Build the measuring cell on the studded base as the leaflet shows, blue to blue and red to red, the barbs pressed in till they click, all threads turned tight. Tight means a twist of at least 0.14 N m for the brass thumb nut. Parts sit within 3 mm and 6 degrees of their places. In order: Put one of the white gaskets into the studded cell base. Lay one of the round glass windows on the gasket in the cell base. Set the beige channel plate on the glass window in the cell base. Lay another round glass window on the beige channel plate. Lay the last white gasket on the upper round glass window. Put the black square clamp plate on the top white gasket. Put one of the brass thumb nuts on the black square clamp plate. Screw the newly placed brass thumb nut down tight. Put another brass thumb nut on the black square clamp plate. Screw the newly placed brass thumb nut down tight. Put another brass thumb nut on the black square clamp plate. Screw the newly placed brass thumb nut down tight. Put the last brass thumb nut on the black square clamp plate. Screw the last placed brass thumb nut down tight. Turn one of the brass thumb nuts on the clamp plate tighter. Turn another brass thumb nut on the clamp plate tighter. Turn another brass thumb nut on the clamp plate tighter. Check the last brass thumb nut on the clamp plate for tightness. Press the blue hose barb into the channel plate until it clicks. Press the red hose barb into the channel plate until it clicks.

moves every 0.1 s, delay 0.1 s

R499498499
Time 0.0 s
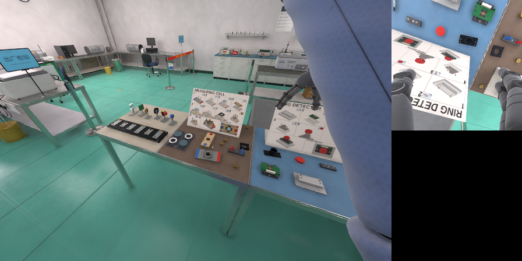C537 R639580409499600499401499512152t500408677i515590678m485590678e553474339 E507537

B500500503
B499502512
B498503523
R496498499 B496505535
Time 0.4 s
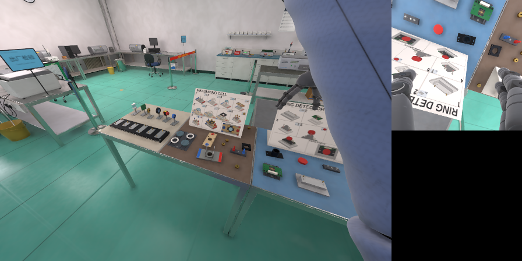C537 R639580409499600499401499512152t500408677i515590678m485590678e554474338 E507537

B495506546
B494508556
B493509564
B493509571
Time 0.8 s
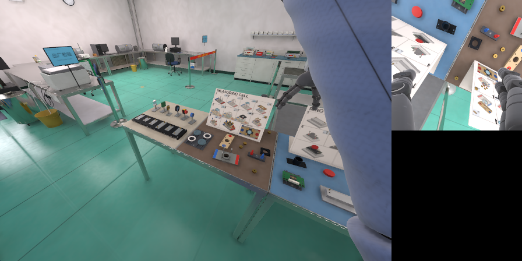C537 R639580409499600499401499512152t500408677i515590678m485590678e556474337 E507537

B492510577
B492511579
B491511581
B491511581
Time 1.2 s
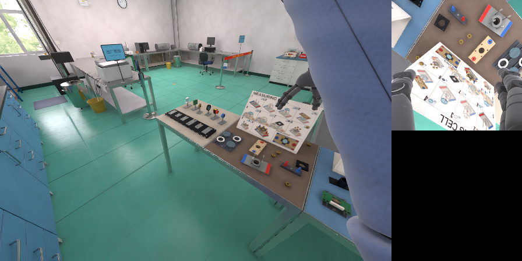C537 R639580409499600499401499512152t500408677i515590678m485590678e557474337 E507537

B492510578
B493510572
B493509567
B494508558
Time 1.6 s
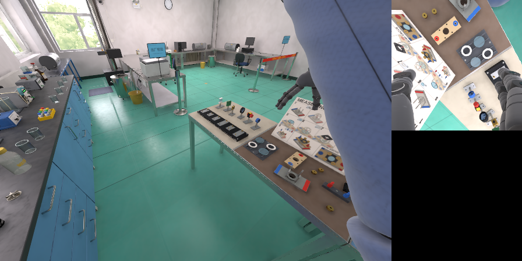C537 R639580409499600499401500512152t500408677i515590678m485590678e557474337 E507537

B495507549
B496505539
B497504527
B499502515
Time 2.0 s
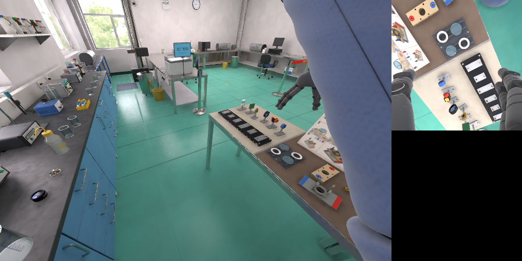C537 R639580409500600499401500512152t500408677i515590678m485590678e555474338 E507537

hold
hold
hold
hold
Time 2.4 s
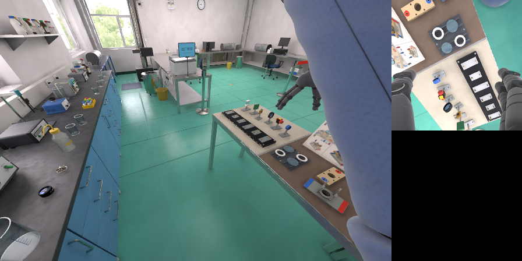C537 R639580409499600499401499512152t500408677i515590678m485590678e553474339 E507537

hold
hold
hold
E498500
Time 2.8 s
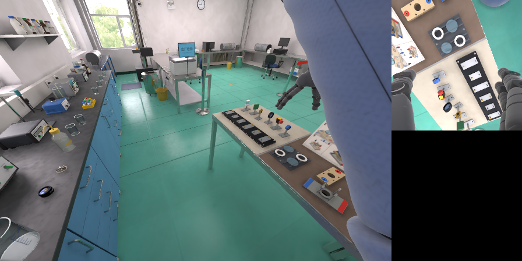C537 R639580409499600499401499512152t500408677i515590678m485590678e553474339 E507537

E482500
E454500
E419500
E389500
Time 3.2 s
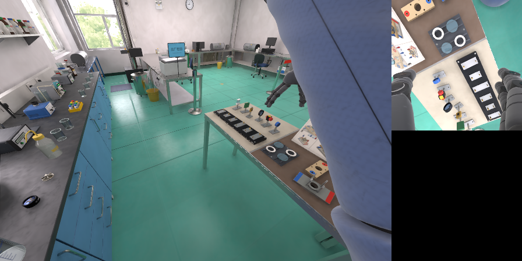C537 R620580422499600499400499502152t500408677i515590678m485590678e541474343 E501537

E371500
E370500
E385500
E415500
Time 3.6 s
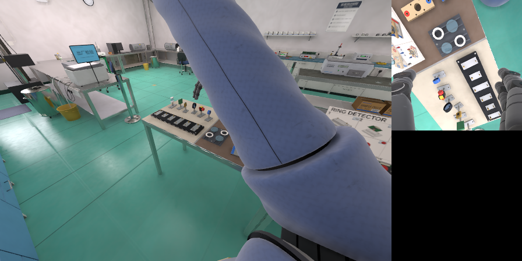C537 R508580455500600499412499452152t500408677i515590678m485590678e479474347 E471537

hold
hold
hold
hold
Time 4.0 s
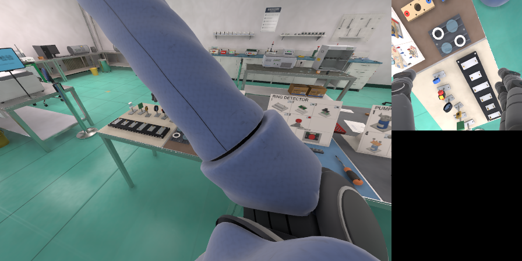C537 R457580450500600499426499433152t500408677i515590678m485590678e453474339 E458537

hold
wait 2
R501500498500502500500t500507500i500494500m500494500
R503502498500505500500t500512500i500488500m500488500
R506507498500508500500t500511500i500489500m500489500
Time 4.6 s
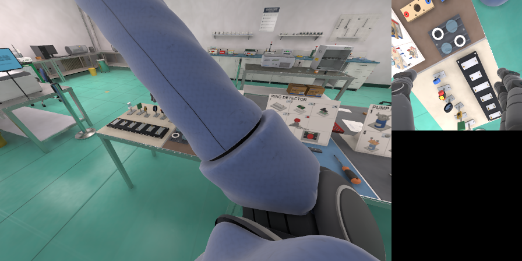C537 R457580450500600499424499434151t500413677i515586679m485586679e452474339 E458537

R509512497500509500500t500509499i500490499m500490499
R513518497500511500500t500507500i500489500m500489500
R516523497501513501500t500506500i500489500m500489500
R519527497501514501500t500506500i500488500m500488500
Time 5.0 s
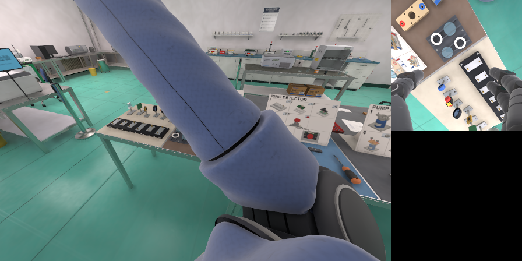C537 R461587450500600498416499446124t500425677i515571678m485571678e452475340 E458537

R522530497500514500500t500507500i500489500m500489500
R523532497500514500500t500507500i500489500m500489500
R522533497501515500500t500508500i500488500m500488500
R522533496501515500500t500508500i500488500m500488500
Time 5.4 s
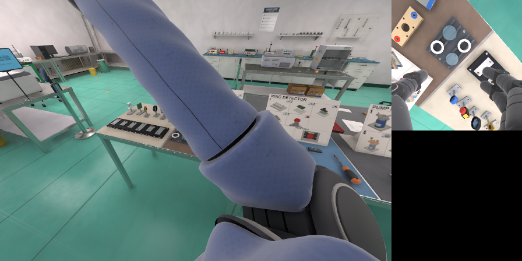C537 R470601449499600498406498465102t500433677i515558678m485558678e451479343 E458537

R522532496500514500500t500509500i500488500m500488500
R522533496500514500500t500509500i500488500m500488500
R522533496501514500500t500509500i500495500m500495500
R522533497501513500500t500509500i500495500m500495500
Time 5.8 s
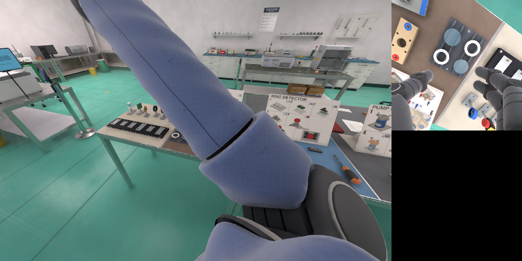C537 R479616448498600499401498486077t500444677i515543678m485543678e451484348 E458537

R521532497501513500500t500511500i500496500m500496500
R519529497501513500500t500511500
R517526496500512500500t500503499i500496499m500496499
R514522497501511500500t500512498i500489498m500489498
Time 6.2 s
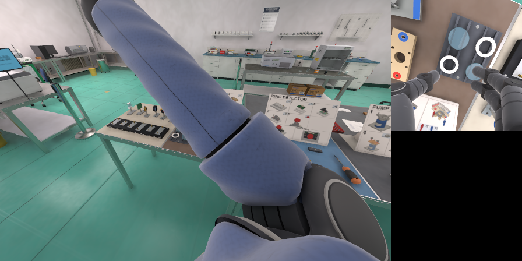C537 R487630447498600500400498505061t500456677i515539678m485539678e452490354 E458537

R511519497501510500500t500503500i500498500m500498500e507509513
R508515497501508500500t500511498i500495499m500495499e507508512
R506511498500507500500t500498501i500506501m500506501e505508511
R503507499500505500500
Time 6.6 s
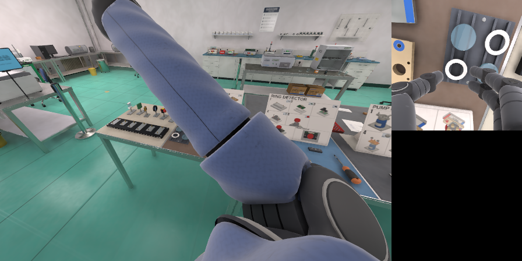C537 R492638447497600500402497518047t500464676i515533677m485533677e454493358 E458537

R501504499501503500500i500505501m500505501
Rt500498500
R500498498500501500500
hold
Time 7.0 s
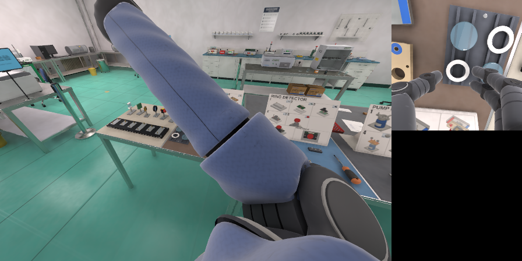C537 R492640447498600501403497522056t500460677i515538678m485538678e454494359 E458537

R500498499
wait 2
R499497498
hold
R499497498
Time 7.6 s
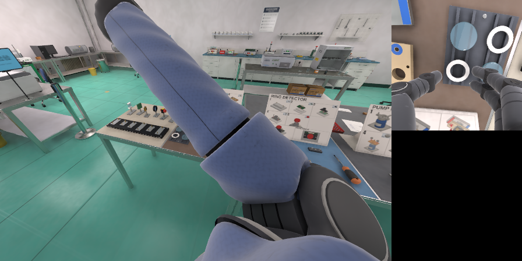C537 R492640446498600500403498523056t500460677i515538678m485538678e454494359 E458537

hold
hold
R500504498500502500500
R500510497500505500500
R500516498501505500500
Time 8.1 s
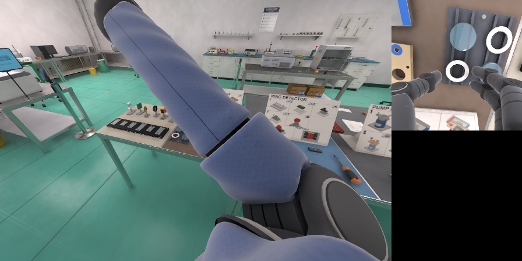C537 R492640446498600500403498524056t500460677i515538678m485538678e454494359 E458537

R500517498501504500500
R500513498
R500508498
hold
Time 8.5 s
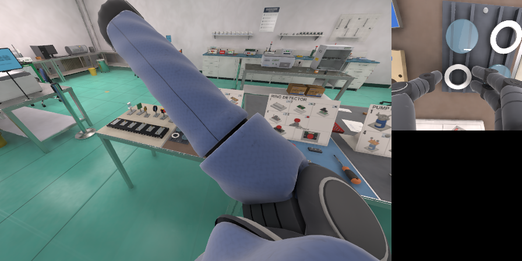C537 R492647446498600501405498530056t500460677i515538678m485538678e454498361 E458537

hold
R500498499
Rt500505500i500495500m500495500
hold
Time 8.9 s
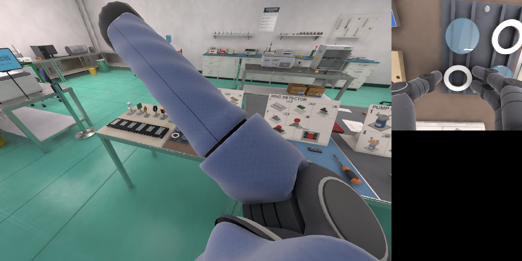C537 R492648446498600501405497530056t500460677i515538678m485538678e453499361 E458537

Rt500501500i500499500m500499500
Rt500502499i500498499m500498499
Rt500505499i500497499m500495499
Rt500507499i500495499
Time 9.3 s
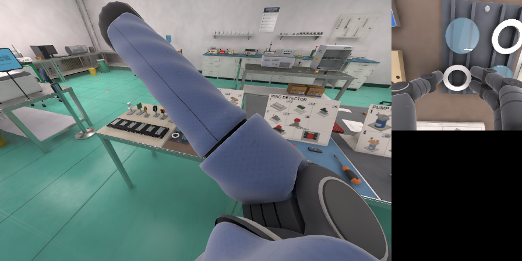C537 R492648446498600501405497530050t500463676i515535678m485536678e453499361 E458537

Rt500507499m500494499
Ri500495499
Rm500493499
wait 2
R500497499
R500494498
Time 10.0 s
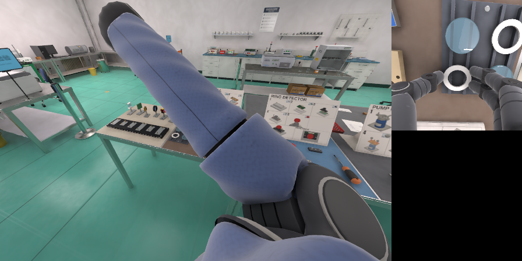C537 R492648446498600501405497530048t500464676i515533677m485535678e453499361 E458537

R501488498
R503482495500499500500
R511477486500498500500
R520474476500497499500
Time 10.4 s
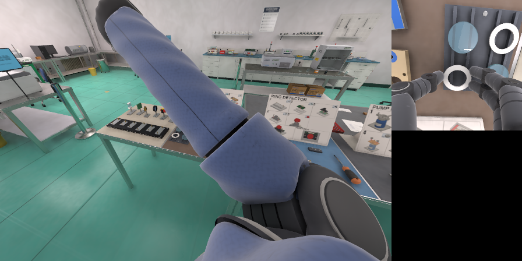C537 R493643445497600501404497529048t500464676i515533677m485535678e454496360 E458537

R530473465500496499500
R536475457499495499500
R540478453499495499500
R541482453499496499500e502486491
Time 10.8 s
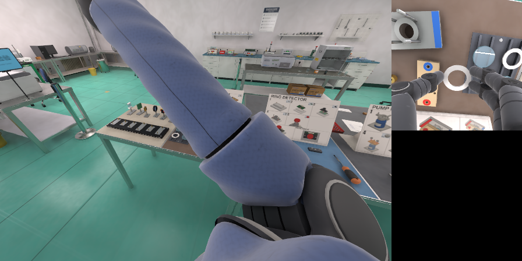C537 R506633430498600501403498523048t500464676i515533677m485535678e452488353 E458537

R540487455499496498500e504489494
R538491457499496498500
R532496463499496498500
R525499471499497499500
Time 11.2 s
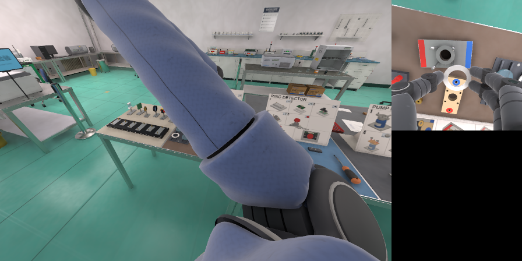C537 R522629412499600501401499517048t500464676i515533677m485535678e453482349 E458537

R515503481499497499500
R508505489
R503504495
hold
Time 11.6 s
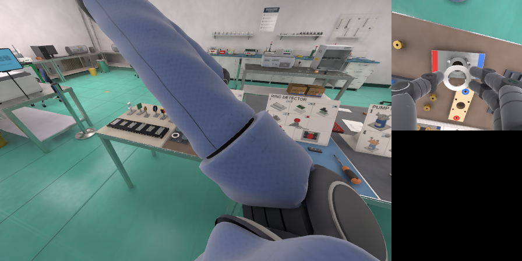C537 R527631405500600500401500513048t500464676i515533677m485535678e453483349 E458537

hold
hold
R500499498500502500500
R498501497500505500500
R498502497500506500500
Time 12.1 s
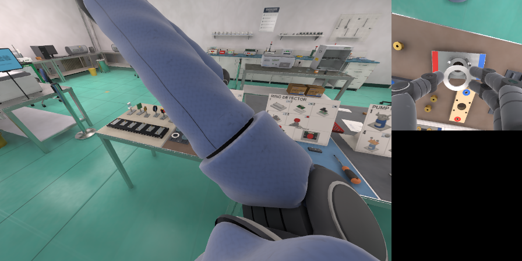C537 R527631405500600500401500516048t500464676i515533677m485535678e453484350 E458537

R498503498
R499503499
R500503499
R501502499
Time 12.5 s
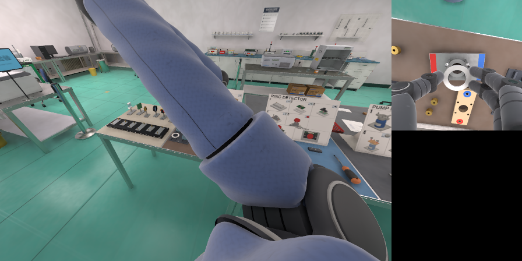C537 R527633405500600500402500520048t500464676i515533677m485535678e452485350 E458537

R500502498
R500503498
R500504498
R500504499
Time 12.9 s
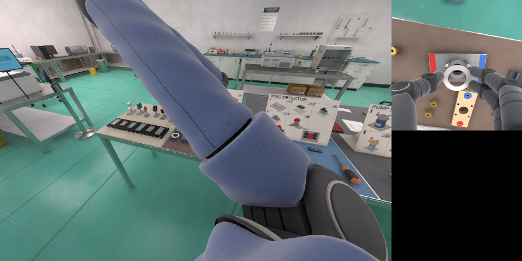C537 R527635405500600500402500520048t500464676i515533677m485535678e452486351 E458537

R500504499
R500504499
R500504498
R500505498
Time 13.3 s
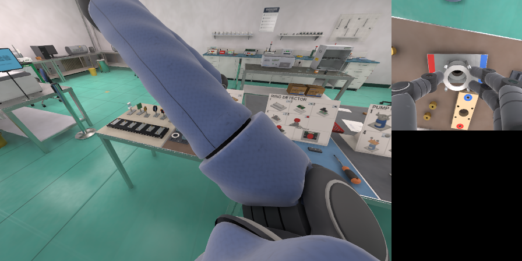C537 R527637405500600500402500520048t500464676i515533677m485535678e452488352 E458537

R500505498e502504506
R500504499
R501504499
R500504498
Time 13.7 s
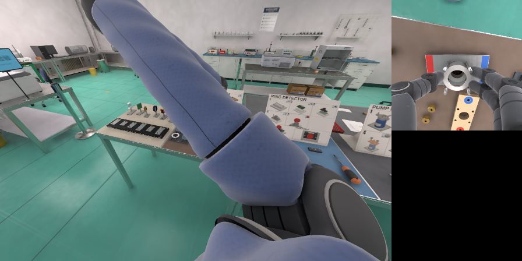C537 R527640405500600500402500520048t500464676i515533677m485535678e452489354 E458537

R500504498
R500504499
R500505499
R500505498
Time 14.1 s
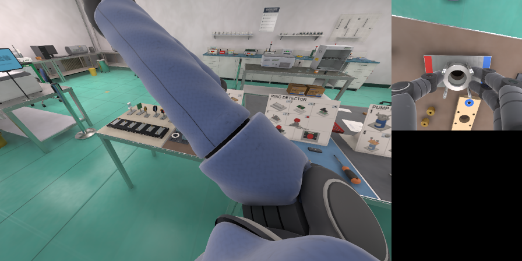C537 R527642405500600500402500520048t500464676i515534677m485535678e452491355 E458537

R500504498
R500504498
R500504499
R500504499
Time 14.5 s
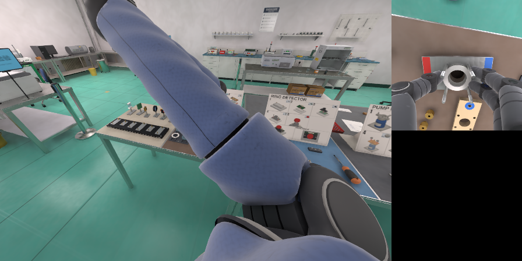C537 R527645405500600500402500520048t500464676i515534677m485535678e452493356 E458537

R500503499
R500502498
R500502498
hold
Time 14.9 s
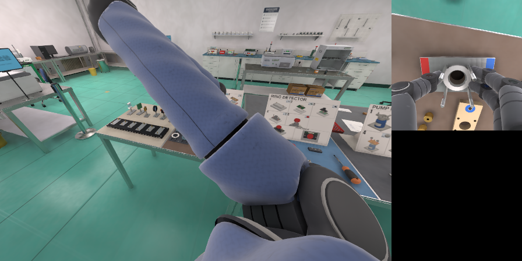C537 R527646405500600500402500520048t500464676i515533677m485535678e452494357 E458537

R500498499
hold
hold
hold
hold
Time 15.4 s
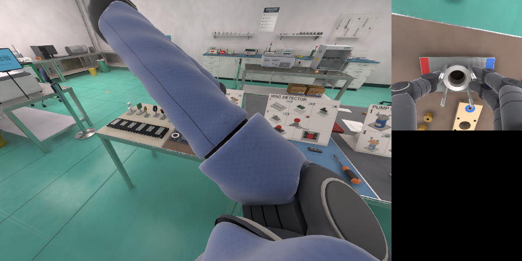C537 R527646405500600500402500520048t500464676i515533677m485535678e452494357 E458537

hold
Rt500504499i500498500m500497499
Rt500501500i500499500m500499500
Rt500499500i500501500m500501500
Rt500497500i500503500m500503500
Rt500496500i500504500m500504500
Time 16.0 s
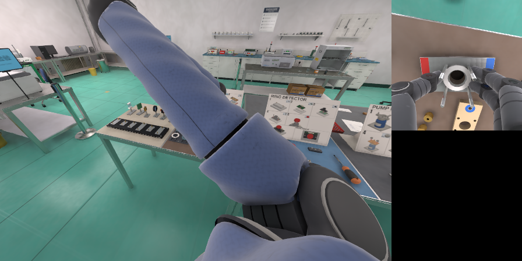C537 R527646405500600500402500520050t500463677i515534678m485536678e452494357 E458537

hold
hold
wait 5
R501499498
hold
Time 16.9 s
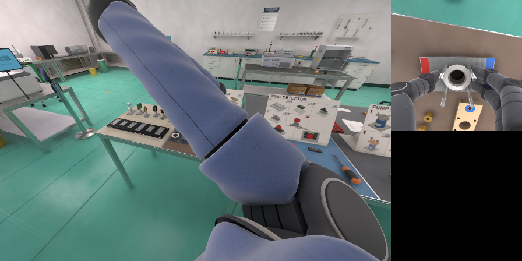C537 R527646405500600500402500520057t500459677i515538678m485539678e452494357 E458537

hold
R500499499
hold
R500498499t500501500i500499500m500499500
R500493499
R500486499
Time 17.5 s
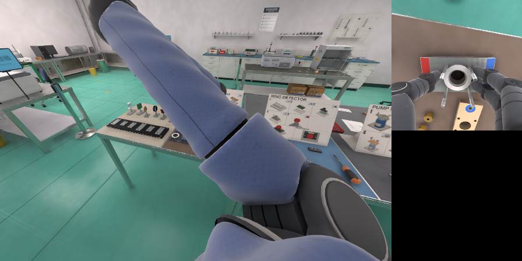C537 R527646405500600500402500520057t500459677i515538678m485539678e452494357 E458537

R500476498i500501500
R500468498
R499467499
R498470500
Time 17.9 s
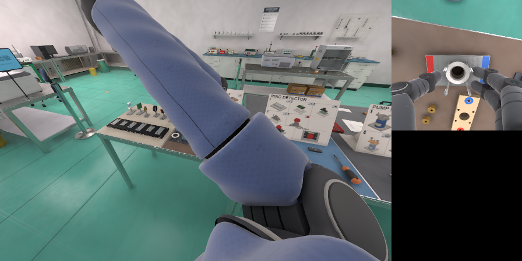C537 R527638404500600500402500520056t500460677i515538678m485539678e452488353 E458537

R490478505500501500500
R480485511500502500500e498492490
R467494517500502500500
R456500523500503501500
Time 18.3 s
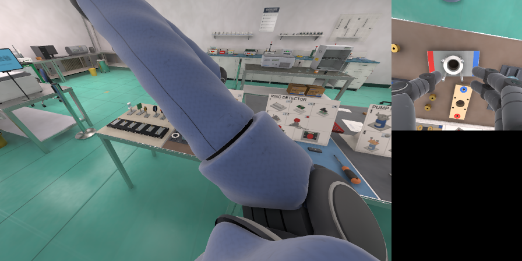C537 R523629407500600500402500521056t500460677i515538678m485539678e451482347 E458537

R450507526500503501500
R448510527500503501500
R451513526500503501500e493513504
R456515523501502502500e496513507
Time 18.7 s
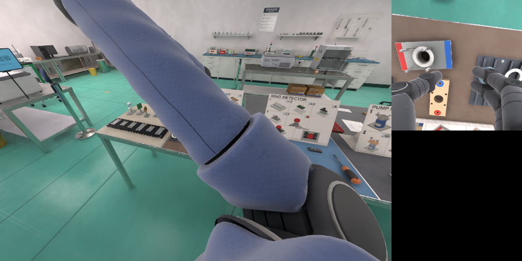C537 R503631418500600500403500525056t500460677i515538678m485539678e446486343 E458537

R464516518501502502500e497514508
R473515513501502501500
R483512508
R491509504501501501500
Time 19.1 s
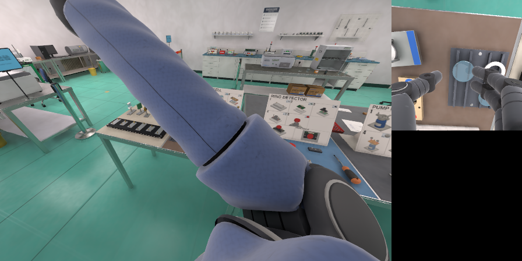C537 R488638427499600500404499529056t500460677i515538678m485539678e444491345 E458537

R497504501
hold
hold
R500502499501497500500
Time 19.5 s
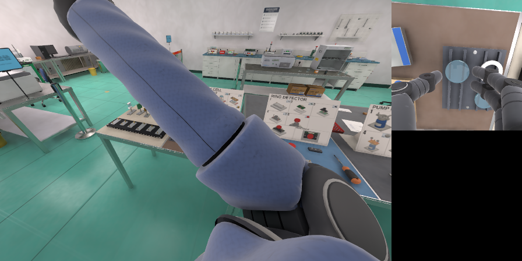C537 R485641428499600500404499530056t500460677i515538678m485539678e443493346 E458537

R499507499500495500500
R499512499500496500500
R500514499500497500500
R500511498
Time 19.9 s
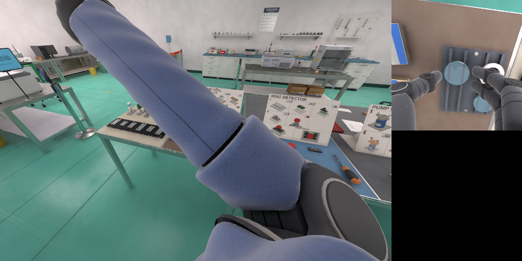C537 R485644428498600500403498525056t500460677i515538678m485539678e442495347 E458537

R500506498
R500502498
hold
hold
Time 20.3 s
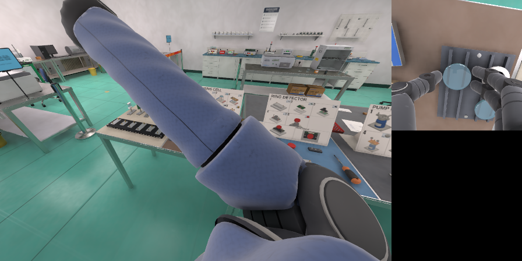C537 R485648428498600500403498523056t500460677i515538678m485539678e442498348 E458537

R500499499500499500500t500505500i500496500m500495500
hold
Rt500505500i500496500m500495500
Rt500501500i500500501m500499500
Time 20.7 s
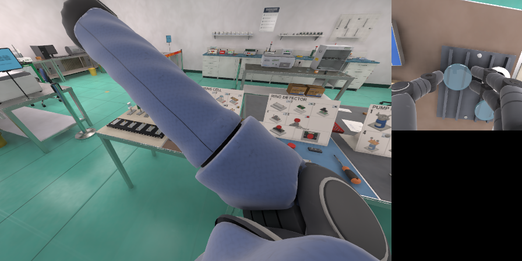C537 R485648428498600500403498523050t500463677i515536678m485536678e442498348 E458537

Rt500504499i500498500m500497499
Rt500508498i500495499m500494499
Rt500509498i500494499m500493499
Rt500509498i500493499m500492499
Rt500509498
Rm500492498
hold
R500497499
R500496499
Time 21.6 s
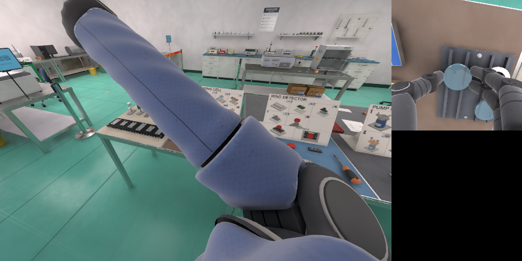C537 R485648428498600500403498523048t500465676i515534678m485535678e442498348 E458537

R500492499
R500487498
R506480495
R515475490501499500500
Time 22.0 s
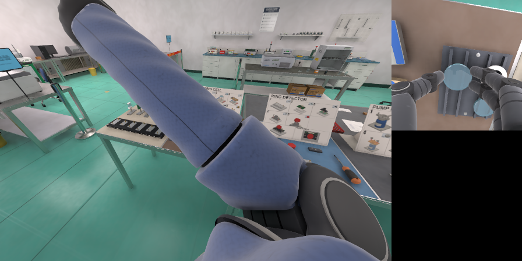C537 R485645428498600500403498523048t500465676i515534678m485535678e442497347 E458537

R527472485500498500500
R539473478500498499500e510482498
R547476474500498499500
R550480471499498499500
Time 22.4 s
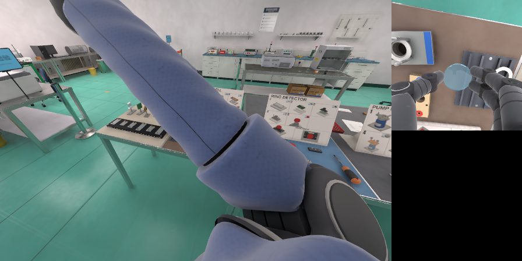C537 R498634421499600501402498520048t500465676i515534678m485535678e444489344 E458537

R549485472499497499500
R546489474
R541494477500498498500e512496511
R534497480499498498500e511499512
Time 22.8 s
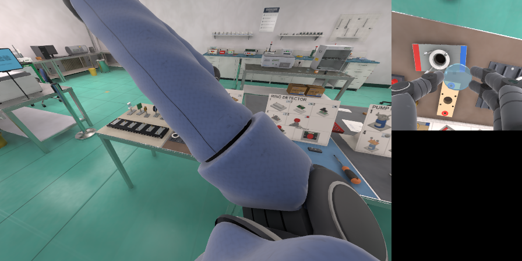C537 R518629410499600501401498517048t500465676i515534678m485535678e449484346 E458537

R523501485
R513504491500499499500
R506504496
hold
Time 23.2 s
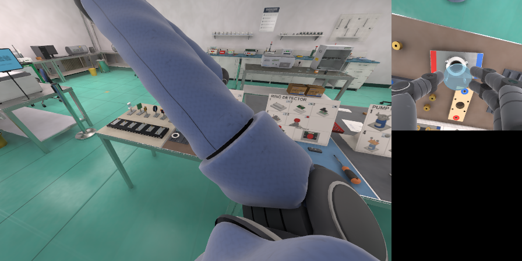C537 R526630405500600501401500515048t500465676i515534678m485535678e452483349 E458537

hold
hold
R500499498
R501501498
R501502498
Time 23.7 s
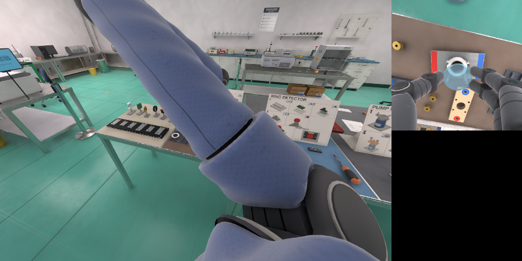C537 R527631405500600500401500515048t500465676i515534678m485535678e452484349 E458537

R500503499
R500503499
R500503498
R500502498
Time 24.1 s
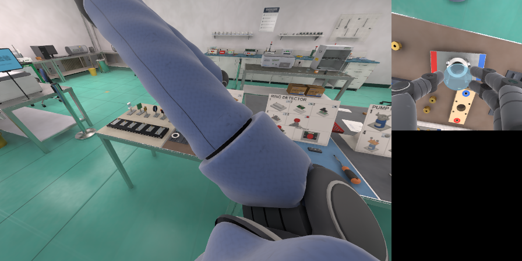C537 R527633405500600500401500515048t500465676i515534678m485535678e452486350 E458537

R500502499
R500502499
R500503499
R500504498
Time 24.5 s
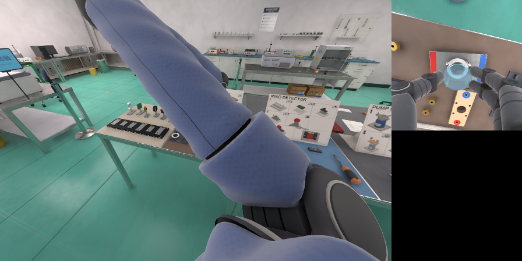C537 R527634405500600500401500515048t500465676i515534678m485535678e452487351 E458537

R500505498
R500505498
R500504499
R500504499
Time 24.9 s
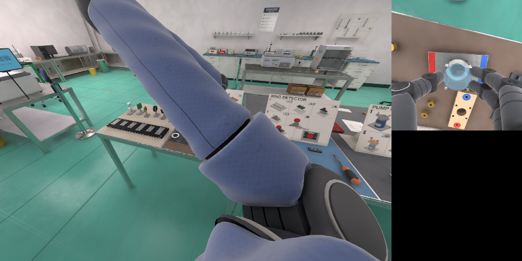C537 R527637405500600500401500515048t500465676i515534678m485535678e451489352 E458537

R500504498
R500504498
R500504498
R500504499
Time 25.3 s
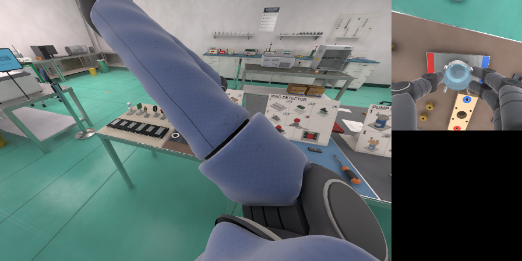C537 R527639405500600500401500515048t500465676i515534678m485535678e451490354 E458537

R500504499
R501505499
R501505498
R500504498
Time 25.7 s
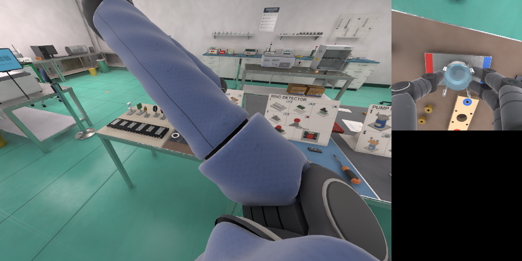C537 R527642405500600500401500515048t500465676i515534678m485535678e451492355 E458537

R500504498
R500504499500500500500
R500504499
R500504499
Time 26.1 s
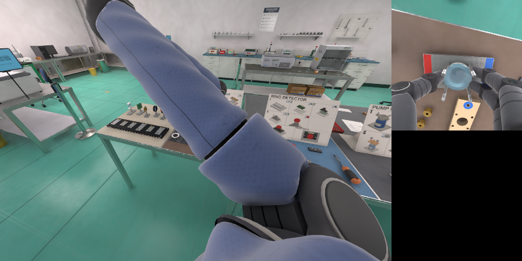C537 R527644405500600500401500515048t500465676i515535678m485535678e451494356 E458537

R500503498
R500501498
hold
R500498499
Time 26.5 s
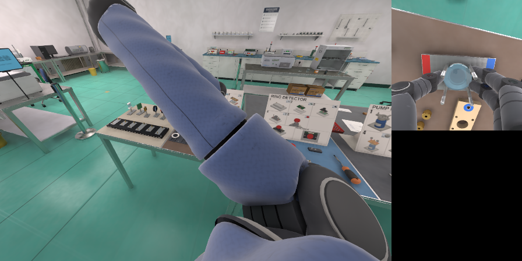C537 R527646405500600500401500515048t500465676i515534678m485535678e451495357 E458537

hold
hold
R500499498
hold
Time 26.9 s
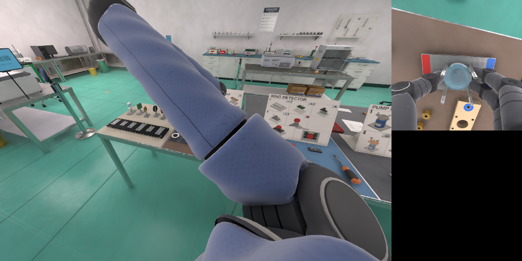C537 R527646405500600500401500515048t500465676i515534678m485535678e451495357 E458537

hold
Rt500506499i500496499m500495499
Rt500501500i500499500m500499500
Rt500499500i500501500m500501500
Rt500497500i500503500m500503500
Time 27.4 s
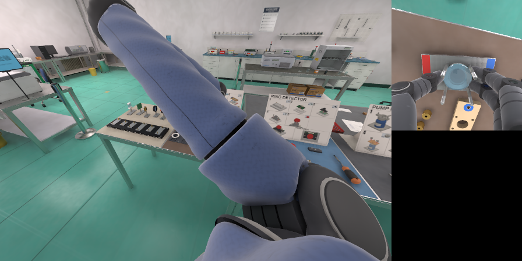C537 R527646405500600500401500515049t500464677i515535678m485536678e451495357 E458537

Rt500497500i500504500m500504500
Rt500497500
hold
Rt500498500
Ri500501500
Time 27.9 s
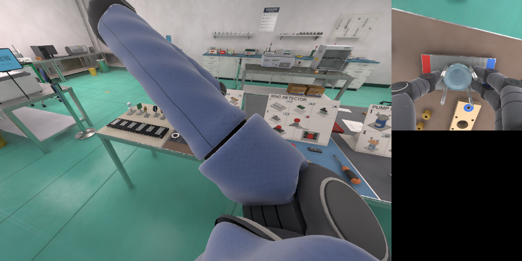C537 R527646405500600500401500515057t500460677i515539678m485539678e451496357 E458537

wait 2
R500492499t500493500i500507500m500506500
R500485499t500485500i500515500m500515500
R500475498t500478500i500522500m500522500
R500468498t500475500i500526500m500526500
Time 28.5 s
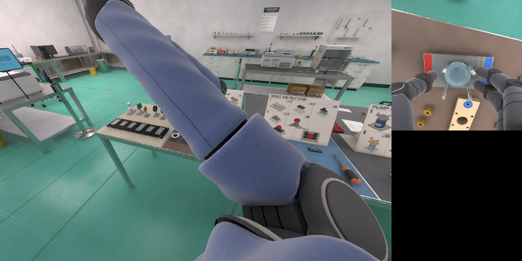C537 R527642405500600500401500515077t500449677i515549678m485549678e451494356 E458537

R500468499500499500500t500473500i500526500m500526500
R500474501500496500500t500473499i500527499m500522500
R500482509500486500500t500483501i500516501m500519500
R499490518499475500500t500490500i500512499m500512499e505501507
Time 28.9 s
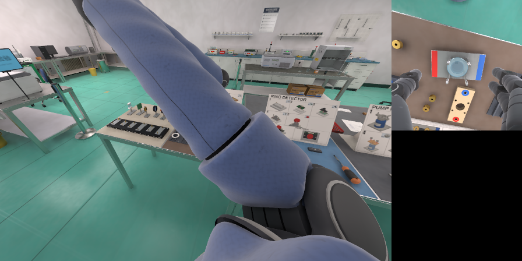C537 R527631406500600501401500510144t500415677i515583678m485580679e451486350 E458537

R499498531499465499500t500496500m500507500e507511517
R499504541500459499500e508519524
R499510547500456500500i500501500m500501500
R499513547500455500500
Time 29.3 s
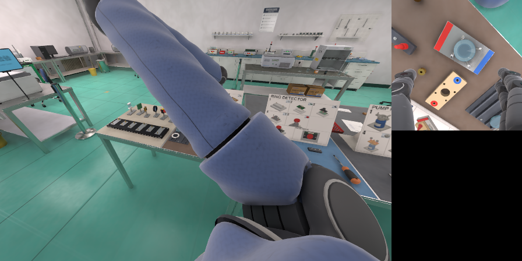C537 R527631420500600500409500458152t500409677i515590678m485591678e453489355 E458537

R499515543501458500500
R498515536501463500500
R499514527501470500500
R499512519501476500500
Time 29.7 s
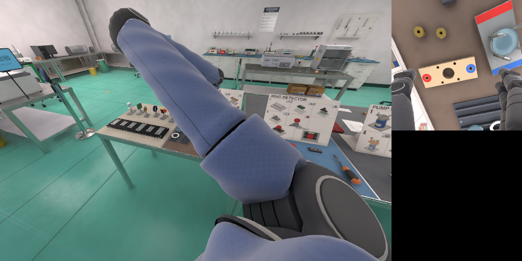C537 R526638438500600499448499415152t500408677i515590678m485590678e456502366 E458537

R500508510502483500500
R500505504501489500500
R500502500501495501500
hold
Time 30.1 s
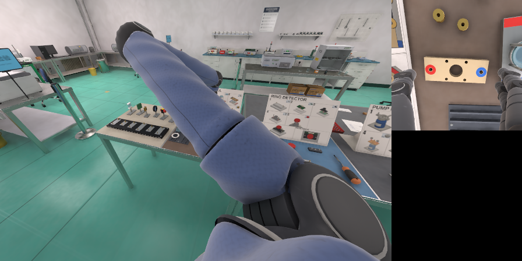C537 R526642442500600499468499405152t500408677i515590678m485590678e457508369 E458537

hold
hold
R500503499e503504504
R501508499e504507506
R501512499e504511508
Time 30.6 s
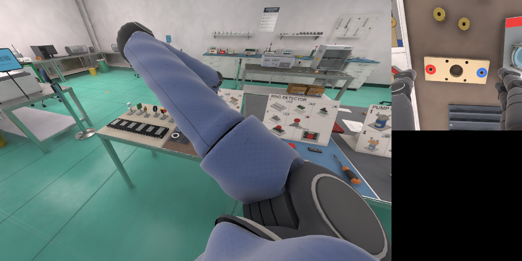C537 R526643442499600500468500405152t500408677i515590678m485590678e457509370 E458537

R501514499e502513508
R500511499e502512507
R500507499e502508505
hold
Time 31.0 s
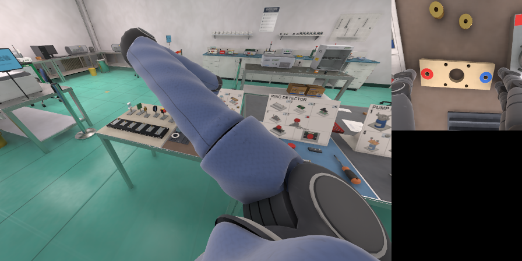C537 R527648442499600500468500405152t500408677i515590678m485590678e457512372 E458537

hold
Rt500504500i500496500m500496500
Rt500512500i500488500m500488500
hold
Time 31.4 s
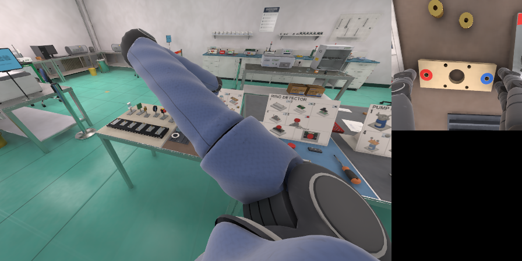C537 R527649442500600500468500405152t500410677i515589678m485589678e458512372 E458537

Rt500502501i500499501m500499501
Rt500507503i500497502m500497502
Rt500514505i500491504m500491504
Rt500514504i500489503m500489503
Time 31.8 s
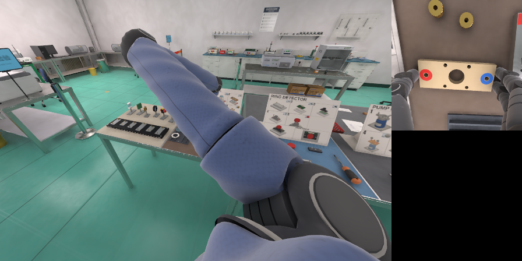C537 R527649442500600500468500405145t500415678i515583679m485583679e458512372 E458537

Rt500515503i500489502m500488502
Rm500489502
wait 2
R500497498
R500495498
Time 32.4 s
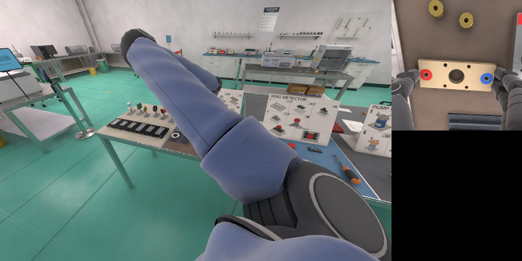C537 R527649442500600500468500405143t500417678i515581679m485582679e457512372 E458537

R500490498500502500500
R500483497500505500500
R500473491500512500500
R500465484500520500500
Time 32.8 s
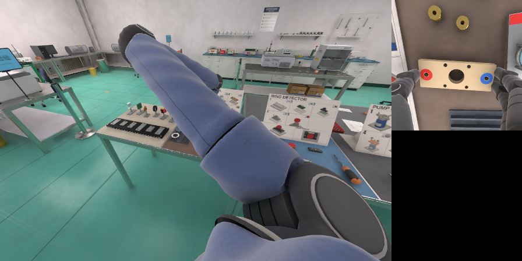C537 R527645441500600500463500407142t500417678i515581679m485581679e457510371 E458537

R500463471500531500500
R500465459500540500500
R499473452500544500500e495466473
R500480450499545500500
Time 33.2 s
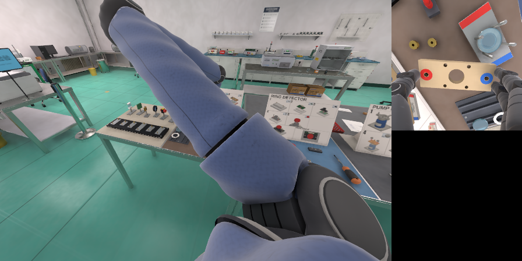C537 R527631429500600501424501435142t500417678i515581679m485582679e455496361 E458537

R500489453499543501500
R500495458499539500500
R500500467499532500500
R500502476499526500500
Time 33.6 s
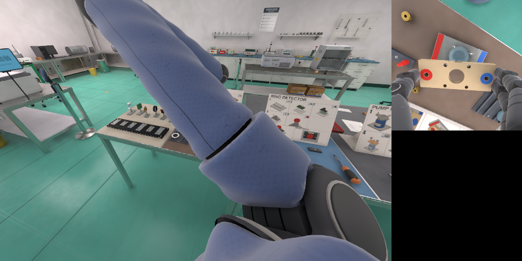C537 R526627410500600500401500490142t500417678i515582679m485582679e452486351 E458537

R500503486499518500500
R500503493499511500500
R500502496500505500500
R500500498500502500500
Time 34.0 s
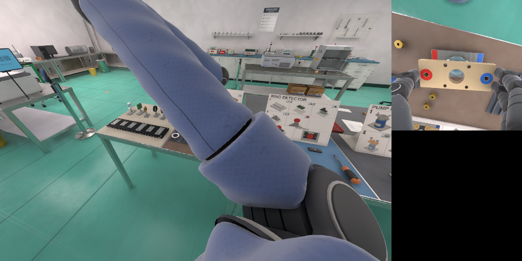C537 R526629405500600500401500514142t500417678i515582679m485582679e451485349 E458537

hold
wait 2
R500499499
R500501499e503501504
R500502499
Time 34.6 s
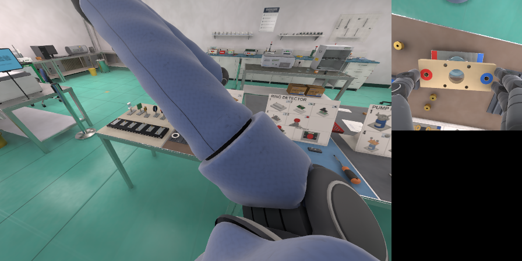C537 R526630405500600500401500515142t500417678i515582679m485582679e451485349 E458537

R500501499
R500501498
R499502498
R500503499
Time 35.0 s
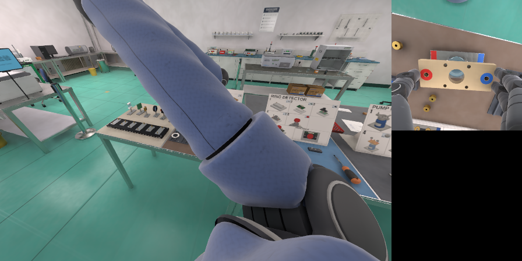C537 R526631406500600500401500515142t500417678i515582679m485582679e451485349 E458537

R500503499
R500504499
R500504499
R500504498
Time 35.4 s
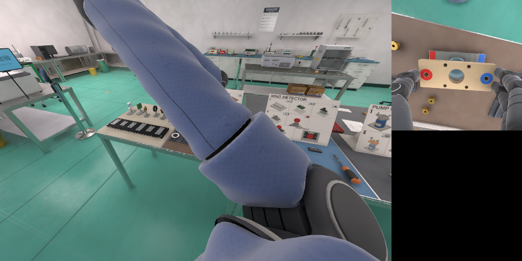C537 R526633406500600500401500515142t500417678i515581679m485582679e451487351 E458537

R500503498
R500504498
R500504499
R500504499
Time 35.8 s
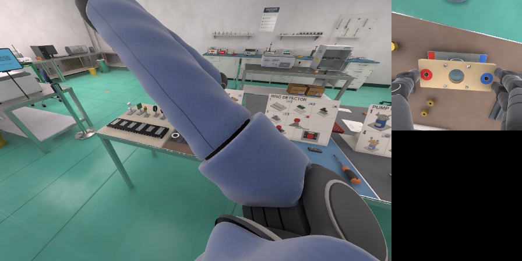C537 R526636405500600500401500515142t500417678i515581679m485582679e451488352 E458537

R500504499
R500504498
R500504498
R500504499
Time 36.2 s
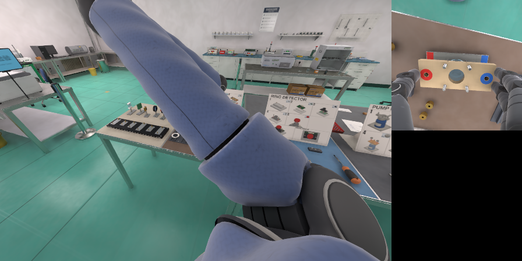C537 R526638405500600500401500515142t500417678i515581679m485582679e451490353 E458537

R500504499
R500503498
R500502498
R500501499
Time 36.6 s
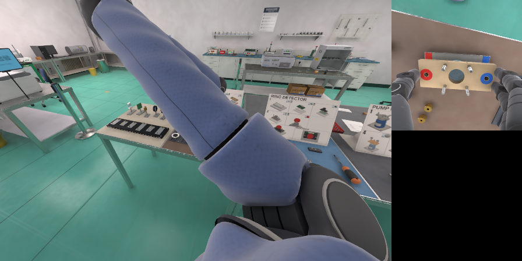C537 R526641405500600500401500515142t500417678i515581679m485582679e451492354 E458537

R500501499
R500501499
hold
hold
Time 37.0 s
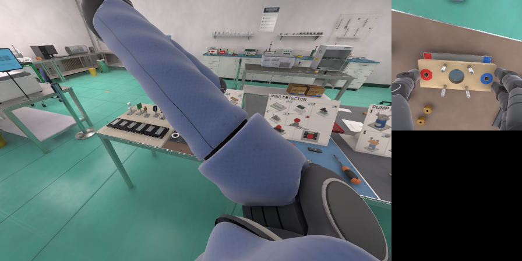C537 R526642406500600500401500515142t500417678i515582679m485582679e451493355 E458537

Rt500507502i500495502m500495502
Rt500499500i500500501m500500501
Rt500498500i500501500m500501500
Rt500497500i500502500m500502500
Rt500497500i500504500m500504500
Rt500496500i500505500m500505500
hold
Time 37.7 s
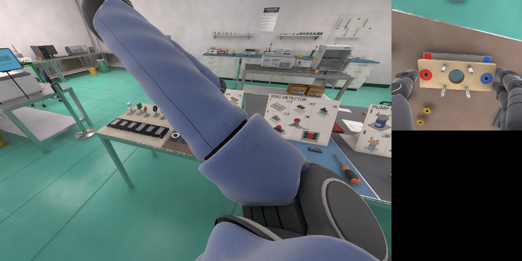C537 R526642406500600500401500515150t500413677i515585679m485585679e451493355 E458537

Ri500502499m500502499
Rt500499499
hold
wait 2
R500493498t500504500i500496500m500496500
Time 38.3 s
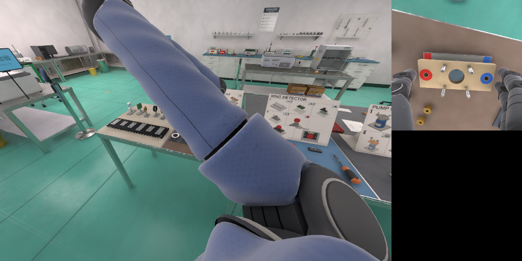C537 R526642406500600500401500515152t500409676i515589678m485589678e451493355 E458537

R500487498t500513500i500488500m500488500
R500477499i500488500m500488500
R499472499t500510500i500489500m500489500e504482490
R497471501500501500500t500506500i500489500m500489500
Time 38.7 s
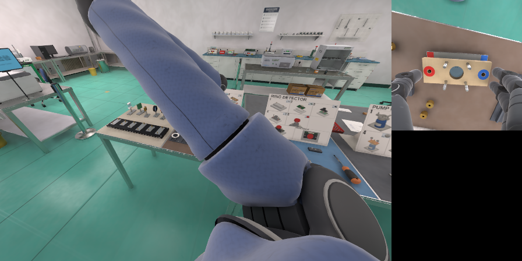C537 R526636405500600500401500515133t500421677i515577678m485577678e451490352 E458537

R493475505t500506500i500489500m500489500
R482481514500502500500t500506500i500489500m500489500
R471487522500503501500t500507500i500489500m500489500
R463493530500503501500t500507500i500489500m500489500
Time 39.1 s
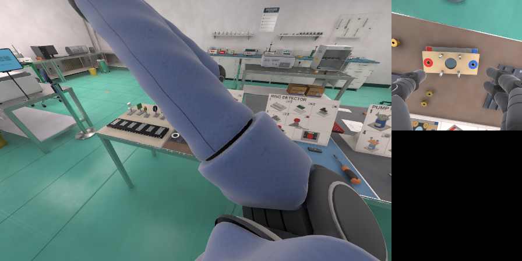C537 R521627410500600500401500517112t500429677i515564678m485564678e450483347 E458537

R459497533500503501500t500508500i500489500m500489500e497504501
R456501534500503501500t500509500i500488500m500489500e498506504
R456504534501503501500t500509500i500488500m500489500e499508507
R456507534501502501500t500509500i500488500m500488500e500511510
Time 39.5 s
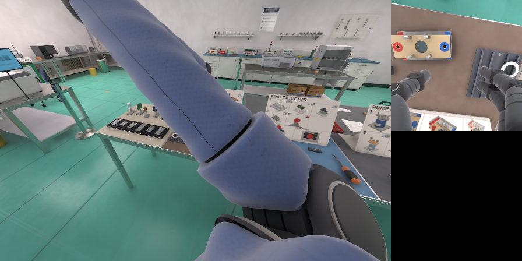C537 R504627424500600499402500522089t500439677i515550678m485550678e449484345 E458537

R457508534501502501500t500509500i500495500m500490500
R458510534501503501500t500509500i500495500m500495500
R459512533501503502500t500511500i500496500m500497500
R462514530501503502500t500507500i500499500
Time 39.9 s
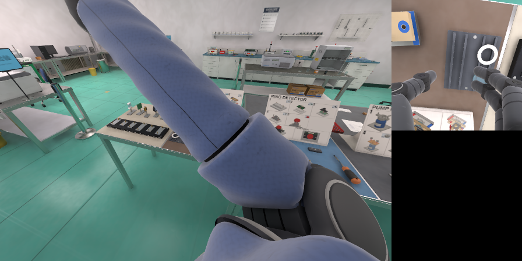C537 R486631439500600499403500525068t500450677i515541678m485540678e448489349 E458537

R467515526t500507499i500493499m500493499
R474515520502502501500t500503500i500499500m500499500
R481514514502502501500t500507499i500494499m500495499
R489511508t500502500i500502500m500502500
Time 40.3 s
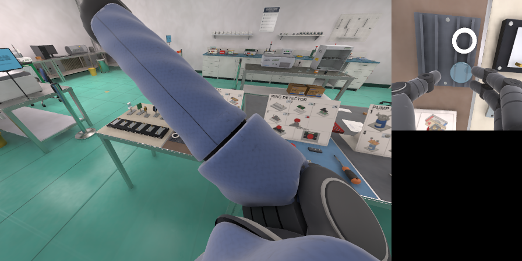C537 R473638450499600500404499529057t500458677i515537678m485537678e449496354 E458537

R496507503501501501500
R499503500
R500500499m500502500
hold
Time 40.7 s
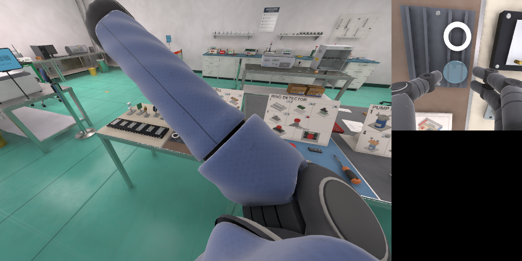C537 R471641452498600501405498530056t500460676i515538678m485538678e449498356 E458537

hold
R501503499
R502507499
R503512499
R502513499
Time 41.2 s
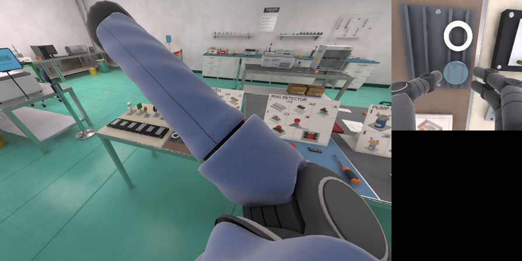C537 R472643452498600501405498530056t500460676i515539678m485539678e449500357 E458537

R501510499
R500506498
R500502498
hold
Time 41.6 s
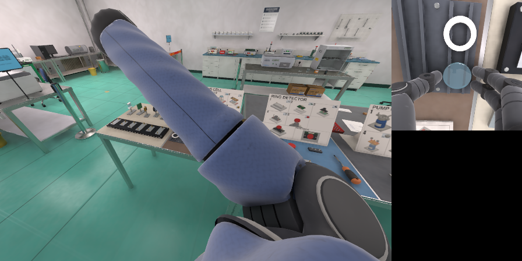C537 R472648452498600501405498530057t500460676i515539678m485539678e449503359 E458537

Rt500504500i500496500m500496500
Rt500505500i500495500m500495500
hold
Rt500501500i500499500m500499500
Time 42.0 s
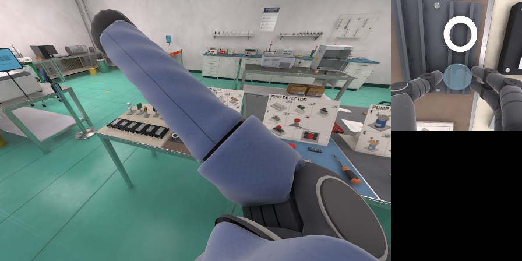C537 R472648452498600501405498530052t500462676i515536678m485536678e448503359 E458537

Rt500504499i500498499m500498499
Rt500507498i500495499m500495499
Rt500509498i500494499m500494499
Ri500494499m500493499
Ri500494499
Rt500508499i500493499
hold
Ri500494499
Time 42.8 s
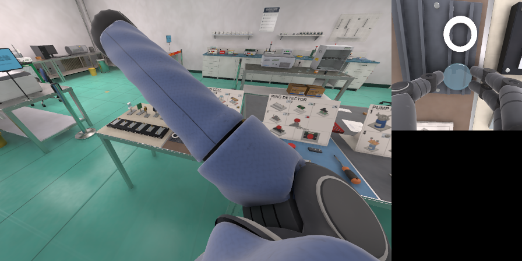C537 R472648452498600501405498530048t500464676i515535678m485535678e448503359 E458537

R500497499
R500495499
R500489498500498500500
R502483496500495500500
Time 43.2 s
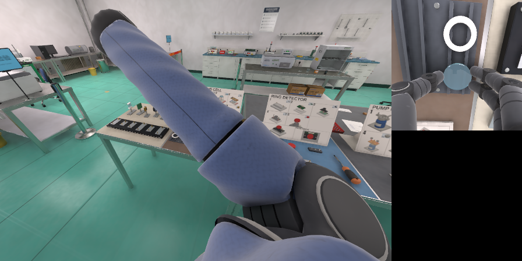C537 R472648452498600501405498530048t500464676i515534678m485535678e449503359 E458537

R510476490500486500500
R520473483500476499500
R531473473500469499500
R539476466500466499500
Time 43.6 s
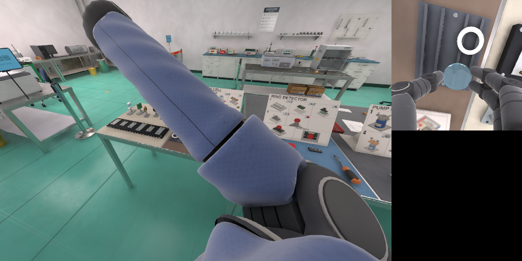C537 R476639448498600500401498510048t500464676i515534678m485535678e447499354 E458537

R544479462500465499500e494495489
R545482461499465498500
R546486461499465498500
R547488460499465498500
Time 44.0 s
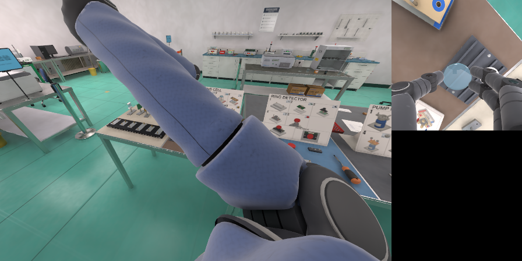C537 R494631434498600500408499461048t500464676i515534678m485535678e443495348 E458537

R546491460499465498500e498504501
R544493461500466498500e501505504
R542496464500467499500e502506507
R538500468499469498500e503509510
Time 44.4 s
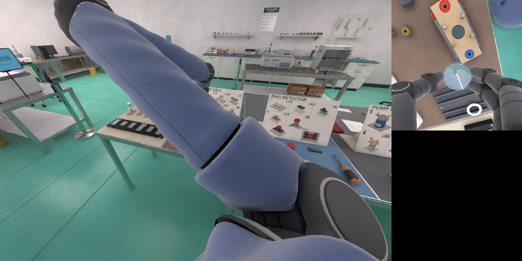C537 R512627418499600500439500421048t500464676i515534678m485535678e441496346 E458537

R530504474499473498500
R522506480500477499500
R512507488500483499500
R507506493499489499500
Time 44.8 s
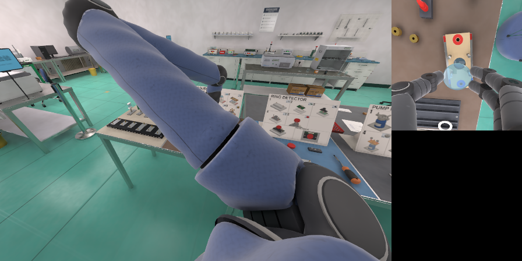C537 R525629407499600501475500403048t500464676i515534678m485535678e442499349 E458537

R502503497499495499500
hold
hold
hold
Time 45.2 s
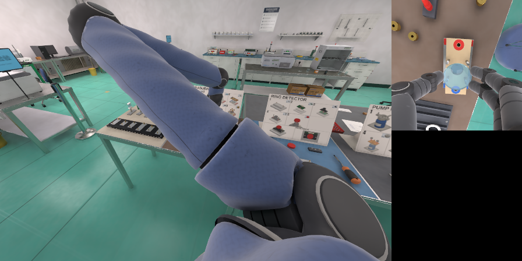C537 R527631405500600500485500401048t500464676i515534678m485535678e442501350 E458537

R501499499
R501500499500499500500
R500502499
R500503499
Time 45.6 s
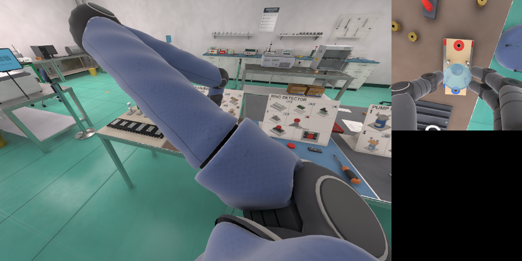C537 R527631406500600499486499401048t500464676i515534678m485535678e442501351 E458537

R500504499
R500503499501500500500
R500502498
R500502498
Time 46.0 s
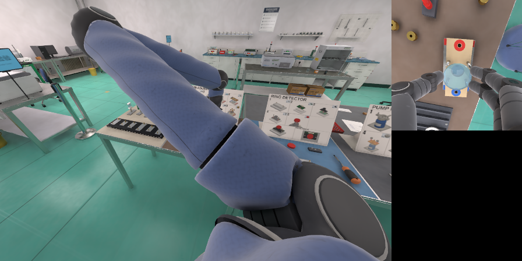C537 R527633406500600500486500401048t500464676i515534678m485535678e442503351 E458537

R500503498
R500503499
R500504499
R500504499
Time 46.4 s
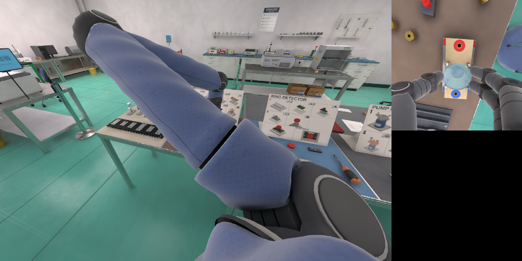C537 R527635406500600500486500401048t500464676i515534678m485535678e441504352 E458537

R500504498
R500504498
R500504498
R500504499
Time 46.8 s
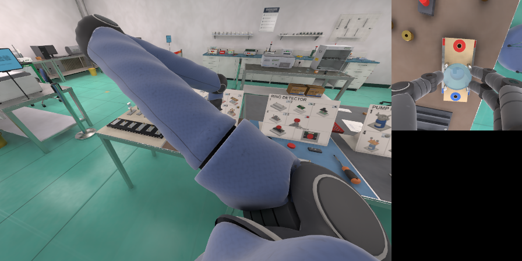C537 R527638406500600500486500401048t500464676i515534678m485535678e441506353 E458537

R500504499
R500505499
R500504499
R500503499
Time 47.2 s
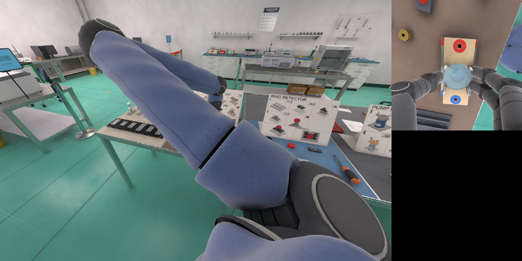C537 R527640406500600500486500401048t500464676i515534678m485534678e441508354 E458537

R500498499
hold
hold
hold
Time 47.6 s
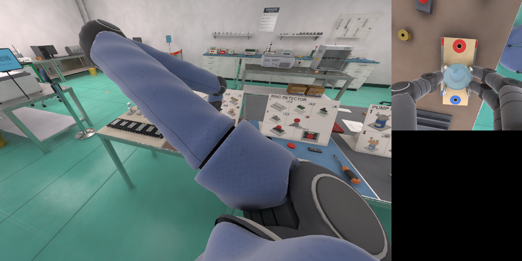C537 R527640406500600500486500401048t500464677i515534678m485534678e441508354 E458537

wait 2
Rt500506499i500496500m500496500
Rt500501500i500499500m500499500
Rt500499500i500501500m500501500
Rt500498500i500502500m500502500
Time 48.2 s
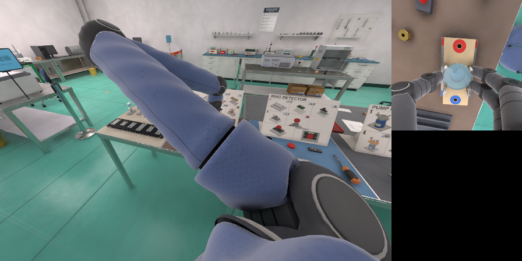C537 R527640406500600500486500401050t500463677i515535678m485535678e441508354 E458537

Rt500497500i500504500m500504500
Rt500497500
hold
hold
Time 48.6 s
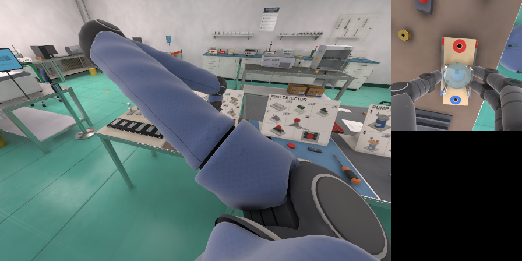C537 R527640406500600500486500401057t500459677i515539678m485539678e441508354 E458537

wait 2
R500493498t500501500
R500485498
R499476499
R498472499500498500500
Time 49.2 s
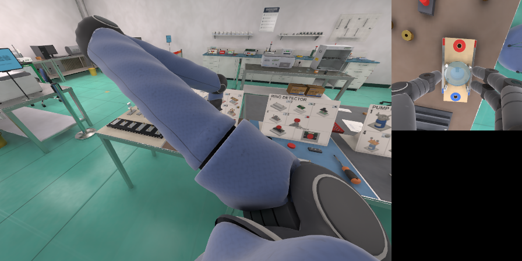C537 R527637406500600500486500401057t500460677i515539678m485539678e441507353 E458537

R491474502499490500500
R482480507499482500500
R468487514499476500500e490499486
R456492519499471500500e486503484
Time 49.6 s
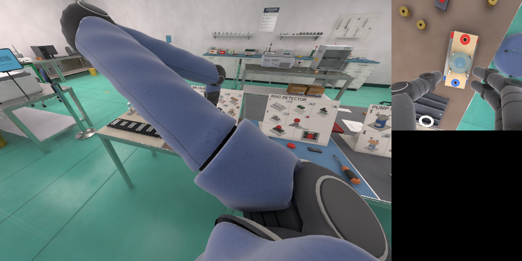C537 R521627408500600500504500400057t500460677i515539678m485539678e439501348 E458537

R449498522500469500500e491495484
R446502523500469500500e494493487
R446505523500470500500e492503490
R446508522500471500500e488515493
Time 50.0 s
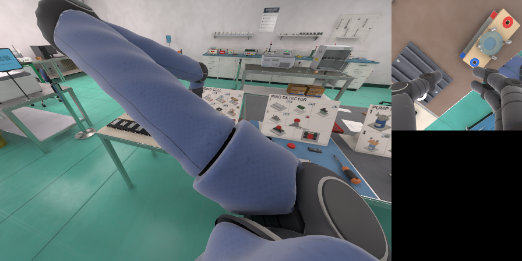C537 R500627418501600498547498412057t500460677i515539678m485539678e435500340 E458537

R446512522500471500500e488520496
R447513522500471500500
R453515519500472500500
R461515516501475501500
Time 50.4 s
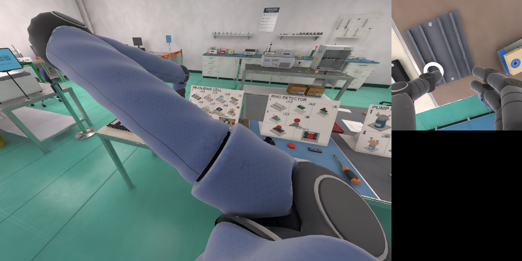C537 R478633428503600498579496439057t500460677i515539678m485539678e430506337 E458537

R470514512501479501500
R478514509501482501500
R487511505501487501500
R495508501500492501500
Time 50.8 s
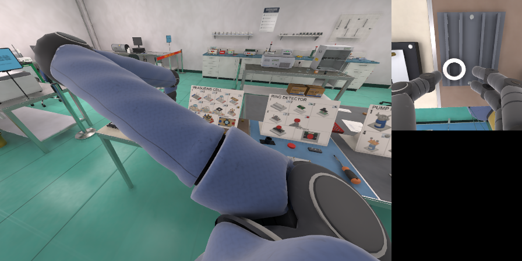C537 R467639433503600499594497466057t500460677i515539678m485539678e427515337 E458537

R499502499500496500500
hold
hold
hold
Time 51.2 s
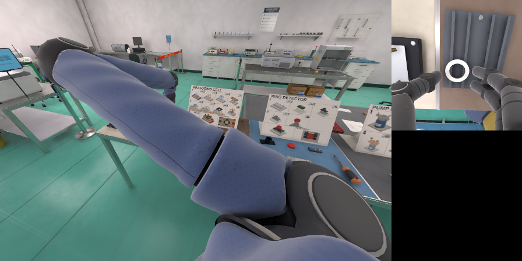C537 R466641434503600499596497471057t500460677i515539678m485539678e426517337 E458537

R501504499
R502510499
R501515499e502509508
R500516499
R500512499
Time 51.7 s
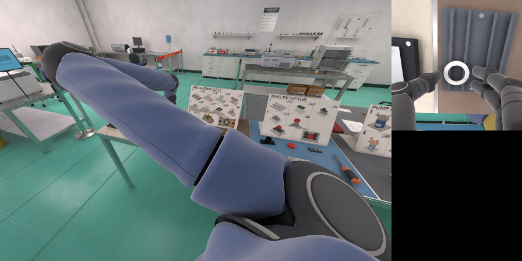C537 R466645434503600499595497470057t500460677i515539678m485539678e426519339 E458537

R500507499
hold
hold
hold
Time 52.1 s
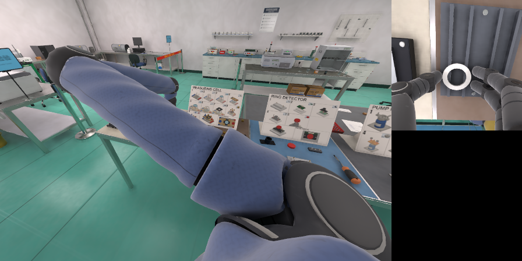C537 R466648434503600499595496470057t500460677i515539678m485539678e426521340 E458537

Rt500505500i500495500m500495500
R500501498501500501500
hold
Ri500496500
Rt500503499i500499500m500499500
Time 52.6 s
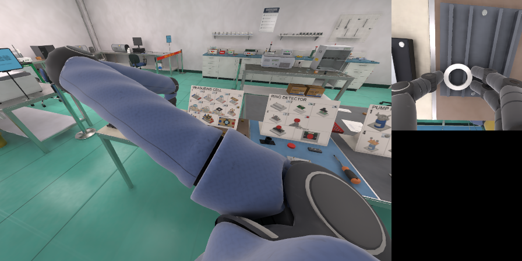C537 R466648434503600499595497470051t500464677i515536678m485537678e426521339 E458537

Rt500506499i500497500m500497500
Rt500508498i500495499m500495499
hold
Ri500494499m500493499
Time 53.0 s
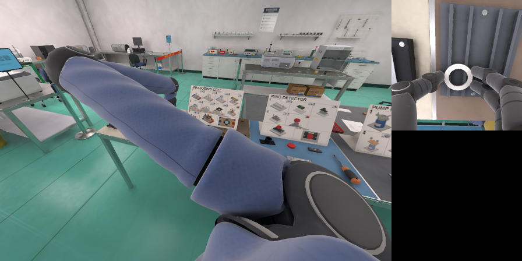C537 R466648434503600499595497470049t500466676i515536678m485538678e426521339 E458537

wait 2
R499499499
R500497499
R501490498500503501500
R504481496500507501500
R516473491501515500500
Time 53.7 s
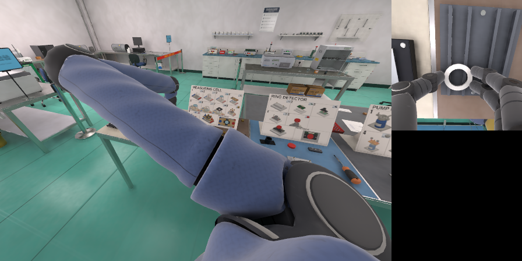C537 R467646434503600499595497467048t500466676i515535678m485537678e426520339 E458537

R530471485501523500500
R543473479500529501500e512474504
R553475476500532501500e516473508
R557479474500533501500e516476509
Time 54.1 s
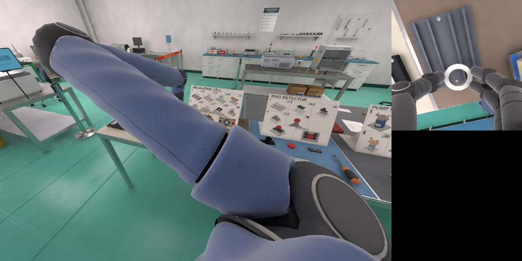C537 R481636427501600499578499437048t500466676i515535678m485536678e429510338 E458537

R558482473500533500500e516480511
R559485473500533500500e517482514
R559488473500533499500e519484516
R556492474500531499500
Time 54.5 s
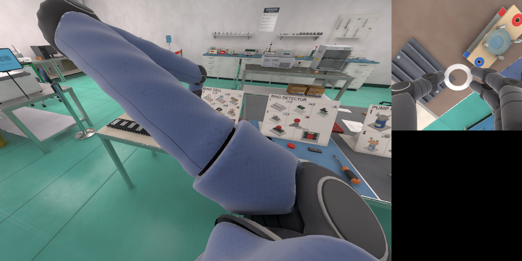C537 R504629416499600500539500408048t500466676i515535678m485536678e435500341 E458537

R550496476500529500500
R541500480500527500500
R530504485500523499500
R517506490499516499500
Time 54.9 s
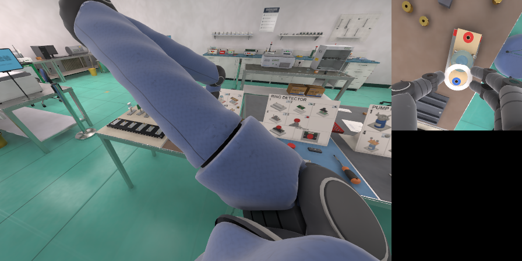C537 R523629407499600501499501400048t500466676i515535678m485536678e443495348 E458537

R508506494499510499500
R503503497500505499500
R501500498
hold
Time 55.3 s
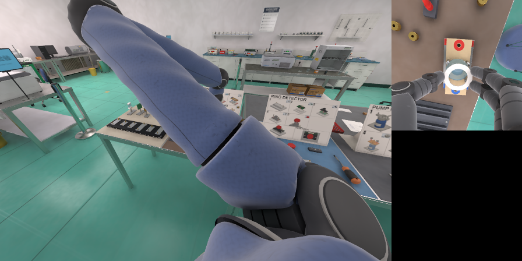C537 R527631406500600500486500401048t500466676i515535678m485536678e444497350 E458537

hold
R500499499
R500500500500502500500
R501502501500504500500
R501503500
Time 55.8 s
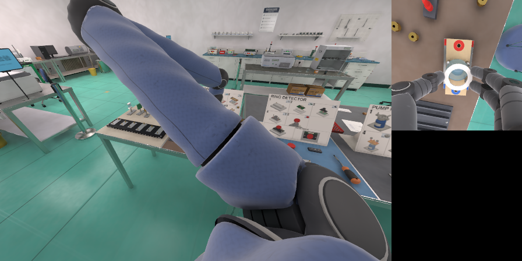C537 R527632406500600500485500401048t500466676i515535678m485536678e444497350 E458537

R500504499e503502505
R500503499e503502504
R500502499
R500501499
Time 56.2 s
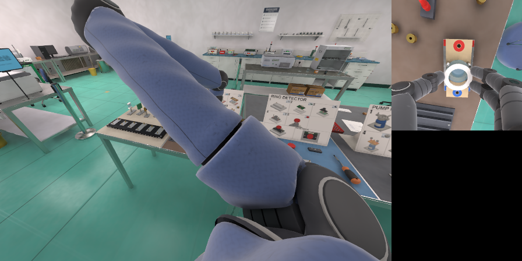C537 R527634406500600500482500402048t500466676i515535678m485536678e445497352 E458537

R500502499
R500503498
R500504498
R500504499
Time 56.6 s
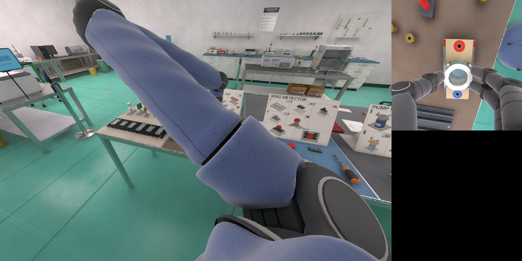C537 R527635406500600500482500402048t500466676i515535678m485536678e445498352 E458537

R500504499
R500505498
R500505498
R500504499
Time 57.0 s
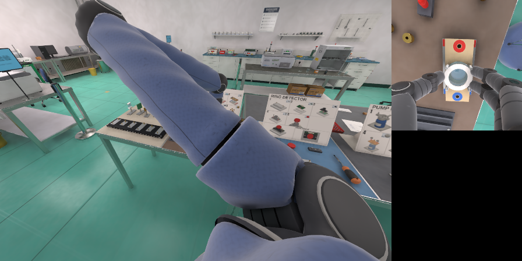C537 R527637406500600500482500402048t500466676i515535678m485536678e445500353 E458537

R500504499
R500503499
R500502499
R500501499
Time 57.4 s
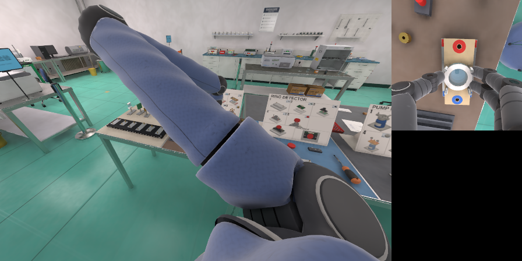C537 R527640406500600500482500402048t500466676i515535678m485536678e445502354 E458537

hold
R500498499
hold
hold
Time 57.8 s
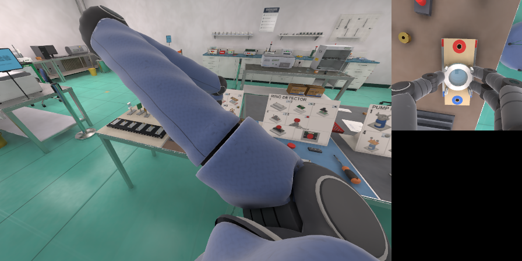C537 R527640406500600500482500402048t500466676i515535678m485536678e445502355 E458537

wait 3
Rt500504499i500496499m500496499
R500499498t500501500i500499500m500499500
Rt500499500i500501500m500501500
Rt500498500i500502500m500502500
Rt500497500i500504500m500504500
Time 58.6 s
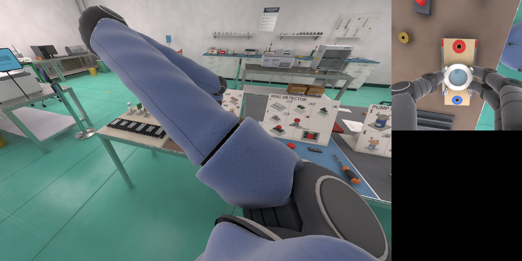C537 R527640406500600500482500402050t500464677i515536678m485537678e444502354 E458537

hold
Rt500497500i500502500m500502500
Rt500497500m500499500
R500497499m500499500
R500493499
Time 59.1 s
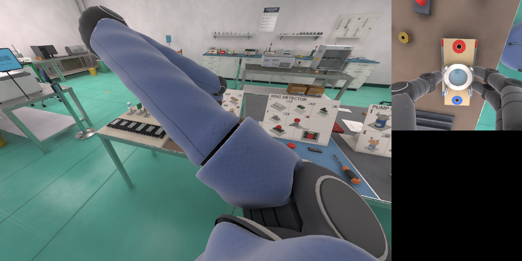C537 R527640406500600500482500402057t500461676i515539678m485540678e444502354 E458537

R500487499
R500479499
R500474499
R500477498
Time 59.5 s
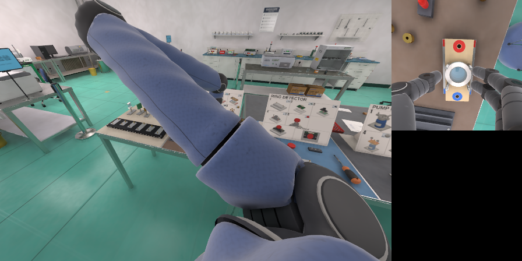C537 R527635406500600500482500402058t500459676i515539678m485540678e445499352 E458537

R500483498
R500490499
hold
hold
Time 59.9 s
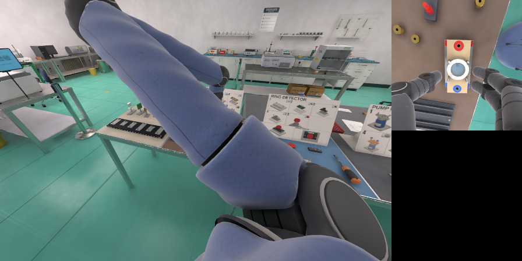C537 R527628406500600500482500402058t500459676i515539678m485540678e445495350 E458537

hold
Rt500499500
Rt500492503i500508503m500507503
Rt500476505i500521504m500520504
Rt500460502i500537502m500537502
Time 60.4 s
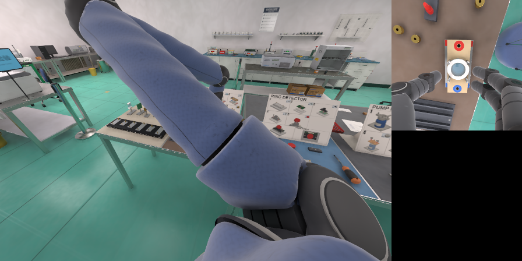C537 R527628406500600500482500402061t500457677i515541679m485541678e445495349 E458537

Rt500459498i500537499m500538499
Rt500473496i500526497
Ri500517497m500517497
Rt500496498i500509498
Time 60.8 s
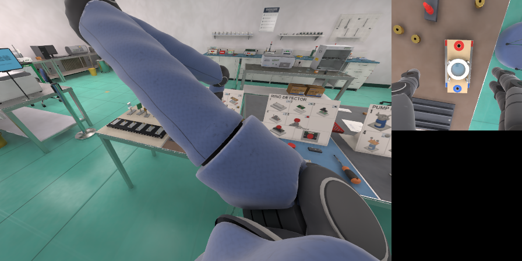C537 R527628406500600500482500402148t500412679i515582680m485582680e445495349 E458537

hold
Rt500503499i500497499m500497499
R500496499500499500500t500511500i500488500m500488500
R501493499500497500500t500512500
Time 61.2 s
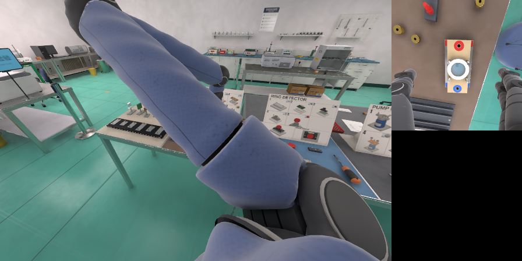C537 R527628406500600500482500402152t500409677i515589679m485589679e445495349 E458537

R505490501500492500500t500510499i500489499m500490499
R511489503500487500500t500507499i500490499m500490499
R519492506500482500500t500506500i500489500m500489500e515498516
R526495509500479500500t500506500i500488500m500488500
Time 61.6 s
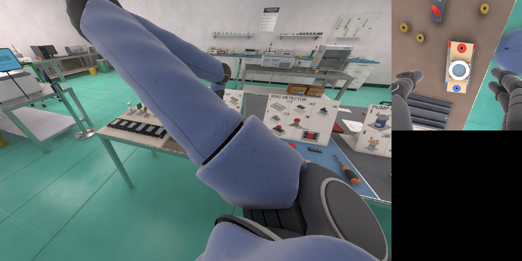C537 R529625407500600500493500400128t500424677i515574678m485574678e446493350 E458537

R532499512500476500500t500507500i500488500m500488500
R536502513500475499500t500507500i500488500m500488500
R538505514500475499500t500508500i500488500m500488500
R538506514500475499500t500508500i500488500m500488500
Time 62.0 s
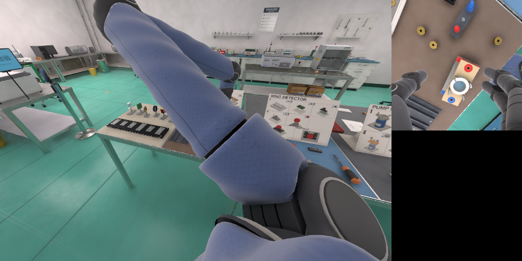C537 R542625412500600500527500404106t500432677i515559678m485560678e455495361 E458537

R539508514500476499500t500509500i500488496m500488497e530515533
R539509513500477499500t500509500i500488490m500488491
R538510513500477500500t500510500i500493493
R537511513500476500500t500509500i500495493m500495493
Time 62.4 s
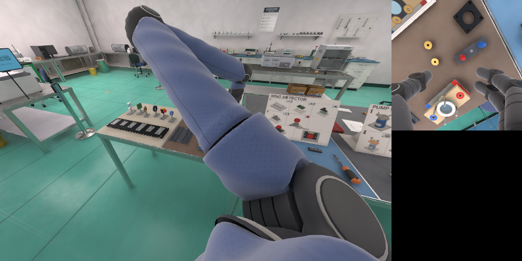C537 R558629419501600499559499419079t500442677i515543674m485544674e466501374 E458537

R536513513500476499500t500511494i500498496m500498496
R534513513501477499500t500512488m500499497
R531513511501479500500t500506498i500498498m500497498
R527512509501481500500t500509503i500493498m500493498e526518520
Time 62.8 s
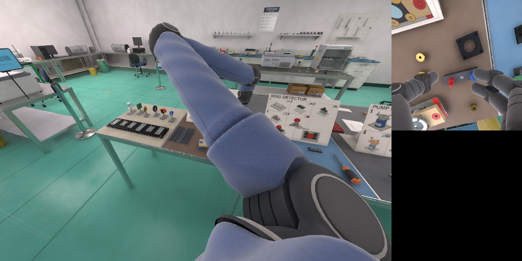C537 R573635425501600499583499445060t500456671i515538667m485538667e478509385 E458537

R522512507501483499500t500500499i500501500m500501500e521517516
R517511506501485499500t500503495i500499500m500500499
R512510504500487499500t500506494i500497499m500497499
R508509501500489500500t500499496i500502500m500502500
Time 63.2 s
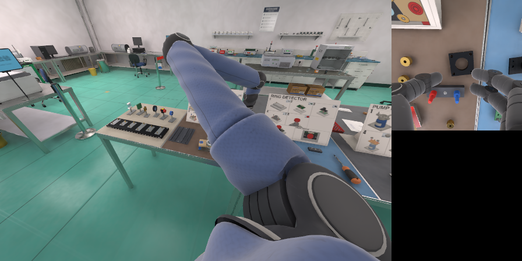C537 R583641429501600500595499468053t500461669i515536666m485536666e486516391 E458537

R505506500501493500500t500497497m500503501
R503503499501496500500
R500500499
R499499499500499500500
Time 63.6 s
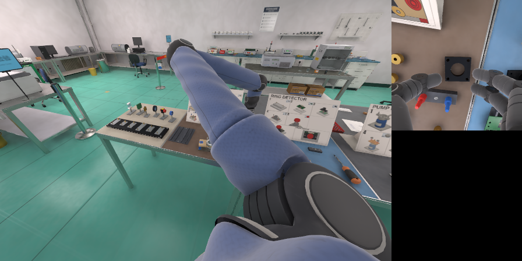C537 R586645429501600500598499479054t500461665i515537666m485538666e488520393 E458537

hold
hold
R501498499
R501499500
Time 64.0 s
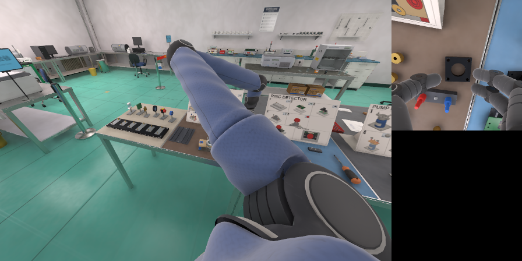C537 R586645429501600500598499480055t500460664i515538666m485538666e488520393 E458537

R501501502500499500500
R502502503500498500500
R502502502500497500500
R501502501
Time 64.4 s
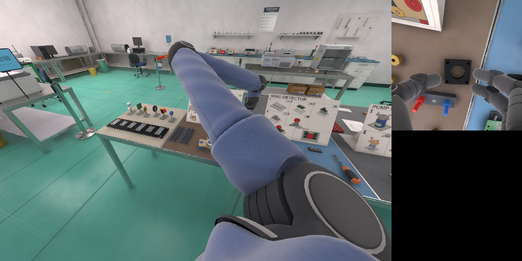C537 R586646431501600499598499482055t500460664i515538666m485538666e489521394 E458537

R500503499
R500503499
R500502499
R500502499
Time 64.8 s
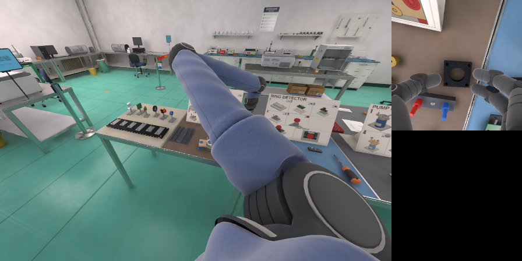C537 R586648431501600499599499483055t500460664i515538666m485538666e489522395 E458537

R500502498
R500503498
R500503498
R500504499
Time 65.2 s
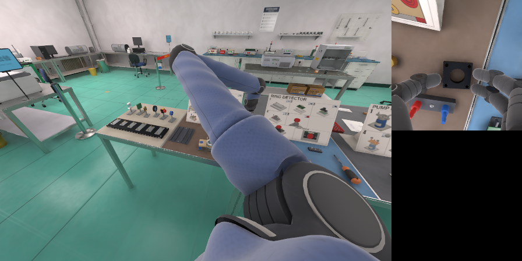C537 R586649431501600499599499483055t500460664i515538666m485538666e489523395 E458537

R500504499
R500504499
R500503498
R500501498
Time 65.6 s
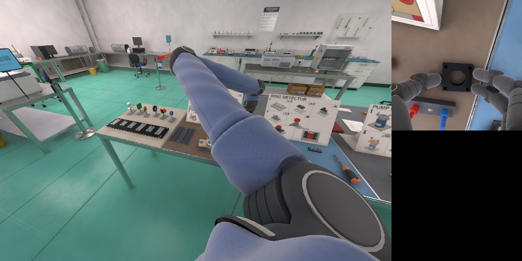C537 R586652431501600499599499483055t500460664i515538666m485538666e490525395 E458537

R500500499
hold
R500499499
hold
Ri500501501
Rt500502498i500501500
Rt500505494i500500499
R500498498t500510495i500499500
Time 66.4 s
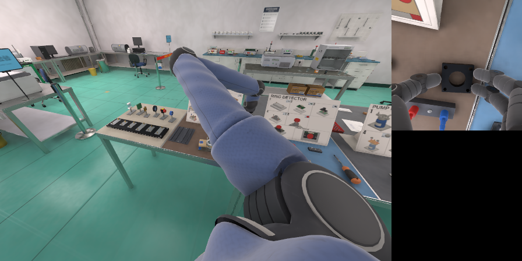C537 R586653431501600499599499483056t500461664i515539666m485538666e490526396 E458537

R500497498t500501502i500497500m500498500
R500496499t500499503i500497500m500497499
hold
hold
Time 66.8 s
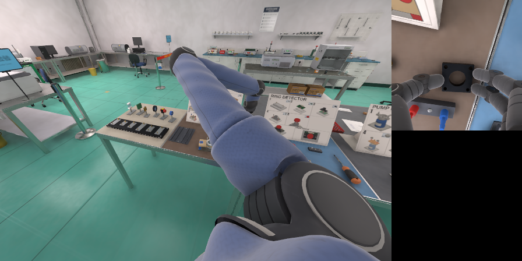C537 R586652431501600500599499483050t500465662i515537666m485537666e490525395 E458537

Ri500498499m500498499
hold
Rt500501499
Ri500499499
hold
Rm500499499
hold
R500498499t500500499
Rt500501499i500499499m500499499
Rt500502499
Ri500498498m500498498
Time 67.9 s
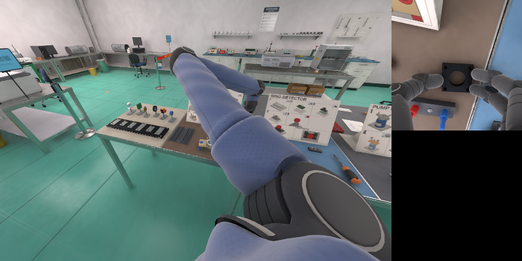C537 R586652431501600499599499483047t500465661i515535664m485535664e490525395 E458537

Rt500503498i500497498m500497498
Rt500504498
Rt500505498m500496499
Ri500496498m500496498
R500497498t500506497i500495498m500495498
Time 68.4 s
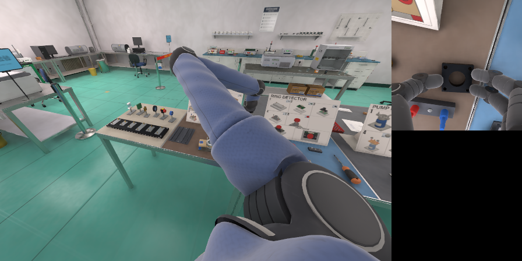C537 R586652431501600499599499483048t500465661i515535663m485535663e490525395 E458537

R500495498t500507497
R500493499i500494498m500494498
R499490499t500508497
R496485497
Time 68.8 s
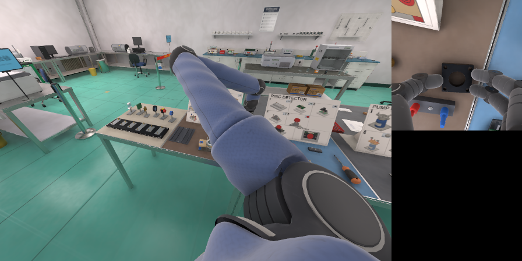C537 R587650431501600500599499483048t500465661i515535663m485535662e490525395 E458537

R492480495t500509496i500493497m500493497
R480475490
R467473485500499500500
R456474480
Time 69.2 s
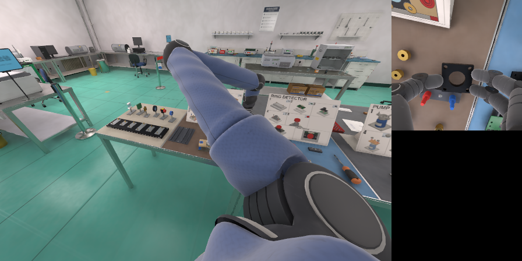C537 R580642428501600500599499483048t500465661i515535662m485535662e485520392 E458537

R451477478e457485471
R448480477e456487468
R448483476499499500500e457489466
R447486476e456491463
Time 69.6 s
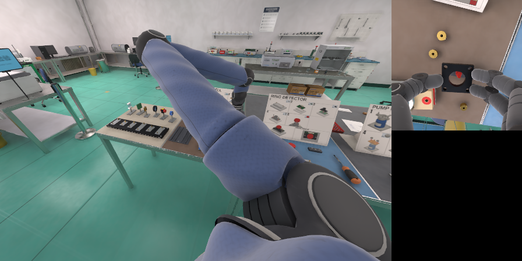C537 R560634420501600500599499484048t500465660i515535662m485535662e466513379 E458537

R446488476e459493462
R449491477e465487462
R453495478500499500500e475477462
R461499482e481483469
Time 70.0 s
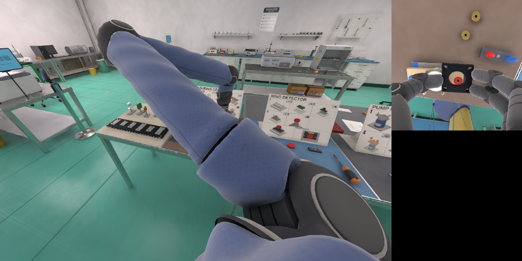C537 R539630411502600500599498485048t500465660i515535662m485535662e448508362 E458537

R468502485e483496477
R480505491e488505489
R489506495
R496504497
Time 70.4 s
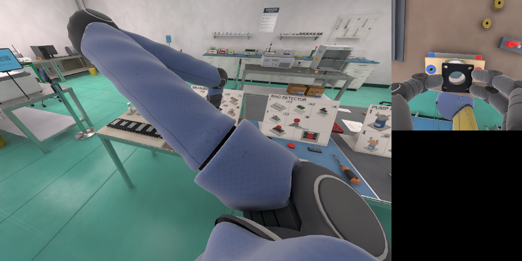C537 R527632406502600500599498485048t500465660i515535662m485535662e440504350 E458537

hold
hold
hold
hold
R500499499
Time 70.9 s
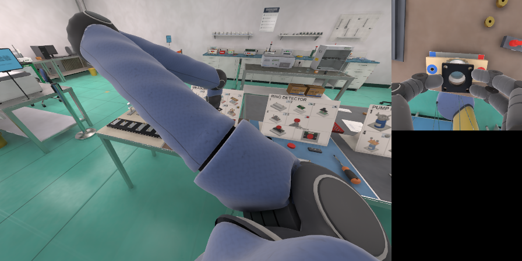C537 R527632406502600500599498486048t500465660i515535662m485535662e439505350 E458537

R500500499500499500500
R500502499
R500503499
R500504498
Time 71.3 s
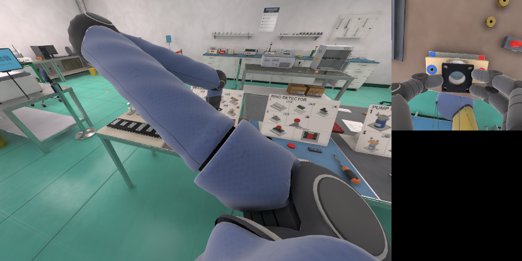C537 R527634406502600500599498486048t500465660i515535662m485535662e439505350 E458537

R500503498
R500502499
R500503499
R500504499
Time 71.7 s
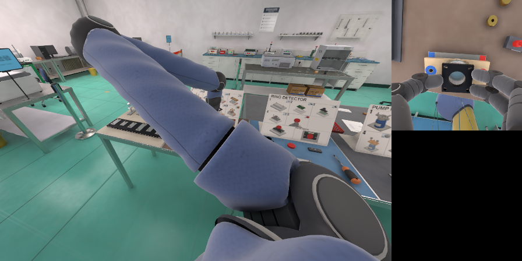C537 R527635406502600500599498486048t500465660i515535662m485535662e439507351 E458537

R500504498
R500504498
R500504499
R500504499
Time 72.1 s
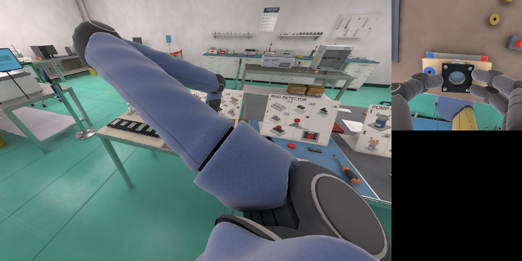C537 R527638406502600500599498486048t500465660i515535662m485535662e439509352 E458537

R500503498
R500502498
R500501499
hold
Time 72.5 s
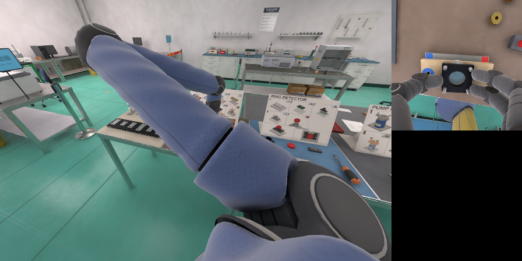C537 R527640406502600500599498486048t500465660i515535662m485535662e439510352 E458537

hold
R500500498t500506498i500496499m500496499
Rt500501500i500499500m500499500
Rt500499501i500501502m500501502
Rt500497504i500503504m500503504
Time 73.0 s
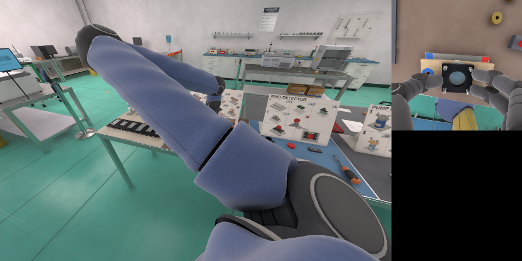C537 R527640406502600500599498486048t500465660i515535662m485535662e439511353 E458537

Rt500496506i500504507m500504507
hold
Rt500498503i500502504m500502504
Rt500500501i500500501m500500501
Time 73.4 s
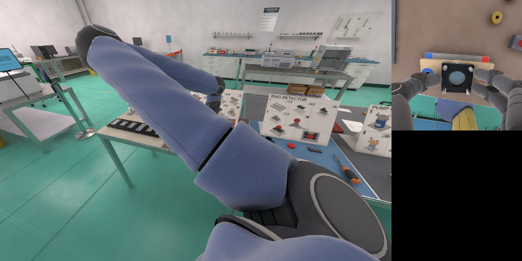C537 R527640405502600500599498486057t500461666i515540669m485540668e439511353 E458537

R500498499
Ri500499499
R500496499t500499500
R500491499
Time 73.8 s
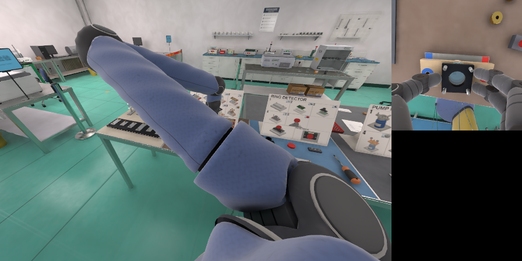C537 R527640405502600500599498486057t500461667i515540670m485540670e439511353 E458537

R500484499
R500477498t500499501
R500475498i500501500
R500478499m500501500e504486496
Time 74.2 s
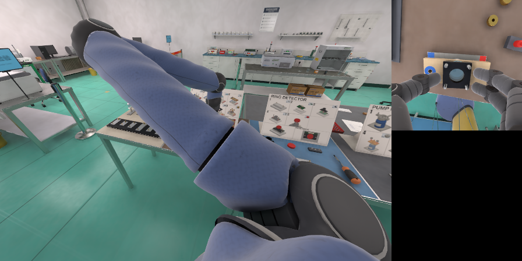C537 R527635405502600500599498486058t500459667i515539669m485540670e439507351 E458537

R500485499t500499500
R500492499
hold
hold
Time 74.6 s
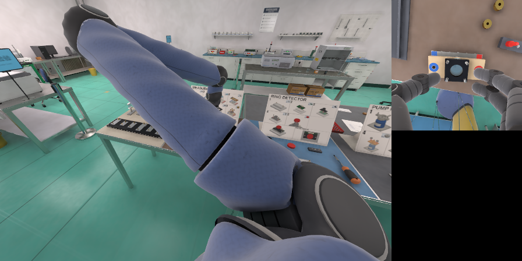C537 R527628406502600500599498486060t500458668i515540669m485540670e439502349 E458537

Rt500499501i500502501m500501501
Rt500489507i500511506m500511506
Rt500471511i500528510m500528510
Rt500459508i500538508m500538508
Rt500466502i500534503m500533503
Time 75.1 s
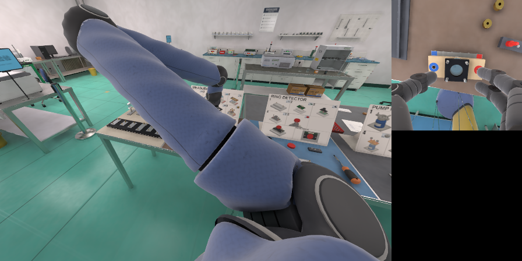C537 R527629406502600500599498486086t500445675i515553676m485553676e440502349 E458537

hold
Rt500491498i500512498m500511498
Rt500494499
Rt500497499
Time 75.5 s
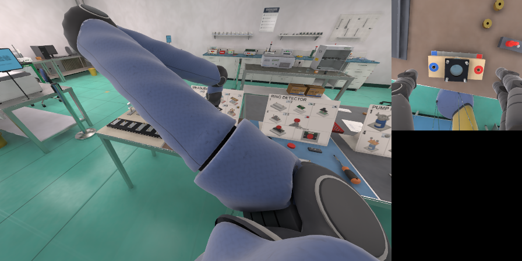C537 R527629406502600500599498486152t500411677i515587679m485587679e440502349 E458537

Ri500501500
R500497499t500507500i500493500m500493500
R501493499500501500500t500512500i500487500m500488500
R505488497500504500500t500512500i500488500m500488500
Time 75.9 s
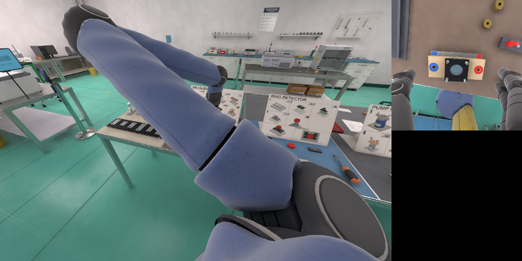C537 R527628406502600500599498486152t500410677i515589678m485588678e440502349 E458537

R513483495500509501500t500510500i500489500m500489500
R524482494499516501500t500507500i500489500m500489500
R536485494499524501500t500506500i500489500m500489500
R545489497499531501500t500506500i500489500m500489500e538484530
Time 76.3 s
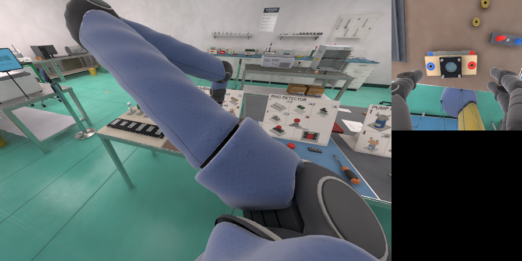C537 R532623404501600499596499474126t500424677i515572678m485572678e444498350 E458537

R549492500498535502500t500507500i500489500m500489500
R551494505498537502500t500508500i500488500m500489500
R551497511499537502500t500508500i500488500m500489500
R548499518500536502500t500509500i500488500m500488500e556492535
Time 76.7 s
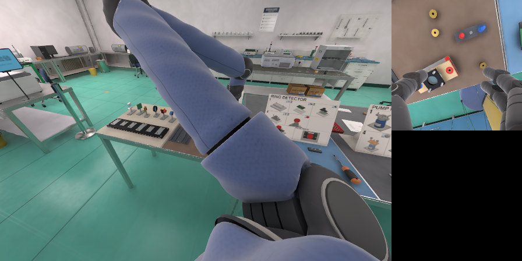C537 R552620405497600497572499431104t500432677i515558678m485559678e461491364 E458537

R545501524500535502500t500509500i500488500m500488500e557493533
R541503529500532502500t500509500i500488500m500488500e555496530
R538504533501529502500t500509500i500488500m500488500e551499526
R534505537501526501500t500509500i500488500m500488500e549502523
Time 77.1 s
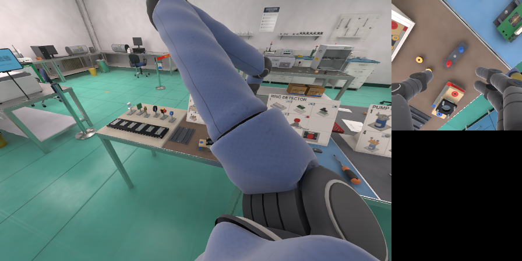C537 R570621415493600497529500404079t500443677i515544678m485544678e485487377 E458537

R530505539501523501500t500511500i500488500m500488500
R526506542502520501500t500512500i500487500m500487500
R524507543502516501500t500512500i500488500m500488500
R522508544502512501500t500513500i500494500m500494500
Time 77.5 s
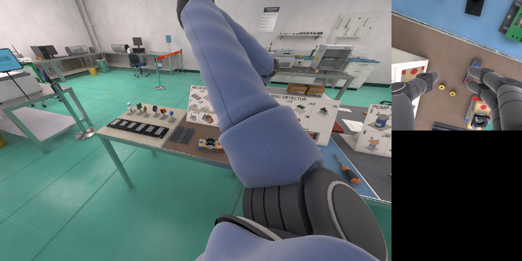C537 R584624432490600500495500400051t500456677i515529678m485530678e504487385 E458537

R520508545501509500500t500513500i500496500m500495500
R519509546501506500500t500513500
R517510547t500505498i500494498m500494498
R516511546t500503500i500499500m500499500e539521516
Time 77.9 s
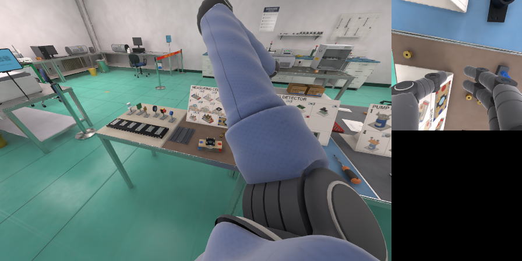C537 R593628451490599501480499402028t500472677i515522678m485522678e519492392 E458537

R514512546t500503500e539523515
R513512544e538526514
R511513539m500501500e535528513
R508514533i500501500e531526511
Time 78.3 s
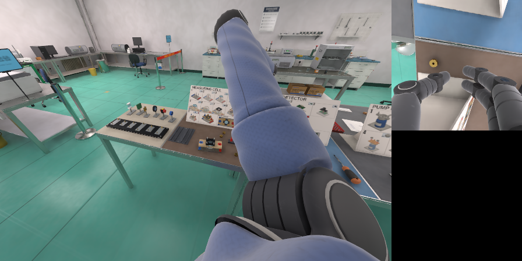C537 R599634471490599501479499402022t500476677i515521678m485521678e535500397 E458537

R505513524e525524509
R503511516
R501509508
R500505503
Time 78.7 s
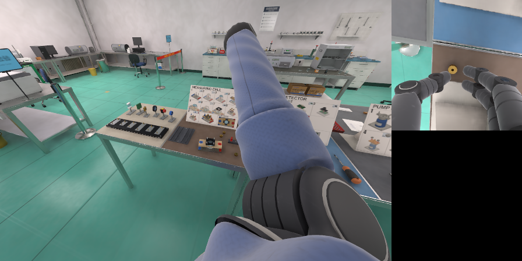C537 R602640482490599502480500402022t500477677i515521678m485521678e544508400 E458537

hold
R499499498
hold
hold
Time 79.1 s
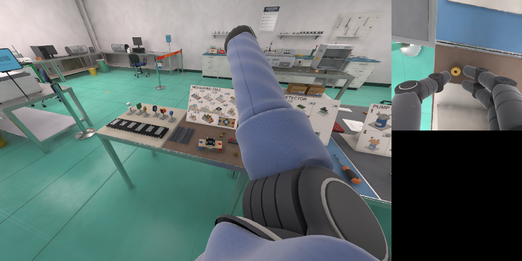C537 R603642483490599502480500402022t500477677i515521678m485521678e544509401 E458537

R500503501
R500507502
R500511502
R500512501
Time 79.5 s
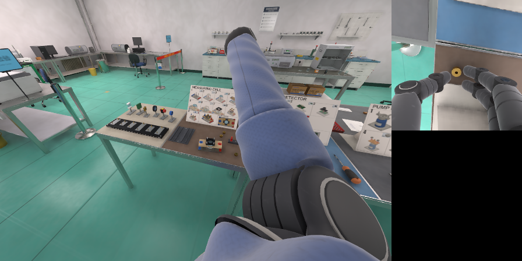C537 R603644484490599502480500402022t500477677i515522678m485521678e545511401 E458537

R500510500
R499506499
hold
hold
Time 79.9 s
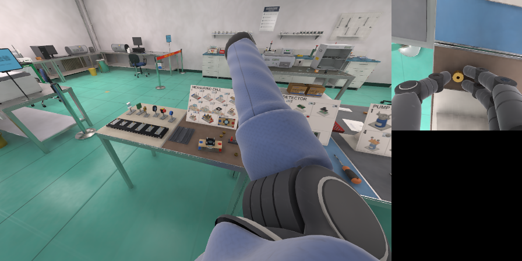C537 R603649484490599502480500402022t500477677i515522678m485521678e546514402 E458537

hold
Rt500505500i500495500m500495500
hold
Rt500505500i500495500m500495500
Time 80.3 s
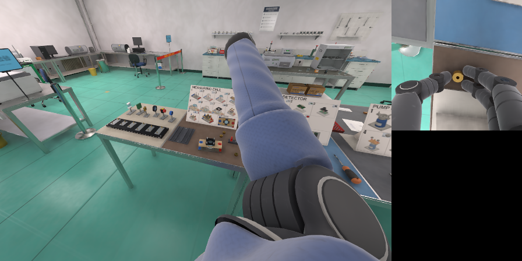C537 R603649484490599503480500402018t500480677i515520678m485519678e546514402 E458537

Rt500505500i500495500m500495500
Rt500503500i500495500m500495500
Rt500500499i500495500m500499500
Rt500502499i500499499m500498499
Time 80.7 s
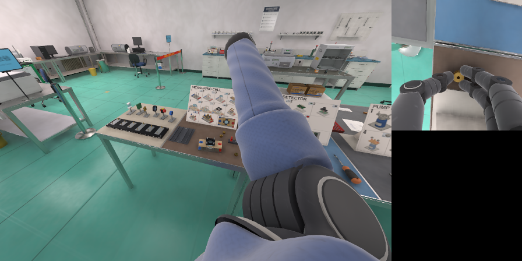C537 R603649484490599503480500402010t500483677i515515679m485515679e546514402 E458537

Rt500508497i500496498m500494498
Rt500514495i500492496m500490496
Rt500516493i500489496m500488495
Rt500515494m500488495
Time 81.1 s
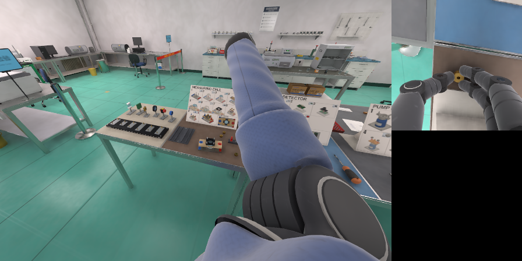C537 R603649484490599503480501402007t500485676i515514678m485515678e546514402 E458537

hold
Rt500509496i500493497m500491496
hold
hold
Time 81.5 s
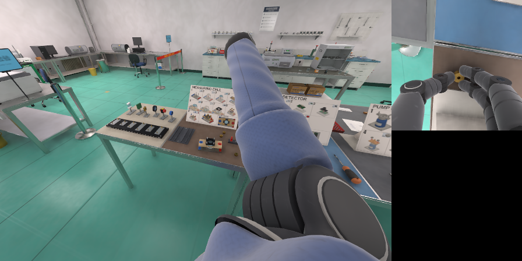C537 R603649484490599503480501402007t500485676i515514678m485515678e546514402 E458537

R500497499m500491497
R500494498
R499488496
R498482491
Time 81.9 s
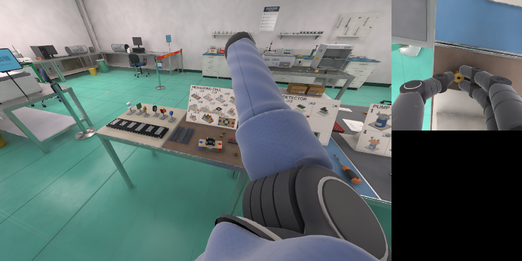C537 R603648484490599503480501402007t500485676i515514678m485515678e546514402 E458537

R495476478
R491473463
R486473451t500510496i500492497
R484476444t500512496i500491497m500489496
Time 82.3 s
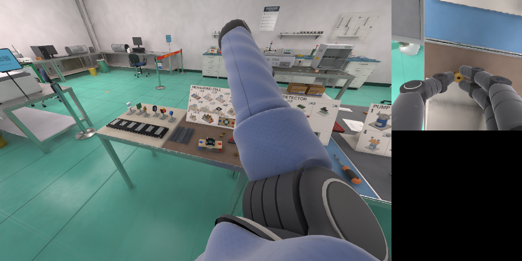C537 R600639474490599503480501402007t500485676i515514678m485515678e538505399 E458537

R482480442499499500500t500513495i500490496m500488495
R480483442499496500500t500514494i500489496e464482487
R477485442499488499500e462488488
R475486443498478499500e458495489
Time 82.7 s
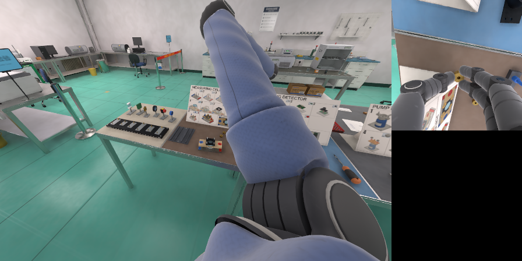C537 R592631450490599504484502401007t500485676i515514678m485515678e520494393 E458537

R472487447498467498500e456504490
R470489451498459498500
R470491457498454498500
R470492463498452498500
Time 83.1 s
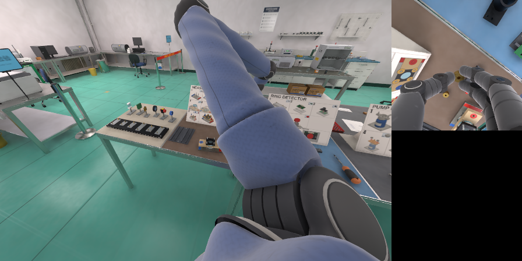C537 R580626429492600499533502406007t500485676i515514678m485515678e499492387 E458537

R470494468499451498500e456516488
R470494472499451499500
R471495476499451499500
R471496479500451499500
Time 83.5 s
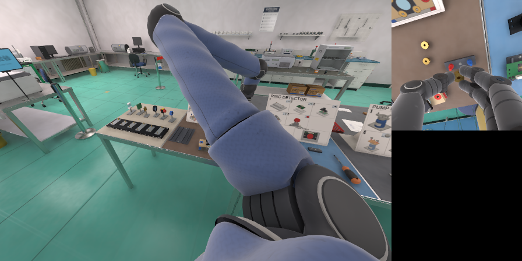C537 R568624417496600496587501450007t500485676i515514678m485515678e479498380 E458537

R470497483500451499500e463516483
R470498486500451499500e464514481
R470498488501451500500e468514482
R471499490501451500500e470515482
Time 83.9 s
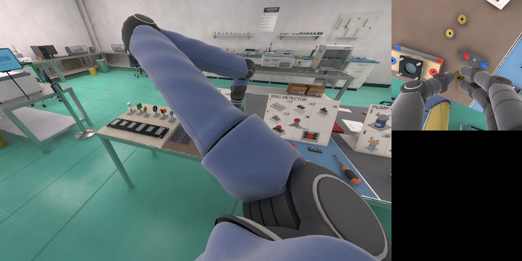C537 R556623411501600496598500519007t500485676i515514678m485515678e461504371 E458537

R470500493501451500500e474515483
R470501495500451501500e477508483
R471502496500452501500e490483481
R472504498500453501500e498470481
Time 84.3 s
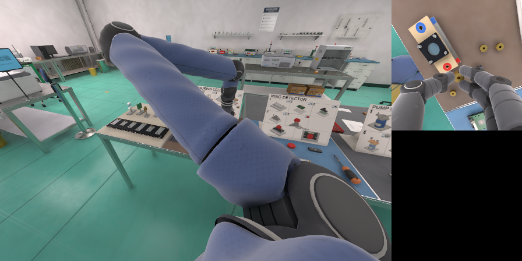C537 R544624409502600498562500579007t500485676i515514678m485515678e449509363 E458537

R475505499501460501500e496483486
R480507500500469501500e492504494
R487508500500480500500e493511499
R493508500500489500500
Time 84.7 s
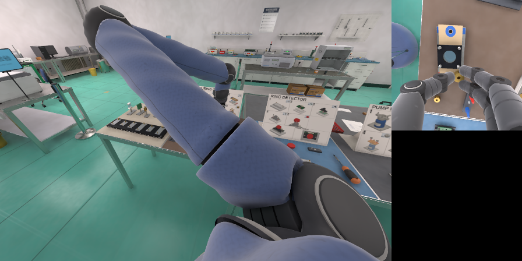C537 R534627409500600499513501599007t500485676i515514678m485515678e446502356 E458537

Rt500511496i500491496m500489496
R500500498t500508497i500492497m500490496
R500498498501500501500
Rm500491496
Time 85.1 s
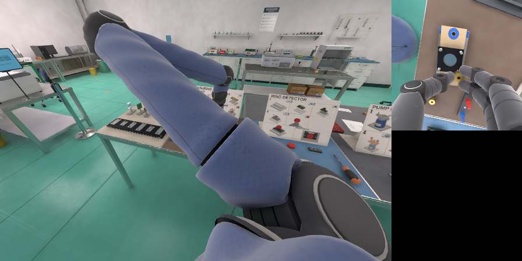C537 R533629409500600500507500600007t500485676i515514678m485515678e445504356 E458537

R500498499500500500500t500509496i500493497
hold
hold
hold
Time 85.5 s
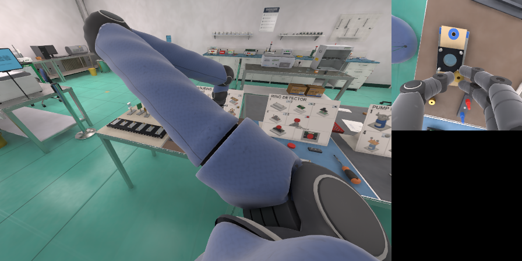C537 R533629409500600500507500600007t500484676i515514678m485514678e445504356 E458537

R501499499
R501501499
R501503499
R500504499
R500503499
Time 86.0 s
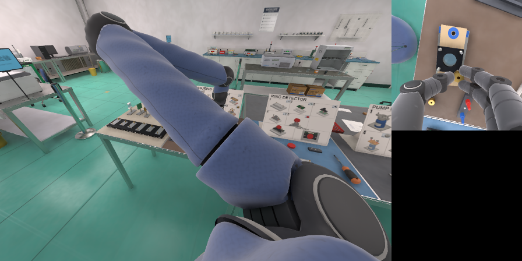C537 R533630409500600500507500600007t500484676i515514678m485514678e445505357 E458537

R500502499
R500503499
R500504498
R500504498
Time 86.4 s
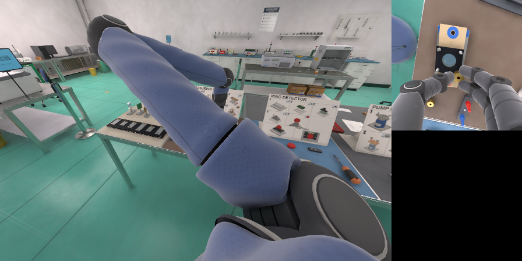C537 R533632410500600500507500600007t500484676i515514678m485514678e445506358 E458537

R500502499
R500501499t500510496i500492497
Rt500512496i500491497m500491497
Rt500514495i500490496m500490497
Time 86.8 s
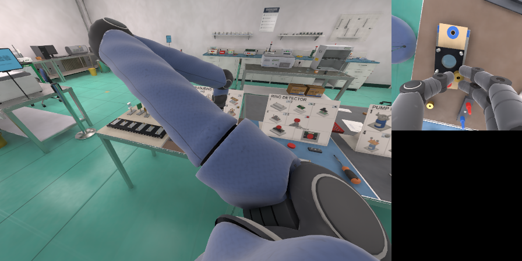C537 R533634409500600500507500600007t500484676i515514678m485513677e445507358 E458537

R500499499
Rt500514494
R501499499
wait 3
R500499499500520500500
R500499499501539500500t500512495i500491496m500492497
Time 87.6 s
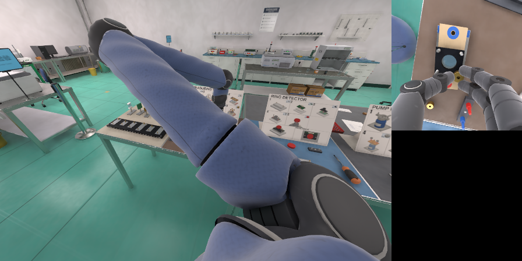C537 R533634409500600500507500600006t500484677i515513678m485513677e445507358 E458537

R500499499501548501500t500511496i500492497e506492502
R500499500501549501500t500510496i500493497m500493498
R500499500500550501500t500509496e508490503
R500499500500550501500m500494498
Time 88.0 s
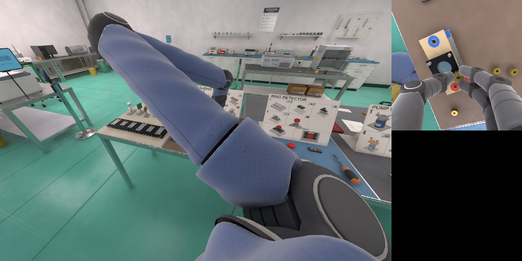C537 R533634410500600500563500577007t500484677i515513678m485513677e446504358 E458537

R500499500501550500500t500509497i500494498e507491501
R500499500501549500500
R501499500501549500500i500495498m500495499
R501499500501549501500e509492504
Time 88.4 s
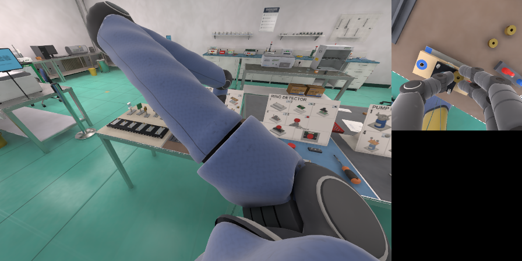C537 R532634410500600500599500516007t500484677i515513678m485513677e448499357 E458537

R501499500501548501500
R501499500500548501500e509491503
R501499500500549500500
R502499500500550500500e509491503
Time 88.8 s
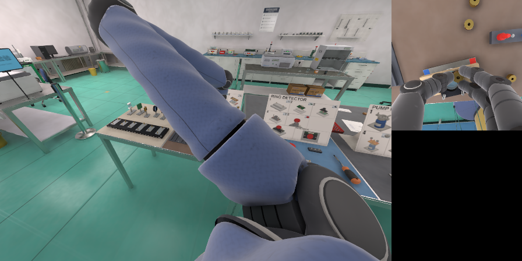C537 R532634411499600500586501448007t500484677i515513678m485514678e452495357 E458537

R502499500501550500500
R502499500501551500500e510490503
R502499499501551500500
R503500499501551500500
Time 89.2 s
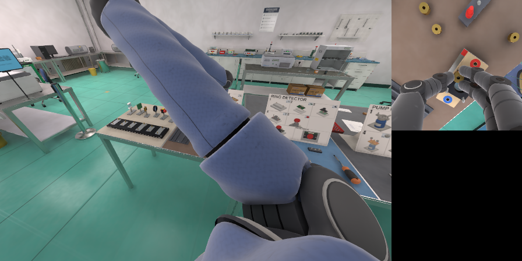C537 R533634411500600500529500404007t500484677i515513678m485514678e455490357 E458537

R503499499500550500500e511491503
R503499499500550500500
R502500498501551500500
R502499498501551500500e511490502
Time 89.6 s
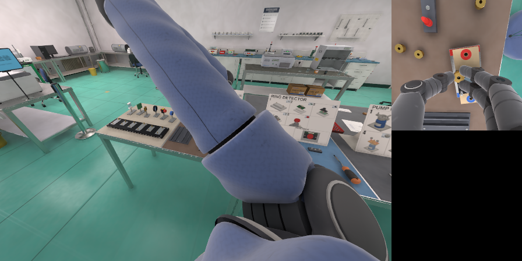C537 R533634411500600500457500410007t500485677i515514678m485515678e459485358 E458537

R502499498500551501500
R502500498500550501500
R502499498500550500500e510492502
R501499498500551500500
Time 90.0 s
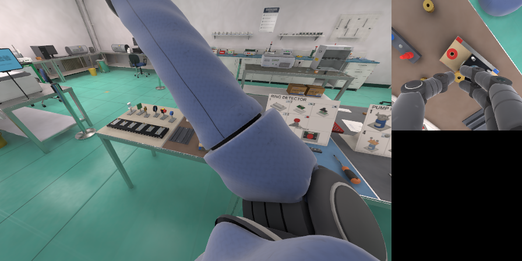C537 R534634411499600500407499463007t500485677i515515678m485515678e464480358 E458537

R501499498501551500500e512491502
R501499498501551500500
R500499498500550500500
R500499499500550500500e514491503
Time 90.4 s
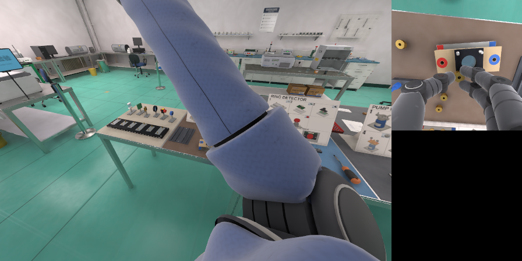C537 R534634410500600500406500535007t500486677i515515678m485515678e468475357 E458537

R500499499501551500500
R501498499501544500500t500504498i500495498m500496498
R501496500500524500500t500501500i500499500m500499500
R501495500500508500500t500499500i500501500m500502500
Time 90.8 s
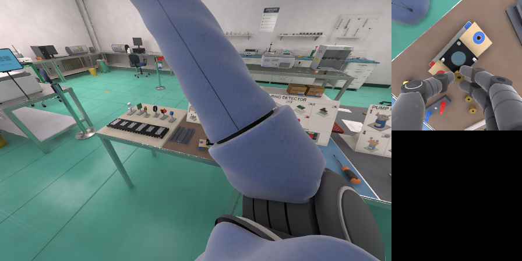C537 R533634409500600500451500587007t500485677i515515678m485515678e473470356 E458537

R502495500t500498500i500503500m500503500
Rt500497499i500504500m500504500
Rt500497499i500504499m500504500
Rm500503500
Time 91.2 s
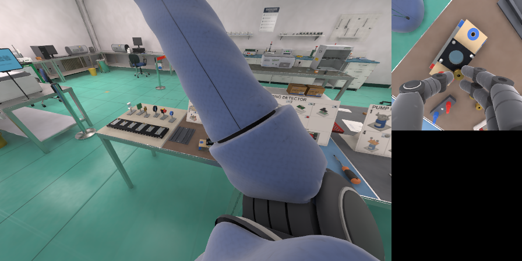C537 R534633410500600499458500591013t500482677i515519678m485517678e473469356 E458537

R500498499500492500500
R500498499500473500500i500501500
R500499499500457499500t500499500i500499500e491511503
R499499499500451499500
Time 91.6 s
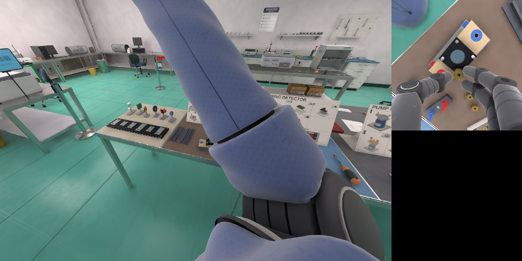C537 R534633410500600500443500582018t500480676i515521678m485520678e472470356 E458537

R499498499500450500500
R499498500500450500500
R500499500500450499500e490515505
R499499500500450499500
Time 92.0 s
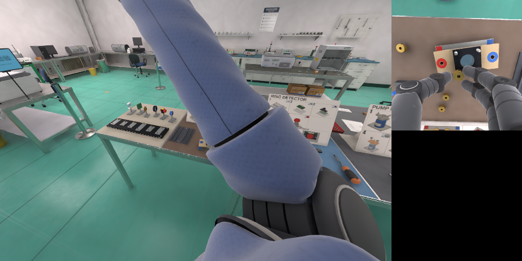C537 R534633410500600500403500524019t500479676i515520678m485520678e467475356 E458537

R500498500500450499500
R500499500500450499500e491515505
R499499499499450500500
R499499499499450499500
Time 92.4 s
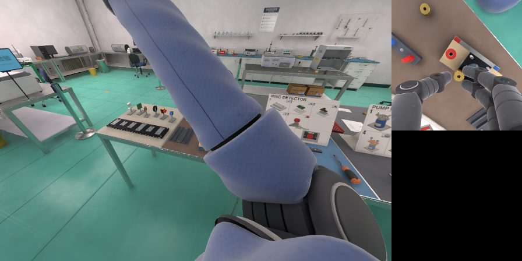C537 R533633411500600500412500453019t500479676i515520678m485520678e462480356 E458537

R498498499500450499500e491514502
R498498499500451500500
R499498499500450500500
R499499499500450499500e492515504
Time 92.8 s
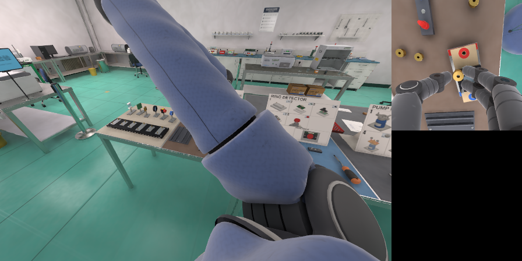C537 R533633411500600500465500406019t500479676i515520678m485520678e458485356 E458537

R498499499500450499500
R499498498500450500500
R499499498500450500500e494513504
R499499498500450500500
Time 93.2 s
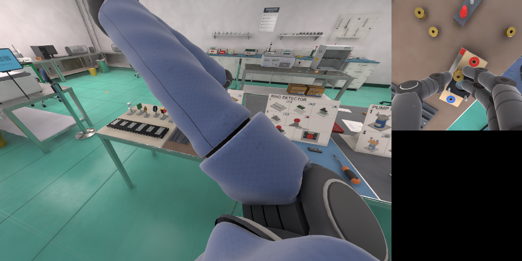C537 R532633411500600500537500407019t500479676i515520678m485520678e454491356 E458537

R499499497500450499500
R499498497500450499500e494513502
R499498497500450499500
R500498497500451500500
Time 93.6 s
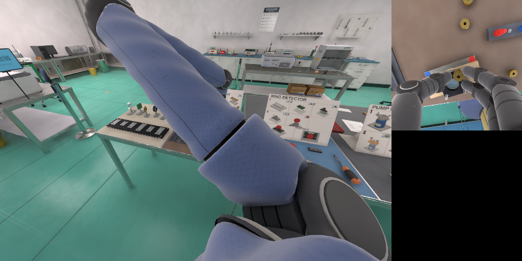C537 R532633410500600500590500456019t500479676i515520678m485520678e450495356 E458537

R500499497499450500500e497512505
R501499498499450499500
R501499498500450499500e497512504
R500499497500451500500t500501501m500498500
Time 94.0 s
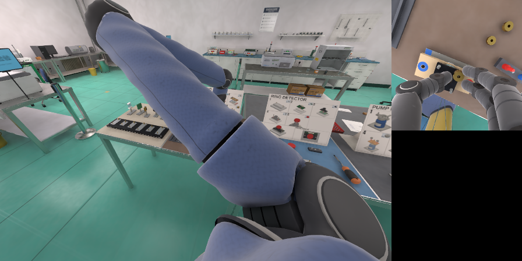C537 R532633410500600500596500527019t500479676i515520678m485520678e448500356 E458537

R500500498500465500500t500504501i500496501m500494500
R500502498500484500500t500505500
R500502498t500506499i500495500m500494499
Rt500503500i500494500m500500499
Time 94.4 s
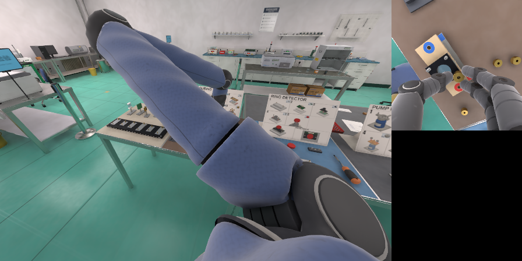C537 R532634410500600500571500570013t500482677i515518678m485517679e446504357 E458537

Rt500503499i500498499m500497499
R500499499t500505498i500496498m500495498
R500499499500501500500t500508497i500493497m500492498
R500499499500514500500t500506497i500494498m500494498
R500499499500533500500t500505498i500496499e506494502
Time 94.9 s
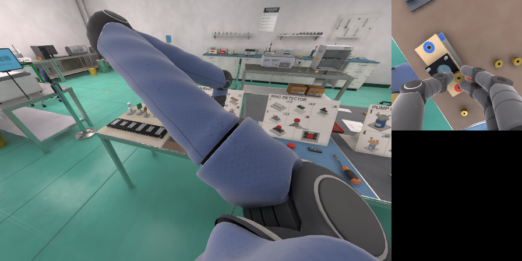C537 R532634409500600500572500570009t500484677i515516678m485515678e446504357 E458537

R500499500500546501500i500496498
R500498500501549501500t500507497i500495498
R500498500501549500500m500494498e506492501
R500498500500550500500t500508497i500495498
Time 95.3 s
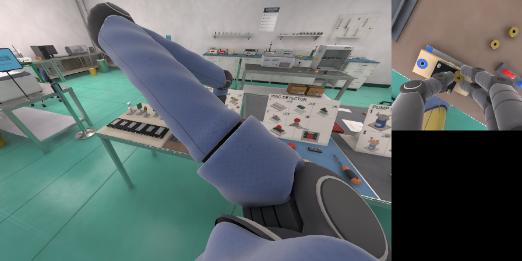C537 R532634410499600500598501519008t500484676i515515678m485514678e448500357 E458537

R500498500500550501500e508491503
R500498500501549500500
R501498499501549500500e509490502
R501498499500549500500
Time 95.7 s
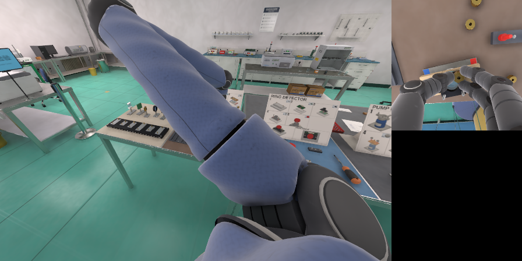C537 R532634410500600500586500450008t500484676i515515678m485514678e451495357 E458537

R501498499500549501500
R501498499501549501500e509491503
R501498499501549500500
R501498498500549500500e510491502
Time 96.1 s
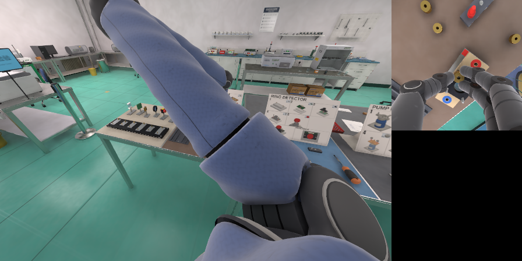C537 R532634411500600500532500405008t500484676i515515678m485514678e455491357 E458537

R501498498500549500500
R501498498501549501500
R501498498501549501500e512490503
R501498498500550501500
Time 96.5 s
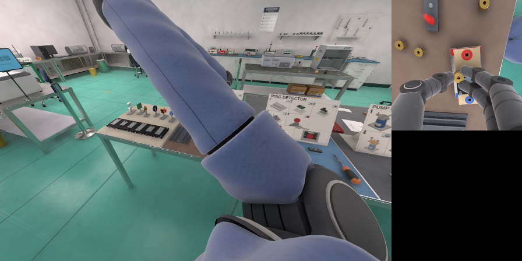C537 R533634411500600500462500408008t500484676i515515678m485514678e458486357 E458537

R501498498500551501500e513489504
R501498497500551500500
R500498497500551500500e512490502
R500498497500551500500
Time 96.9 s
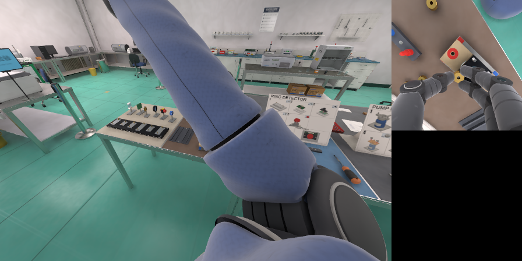C537 R533634410500600500410500457008t500484676i515515678m485514678e463481357 E458537

R500498497501551501500
R500498498501550501500e513490503
R500498498500549501500
R499498498500549500500
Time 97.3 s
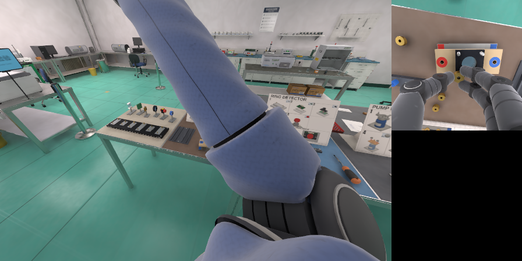C537 R533634410500600500404500529008t500484676i515515678m485514678e467475357 E458537

R500496498501538500500t500504498i500498499m500497499e511493501
R500494498501519500500t500499500i500499500m500500501
R500493499t500498500i500501500m500501500
Rt500497500i500502500m500502500
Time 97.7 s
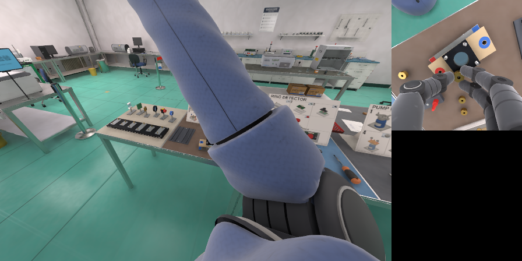C537 R533634409500600500432500573009t500484676i515516678m485515678e471471356 E458537

R500497499500500500500t500497500i500503499m500504499
Rt500497500i500503500
hold
R500499499500489500500
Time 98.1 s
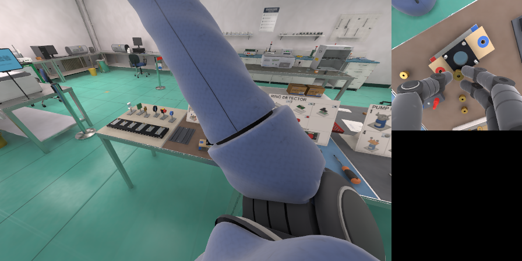C537 R533633410500600500432500574016t500480677i515518677m485518678e471471356 E458537

R500498499500470500500t500499500m500501500
R500498499500456499500e491512504
R499499499500451499500
R500499500500451499500
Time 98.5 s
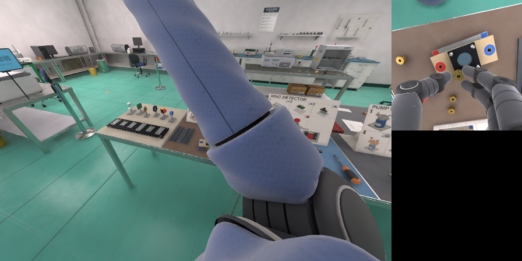C537 R533633410500600500410500544018t500479677i515519678m485519678e468473356 E458537

R500499500500451500500
R500498500499450500500e492513505
R500499499499449499500
R499499499500448499500e491514503
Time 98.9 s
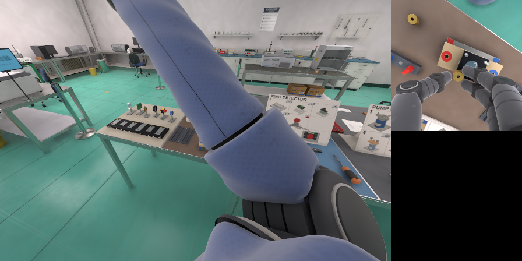C537 R533633410500600500404500473018t500479677i515519678m485520678e464479356 E458537

R498499500500449499500
R498498500500450500500
R499498499500451500500e493513504
R499499498500451500500
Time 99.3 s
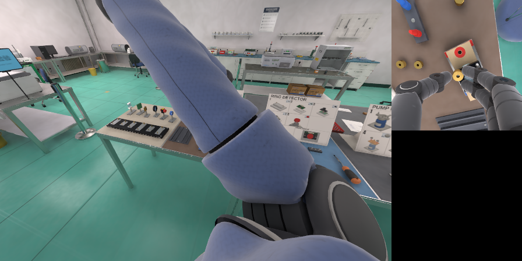C537 R533633411500600500447500415018t500479677i515519678m485520678e459484356 E458537

R499499498500451499500e492513503
R498498499500451499500
R499498499500451499500
R499499498500451500500e494514504
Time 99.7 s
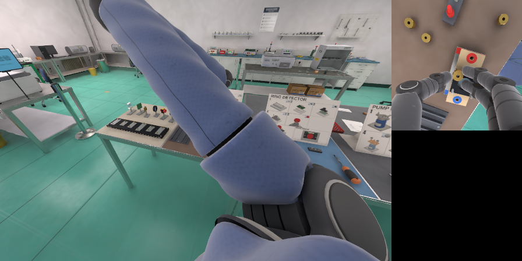C537 R532633411500600500516500401018t500479677i515519678m485520678e455488356 E458537

R499499498500451500500
R499499497500451500500e495512504
R499499497500451499500
R499498497500451499500e495512503
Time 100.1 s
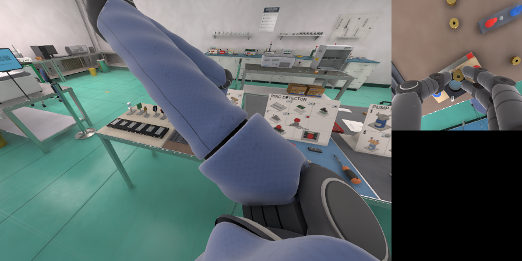C537 R532633410500600500577500436018t500479677i515519678m485520678e451493356 E458537

R500499497500450499500
R500498498499451500500
R500499497499451500500e496512504
R501499498500451500500
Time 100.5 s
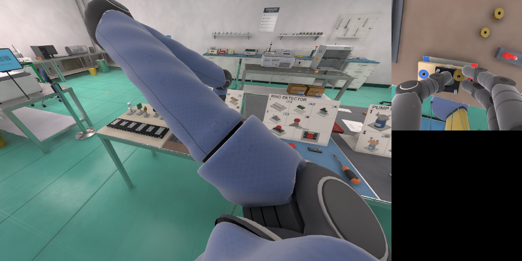C537 R532633410500600500600500503018t500479677i515519678m485520678e448499356 E458537

R501499497500451500500e497511504
R500499498500459499500t500505500i500496500m500496500
R500501498500477500500
R500503498500492500500t500505500i500496500m500496500
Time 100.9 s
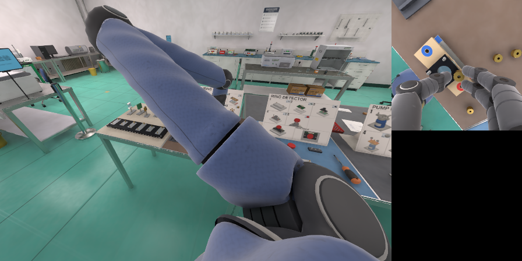C537 R532633409500600500576500565017t500480677i515519678m485519678e446502357 E458537

Rt500505500i500501500m500501500
Rt500502500i500501500
Rt500502499i500497499m500498499
Rt500505497i500494498m500494498
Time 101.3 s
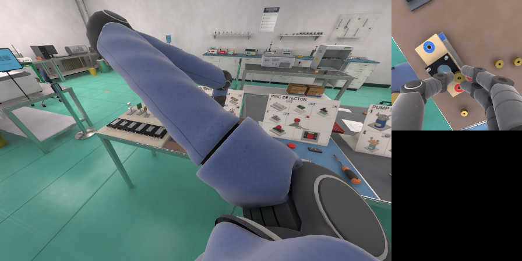C537 R532634409500600500571500570011t500485677i515518678m485518678e446504357 E458537

R500499499500508500500t500507497i500492498m500492498
R500498499500526500500e505495502
R500498500500542501500
R499498500501548501500m500495498
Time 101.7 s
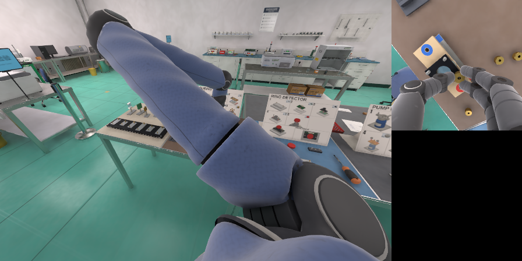C537 R532634409500600500582500558008t500485676i515516678m485515678e447502357 E458537

R500498500501549500500t500507497e506491501
R500498499500549500500
R500498499500550501500
R500498499501549501500e508492502
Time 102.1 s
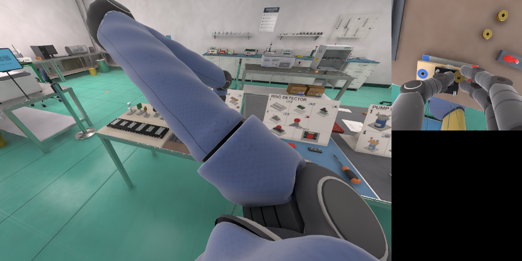C537 R532635410500600500600500491008t500485676i515515678m485515677e449498357 E458537

R500498499501549500500
R501498499500549500500e508491502
R501498499500549501500
R501498499500549501500e511490504
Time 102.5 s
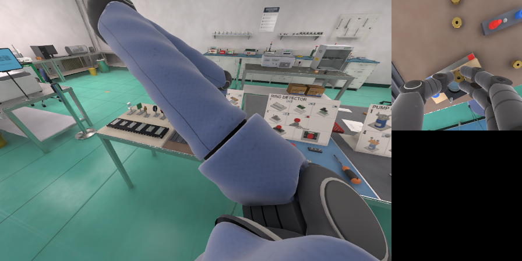C537 R532634411500600500569500427008t500484676i515515678m485514677e452493357 E458537

R501498498500549500500
R501498498500549500500e509491502
R501498498501549500500
R501498498501550501500i500496498m500497499
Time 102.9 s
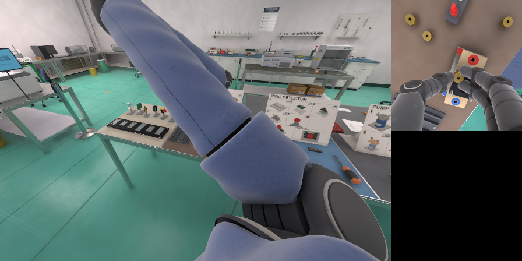C537 R533634411500600500504500400008t500484676i515514678m485514677e456489357 E458537

R501498497500549501500e512489504
R501498497500550501500
R501498497500551500500
R500498497500551500500e511490502
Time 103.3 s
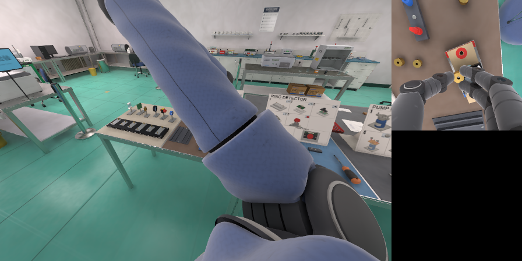C537 R533635411500600500437500423008t500484676i515514677m485514677e460484357 E458537

R500497497501551500500
R500498497501551501500
R500498497500550501500e513490503
R500497497500549501500
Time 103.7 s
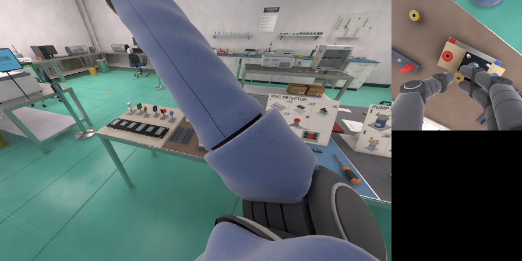C537 R533635410500600500401500486008t500484676i515515677m485514677e464479357 E458537

R499498497500549501500
R499498497501550500500e513490501
R499497497501545500500t500506498i500497499m500498499
R499495498500527500500t500502500i500499500m500499500
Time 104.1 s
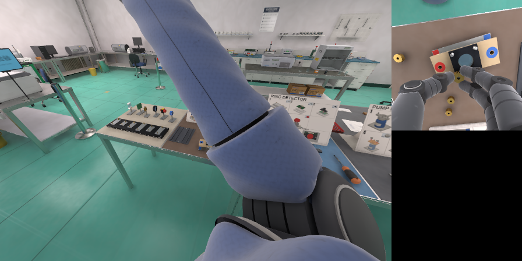C537 R533635409500600500417500555008t500485676i515515677m485515677e469474356 E458537

R500493499t500499500i500501500m500501500
R500494499500501500500t500497500i500502500m500501500
Rt500497499i500503499m500503499
R500498499
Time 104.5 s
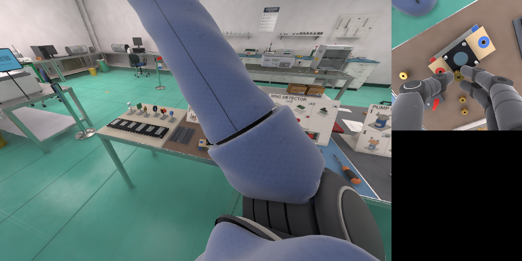C537 R533633409500600499432501573011t500483677i515516678m485516678e471471355 E458537

Rt500498500i500501500m500502500
Rt500498501i500501501
Ri500501501m500501501
R500498498500488500500
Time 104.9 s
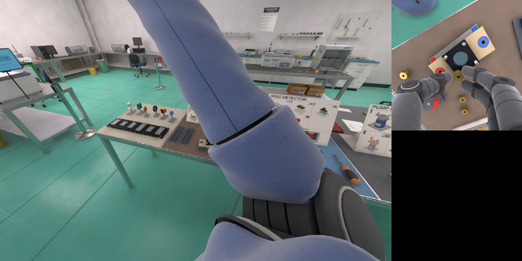C537 R533633409500600499432501573016t500480676i515519678m485519677e471471356 E458537

R500498499500468500500t500499500i500501500
R500498500500455500500
R500499500500451500500e491513505
R500499500500451499500
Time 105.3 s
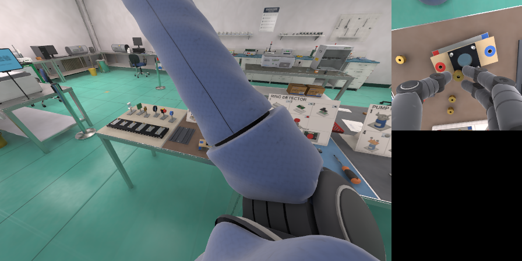C537 R533633410500600499409500542018t500479677i515520678m485520678e468474356 E458537

R500498500500450499500e491513504
R500498500500450499500
R500499500500449500500
R499499500500448500500e491515505
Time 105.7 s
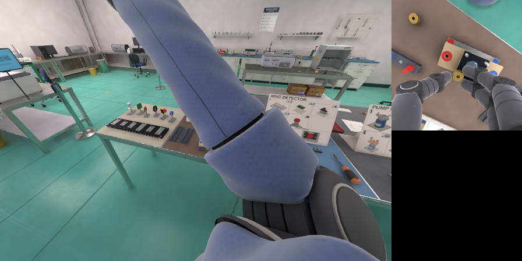C537 R533633410500600500404500472019t500479677i515520678m485520678e464479356 E458537

R499499499500449499500
R498498499500450499500e491514503
R498498499500451499500
R499498499500451500500e494513504
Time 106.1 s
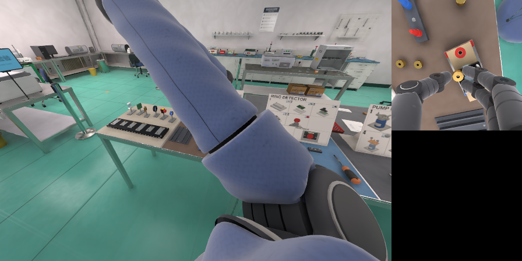C537 R533633411500600500449500414019t500479677i515520678m485520678e459484356 E458537

R499499499500450500500
R498499499500451499500e493513503
R499499498500451499500
R498498497500451499500
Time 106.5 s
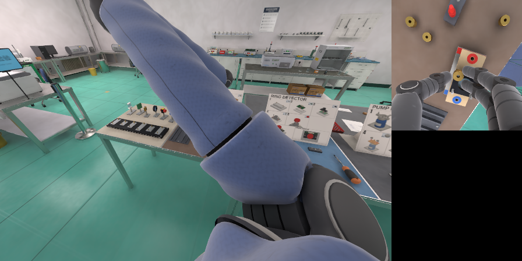C537 R532633411500600500518500402019t500479677i515520678m485520678e455489356 E458537

R499499497500451500500e494514504
R499499498499451500500
R500498498499451499500e496512504
R499498497500451499500
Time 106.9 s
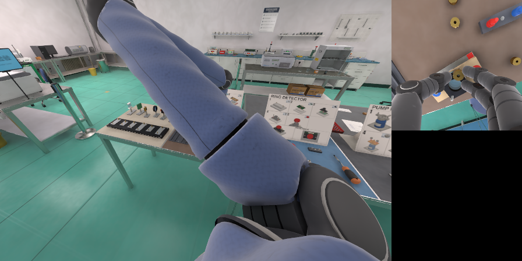C537 R532633410500600500578500438019t500479677i515520678m485520678e452494357 E458537

R500498497500451500500
R500499497500451500500e497512504
R500499498500451500500
R501499497500451499500
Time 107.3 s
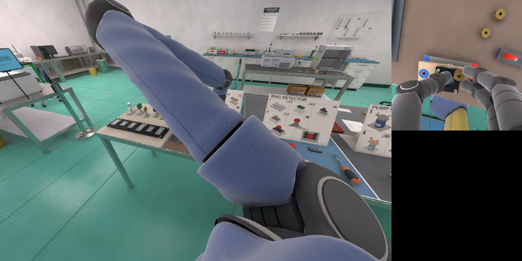C537 R532633410500600500600500505019t500479677i515520678m485520678e449498356 E458537

R501498497500451499500e496511503
R500499498500460500500t500506500i500495500m500495500
R500501498500478500500
R501503498t500506500i500495500m500495500
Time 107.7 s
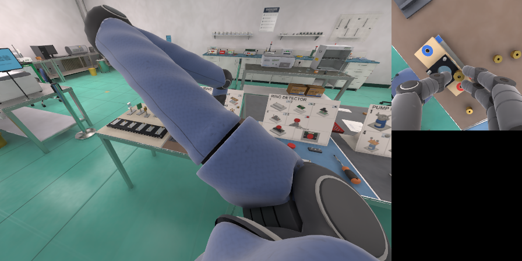C537 R532633409500600500575500566017t500480677i515519678m485519678e447502357 E458537

R500502499t500506500i500499500m500501500
Rt500502499i500499499m500499499
Rt500505498i500496499m500496499
Rt500507496i500494498m500493498
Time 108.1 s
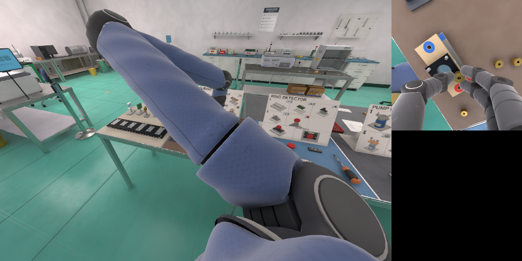C537 R532634409500600500571500570010t500485677i515517678m485517678e446503357 E458537

R500499499500509500500t500508497i500493498m500493498
R499498499500528501500t500508497m500493498
R499498499500543501500e506492502
R500499500500549501500
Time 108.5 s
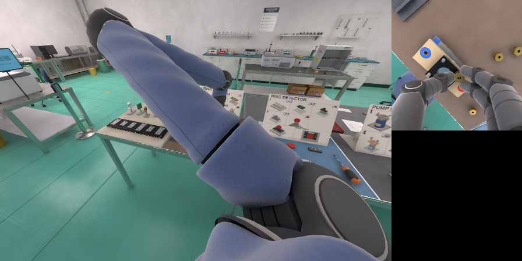C537 R532634410500600500587500549008t500485677i515515678m485516678e447503357 E458537

R500498500500549500500e507491502
R500498500501549500500
R500498499501549500500e508491502
R500498499501549501500
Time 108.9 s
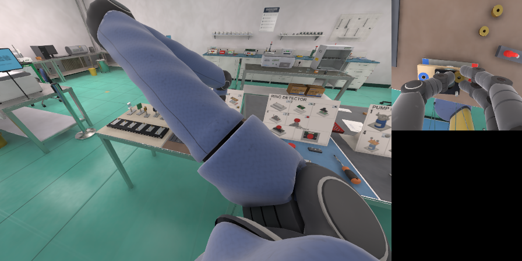C537 R532635410500600500598500480008t500485677i515515678m485515678e449498357 E458537

R501498499500549501500
R501498499500550500500e510491503
R501499499500550500500
R501498498501549500500
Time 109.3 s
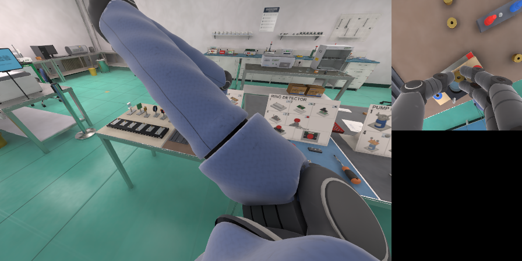C537 R532635411500600500560500420008t500485677i515515678m485515678e452493357 E458537

R501498498501549501500e510491503
R501498498500549501500
R501498498500549501500e511490503
R501498498500549500500
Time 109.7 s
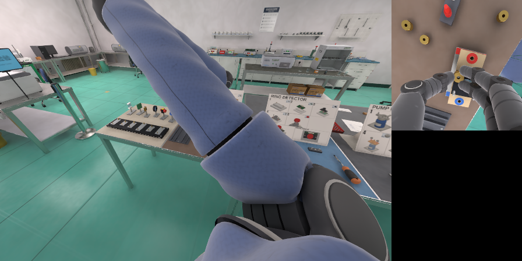C537 R533634411500600500493500400008t500484677i515514678m485514678e456488357 E458537

R501498497500549500500e511490502
R500498497501550500500
R500498497501551501500
R500498497500551501500e513489504
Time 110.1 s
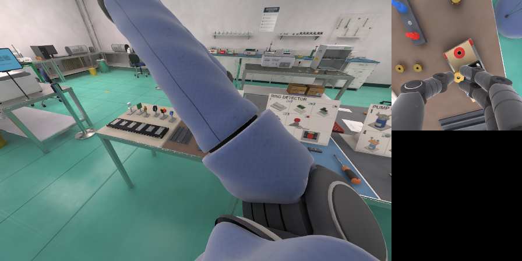C537 R533634411500600500429500430008t500484677i515514678m485514678e460483357 E458537

R500498497500551501500
R500498497500551500500
R500498497500550500500e513490502
R500498497501550501500
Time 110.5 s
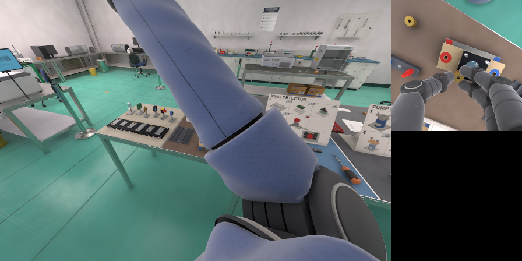C537 R533635410500600500400500496008t500484677i515514678m485514678e464479357 E458537

R499498497501550501500
R499498497500549501500
R499497498500543500500t500506497i500497499m500497499e512491502
R499495498500525500500t500501500i500499500m500499500
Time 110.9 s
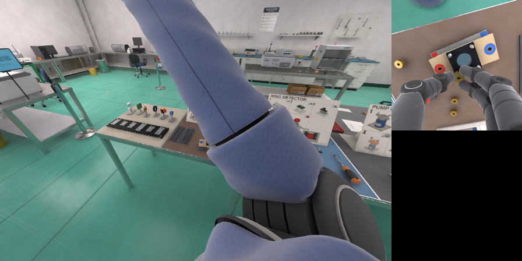C537 R533635409500600499422500563008t500485677i515514678m485515678e469474357 E458537

R500493498501509500500t500499500i500501500m500501500
Rt500498500i500502500m500502500
Rt500497499i500503499m500503499
Rt500496500i500504500m500504500
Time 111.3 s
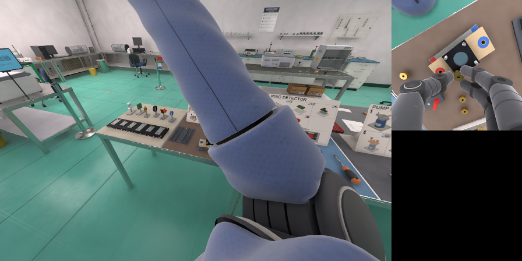C537 R533633409500600500432500574011t500483677i515516678m485517678e471471355 E458537

Rt500496500i500503500m500503500
hold
R500498499500499500500
R500498499500485500500
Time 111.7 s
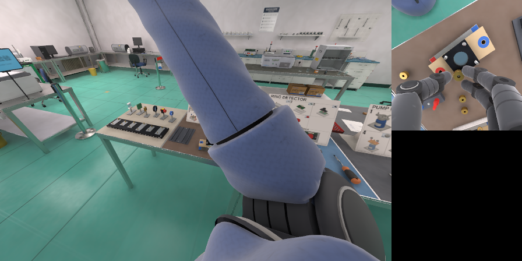C537 R533633409500600500432500573019t500479677i515519678m485520678e471471355 E458537

R500498500500466500500
R500499500500455499500
R499499500500452499500e490514504
R500499500500451499500
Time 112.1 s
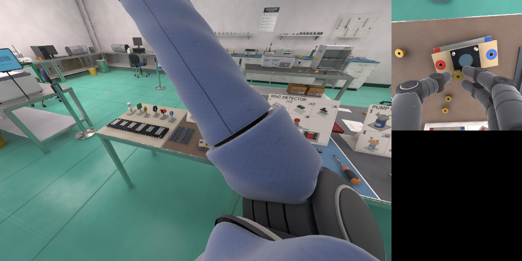C537 R533633410500600500405500532019t500478677i515519678m485520678e468474356 E458537

R500498500499450500500
R500499500499449499500e491514505
R499499500500449499500
R498498499500449500500
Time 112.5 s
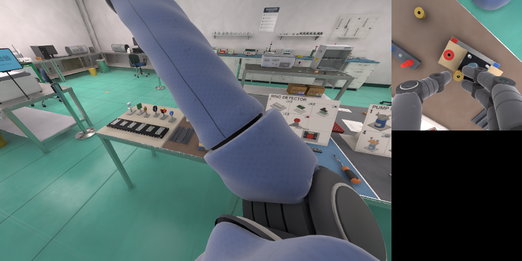C537 R533633411500600500408500461019t500478677i515519678m485520678e463479356 E458537

R499498499500449500500e491515504
R499498499500450499500
R499499499500451499500e492513503
R498499499500450499500
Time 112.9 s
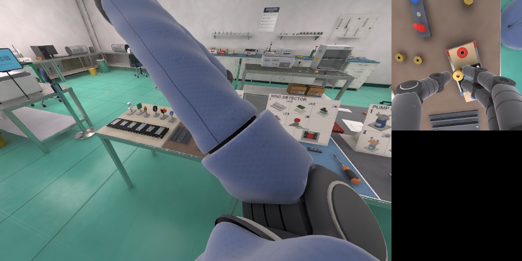C537 R533633411500600500458500409019t500478677i515519678m485520678e459484356 E458537

R499499499500451500500
R498499498500451500500e494513504
R499498498500451499500
R499498498500451499500
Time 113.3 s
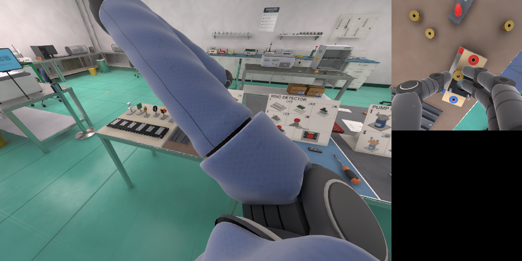C537 R532633411500600500529500404019t500478677i515519678m485520678e455489356 E458537

R499498498500451499500e495513504
R499499498499451500500
R499498497499451500500
R499499497500451500500e495513503
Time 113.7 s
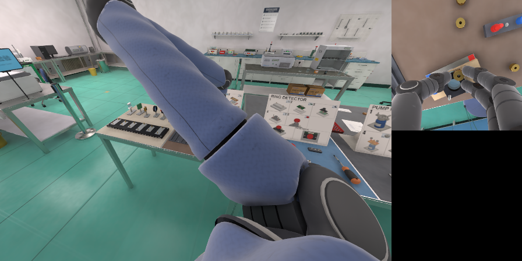C537 R532633410500600500585500447019t500478677i515519678m485520678e451494356 E458537

R500499497500451499500
R500498497500451499500e496512503
R500498497500451500500
R501499498500451500500
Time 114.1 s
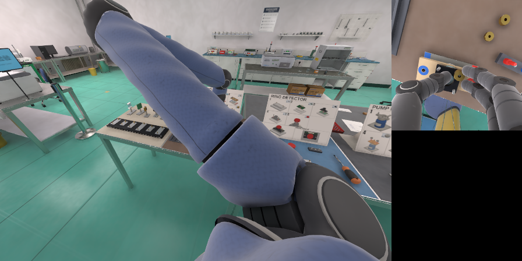C537 R532633410500600500599500516019t500478677i515519678m485520678e448498356 E458537

R501499498500451500500e496512504
R500500498500462500500t500506500i500495500m500494500
R500502498500481500500
R501503498t500506500m500494500
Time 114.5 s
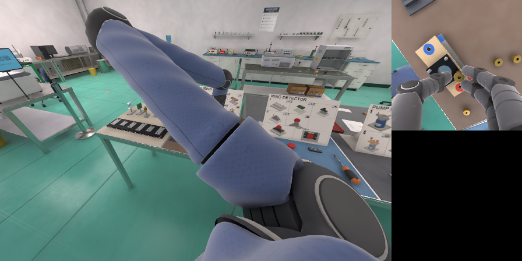C537 R532634409500600500572500569014t500481677i515517678m485518679e446502357 E458537

Rt500506499i500500501m500500499
R500499498500500500500t500502499i500499500m500498499
Rt500504498i500496498m500495498
R500499499t500506497i500493497m500492497
R500499499500511500500t500508497i500492497m500491497
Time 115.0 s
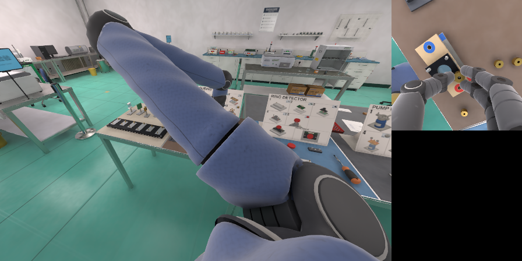C537 R532634409500600500571500570009t500485677i515516678m485517678e446504357 E458537

R499498499500530500500i500493498e506494502
R499498500500544500500i500494498
R499498500501549501500
R499498500501549501500e507491502
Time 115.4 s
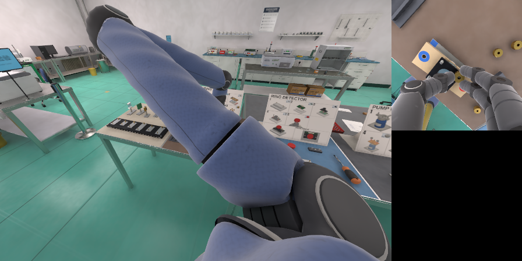C537 R532634410500600500592500540008t500485676i515515678m485516678e447501357 E458537

R500498499500549501500
R500498499500550500500e508491502
R500498499500550500500
R500498499501549500500
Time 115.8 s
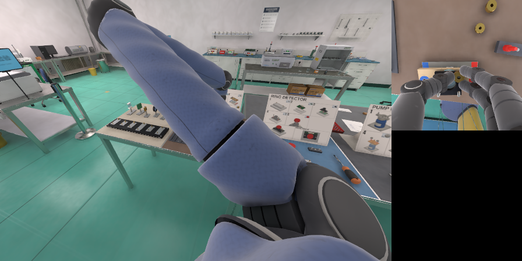C537 R532635410500600500595500469007t500485677i515515678m485515678e450497357 E458537

R500498499501549501500e509491503
R500498499500549501500
R501498498500549501500e510490503
R501498498500549500500m500494498
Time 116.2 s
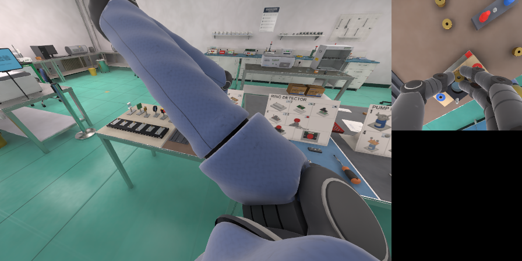C537 R532635411500600500552500414008t500485677i515515678m485515678e453492357 E458537

R500498498500549500500e510490502
R500498498500549500500
R501498498501549501500
R500498498501549501500e511490503
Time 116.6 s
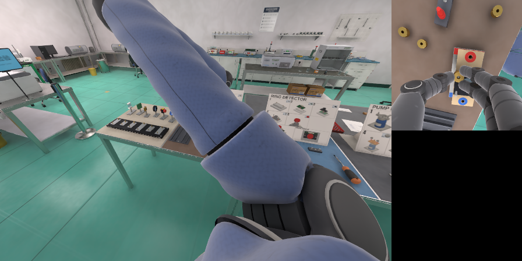C537 R533634411500600500482500402008t500484677i515514678m485515678e457487357 E458537

R500498497500550500500
R500498497500550500500e512489502
R500498497500551501500
R500498497501551501500
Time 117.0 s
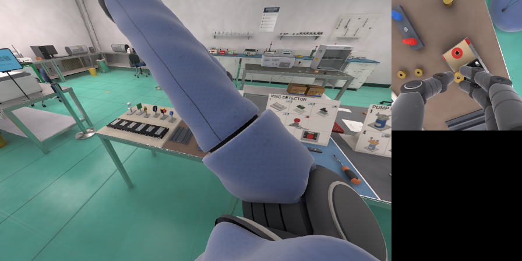C537 R533635411501600500422500438008t500484677i515514678m485514678e461482357 E458537

R500498497501551501500
R499498497500550501500e513490503
R499498497500550501500
R499498498500549500500e514490502
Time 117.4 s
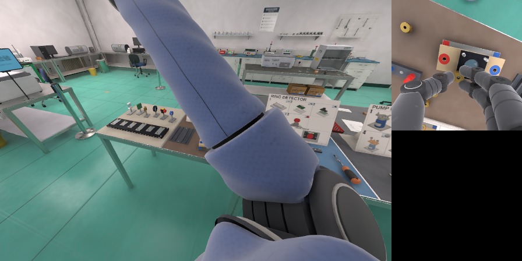C537 R533635410500600500400500508008t500484677i515514678m485514678e466477357 E458537

R499498498500549500500
R499497498501542501500t500506498i500497499m500497499
R499495498501523501500t500501500i500499500m500499500
R499493499t500499500i500501500m500501500
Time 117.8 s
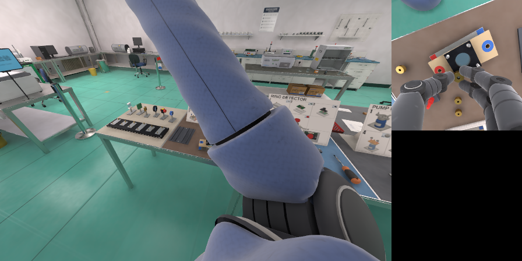C537 R533634409500600500427500569008t500484677i515514678m485515678e471472356 E458537

R500494499500501500500t500498500i500503500m500502500
Rt500497499i500504499m500504499
Rt500496500i500504500m500504500
R500499499t500497500
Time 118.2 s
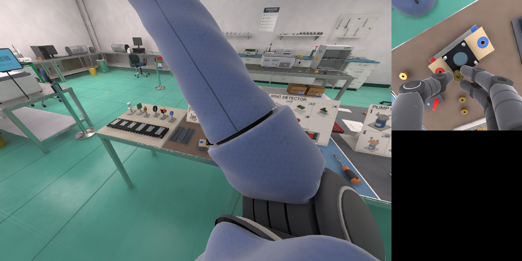C537 R533633409500600500432500574013t500482677i515516678m485517678e471471356 E458537

R500497499500499500500t500496500i500504501m500503500
R500492498
R502489497500494500500
R507489494500483499500
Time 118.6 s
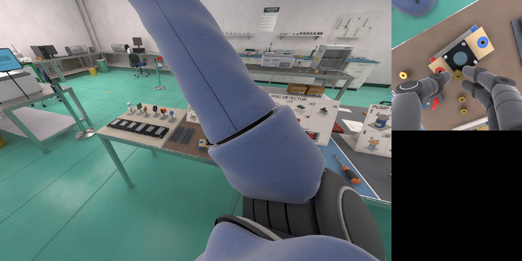C537 R533632409500600500432500573021t500477677i515520678m485521678e471470355 E458537

R514492489500472499500e492510504
R521496485500465499500e487522510
R527501481500461500500e493523516
R530505480500460500500t500501500e503519519
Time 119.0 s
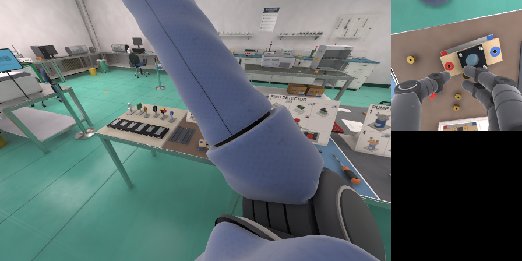C537 R538629406500600500410500545022t500476677i515521678m485521678e468473355 E458537

R531507479499460499500e510515521
R531509479499460499500e511515522
R531510478500460499500e514516524
R530512479500461499500e515518524
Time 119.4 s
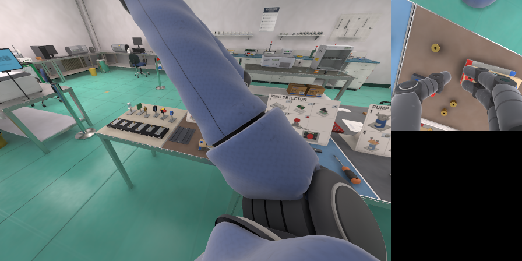C537 R551633398500600500401500487022t500477677i515521678m485521678e470479362 E458537

R528513480500462499500e516518525
R524513484500465499500e515518523
R518512487499471499500e512517519
R511509491500478499500
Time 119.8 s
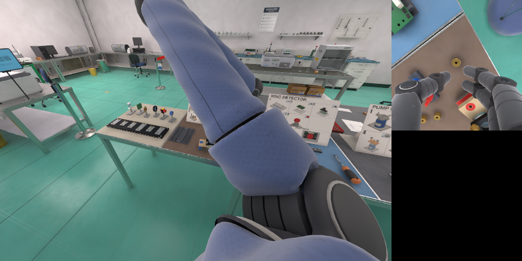C537 R563639390500600500422500437022t500477677i515521678m485521678e477486372 E458537

R505505494500485499500
R502503497500492500500
R500501499500497500500
R500499499
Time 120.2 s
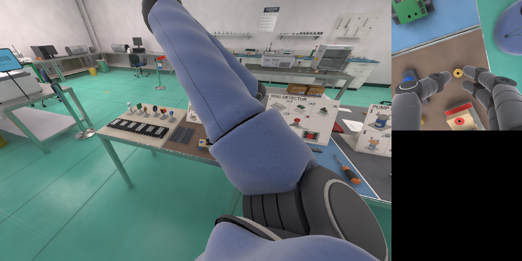C537 R566642388500600500439500421022t500477677i515521678m485521678e479489375 E458537

hold
hold
R500503499
R499508499
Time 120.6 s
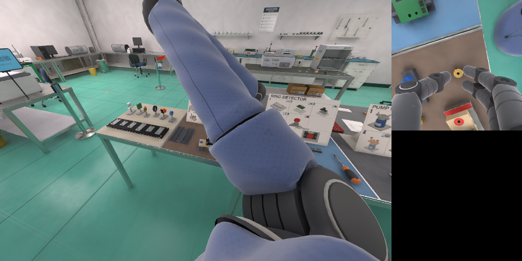C537 R566642388500600500440500420022t500477677i515521678m485521678e479489375 E458537

R499512500
R499512500
R499510499
R499506498
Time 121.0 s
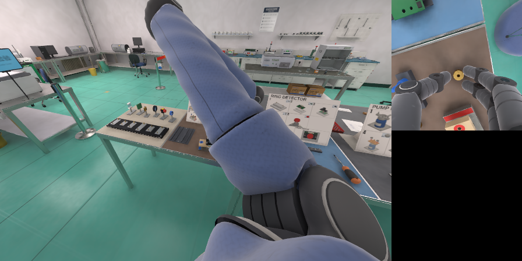C537 R565647388500600500439500420022t500477677i515521678m485521678e479493378 E458537

hold
R500499498
Rt500505500i500495500m500496500
Rt500506500m500495500
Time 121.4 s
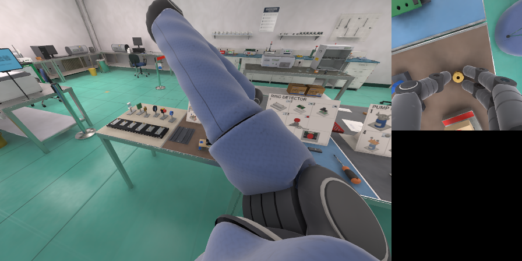C537 R565649388500600500439500420022t500477677i515521678m485521678e479495379 E458537

Rt500506500i500494500
Rt500506500i500494500m500495500
Rt500501500i500494500m500499500
Rt500502500i500499500
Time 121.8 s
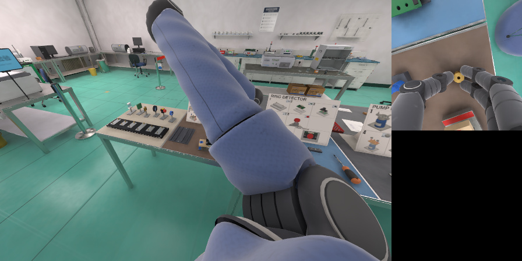C537 R565649388500600500439500420011t500483677i515515678m485517678e479495379 E458537

Rt500507497i500496498m500495498
Rt500513494i500493496m500491496
Rt500512495m500491497
Ri500492497
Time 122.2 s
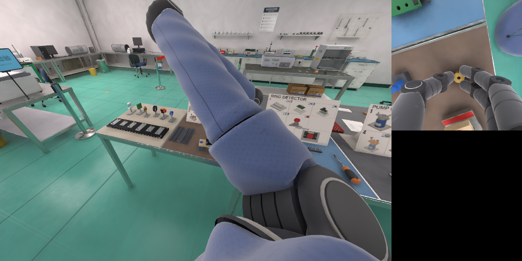C537 R565649388500600500439500420008t500485677i515514678m485516678e479495379 E458537

hold
hold
R500497499m500491497
R500495499500499500500
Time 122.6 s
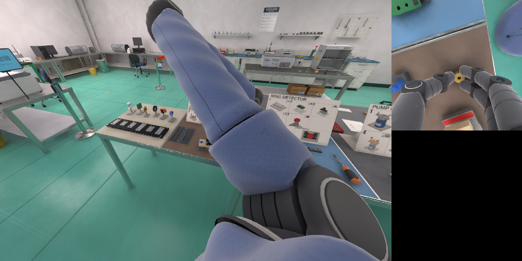C537 R565649388500600500439500420007t500486676i515514678m485516678e479495379 E458537

R499492499500494500500
R498490499500487500500
R494487500500475500500e494495494
R490485501500464499500i500491497e489494490
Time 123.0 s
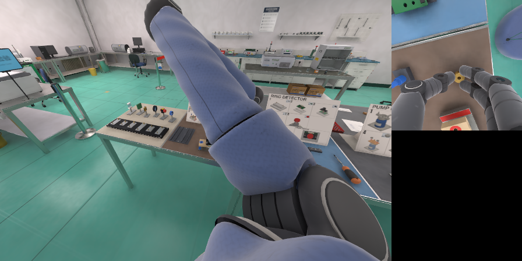C537 R565647388500600500447500415007t500486676i515514678m485516678e478494377 E458537

R486484503500457499500t500512495i500490496m500489496
R482485503499454499500t500513495i500489496m500488496
R480486504499453500500t500514494m500488495e480500486
R478486504500453500500e482498485
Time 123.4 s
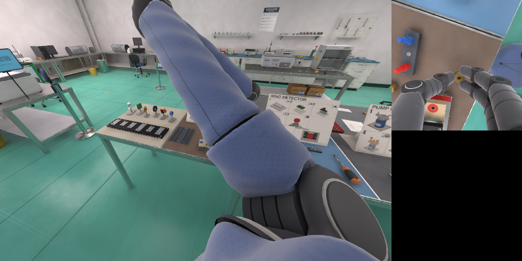C537 R559641390500600500503500400007t500486676i515514678m485516678e470492372 E458537

R478487504500453500500e482498485
R478488504499452500500e481500485
R477488505499452500500e481502485
R477488505500453500500e481502484
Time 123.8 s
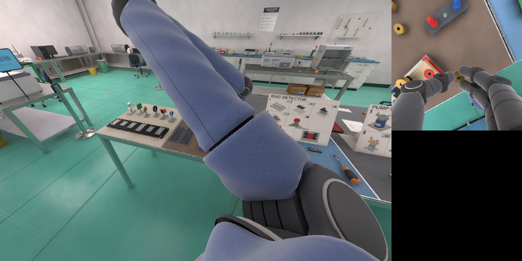C537 R550636392500600500566500425007t500486676i515513678m485516678e462490364 E458537

R477489504500453500500e481502485
R477490504500453500500e482503485
R476490505500453500500e483503485
R477491505500453500500e484504486
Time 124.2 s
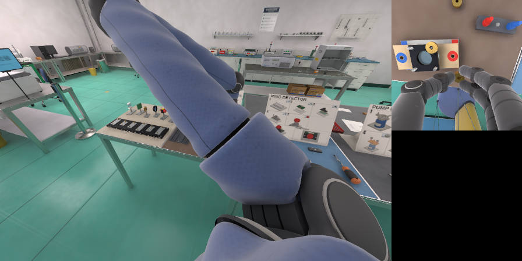C537 R541632394500600500599500485007t500486676i515513678m485516678e453490356 E458537

R477492504500453500500e485505487
R478493504500453500500e485506488
R478493504499453500500e486506489
R479494504499453500500e487506490
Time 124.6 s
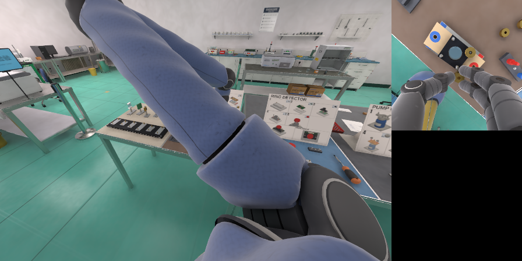C537 R531629397500600500586500551007t500486676i515513678m485516678e446492349 E458537

R481496503500453500500e488508491
R482498503500454500500e488509492
R486499502500460500500e491510496
R490501501500466500500e493509499
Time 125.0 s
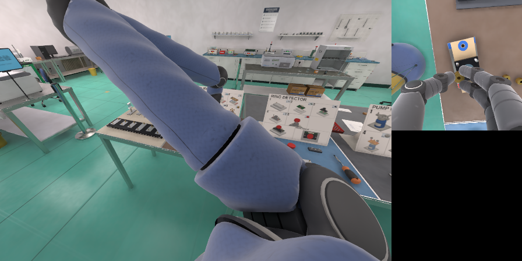C537 R523628399500600500534500594007t500486676i515513678m485516678e440495343 E458537

R495502500500476500500e497508502
R498502500500485500500e499506503
R500500499500493500500
hold
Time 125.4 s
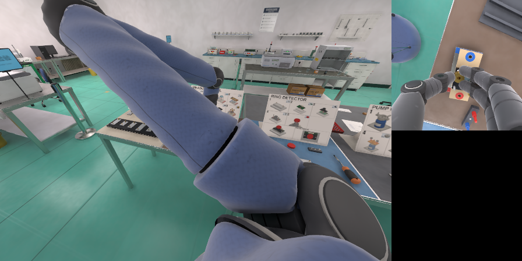C537 R520629400500600499497501600007t500486676i515513678m485516678e438497342 E458537

R500498498
hold
hold
R500500499
R500502499
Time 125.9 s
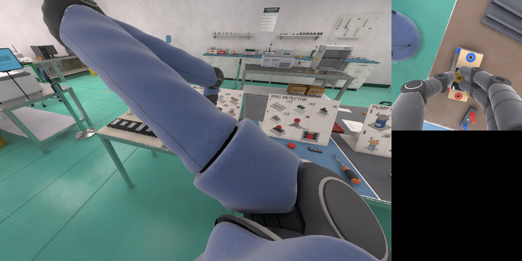C537 R520629400500600499495501600007t500486676i515513678m485516678e438497342 E458537

R500503499
R500503499
R500503498
R500503498
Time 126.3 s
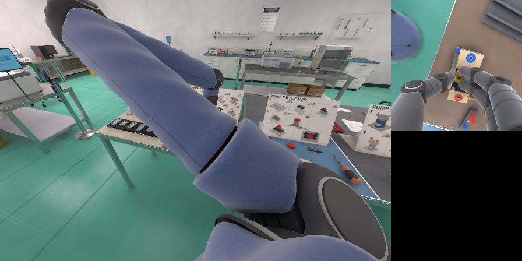C537 R520631400500600499495501600007t500486676i515513678m485516678e438499343 E458537

R500503498
R500504499
R500503499
R500502499
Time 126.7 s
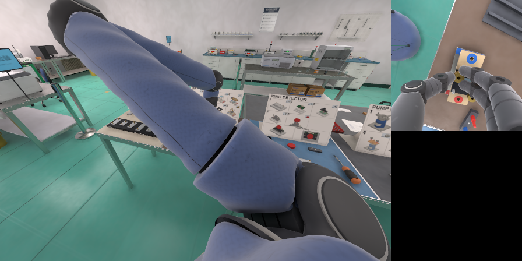C537 R520633400500600499495501600007t500486676i515513678m485516678e437500344 E458537

R500501498
R500501499
hold
R500499499
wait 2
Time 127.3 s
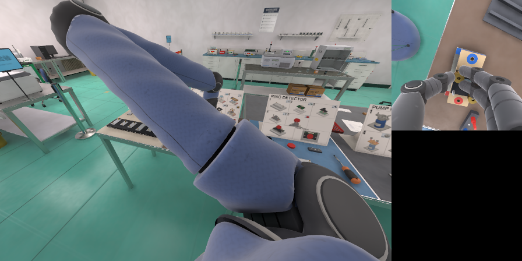C537 R520634400500600499495501600006t500485676i515513678m485515677e437501345 E458537

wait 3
R500499499501503500500
R499499499501519500500t500512495i500491496m500491497
R499499499500537501500t500511496i500492497
R499499499500547501500t500510496m500492497e506493503
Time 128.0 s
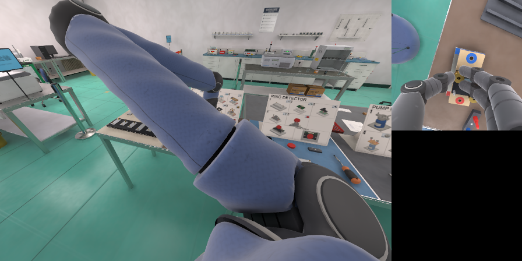C537 R520634400500600500506500600007t500485676i515513678m485516678e437501344 E458537

R499499499500549501500i500493497
R499499499501549500500t500509496e505493501
R499499499500550500500m500492498
R499499499500549500500t500509497i500494498m500493498
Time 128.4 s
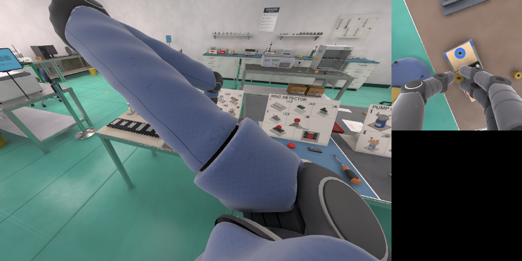C537 R520634400500600500569500572007t500485677i515513678m485516678e439497344 E458537

R500499499501549501500e506494503
R500499499501549501500
R500499499500549501500t500508497e506493503
R500499499500549500500
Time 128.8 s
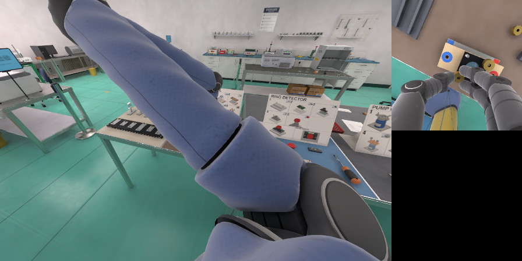C537 R519634401500600500600500509007t500485677i515514678m485516678e441494344 E458537

R500499498500549500500e507493503
R501499498500550501500
R501500498501550501500
R501500498501549500500e506494502
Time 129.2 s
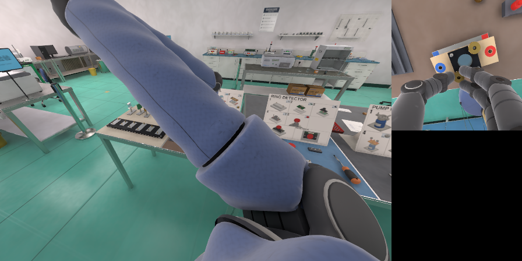C537 R520634401500600500581500441007t500485677i515513678m485516678e444490345 E458537

R500499498500549500500
R500499498500549501500
R500500498500549501500e508494504
R500499497500549501500
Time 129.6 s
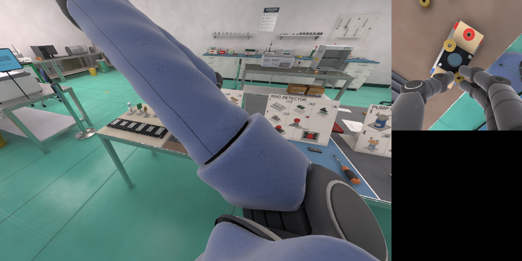C537 R520634402500600500522500403007t500484677i515513678m485515678e447487345 E458537

R500499497500549501500e508493504
R500500497500549500500
R500499497501549500500e508493502
R500499497501549501500
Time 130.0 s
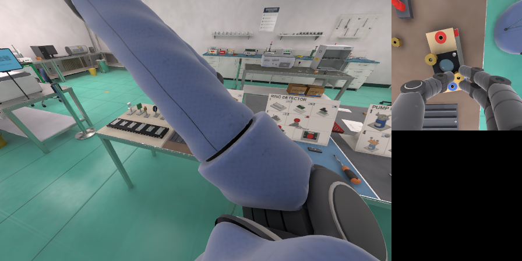C537 R520634401500600500453500412007t500484677i515513678m485515678e450483346 E458537

R500499497500549501500
R500500498500549501500e509494505
R500499498500549501500
R500499497500549501500e510492504
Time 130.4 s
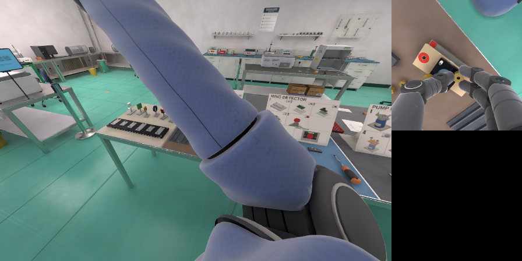C537 R521634401500600500407500464007t500484677i515513678m485515678e453479346 E458537

R499500498500549500500
R499499498501549500500e509493502
R499499498501549501500
R499499498501549501500
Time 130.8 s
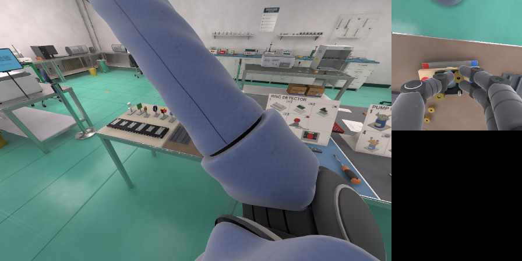C537 R521634400501600500406501534007t500484677i515513678m485515678e457475346 E458537

R499499498500549501500
R499498498500539500500t500505498i500498499m500497499e509494503
R500496499500520500500t500499500i500499500m500499500
R500495499t500498500i500501500m500501500
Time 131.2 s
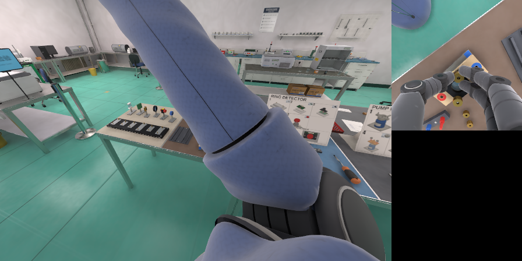C537 R520634400500600500448501585008t500484677i515513678m485515678e460471346 E458537

Rt500497500i500503500m500502500
Rt500497500i500504500m500504500
Rt500497500i500504500m500504500
Rt500497500m500501500
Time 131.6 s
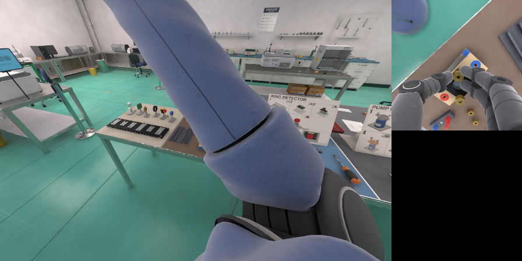C537 R520633400500600500452501588014t500481677i515516678m485518678e461470345 E458537

Ri500502500
R500498499500487500500m500500499
R501498499500468500500i500501500m500501500
R501499499500455499500t500501499m500501500
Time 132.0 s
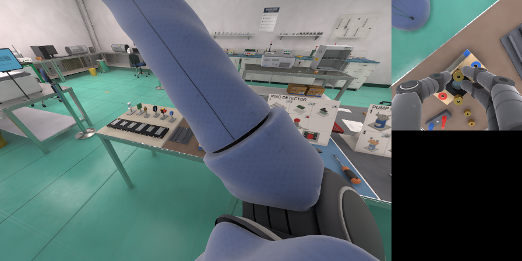C537 R520633400500600500441500580019t500478677i515519678m485519678e460471345 E458537

R500499500500451499500e492511503
R500498500500452500500
R501498500500452500500
R501499500500451499500e492512503
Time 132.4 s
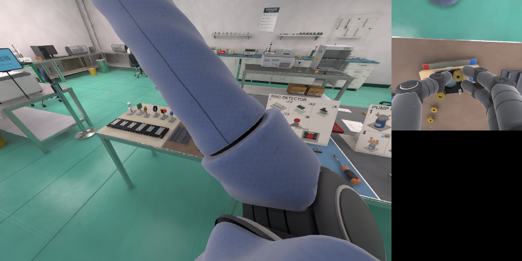C537 R521633400500600500403500523018t500479676i515520678m485520678e457474345 E458537

R499499500500451499500
R498498500500451499500
R499498500500451499500e493511503
R499499499500451500500
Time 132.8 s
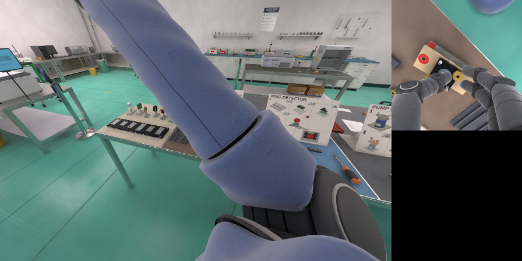C537 R520633401500600500411501453018t500479676i515520678m485520678e453478345 E458537

R500499499500451500500
R499499499500451499500e493511502
R499498499500451499500
R498498499500451499500
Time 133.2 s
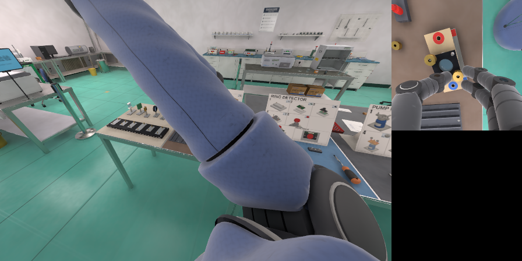C537 R520633401500600500464500407018t500479676i515520678m485520678e450482345 E458537

R498499499500451499500e495511503
R499499498500452499500
R499498498500452500500
R499498498499451500500e494511503
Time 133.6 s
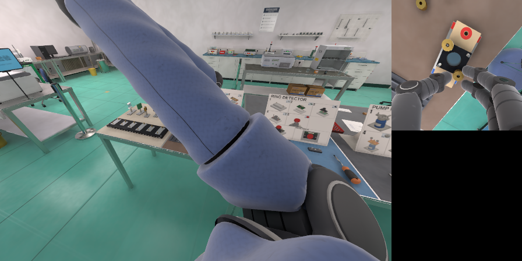C537 R520633401500600500534500406018t500479676i515520678m485520678e447486344 E458537

R499499498500451499500
R499499497500451499500e494510501
R499499497500451499500
R500498498500452500500
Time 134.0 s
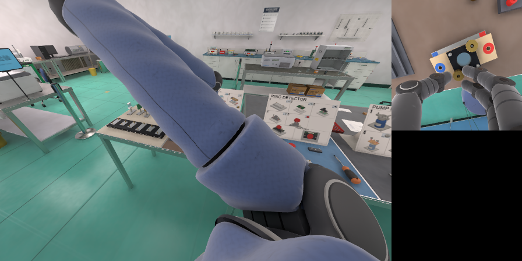C537 R519633401500600500587500451018t500479676i515520678m485520678e443490344 E458537

R500499497500451500500e496510504
R500499497500451500500
R500499497500451499500e496510502
R500498497500451499500
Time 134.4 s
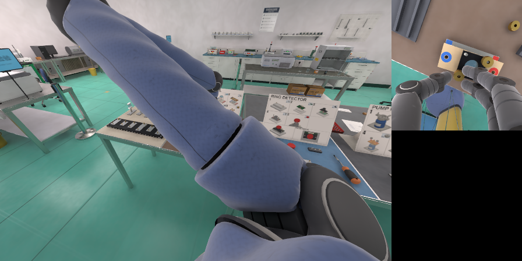C537 R519633400500600500598500520018t500479676i515520678m485520678e441493344 E458537

R501498498499451499500
R501498498499453499500t500502500i500497500m500498500e498509504
R501501498500467500500t500504500i500495500m500495500
R500503498i500495500
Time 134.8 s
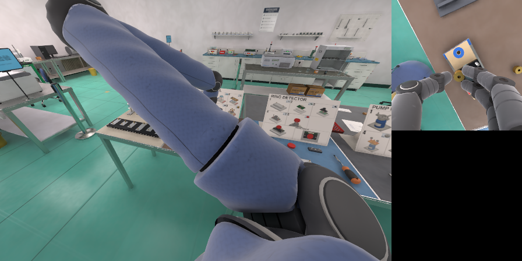C537 R520633400500600500563500578016t500480676i515518678m485519678e439497344 E458537

R500503498500497500500t500504500i500498500m500499500
Rt500504500i500500499m500501500
Rt500501500i500497499m500498500
Rt500503498i500494498m500495498
R500499499500502500500t500505497i500491497m500492497
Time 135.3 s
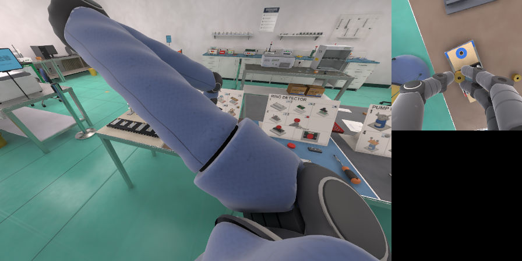C537 R520634400500600500558500581011t500484677i515517678m485517678e439498344 E458537

R500499499500516500500t500506497
R499498499500535501500m500494498
R499498499500546501500t500506498e506493503
R499498499501549501500
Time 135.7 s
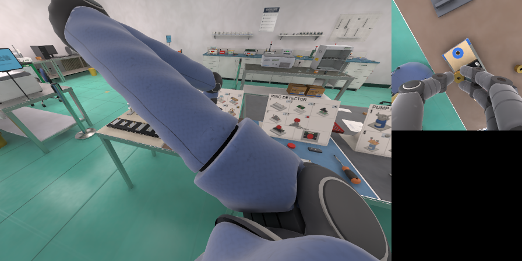C537 R520634400500600500576500565009t500484676i515515678m485515677e439497344 E458537

R499498499501550500500e506492501
R500498499500550500500
R500498499500551501500
R500498499500551501500e508493504
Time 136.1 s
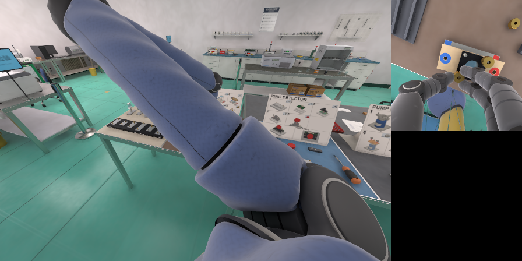C537 R519634401500600500600500499009t500484676i515515678m485515677e441493344 E458537

R500498499500550501500
R500498499500550500500e508492503
R500498498501550500500
R501498498501551500500
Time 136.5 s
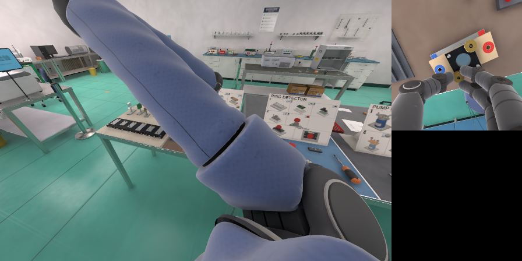C537 R519634401500600499574500432009t500484676i515515678m485514677e444489345 E458537

R500498498500550501500e509492505
R500498498500550501500
R501498498501551501500e509491504
R501498498501551501500
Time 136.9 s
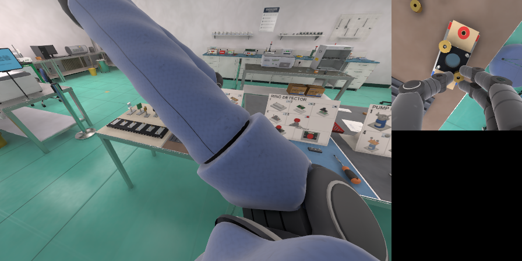C537 R520634401500600500510500400008t500483676i515514678m485514677e447486345 E458537

R500498498500550501500e509492504
R500498498500550500500
R501498498500551500500t500508497i500496499m500497500e509492503
R500498497500551501500
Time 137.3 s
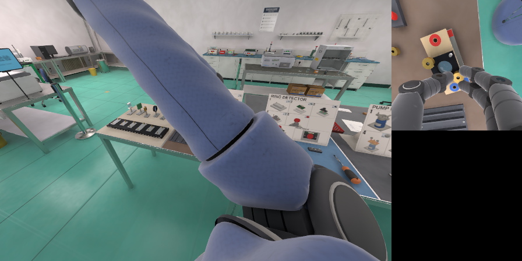C537 R520634401500600500440500420008t500483676i515514677m485514677e450482345 E458537

R500498497501550501500
R500498497501550501500e509493503
R500498497500550501500
R500498497500550501500e511492504
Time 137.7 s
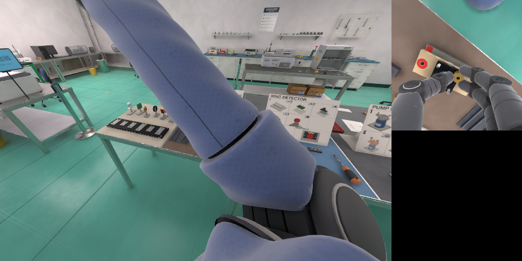C537 R521634401500600500402500481008t500483676i515514678m485514678e454478346 E458537

R500498498500550500500
R499498498500550500500e510493502
R499497498500543500500t500504498i500497499m500497499
R500495498501524501500t500501500i500499500m500499500
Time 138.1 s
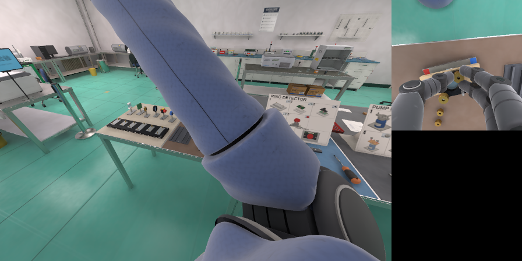C537 R521634400500600500414501551008t500484676i515514678m485514678e458474346 E458537

R500494499t500499500i500501500m500501500
R500495499500500500500t500497500i500502500m500502500
Rt500496499i500503499m500503499
Rt500497500
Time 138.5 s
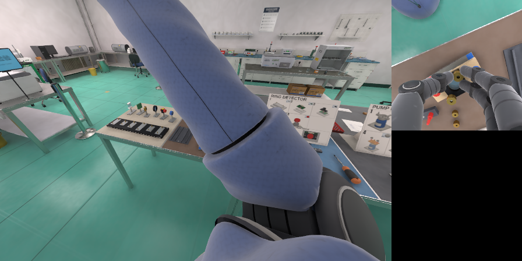C537 R520633400500600500427500568011t500482676i515515678m485516679e459472345 E458537

Rt500499500i500503500m500503500
R500498499500492500500
R500498499500474500500t500500501i500502500
R501498500500458499500e494509504
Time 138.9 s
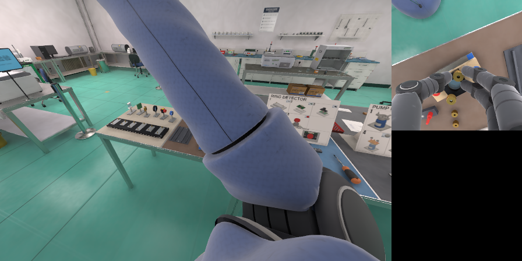C537 R520633400500600500424500565017t500480676i515518678m485519678e459472345 E458537

R500499500500451499500t500499500i500501500
R500499500500450499500
R500499500500450499500e493512503
R499498500500450500500
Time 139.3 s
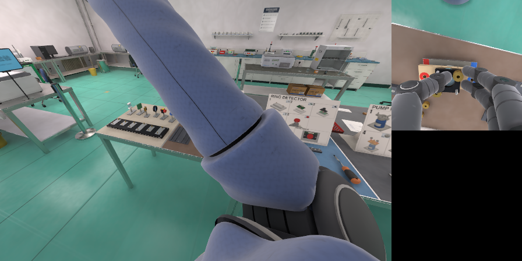C537 R521633401500600500400501504018t500479676i515519678m485519678e455476345 E458537

R500498499500450500500
R500499499500450499500e492512503
R499499499500450499500
R498498499500450499500
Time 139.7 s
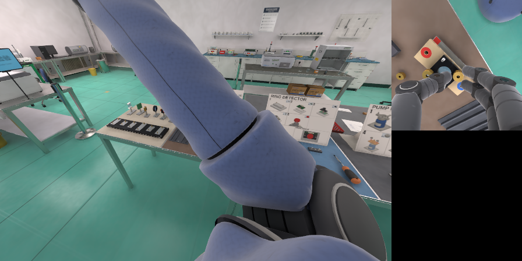C537 R521633401500600500423500436018t500479676i515519678m485519678e452480345 E458537

R498498499500450499500e494511503
R499499499500450499500
R499499499500450500500
R498499498499450500500e495511503
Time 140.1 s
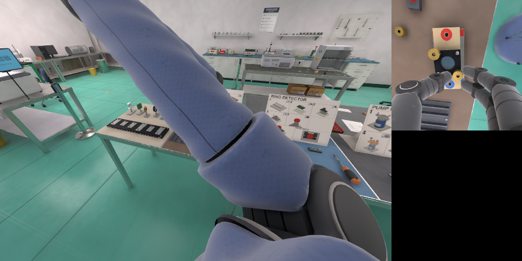C537 R520633401500600500485500401018t500479676i515519678m485519678e448484345 E458537

R499498498500451499500
R499498498500450499500e494510501
R499498498500450500500
R499499498500450500500
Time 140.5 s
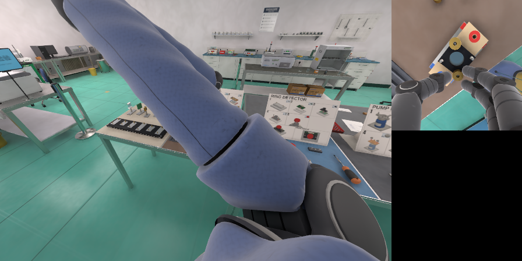C537 R520633401500600500555500417018t500479676i515519678m485519678e445487344 E458537

R499499497500450499500e495511502
R499499497500450499500
R500498497500450500500
R501499497500450500500e496511504
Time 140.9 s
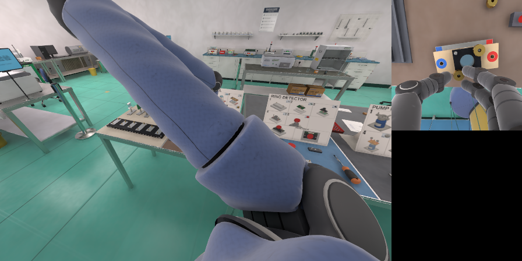C537 R519633401500600500597500475018t500479676i515519678m485519678e442491344 E458537

R500499498500450499500
R500499498500451499500e496509502
R501498497500451499500
R501498497499453499500t500502500i500498500m500497500
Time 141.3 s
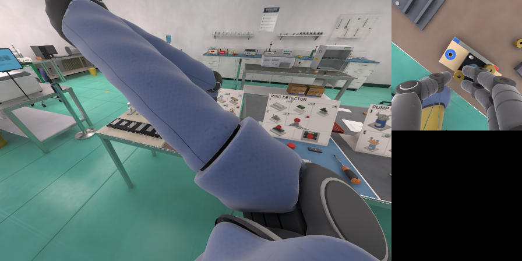C537 R519633400500600500589500546018t500479676i515519678m485519678e440495344 E458537

R500501498499468500500t500504500i500496500m500495500e499507505
R500503499500486500500t500504500i500496500m500494500
R501502499t500504500i500501500m500499500
Rt500504500i500502500
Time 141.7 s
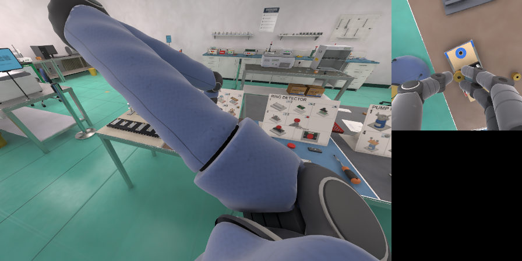C537 R520634400500600500559500581012t500482676i515517678m485516678e439497344 E458537

Rt500501500i500498500m500498499
Rt500503498i500494498m500494498
R500499499500501500500t500503498i500493498m500493498
R499499499500516500500t500504498
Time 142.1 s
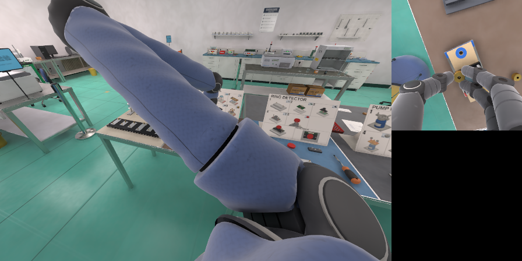C537 R520634400500600500559500581011t500484676i515517678m485516678e439498344 E458537

R499498499500535501500
R499498499500545501500t500505499e506493503
R499498499501549501500t500505498m500494498
R499498499501550500500t500506498i500495499e506492501
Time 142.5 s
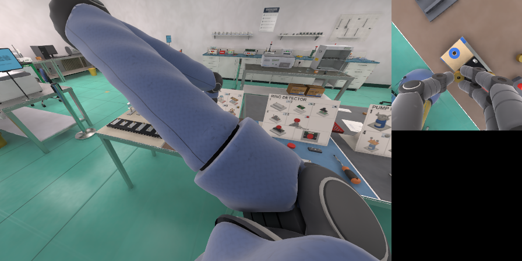C537 R520634400500600499586500551009t500484676i515516677m485514678e440496345 E458537

R500498499500550500500m500493497
R500498500500550501500i500494498m500494498
R500498500501550501500e508493504
R500498499501551501500
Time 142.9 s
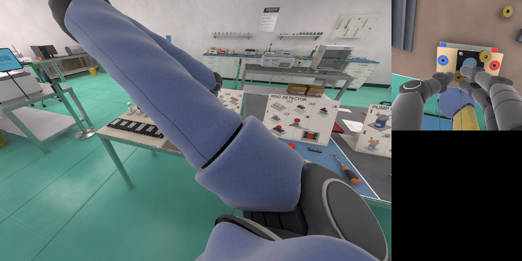C537 R519634401500600500598500481008t500484676i515515678m485514678e442492345 E458537

R501498499500550501500
R501498499500550500500e509493504
R501498499500550500500
R501498499501550500500
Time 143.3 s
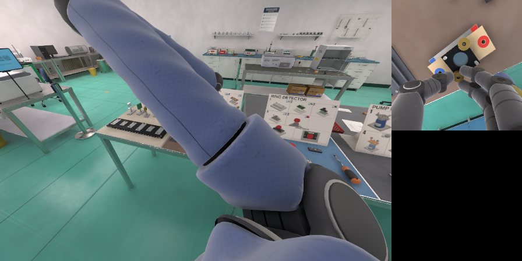C537 R520634401500600500560500420008t500484676i515515677m485513678e445488345 E458537

R501498499500550501500e508493504
R501498498500550501500
R502498498500550501500e509492504
R501498498500550500500
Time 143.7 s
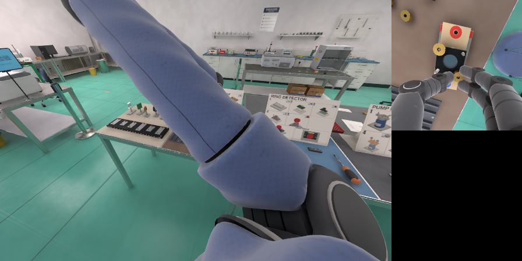C537 R520634401499600500491500400008t500483676i515514677m485513678e448485346 E458537

R501498497500550500500e508492503
R501498497501551500500
R501498497501551501500t500508497i500497499m500496499e510491503
R501498497500550501500
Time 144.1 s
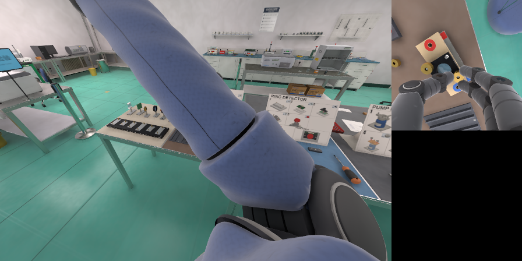C537 R521634401500600500426500432008t500483676i515514677m485513678e451481345 E458537

R501498497500550501500e510492504
R500498497500550500500
R500498497500550500500e509493503
R500498497500550501500
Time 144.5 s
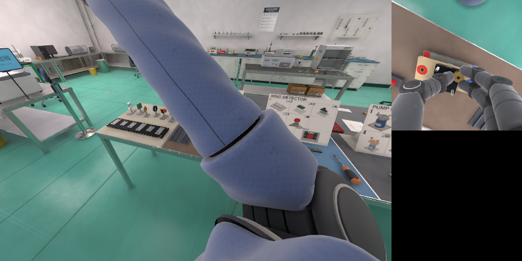C537 R521634401500600500400500499008t500484676i515515678m485513678e455477346 E458537

R500498497501550501500
R499497497500542500500t500504498i500497499m500497498e508493502
R499495497500523500500t500501500i500499500m500499500
R500494498500508500500t500498500i500501500m500501500
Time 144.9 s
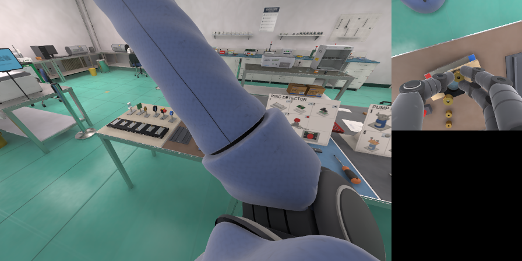C537 R521634400500600500422500563008t500484676i515515678m485514678e458473345 E458537

Rt500497500i500502499m500501499
R500496499t500495500i500503499m500502499
Rt500497500i500503500
Rm500502500
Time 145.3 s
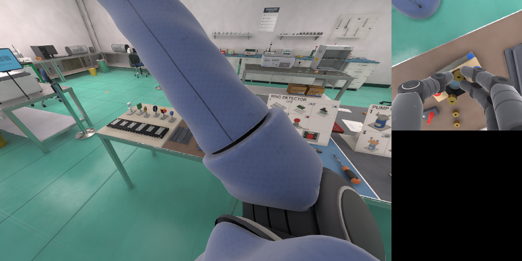C537 R521633400501600500427501568013t500481676i515517677m485517678e459472345 E458537

R500499499500492500500m500503500
R500498500500473500500
R500498500500457500500
R500498500500451499500t500499501e493511503
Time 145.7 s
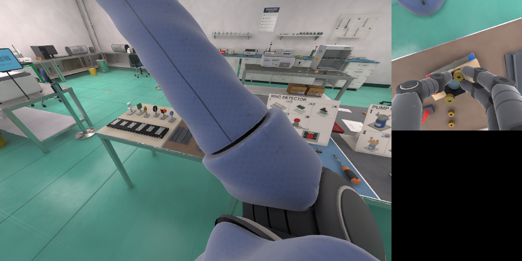C537 R521633400500600500417500555017t500480676i515519678m485519678e458473345 E458537

R500499500500450499500
R500499500500450500500
R500499500500450500500e493511504
R499499500500450499500
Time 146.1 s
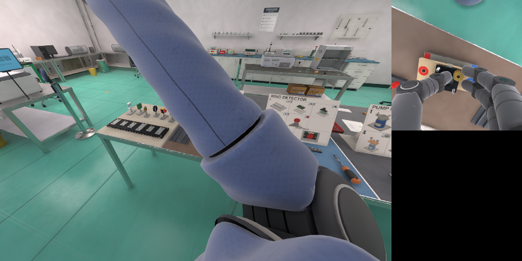C537 R521633401500600500401500486018t500479677i515519678m485520678e454477345 E458537

R499499500500450499500e493511503
R499498500500450499500
R499498499500450500500
R498499498500450500500e494511503
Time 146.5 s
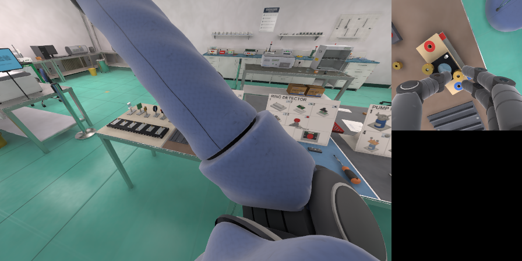C537 R521633402500600500436500423018t500479677i515519678m485520678e451481345 E458537

R499499499500450499500
R499499499500450499500e493511502
R498499498500451499500
R499498498500450499500e494510502
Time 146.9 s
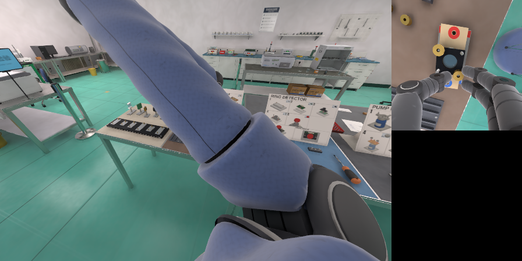C537 R520633402500600500504500400018t500479677i515519678m485520678e448485345 E458537

R499498498500450500500
R499498498500450500500
R499499497500450499500e494511501
R499499497500450499500
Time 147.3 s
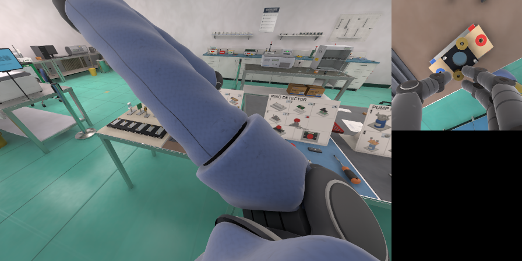C537 R519633401500600500569500428018t500479677i515519678m485520678e445489344 E458537

R499499497500450499500
R500499498500450500500e496511504
R501499498499450500500
R501499497499450499500e497509504
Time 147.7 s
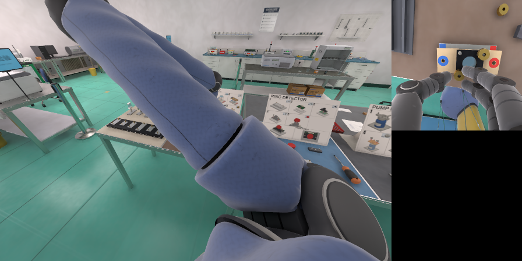C537 R519633401500600500600500493019t500479677i515519678m485520678e442492344 E458537

R500499497500450499500
R500498497500451500500
R501499497500453500500t500504500i500498501m500497500e496510503
R501500498500468500500t500506500i500496501m500495500
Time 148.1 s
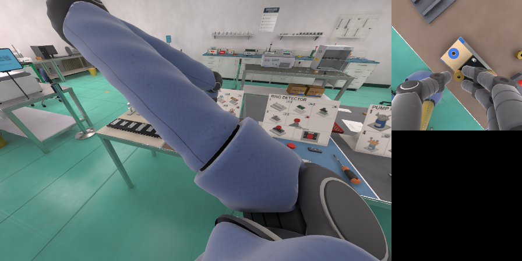C537 R519633400500600500579500561019t500479677i515519678m485520678e439497344 E458537

R500502499500486500500t500506500i500495500m500495500
R500502499t500506500i500494500m500494500
Rt500502499i500498499m500499499
Rt500505497i500496498m500497498
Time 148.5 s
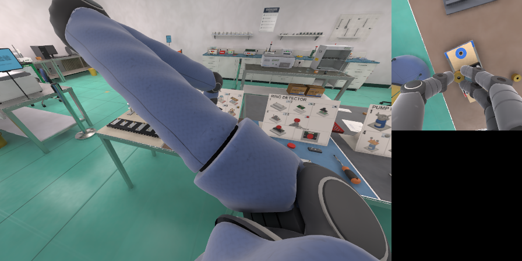C537 R520634400500600500558500581010t500484678i515516679m485516679e439498345 E458537

Rt500508496i500494497m500495497
Rt500509496i500493497m500493497
Rm500494498
R500499499500507500500
R500499499500525500500e503497502
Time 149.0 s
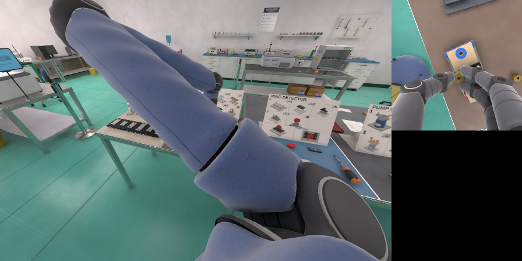C537 R520634400500600500558500581008t500485676i515515678m485515677e439498345 E458537

R499498499500541500500
R499498500501548501500e506493502
R500499500501550501500
R500498500500550501500e507492504
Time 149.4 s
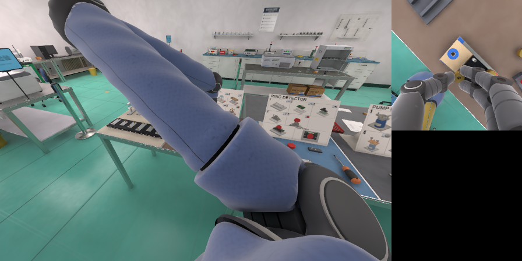C537 R519634400500600500590500543008t500485676i515515678m485515678e440496344 E458537

R500498500500550500500
R500499499500550500500e507492503
R500498499500550500500
R501498499501550501500
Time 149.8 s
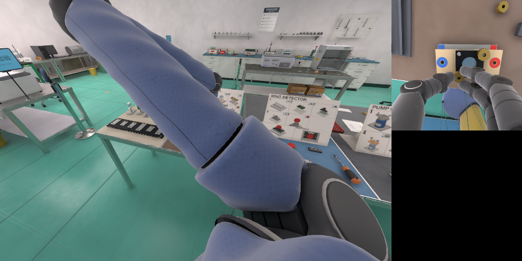C537 R519634401500600500596500472008t500485676i515515678m485515678e443492345 E458537

R501498499501550501500e507493503
R501498499500550501500
R501498498500550500500e508492503
R501498498500550500500
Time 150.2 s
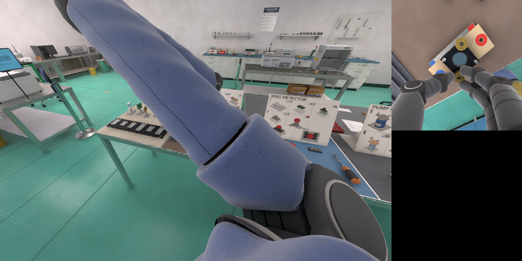C537 R520634402499600500552500415008t500485676i515515678m485515678e446488345 E458537

R501498498501551500500
R501498498501551501500e509493504
R501498497500550501500
R501498497500550501500e510491504
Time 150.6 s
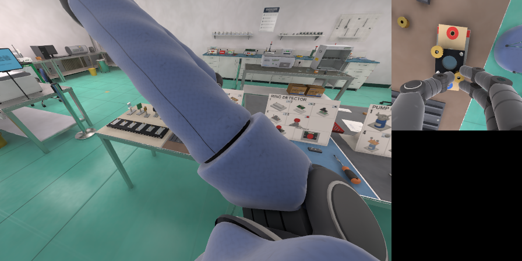C537 R520634402500600500482500402008t500485676i515514678m485515677e449485345 E458537

R500498497500550500500
R500498497501550500500e509492502
R500498497501550501500
R500498497500550501500
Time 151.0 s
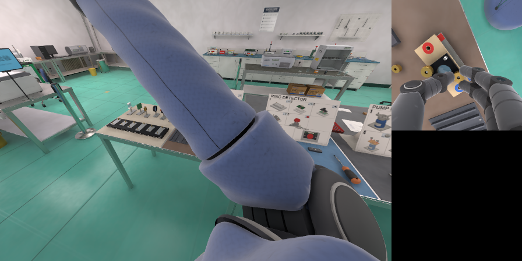C537 R521634401500600500421500439008t500484676i515514677m485515677e452480346 E458537

R500498497500550501500e510493504
R499498497500550501500
R499498497501550501500
R499498498501550500500i500496499e509493502
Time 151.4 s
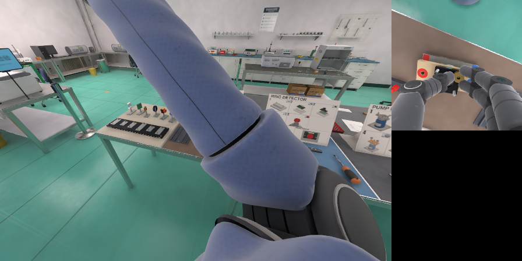C537 R521634401500600500400500508008t500484676i515514677m485515677e456476346 E458537

R499498498500549500500t500507497
R499496498500534501500t500503499i500498500m500498500
R500494499t500499500i500500499m500501500
R500494499t500498500i500502500m500502500
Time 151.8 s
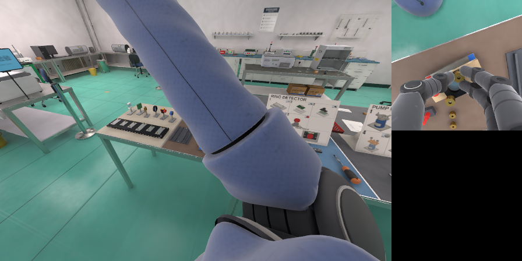C537 R521634400500600500425500566008t500484676i515515678m485515678e459473346 E458537

R500495499500500500500t500497499i500503499m500503499
Rt500497500i500503500m500503500
Rt500497500
R500499499500499500500
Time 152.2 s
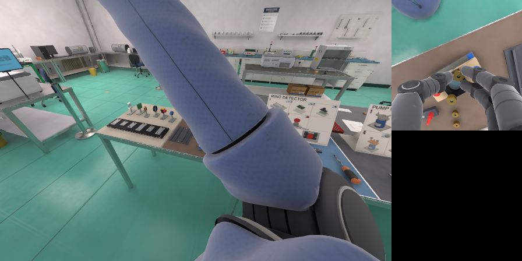C537 R521633400500600499427500568014t500481676i515518677m485518678e459472345 E458537

R500498499500484500500t500498500i500501500m500501500
R500498499500464499500i500501500e494508502
R500499500500452499500
R500499500500450500500
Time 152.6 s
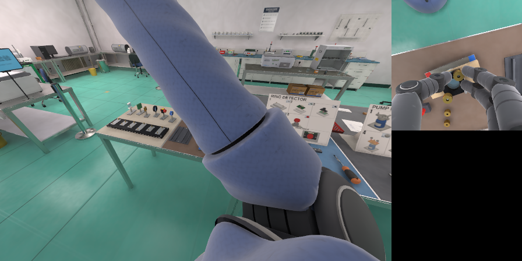C537 R521633400500600499412500548018t500479676i515519678m485519678e458473345 E458537

R500499500500450500500e493512504
R500499500500450499500
R499499500500450499500e492511502
R499498500500450499500
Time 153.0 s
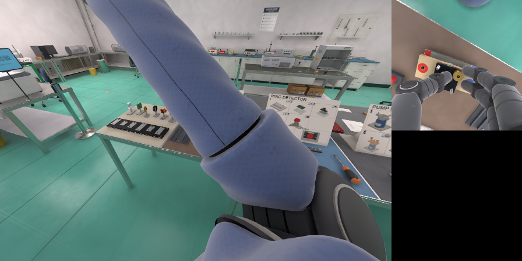C537 R521633401500600500403500477018t500479676i515519678m485519678e454477345 E458537

R499498500500450500500
R499499499500450500500e493511504
R499499499500450499500
R499499499500450499500e493511502
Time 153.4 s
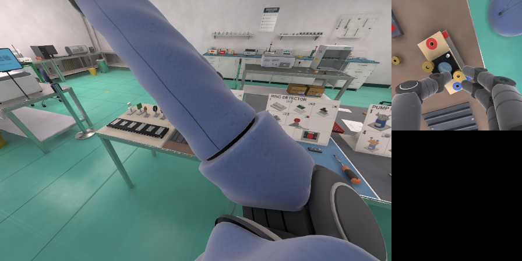C537 R520633402500600500443500418018t500479676i515519678m485519678e451481345 E458537

R498499499500450499500
R498498498500450500500e495510503
R499498498500450500500
R499499498500450499500e495510503
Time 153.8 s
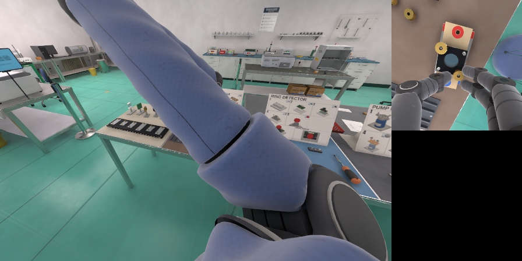C537 R520633402500600500513500401018t500479676i515519678m485519678e447485345 E458537

R499499498500450499500
R499498497500450499500
R499499497500450500500e495512503
R499499498500450500500
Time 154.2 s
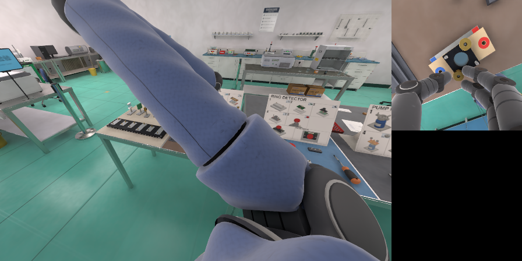C537 R519633401500600500576500435018t500479676i515519678m485519678e444489344 E458537

R500499498499450499500e496510503
R500499497500450499500
R500498497500450500500
R501498497500450500500e496510503
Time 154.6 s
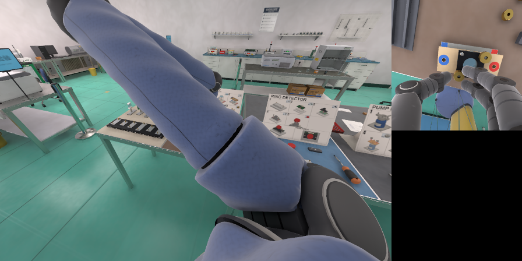C537 R519633401500600500600500502018t500479676i515519678m485519678e441493344 E458537

R501499498500451499500
R501499498500452499500e497509503
R500499498499459499500t500504500i500496500m500496500
R500501498500477500500
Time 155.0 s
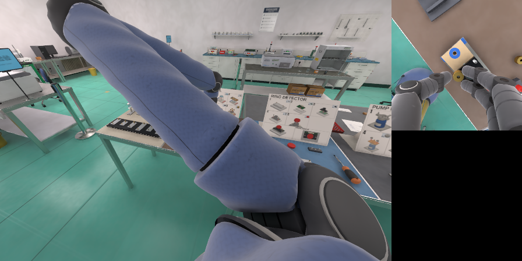C537 R520633400500600500574500567018t500479676i515519678m485519678e439497344 E458537

R500503498500493500500t500504500i500496500m500496500
R500502498t500504500i500496500m500501500
Rt500504500i500501500
Rt500501500i500499500m500498500
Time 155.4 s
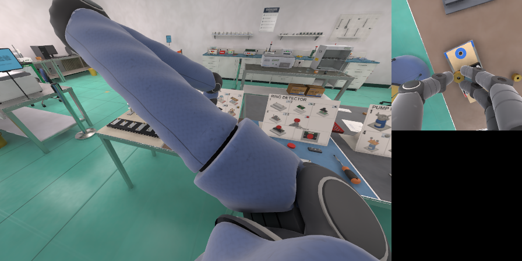C537 R520635400500600500559500581011t500483676i515516678m485516678e439499345 E458537

Rt500503498i500496498m500494498
R500499499500507500500t500503498i500495498
R500499499500525501500t500505498i500494498m500494498e505496504
R499498499501541501500m500495499
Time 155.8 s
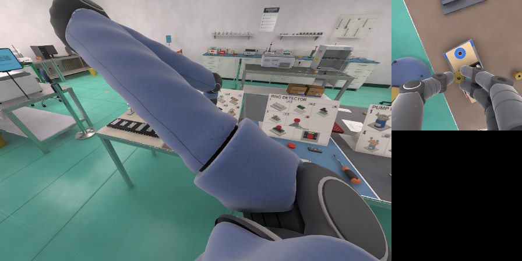C537 R520635400500600499565500576009t500484676i515515677m485516677e439499345 E458537

R499498500501548501500i500496499e506493502
R499498500500550500500t500506498i500495499m500494499
R500498500500550500500m500493498e507492503
R500498499500550501500t500507497i500494498
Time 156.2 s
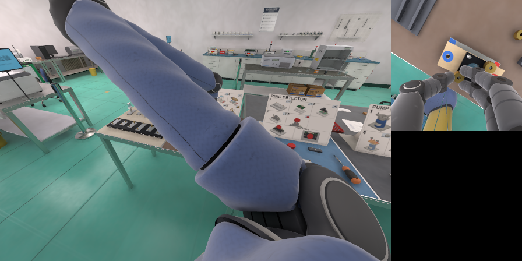C537 R519634401500600500599500516008t500484676i515515678m485515678e441495345 E458537

R500498499501550501500
R500499499501550500500e506494502
R500498499500550500500
R500498499500550501500
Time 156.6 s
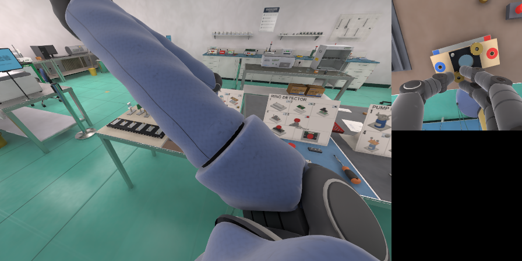C537 R519635401500600500585500447008t500485676i515514678m485514678e443491345 E458537

R501498499501550501500e508493504
R501498499501551501500
R501498499500551501500e509492504
R501498499500550500500
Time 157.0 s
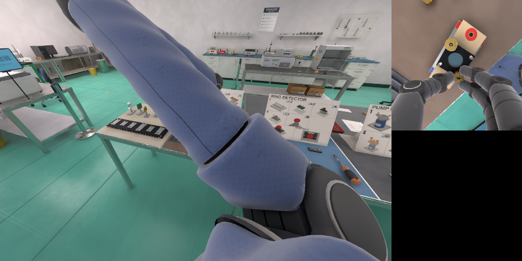C537 R520635402500600500527500404008t500484676i515514678m485514678e446487346 E458537

R501498498500550500500e508492503
R500498498501550501500
R501498498501550501500
R501498498500550501500e509493504
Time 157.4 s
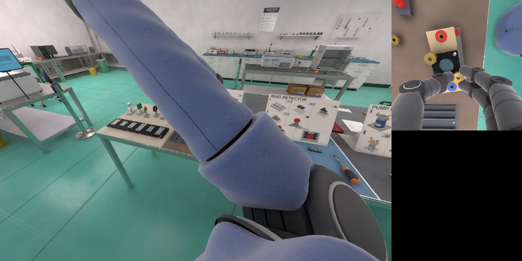C537 R520635401500600500456500410008t500484676i515514677m485514678e450483346 E458537

R500498498500550501500
R500498498500550501500e510491503
R500498497500550500500
R500498497501551500500e509492502
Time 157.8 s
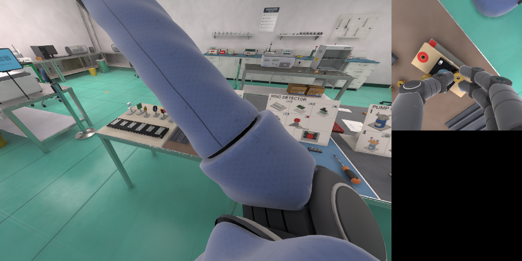C537 R521635401500600500407500463008t500484676i515514677m485514678e453479346 E458537

R500498497501550500500
R500498497500550501500
R500498498500550501500e511492504
R500498498500549501500t500506498i500497499m500496498
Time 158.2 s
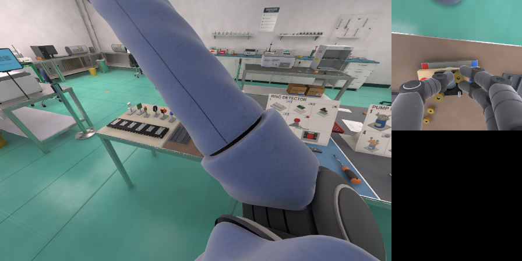C537 R521635400500600500406500535008t500484676i515514677m485514678e456476346 E458537

R499496498501534500500t500503499i500499499m500498499
R500494498t500499500i500501500m500501500
R500493499t500498500i500501500m500501500
R500495499500500500500t500497500i500502500m500503500
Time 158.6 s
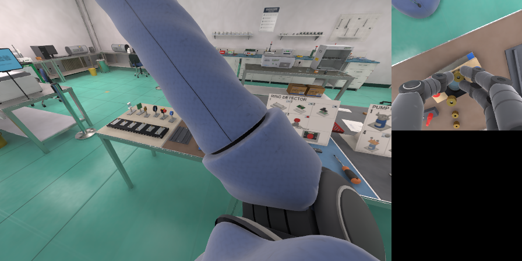C537 R521634400501600500427500568010t500483676i515515678m485515678e458473345 E458537

Rt500497500i500503500
Rm500504500
Rt500498500i500503500
R500494499500499500500t500497500i500503500m500503500
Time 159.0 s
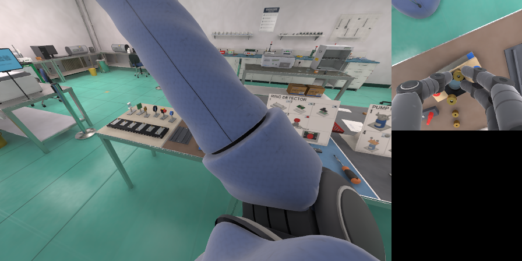C537 R521633400501600500427500568016t500480676i515518678m485518678e459472345 E458537

R500489499500497500500i500503500
R503487502500487500500m500502500e505495500
R507487507500474500500
R514490514500463500500
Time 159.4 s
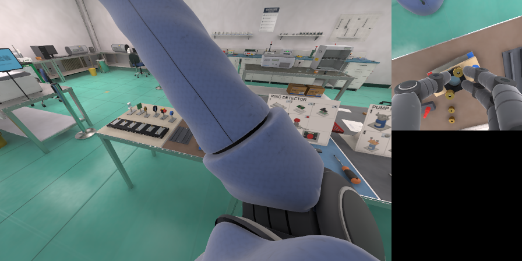C537 R522630401500600500419500558021t500477676i515521678m485521678e459470344 E458537

R519494520500456499500
R522498524499453499500e511515526
R523500527500452499500e514516529
R524503527500452500500
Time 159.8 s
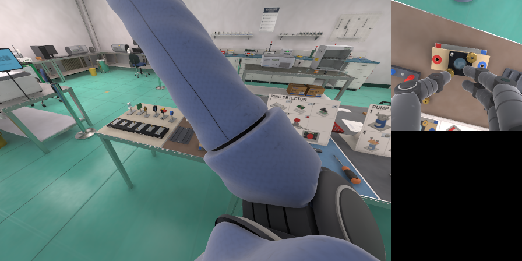C537 R529628411500600499400500498022t500477676i515521678m485522678e462473350 E458537

R525505527500452499500
R525508527500451499500
R524511526500451500500e513527532
R523513525501453500500
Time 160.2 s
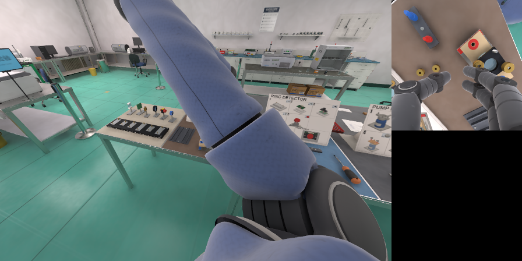C537 R540631423500600499426500433022t500477676i515521678m485522678e467482362 E458537

R521515522501455500500
R516516517501461499500
R511516511501469499500
R505512505501479500500
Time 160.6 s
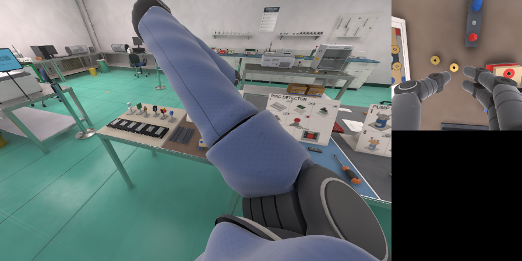C537 R548639431500600499478499402022t500477676i515521678m485522678e471494373 E458537

R503508501501487500500
R501503500501494500500
R500500499500498500500
Re504500503
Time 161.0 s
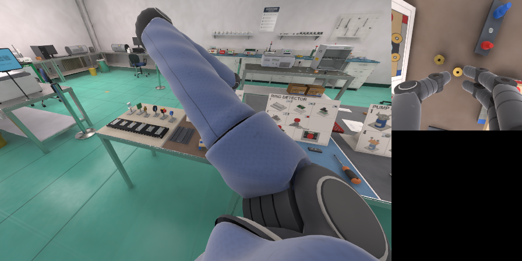C537 R549642433500600500495500400022t500477676i515521678m485522678e471500376 E458537

hold
hold
R501503499
R501508499
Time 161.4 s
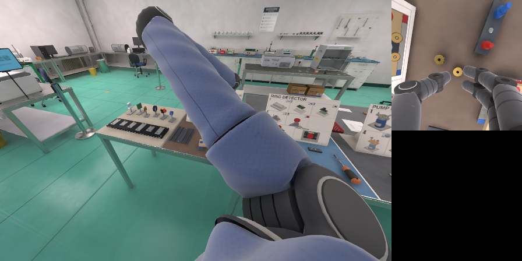C537 R549642433500600500495500400022t500477676i515521678m485522678e471500376 E458537

R501512499
R500513499
R500510499
R500505499
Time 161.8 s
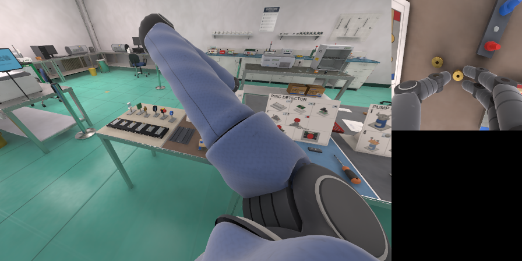C537 R549648433500600499495499400022t500477676i515521678m485522678e471503378 E458537

R500501499
hold
Rt500504500i500497500m500496500
Ri500496500m500495500
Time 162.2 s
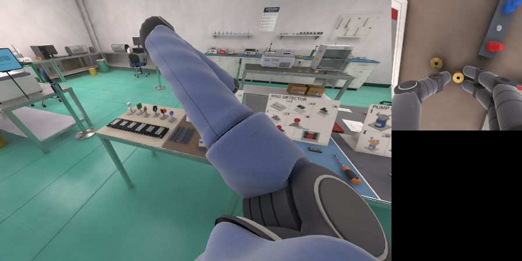C537 R549649433500600500495500400022t500477676i515521678m485521678e471505379 E458537

Rt500504500i500496500m500495500
Rt500504500i500496500m500495500
Rt500504500i500496500m500495500
Rt500499500i500496500m500495500
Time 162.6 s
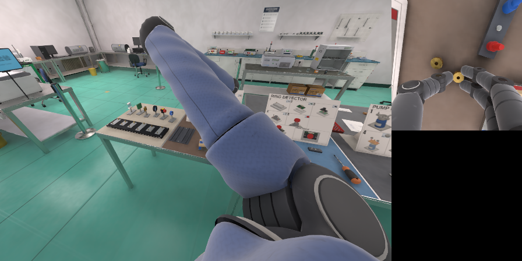C537 R549649433500600500495500400012t500482677i515517678m485516678e471505379 E458537

Rt500502499i500499499m500498499
Rt500508497i500495498m500495497
Rt500514494i500492496m500492496
Rt500515494i500491496m500490496
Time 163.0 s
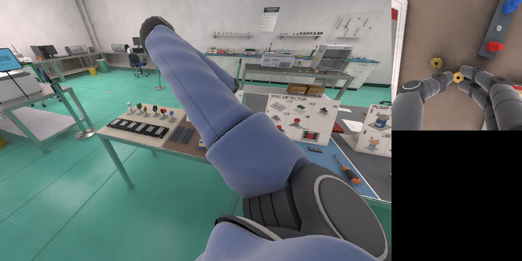C537 R549649433500600500495500400009t500483676i515515678m485514678e471505379 E458537

Ri500490496
Rt500512495m500490496
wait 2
R500497498
R500495498500499500500
R499492498500493500500
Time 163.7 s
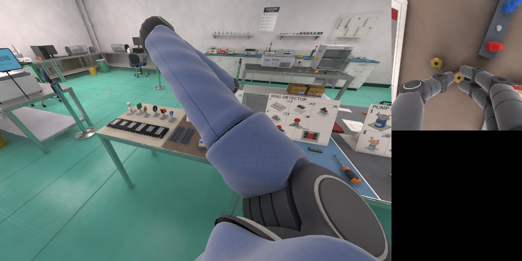C537 R549649433500600500495500400007t500485675i515515677m485514678e471505379 E458537

R498489498500486500500
R495487495500473500500
R491485491500461500500e486505493
R488484489500454499500e482506490
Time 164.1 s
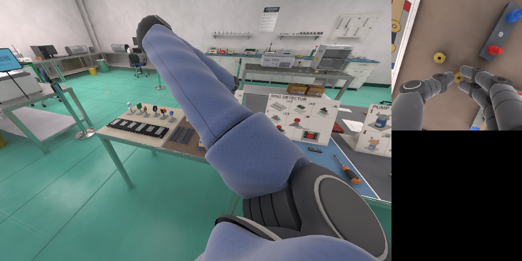C537 R548645432500600500516500401007t500485675i515515677m485514678e469505377 E458537

R485483487500452499500e480506488
R485484486500451500500e480508489
R484486486499451500500e481508489
R484487486499452500500e481508488
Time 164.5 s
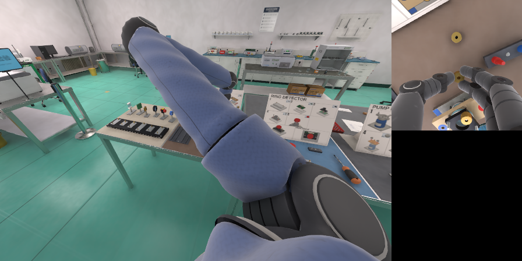C537 R543639428500600500575500434007t500485675i515515677m485514678e460506371 E458537

R483487485500452500500e481507487
R483487484500451500500e482507487
R482488485499451500500e481506486
R483489485499452499500e483507486
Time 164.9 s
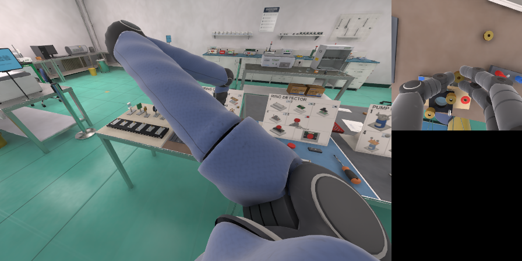C537 R536634422500600501600500500007t500485675i515515677m485514678e450508364 E458537

R484489485499451500500e484507487
R484490486499451500500e484507487
R484491486500452500500e485507487
R485493487500452500500e486507488
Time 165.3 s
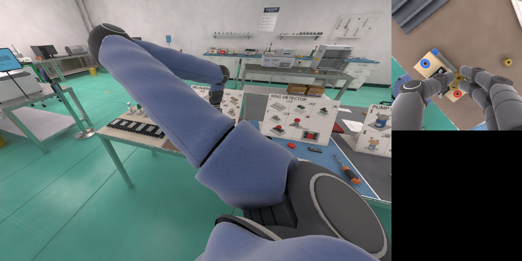C537 R529630416500600500576500565007t500485675i515515677m485514678e443510357 E458537

R486494487499453499500e490504489
R490497490499457499500e499486491
R492499493500463500500e509469493
R496500495500474500500e509476497
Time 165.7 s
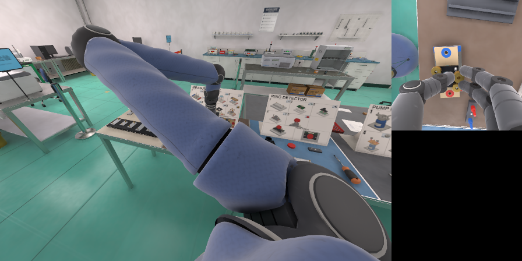C537 R523629412500600500518500598007t500485675i515515677m485514678e438509351 E458537

R498500496500484500500
R499500498500492500500
R499499499
hold
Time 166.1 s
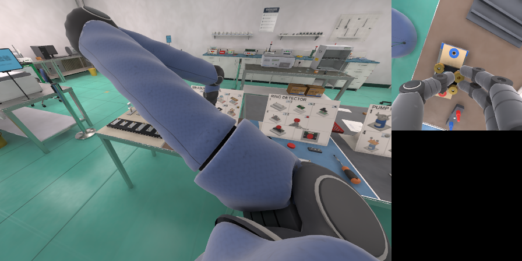C537 R522629411499600500491500600007t500485675i515515677m485514678e440503349 E458537

hold
hold
hold
R501499498
R502501498
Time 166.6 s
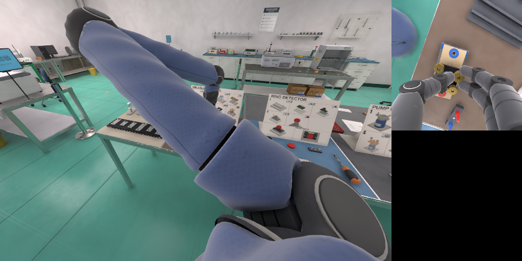C537 R522629411499600500490500600007t500485675i515515677m485514678e440503349 E458537

R502502499
R501503499
R500503499
R500503498
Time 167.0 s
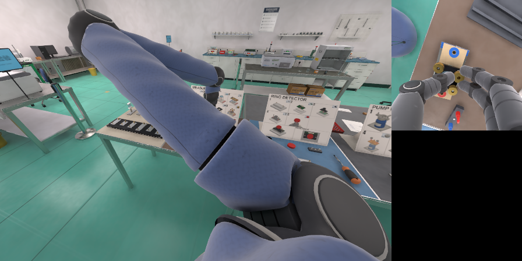C537 R522631411499600500491500600007t500485675i515515677m485514678e440504350 E458537

R500502499
R500503499
R500504499
R500503498
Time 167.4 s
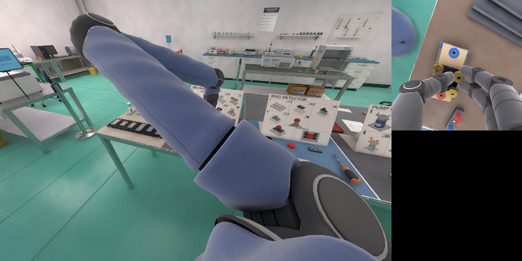C537 R522633411499600500491500600007t500485675i515515677m485514678e440506351 E458537

R500501498
R500500498
hold
hold
R500499498500520500500t500509497i500491497e503497502
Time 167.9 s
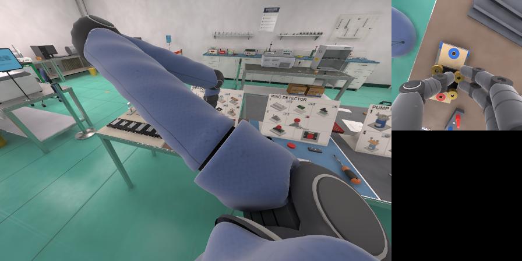C537 R522634411499600500491500600007t500485675i515515677m485514678e440507351 E458537

R499499498500540500500t500508497i500492497m500492497
R499499499500549500500t500507497e506492502
R499499499500549501500t500507498i500493498m500493498
R499499499500550501500
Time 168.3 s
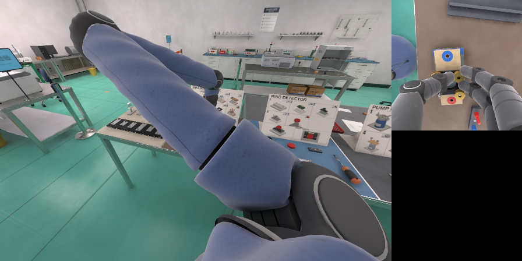C537 R522634411500600500535500594007t500485676i515515677m485514677e441504351 E458537

R499499499500549501500t500507498i500494498m500494498e506492502
R499499499500549500500
R500499499500550500500e508490502
R500499499501549501500t500506497m500495498
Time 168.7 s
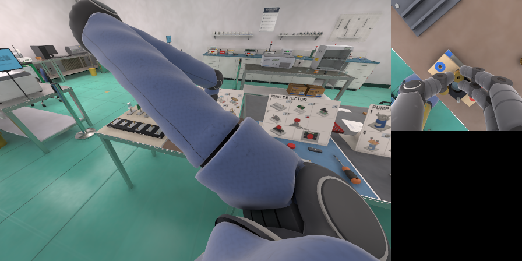C537 R521634411500600500588500547008t500484676i515515677m485513678e443499351 E458537

R500499499501549501500e509490503
R501499499500549500500i500495498
R501499499500549500500e508491503
R500499499500549500500
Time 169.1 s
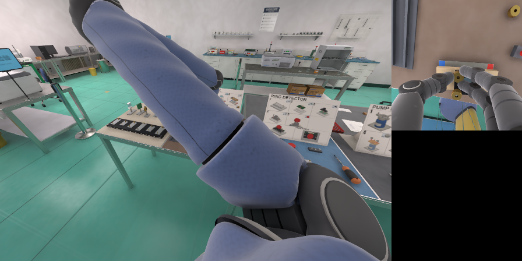C537 R521634412500600500597500477008t500483676i515514677m485513677e446494351 E458537

R501499499501549501500
R501499499501549501500e510491504
R502499499500549500500
R502498499500550500500e511490504
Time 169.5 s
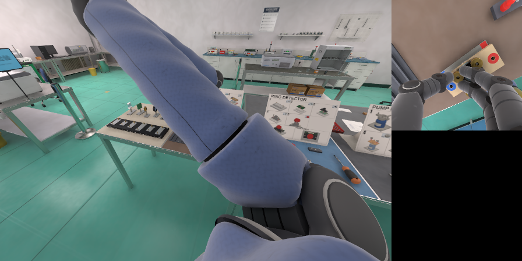C537 R522634412500600500559501419008t500483676i515514677m485513677e450490351 E458537

R502499499500550500500
R502499498501550501500
R502498498501551501500e512490504
R502498498500552500500
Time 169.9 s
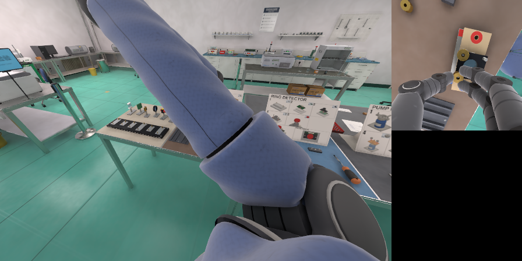C537 R522634412500600500491500400008t500483676i515514677m485513677e453485351 E458537

R503499498500552500500e513489504
R502499498500551500500
R502498497501551501500
R502498497501551501500e514490504
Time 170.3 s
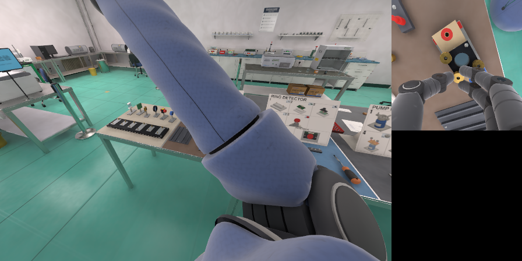C537 R523634412500600500425500434008t500484676i515514677m485513677e459479352 E458537

R502498497500551501500
R502498497500551500500e514490503
R501498497500551500500
R500498497500551500500
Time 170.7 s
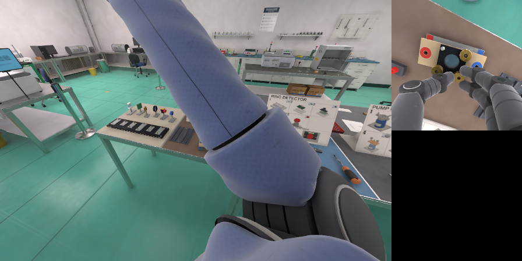C537 R523634412500600500400500502008t500485675i515515677m485515678e464474352 E458537

R500499497500551500500e515491504
R500498497501551501500
R501498498501547501500t500504499i500496499m500495498
R501496498500528500500t500501500i500499500m500498500
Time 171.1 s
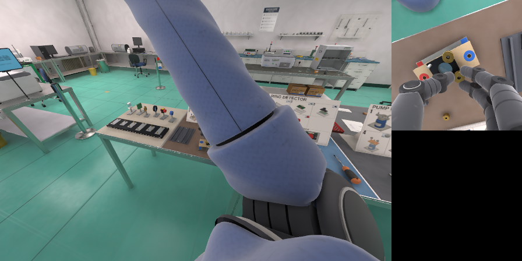C537 R522634411500600500428500570008t500485675i515515677m485515678e470469352 E458537

R501494499500510499500t500499500i500501500m500501500
Rt500498500i500502500m500502500
R501496499t500497499i500502499m500502499
Rt500498500
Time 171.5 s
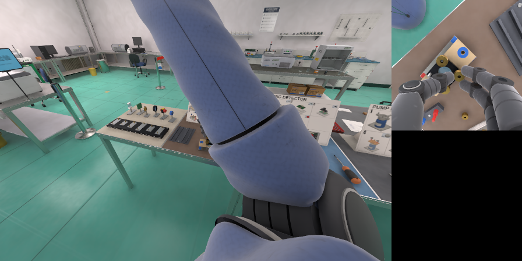C537 R522633411500600500448501586011t500484676i515518678m485516678e471467351 E458537

R500498499
R500498499500495500500m500501500
R500498499500478500500
R500498500500460500500i500499500e492510505
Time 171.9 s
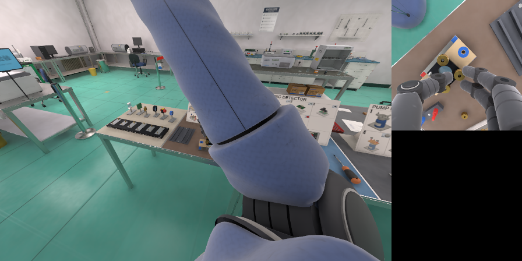C537 R523633411500600500446501584015t500482676i515519677m485518678e471467351 E458537

R499499500500451500500i500498500
R499499500500449499500
R500499500500450499500t500499500i500499500m500501500e488515503
R499498500500450499500t500498500i500501500m500502500
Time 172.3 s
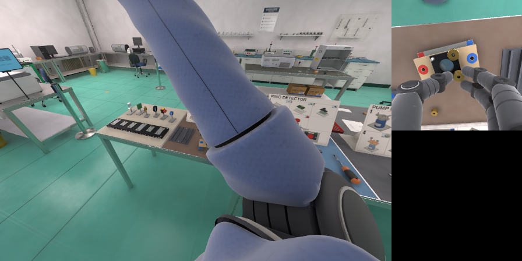C537 R523633411500600500406500534014t500482676i515518677m485518678e465472351 E458537

R500498500500450499500t500498501i500502501
R499498500499450499500e490514504
R499499500499450500500t500499501
R500499500500450500500
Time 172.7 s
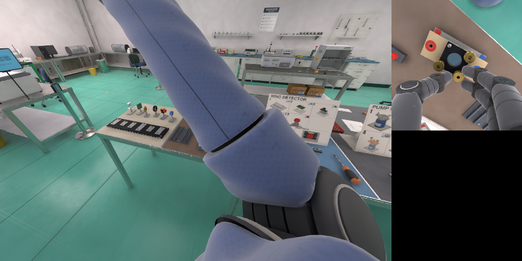C537 R522633412501600500407500462018t500479676i515519678m485520678e460476351 E458537

R499499499500450499500e489515503
R498498499500450499500
R498498499500450500500
R498499499500450500500e492515503
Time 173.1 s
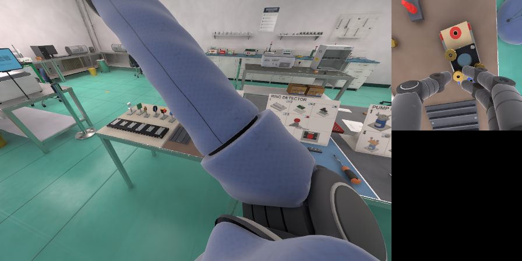C537 R522633412500600500456500410018t500479677i515519678m485520678e455481351 E458537

R499498499500450499500
R499499498500450499500e491514502
R499499498500450500500
R498498498500450500500
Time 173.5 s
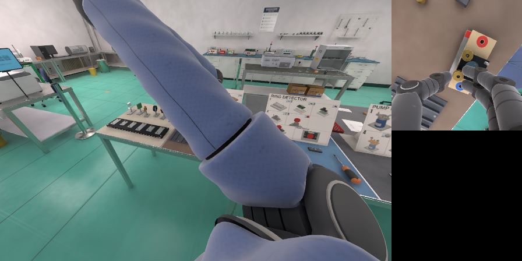C537 R521633412501600500528500404018t500479677i515519678m485520678e451487350 E458537

R499499497500450499500e492514502
R499498497500450499500
R500498497500450500500
R500499497500450500500e495513504
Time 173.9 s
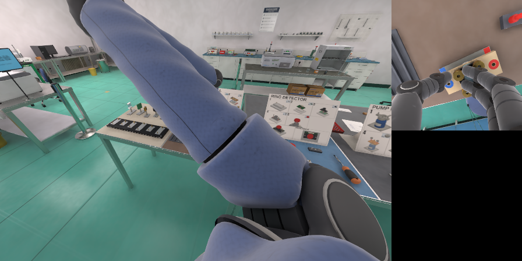C537 R521633412500600500585500447018t500479677i515519678m485520678e447492350 E458537

R500499498500450499500
R500499497500450499500e495512503
R500498497499450499500
R501498497499450500500
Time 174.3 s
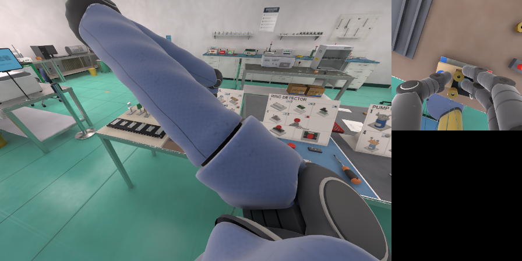C537 R521633411500600500598500518018t500479677i515519678m485520678e444496350 E458537

R501499498500450500500e497513505
R501500498500461500500t500506500i500495500m500496500
R500502498500480500500
R500503498t500506500i500495500m500496501
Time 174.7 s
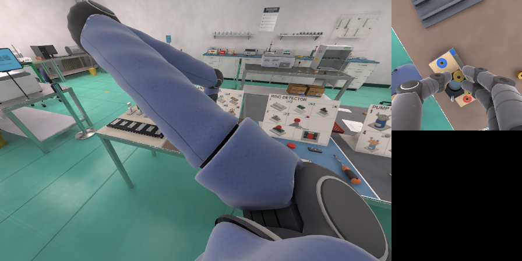C537 R521633411500600500566500575017t500480677i515519678m485519678e442501350 E458537

Rt500501499i500499499m500500501
Rt500504498i500497499m500498499
Rt500507497i500495498m500495498
R500499499t500508497i500493498m500494497
R500499499500511500500
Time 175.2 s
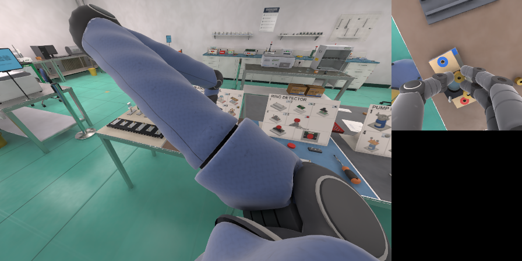C537 R521634411500600500562500578010t500484676i515516678m485517678e442502351 E458537

R499499499500530500500t500508497m500494498e505494502
R499498500500544500500i500494498
R500498500501550501500
R500499500501550501500e507491503
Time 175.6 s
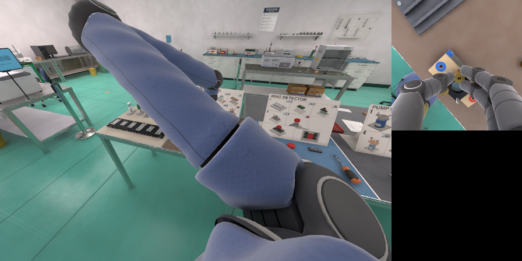C537 R521634411500600500586500551009t500485676i515515678m485516678e443499351 E458537

R500498499500550500500
R500498499500550500500e510490503
R501499499500550500500
R501498499500550501500
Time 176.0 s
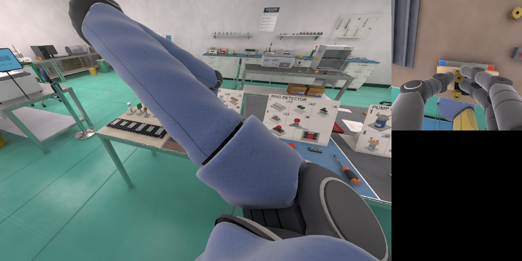C537 R521634412500600500598500480008t500485676i515515678m485516678e446495351 E458537

R501498499500550501500e509491504
R501499498501549500500
R501498498501550500500e509490502
R501498498500550500500
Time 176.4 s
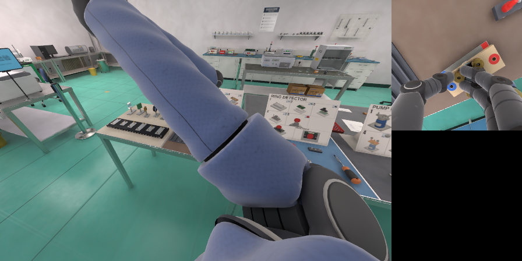C537 R521634412500600500560500420009t500484677i515515678m485515677e449490351 E458537

R501499498500550501500e512489505
R501498498500549501500
R501498498500549501500
R501498497500550500500e511490503
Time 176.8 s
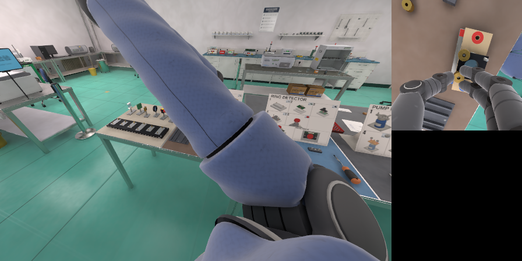C537 R522634413500600500492500400009t500484677i515515678m485515677e453485351 E458537

R501498497500550500500
R500498497501549500500
R500498497501550501500e513490503
R500498497500550501500
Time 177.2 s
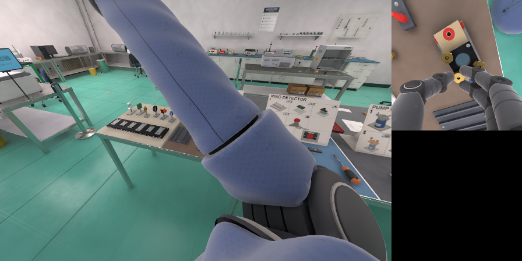C537 R522634412500600500428500431008t500484677i515514678m485515677e457480351 E458537

R500498497500550501500e515489504
R500498497500549500500
R499498497501549500500
R500498498501550501500e515490504
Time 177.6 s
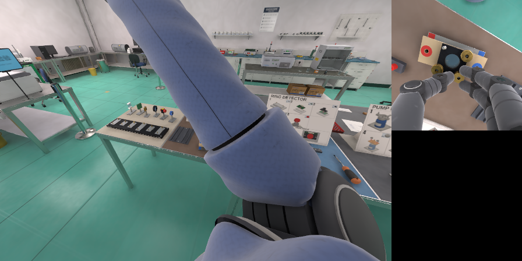C537 R522634412500600500400500496008t500484677i515514678m485515678e463475352 E458537

R499498498500550501500
R500497498500545501500m500496498e516490504
R500495499500527500500t500505498i500498499m500498499
R500494499t500498499i500502500m500502500
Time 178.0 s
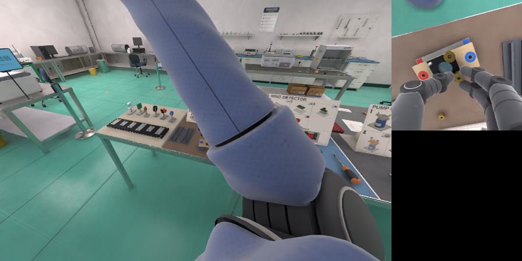C537 R522634411500600499421500562008t500484677i515515678m485515678e468470352 E458537

R500494499t500495500i500504500m500504500
R500495499501500500500t500495500i500504500
R500497499i500503500
hold
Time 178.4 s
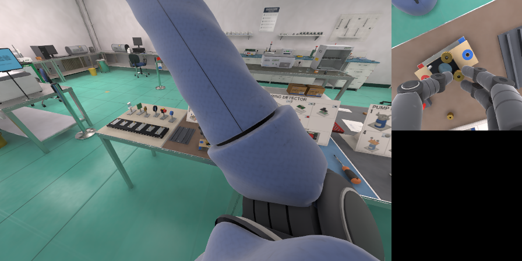C537 R522633411500600500427500568016t500480676i515519678m485519678e469468351 E458537

R500499499500495500500
R500499499500478500500
R500498500500460499500e491511504
R500498500500451499500i500499500
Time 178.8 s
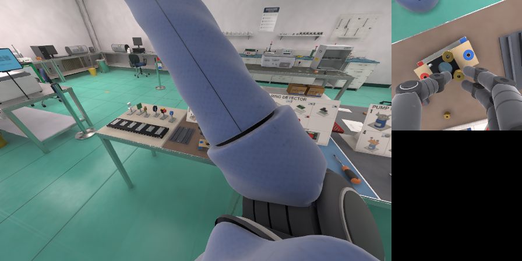C537 R522633411500600500419500558019t500479677i515520678m485520678e468469351 E458537

R500499500500450499500
R499499500499451499500
R500498500499451499500e491514504
R500499500500450500500
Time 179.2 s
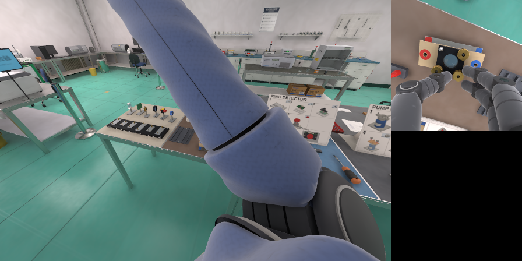C537 R522633412501600500400501491019t500479677i515520678m485520678e462475351 E458537

R499499499500450500500
R499499499500450499500e489515503
R498499499500450499500
R499498500500451500500
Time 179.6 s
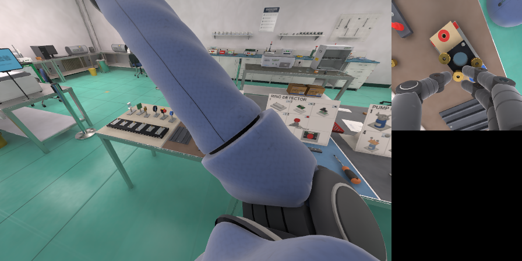C537 R522633412501600500432500427019t500479677i515519678m485520678e457480351 E458537

R499499499500451500500e491514503
R498499499500450500500
R499498498500450499500e492513502
R499498498500450499500
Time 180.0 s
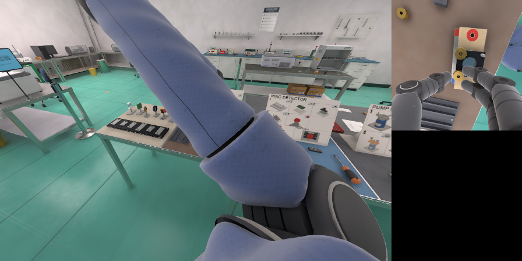C537 R522633413500600500497500400019t500479677i515519678m485520678e453484351 E458537

R499498498500450499500
R498499498500451500500e492514503
R499499497500451500500
R500499497500451500500e495512504
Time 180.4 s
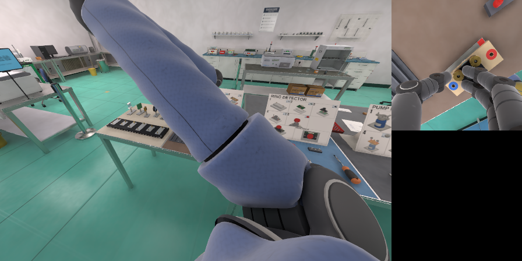C537 R521633412500600500565500424019t500479677i515519678m485520678e449490350 E458537

R499499497500450499500
R500499498500450499500e494513503
R500498497499450499500
R500498497499451500500
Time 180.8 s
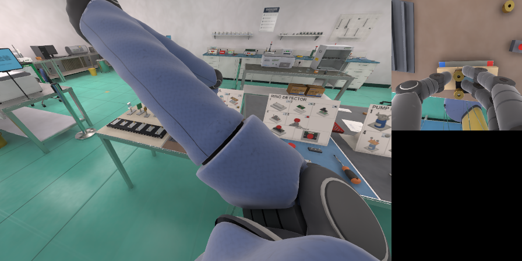C537 R521633412500600500599500486019t500479677i515519678m485520678e445495350 E458537

R500499497500451500500e495513504
R501499498500450500500
R501499498500451499500t500501500i500498500m500499500e496512503
R501501498500465499500t500505500i500495500m500496500
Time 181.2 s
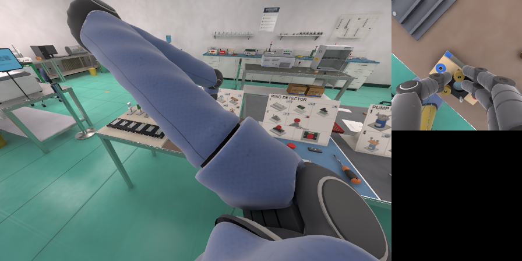C537 R521633411500600500583500555019t500479677i515519678m485520678e443500350 E458537

R500502498500484500500i500495500
R500502498t500505500i500495500m500496500
Rt500501500i500499499m500501500
Rt500503499i500497499m500498500
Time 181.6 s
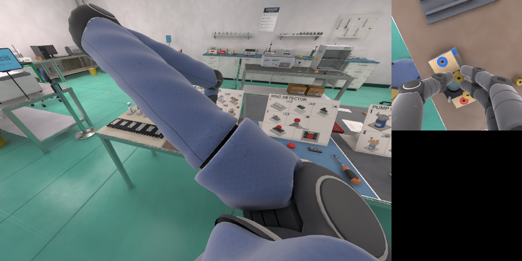C537 R521634411500600500562500579011t500483677i515516679m485517678e442502351 E458537

Rt500506497i500495497m500496498
Rt500508497i500493498m500493498
R500499499500514500500t500506498m500494498
R499498499500534500500t500504499i500495499m500496499e505494502
R499498500500546501500t500505498
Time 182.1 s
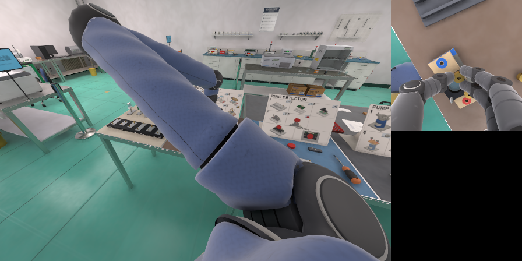C537 R521634411500600500572500569009t500484676i515515678m485516678e442502351 E458537

R500499500501550501500t500506498i500495498m500496499
R500499499501550500500t500507497i500494497m500495498e507492502
R500498499500550500500i500494498m500495498
R500498499500550501500
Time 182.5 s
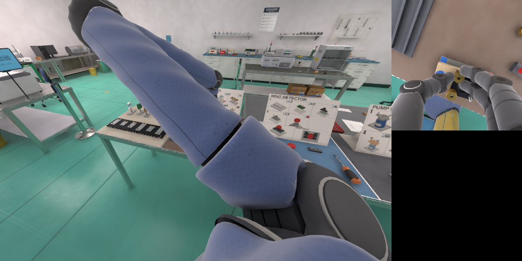C537 R521634412500600500600500504009t500484676i515515678m485516678e444497351 E458537

R501498499500550501500m500495498e508490503
R501498499500550500500
R501498499500550500500e510489503
R500498499501549500500
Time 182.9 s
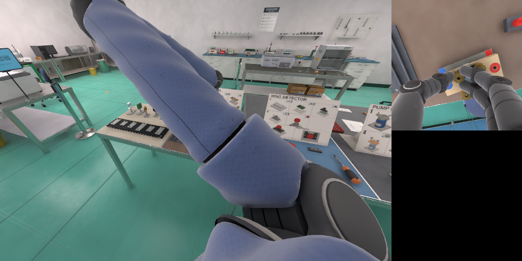C537 R521634412500600500577500437009t500484676i515514678m485515677e447492351 E458537

R501498498501549501500
R501498498500550501500e510490504
R501498498500550501500
R501498498500550500500e511489503
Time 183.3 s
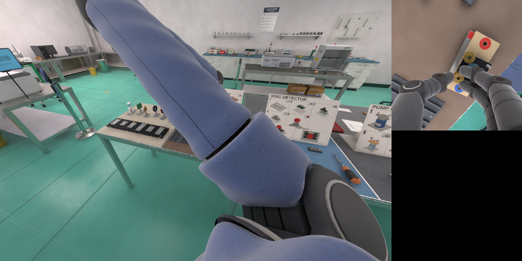C537 R522634412500600500516500401009t500484676i515514678m485515677e451487351 E458537

R500498498500550500500
R500498498500549500500e512489504
R501498498501549501500
R500498498501549501500
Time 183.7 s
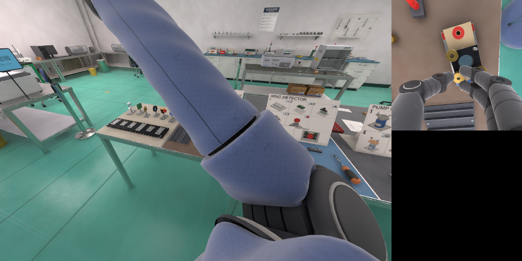C537 R522635412500600500446500416008t500484676i515514678m485515677e456482352 E458537

R500498498500550501500e513490503
R500498498500550500500
R500498498500550500500e514489503
R500498498501550500500
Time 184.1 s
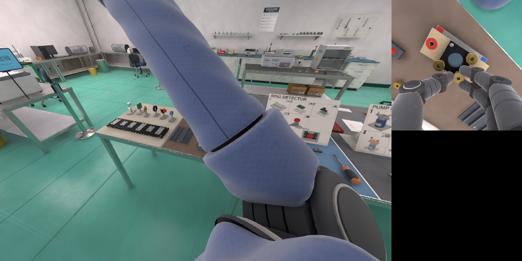C537 R522634412500600500404500472008t500484676i515514678m485515677e461477352 E458537

R500498498501550501500
R500498498501549501500e515490504
R500498498500549501500
R500497498500542500500t500505498i500497499m500497499
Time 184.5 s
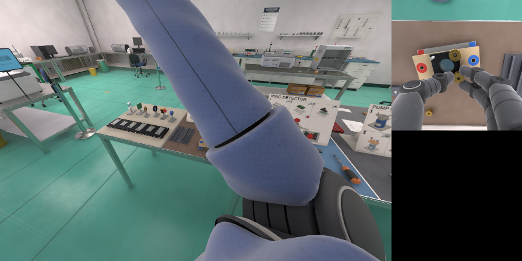C537 R522634411500600500410500543008t500484676i515514678m485515677e466472352 E458537

R500495499501524500500t500501500i500499500m500499500
R500493499t500499500i500501500m500501500
Rt500497500i500502500m500503500
Ri500502499
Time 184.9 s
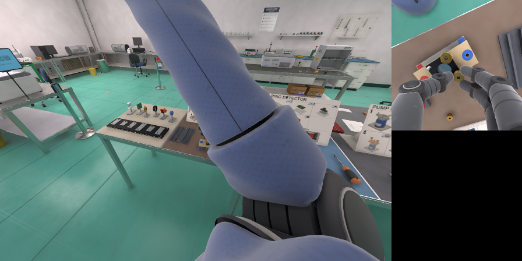C537 R522633411500600500427500568011t500482677i515516679m485516678e469469351 E458537

Rt500498500
Rm500500499
R500498499500493500500m500499500
R500498499500474499500e496507504
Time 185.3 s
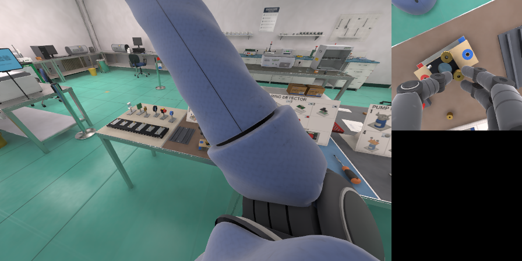C537 R522633411500600500426500567015t500480676i515518678m485518677e469469351 E458537

R500498500499458499500
R500499500499451499500
R500499500500450499500t500499500i500502500m500501500
R499499500500450500500m500502500e489514503
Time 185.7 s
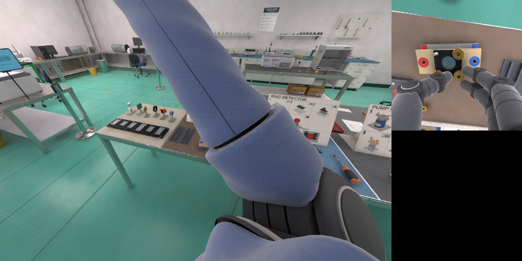C537 R522633412501600499401501514015t500480676i515518678m485517677e465472351 E458537

R500498499500451500500t500499500
R500498500500451500500
R499498500500451499500e490514503
R498499500500450499500
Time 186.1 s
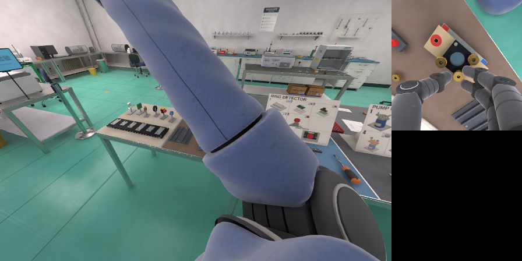C537 R522633412500600500417500445018t500479676i515520678m485519677e460477351 E458537

R499499499500450499500
R499499499500450500500e491514504
R498499498500450500500
R499498499500450499500e492513503
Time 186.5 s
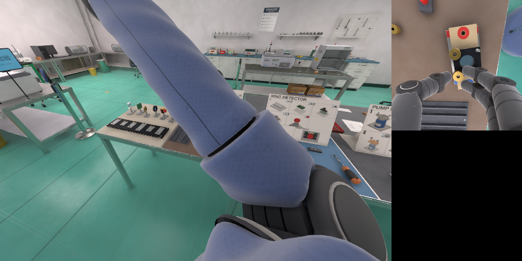C537 R522633412500600500475500403018t500479676i515520678m485519678e455482351 E458537

R499498498500451499500
R498499498500451499500
R499499498500451500500e493514503
R499498498500450500500
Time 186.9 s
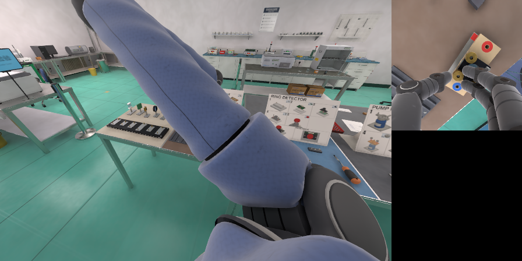C537 R521633412500600500545500411018t500479676i515520678m485519678e450488350 E458537

R500498497500451500500e494512503
R499498497500450499500
R499499497500450499500e494513503
R500499498500450499500
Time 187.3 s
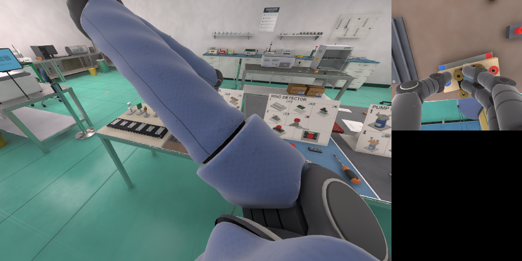C537 R521633412500600500593500463018t500479676i515520678m485519678e447492350 E458537

R500498498499451500500
R500499497499451499500e496513504
R500499497500451499500
R500498497500450500500
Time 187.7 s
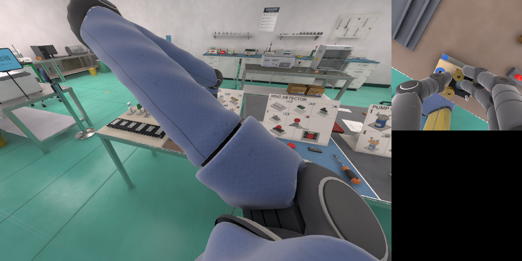C537 R521633411500600500594500534018t500479676i515520678m485519678e444497350 E458537

R501499497500452500500t500503500i500497500m500498500e497512505
R501501498500469500500t500505500i500496500m500496500
R501503499500487500500i500496500
R500502499t500505500i500501500m500501500
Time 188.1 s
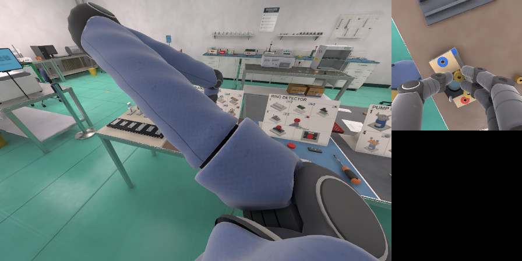C537 R521634411500600500562500578012t500483677i515517678m485517678e442501350 E458537

Rt500501500i500499500m500501500
Rt500504498i500497499m500498499
Rt500506497i500494498m500494498
R500499499500503500500t500507497i500493498m500493498
R500499499500519500500
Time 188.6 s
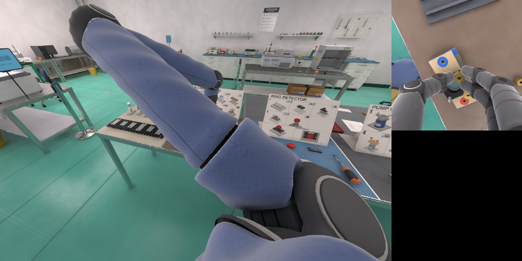C537 R521634411500600500562500579010t500484676i515517678m485517677e442502351 E458537

R499498499500537500500m500495499e506494502
R499498500501547501500t500507497
R500498500501549501500e508490503
R500499499500549500500
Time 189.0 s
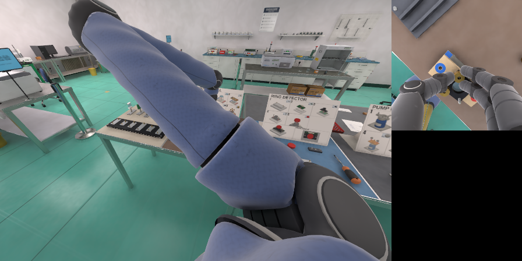C537 R521634411500600500590500544009t500485676i515515678m485516677e443499351 E458537

R500498499500550500500e509490503
R500498499500550501500
R501498499501550501500
R501498499500550500500e508491503
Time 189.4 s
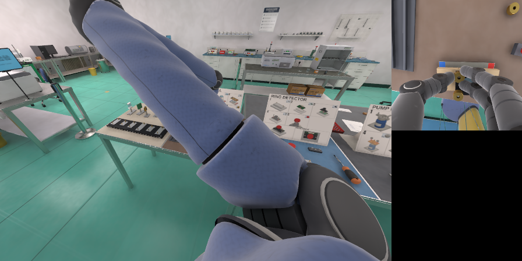C537 R521634412500600500596500474008t500485676i515515678m485515677e447494351 E458537

R501498498500550500500
R501498498500549501500
R501498498501550500500e510490502
R501498498500550500500
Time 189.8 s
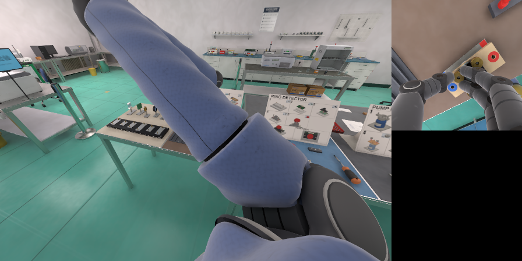C537 R521635412500600500555500416008t500484676i515515677m485515677e450490351 E458537

R501498498500550501500
R501498498500549501500e511491504
R501498498500549500500
R501498497500550500500e511490503
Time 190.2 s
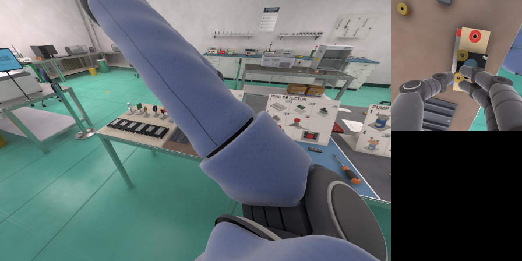C537 R522634413500600500485500401008t500484676i515515677m485515677e454484352 E458537

R500498497501550500500
R500498497501549501500e513489504
R500498497500550501500
R501498497500550501500
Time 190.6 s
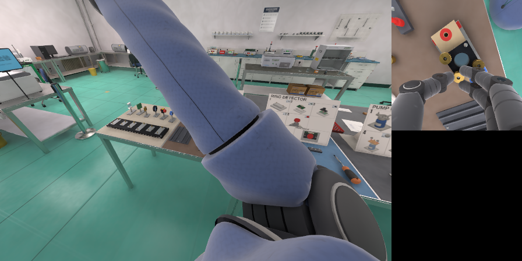C537 R522634412500600500423500436008t500484676i515514677m485515677e458479352 E458537

R500498497500549500500e514490503
R500498497500550500500
R500498498501550501500
R500498498501550501500
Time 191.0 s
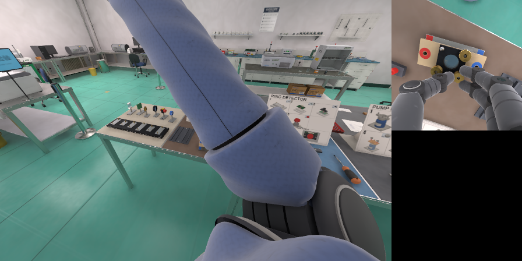C537 R523634412500600500400500503008t500484676i515514677m485515677e464474352 E458537

R499498498500549500500e515490504
R499497498500538500500t500503499i500498499m500498499
R500494499500520500500t500499500i500499500m500499500
R500493499t500498500i500501500m500501500
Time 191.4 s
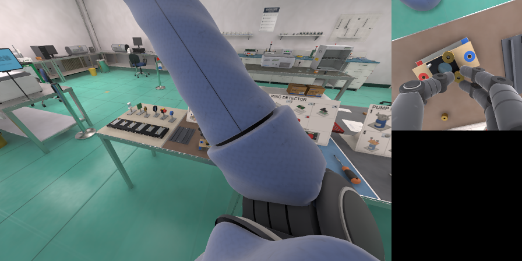C537 R522635411500600499423501564008t500484676i515515677m485515677e469469352 E458537

Rt500497500i500502500m500503500
Ri500502500
Rt500498500i500502500
Rt500498500i500502500
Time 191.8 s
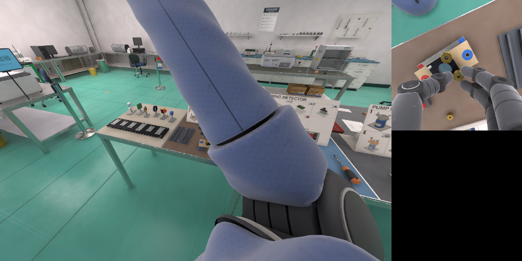C537 R522633411500600499427501568013t500481676i515517678m485518678e469468351 E458537

R500499499501489500500i500502500m500501500
R500499499500470500500
R500498499500456500500
R500498500500451499500t500499500i500501500e489514504
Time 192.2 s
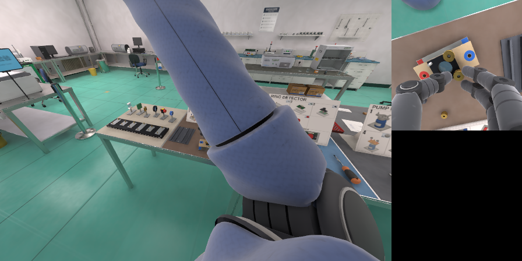C537 R522633411500600500415500553017t500480676i515519678m485519678e467470351 E458537

R500499500500450499500m500501500
R500499500500450499500
R500499500500450500500e490515504
R499498500500450500500
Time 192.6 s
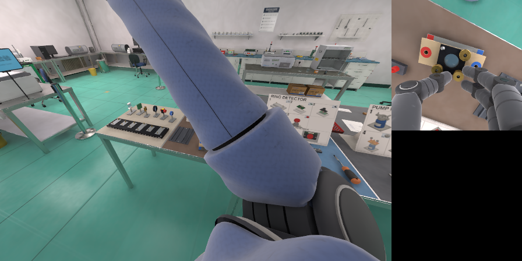C537 R522633412500600500401500483019t500479676i515520678m485520678e462475351 E458537

R499498500500451499500e490514503
R498499499500451499500
R498499499500451499500
R499499499500450499500e491514503
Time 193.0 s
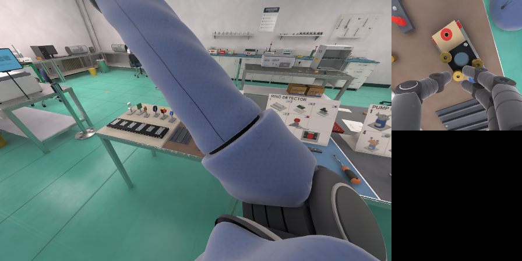C537 R522633412500600500437500422019t500479676i515520678m485520678e457480351 E458537

R499499499500450499500
R499498498499450500500
R499498498499450500500e492514503
R499499498500450500500
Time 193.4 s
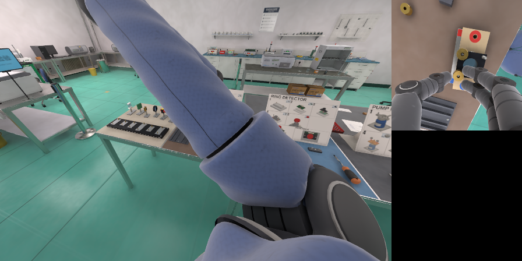C537 R522633412500600500505500400019t500479676i515520678m485520678e452485351 E458537

R499499498500451500500e491513502
R498499497500451499500
R498498498500450499500e493512502
R499498498500450500500
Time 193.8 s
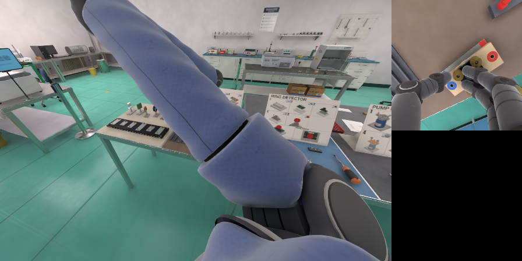C537 R521633412500600500570500429019t500479676i515520678m485520678e448491350 E458537

R500499497500451500500
R501500497500451500500e493514503
R500498497500450499500
R500498497500450499500e496512503
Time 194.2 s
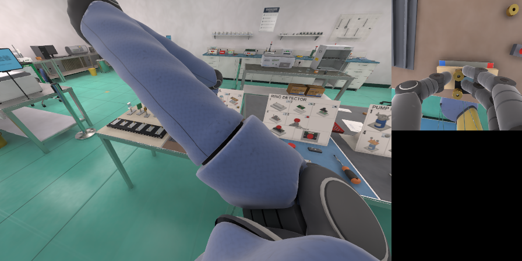C537 R521633412500600500600500493019t500479676i515520678m485520678e445495350 E458537

R500499497500451500500
R501499498500451500500
R501500498500455499500t500504500i500496500m500496500e497512504
R501501498500473499500
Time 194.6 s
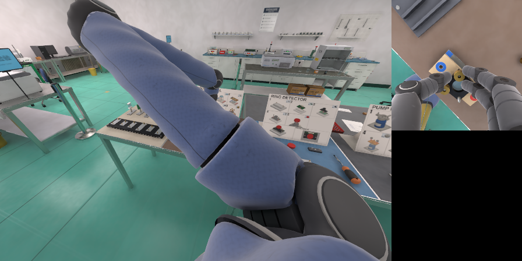C537 R521633411500600500579500561019t500479676i515520678m485520678e442500350 E458537

R500502498500490500500t500504500i500496500m500496500
Rt500504500i500501500m500495500
R500500499t500504500i500501500m500501500
Rt500499500i500499500m500499500
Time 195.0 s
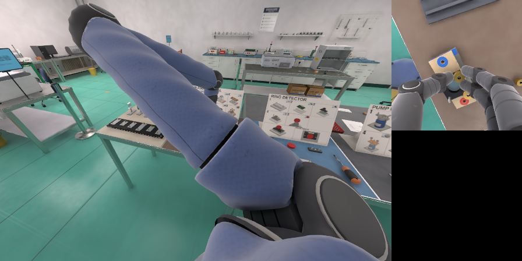C537 R521635411500600500561500579011t500483676i515517678m485516678e442502351 E458537

Rt500502499i500496499m500498499
R500499499500505500500t500505498i500493498m500494498
R499499499500523500500t500507497i500493498m500493498
R499498499500540501500t500505498i500495498m500495498
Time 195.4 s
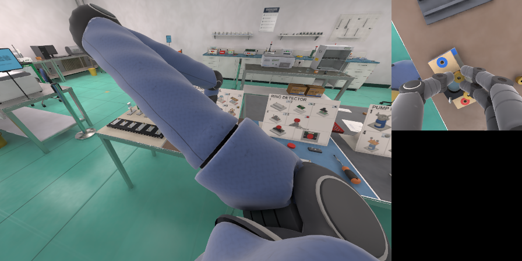C537 R521635411500600500566500575009t500484676i515516678m485515678e442502351 E458537

R499498499500548501500m500496499e508491503
R500498500500549501500t500505498m500495498
R500498500501549500500t500506497i500495498e508490502
R500498500501550500500
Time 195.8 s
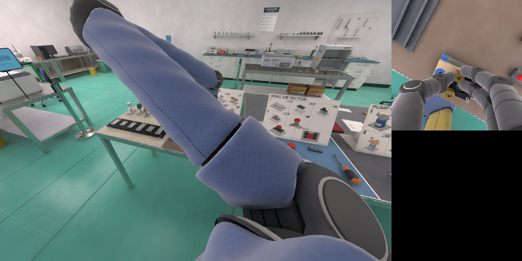C537 R521635411499600500599501516008t500484676i515515677m485515677e444498351 E458537

R500498499500550500500
R500498499500550501500e508491503
R501498499501550501500
R501498499501550500500e510489503
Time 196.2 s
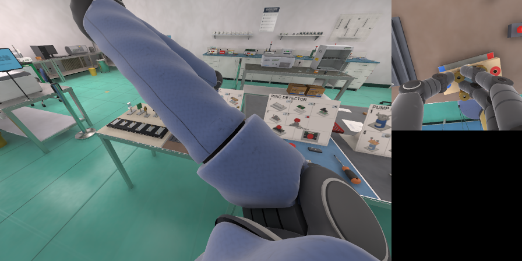C537 R521635412500600500584500445008t500484675i515515677m485514677e447493351 E458537

R501498499500549500500
R501497499500550501500
R501498498500550501500e511490504
R501498498500549500500
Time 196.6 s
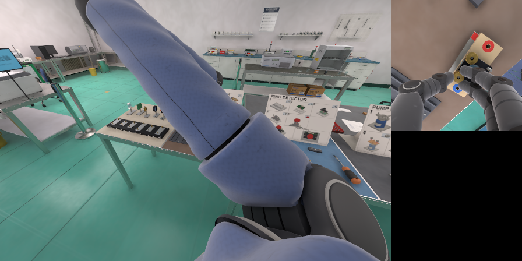C537 R521635412500600500526500404008t500484676i515515677m485514677e451488351 E458537

R501497498500550500500e511490503
R501497498501550500500
R502498498501549501500e513489504
R501497497500549501500
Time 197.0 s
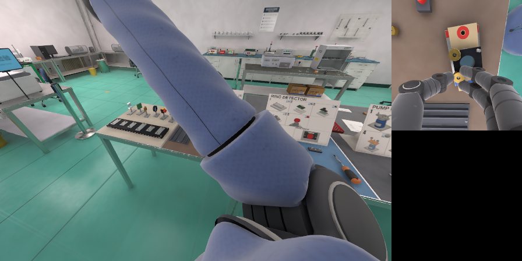C537 R522635412500600500456500410008t500484676i515515677m485514677e455483352 E458537

R501497497500550501500
R501498497500550500500e512490503
R500497497500550500500
R500497497501549501500
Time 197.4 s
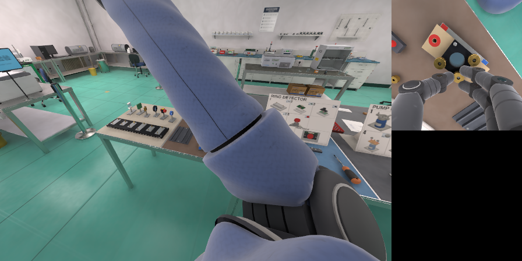C537 R522635412500600500407500462008t500484676i515515677m485514677e460478352 E458537

R500498497501549501500e514490504
R500497497500550500500i500497499
R500497497500550500500
R499497497501549501500t500506498m500496499e515490503
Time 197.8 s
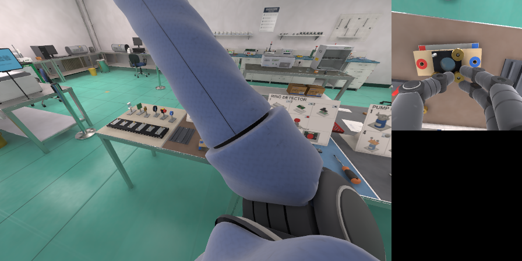C537 R522635411500600499406501533008t500484675i515515677m485514677e465473352 E458537

R499496498501535501500t500503499i500498499m500498499
R500494498500516500500t500499500i500500499m500500499
R500493499t500498500i500502500m500501500
Rt500497500i500502500m500502500
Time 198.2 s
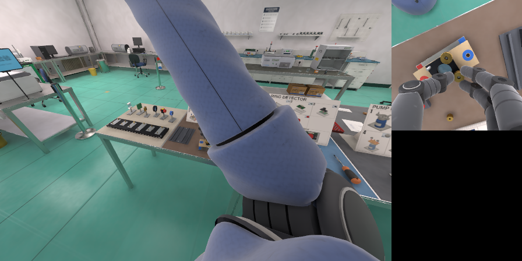C537 R522634411500600500427500568010t500484676i515516677m485516677e469469352 E458537

Rt500498500
Rt500498500i500502500m500503500
Rt500497500i500503500m500503500
R500495499t500496501i500503501m500504501
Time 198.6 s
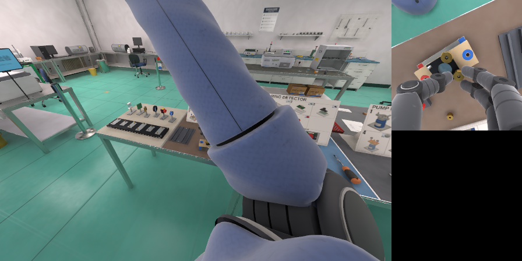C537 R522633411500600500427501568015t500481676i515518677m485518677e469469351 E458537

R500490499500498500500i500503501
R504486502500490500500
R510487507500478500500m500501500
R519492517500467500500e509508516
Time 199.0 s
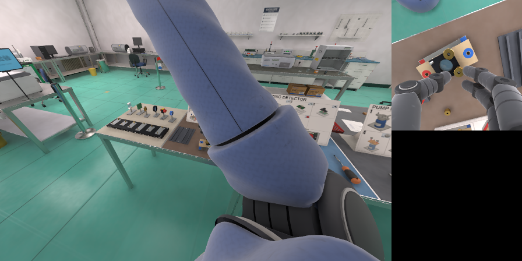C537 R523630412500600500420500560021t500478677i515521678m485521678e469467350 E458537

R527498525500460500500e514515527
R534503531500456499500e516522534
R537507533500454499500
R537510533500453499500
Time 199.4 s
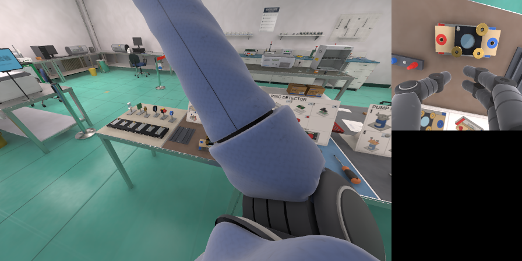C537 R535630424500600500400500505021t500477677i515521678m485521678e474472358 E458537

R537512532500454499500
R534514530500457500500
R529514526501461500500
R522513520501467500500
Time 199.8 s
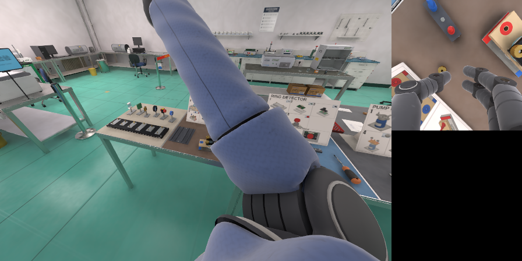C537 R550636437500600499417499444022t500477677i515521678m485521678e480485374 E458537

R516512514501473499500e510525520
R509510507501480500500
R504506502501487500500
R502502500501493500500
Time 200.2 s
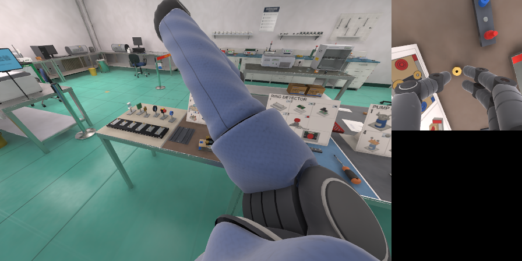C537 R556642443500600499443499418022t500477677i515521678m485521678e484495381 E458537

hold
R500499499
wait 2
R500501499
R500506499
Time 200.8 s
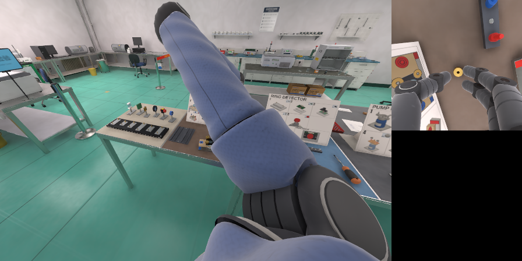C537 R556642443500600500446500416022t500477677i515521678m485521678e484496382 E458537

R501510498
R501513498
R500511499
R499507499
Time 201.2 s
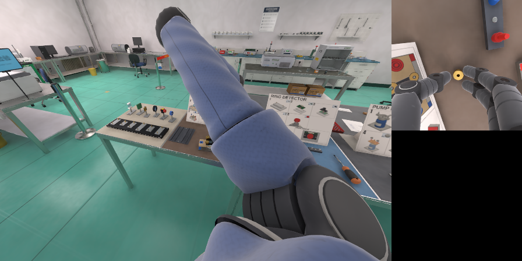C537 R557647443500600500446500416022t500477677i515521678m485521678e484500384 E458537

R500502498
R500500498
hold
Rt500505500i500495500m500495500
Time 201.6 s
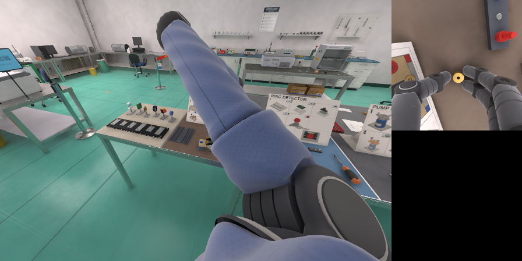C537 R556649443500600500446500416022t500477677i515521678m485521678e484501384 E458537

hold
Rt500505500i500495500m500495500
Rt500505500i500495500m500495500
Rt500500499i500495500m500494500
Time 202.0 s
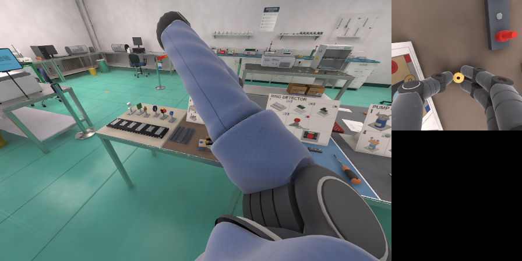C537 R557649443500600500446500416013t500482677i515517678m485517678e484501384 E458537

Rt500499500i500494500m500500499
Rt500505498i500497498m500496498
Rt500512496i500495497m500494497
Rt500515495i500494497m500491497
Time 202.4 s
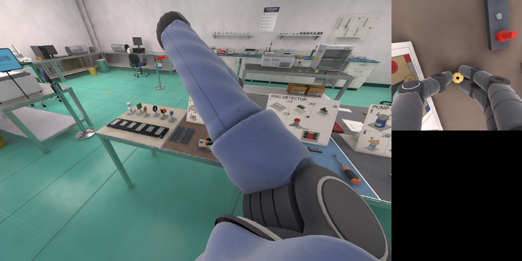C537 R557649443500600500446500416010t500482677i515513678m485515678e484501384 E458537

Rt500511496m500492497
Ri500493497m500491497
Ri500492497
Rt500510496
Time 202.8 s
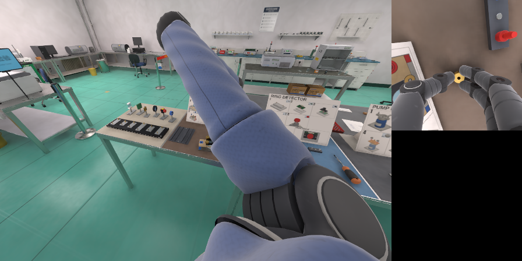C537 R557649443500600500446500416008t500485676i515514678m485515678e484501384 E458537

Rm500490497
hold
R500497499t500511495i500491496m500490496
R500496499
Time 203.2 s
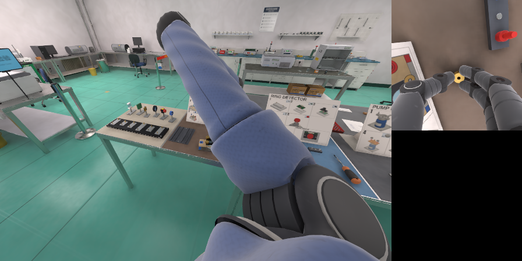C537 R556649443500600500446500416007t500485676i515514678m485515678e484501384 E458537

R500494498500498500500
R500491497500492500500t500512495m500490496
R498487496500483500500
R495484491500470499500m500489496
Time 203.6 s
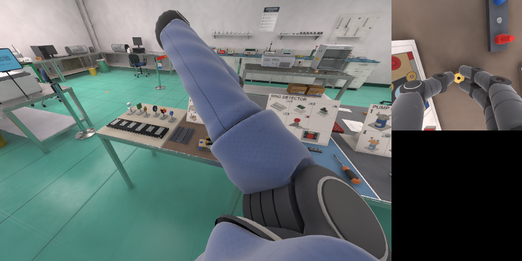C537 R557647443500600500453500412007t500485676i515514678m485515678e483501384 E458537

R492483485500459499500t500513494i500490496e481508493
R489483481500454500500e478507491
R489483479500452500500m500488495e478507490
R487484477499451499500t500513495e477509489
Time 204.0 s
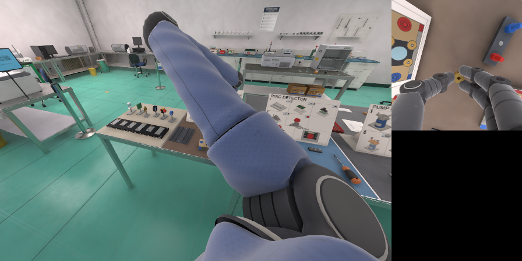C537 R553640437500600500510500400007t500485676i515514678m485515678e475502379 E458537

R486485475499451499500e476509488
R486486474499451500500e477509488
R486488474499451500500e478509488
R487489475499452500500e478508487
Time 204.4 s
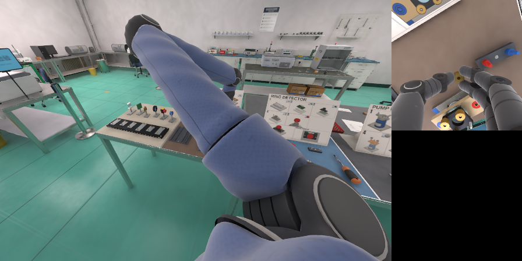C537 R547635427500600500573500432007t500485676i515513678m485515678e463504373 E458537

R487489475500453500500e480507487
R487489475499453500500e481507487
R487490475499453499500e482506486
R486491475499452499500e482506486
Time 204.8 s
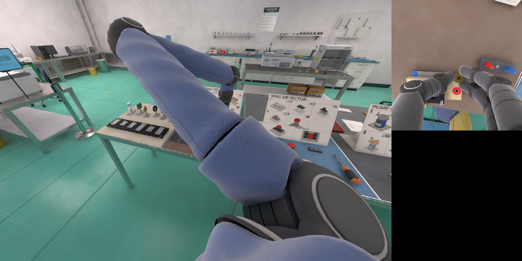C537 R542631417500600500600500494007t500485676i515513678m485515678e453506366 E458537

R486492474499451500500e482507486
R486492475499451500500e483507486
R487494476499451500500e484508487
R488496477499452499500e485507487
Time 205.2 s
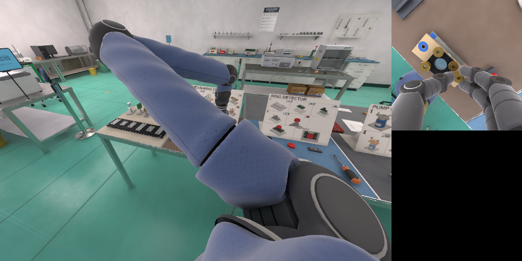C537 R536628407500600500579500561007t500485676i515513678m485515678e445508358 E458537

R489498479499453499500e488504488
R491500483499457500500e499485490
R494502487499463500500e510467492
R497502493500474500500e510475496
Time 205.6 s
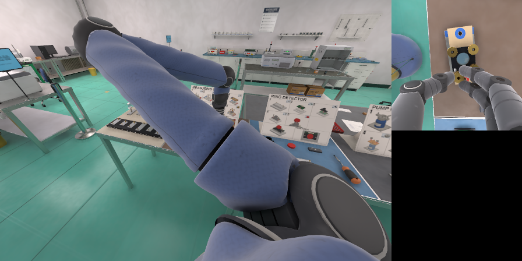C537 R532628399500600500526500597007t500485676i515513678m485515678e440507352 E458537

R499501496500484500500e503493500
R499501498500492499500e501503502
hold
R500498499500500500500
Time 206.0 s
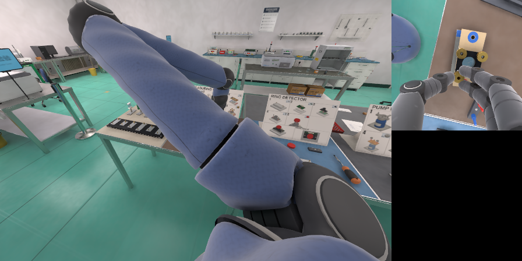C537 R531630398500600500505500600007t500485676i515513678m485515678e442501350 E458537

hold
R500498498
R500500498
R500501498
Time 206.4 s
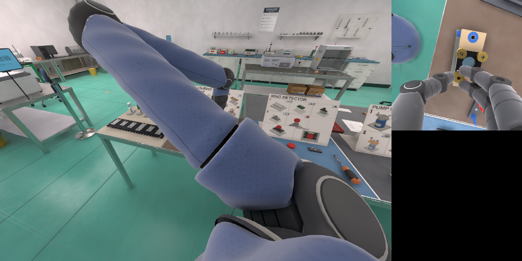C537 R531629398500600500505500600007t500485676i515513678m485515678e442500351 E458537

R500502498
R500502498
R500502498
R500502498
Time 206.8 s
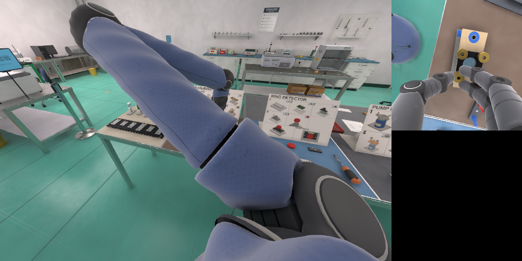C537 R531631398500600500505500600007t500485676i515513678m485515678e442501351 E458537

R500503498
R500504499
R500503499
R500503499
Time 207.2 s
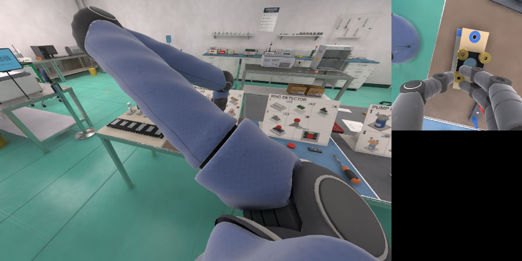C537 R531633398500600500505500600007t500485676i515513678m485515678e442503352 E458537

R500501498
R500500498
hold
R500499498
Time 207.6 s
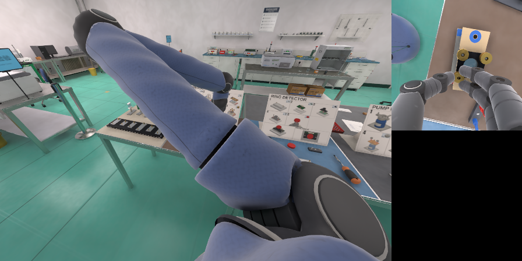C537 R531634398500600500505500600007t500485676i515514678m485515678e442504352 E458537

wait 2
R499498498500520500500t500511495i500491496m500490496
R499498499500540500500t500510496i500492497e503496501
R499499499500549501500t500509497i500493498m500491497
R499498499501549501500t500508497
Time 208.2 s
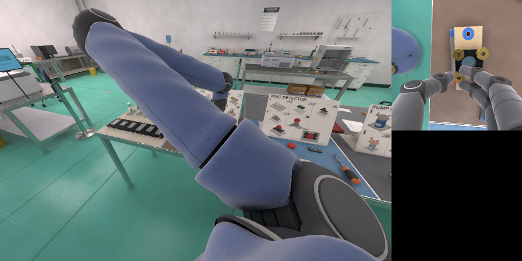C537 R531634398500600500532500595007t500485676i515514678m485515678e442503352 E458537

R499498499501549501500i500493498m500492497e504495501
R499499499500549500500
R500499499500549501500t500508497i500494497e505493502
R500498499500549501500
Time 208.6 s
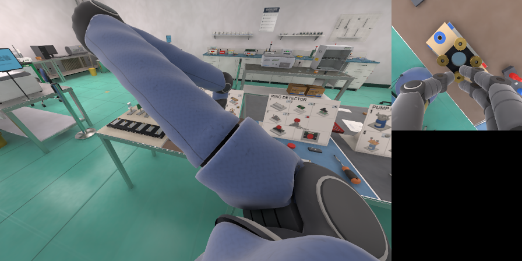C537 R530634398500600500586500550008t500484676i515514678m485515678e443500352 E458537

R500498499501549501500i500494498e505492501
R500499499500549500500t500508497m500493498
R500498499500550500500
R500498499500549500500e506494502
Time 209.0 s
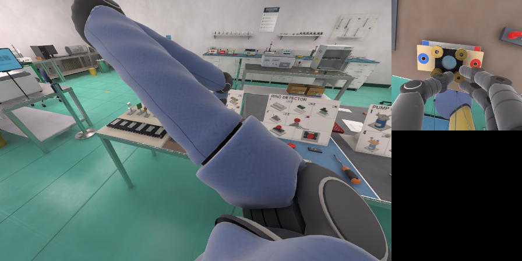C537 R530634399500600500598500481008t500484677i515514678m485515678e445496352 E458537

R501499499501549501500
R501498498501549501500
R501498498500549500500e506494502
R501499499500549500500
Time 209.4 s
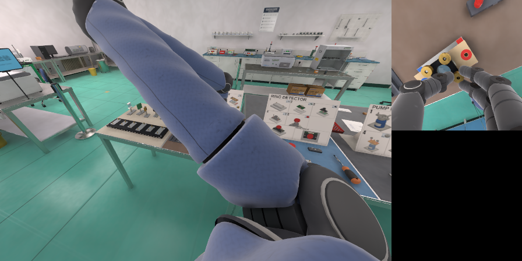C537 R531634400500600500562501421008t500483677i515513678m485514678e447493352 E458537

R501498498500549501500
R501498498501550501500e507494503
R501499498500550500500
R501498498500549500500e507493502
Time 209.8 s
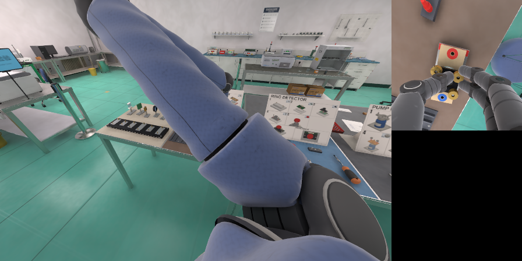C537 R531634400500600500494500400008t500483677i515513678m485514678e450490352 E458537

R501498498500549500500
R501498497501549501500
R501498497501549501500e508493503
R501498497500549501500
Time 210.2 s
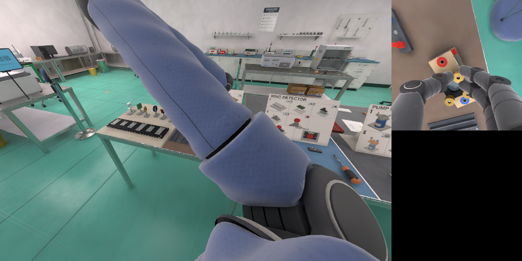C537 R532634399500600500430500429008t500483677i515513678m485514678e452486352 E458537

R501498497500549500500e509493502
R501498497500549500500
R500498497501549500500
R500498497501549501500e508494503
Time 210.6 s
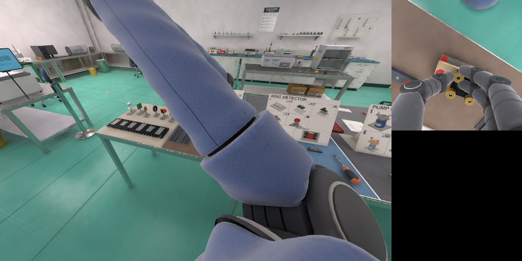C537 R532634399500600500400500492008t500484677i515513678m485515678e456482352 E458537

R500498497500549501500
R500498497500549501500e510492503
R500498497500549500500
R499498498501549500500
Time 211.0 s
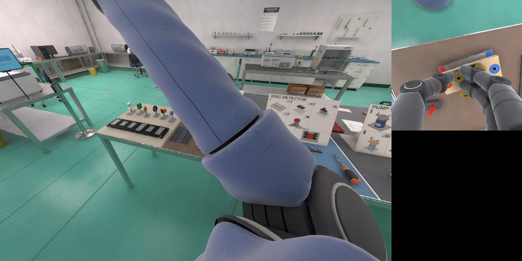C537 R532634398500600500420500560008t500484677i515514678m485515678e459479352 E458537

R499497498500538500500t500504499i500497499m500496499e507494502
R500495498500519500500t500499500i500499500m500499500
R501494499t500498500i500501500m500501500
Rt500497499i500502499m500502499
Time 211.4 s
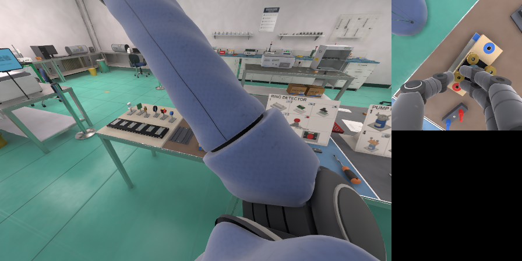C537 R531634398500600499460501592009t500484677i515515679m485516679e461476351 E458537

R500496499t500496500i500503499m500503499
Rt500496500i500503499m500504499
Rm500503500
R500498499500489500500
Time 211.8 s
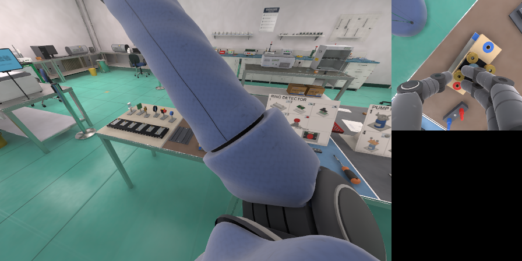C537 R532633398500600499461501592017t500480677i515518678m485519678e461475351 E458537

R500498499500470500500i500501500
R500499499500455500500
R501499500500450499500m500499500e495511504
R500499500500450499500
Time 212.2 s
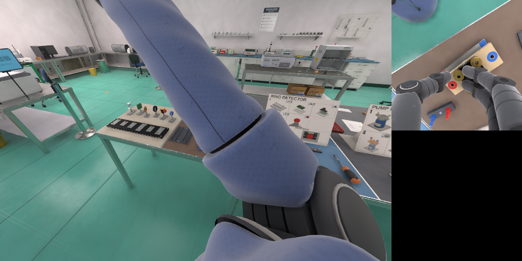C537 R532633398500600500430500571019t500479677i515520678m485521678e459478351 E458537

R500498500500450500500
R500498500500449500500e494511504
R499499500500449499500
R499499500500450499500e493511503
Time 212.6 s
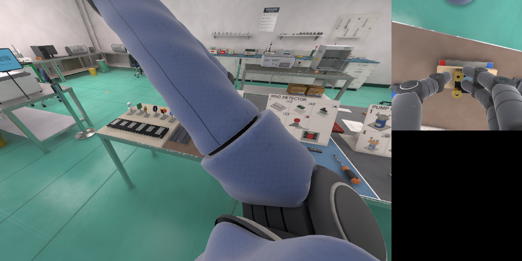C537 R532633399500600500400500505019t500478677i515520678m485520678e456481351 E458537

R499498500500450499500
R500498500500450499500e496510504
R499499500499450499500
R499499500499450499500
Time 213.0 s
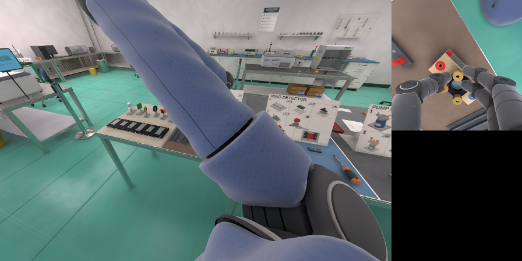C537 R531633399500600500422500437019t500478677i515520678m485520678e453485351 E458537

R499499499500449500500e495510503
R498498498500449500500
R498498498500450500500e495509502
R499499498500450499500
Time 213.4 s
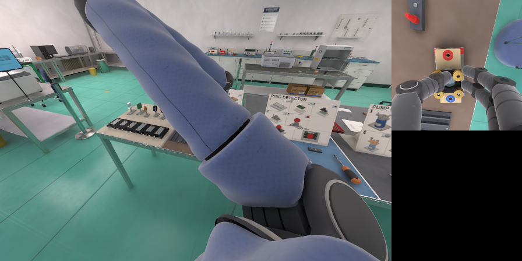C537 R531632400500600500486500401019t500478677i515520678m485520678e450488351 E458537

R499499499500450499500e495509503
R498499498500450500500
R499498497500450500500
R500499497500450499500e496511502
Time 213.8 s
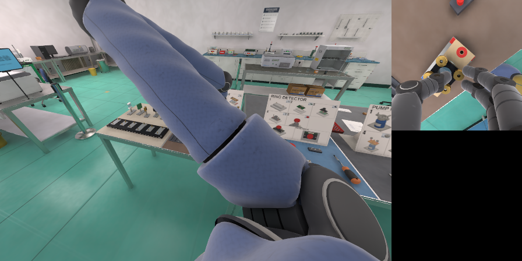C537 R530633400500600500555500417019t500478677i515520678m485520678e448492351 E458537

R499498498500450499500
R499498497500451499500
R500498497500451500500e497509504
R500499497499452500500
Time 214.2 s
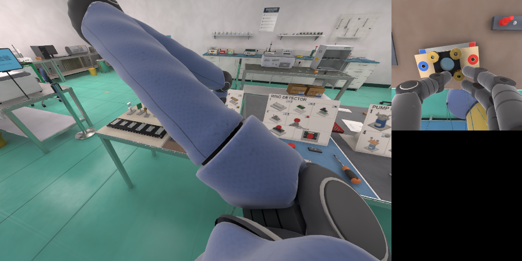C537 R530632399500600500597500475019t500478677i515520678m485520678e445496350 E458537

R501499498499452499500e499508504
R500499498500452499500
R500498497500452500500
R501499497500452500500e499509505
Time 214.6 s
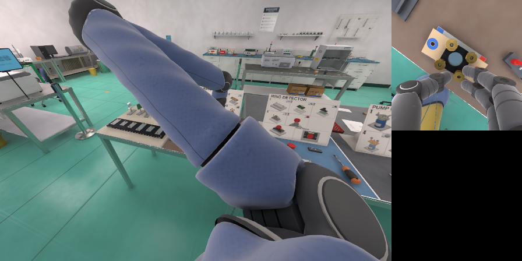C537 R530633399500600500590500544019t500479677i515520678m485520678e443499351 E458537

R502499498500452499500
R502498498500452499500e499507503
R501498498499451500500
R501499499499453500500t500502500i500498500m500497500
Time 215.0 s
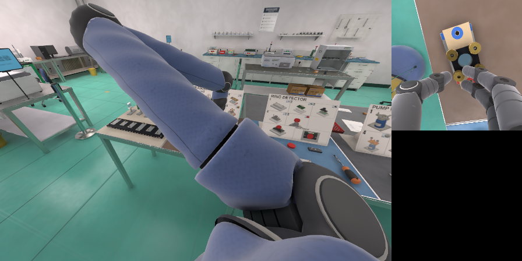C537 R531633398500600500540500591019t500479677i515520678m485520678e442502351 E458537

R501501499500468499500t500505500i500495500m500495500
R500503499500486500500m500495500
R500502498t500505500i500495500m500499500
Rt500501500i500495500
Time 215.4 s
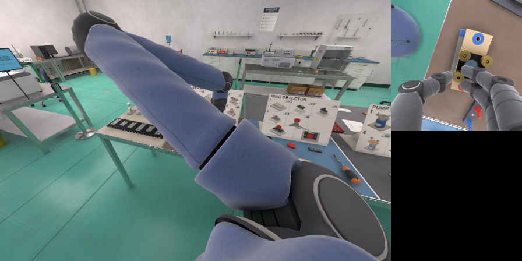C537 R531634398500600500495500600012t500482677i515516678m485517678e441505352 E458537

Rt500502499i500499499m500497499
Rt500504498i500497498m500494498
R500499499500502500500t500507497i500495497m500492497
R499499499501517500500t500508497i500494498m500492497e503497501
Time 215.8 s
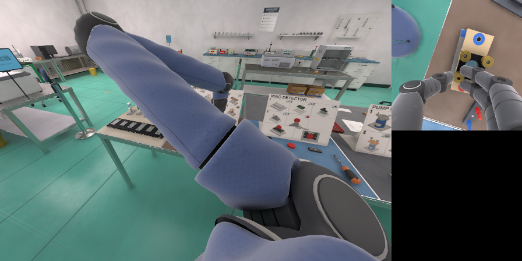C537 R531634398500600499495501600010t500484676i515515678m485516678e441505353 E458537

R499498498501536500500t500506498i500496499m500493498
R498498498500547500500t500505498i500497499m500495498
R499499499500549501500t500506498i500496499m500494498e504495502
R499498499500548501500i500495498m500493498
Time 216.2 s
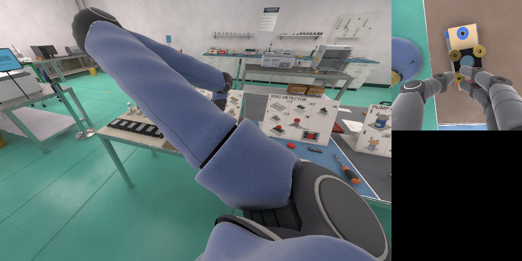C537 R531634398500600500545500589008t500485676i515515678m485516678e442503352 E458537

R499498499501548501500e505493501
R499498499501548500500
R499498499500548500500t500506497e504494501
R499498499500549501500
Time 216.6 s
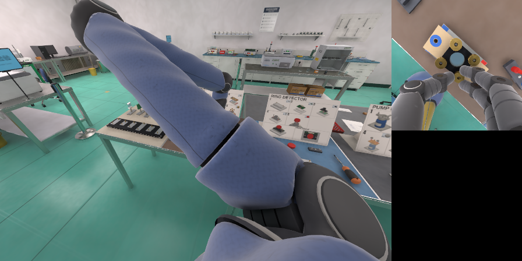C537 R530634399500600500592500539008t500485676i515515678m485515678e443500351 E458537

R500498499501550501500e507494503
R500498499501550500500
R500498499500550500500e505494502
R500498499500550501500
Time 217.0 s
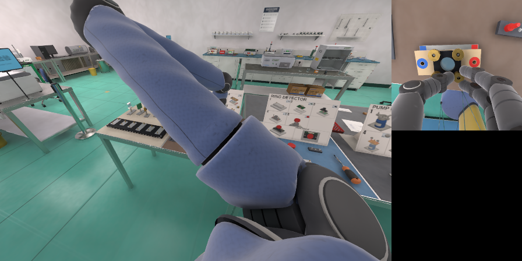C537 R530634399500600500595500468008t500484676i515514678m485515678e445496351 E458537

R500498499500550501500
R500498498501550500500e506494501
R500498498501550500500
R500498498501550501500
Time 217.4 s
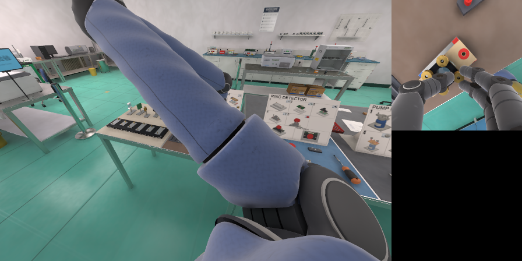C537 R531634400500600500549500413008t500484676i515514677m485514678e447493351 E458537

R500498498500550501500e508493503
R500498498500550501500
R500498498500550501500
R500498498500550500500e508493502
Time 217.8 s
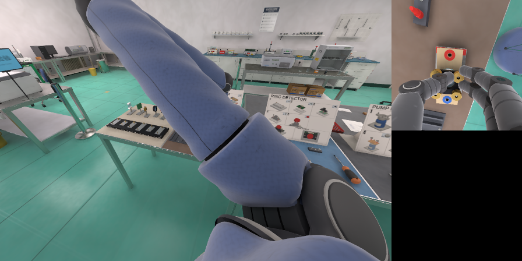C537 R531634400500600500478500402008t500484676i515514677m485514678e450489352 E458537

R500498498500550500500
R500498498501550501500
R500498498501550501500e508492503
R500498498500550501500
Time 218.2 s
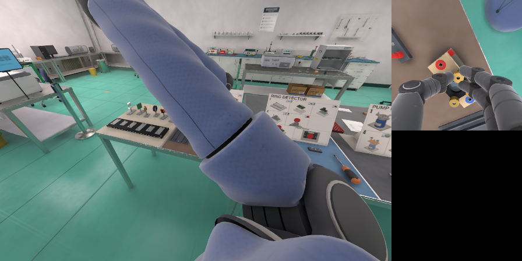C537 R532634399500600500419500442008t500484676i515514677m485514678e453486352 E458537

R500498498500550500500
R500498498501550500500e507493501
R499497498501550500500
R500497498501550501500
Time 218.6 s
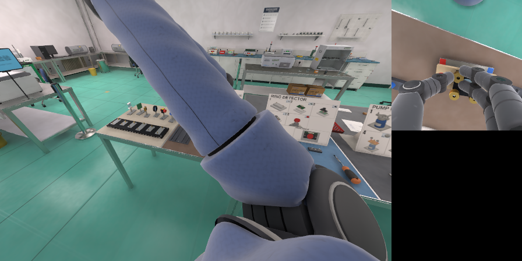C537 R532634399500600500401500511008t500484676i515514677m485514678e456482352 E458537

R500498498501550501500e510492503
R499498498500550501500
R499497498500550501500
R499496498501541500500t500504499i500498499m500497499
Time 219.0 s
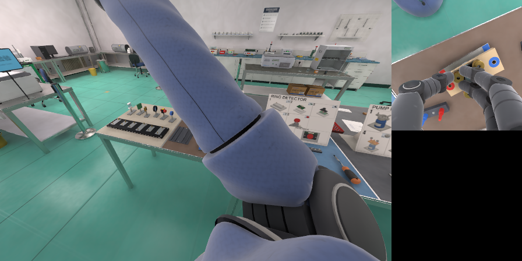C537 R531634398500600499433500575008t500484676i515514677m485514678e459478352 E458537

R500494498501522500500t500501500i500499500m500499500
R500493499t500499500i500501500m500501500
Rt500497500i500502500m500502500
Ri500503500m500503500
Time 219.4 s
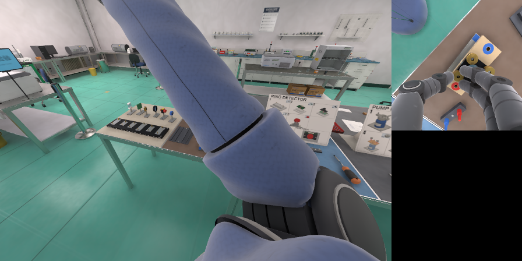C537 R531633398500600500457500590010t500483676i515515678m485515678e460476350 E458537

Ri500503500m500503500
Rt500499500i500503500m500503500
R500498498500491500500t500499500e502502503
R500498498500471500500t500499500i500502500m500502500
R501499499500456499500t500499500e496509504
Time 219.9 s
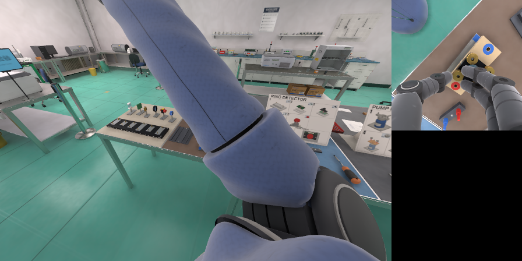C537 R531633398500600500453500588016t500480676i515518678m485519678e460476350 E458537

R501499500500451499500
R500499500499450499500
R500499500499450499500e493512504
R500498500500450499500
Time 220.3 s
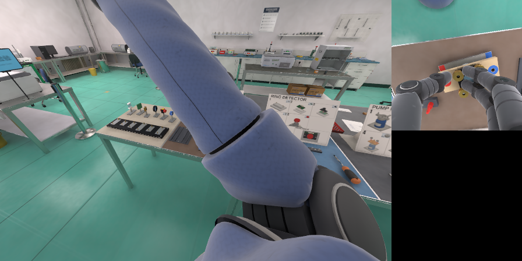C537 R531633399500600500408500539018t500479676i515520678m485520678e457479351 E458537

R500498499500450500500
R499499499500450500500e495511504
R499499500500450499500
R499499500500450499500e494510503
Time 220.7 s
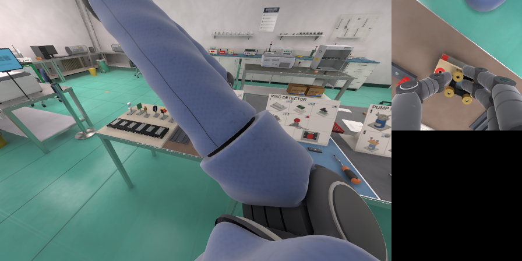C537 R531633399500600500405500467018t500479676i515520678m485520678e455483351 E458537

R499499499500450499500
R499499499500451500500
R499499499500450500500e495510503
R499498499500450499500
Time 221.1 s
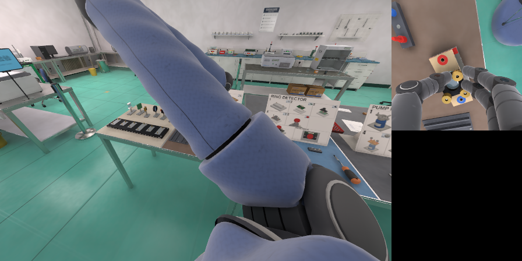C537 R531633399500600500451500413018t500479676i515520678m485520678e451487351 E458537

R498498498500450499500e494510501
R498498498500450499500
R499498498500450499500e497509503
R499499498499450500500
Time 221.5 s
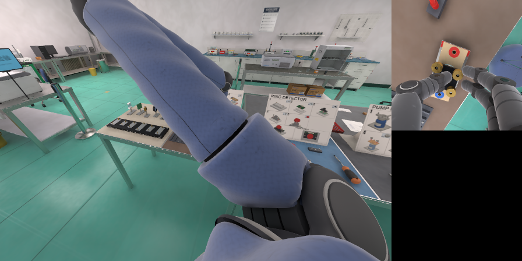C537 R530633399500600500522500402018t500479676i515520678m485520678e449490351 E458537

R499499498499450500500
R500499498500450499500e495511502
R499499497500450499500
R499498497500450500500
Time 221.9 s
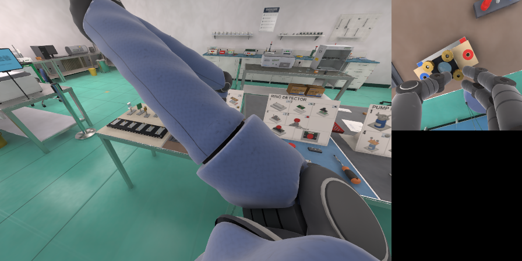C537 R530633399500600500582500442018t500479676i515520678m485520678e446494351 E458537

R500498497500451500500e498509504
R500499497500450500500
R500499497500450499500e497508502
R500499498500451499500
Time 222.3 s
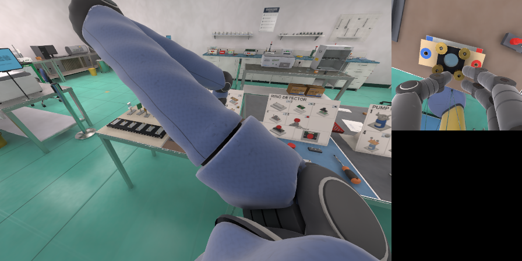C537 R530633398500600500599500511018t500479676i515520678m485520678e444497351 E458537

R501498498500452500500
R501499498500452500500e499509505
R502499498500452499500
R501498498500452499500e498509503
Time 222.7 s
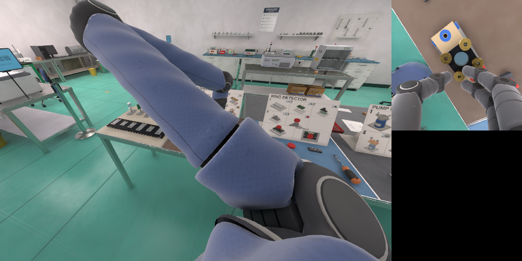C537 R530633398500600500568500574018t500479676i515520678m485520678e443500351 E458537

R501498498499451499500
R501499499499454499500t500503500i500497500m500495499e499508504
R501502499500471500500t500504500i500496500
R501503499500489500500t500504501m500498500
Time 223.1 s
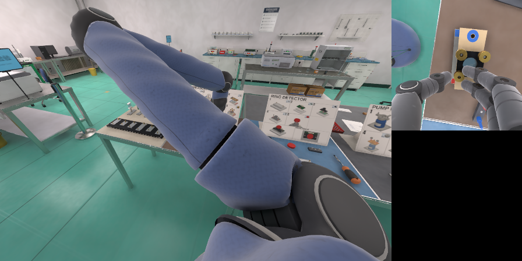C537 R531633398500600500504500600017t500480676i515519678m485519678e441503352 E458537

R500502498500498500500t500504500i500496500m500501500
R499500498t500499500i500496500
Ri500496500
Ri500495500
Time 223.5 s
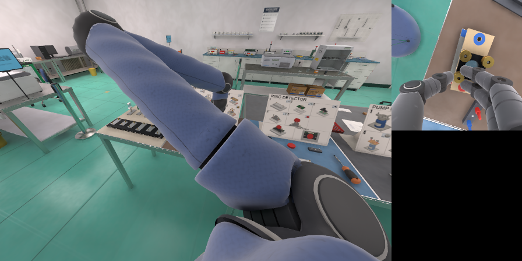C537 R531634398500600500494500600012t500483677i515515678m485518678e441504352 E458537

R500499498500504500500i500495500
R500499498500520500500i500495500
R499498498500538501500i500494500
R499498498501548501500t500503499i500497498m500497499e505494502
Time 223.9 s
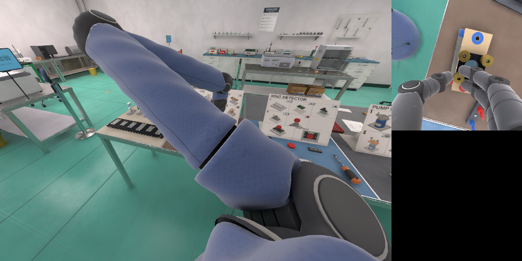C537 R531634398500600500506500600012t500481677i515512679m485519678e441504352 E458537

R500499499501549500500t500506498i500496497m500494498
R500499499500549500500t500508497i500495497m500492498e504494501
R500498498500549501500m500493498
R500498498500549501500t500506498
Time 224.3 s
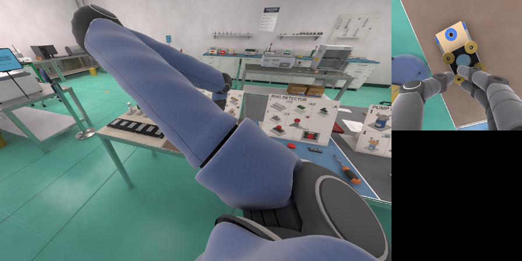C537 R530635398500600500568500573007t500485676i515509677m485518678e443501352 E458537

R501498498500549500500m500493498e504494501
R500498498500550500500
R500498497501551500500i500495498
R500498498501551500500e505494501
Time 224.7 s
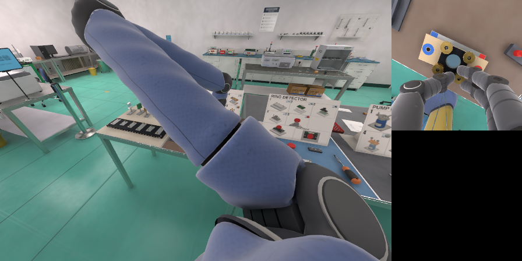C537 R530635399500600500599500511006t500485676i515509678m485518678e445498351 E458537

R500498498501551501500
R500498498500551501500
R500498499500551501500e505493502
R500498499500551500500
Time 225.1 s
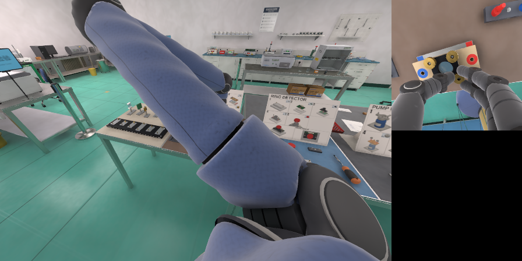C537 R530635399500600500581500441006t500485676i515509678m485517678e446495352 E458537

R500498499501550501500
R499498499501551501500e507492502
R499498499501551501500
R499498499500551500500
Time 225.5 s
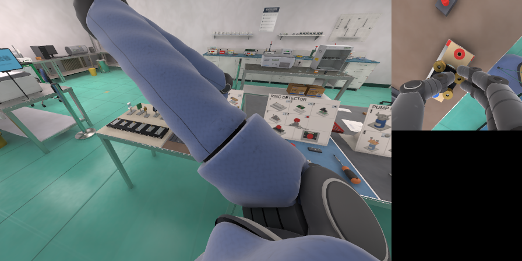C537 R531635399500600500521500402006t500485676i515509678m485518678e449491352 E458537

R499498499500550500500e507493502
R499497500501550501500
R499497500501551501500
R500498500501551500500e508493502
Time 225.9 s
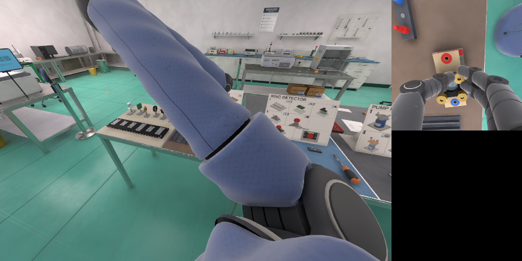C537 R531635399500600500451500413006t500485676i515509678m485518678e452487352 E458537

R500498500501551500500
R500497500501551501500
R500497500501550501500
R500498500501550501500e509492502
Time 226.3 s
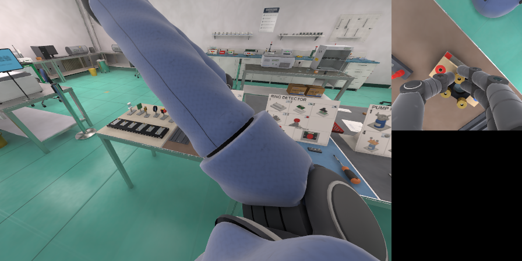C537 R532635399500600500405500469006t500485676i515509678m485518678e454484352 E458537

R500498500501551500500
R500497500501551500500e510491501
R500497500501551501500
R500497500501551501500
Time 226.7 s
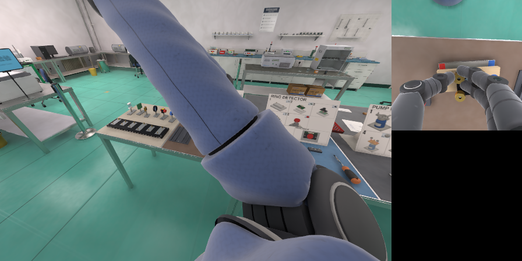C537 R531635398500600500408501540006t500485676i515509677m485517678e457480352 E458537

R500497500501551501500
R500496500500538500500t500503499i500498499m500497499e507493501
R501493500500518500500t500499500i500501500m500501500
R502493500t500498500i500502500m500502500
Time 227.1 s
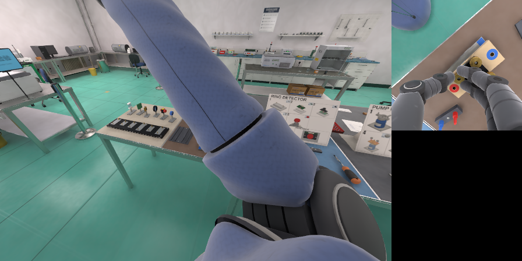C537 R531635398500600499453501588006t500485676i515509677m485517678e461477351 E458537

R501494500t500497500i500503500m500503500
Rt500496500i500504500m500503500
Rt500498500m500503500
Ri500503500m500501500
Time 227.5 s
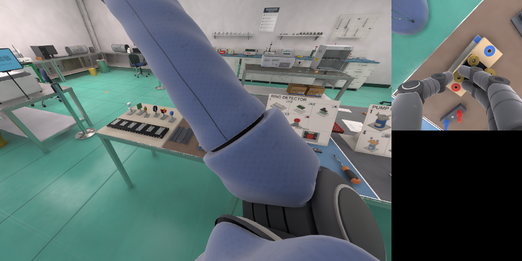C537 R531633398500600499457501590012t500481676i515512678m485521678e461475351 E458537

R501498500501487500500m500498500
R501498500500468499500i500502500
R502499500500455499500
R501499501500451499500e495511505
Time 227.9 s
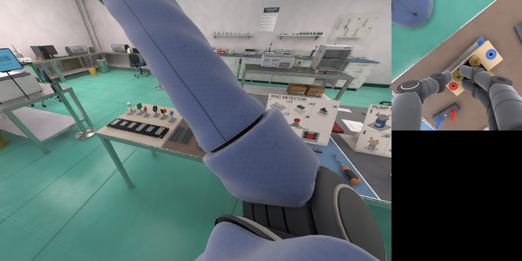C537 R531633398500600500438500579015t500481676i515515678m485520678e460477351 E458537

R501499500500450500500i500499500
R501498501500450499500
R501498501500450499500e494511504
R500499500500450499500
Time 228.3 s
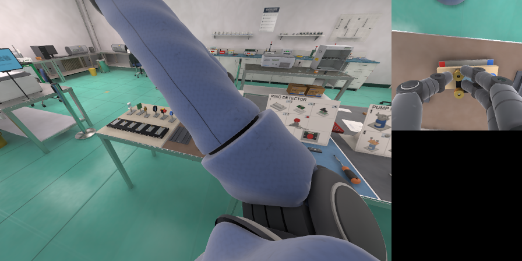C537 R532633399500600500402500518015t500481676i515516678m485520678e457481351 E458537

R500499500500450499500i500497499
R500499500500450499500i500497499e494511503
R499498500500450499500i500496499
R500499499500450499500
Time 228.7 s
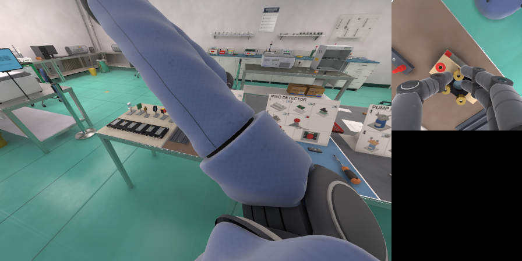C537 R532633400500600500415500447015t500481676i515516678m485520678e454484351 E458537

R499499499499450500500e495511504
R498499500499450500500i500497499
R499499500500451499500e496509502
R498499499500450499500
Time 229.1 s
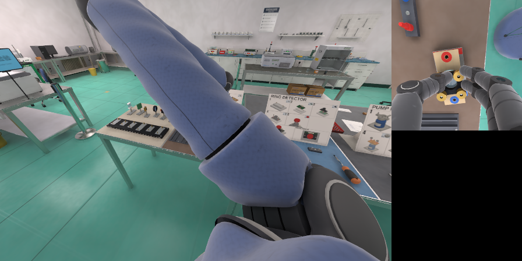C537 R531633400500600499472499404014t500481676i515514678m485520678e451488352 E458537

R498498498500450500500i500497499
R498498498500450500500e495510503
R499499498500450500500
R499499498500450499500e496510502
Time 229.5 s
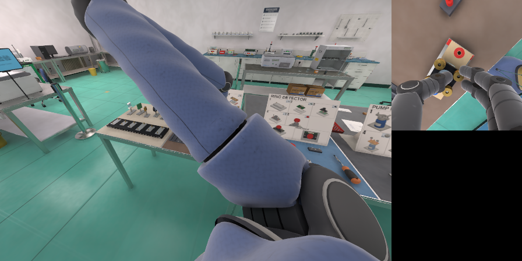C537 R531633400500600500543500410014t500481676i515514678m485520678e448491351 E458537

R499499497500450500500
R499498497500450500500i500500499
R500498497500450499500e496509502
R499499497500450499500
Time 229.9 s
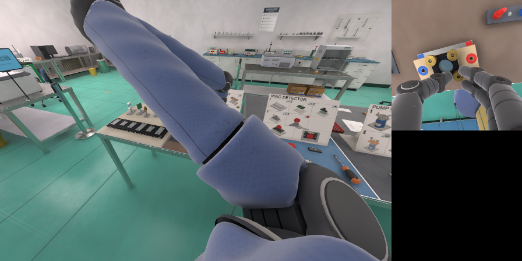C537 R530633399500600500592500461013t500481676i515513677m485520678e446495351 E458537

R500499497500450500500i500501501
R501499497499450500500t500499500i500506502e498510505
R501498498500450499500i500507502
R500499498500450499500i500506501e497508502
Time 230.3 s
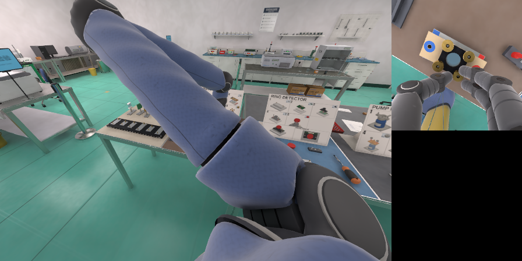C537 R531633399500600500594500533014t500481676i515514677m485520678e444498351 E458537

R501499497500451500500i500503500
R502498498499452500500t500499500
R502499498500452499500e498510504
R501499499500451499500
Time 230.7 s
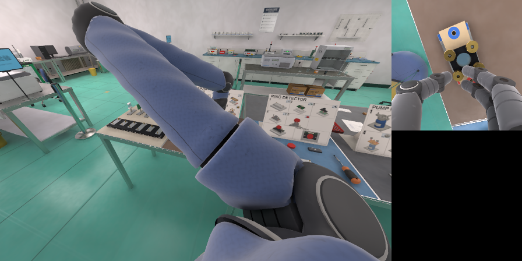C537 R531633398500600500549500587018t500480676i515519678m485520678e443501352 E458537

R501499498500458499500t500504500i500496500m500494499
R501501498500477500500
R500503499500493500500i500496500m500495500
Rt500499500i500495500m500499500
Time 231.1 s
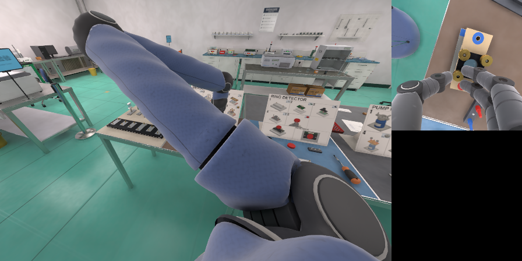C537 R531634398500600500496500600012t500482676i515517678m485516678e441505352 E458537

R500500499500500500500t500501500i500499500
Rt500505498i500498499m500498499
Rt500507498m500497499
R499498498500508500500t500504498i500499499m500498499
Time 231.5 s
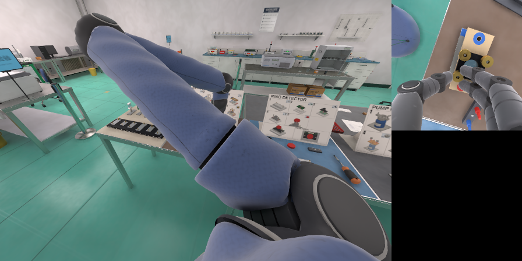C537 R531635398500600500495500600011t500482676i515515678m485515678e441505353 E458537

R499498499500526500500t500504499i500498499e504495501
R498499499500542501500t500505499i500497499m500497499
R498498499501548501500t500506498m500496499
R499498500501549500500i500496499e503495500
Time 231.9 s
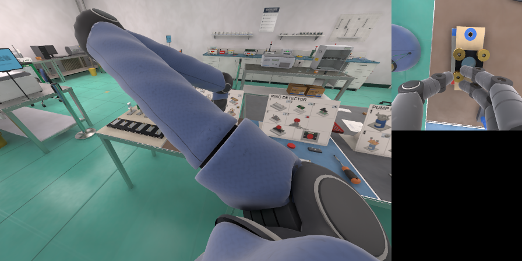C537 R531635398500600499528501596010t500483676i515515678m485515678e442503353 E458537

R499498500500548500500t500507497m500495498
R499498500500548501500i500496498
R499499500501548501500t500508497i500495498m500494498e505495502
R499498501501549500500
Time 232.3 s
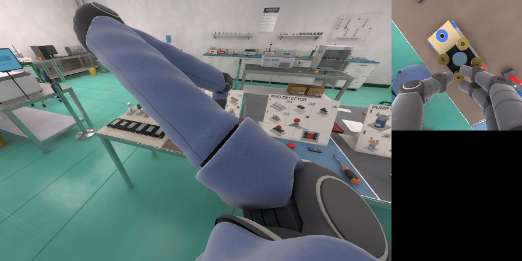C537 R531634399500600499584501555009t500483676i515515678m485514678e444501353 E458537

R499498501501550500500e505492500
R500498501501550500500
R500498501501550501500
R500498501501550501500e506494503
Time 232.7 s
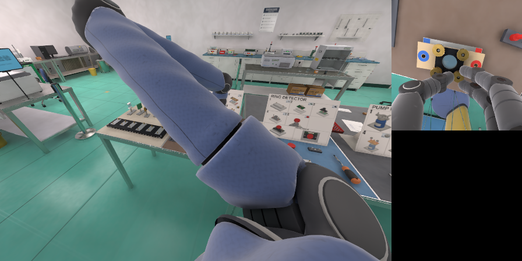C537 R530634399500600500599500486008t500484676i515514677m485514678e445497352 E458537

R501498501501550501500
R501498500500550500500e507493502
R501498500500550500500
R502498500501550500500
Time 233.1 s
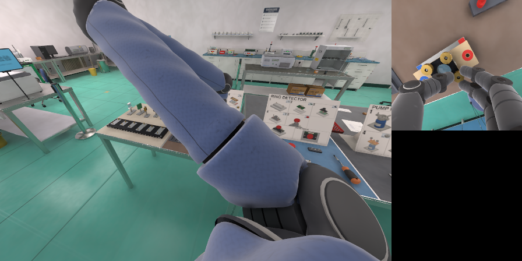C537 R530635400500600500564500423008t500484676i515515677m485514678e448494352 E458537

R502498500501550500500e507493503
R502498499501550501500
R502498499501550501500
R502498499500550500500e507493502
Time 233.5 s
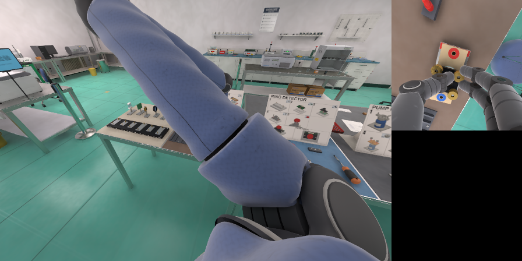C537 R531635400500600500496500400008t500484676i515515677m485514678e451490352 E458537

R502498499500550500500
R502498498501550501500
R501498498501550501500e508493502
R501498498500550500500
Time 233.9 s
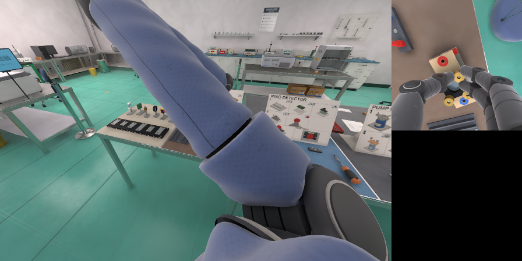C537 R532635400500600500431500428008t500484676i515515678m485515678e453486353 E458537

R501498498500550500500e508493502
R500498498500550500500
R500498498501550501500
R500498498501550501500e509492502
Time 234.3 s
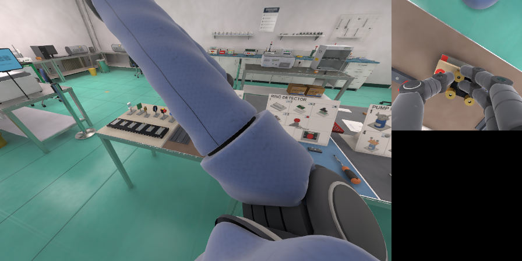C537 R532635399500600499400500493008t500484676i515515678m485514678e456482352 E458537

R500498498501550501500
R500498498500550500500
R499498498500550500500e508493501
R499497498501548501500t500505498i500496499m500495498
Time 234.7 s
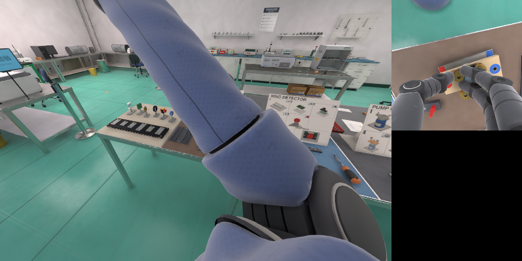C537 R532635399500600499421500561008t500484676i515515678m485514678e459479352 E458537

R500495499501532501500t500502499i500499499m500498499
R500494499t500499500i500501500m500501500
R500494499t500498500i500502500m500502500
Rt500497500i500503500m500504500
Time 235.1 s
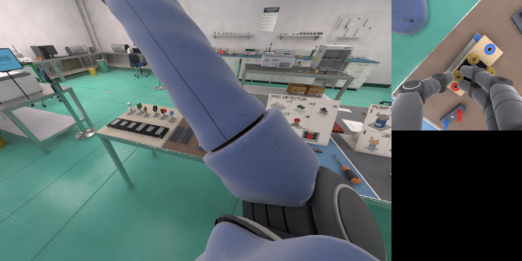C537 R531634398500600500457500590010t500483676i515516678m485514678e461476351 E458537

R500498499500500500500
Rm500503500
Rt500499500m500503500
R500498498500499500500t500499500i500501500
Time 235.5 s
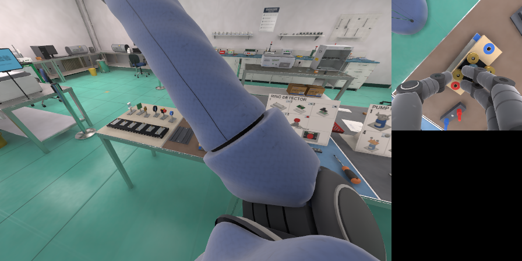C537 R532633398500600500457500590016t500480676i515519678m485518678e461475351 E458537

R500496498500495500500
R499495499500489500500
R499496499500476499500
R500498499499463498500e493508501
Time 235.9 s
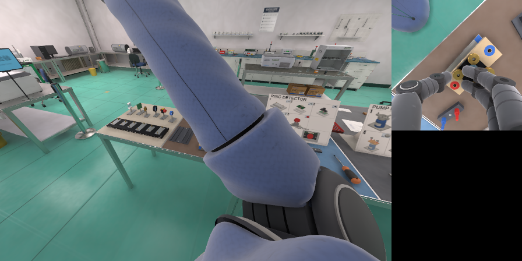C537 R531632398500600500450500587018t500479676i515519678m485520678e461475351 E458537

R500499498499455498500
R500499498499452499500
R500499498499451499500
R499498499500452498500e490511499
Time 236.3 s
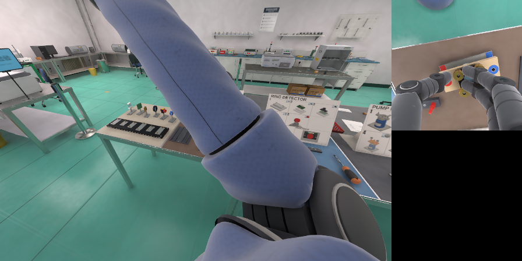C537 R532632398501600499410502543018t500479676i515519678m485520678e457479350 E458537

R499498499500452498500
R500498498500452498500
R500499498500451499500e492511502
R500499499500451499500
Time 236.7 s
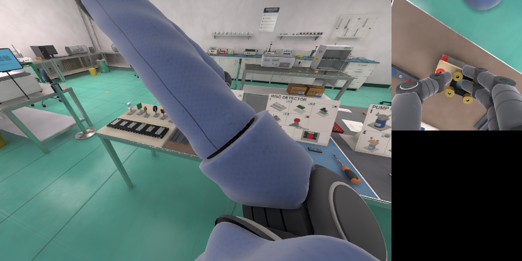C537 R531632398503600501404503474018t500479676i515519678m485520678e452483348 E458537

R500499498501452498500e495509501
R500499498501451498500
R500498498501451499500
R500498498501452499500e501506506
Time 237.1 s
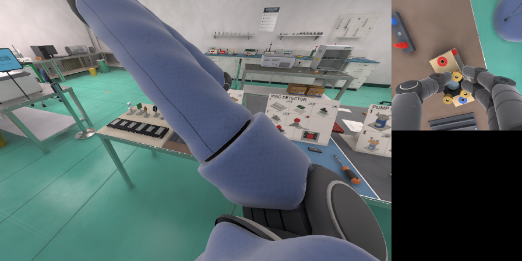C537 R531632398503600504444505417018t500479676i515519678m485520678e449486348 E458537

R500498498501453499500
R500498498501453499500
R501499498500454500500e506504510
R501499499500454500500
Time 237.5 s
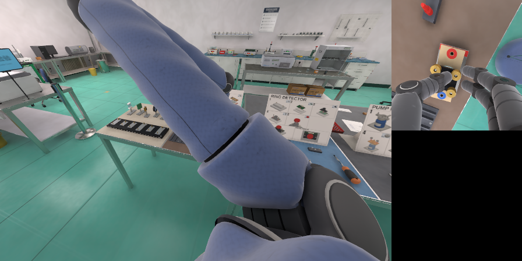C537 R531632398500600506511506401018t500479676i515519678m485520678e449488349 E458537

R501499499501453500500e509502512
R500498498501452500500
R500498498500452500500
R500499499500452501500e508503512
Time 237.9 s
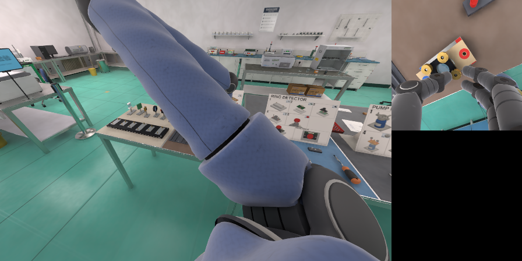C537 R531632398495600505571507430018t500479676i515519678m485520678e451488353 E458537

R500499499500451501500
R500498499500451501500
R500498499500451501500e504508510
R500499499500452501500
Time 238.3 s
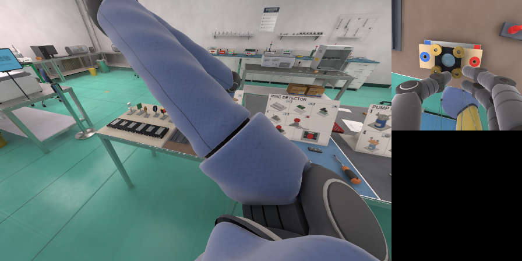C537 R531632398491600500599509494018t500479676i515519678m485520678e453490356 E458537

R500499499499452500500e500510507
R499499499499452500500
R499498499499452501500
R500499499499452500500e492515502
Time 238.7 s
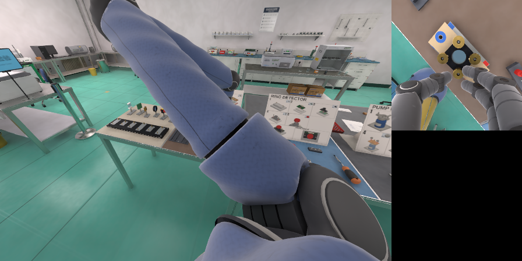C537 R531632398492599494580510560018t500479676i515519678m485520678e453494358 E458537

R500499499499455500500
R498499499499459500500
R499499498499470500500
R500499499499480500500
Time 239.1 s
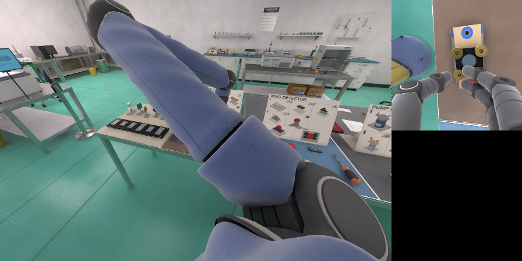C537 R531632398497599489526512596018t500479676i515519678m485520678e448499357 E458537

R500498499500490500500
hold
hold
R501501499500500500500t500501500i500499500m500499500e503501504
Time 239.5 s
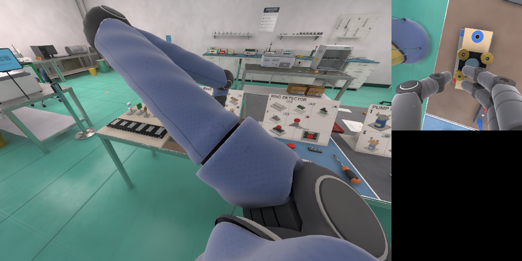C537 R531632398499599488508512599018t500479676i515519678m485520678e446502356 E458537

R501503499t500504500i500496500m500496500
R501502499
Rt500504500i500499500m500496500
Rt500504500i500501500m500496500
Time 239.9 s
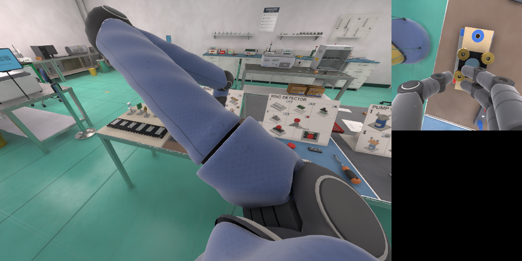C537 R531634398499599488508513599013t500482676i515517678m485517678e447502357 E458537

Rt500504500m500496500
Rt500504500m500501500
Rt500504498i500495498m500496498
R500499499t500515493i500486495m500487495
Rt500523487i500479491m500479491
Rt500518491i500484494m500484494
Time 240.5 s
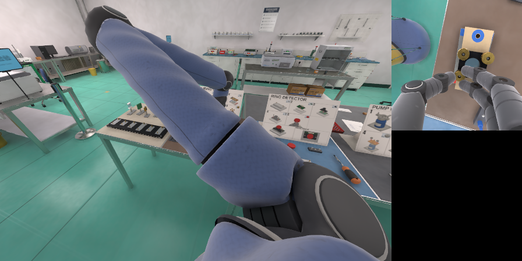C537 R531634398499599488508512599006t500487676i515517677m485514677e447502357 E458537

R500499498500503500500i500485494
R500501498500520500500t500509496i500488495m500494497
R500502497500539500500i500487495m500493497e515491510
R500503497501549501500t500510495
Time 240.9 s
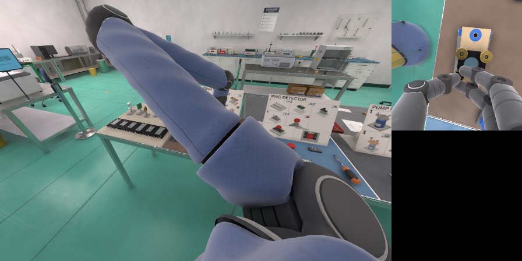C537 R531633398498599488519513597000t500495672i515514677m485506674e448501357 E458537

R500504497501551501500t500511494i500486494m500492496e518488510
R499504498500551501500i500485494e514489507
R499504498500551500500t500512494m500491496e512491505
R499504498500551500500e509493503
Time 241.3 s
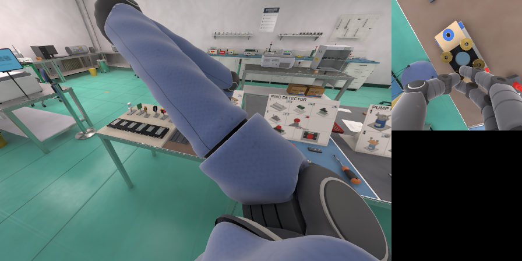C537 R531633399490599493578512561000t500495672i515514677m485506674e455494360 E458537

R499504498500551501500t500514493i500484493m500490496e505493501
R499504498500551501500m500490495e503496499
R499504498500551500500t500515492i500483493m500489495e498498496
R499503498500550500500t500516491i500482492
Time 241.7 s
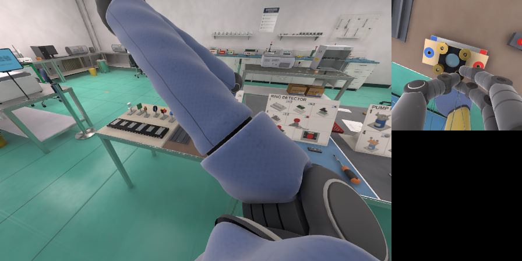C537 R530633399487599501599513493000t500495672i515514677m485505674e457489359 E458537

R499503499500549500500m500488495
R499503499500548501500t500517490i500481491m500488494e490502493
R499503499500548501500t500518490
R499503499500547501500m500488494
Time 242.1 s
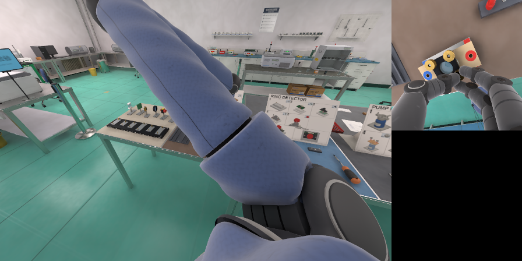C537 R530633399491599509570512430000t500495672i515513677m485505674e454487355 E458537

R499503499500547500500e486507490
R500503499501547500500
R500503499501546501500
R500503500500546501500e490506493
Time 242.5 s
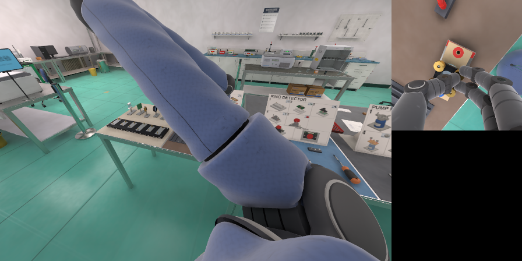C537 R531634400499599512511512401000t500495672i515514677m485505674e449488349 E458537

R500503500500546501500
R500503500500545501500
R500503500501541501500e495505498
R500503499501538500500
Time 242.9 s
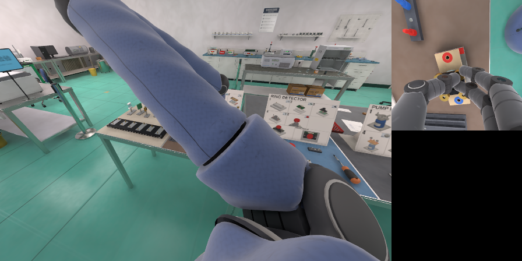C537 R531633400506599510448512415000t500495672i515514677m485505674e445489346 E458537

R500503499501536500500
R500503499500536501500e502501504
R500503499501536501500
R501503499501536501500
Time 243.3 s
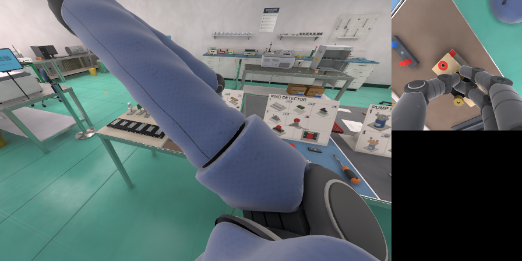C537 R532633400511599505413512453000t500495672i515514677m485504674e444489344 E458537

R500503499501536501500e508498508
R500503499500536501500
R501503499501536501500
R501503499501536500500e513495511
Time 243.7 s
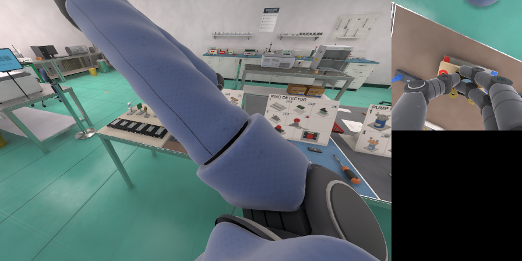C537 R532633400512599499401512501000t500495672i515513677m485505674e447487346 E458537

R501503499501537500500
R501504499501533501500
R501504499501520501500
hold
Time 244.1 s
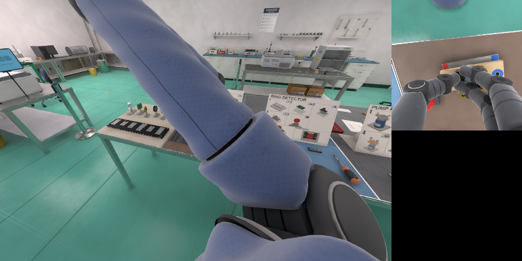C537 R532633399511599494413513547000t500495672i515513677m485505674e451483348 E458537

hold
R500501499
R500499499t500513493i500484493m500491496
R500498499t500500499i500494497m500502500
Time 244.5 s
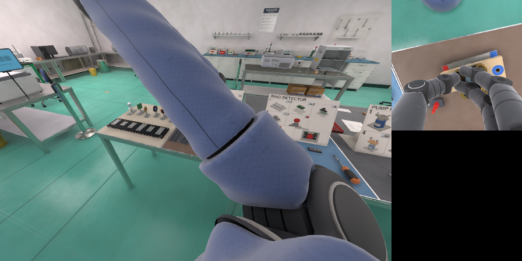C537 R532633399510599493416512553000t500495672i515514677m485505674e452483349 E458537

R500497499t500487504i500504501m500512503
Rt500483505i500506502m500515504
Ri500507502m500515504
Rt500493502i500506502m500507502
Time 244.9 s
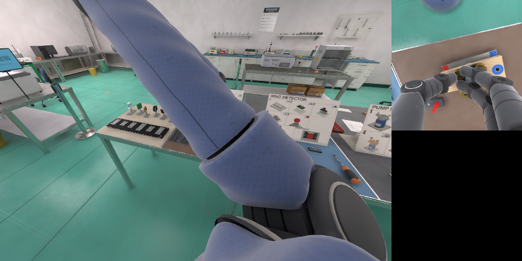C537 R532633399510599493416512553007t500485675i515516677m485513677e452482348 E458537

Ri500503500
R500498499i500500499
hold
Ri500499500
hold
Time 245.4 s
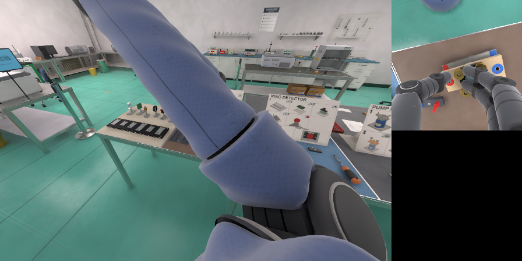C537 R532633399510599494416512553019t500479677i515520678m485520678e452482348 E458537

R500495498
R500491498500499500500
R499490499500489500500
R498492500500476499500
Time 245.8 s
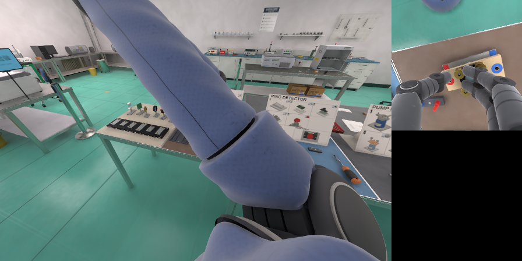C537 R532631399510599494416512553019t500478677i515520678m485520678e452481347 E458537

R497495501500464499500e487509493
R496496502500456499500e488509493
R496496504500453499500e489510494
R495496504500452499500e489510495
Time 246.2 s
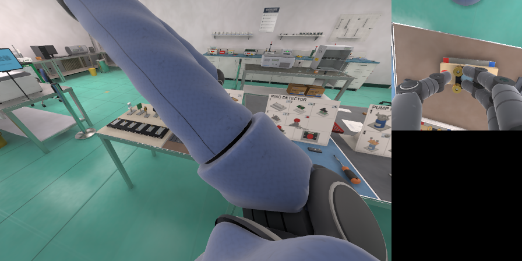C537 R531629400512599499401512508019t500478677i515520678m485520678e447483343 E458537

R495497504500452499500e492509498
R495498504500452499500e496507501
R495498505500452500500
R494498505500452500500
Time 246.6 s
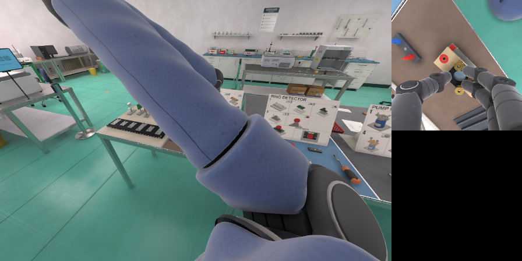C537 R529629403510599507419512443019t500478677i515520678m485520678e443486340 E458537

R494498505500452499500e504504508
R495499505500452499500e506502510
R495499505500453500500e509502514
R495499505500452500500e511502516
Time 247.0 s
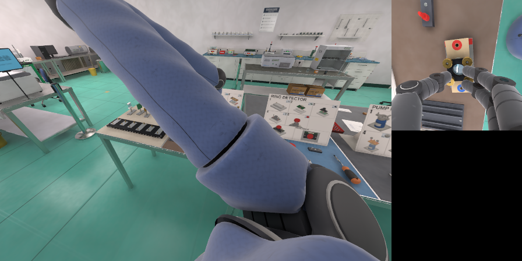C537 R526628405504599512475512404019t500478677i515520678m485520678e444487342 E458537

R495499506500452500500e511502516
R495500505500452500500e512503517
R495500505500453500500e512505518
R495500506500452500500e511506518
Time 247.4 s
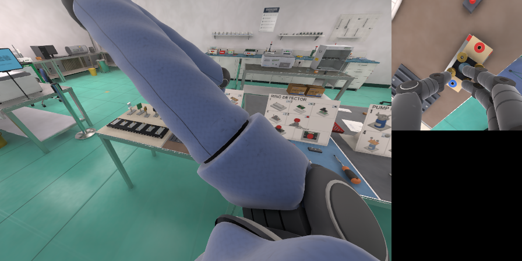C537 R524629408495599511543512411019t500478677i515520678m485520678e448487348 E458537

R496501505500453500500e509507517
R496501504500454500500e508509516
R497501502500460500500e506509514
R498502501500468500500
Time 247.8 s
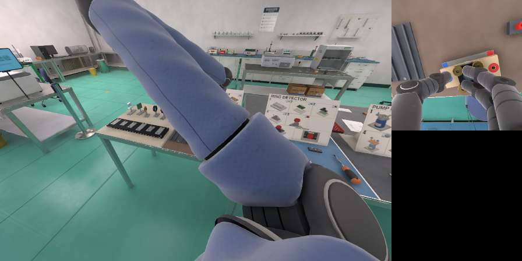C537 R522630411489599505590512458019t500478677i515520678m485520678e451489353 E458537

R499504500500481500500
R500506499
R500504498
R500501498
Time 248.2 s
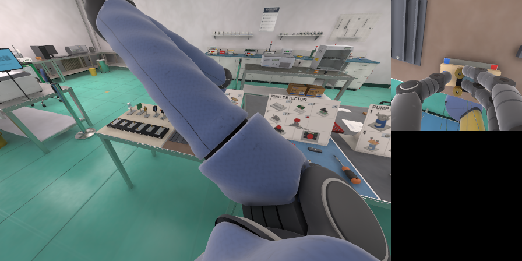C537 R521632411488599501599512488019t500478677i515520678m485520678e452493356 E458537

hold
hold
R500501500t500506500m500494500
R501503501
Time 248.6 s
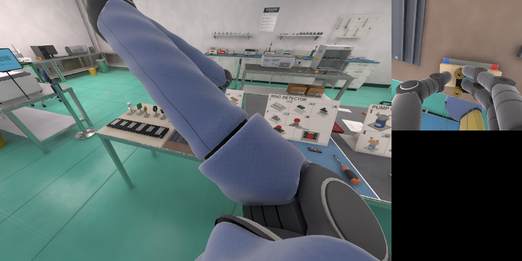C537 R521633411488599501598512487019t500479677i515520678m485520678e452493356 E458537

Rt500506500m500494500
R500500499t500506500m500494500
Rt500505498i500496499m500496498
Rt500512494i500490496m500490495
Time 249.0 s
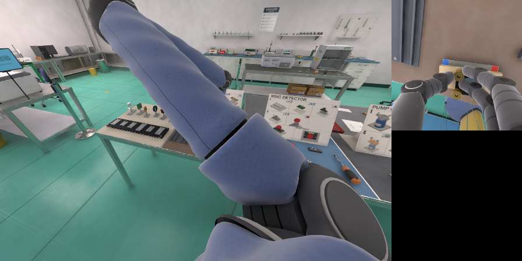C537 R521634412488599501598512487010t500485677i515520678m485515679e452494357 E458537

Rt500518490i500485494m500486493
Rt500520490i500484494m500486494
Rt500521489i500482493m500487495
Rt500512494i500486494
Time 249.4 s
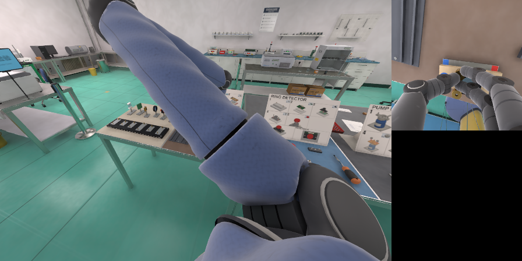C537 R521633412488599501598512487000t500495672i515515676m485506674e452494357 E458537

Rt500513494i500486495m500491496
R500501499500503500500t500513493i500486494m500490496
R499501499500520500500t500514492i500485494
R499502500501538500500t500515492m500490495e499497496
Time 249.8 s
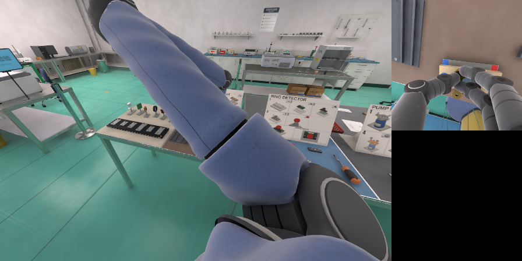C537 R521633412488599502598512483000t500494673i515514676m485505675e452494357 E458537

R499503500501546501500
R499504500501548501500t500516491i500484493m500488494
R499504500500548500500e492501491
R499504500500548500500t500517490i500483492
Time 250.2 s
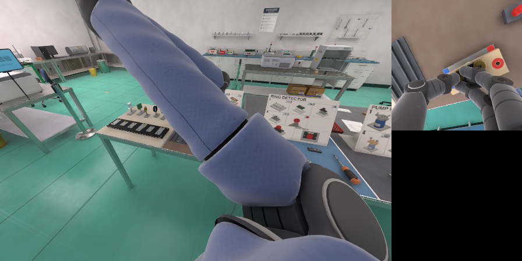C537 R521634413491599509567513427000t500495672i515514676m485505674e450491354 E458537

R500504500500548501500
R500504501500548501500t500519489i500482492m500486493e491503492
R500504501500548501500e493502493
R500504500501548501500e493503493
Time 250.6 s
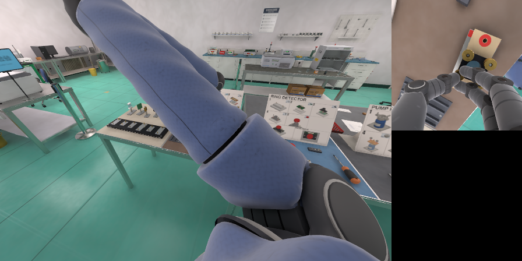C537 R522633413499599512505512401000t500495672i515514676m485505674e447490349 E458537

R500504500501548501500e494503495
R500504500500548501500e497501498
R501504500500547501500e500501501
R501504500501544501500e501500502
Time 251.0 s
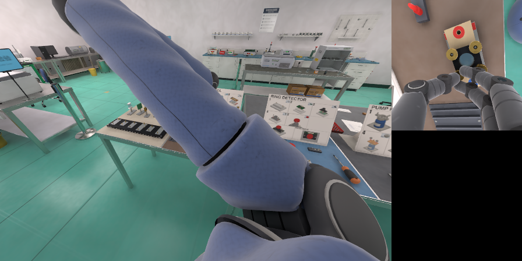C537 R522633413507599509442512420000t500495672i515514676m485505674e445489345 E458537

R501504500501540500500e503499503
R501504500501538500500
R501504500501537501500
R501504500501537501500
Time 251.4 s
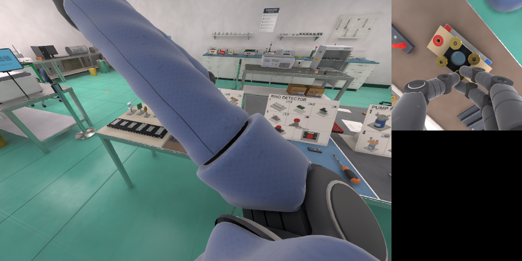C537 R523633413512599504408513464000t500495672i515514676m485505674e446487345 E458537

R501504500501537501500
R501504499501538501500e514493511
R501504499501536500500e516492512
R501504499501525500500e511496510
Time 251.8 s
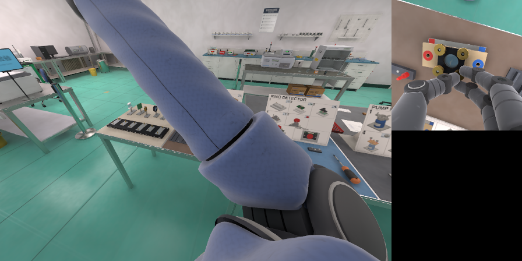C537 R523633413512599497402513514000t500495672i515514676m485505674e450484347 E458537

hold
hold
hold
R501501500t500517490i500483492m500488494
R501499500t500506497i500491497m500498499
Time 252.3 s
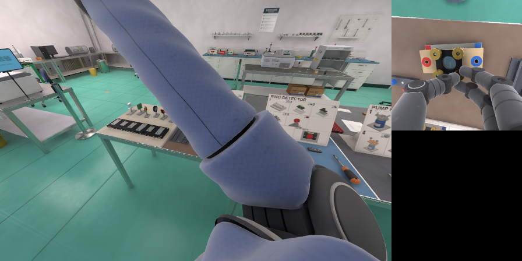C537 R523634413512599496405513527000t500495673i515514676m485505674e453482348 E458537

R501497500t500491502i500501500m500510502
Rt500484504i500506502m500515504
Rt500482505i500507502m500517504
R500497499i500506502
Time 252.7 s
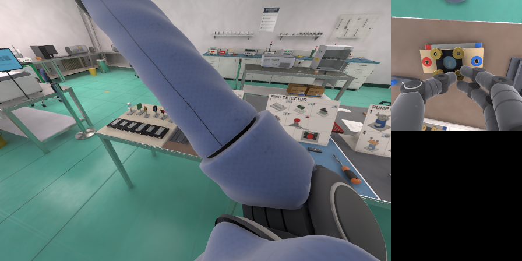C537 R523633412512599496405513528008t500484675i515516677m485514677e453481348 E458537

Rt500497501i500505501m500504501
Ri500502500m500499500
R500498498i500499500m500499500
R500494498500499500500m500499500
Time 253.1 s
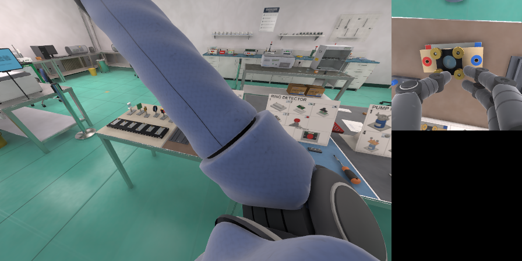C537 R523633412512599496405513529021t500478677i515522678m485520678e453481347 E458537

R500491498500495500500
R500491498500483500500
R499494496500470500500
R499496495500460500500e486510492
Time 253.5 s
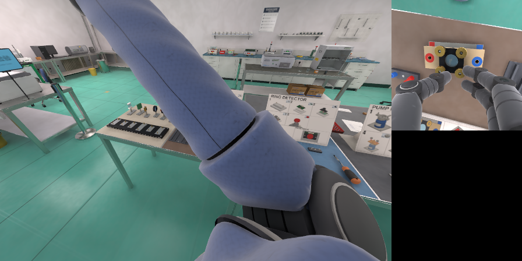C537 R523630412512599498402512513020t500478677i515520678m485520678e451481345 E458537

R499496494500454499500e486510492
R499497493500452499500e488509493
R499497492500453499500e491508496
R499498492500453500500e495507500
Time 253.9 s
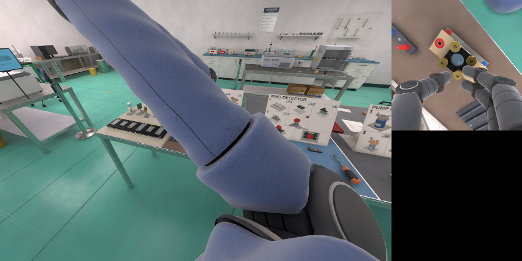C537 R523629410511599506415512449020t500478677i515520678m485520678e445484341 E458537

R499498493500454500500e497505502
R499498493500454500500e501504505
R499498492500455499500e503502506
R499499492500455499500e506501509
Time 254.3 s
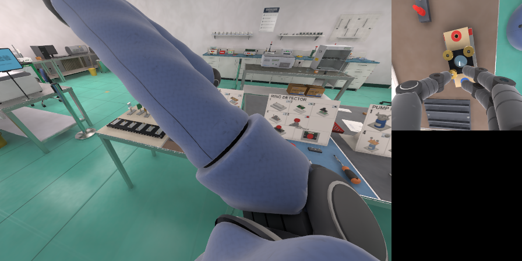C537 R522629408504599511465512407020t500478677i515520678m485520678e444485340 E458537

R499499493500455500500e508501512
R499499492500454500500e510501513
R500499493500454500500e510500514
R499499493500454499500e510501513
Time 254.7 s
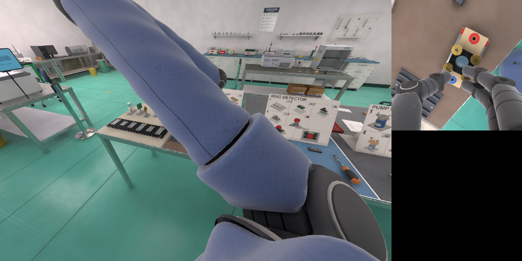C537 R521629405496599512530512405020t500478677i515520678m485520678e446485343 E458537

R499499493499454499500e510502514
R499499493499453500500e510503515
R499499494500452500500e509505515
R499500493500451500500e506507513
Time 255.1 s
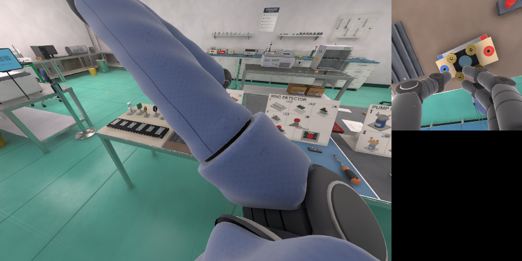C537 R520629403490599507583512445020t500478677i515520678m485520678e450485347 E458537

R498501494499451500500e504508512
R498501494499452499500e502510510
R498501496500458500500
R499501497500466500500
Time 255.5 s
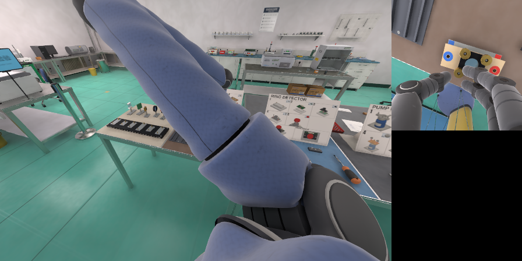C537 R520630400488599498599512512020t500478677i515520678m485520678e451487350 E458537

R500504498500480500500
R500506499500492500500
R500504499
hold
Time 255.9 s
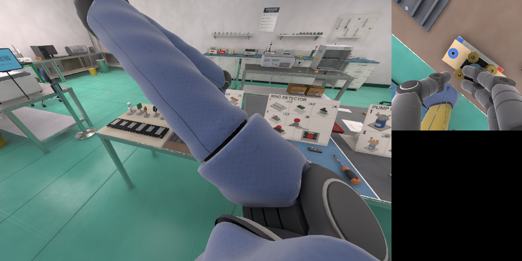C537 R520633400489599495592512536020t500478677i515520678m485520678e449491352 E458537

hold
R500501499t500504500i500496500m500496500
R500503499t500506500i500494500m500495500
Rt500506500i500498500m500495500
Rt500506500i500500499m500495500
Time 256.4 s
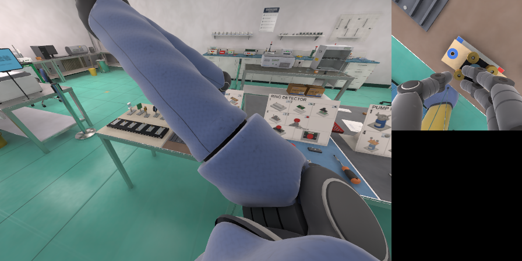C537 R520633400489599495593512536014t500481677i515518679m485517678e449492353 E458537

Rt500501500m500495500
Rm500494500
Rm500494500
R500499499t500503499m500498499
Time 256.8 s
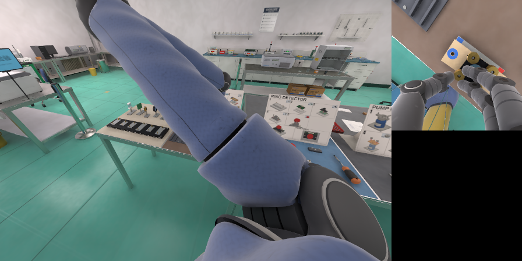C537 R520634400489599495593512536009t500484677i515519678m485512679e449492353 E458537

Rt500514494i500491497m500492496
Rt500524489i500483494m500484492
Rm500484492
R500499499500503500500t500521489i500482493m500484493
R500501500500519500500t500515492i500483493m500490495e504498502
R500503499500537500500t500513493m500491496
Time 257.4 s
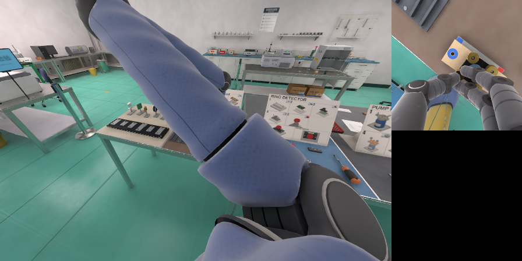C537 R520633401488599496593512534000t500495673i515516677m485503675e450492353 E458537

R499504499501546501500
R499504499501548500500t500514492i500485493m500490495e500497497
R499504500500548500500t500515492i500484493
R499504500500549501500m500489495
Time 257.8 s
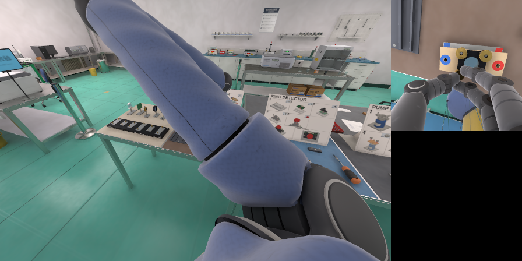C537 R519633401488599503596512477000t500495673i515515677m485503674e450488352 E458537

R500504500500549501500t500516491i500483493e491503492
R500504500500548500500t500517490m500488494e490503490
R500504500500547500500i500482492e489504490
R500504500500547500500t500518490m500487494e495497491
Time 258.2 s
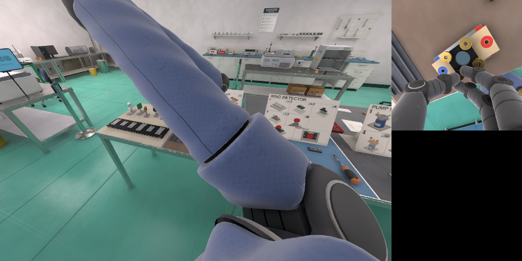C537 R519633402493599510559512420000t500495673i515515677m485503674e447487347 E458537

R500504500500546501500e496496492
R500504500501546501500t500519489i500480491m500486493e493501492
R500504500501542500500e491505493
R500504500500538500500e493506496
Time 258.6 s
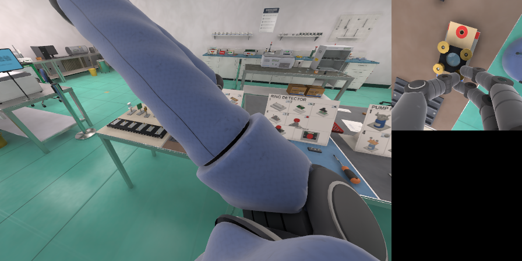C537 R520633402500599512496512401000t500495673i515515677m485503674e445485342 E458537

R500504500500535501500e495506499
R501504500501534501500e496505499
R501504499501535501500e497504500
R501504499501535501500e499503502
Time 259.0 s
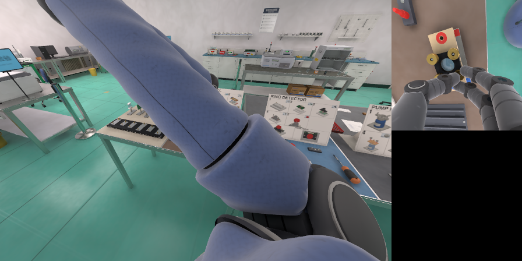C537 R520633402506599510447512416000t500495673i515515677m485503674e443485339 E458537

R500504500500535500500e501502504
R500504499500535500500
R501504499501535501500
R501504499501535501500
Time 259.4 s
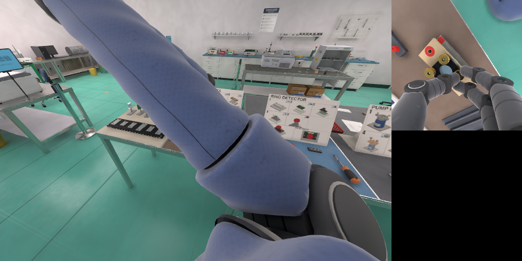C537 R520633402511599505413512452000t500495673i515515677m485503674e443484338 E458537

R501504499501535501500e508498509
R501504499501535501500e510496510
R501504499501536501500e512496512
R501504499501535501500e512496513
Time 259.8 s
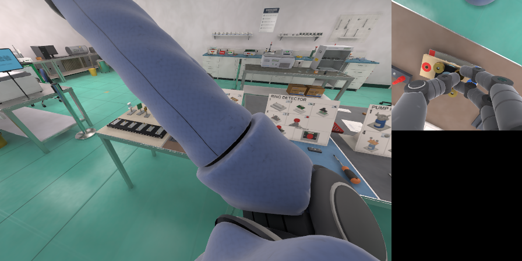C537 R521633402512599500401512498000t500495673i515515677m485503674e446482340 E458537

R501504499501525500500e509498510
R500499499500499500500
hold
R499499497
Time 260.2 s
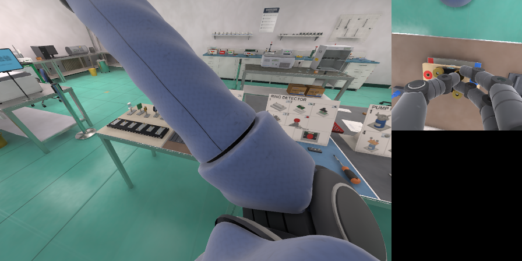C537 R521633402512599495404513523000t500495673i515515677m485503674e448480341 E458537

hold
hold
R499502497501508500500
R498504496501514500500
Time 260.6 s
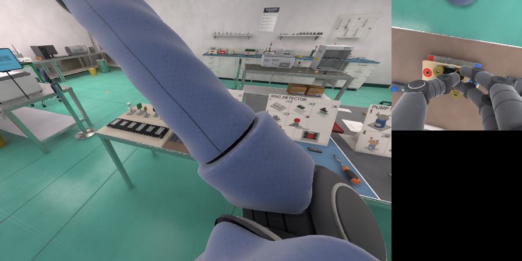C537 R521633402512599497403513520000t500495673i515515677m485502675e448480340 E458537

R499505496500511500500
R499505497500506501500
R500499499501499500500
R500499499501498500500
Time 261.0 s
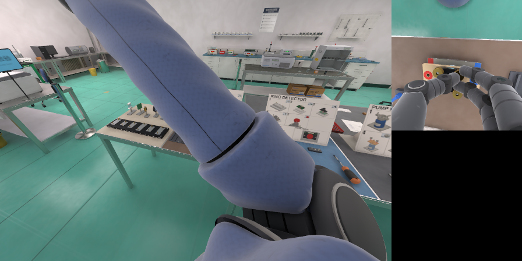C537 R521633402512599495406513531000t500494673i515514677m485503675e449480342 E458537

R499499498
hold
hold
R499502498501509500500
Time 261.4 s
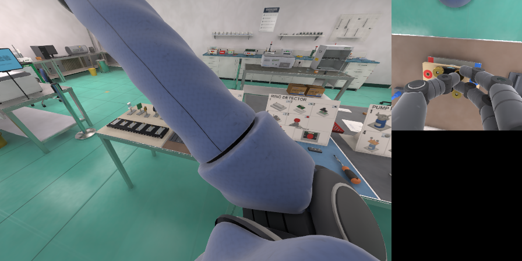C537 R521633402512599495405513529000t500494673i515514677m485503675e448480341 E458537

R499504497501515500500
R499505497501513500500
hold
hold
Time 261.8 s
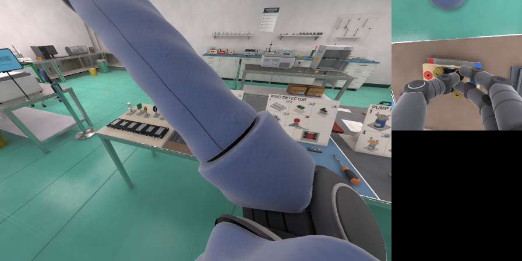C537 R521633402512599494410514541000t500494673i515514677m485503675e449480342 E458537

R500499499500499500500
hold
hold
hold
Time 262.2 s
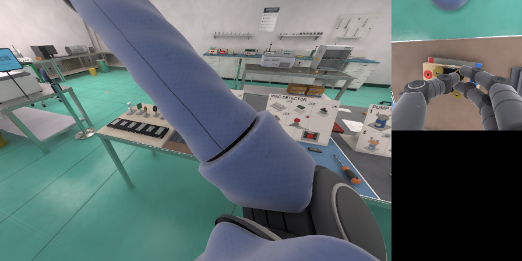C537 R521633402512599493409514539000t500494673i515514677m485503675e450480342 E458537

hold
R498502497501509500500
R498504497501516500500
R498505497501513500500
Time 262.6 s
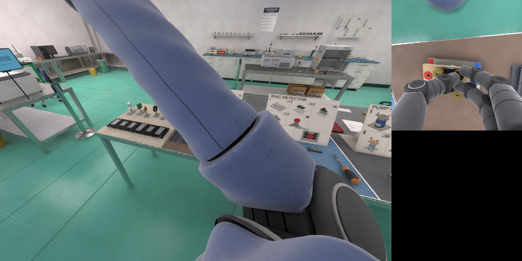C537 R521633402512599492412514545000t500494673i515514677m485503674e450480343 E458537

R498505497
hold
hold
R498502497t500517490i500484492m500489494
R498499497t500505497i500493496m500500499
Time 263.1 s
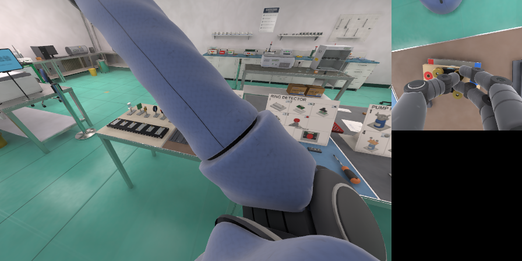C537 R521633402512599491415515550000t500494673i515513677m485503674e451479344 E458537

R498498497t500490503i500503500m500513503
R498497497t500485504i500506501m500517504
Ri500507502m500520505
Rt500489503i500506501m500522505
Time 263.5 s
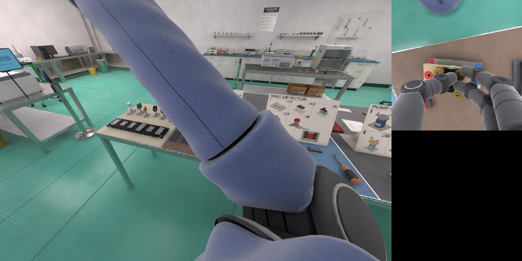C537 R521633401511599491415514551005t500485675i515517677m485506674e451479343 E458537

Rt500496501i500505501m500522505
Rt500499500m500523505
R497497499m500524505
R500494499i500500501m500505501
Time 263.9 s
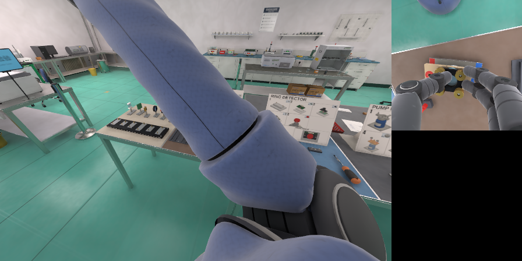C537 R520633401511599491416514552023t500479676i515522678m485526679e451478343 E458537

R501490499501497500500i500498500m500493499
R501491498501486500500m500490499
R502494498500473500500e490505494
R503496499500462499500m500496499e488509494
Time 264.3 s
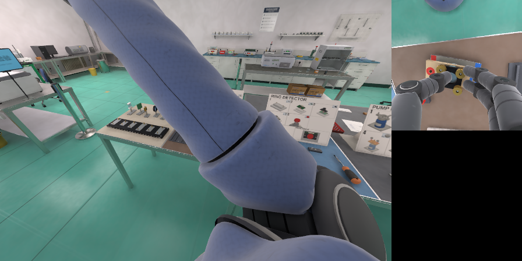C537 R521630401512599494409513540020t500479676i515521678m485522679e450478340 E458537

R505496500500456499500
R506497499500454500500i500499500
R507497500500453500500
R507497500500454500500e497506503
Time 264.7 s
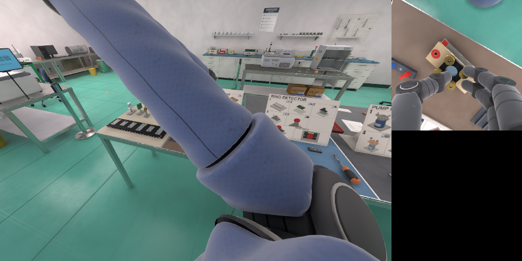C537 R523629402513599502403513479019t500479676i515520678m485520678e445481337 E458537

R507497500500455499500e501503505
R507498500500455500500e504502509
R507499499500455500500e507503512
R508498500500455500500e510501515
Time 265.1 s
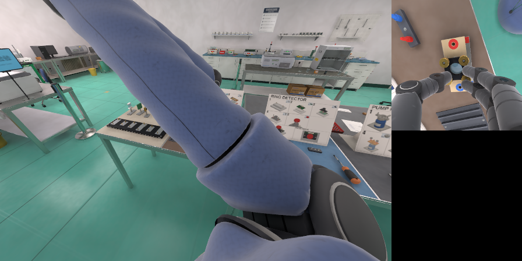C537 R526629403508599509437512423019t500479676i515520678m485520678e445482338 E458537

R508498500500455500500e514499518
R508499500500455500500e516499520
R508499501500455500500e518500522
R508499501500455500500e519500522
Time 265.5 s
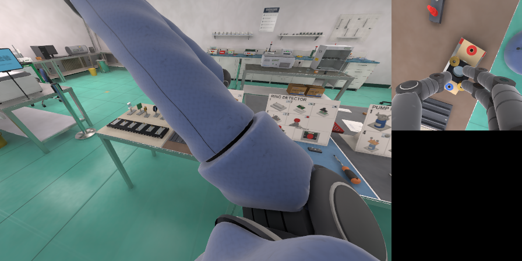C537 R529629403500599512497512401019t500479676i515520678m485520678e450482344 E458537

R507500501500455500500e518500522
R507500501500455499500e518502521
R507499501499454499500e518504521
R506500500499453500500e516506521
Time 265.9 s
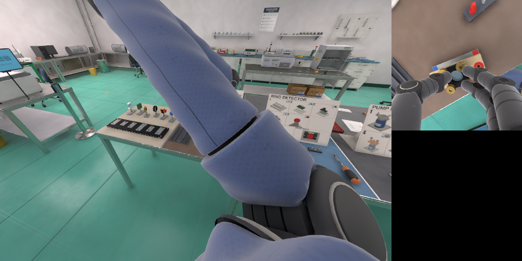C537 R531629404493599509559512420019t500479676i515520678m485520678e457481352 E458537

R506501500499454500500e513508520
R505501501500459500500e509509516
R503501500500467500500e506509513
R501502499500478500500
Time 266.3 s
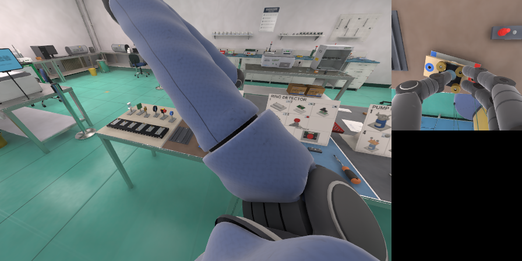C537 R533630405489599503595512470019t500479676i515520678m485520678e462483359 E458537

R500505498500490500500
R500506499500497500500
hold
hold
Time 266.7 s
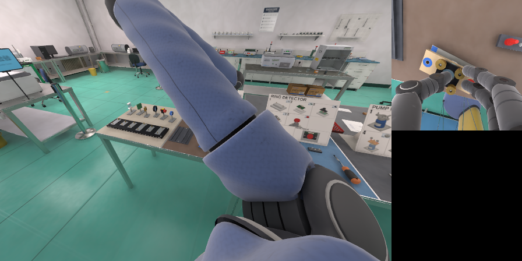C537 R534633405488599501598512484019t500479676i515520678m485520678e462486361 E458537

R500498498
hold
R500500499t500505500i500495500m500495500
R500503499
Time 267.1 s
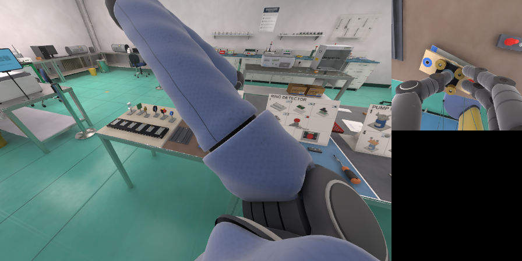C537 R534632405488599501598512484018t500479676i515520678m485520678e462486361 E458537

R500503499i500494500
R500501499t500505500i500500499m500495500
Rm500495500
Rt500499500m500495500
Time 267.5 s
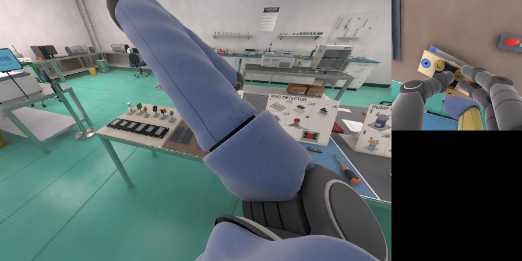C537 R534634405488599501598512484009t500485677i515517678m485514678e462487362 E458537

Rt500505498i500494499m500497499
Rt500516492i500484495m500488494
Rt500526486i500477491m500481490
Rt500528484i500476489m500479489
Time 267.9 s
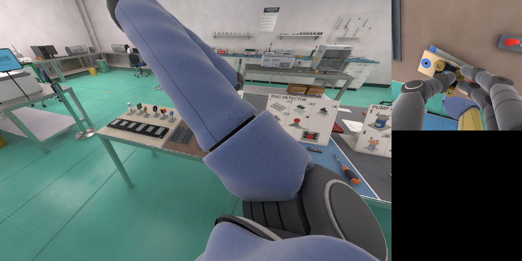C537 R534634405488599501598512484003t500488675i515516678m485511677e462487362 E458537

Rt500518491i500479491m500483492
Rt500517491i500480491
R499501498500511500500t500518490i500479490
R499502499500530500500m500487494e501498499
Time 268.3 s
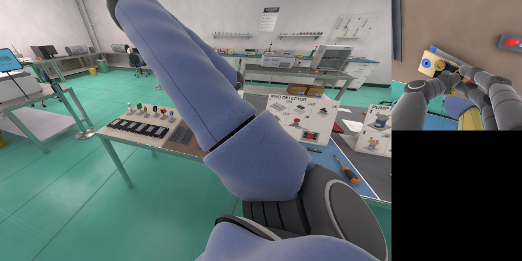C537 R534633405488599501598512482000t500495672i515514677m485505674e462487362 E458537

R499502499500544501500
R499503499501550501500
R499504499501550500500e493501494
R499504499500549500500e492501493
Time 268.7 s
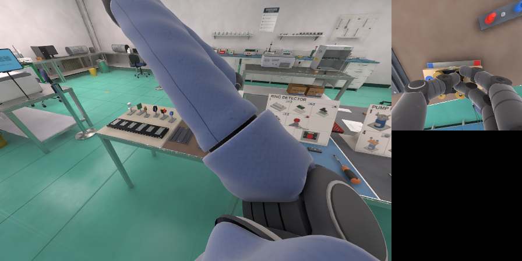C537 R534634406491599508569512429000t500495672i515514677m485504674e461485360 E458537

R499503500500548501500e491503493
R499503500500548501500
R499503500500547501500e489504493
R499503500500548501500
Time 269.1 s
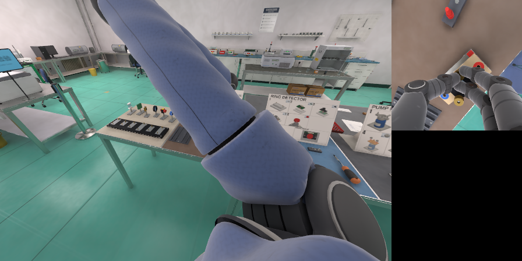C537 R534633406498599511508511401000t500495672i515514677m485504674e457484355 E458537

R500503500501548501500e492503495
R500503500501548501500
R500503500501547501500e496503498
R500503500500547501500
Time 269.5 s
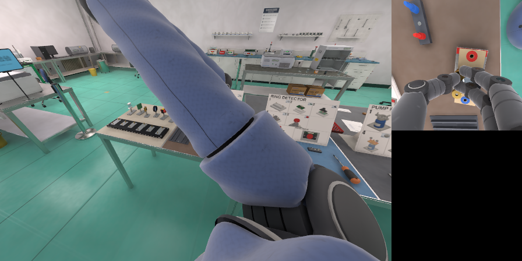C537 R535634406506599510443512419000t500495672i515514677m485504674e454484351 E458537

R500503500500547501500e501500502
R500503500501541501500
R500503500501535500500
R500503500501531500500e507499506
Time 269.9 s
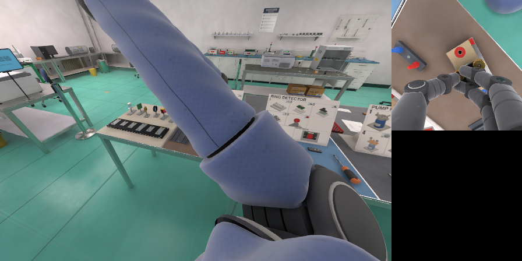C537 R535634406511599504406512467000t500495672i515514677m485504674e453483350 E458537

R500503500501531501500
R501503499501531501500
R501503499501530501500
R500504499501530500500
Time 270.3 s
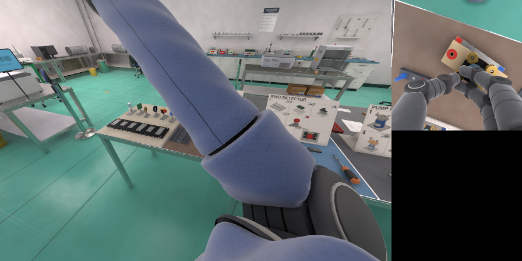C537 R535634406512599499401512510000t500495672i515513677m485504674e456480351 E458537

R500504499501529500500e512496509
R500504500501520500500e511497508
Re506501507
hold
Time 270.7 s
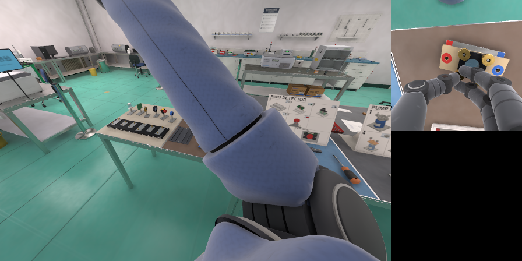C537 R535634406511599495409512540000t500495672i515513677m485504674e460478353 E458537

hold
R500501500t500516491i500481491m500490494
R501499500t500504498i500491496m500500499
R501497500t500489503i500502500m500511503
Rt500484505i500506501m500515504
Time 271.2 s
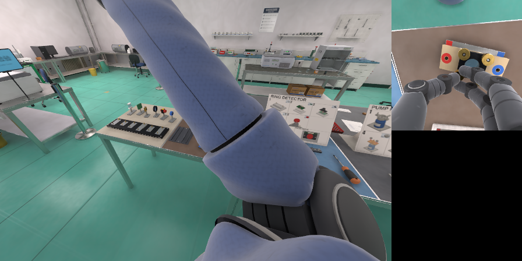C537 R535634405511599495409512540000t500495672i515513677m485505674e460478352 E458537

R501497499t500484505i500508501
Ri500507501
R500498499t500497500i500505500
Ri500501500
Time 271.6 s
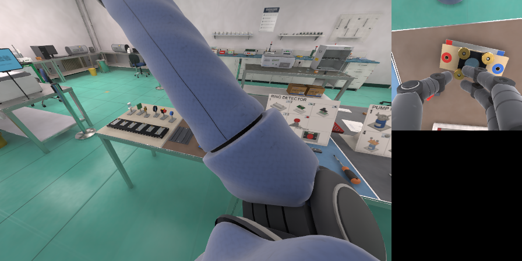C537 R536633405511599496410512541018t500479677i515520678m485519678e460477351 E458537

Ri500499500
R500494498
R499490497500499500500
R497489494500495500500i500499500
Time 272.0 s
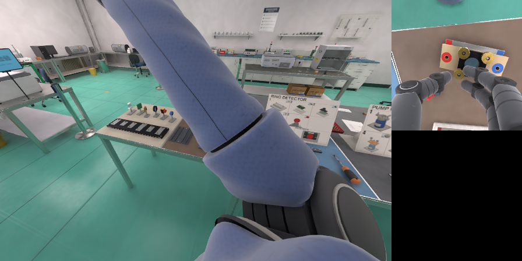C537 R536633405511599496410512541019t500479676i515521678m485519678e460477351 E458537

R494491489500491500500
R489495482500486500500
R486498478500484500500
R488502480500486500500
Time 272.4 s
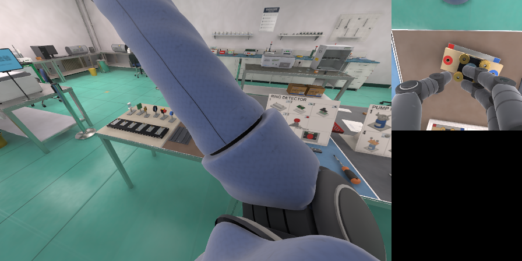C537 R533629402512599497405512530019t500479676i515520678m485519678e456475345 E458537

R493504487500489500500
R497506494
R499507498500498500500
hold
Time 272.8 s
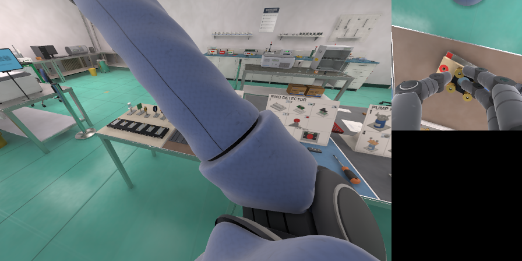C537 R530631396512599499402512514019t500479676i515520678m485519678e451477342 E458537

hold
R500498498500500500500
hold
Rt500504500i500496500m500496500
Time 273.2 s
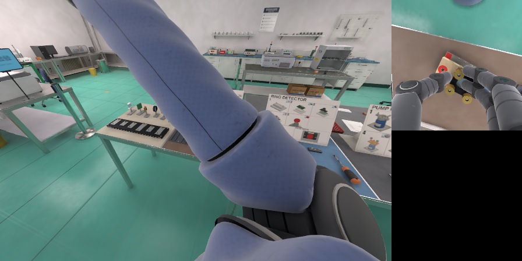C537 R530633396512599499402512514019t500479676i515520678m485519678e451478342 E458537

R500501499t500505500i500495500m500495500
R500503498i500495500m500495500
R500503498t500505500i500495500m500495500
Rt500505500i500495500m500495500
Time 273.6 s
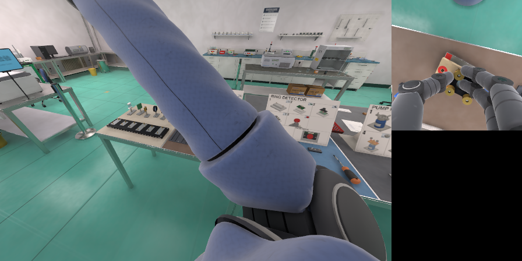C537 R530634396512599499402512514010t500483676i515516678m485515678e451479343 E458537

Rt500499500i500495500m500495500
Rt500499500i500494500m500494500
Ri500493499m500493499
Rt500501500i500496499m500497499
Rt500506498i500494497m500494497
Rt500507497i500494497
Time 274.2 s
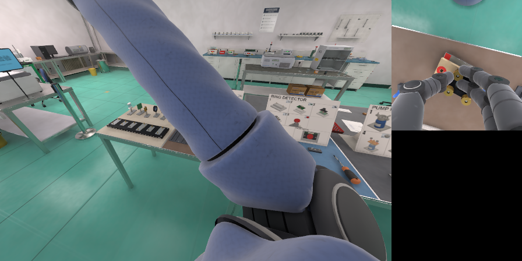C537 R529634396512599499402512514007t500483677i515513679m485512679e451479343 E458537

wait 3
R502501498t500505499
R502502498
R502503498500503500500
R501503498500516500500e507500508
R502503498500527500500
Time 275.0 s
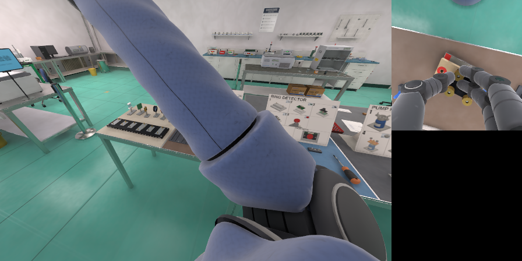C537 R530634396511599499402511517005t500485676i515514679m485512678e451479344 E458537

R502503498500521500500
R501502499500509500500
R501502499
hold
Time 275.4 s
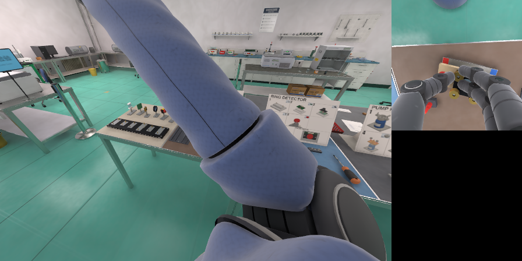C537 R529634396511599496409512540005t500485677i515512678m485513679e454477345 E458537

Rm500492498
Rt500506497i500494498
Rt500507497i500493498m500491497
Rt500508497i500492498
Rm500490496
Rt500507498i500493498m500492497
Rt500505498i500495498m500493498
Rm500494498
Rt500504499i500496499
R502498499
R502493499t500503499i500497499m500495498
R502489499
R502487499
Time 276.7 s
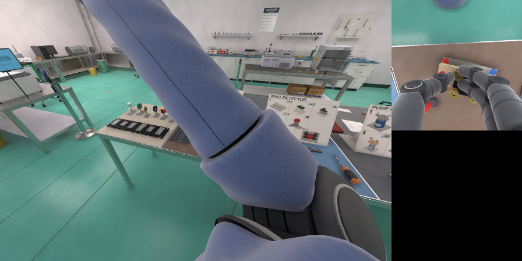C537 R529633396511599496409512540004t500486676i515512679m485512679e454477344 E458537

R502490499t500498500i500499499m500500499
R501494499t500494501i500504499m500506500
Rt500492501i500509500m500511501
hold
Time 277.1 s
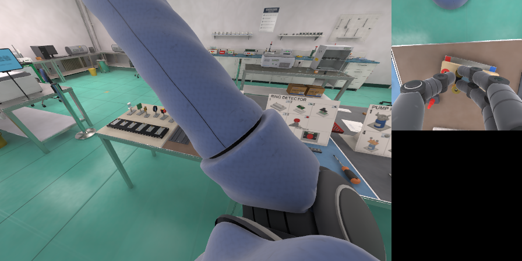C537 R530630396511599496409512540004t500485676i515512678m485511677e454475342 E458537

hold
hold
hold
R500499499500493500500
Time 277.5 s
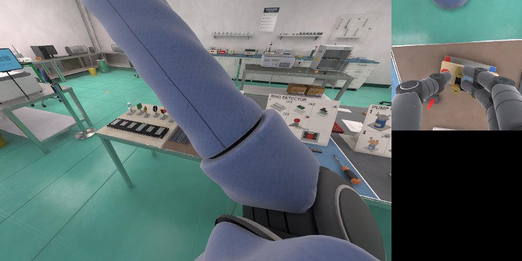C537 R530630396511599496409512540018t500479677i515519678m485519678e454475342 E458537

R499500499500483500500e496505500
R499502499500469499500
R499504499500459499500e489512499
R499504499500457499500e490512501
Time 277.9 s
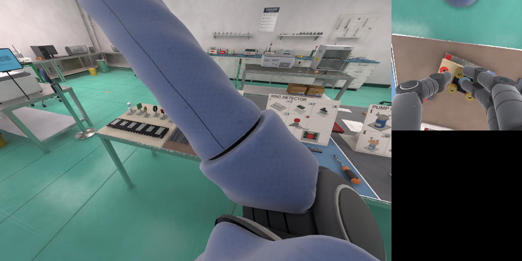C537 R529631396512599498402512517018t500479677i515519678m485520678e451476341 E458537

R499504499500461500500e494510503
R500503499500471500500e496508504
R500501499500482500500
R500499499500491500500
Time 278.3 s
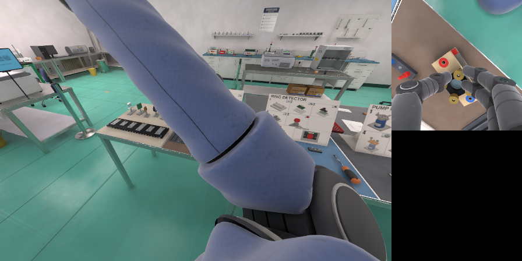C537 R529633396511599504408512463018t500479677i515519678m485520678e449480341 E458537

hold
hold
R500500498t500504500i500496500m500496500
R500502499t500505500m500495500
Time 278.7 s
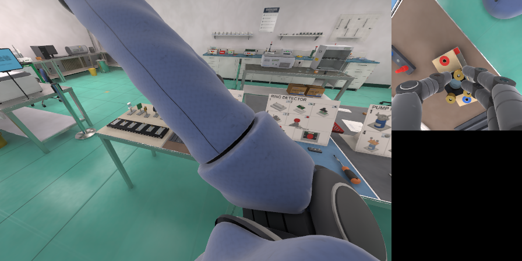C537 R529633396510599505411512456018t500479677i515519678m485520678e448480341 E458537

Rt500505500i500496500m500495500
Rt500505500i500501500m500495500
Rt500499500i500501500m500495500
Rt500499500m500495500
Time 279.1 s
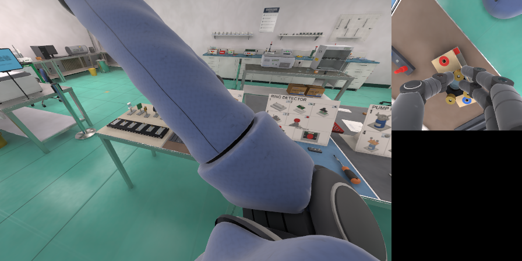C537 R529634396510599505411511456010t500484677i515518678m485514678e448481342 E458537

Rm500494500
Rt500501500m500497500
Rt500512495i500492497m500491496
Rt500523489i500483493m500483491
Rt500529484i500477490m500477488
Rt500521489i500480492m500483492
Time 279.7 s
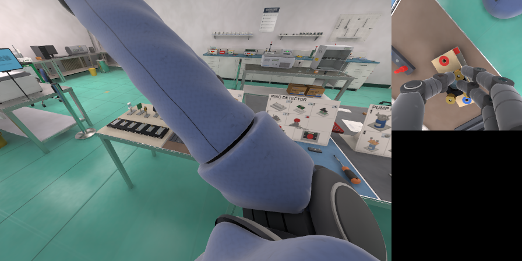C537 R529634397510599505411512456003t500487675i515517677m485509677e448481342 E458537

R500501498
R500502498t500516492
R500503498m500489494
R500504498500502500500t500517491i500481492m500488494
R501504498500512500500t500518490
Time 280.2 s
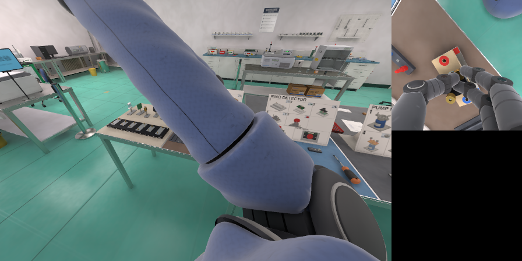C537 R529634397510599506411512457000t500494672i515515677m485502674e448481342 E458537

R501504498500523500500i500480491m500487493
R501504498500529500500t500519490i500479491m500486493e506501508
R501504498500531501500
R501504498500531501500t500518490
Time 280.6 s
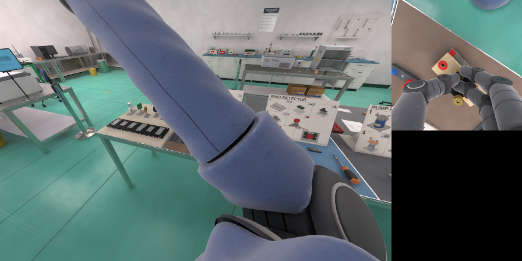C537 R530634397512599502402512487000t500495672i515513677m485502674e449481342 E458537

R501505498500531501500
R501505498500531500500
R501505498501530500500e511498510
R501505498501520500500e510499509
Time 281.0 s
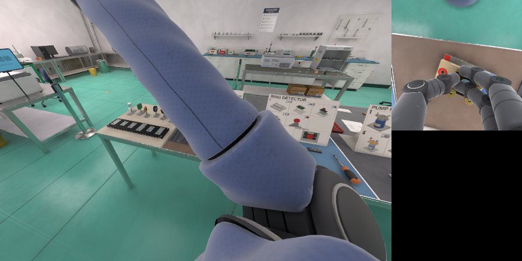C537 R530634396512599496405513528000t500494672i515513677m485503675e452479344 E458537

Re506502508
hold
R500499499500500500500
hold
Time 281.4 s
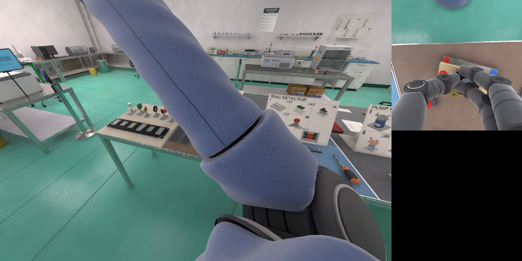C537 R530633396512599495408512538000t500494672i515513677m485503675e454477345 E458537

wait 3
Rt500517490i500483491m500487493
Rt500506497i500491496m500498498
Rt500491503i500502500m500511502
Rt500485504i500507501m500517503
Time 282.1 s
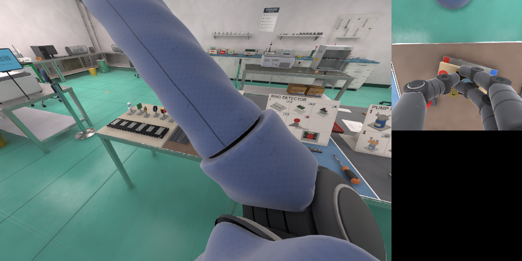C537 R529633396512599495408513537000t500494672i515513677m485503675e454477344 E458537

Rt500484505i500508501m500519504
Rt500488503i500507501m500520504
Rt500496501i500505501m500513503
Ri500501500m500502500
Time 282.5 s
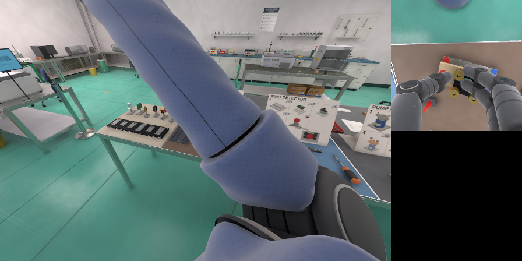C537 R529634396511599495408512538021t500478677i515521678m485522678e454477344 E458537

R500498498i500499500m500497500
R500497498t500501500m500496500
Rm500497500
R500497499
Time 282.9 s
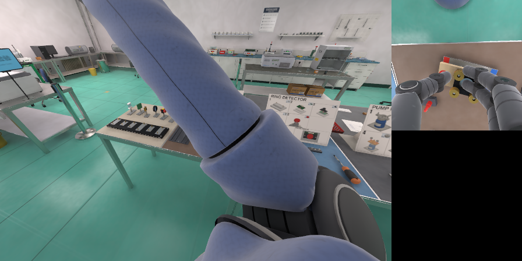C537 R529633396512599495408512538020t500478677i515520678m485521678e454476344 E458537

hold
hold
hold
R500494499500498500500
R502489499501495500500
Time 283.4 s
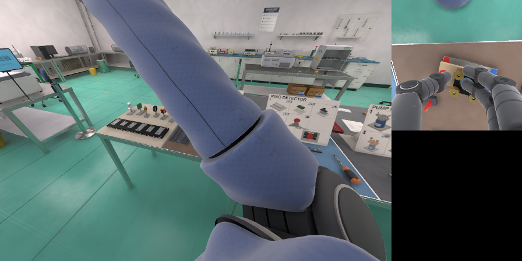C537 R529633396512599495408512538019t500479677i515520678m485520678e454476344 E458537

R509485502501486501500
R519486505500476502500
R532490511500467502500e501522524
R541494515500462502500e493546537
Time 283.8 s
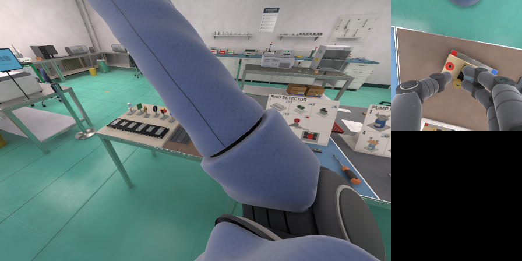C537 R535628398510600499401510513019t500479677i515520678m485520678e456474344 E458537

R544498518500461502500e507542544
R546501518499461502500
R549503517499461502500
R550505517499460502500
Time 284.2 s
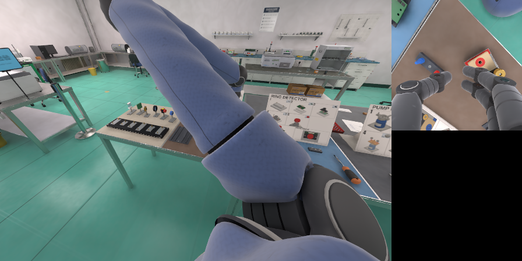C537 R554627406505600502410506457019t500479677i515520678m485520678e460487359 E458537

R545508516498462502500
R539509514498465501500e541516537
R529510511499470501500
R521509507499475501500
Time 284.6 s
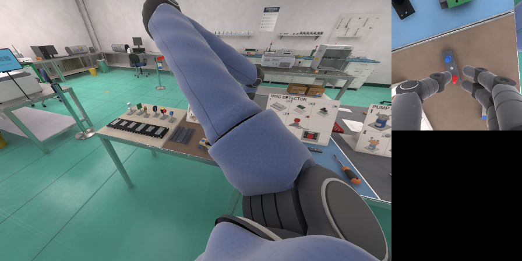C537 R571632413501600501444501417019t500479677i515520678m485520678e477493376 E458537

R514508504499481500500
R508506501500488500500
R502503500501494500500
hold
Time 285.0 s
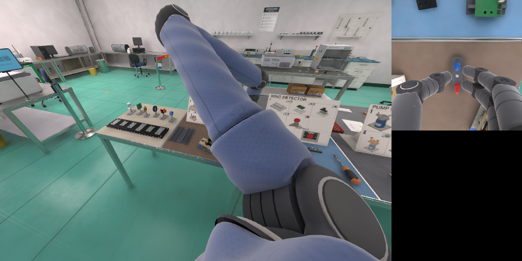C537 R576636415499600500466500406019t500479677i515520678m485520678e484498383 E458537

R500498498500499500500
hold
hold
R500502499
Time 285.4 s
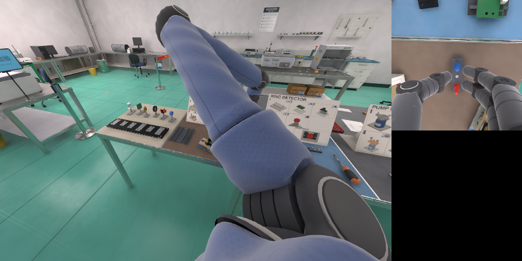C537 R576636415499600500467500406019t500479677i515520678m485520678e484498383 E458537

R500507499
R500512498
R500515498
R499514499
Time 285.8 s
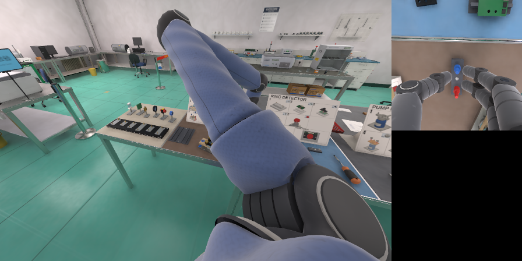C537 R576640414499600500467499406019t500479677i515520678m485520678e484501384 E458537

R499509499
R500503498
R500500498
hold
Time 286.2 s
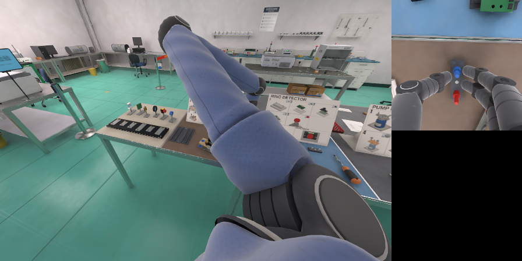C537 R576644414499600500467500406019t500479677i515520678m485520678e485504386 E458537

Rt500505500i500495500m500494500
hold
Rt500505500i500495500m500494500
Rt500505500i500495500m500494500
Rt500505500i500495500m500494500
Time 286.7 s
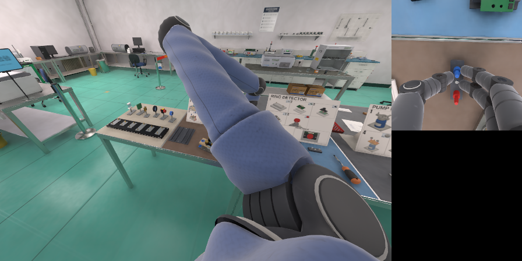C537 R576644414499600500467500406009t500484677i515516678m485515678e484504386 E458537

Rt500505500i500495500m500494500
Rt500501500i500499500m500499500
Rt500505497i500495498m500496498
Rt500510495i500491496m500493496
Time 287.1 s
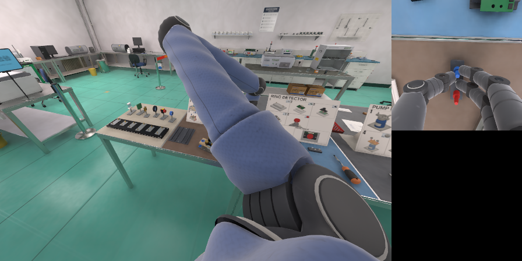C537 R576644415499600500467500406001t500488677i515513679m485509679e484504386 E458537

Rt500514493i500488494m500491495
Rt500512495
Ri500487495m500495498
R500497499
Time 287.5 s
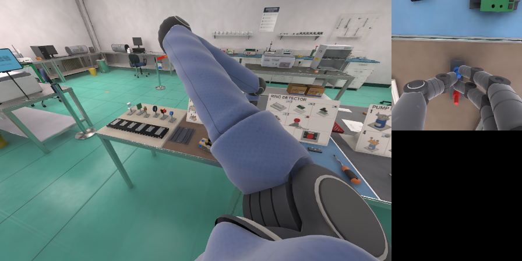C537 R576644414499600500467500406000t500491675i515513678m485503675e484504386 E458537

R500495499
R500492499i500486494m500495498
R499488498
R494481498500501500500
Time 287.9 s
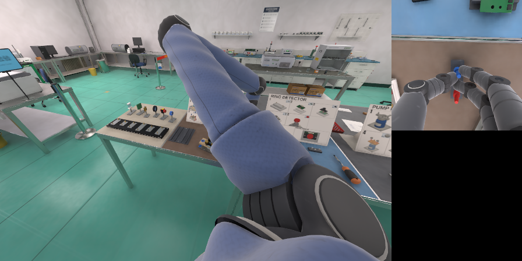C537 R576643415499600500467500406000t500491675i515513678m485503675e484503386 E458537

R486475498500503500500e489482486
R470472499500504500500
R457473499500504500500
R447477499500505500500
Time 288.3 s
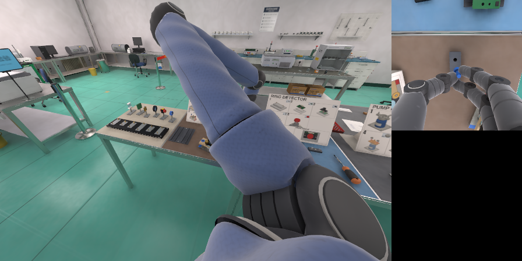C537 R570634414499600500464500407000t500491675i515513678m485503675e479496379 E458537

R443482498500505500500
R442486498500505500500
R441489499500505500500e466493466
R441493498500505501500
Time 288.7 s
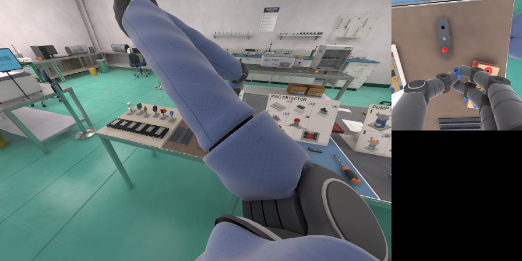C537 R547626414500600500457501410000t500491675i515513678m485503675e461491363 E458537

R442496498500505501500
R444500498500505501500
R449504498500504501500
R461509499500504501500
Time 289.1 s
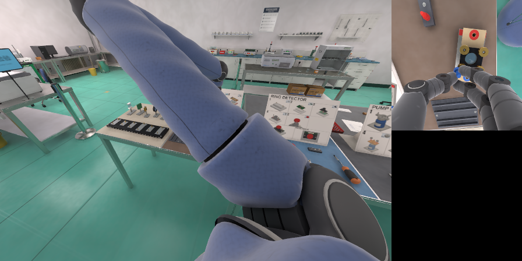C537 R523625414500600500450500413000t500491675i515513678m485503675e447489349 E458537

R473512499500503501500e491507494
R485511499500502501500
R494508498
R498504498500501500500
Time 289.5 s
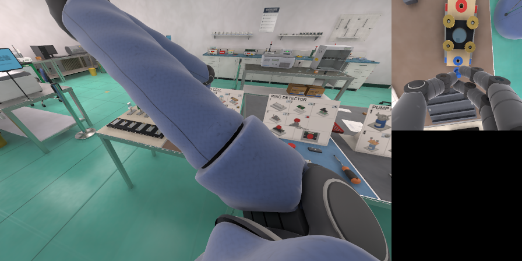C537 R511629415500600500446500416000t500491675i515513678m485503675e442492344 E458537

hold
hold
hold
R501499498
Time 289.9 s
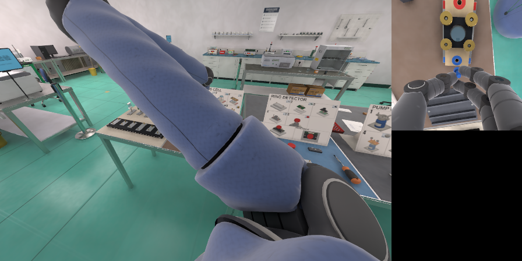C537 R510631414500600500446500416000t500491675i515513678m485503675e442493344 E458537

R503500497
R504501497
R504502496
R504502496t500510496i500485494
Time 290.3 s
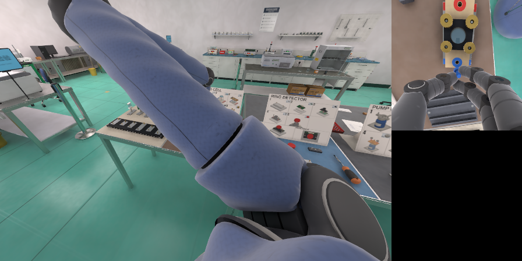C537 R511631414500600500446500416000t500491675i515513678m485503675e442493344 E458537

R504502496
R504502496
R504502496
R504501497
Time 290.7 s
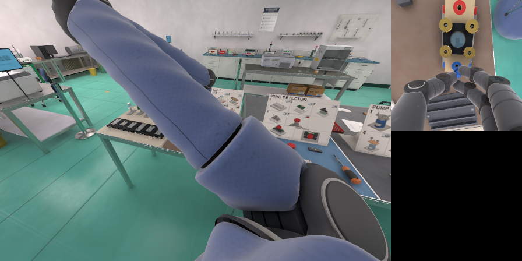C537 R513633413500600500446500416000t500490676i515512678m485503675e442494345 E458537

R502501498
R500502499
R499502499
R500502498
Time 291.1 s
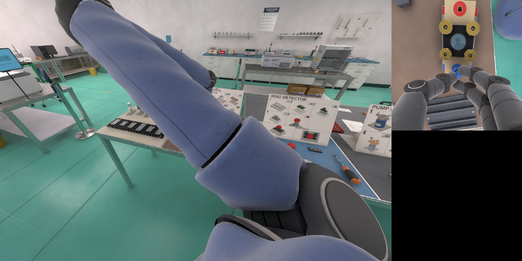C537 R513635412500600500446500416000t500490676i515512678m485503675e442495346 E458537

R500502498
R500502498
R500502499
hold
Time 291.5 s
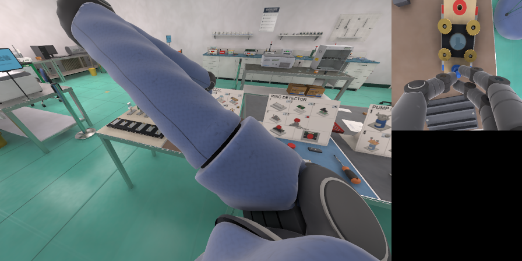C537 R513636412500600500446500416000t500490676i515512678m485503675e442496347 E458537

R500500498
hold
hold
R500500500
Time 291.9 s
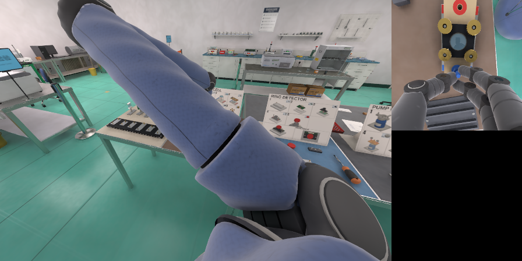C537 R513636412500600500446500416000t500490676i515512678m485503675e442496347 E458537

R500501501
R500503501
R500505500
R500506500
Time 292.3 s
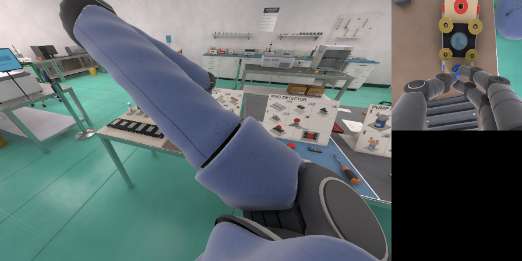C537 R513637413500600500446500416000t500490676i515512678m485503675e442497348 E458537

R500508500
R500510500t500513494i500488496
R500511500
hold
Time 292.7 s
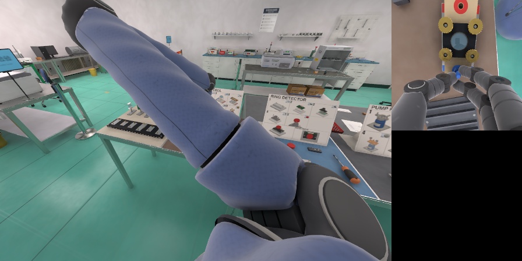C537 R514637414500600499446500416000t500491675i515513677m485503675e442498349 E458537

hold
R500505499
R500500499
R500497499
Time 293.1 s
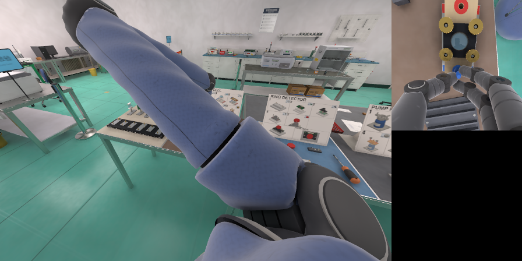C537 R514637414501600499446499416000t500491675i515513677m485503675e442498349 E458537

R500495499
R500495499
hold
hold
R500498498500500500500
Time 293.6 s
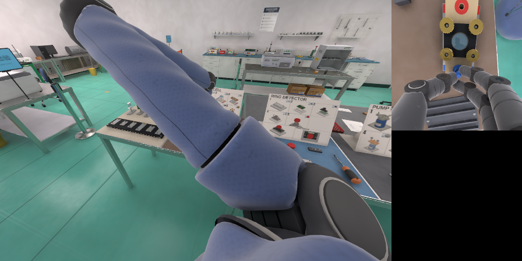C537 R514636413500600499446500416000t500491676i515513678m485503675e442497348 E458537

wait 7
Rt500509496i500490496m500496498
Rt500503499i500497499m500499500
Rt500499500i500501500m500501500
Rt500498500i500502500m500502500
Rt500497500i500503500m500504500
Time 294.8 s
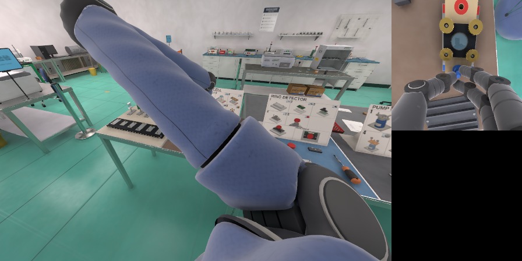C537 R514636413500600499446499416000t500490676i515514679m485503676e442497348 E458537

Rt500496499i500505500m500506500
Rt500491500i500508500m500512502
Ri500504500m500511502
Rm500509502
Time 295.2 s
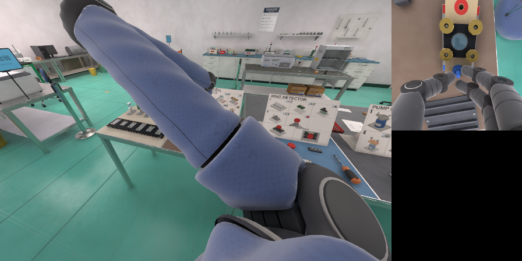C537 R514636413500600499446499416008t500484676i515519679m485510676e442497348 E458537

R500499499m500505501
Ri500499499
hold
Ri500499500m500501500
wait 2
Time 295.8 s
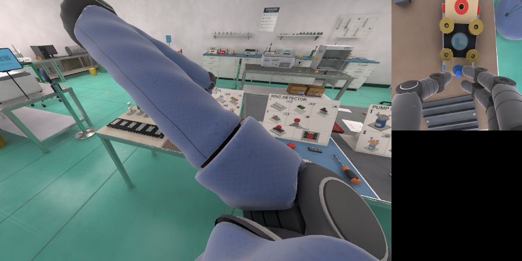C537 R514637413500600499446499416018t500479677i515520678m485519678e442497348 E458537

R500492499m500501500
R500484499501499500500i500501500
R501479499501498500500
R506478499500496500500
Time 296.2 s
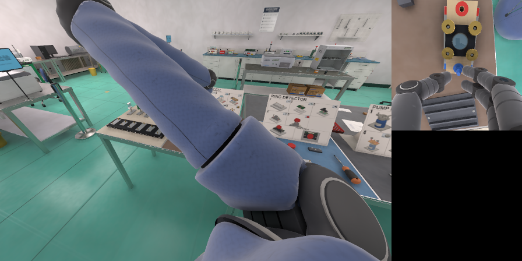C537 R514633413500600500447500415019t500479677i515520678m485520678e442495347 E458537

R519481501500491500500
R532487503500487500500
R545494504500484500500e525500530
R553498505500483500500e531503537
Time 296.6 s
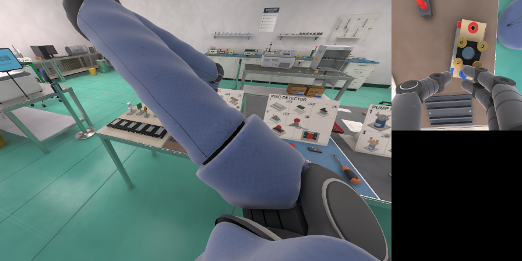C537 R523626414500600500459500409019t500479676i515520678m485520678e446492349 E458537

R558502505500483500500e534508540
R557505505500483499500e534511539
R552507504500484499500e532514537
R546508503501485499500e529516533
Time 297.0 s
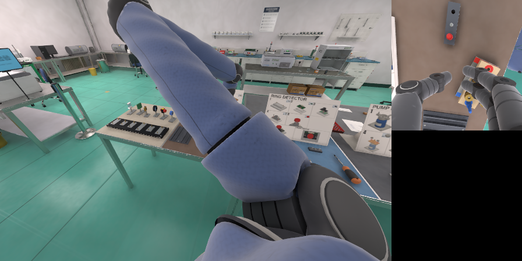C537 R546628417499600500483499401019t500479677i515520678m485520678e460494364 E458537

R536510502501487499500
R526510502500489499500
R515508500500492500500
R508507499501495500500
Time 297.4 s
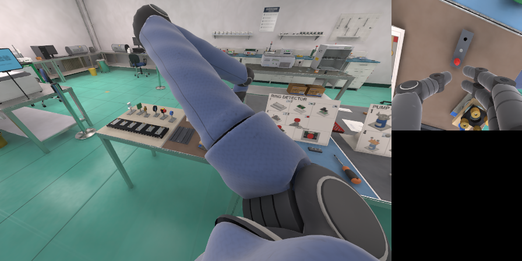C537 R560633418500600499502499400019t500479677i515520678m485520678e469499375 E458537

hold
hold
hold
R501505499
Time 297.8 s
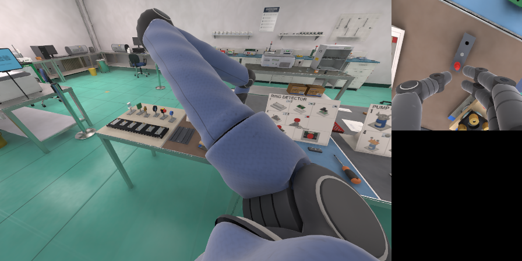C537 R562635418499600500505500400019t500479677i515520678m485520678e471501377 E458537

R502511499
R502516499
R502516499
R501512499
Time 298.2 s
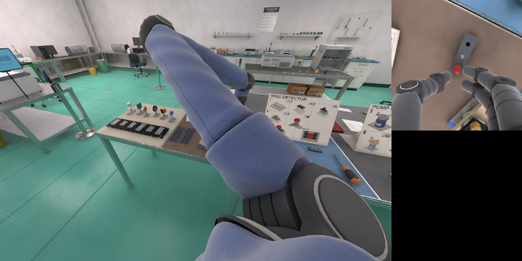C537 R562640418499600500504500400019t500479677i515520678m485520678e472504379 E458537

R500507499
hold
hold
hold
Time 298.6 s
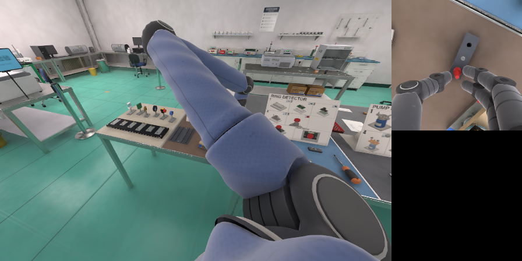C537 R562643418499600500504500400019t500479677i515520678m485520678e472507380 E458537

Rt500505500i500494500m500495500
hold
Rt500505500i500494500
Rt500505500i500494500m500495500
Rt500505500i500494500m500495500
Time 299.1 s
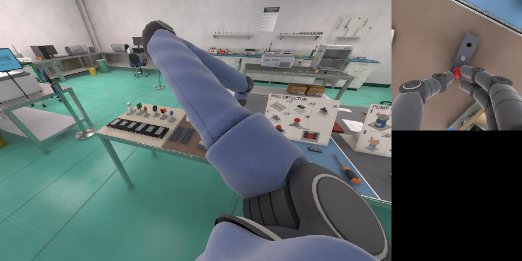C537 R562643418499600500504501400009t500484676i515515678m485516678e472507380 E458537

Rt500505500i500494500m500495500
Rt500499500i500499499m500495500
Rt500499500m500495500
Rt500506498i500494498m500497499
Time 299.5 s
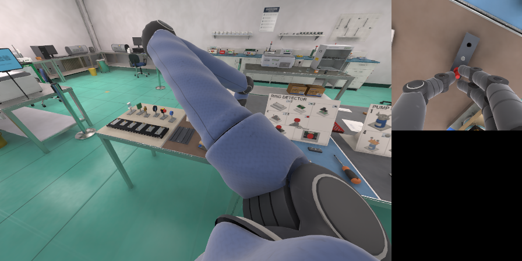C537 R562643418500600500504501400002t500487677i515512679m485510678e472507380 E458537

Rt500513495i500490497m500495497
Rt500516493i500486495m500492496
Ri500486494
Ri500484494
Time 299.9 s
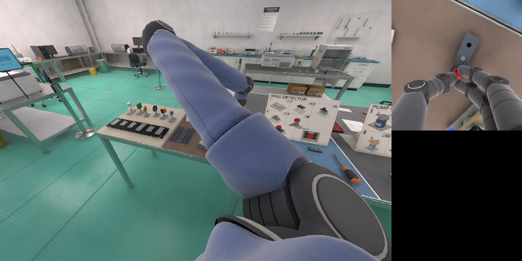C537 R562643418500600500504500400000t500491676i515512679m485505676e472507380 E458537

Rm500496498
Rt500509496i500486495m500498499
Rt500505498i500490496m500501500
Rt500504499m500502501
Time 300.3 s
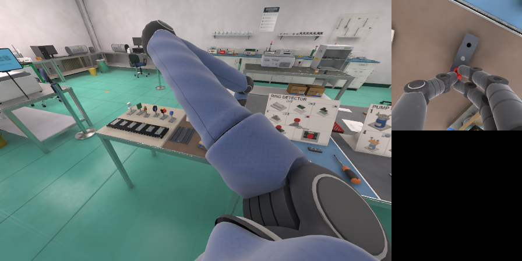C537 R562643418500600500504500400000t500491676i515511679m485503675e472507380 E458537

Ri500491496
R499497499
R499494499
R500490498
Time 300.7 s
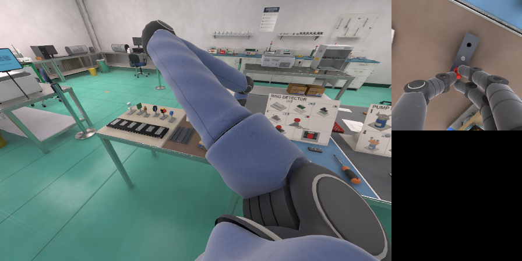C537 R562643418500600500504500400000t500489677i515511679m485505676e472507380 E458537

R499487497500494500500
R497485495500484500500e497497497
R493484489500473499500e491498493
R489483481499462499500t500506497e484500489
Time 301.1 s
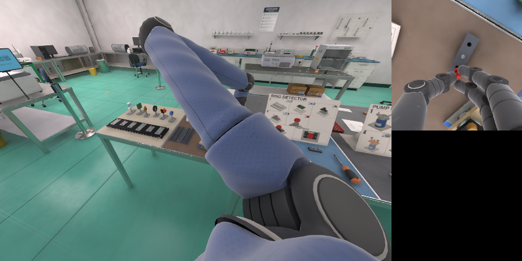C537 R562639418499600500515500401000t500489677i515511679m485505676e470505378 E458537

R484484476499455499500t500508496i500490496m500499499e479503486
R483486473499453500500t500509496i500488496m500498499e478504486
R482488473500453500500t500511495i500486494m500496498e477505485
R482489473500453500500t500512495i500485494m500495498e477504484
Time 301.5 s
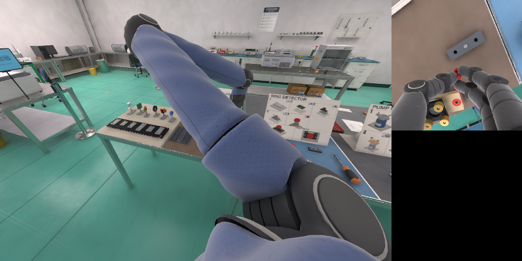C537 R556633409500600500569500427000t500490676i515511679m485505676e461504372 E458537

R482491472499453499500t500512494i500485493e478504483
R482493472499452499500i500484493m500495498e479505483
R484496475499454499500e482506485
R488498480499460500500
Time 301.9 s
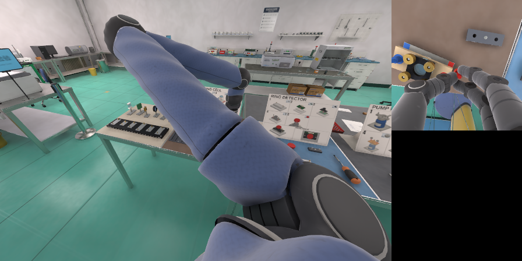C537 R548629398500600501599500488000t500491676i515511679m485503675e451505363 E458537

R491501486499468500500e493502494
R495502492499479500500e500491496
R498502496499488500500e507484499
R500500498500495500500t500510495m500497498e507489501
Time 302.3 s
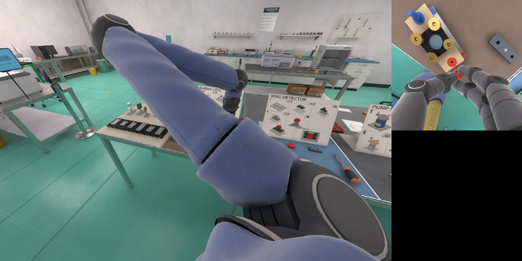C537 R544630392500600500594500535000t500491676i515511679m485503675e447504359 E458537

Rt500506498i500488495m500501500
R499498498500500500500t500503499i500490496m500502501
Rt500504499
hold
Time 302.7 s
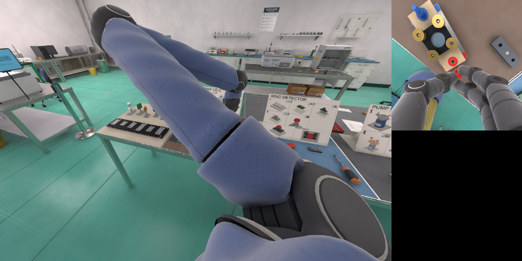C537 R544630392500600500592500539000t500490676i515511679m485504676e449501359 E458537

R498500500
R497501501
R496502502
R496502502
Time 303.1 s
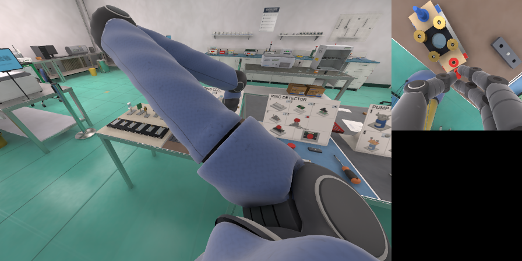C537 R543631392500600500592500539000t500490677i515511679m485505676e448502359 E458537

R496502501
R496501501
R496501502
R496501502
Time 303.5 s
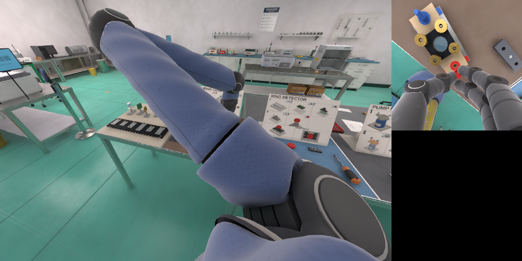C537 R542632394500600500592500539000t500490677i515511679m485505676e447503358 E458537

R496502501
R496502501
R498501500
R499501499
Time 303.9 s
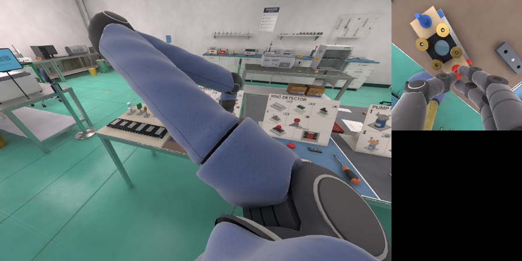C537 R540634395500600500592500539000t500490677i515511679m485505676e446504358 E458537

R500502498
R500502498
R500502499
R500502499
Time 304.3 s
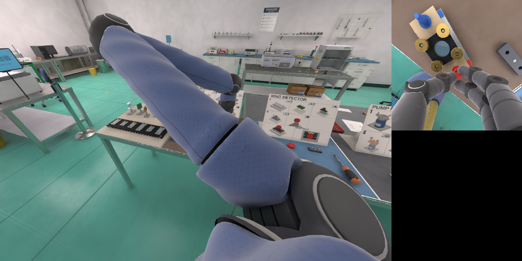C537 R540635395500600500592500539000t500490677i515511679m485505676e446505358 E458537

R500502498
R500501498
R500500499t500506497
Rt500507497i500490496m500499499
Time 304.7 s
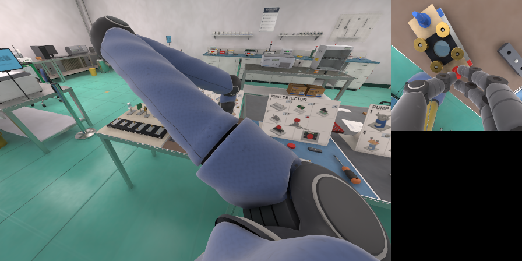C537 R540636395500600500592500539000t500490677i515510679m485505676e446506359 E458537

Rt500508496i500489495m500498499
Rt500510496i500487495m500497499
R500500498t500512495i500486494m500496498
R499501496t500513494i500485493m500495497
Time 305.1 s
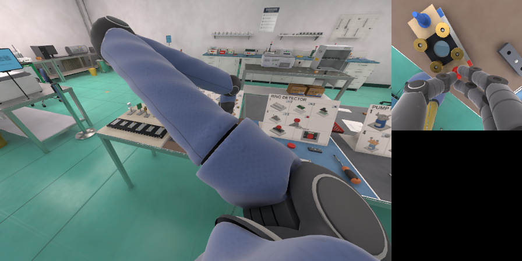C537 R540636395500600500592500539000t500490676i515510679m485504676e446506359 E458537

R499502495m500495498
R499504496i500484493
R499505496t500511495
R499507497
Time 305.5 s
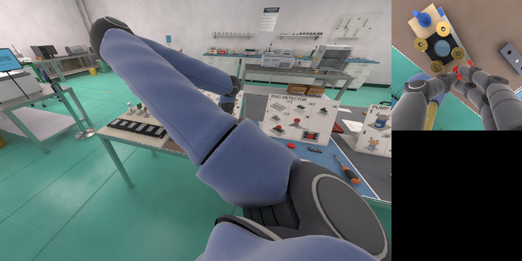C537 R540637394500600501592500539000t500491676i515511679m485503675e446507359 E458537

R499508497
R500510497t500513494i500485494
R500510497
hold
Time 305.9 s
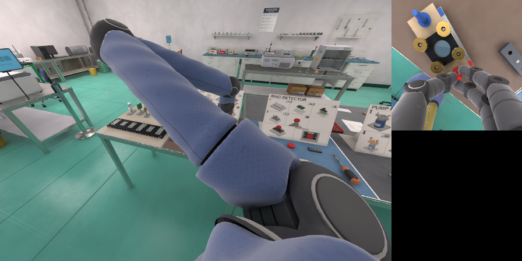C537 R540638395500600501592499539000t500491676i515512678m485503675e445508359 E458537

hold
R500504497
R500500497
R500497497
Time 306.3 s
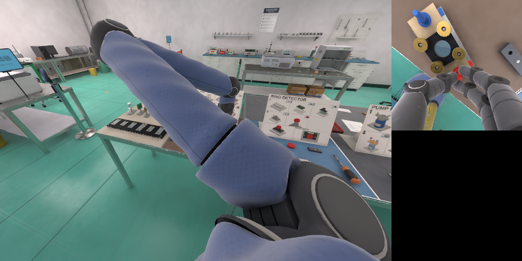C537 R540637395500600501592499539000t500492675i515512678m485503675e445508359 E458537

R500495497
hold
R500496497
hold
hold
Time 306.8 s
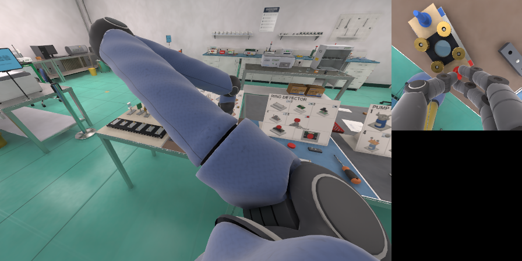C537 R539637394500600500592500539000t500491676i515512679m485503675e445507358 E458537

R500498498500500500500
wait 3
R500499499500500500500
hold
hold
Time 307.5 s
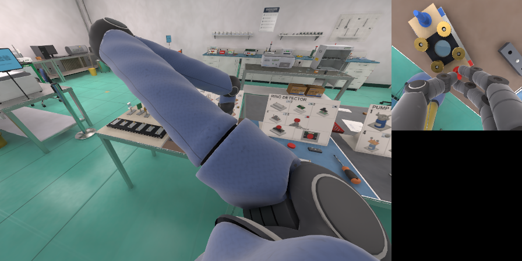C537 R539637394500600501592500539000t500491676i515512679m485503675e445507358 E458537

hold
Rt500512494i500485494m500496498
Rt500506497i500493497m500498499
Rt500499500i500501500m500501500
Rt500498500i500502500m500502500
Rt500498500i500503500m500503500
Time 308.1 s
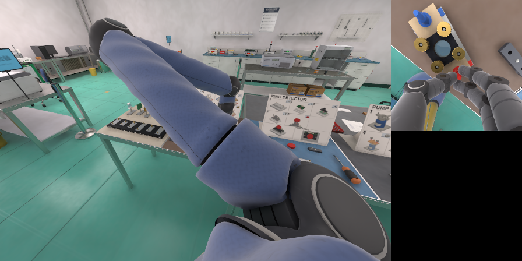C537 R539637394500600501592499539000t500490676i515512679m485504675e445507358 E458537

Rt500497500i500504500m500504500
Rt500491500i500509500m500511501
Rt500490500i500507500m500512502
R500498498t500493500i500504499m500510502
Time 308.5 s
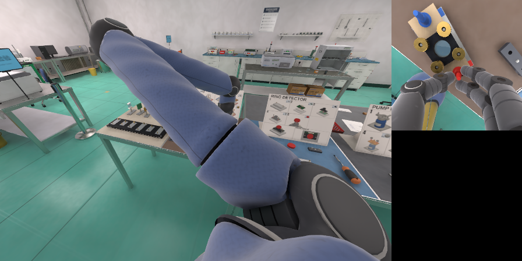C537 R539637394500600500592500539009t500483676i515518679m485511676e445507358 E458537

Ri500500499
Rm500503501
hold
hold
R500492498
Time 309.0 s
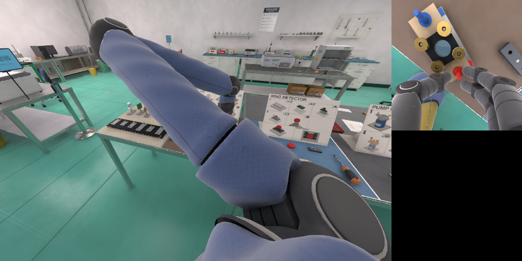C537 R539637394500600500592500539018t500479676i515520678m485519678e445507358 E458537

R500484497m500501500
R500475497
R500469498t500496500i500504500m500505500
R500462499t500487500i500513500m500513500
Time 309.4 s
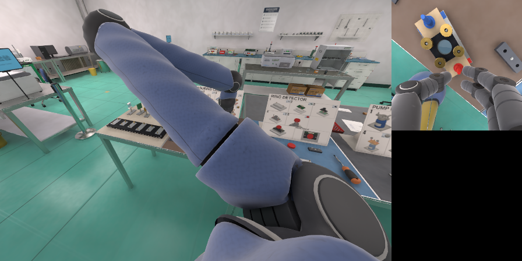C537 R539630394500600501592500539019t500478676i515520678m485520678e445503356 E458537

R500458499499500500500t500496500i500504500m500504500e504472485
R500458499t500492500i500509500m500509500e505472485
R500462499t500487500i500514500m500514500e504477486
R500470499t500482500i500518500m500518500
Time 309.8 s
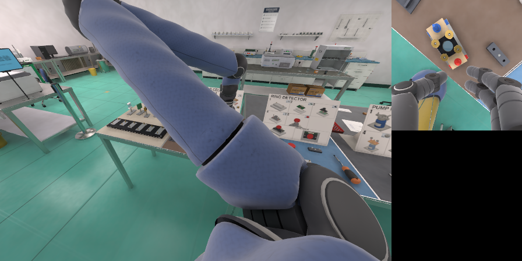C537 R539613394500600500592500539038t500469676i515529678m485529678e446492349 E458537

R500479499
R500489499
R500495499
hold
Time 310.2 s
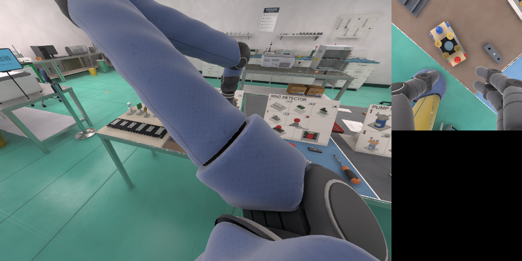C537 R539606394500600500592500539069t500453676i515545678m485545678e446486345 E458537

hold
hold
hold
hold
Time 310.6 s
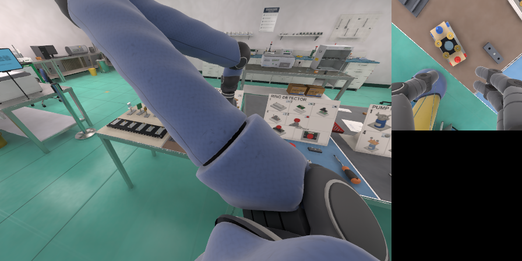C537 R539606394500600500592500539070t500453676i515545678m485545678e446486344 E458537

hold
hold
hold
hold
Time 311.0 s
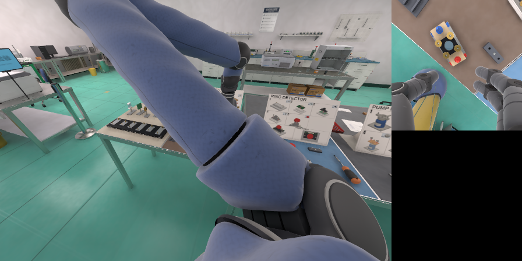C537 R539606394500600500592500539070t500453676i515545678m485545678e446486345 E458537

done
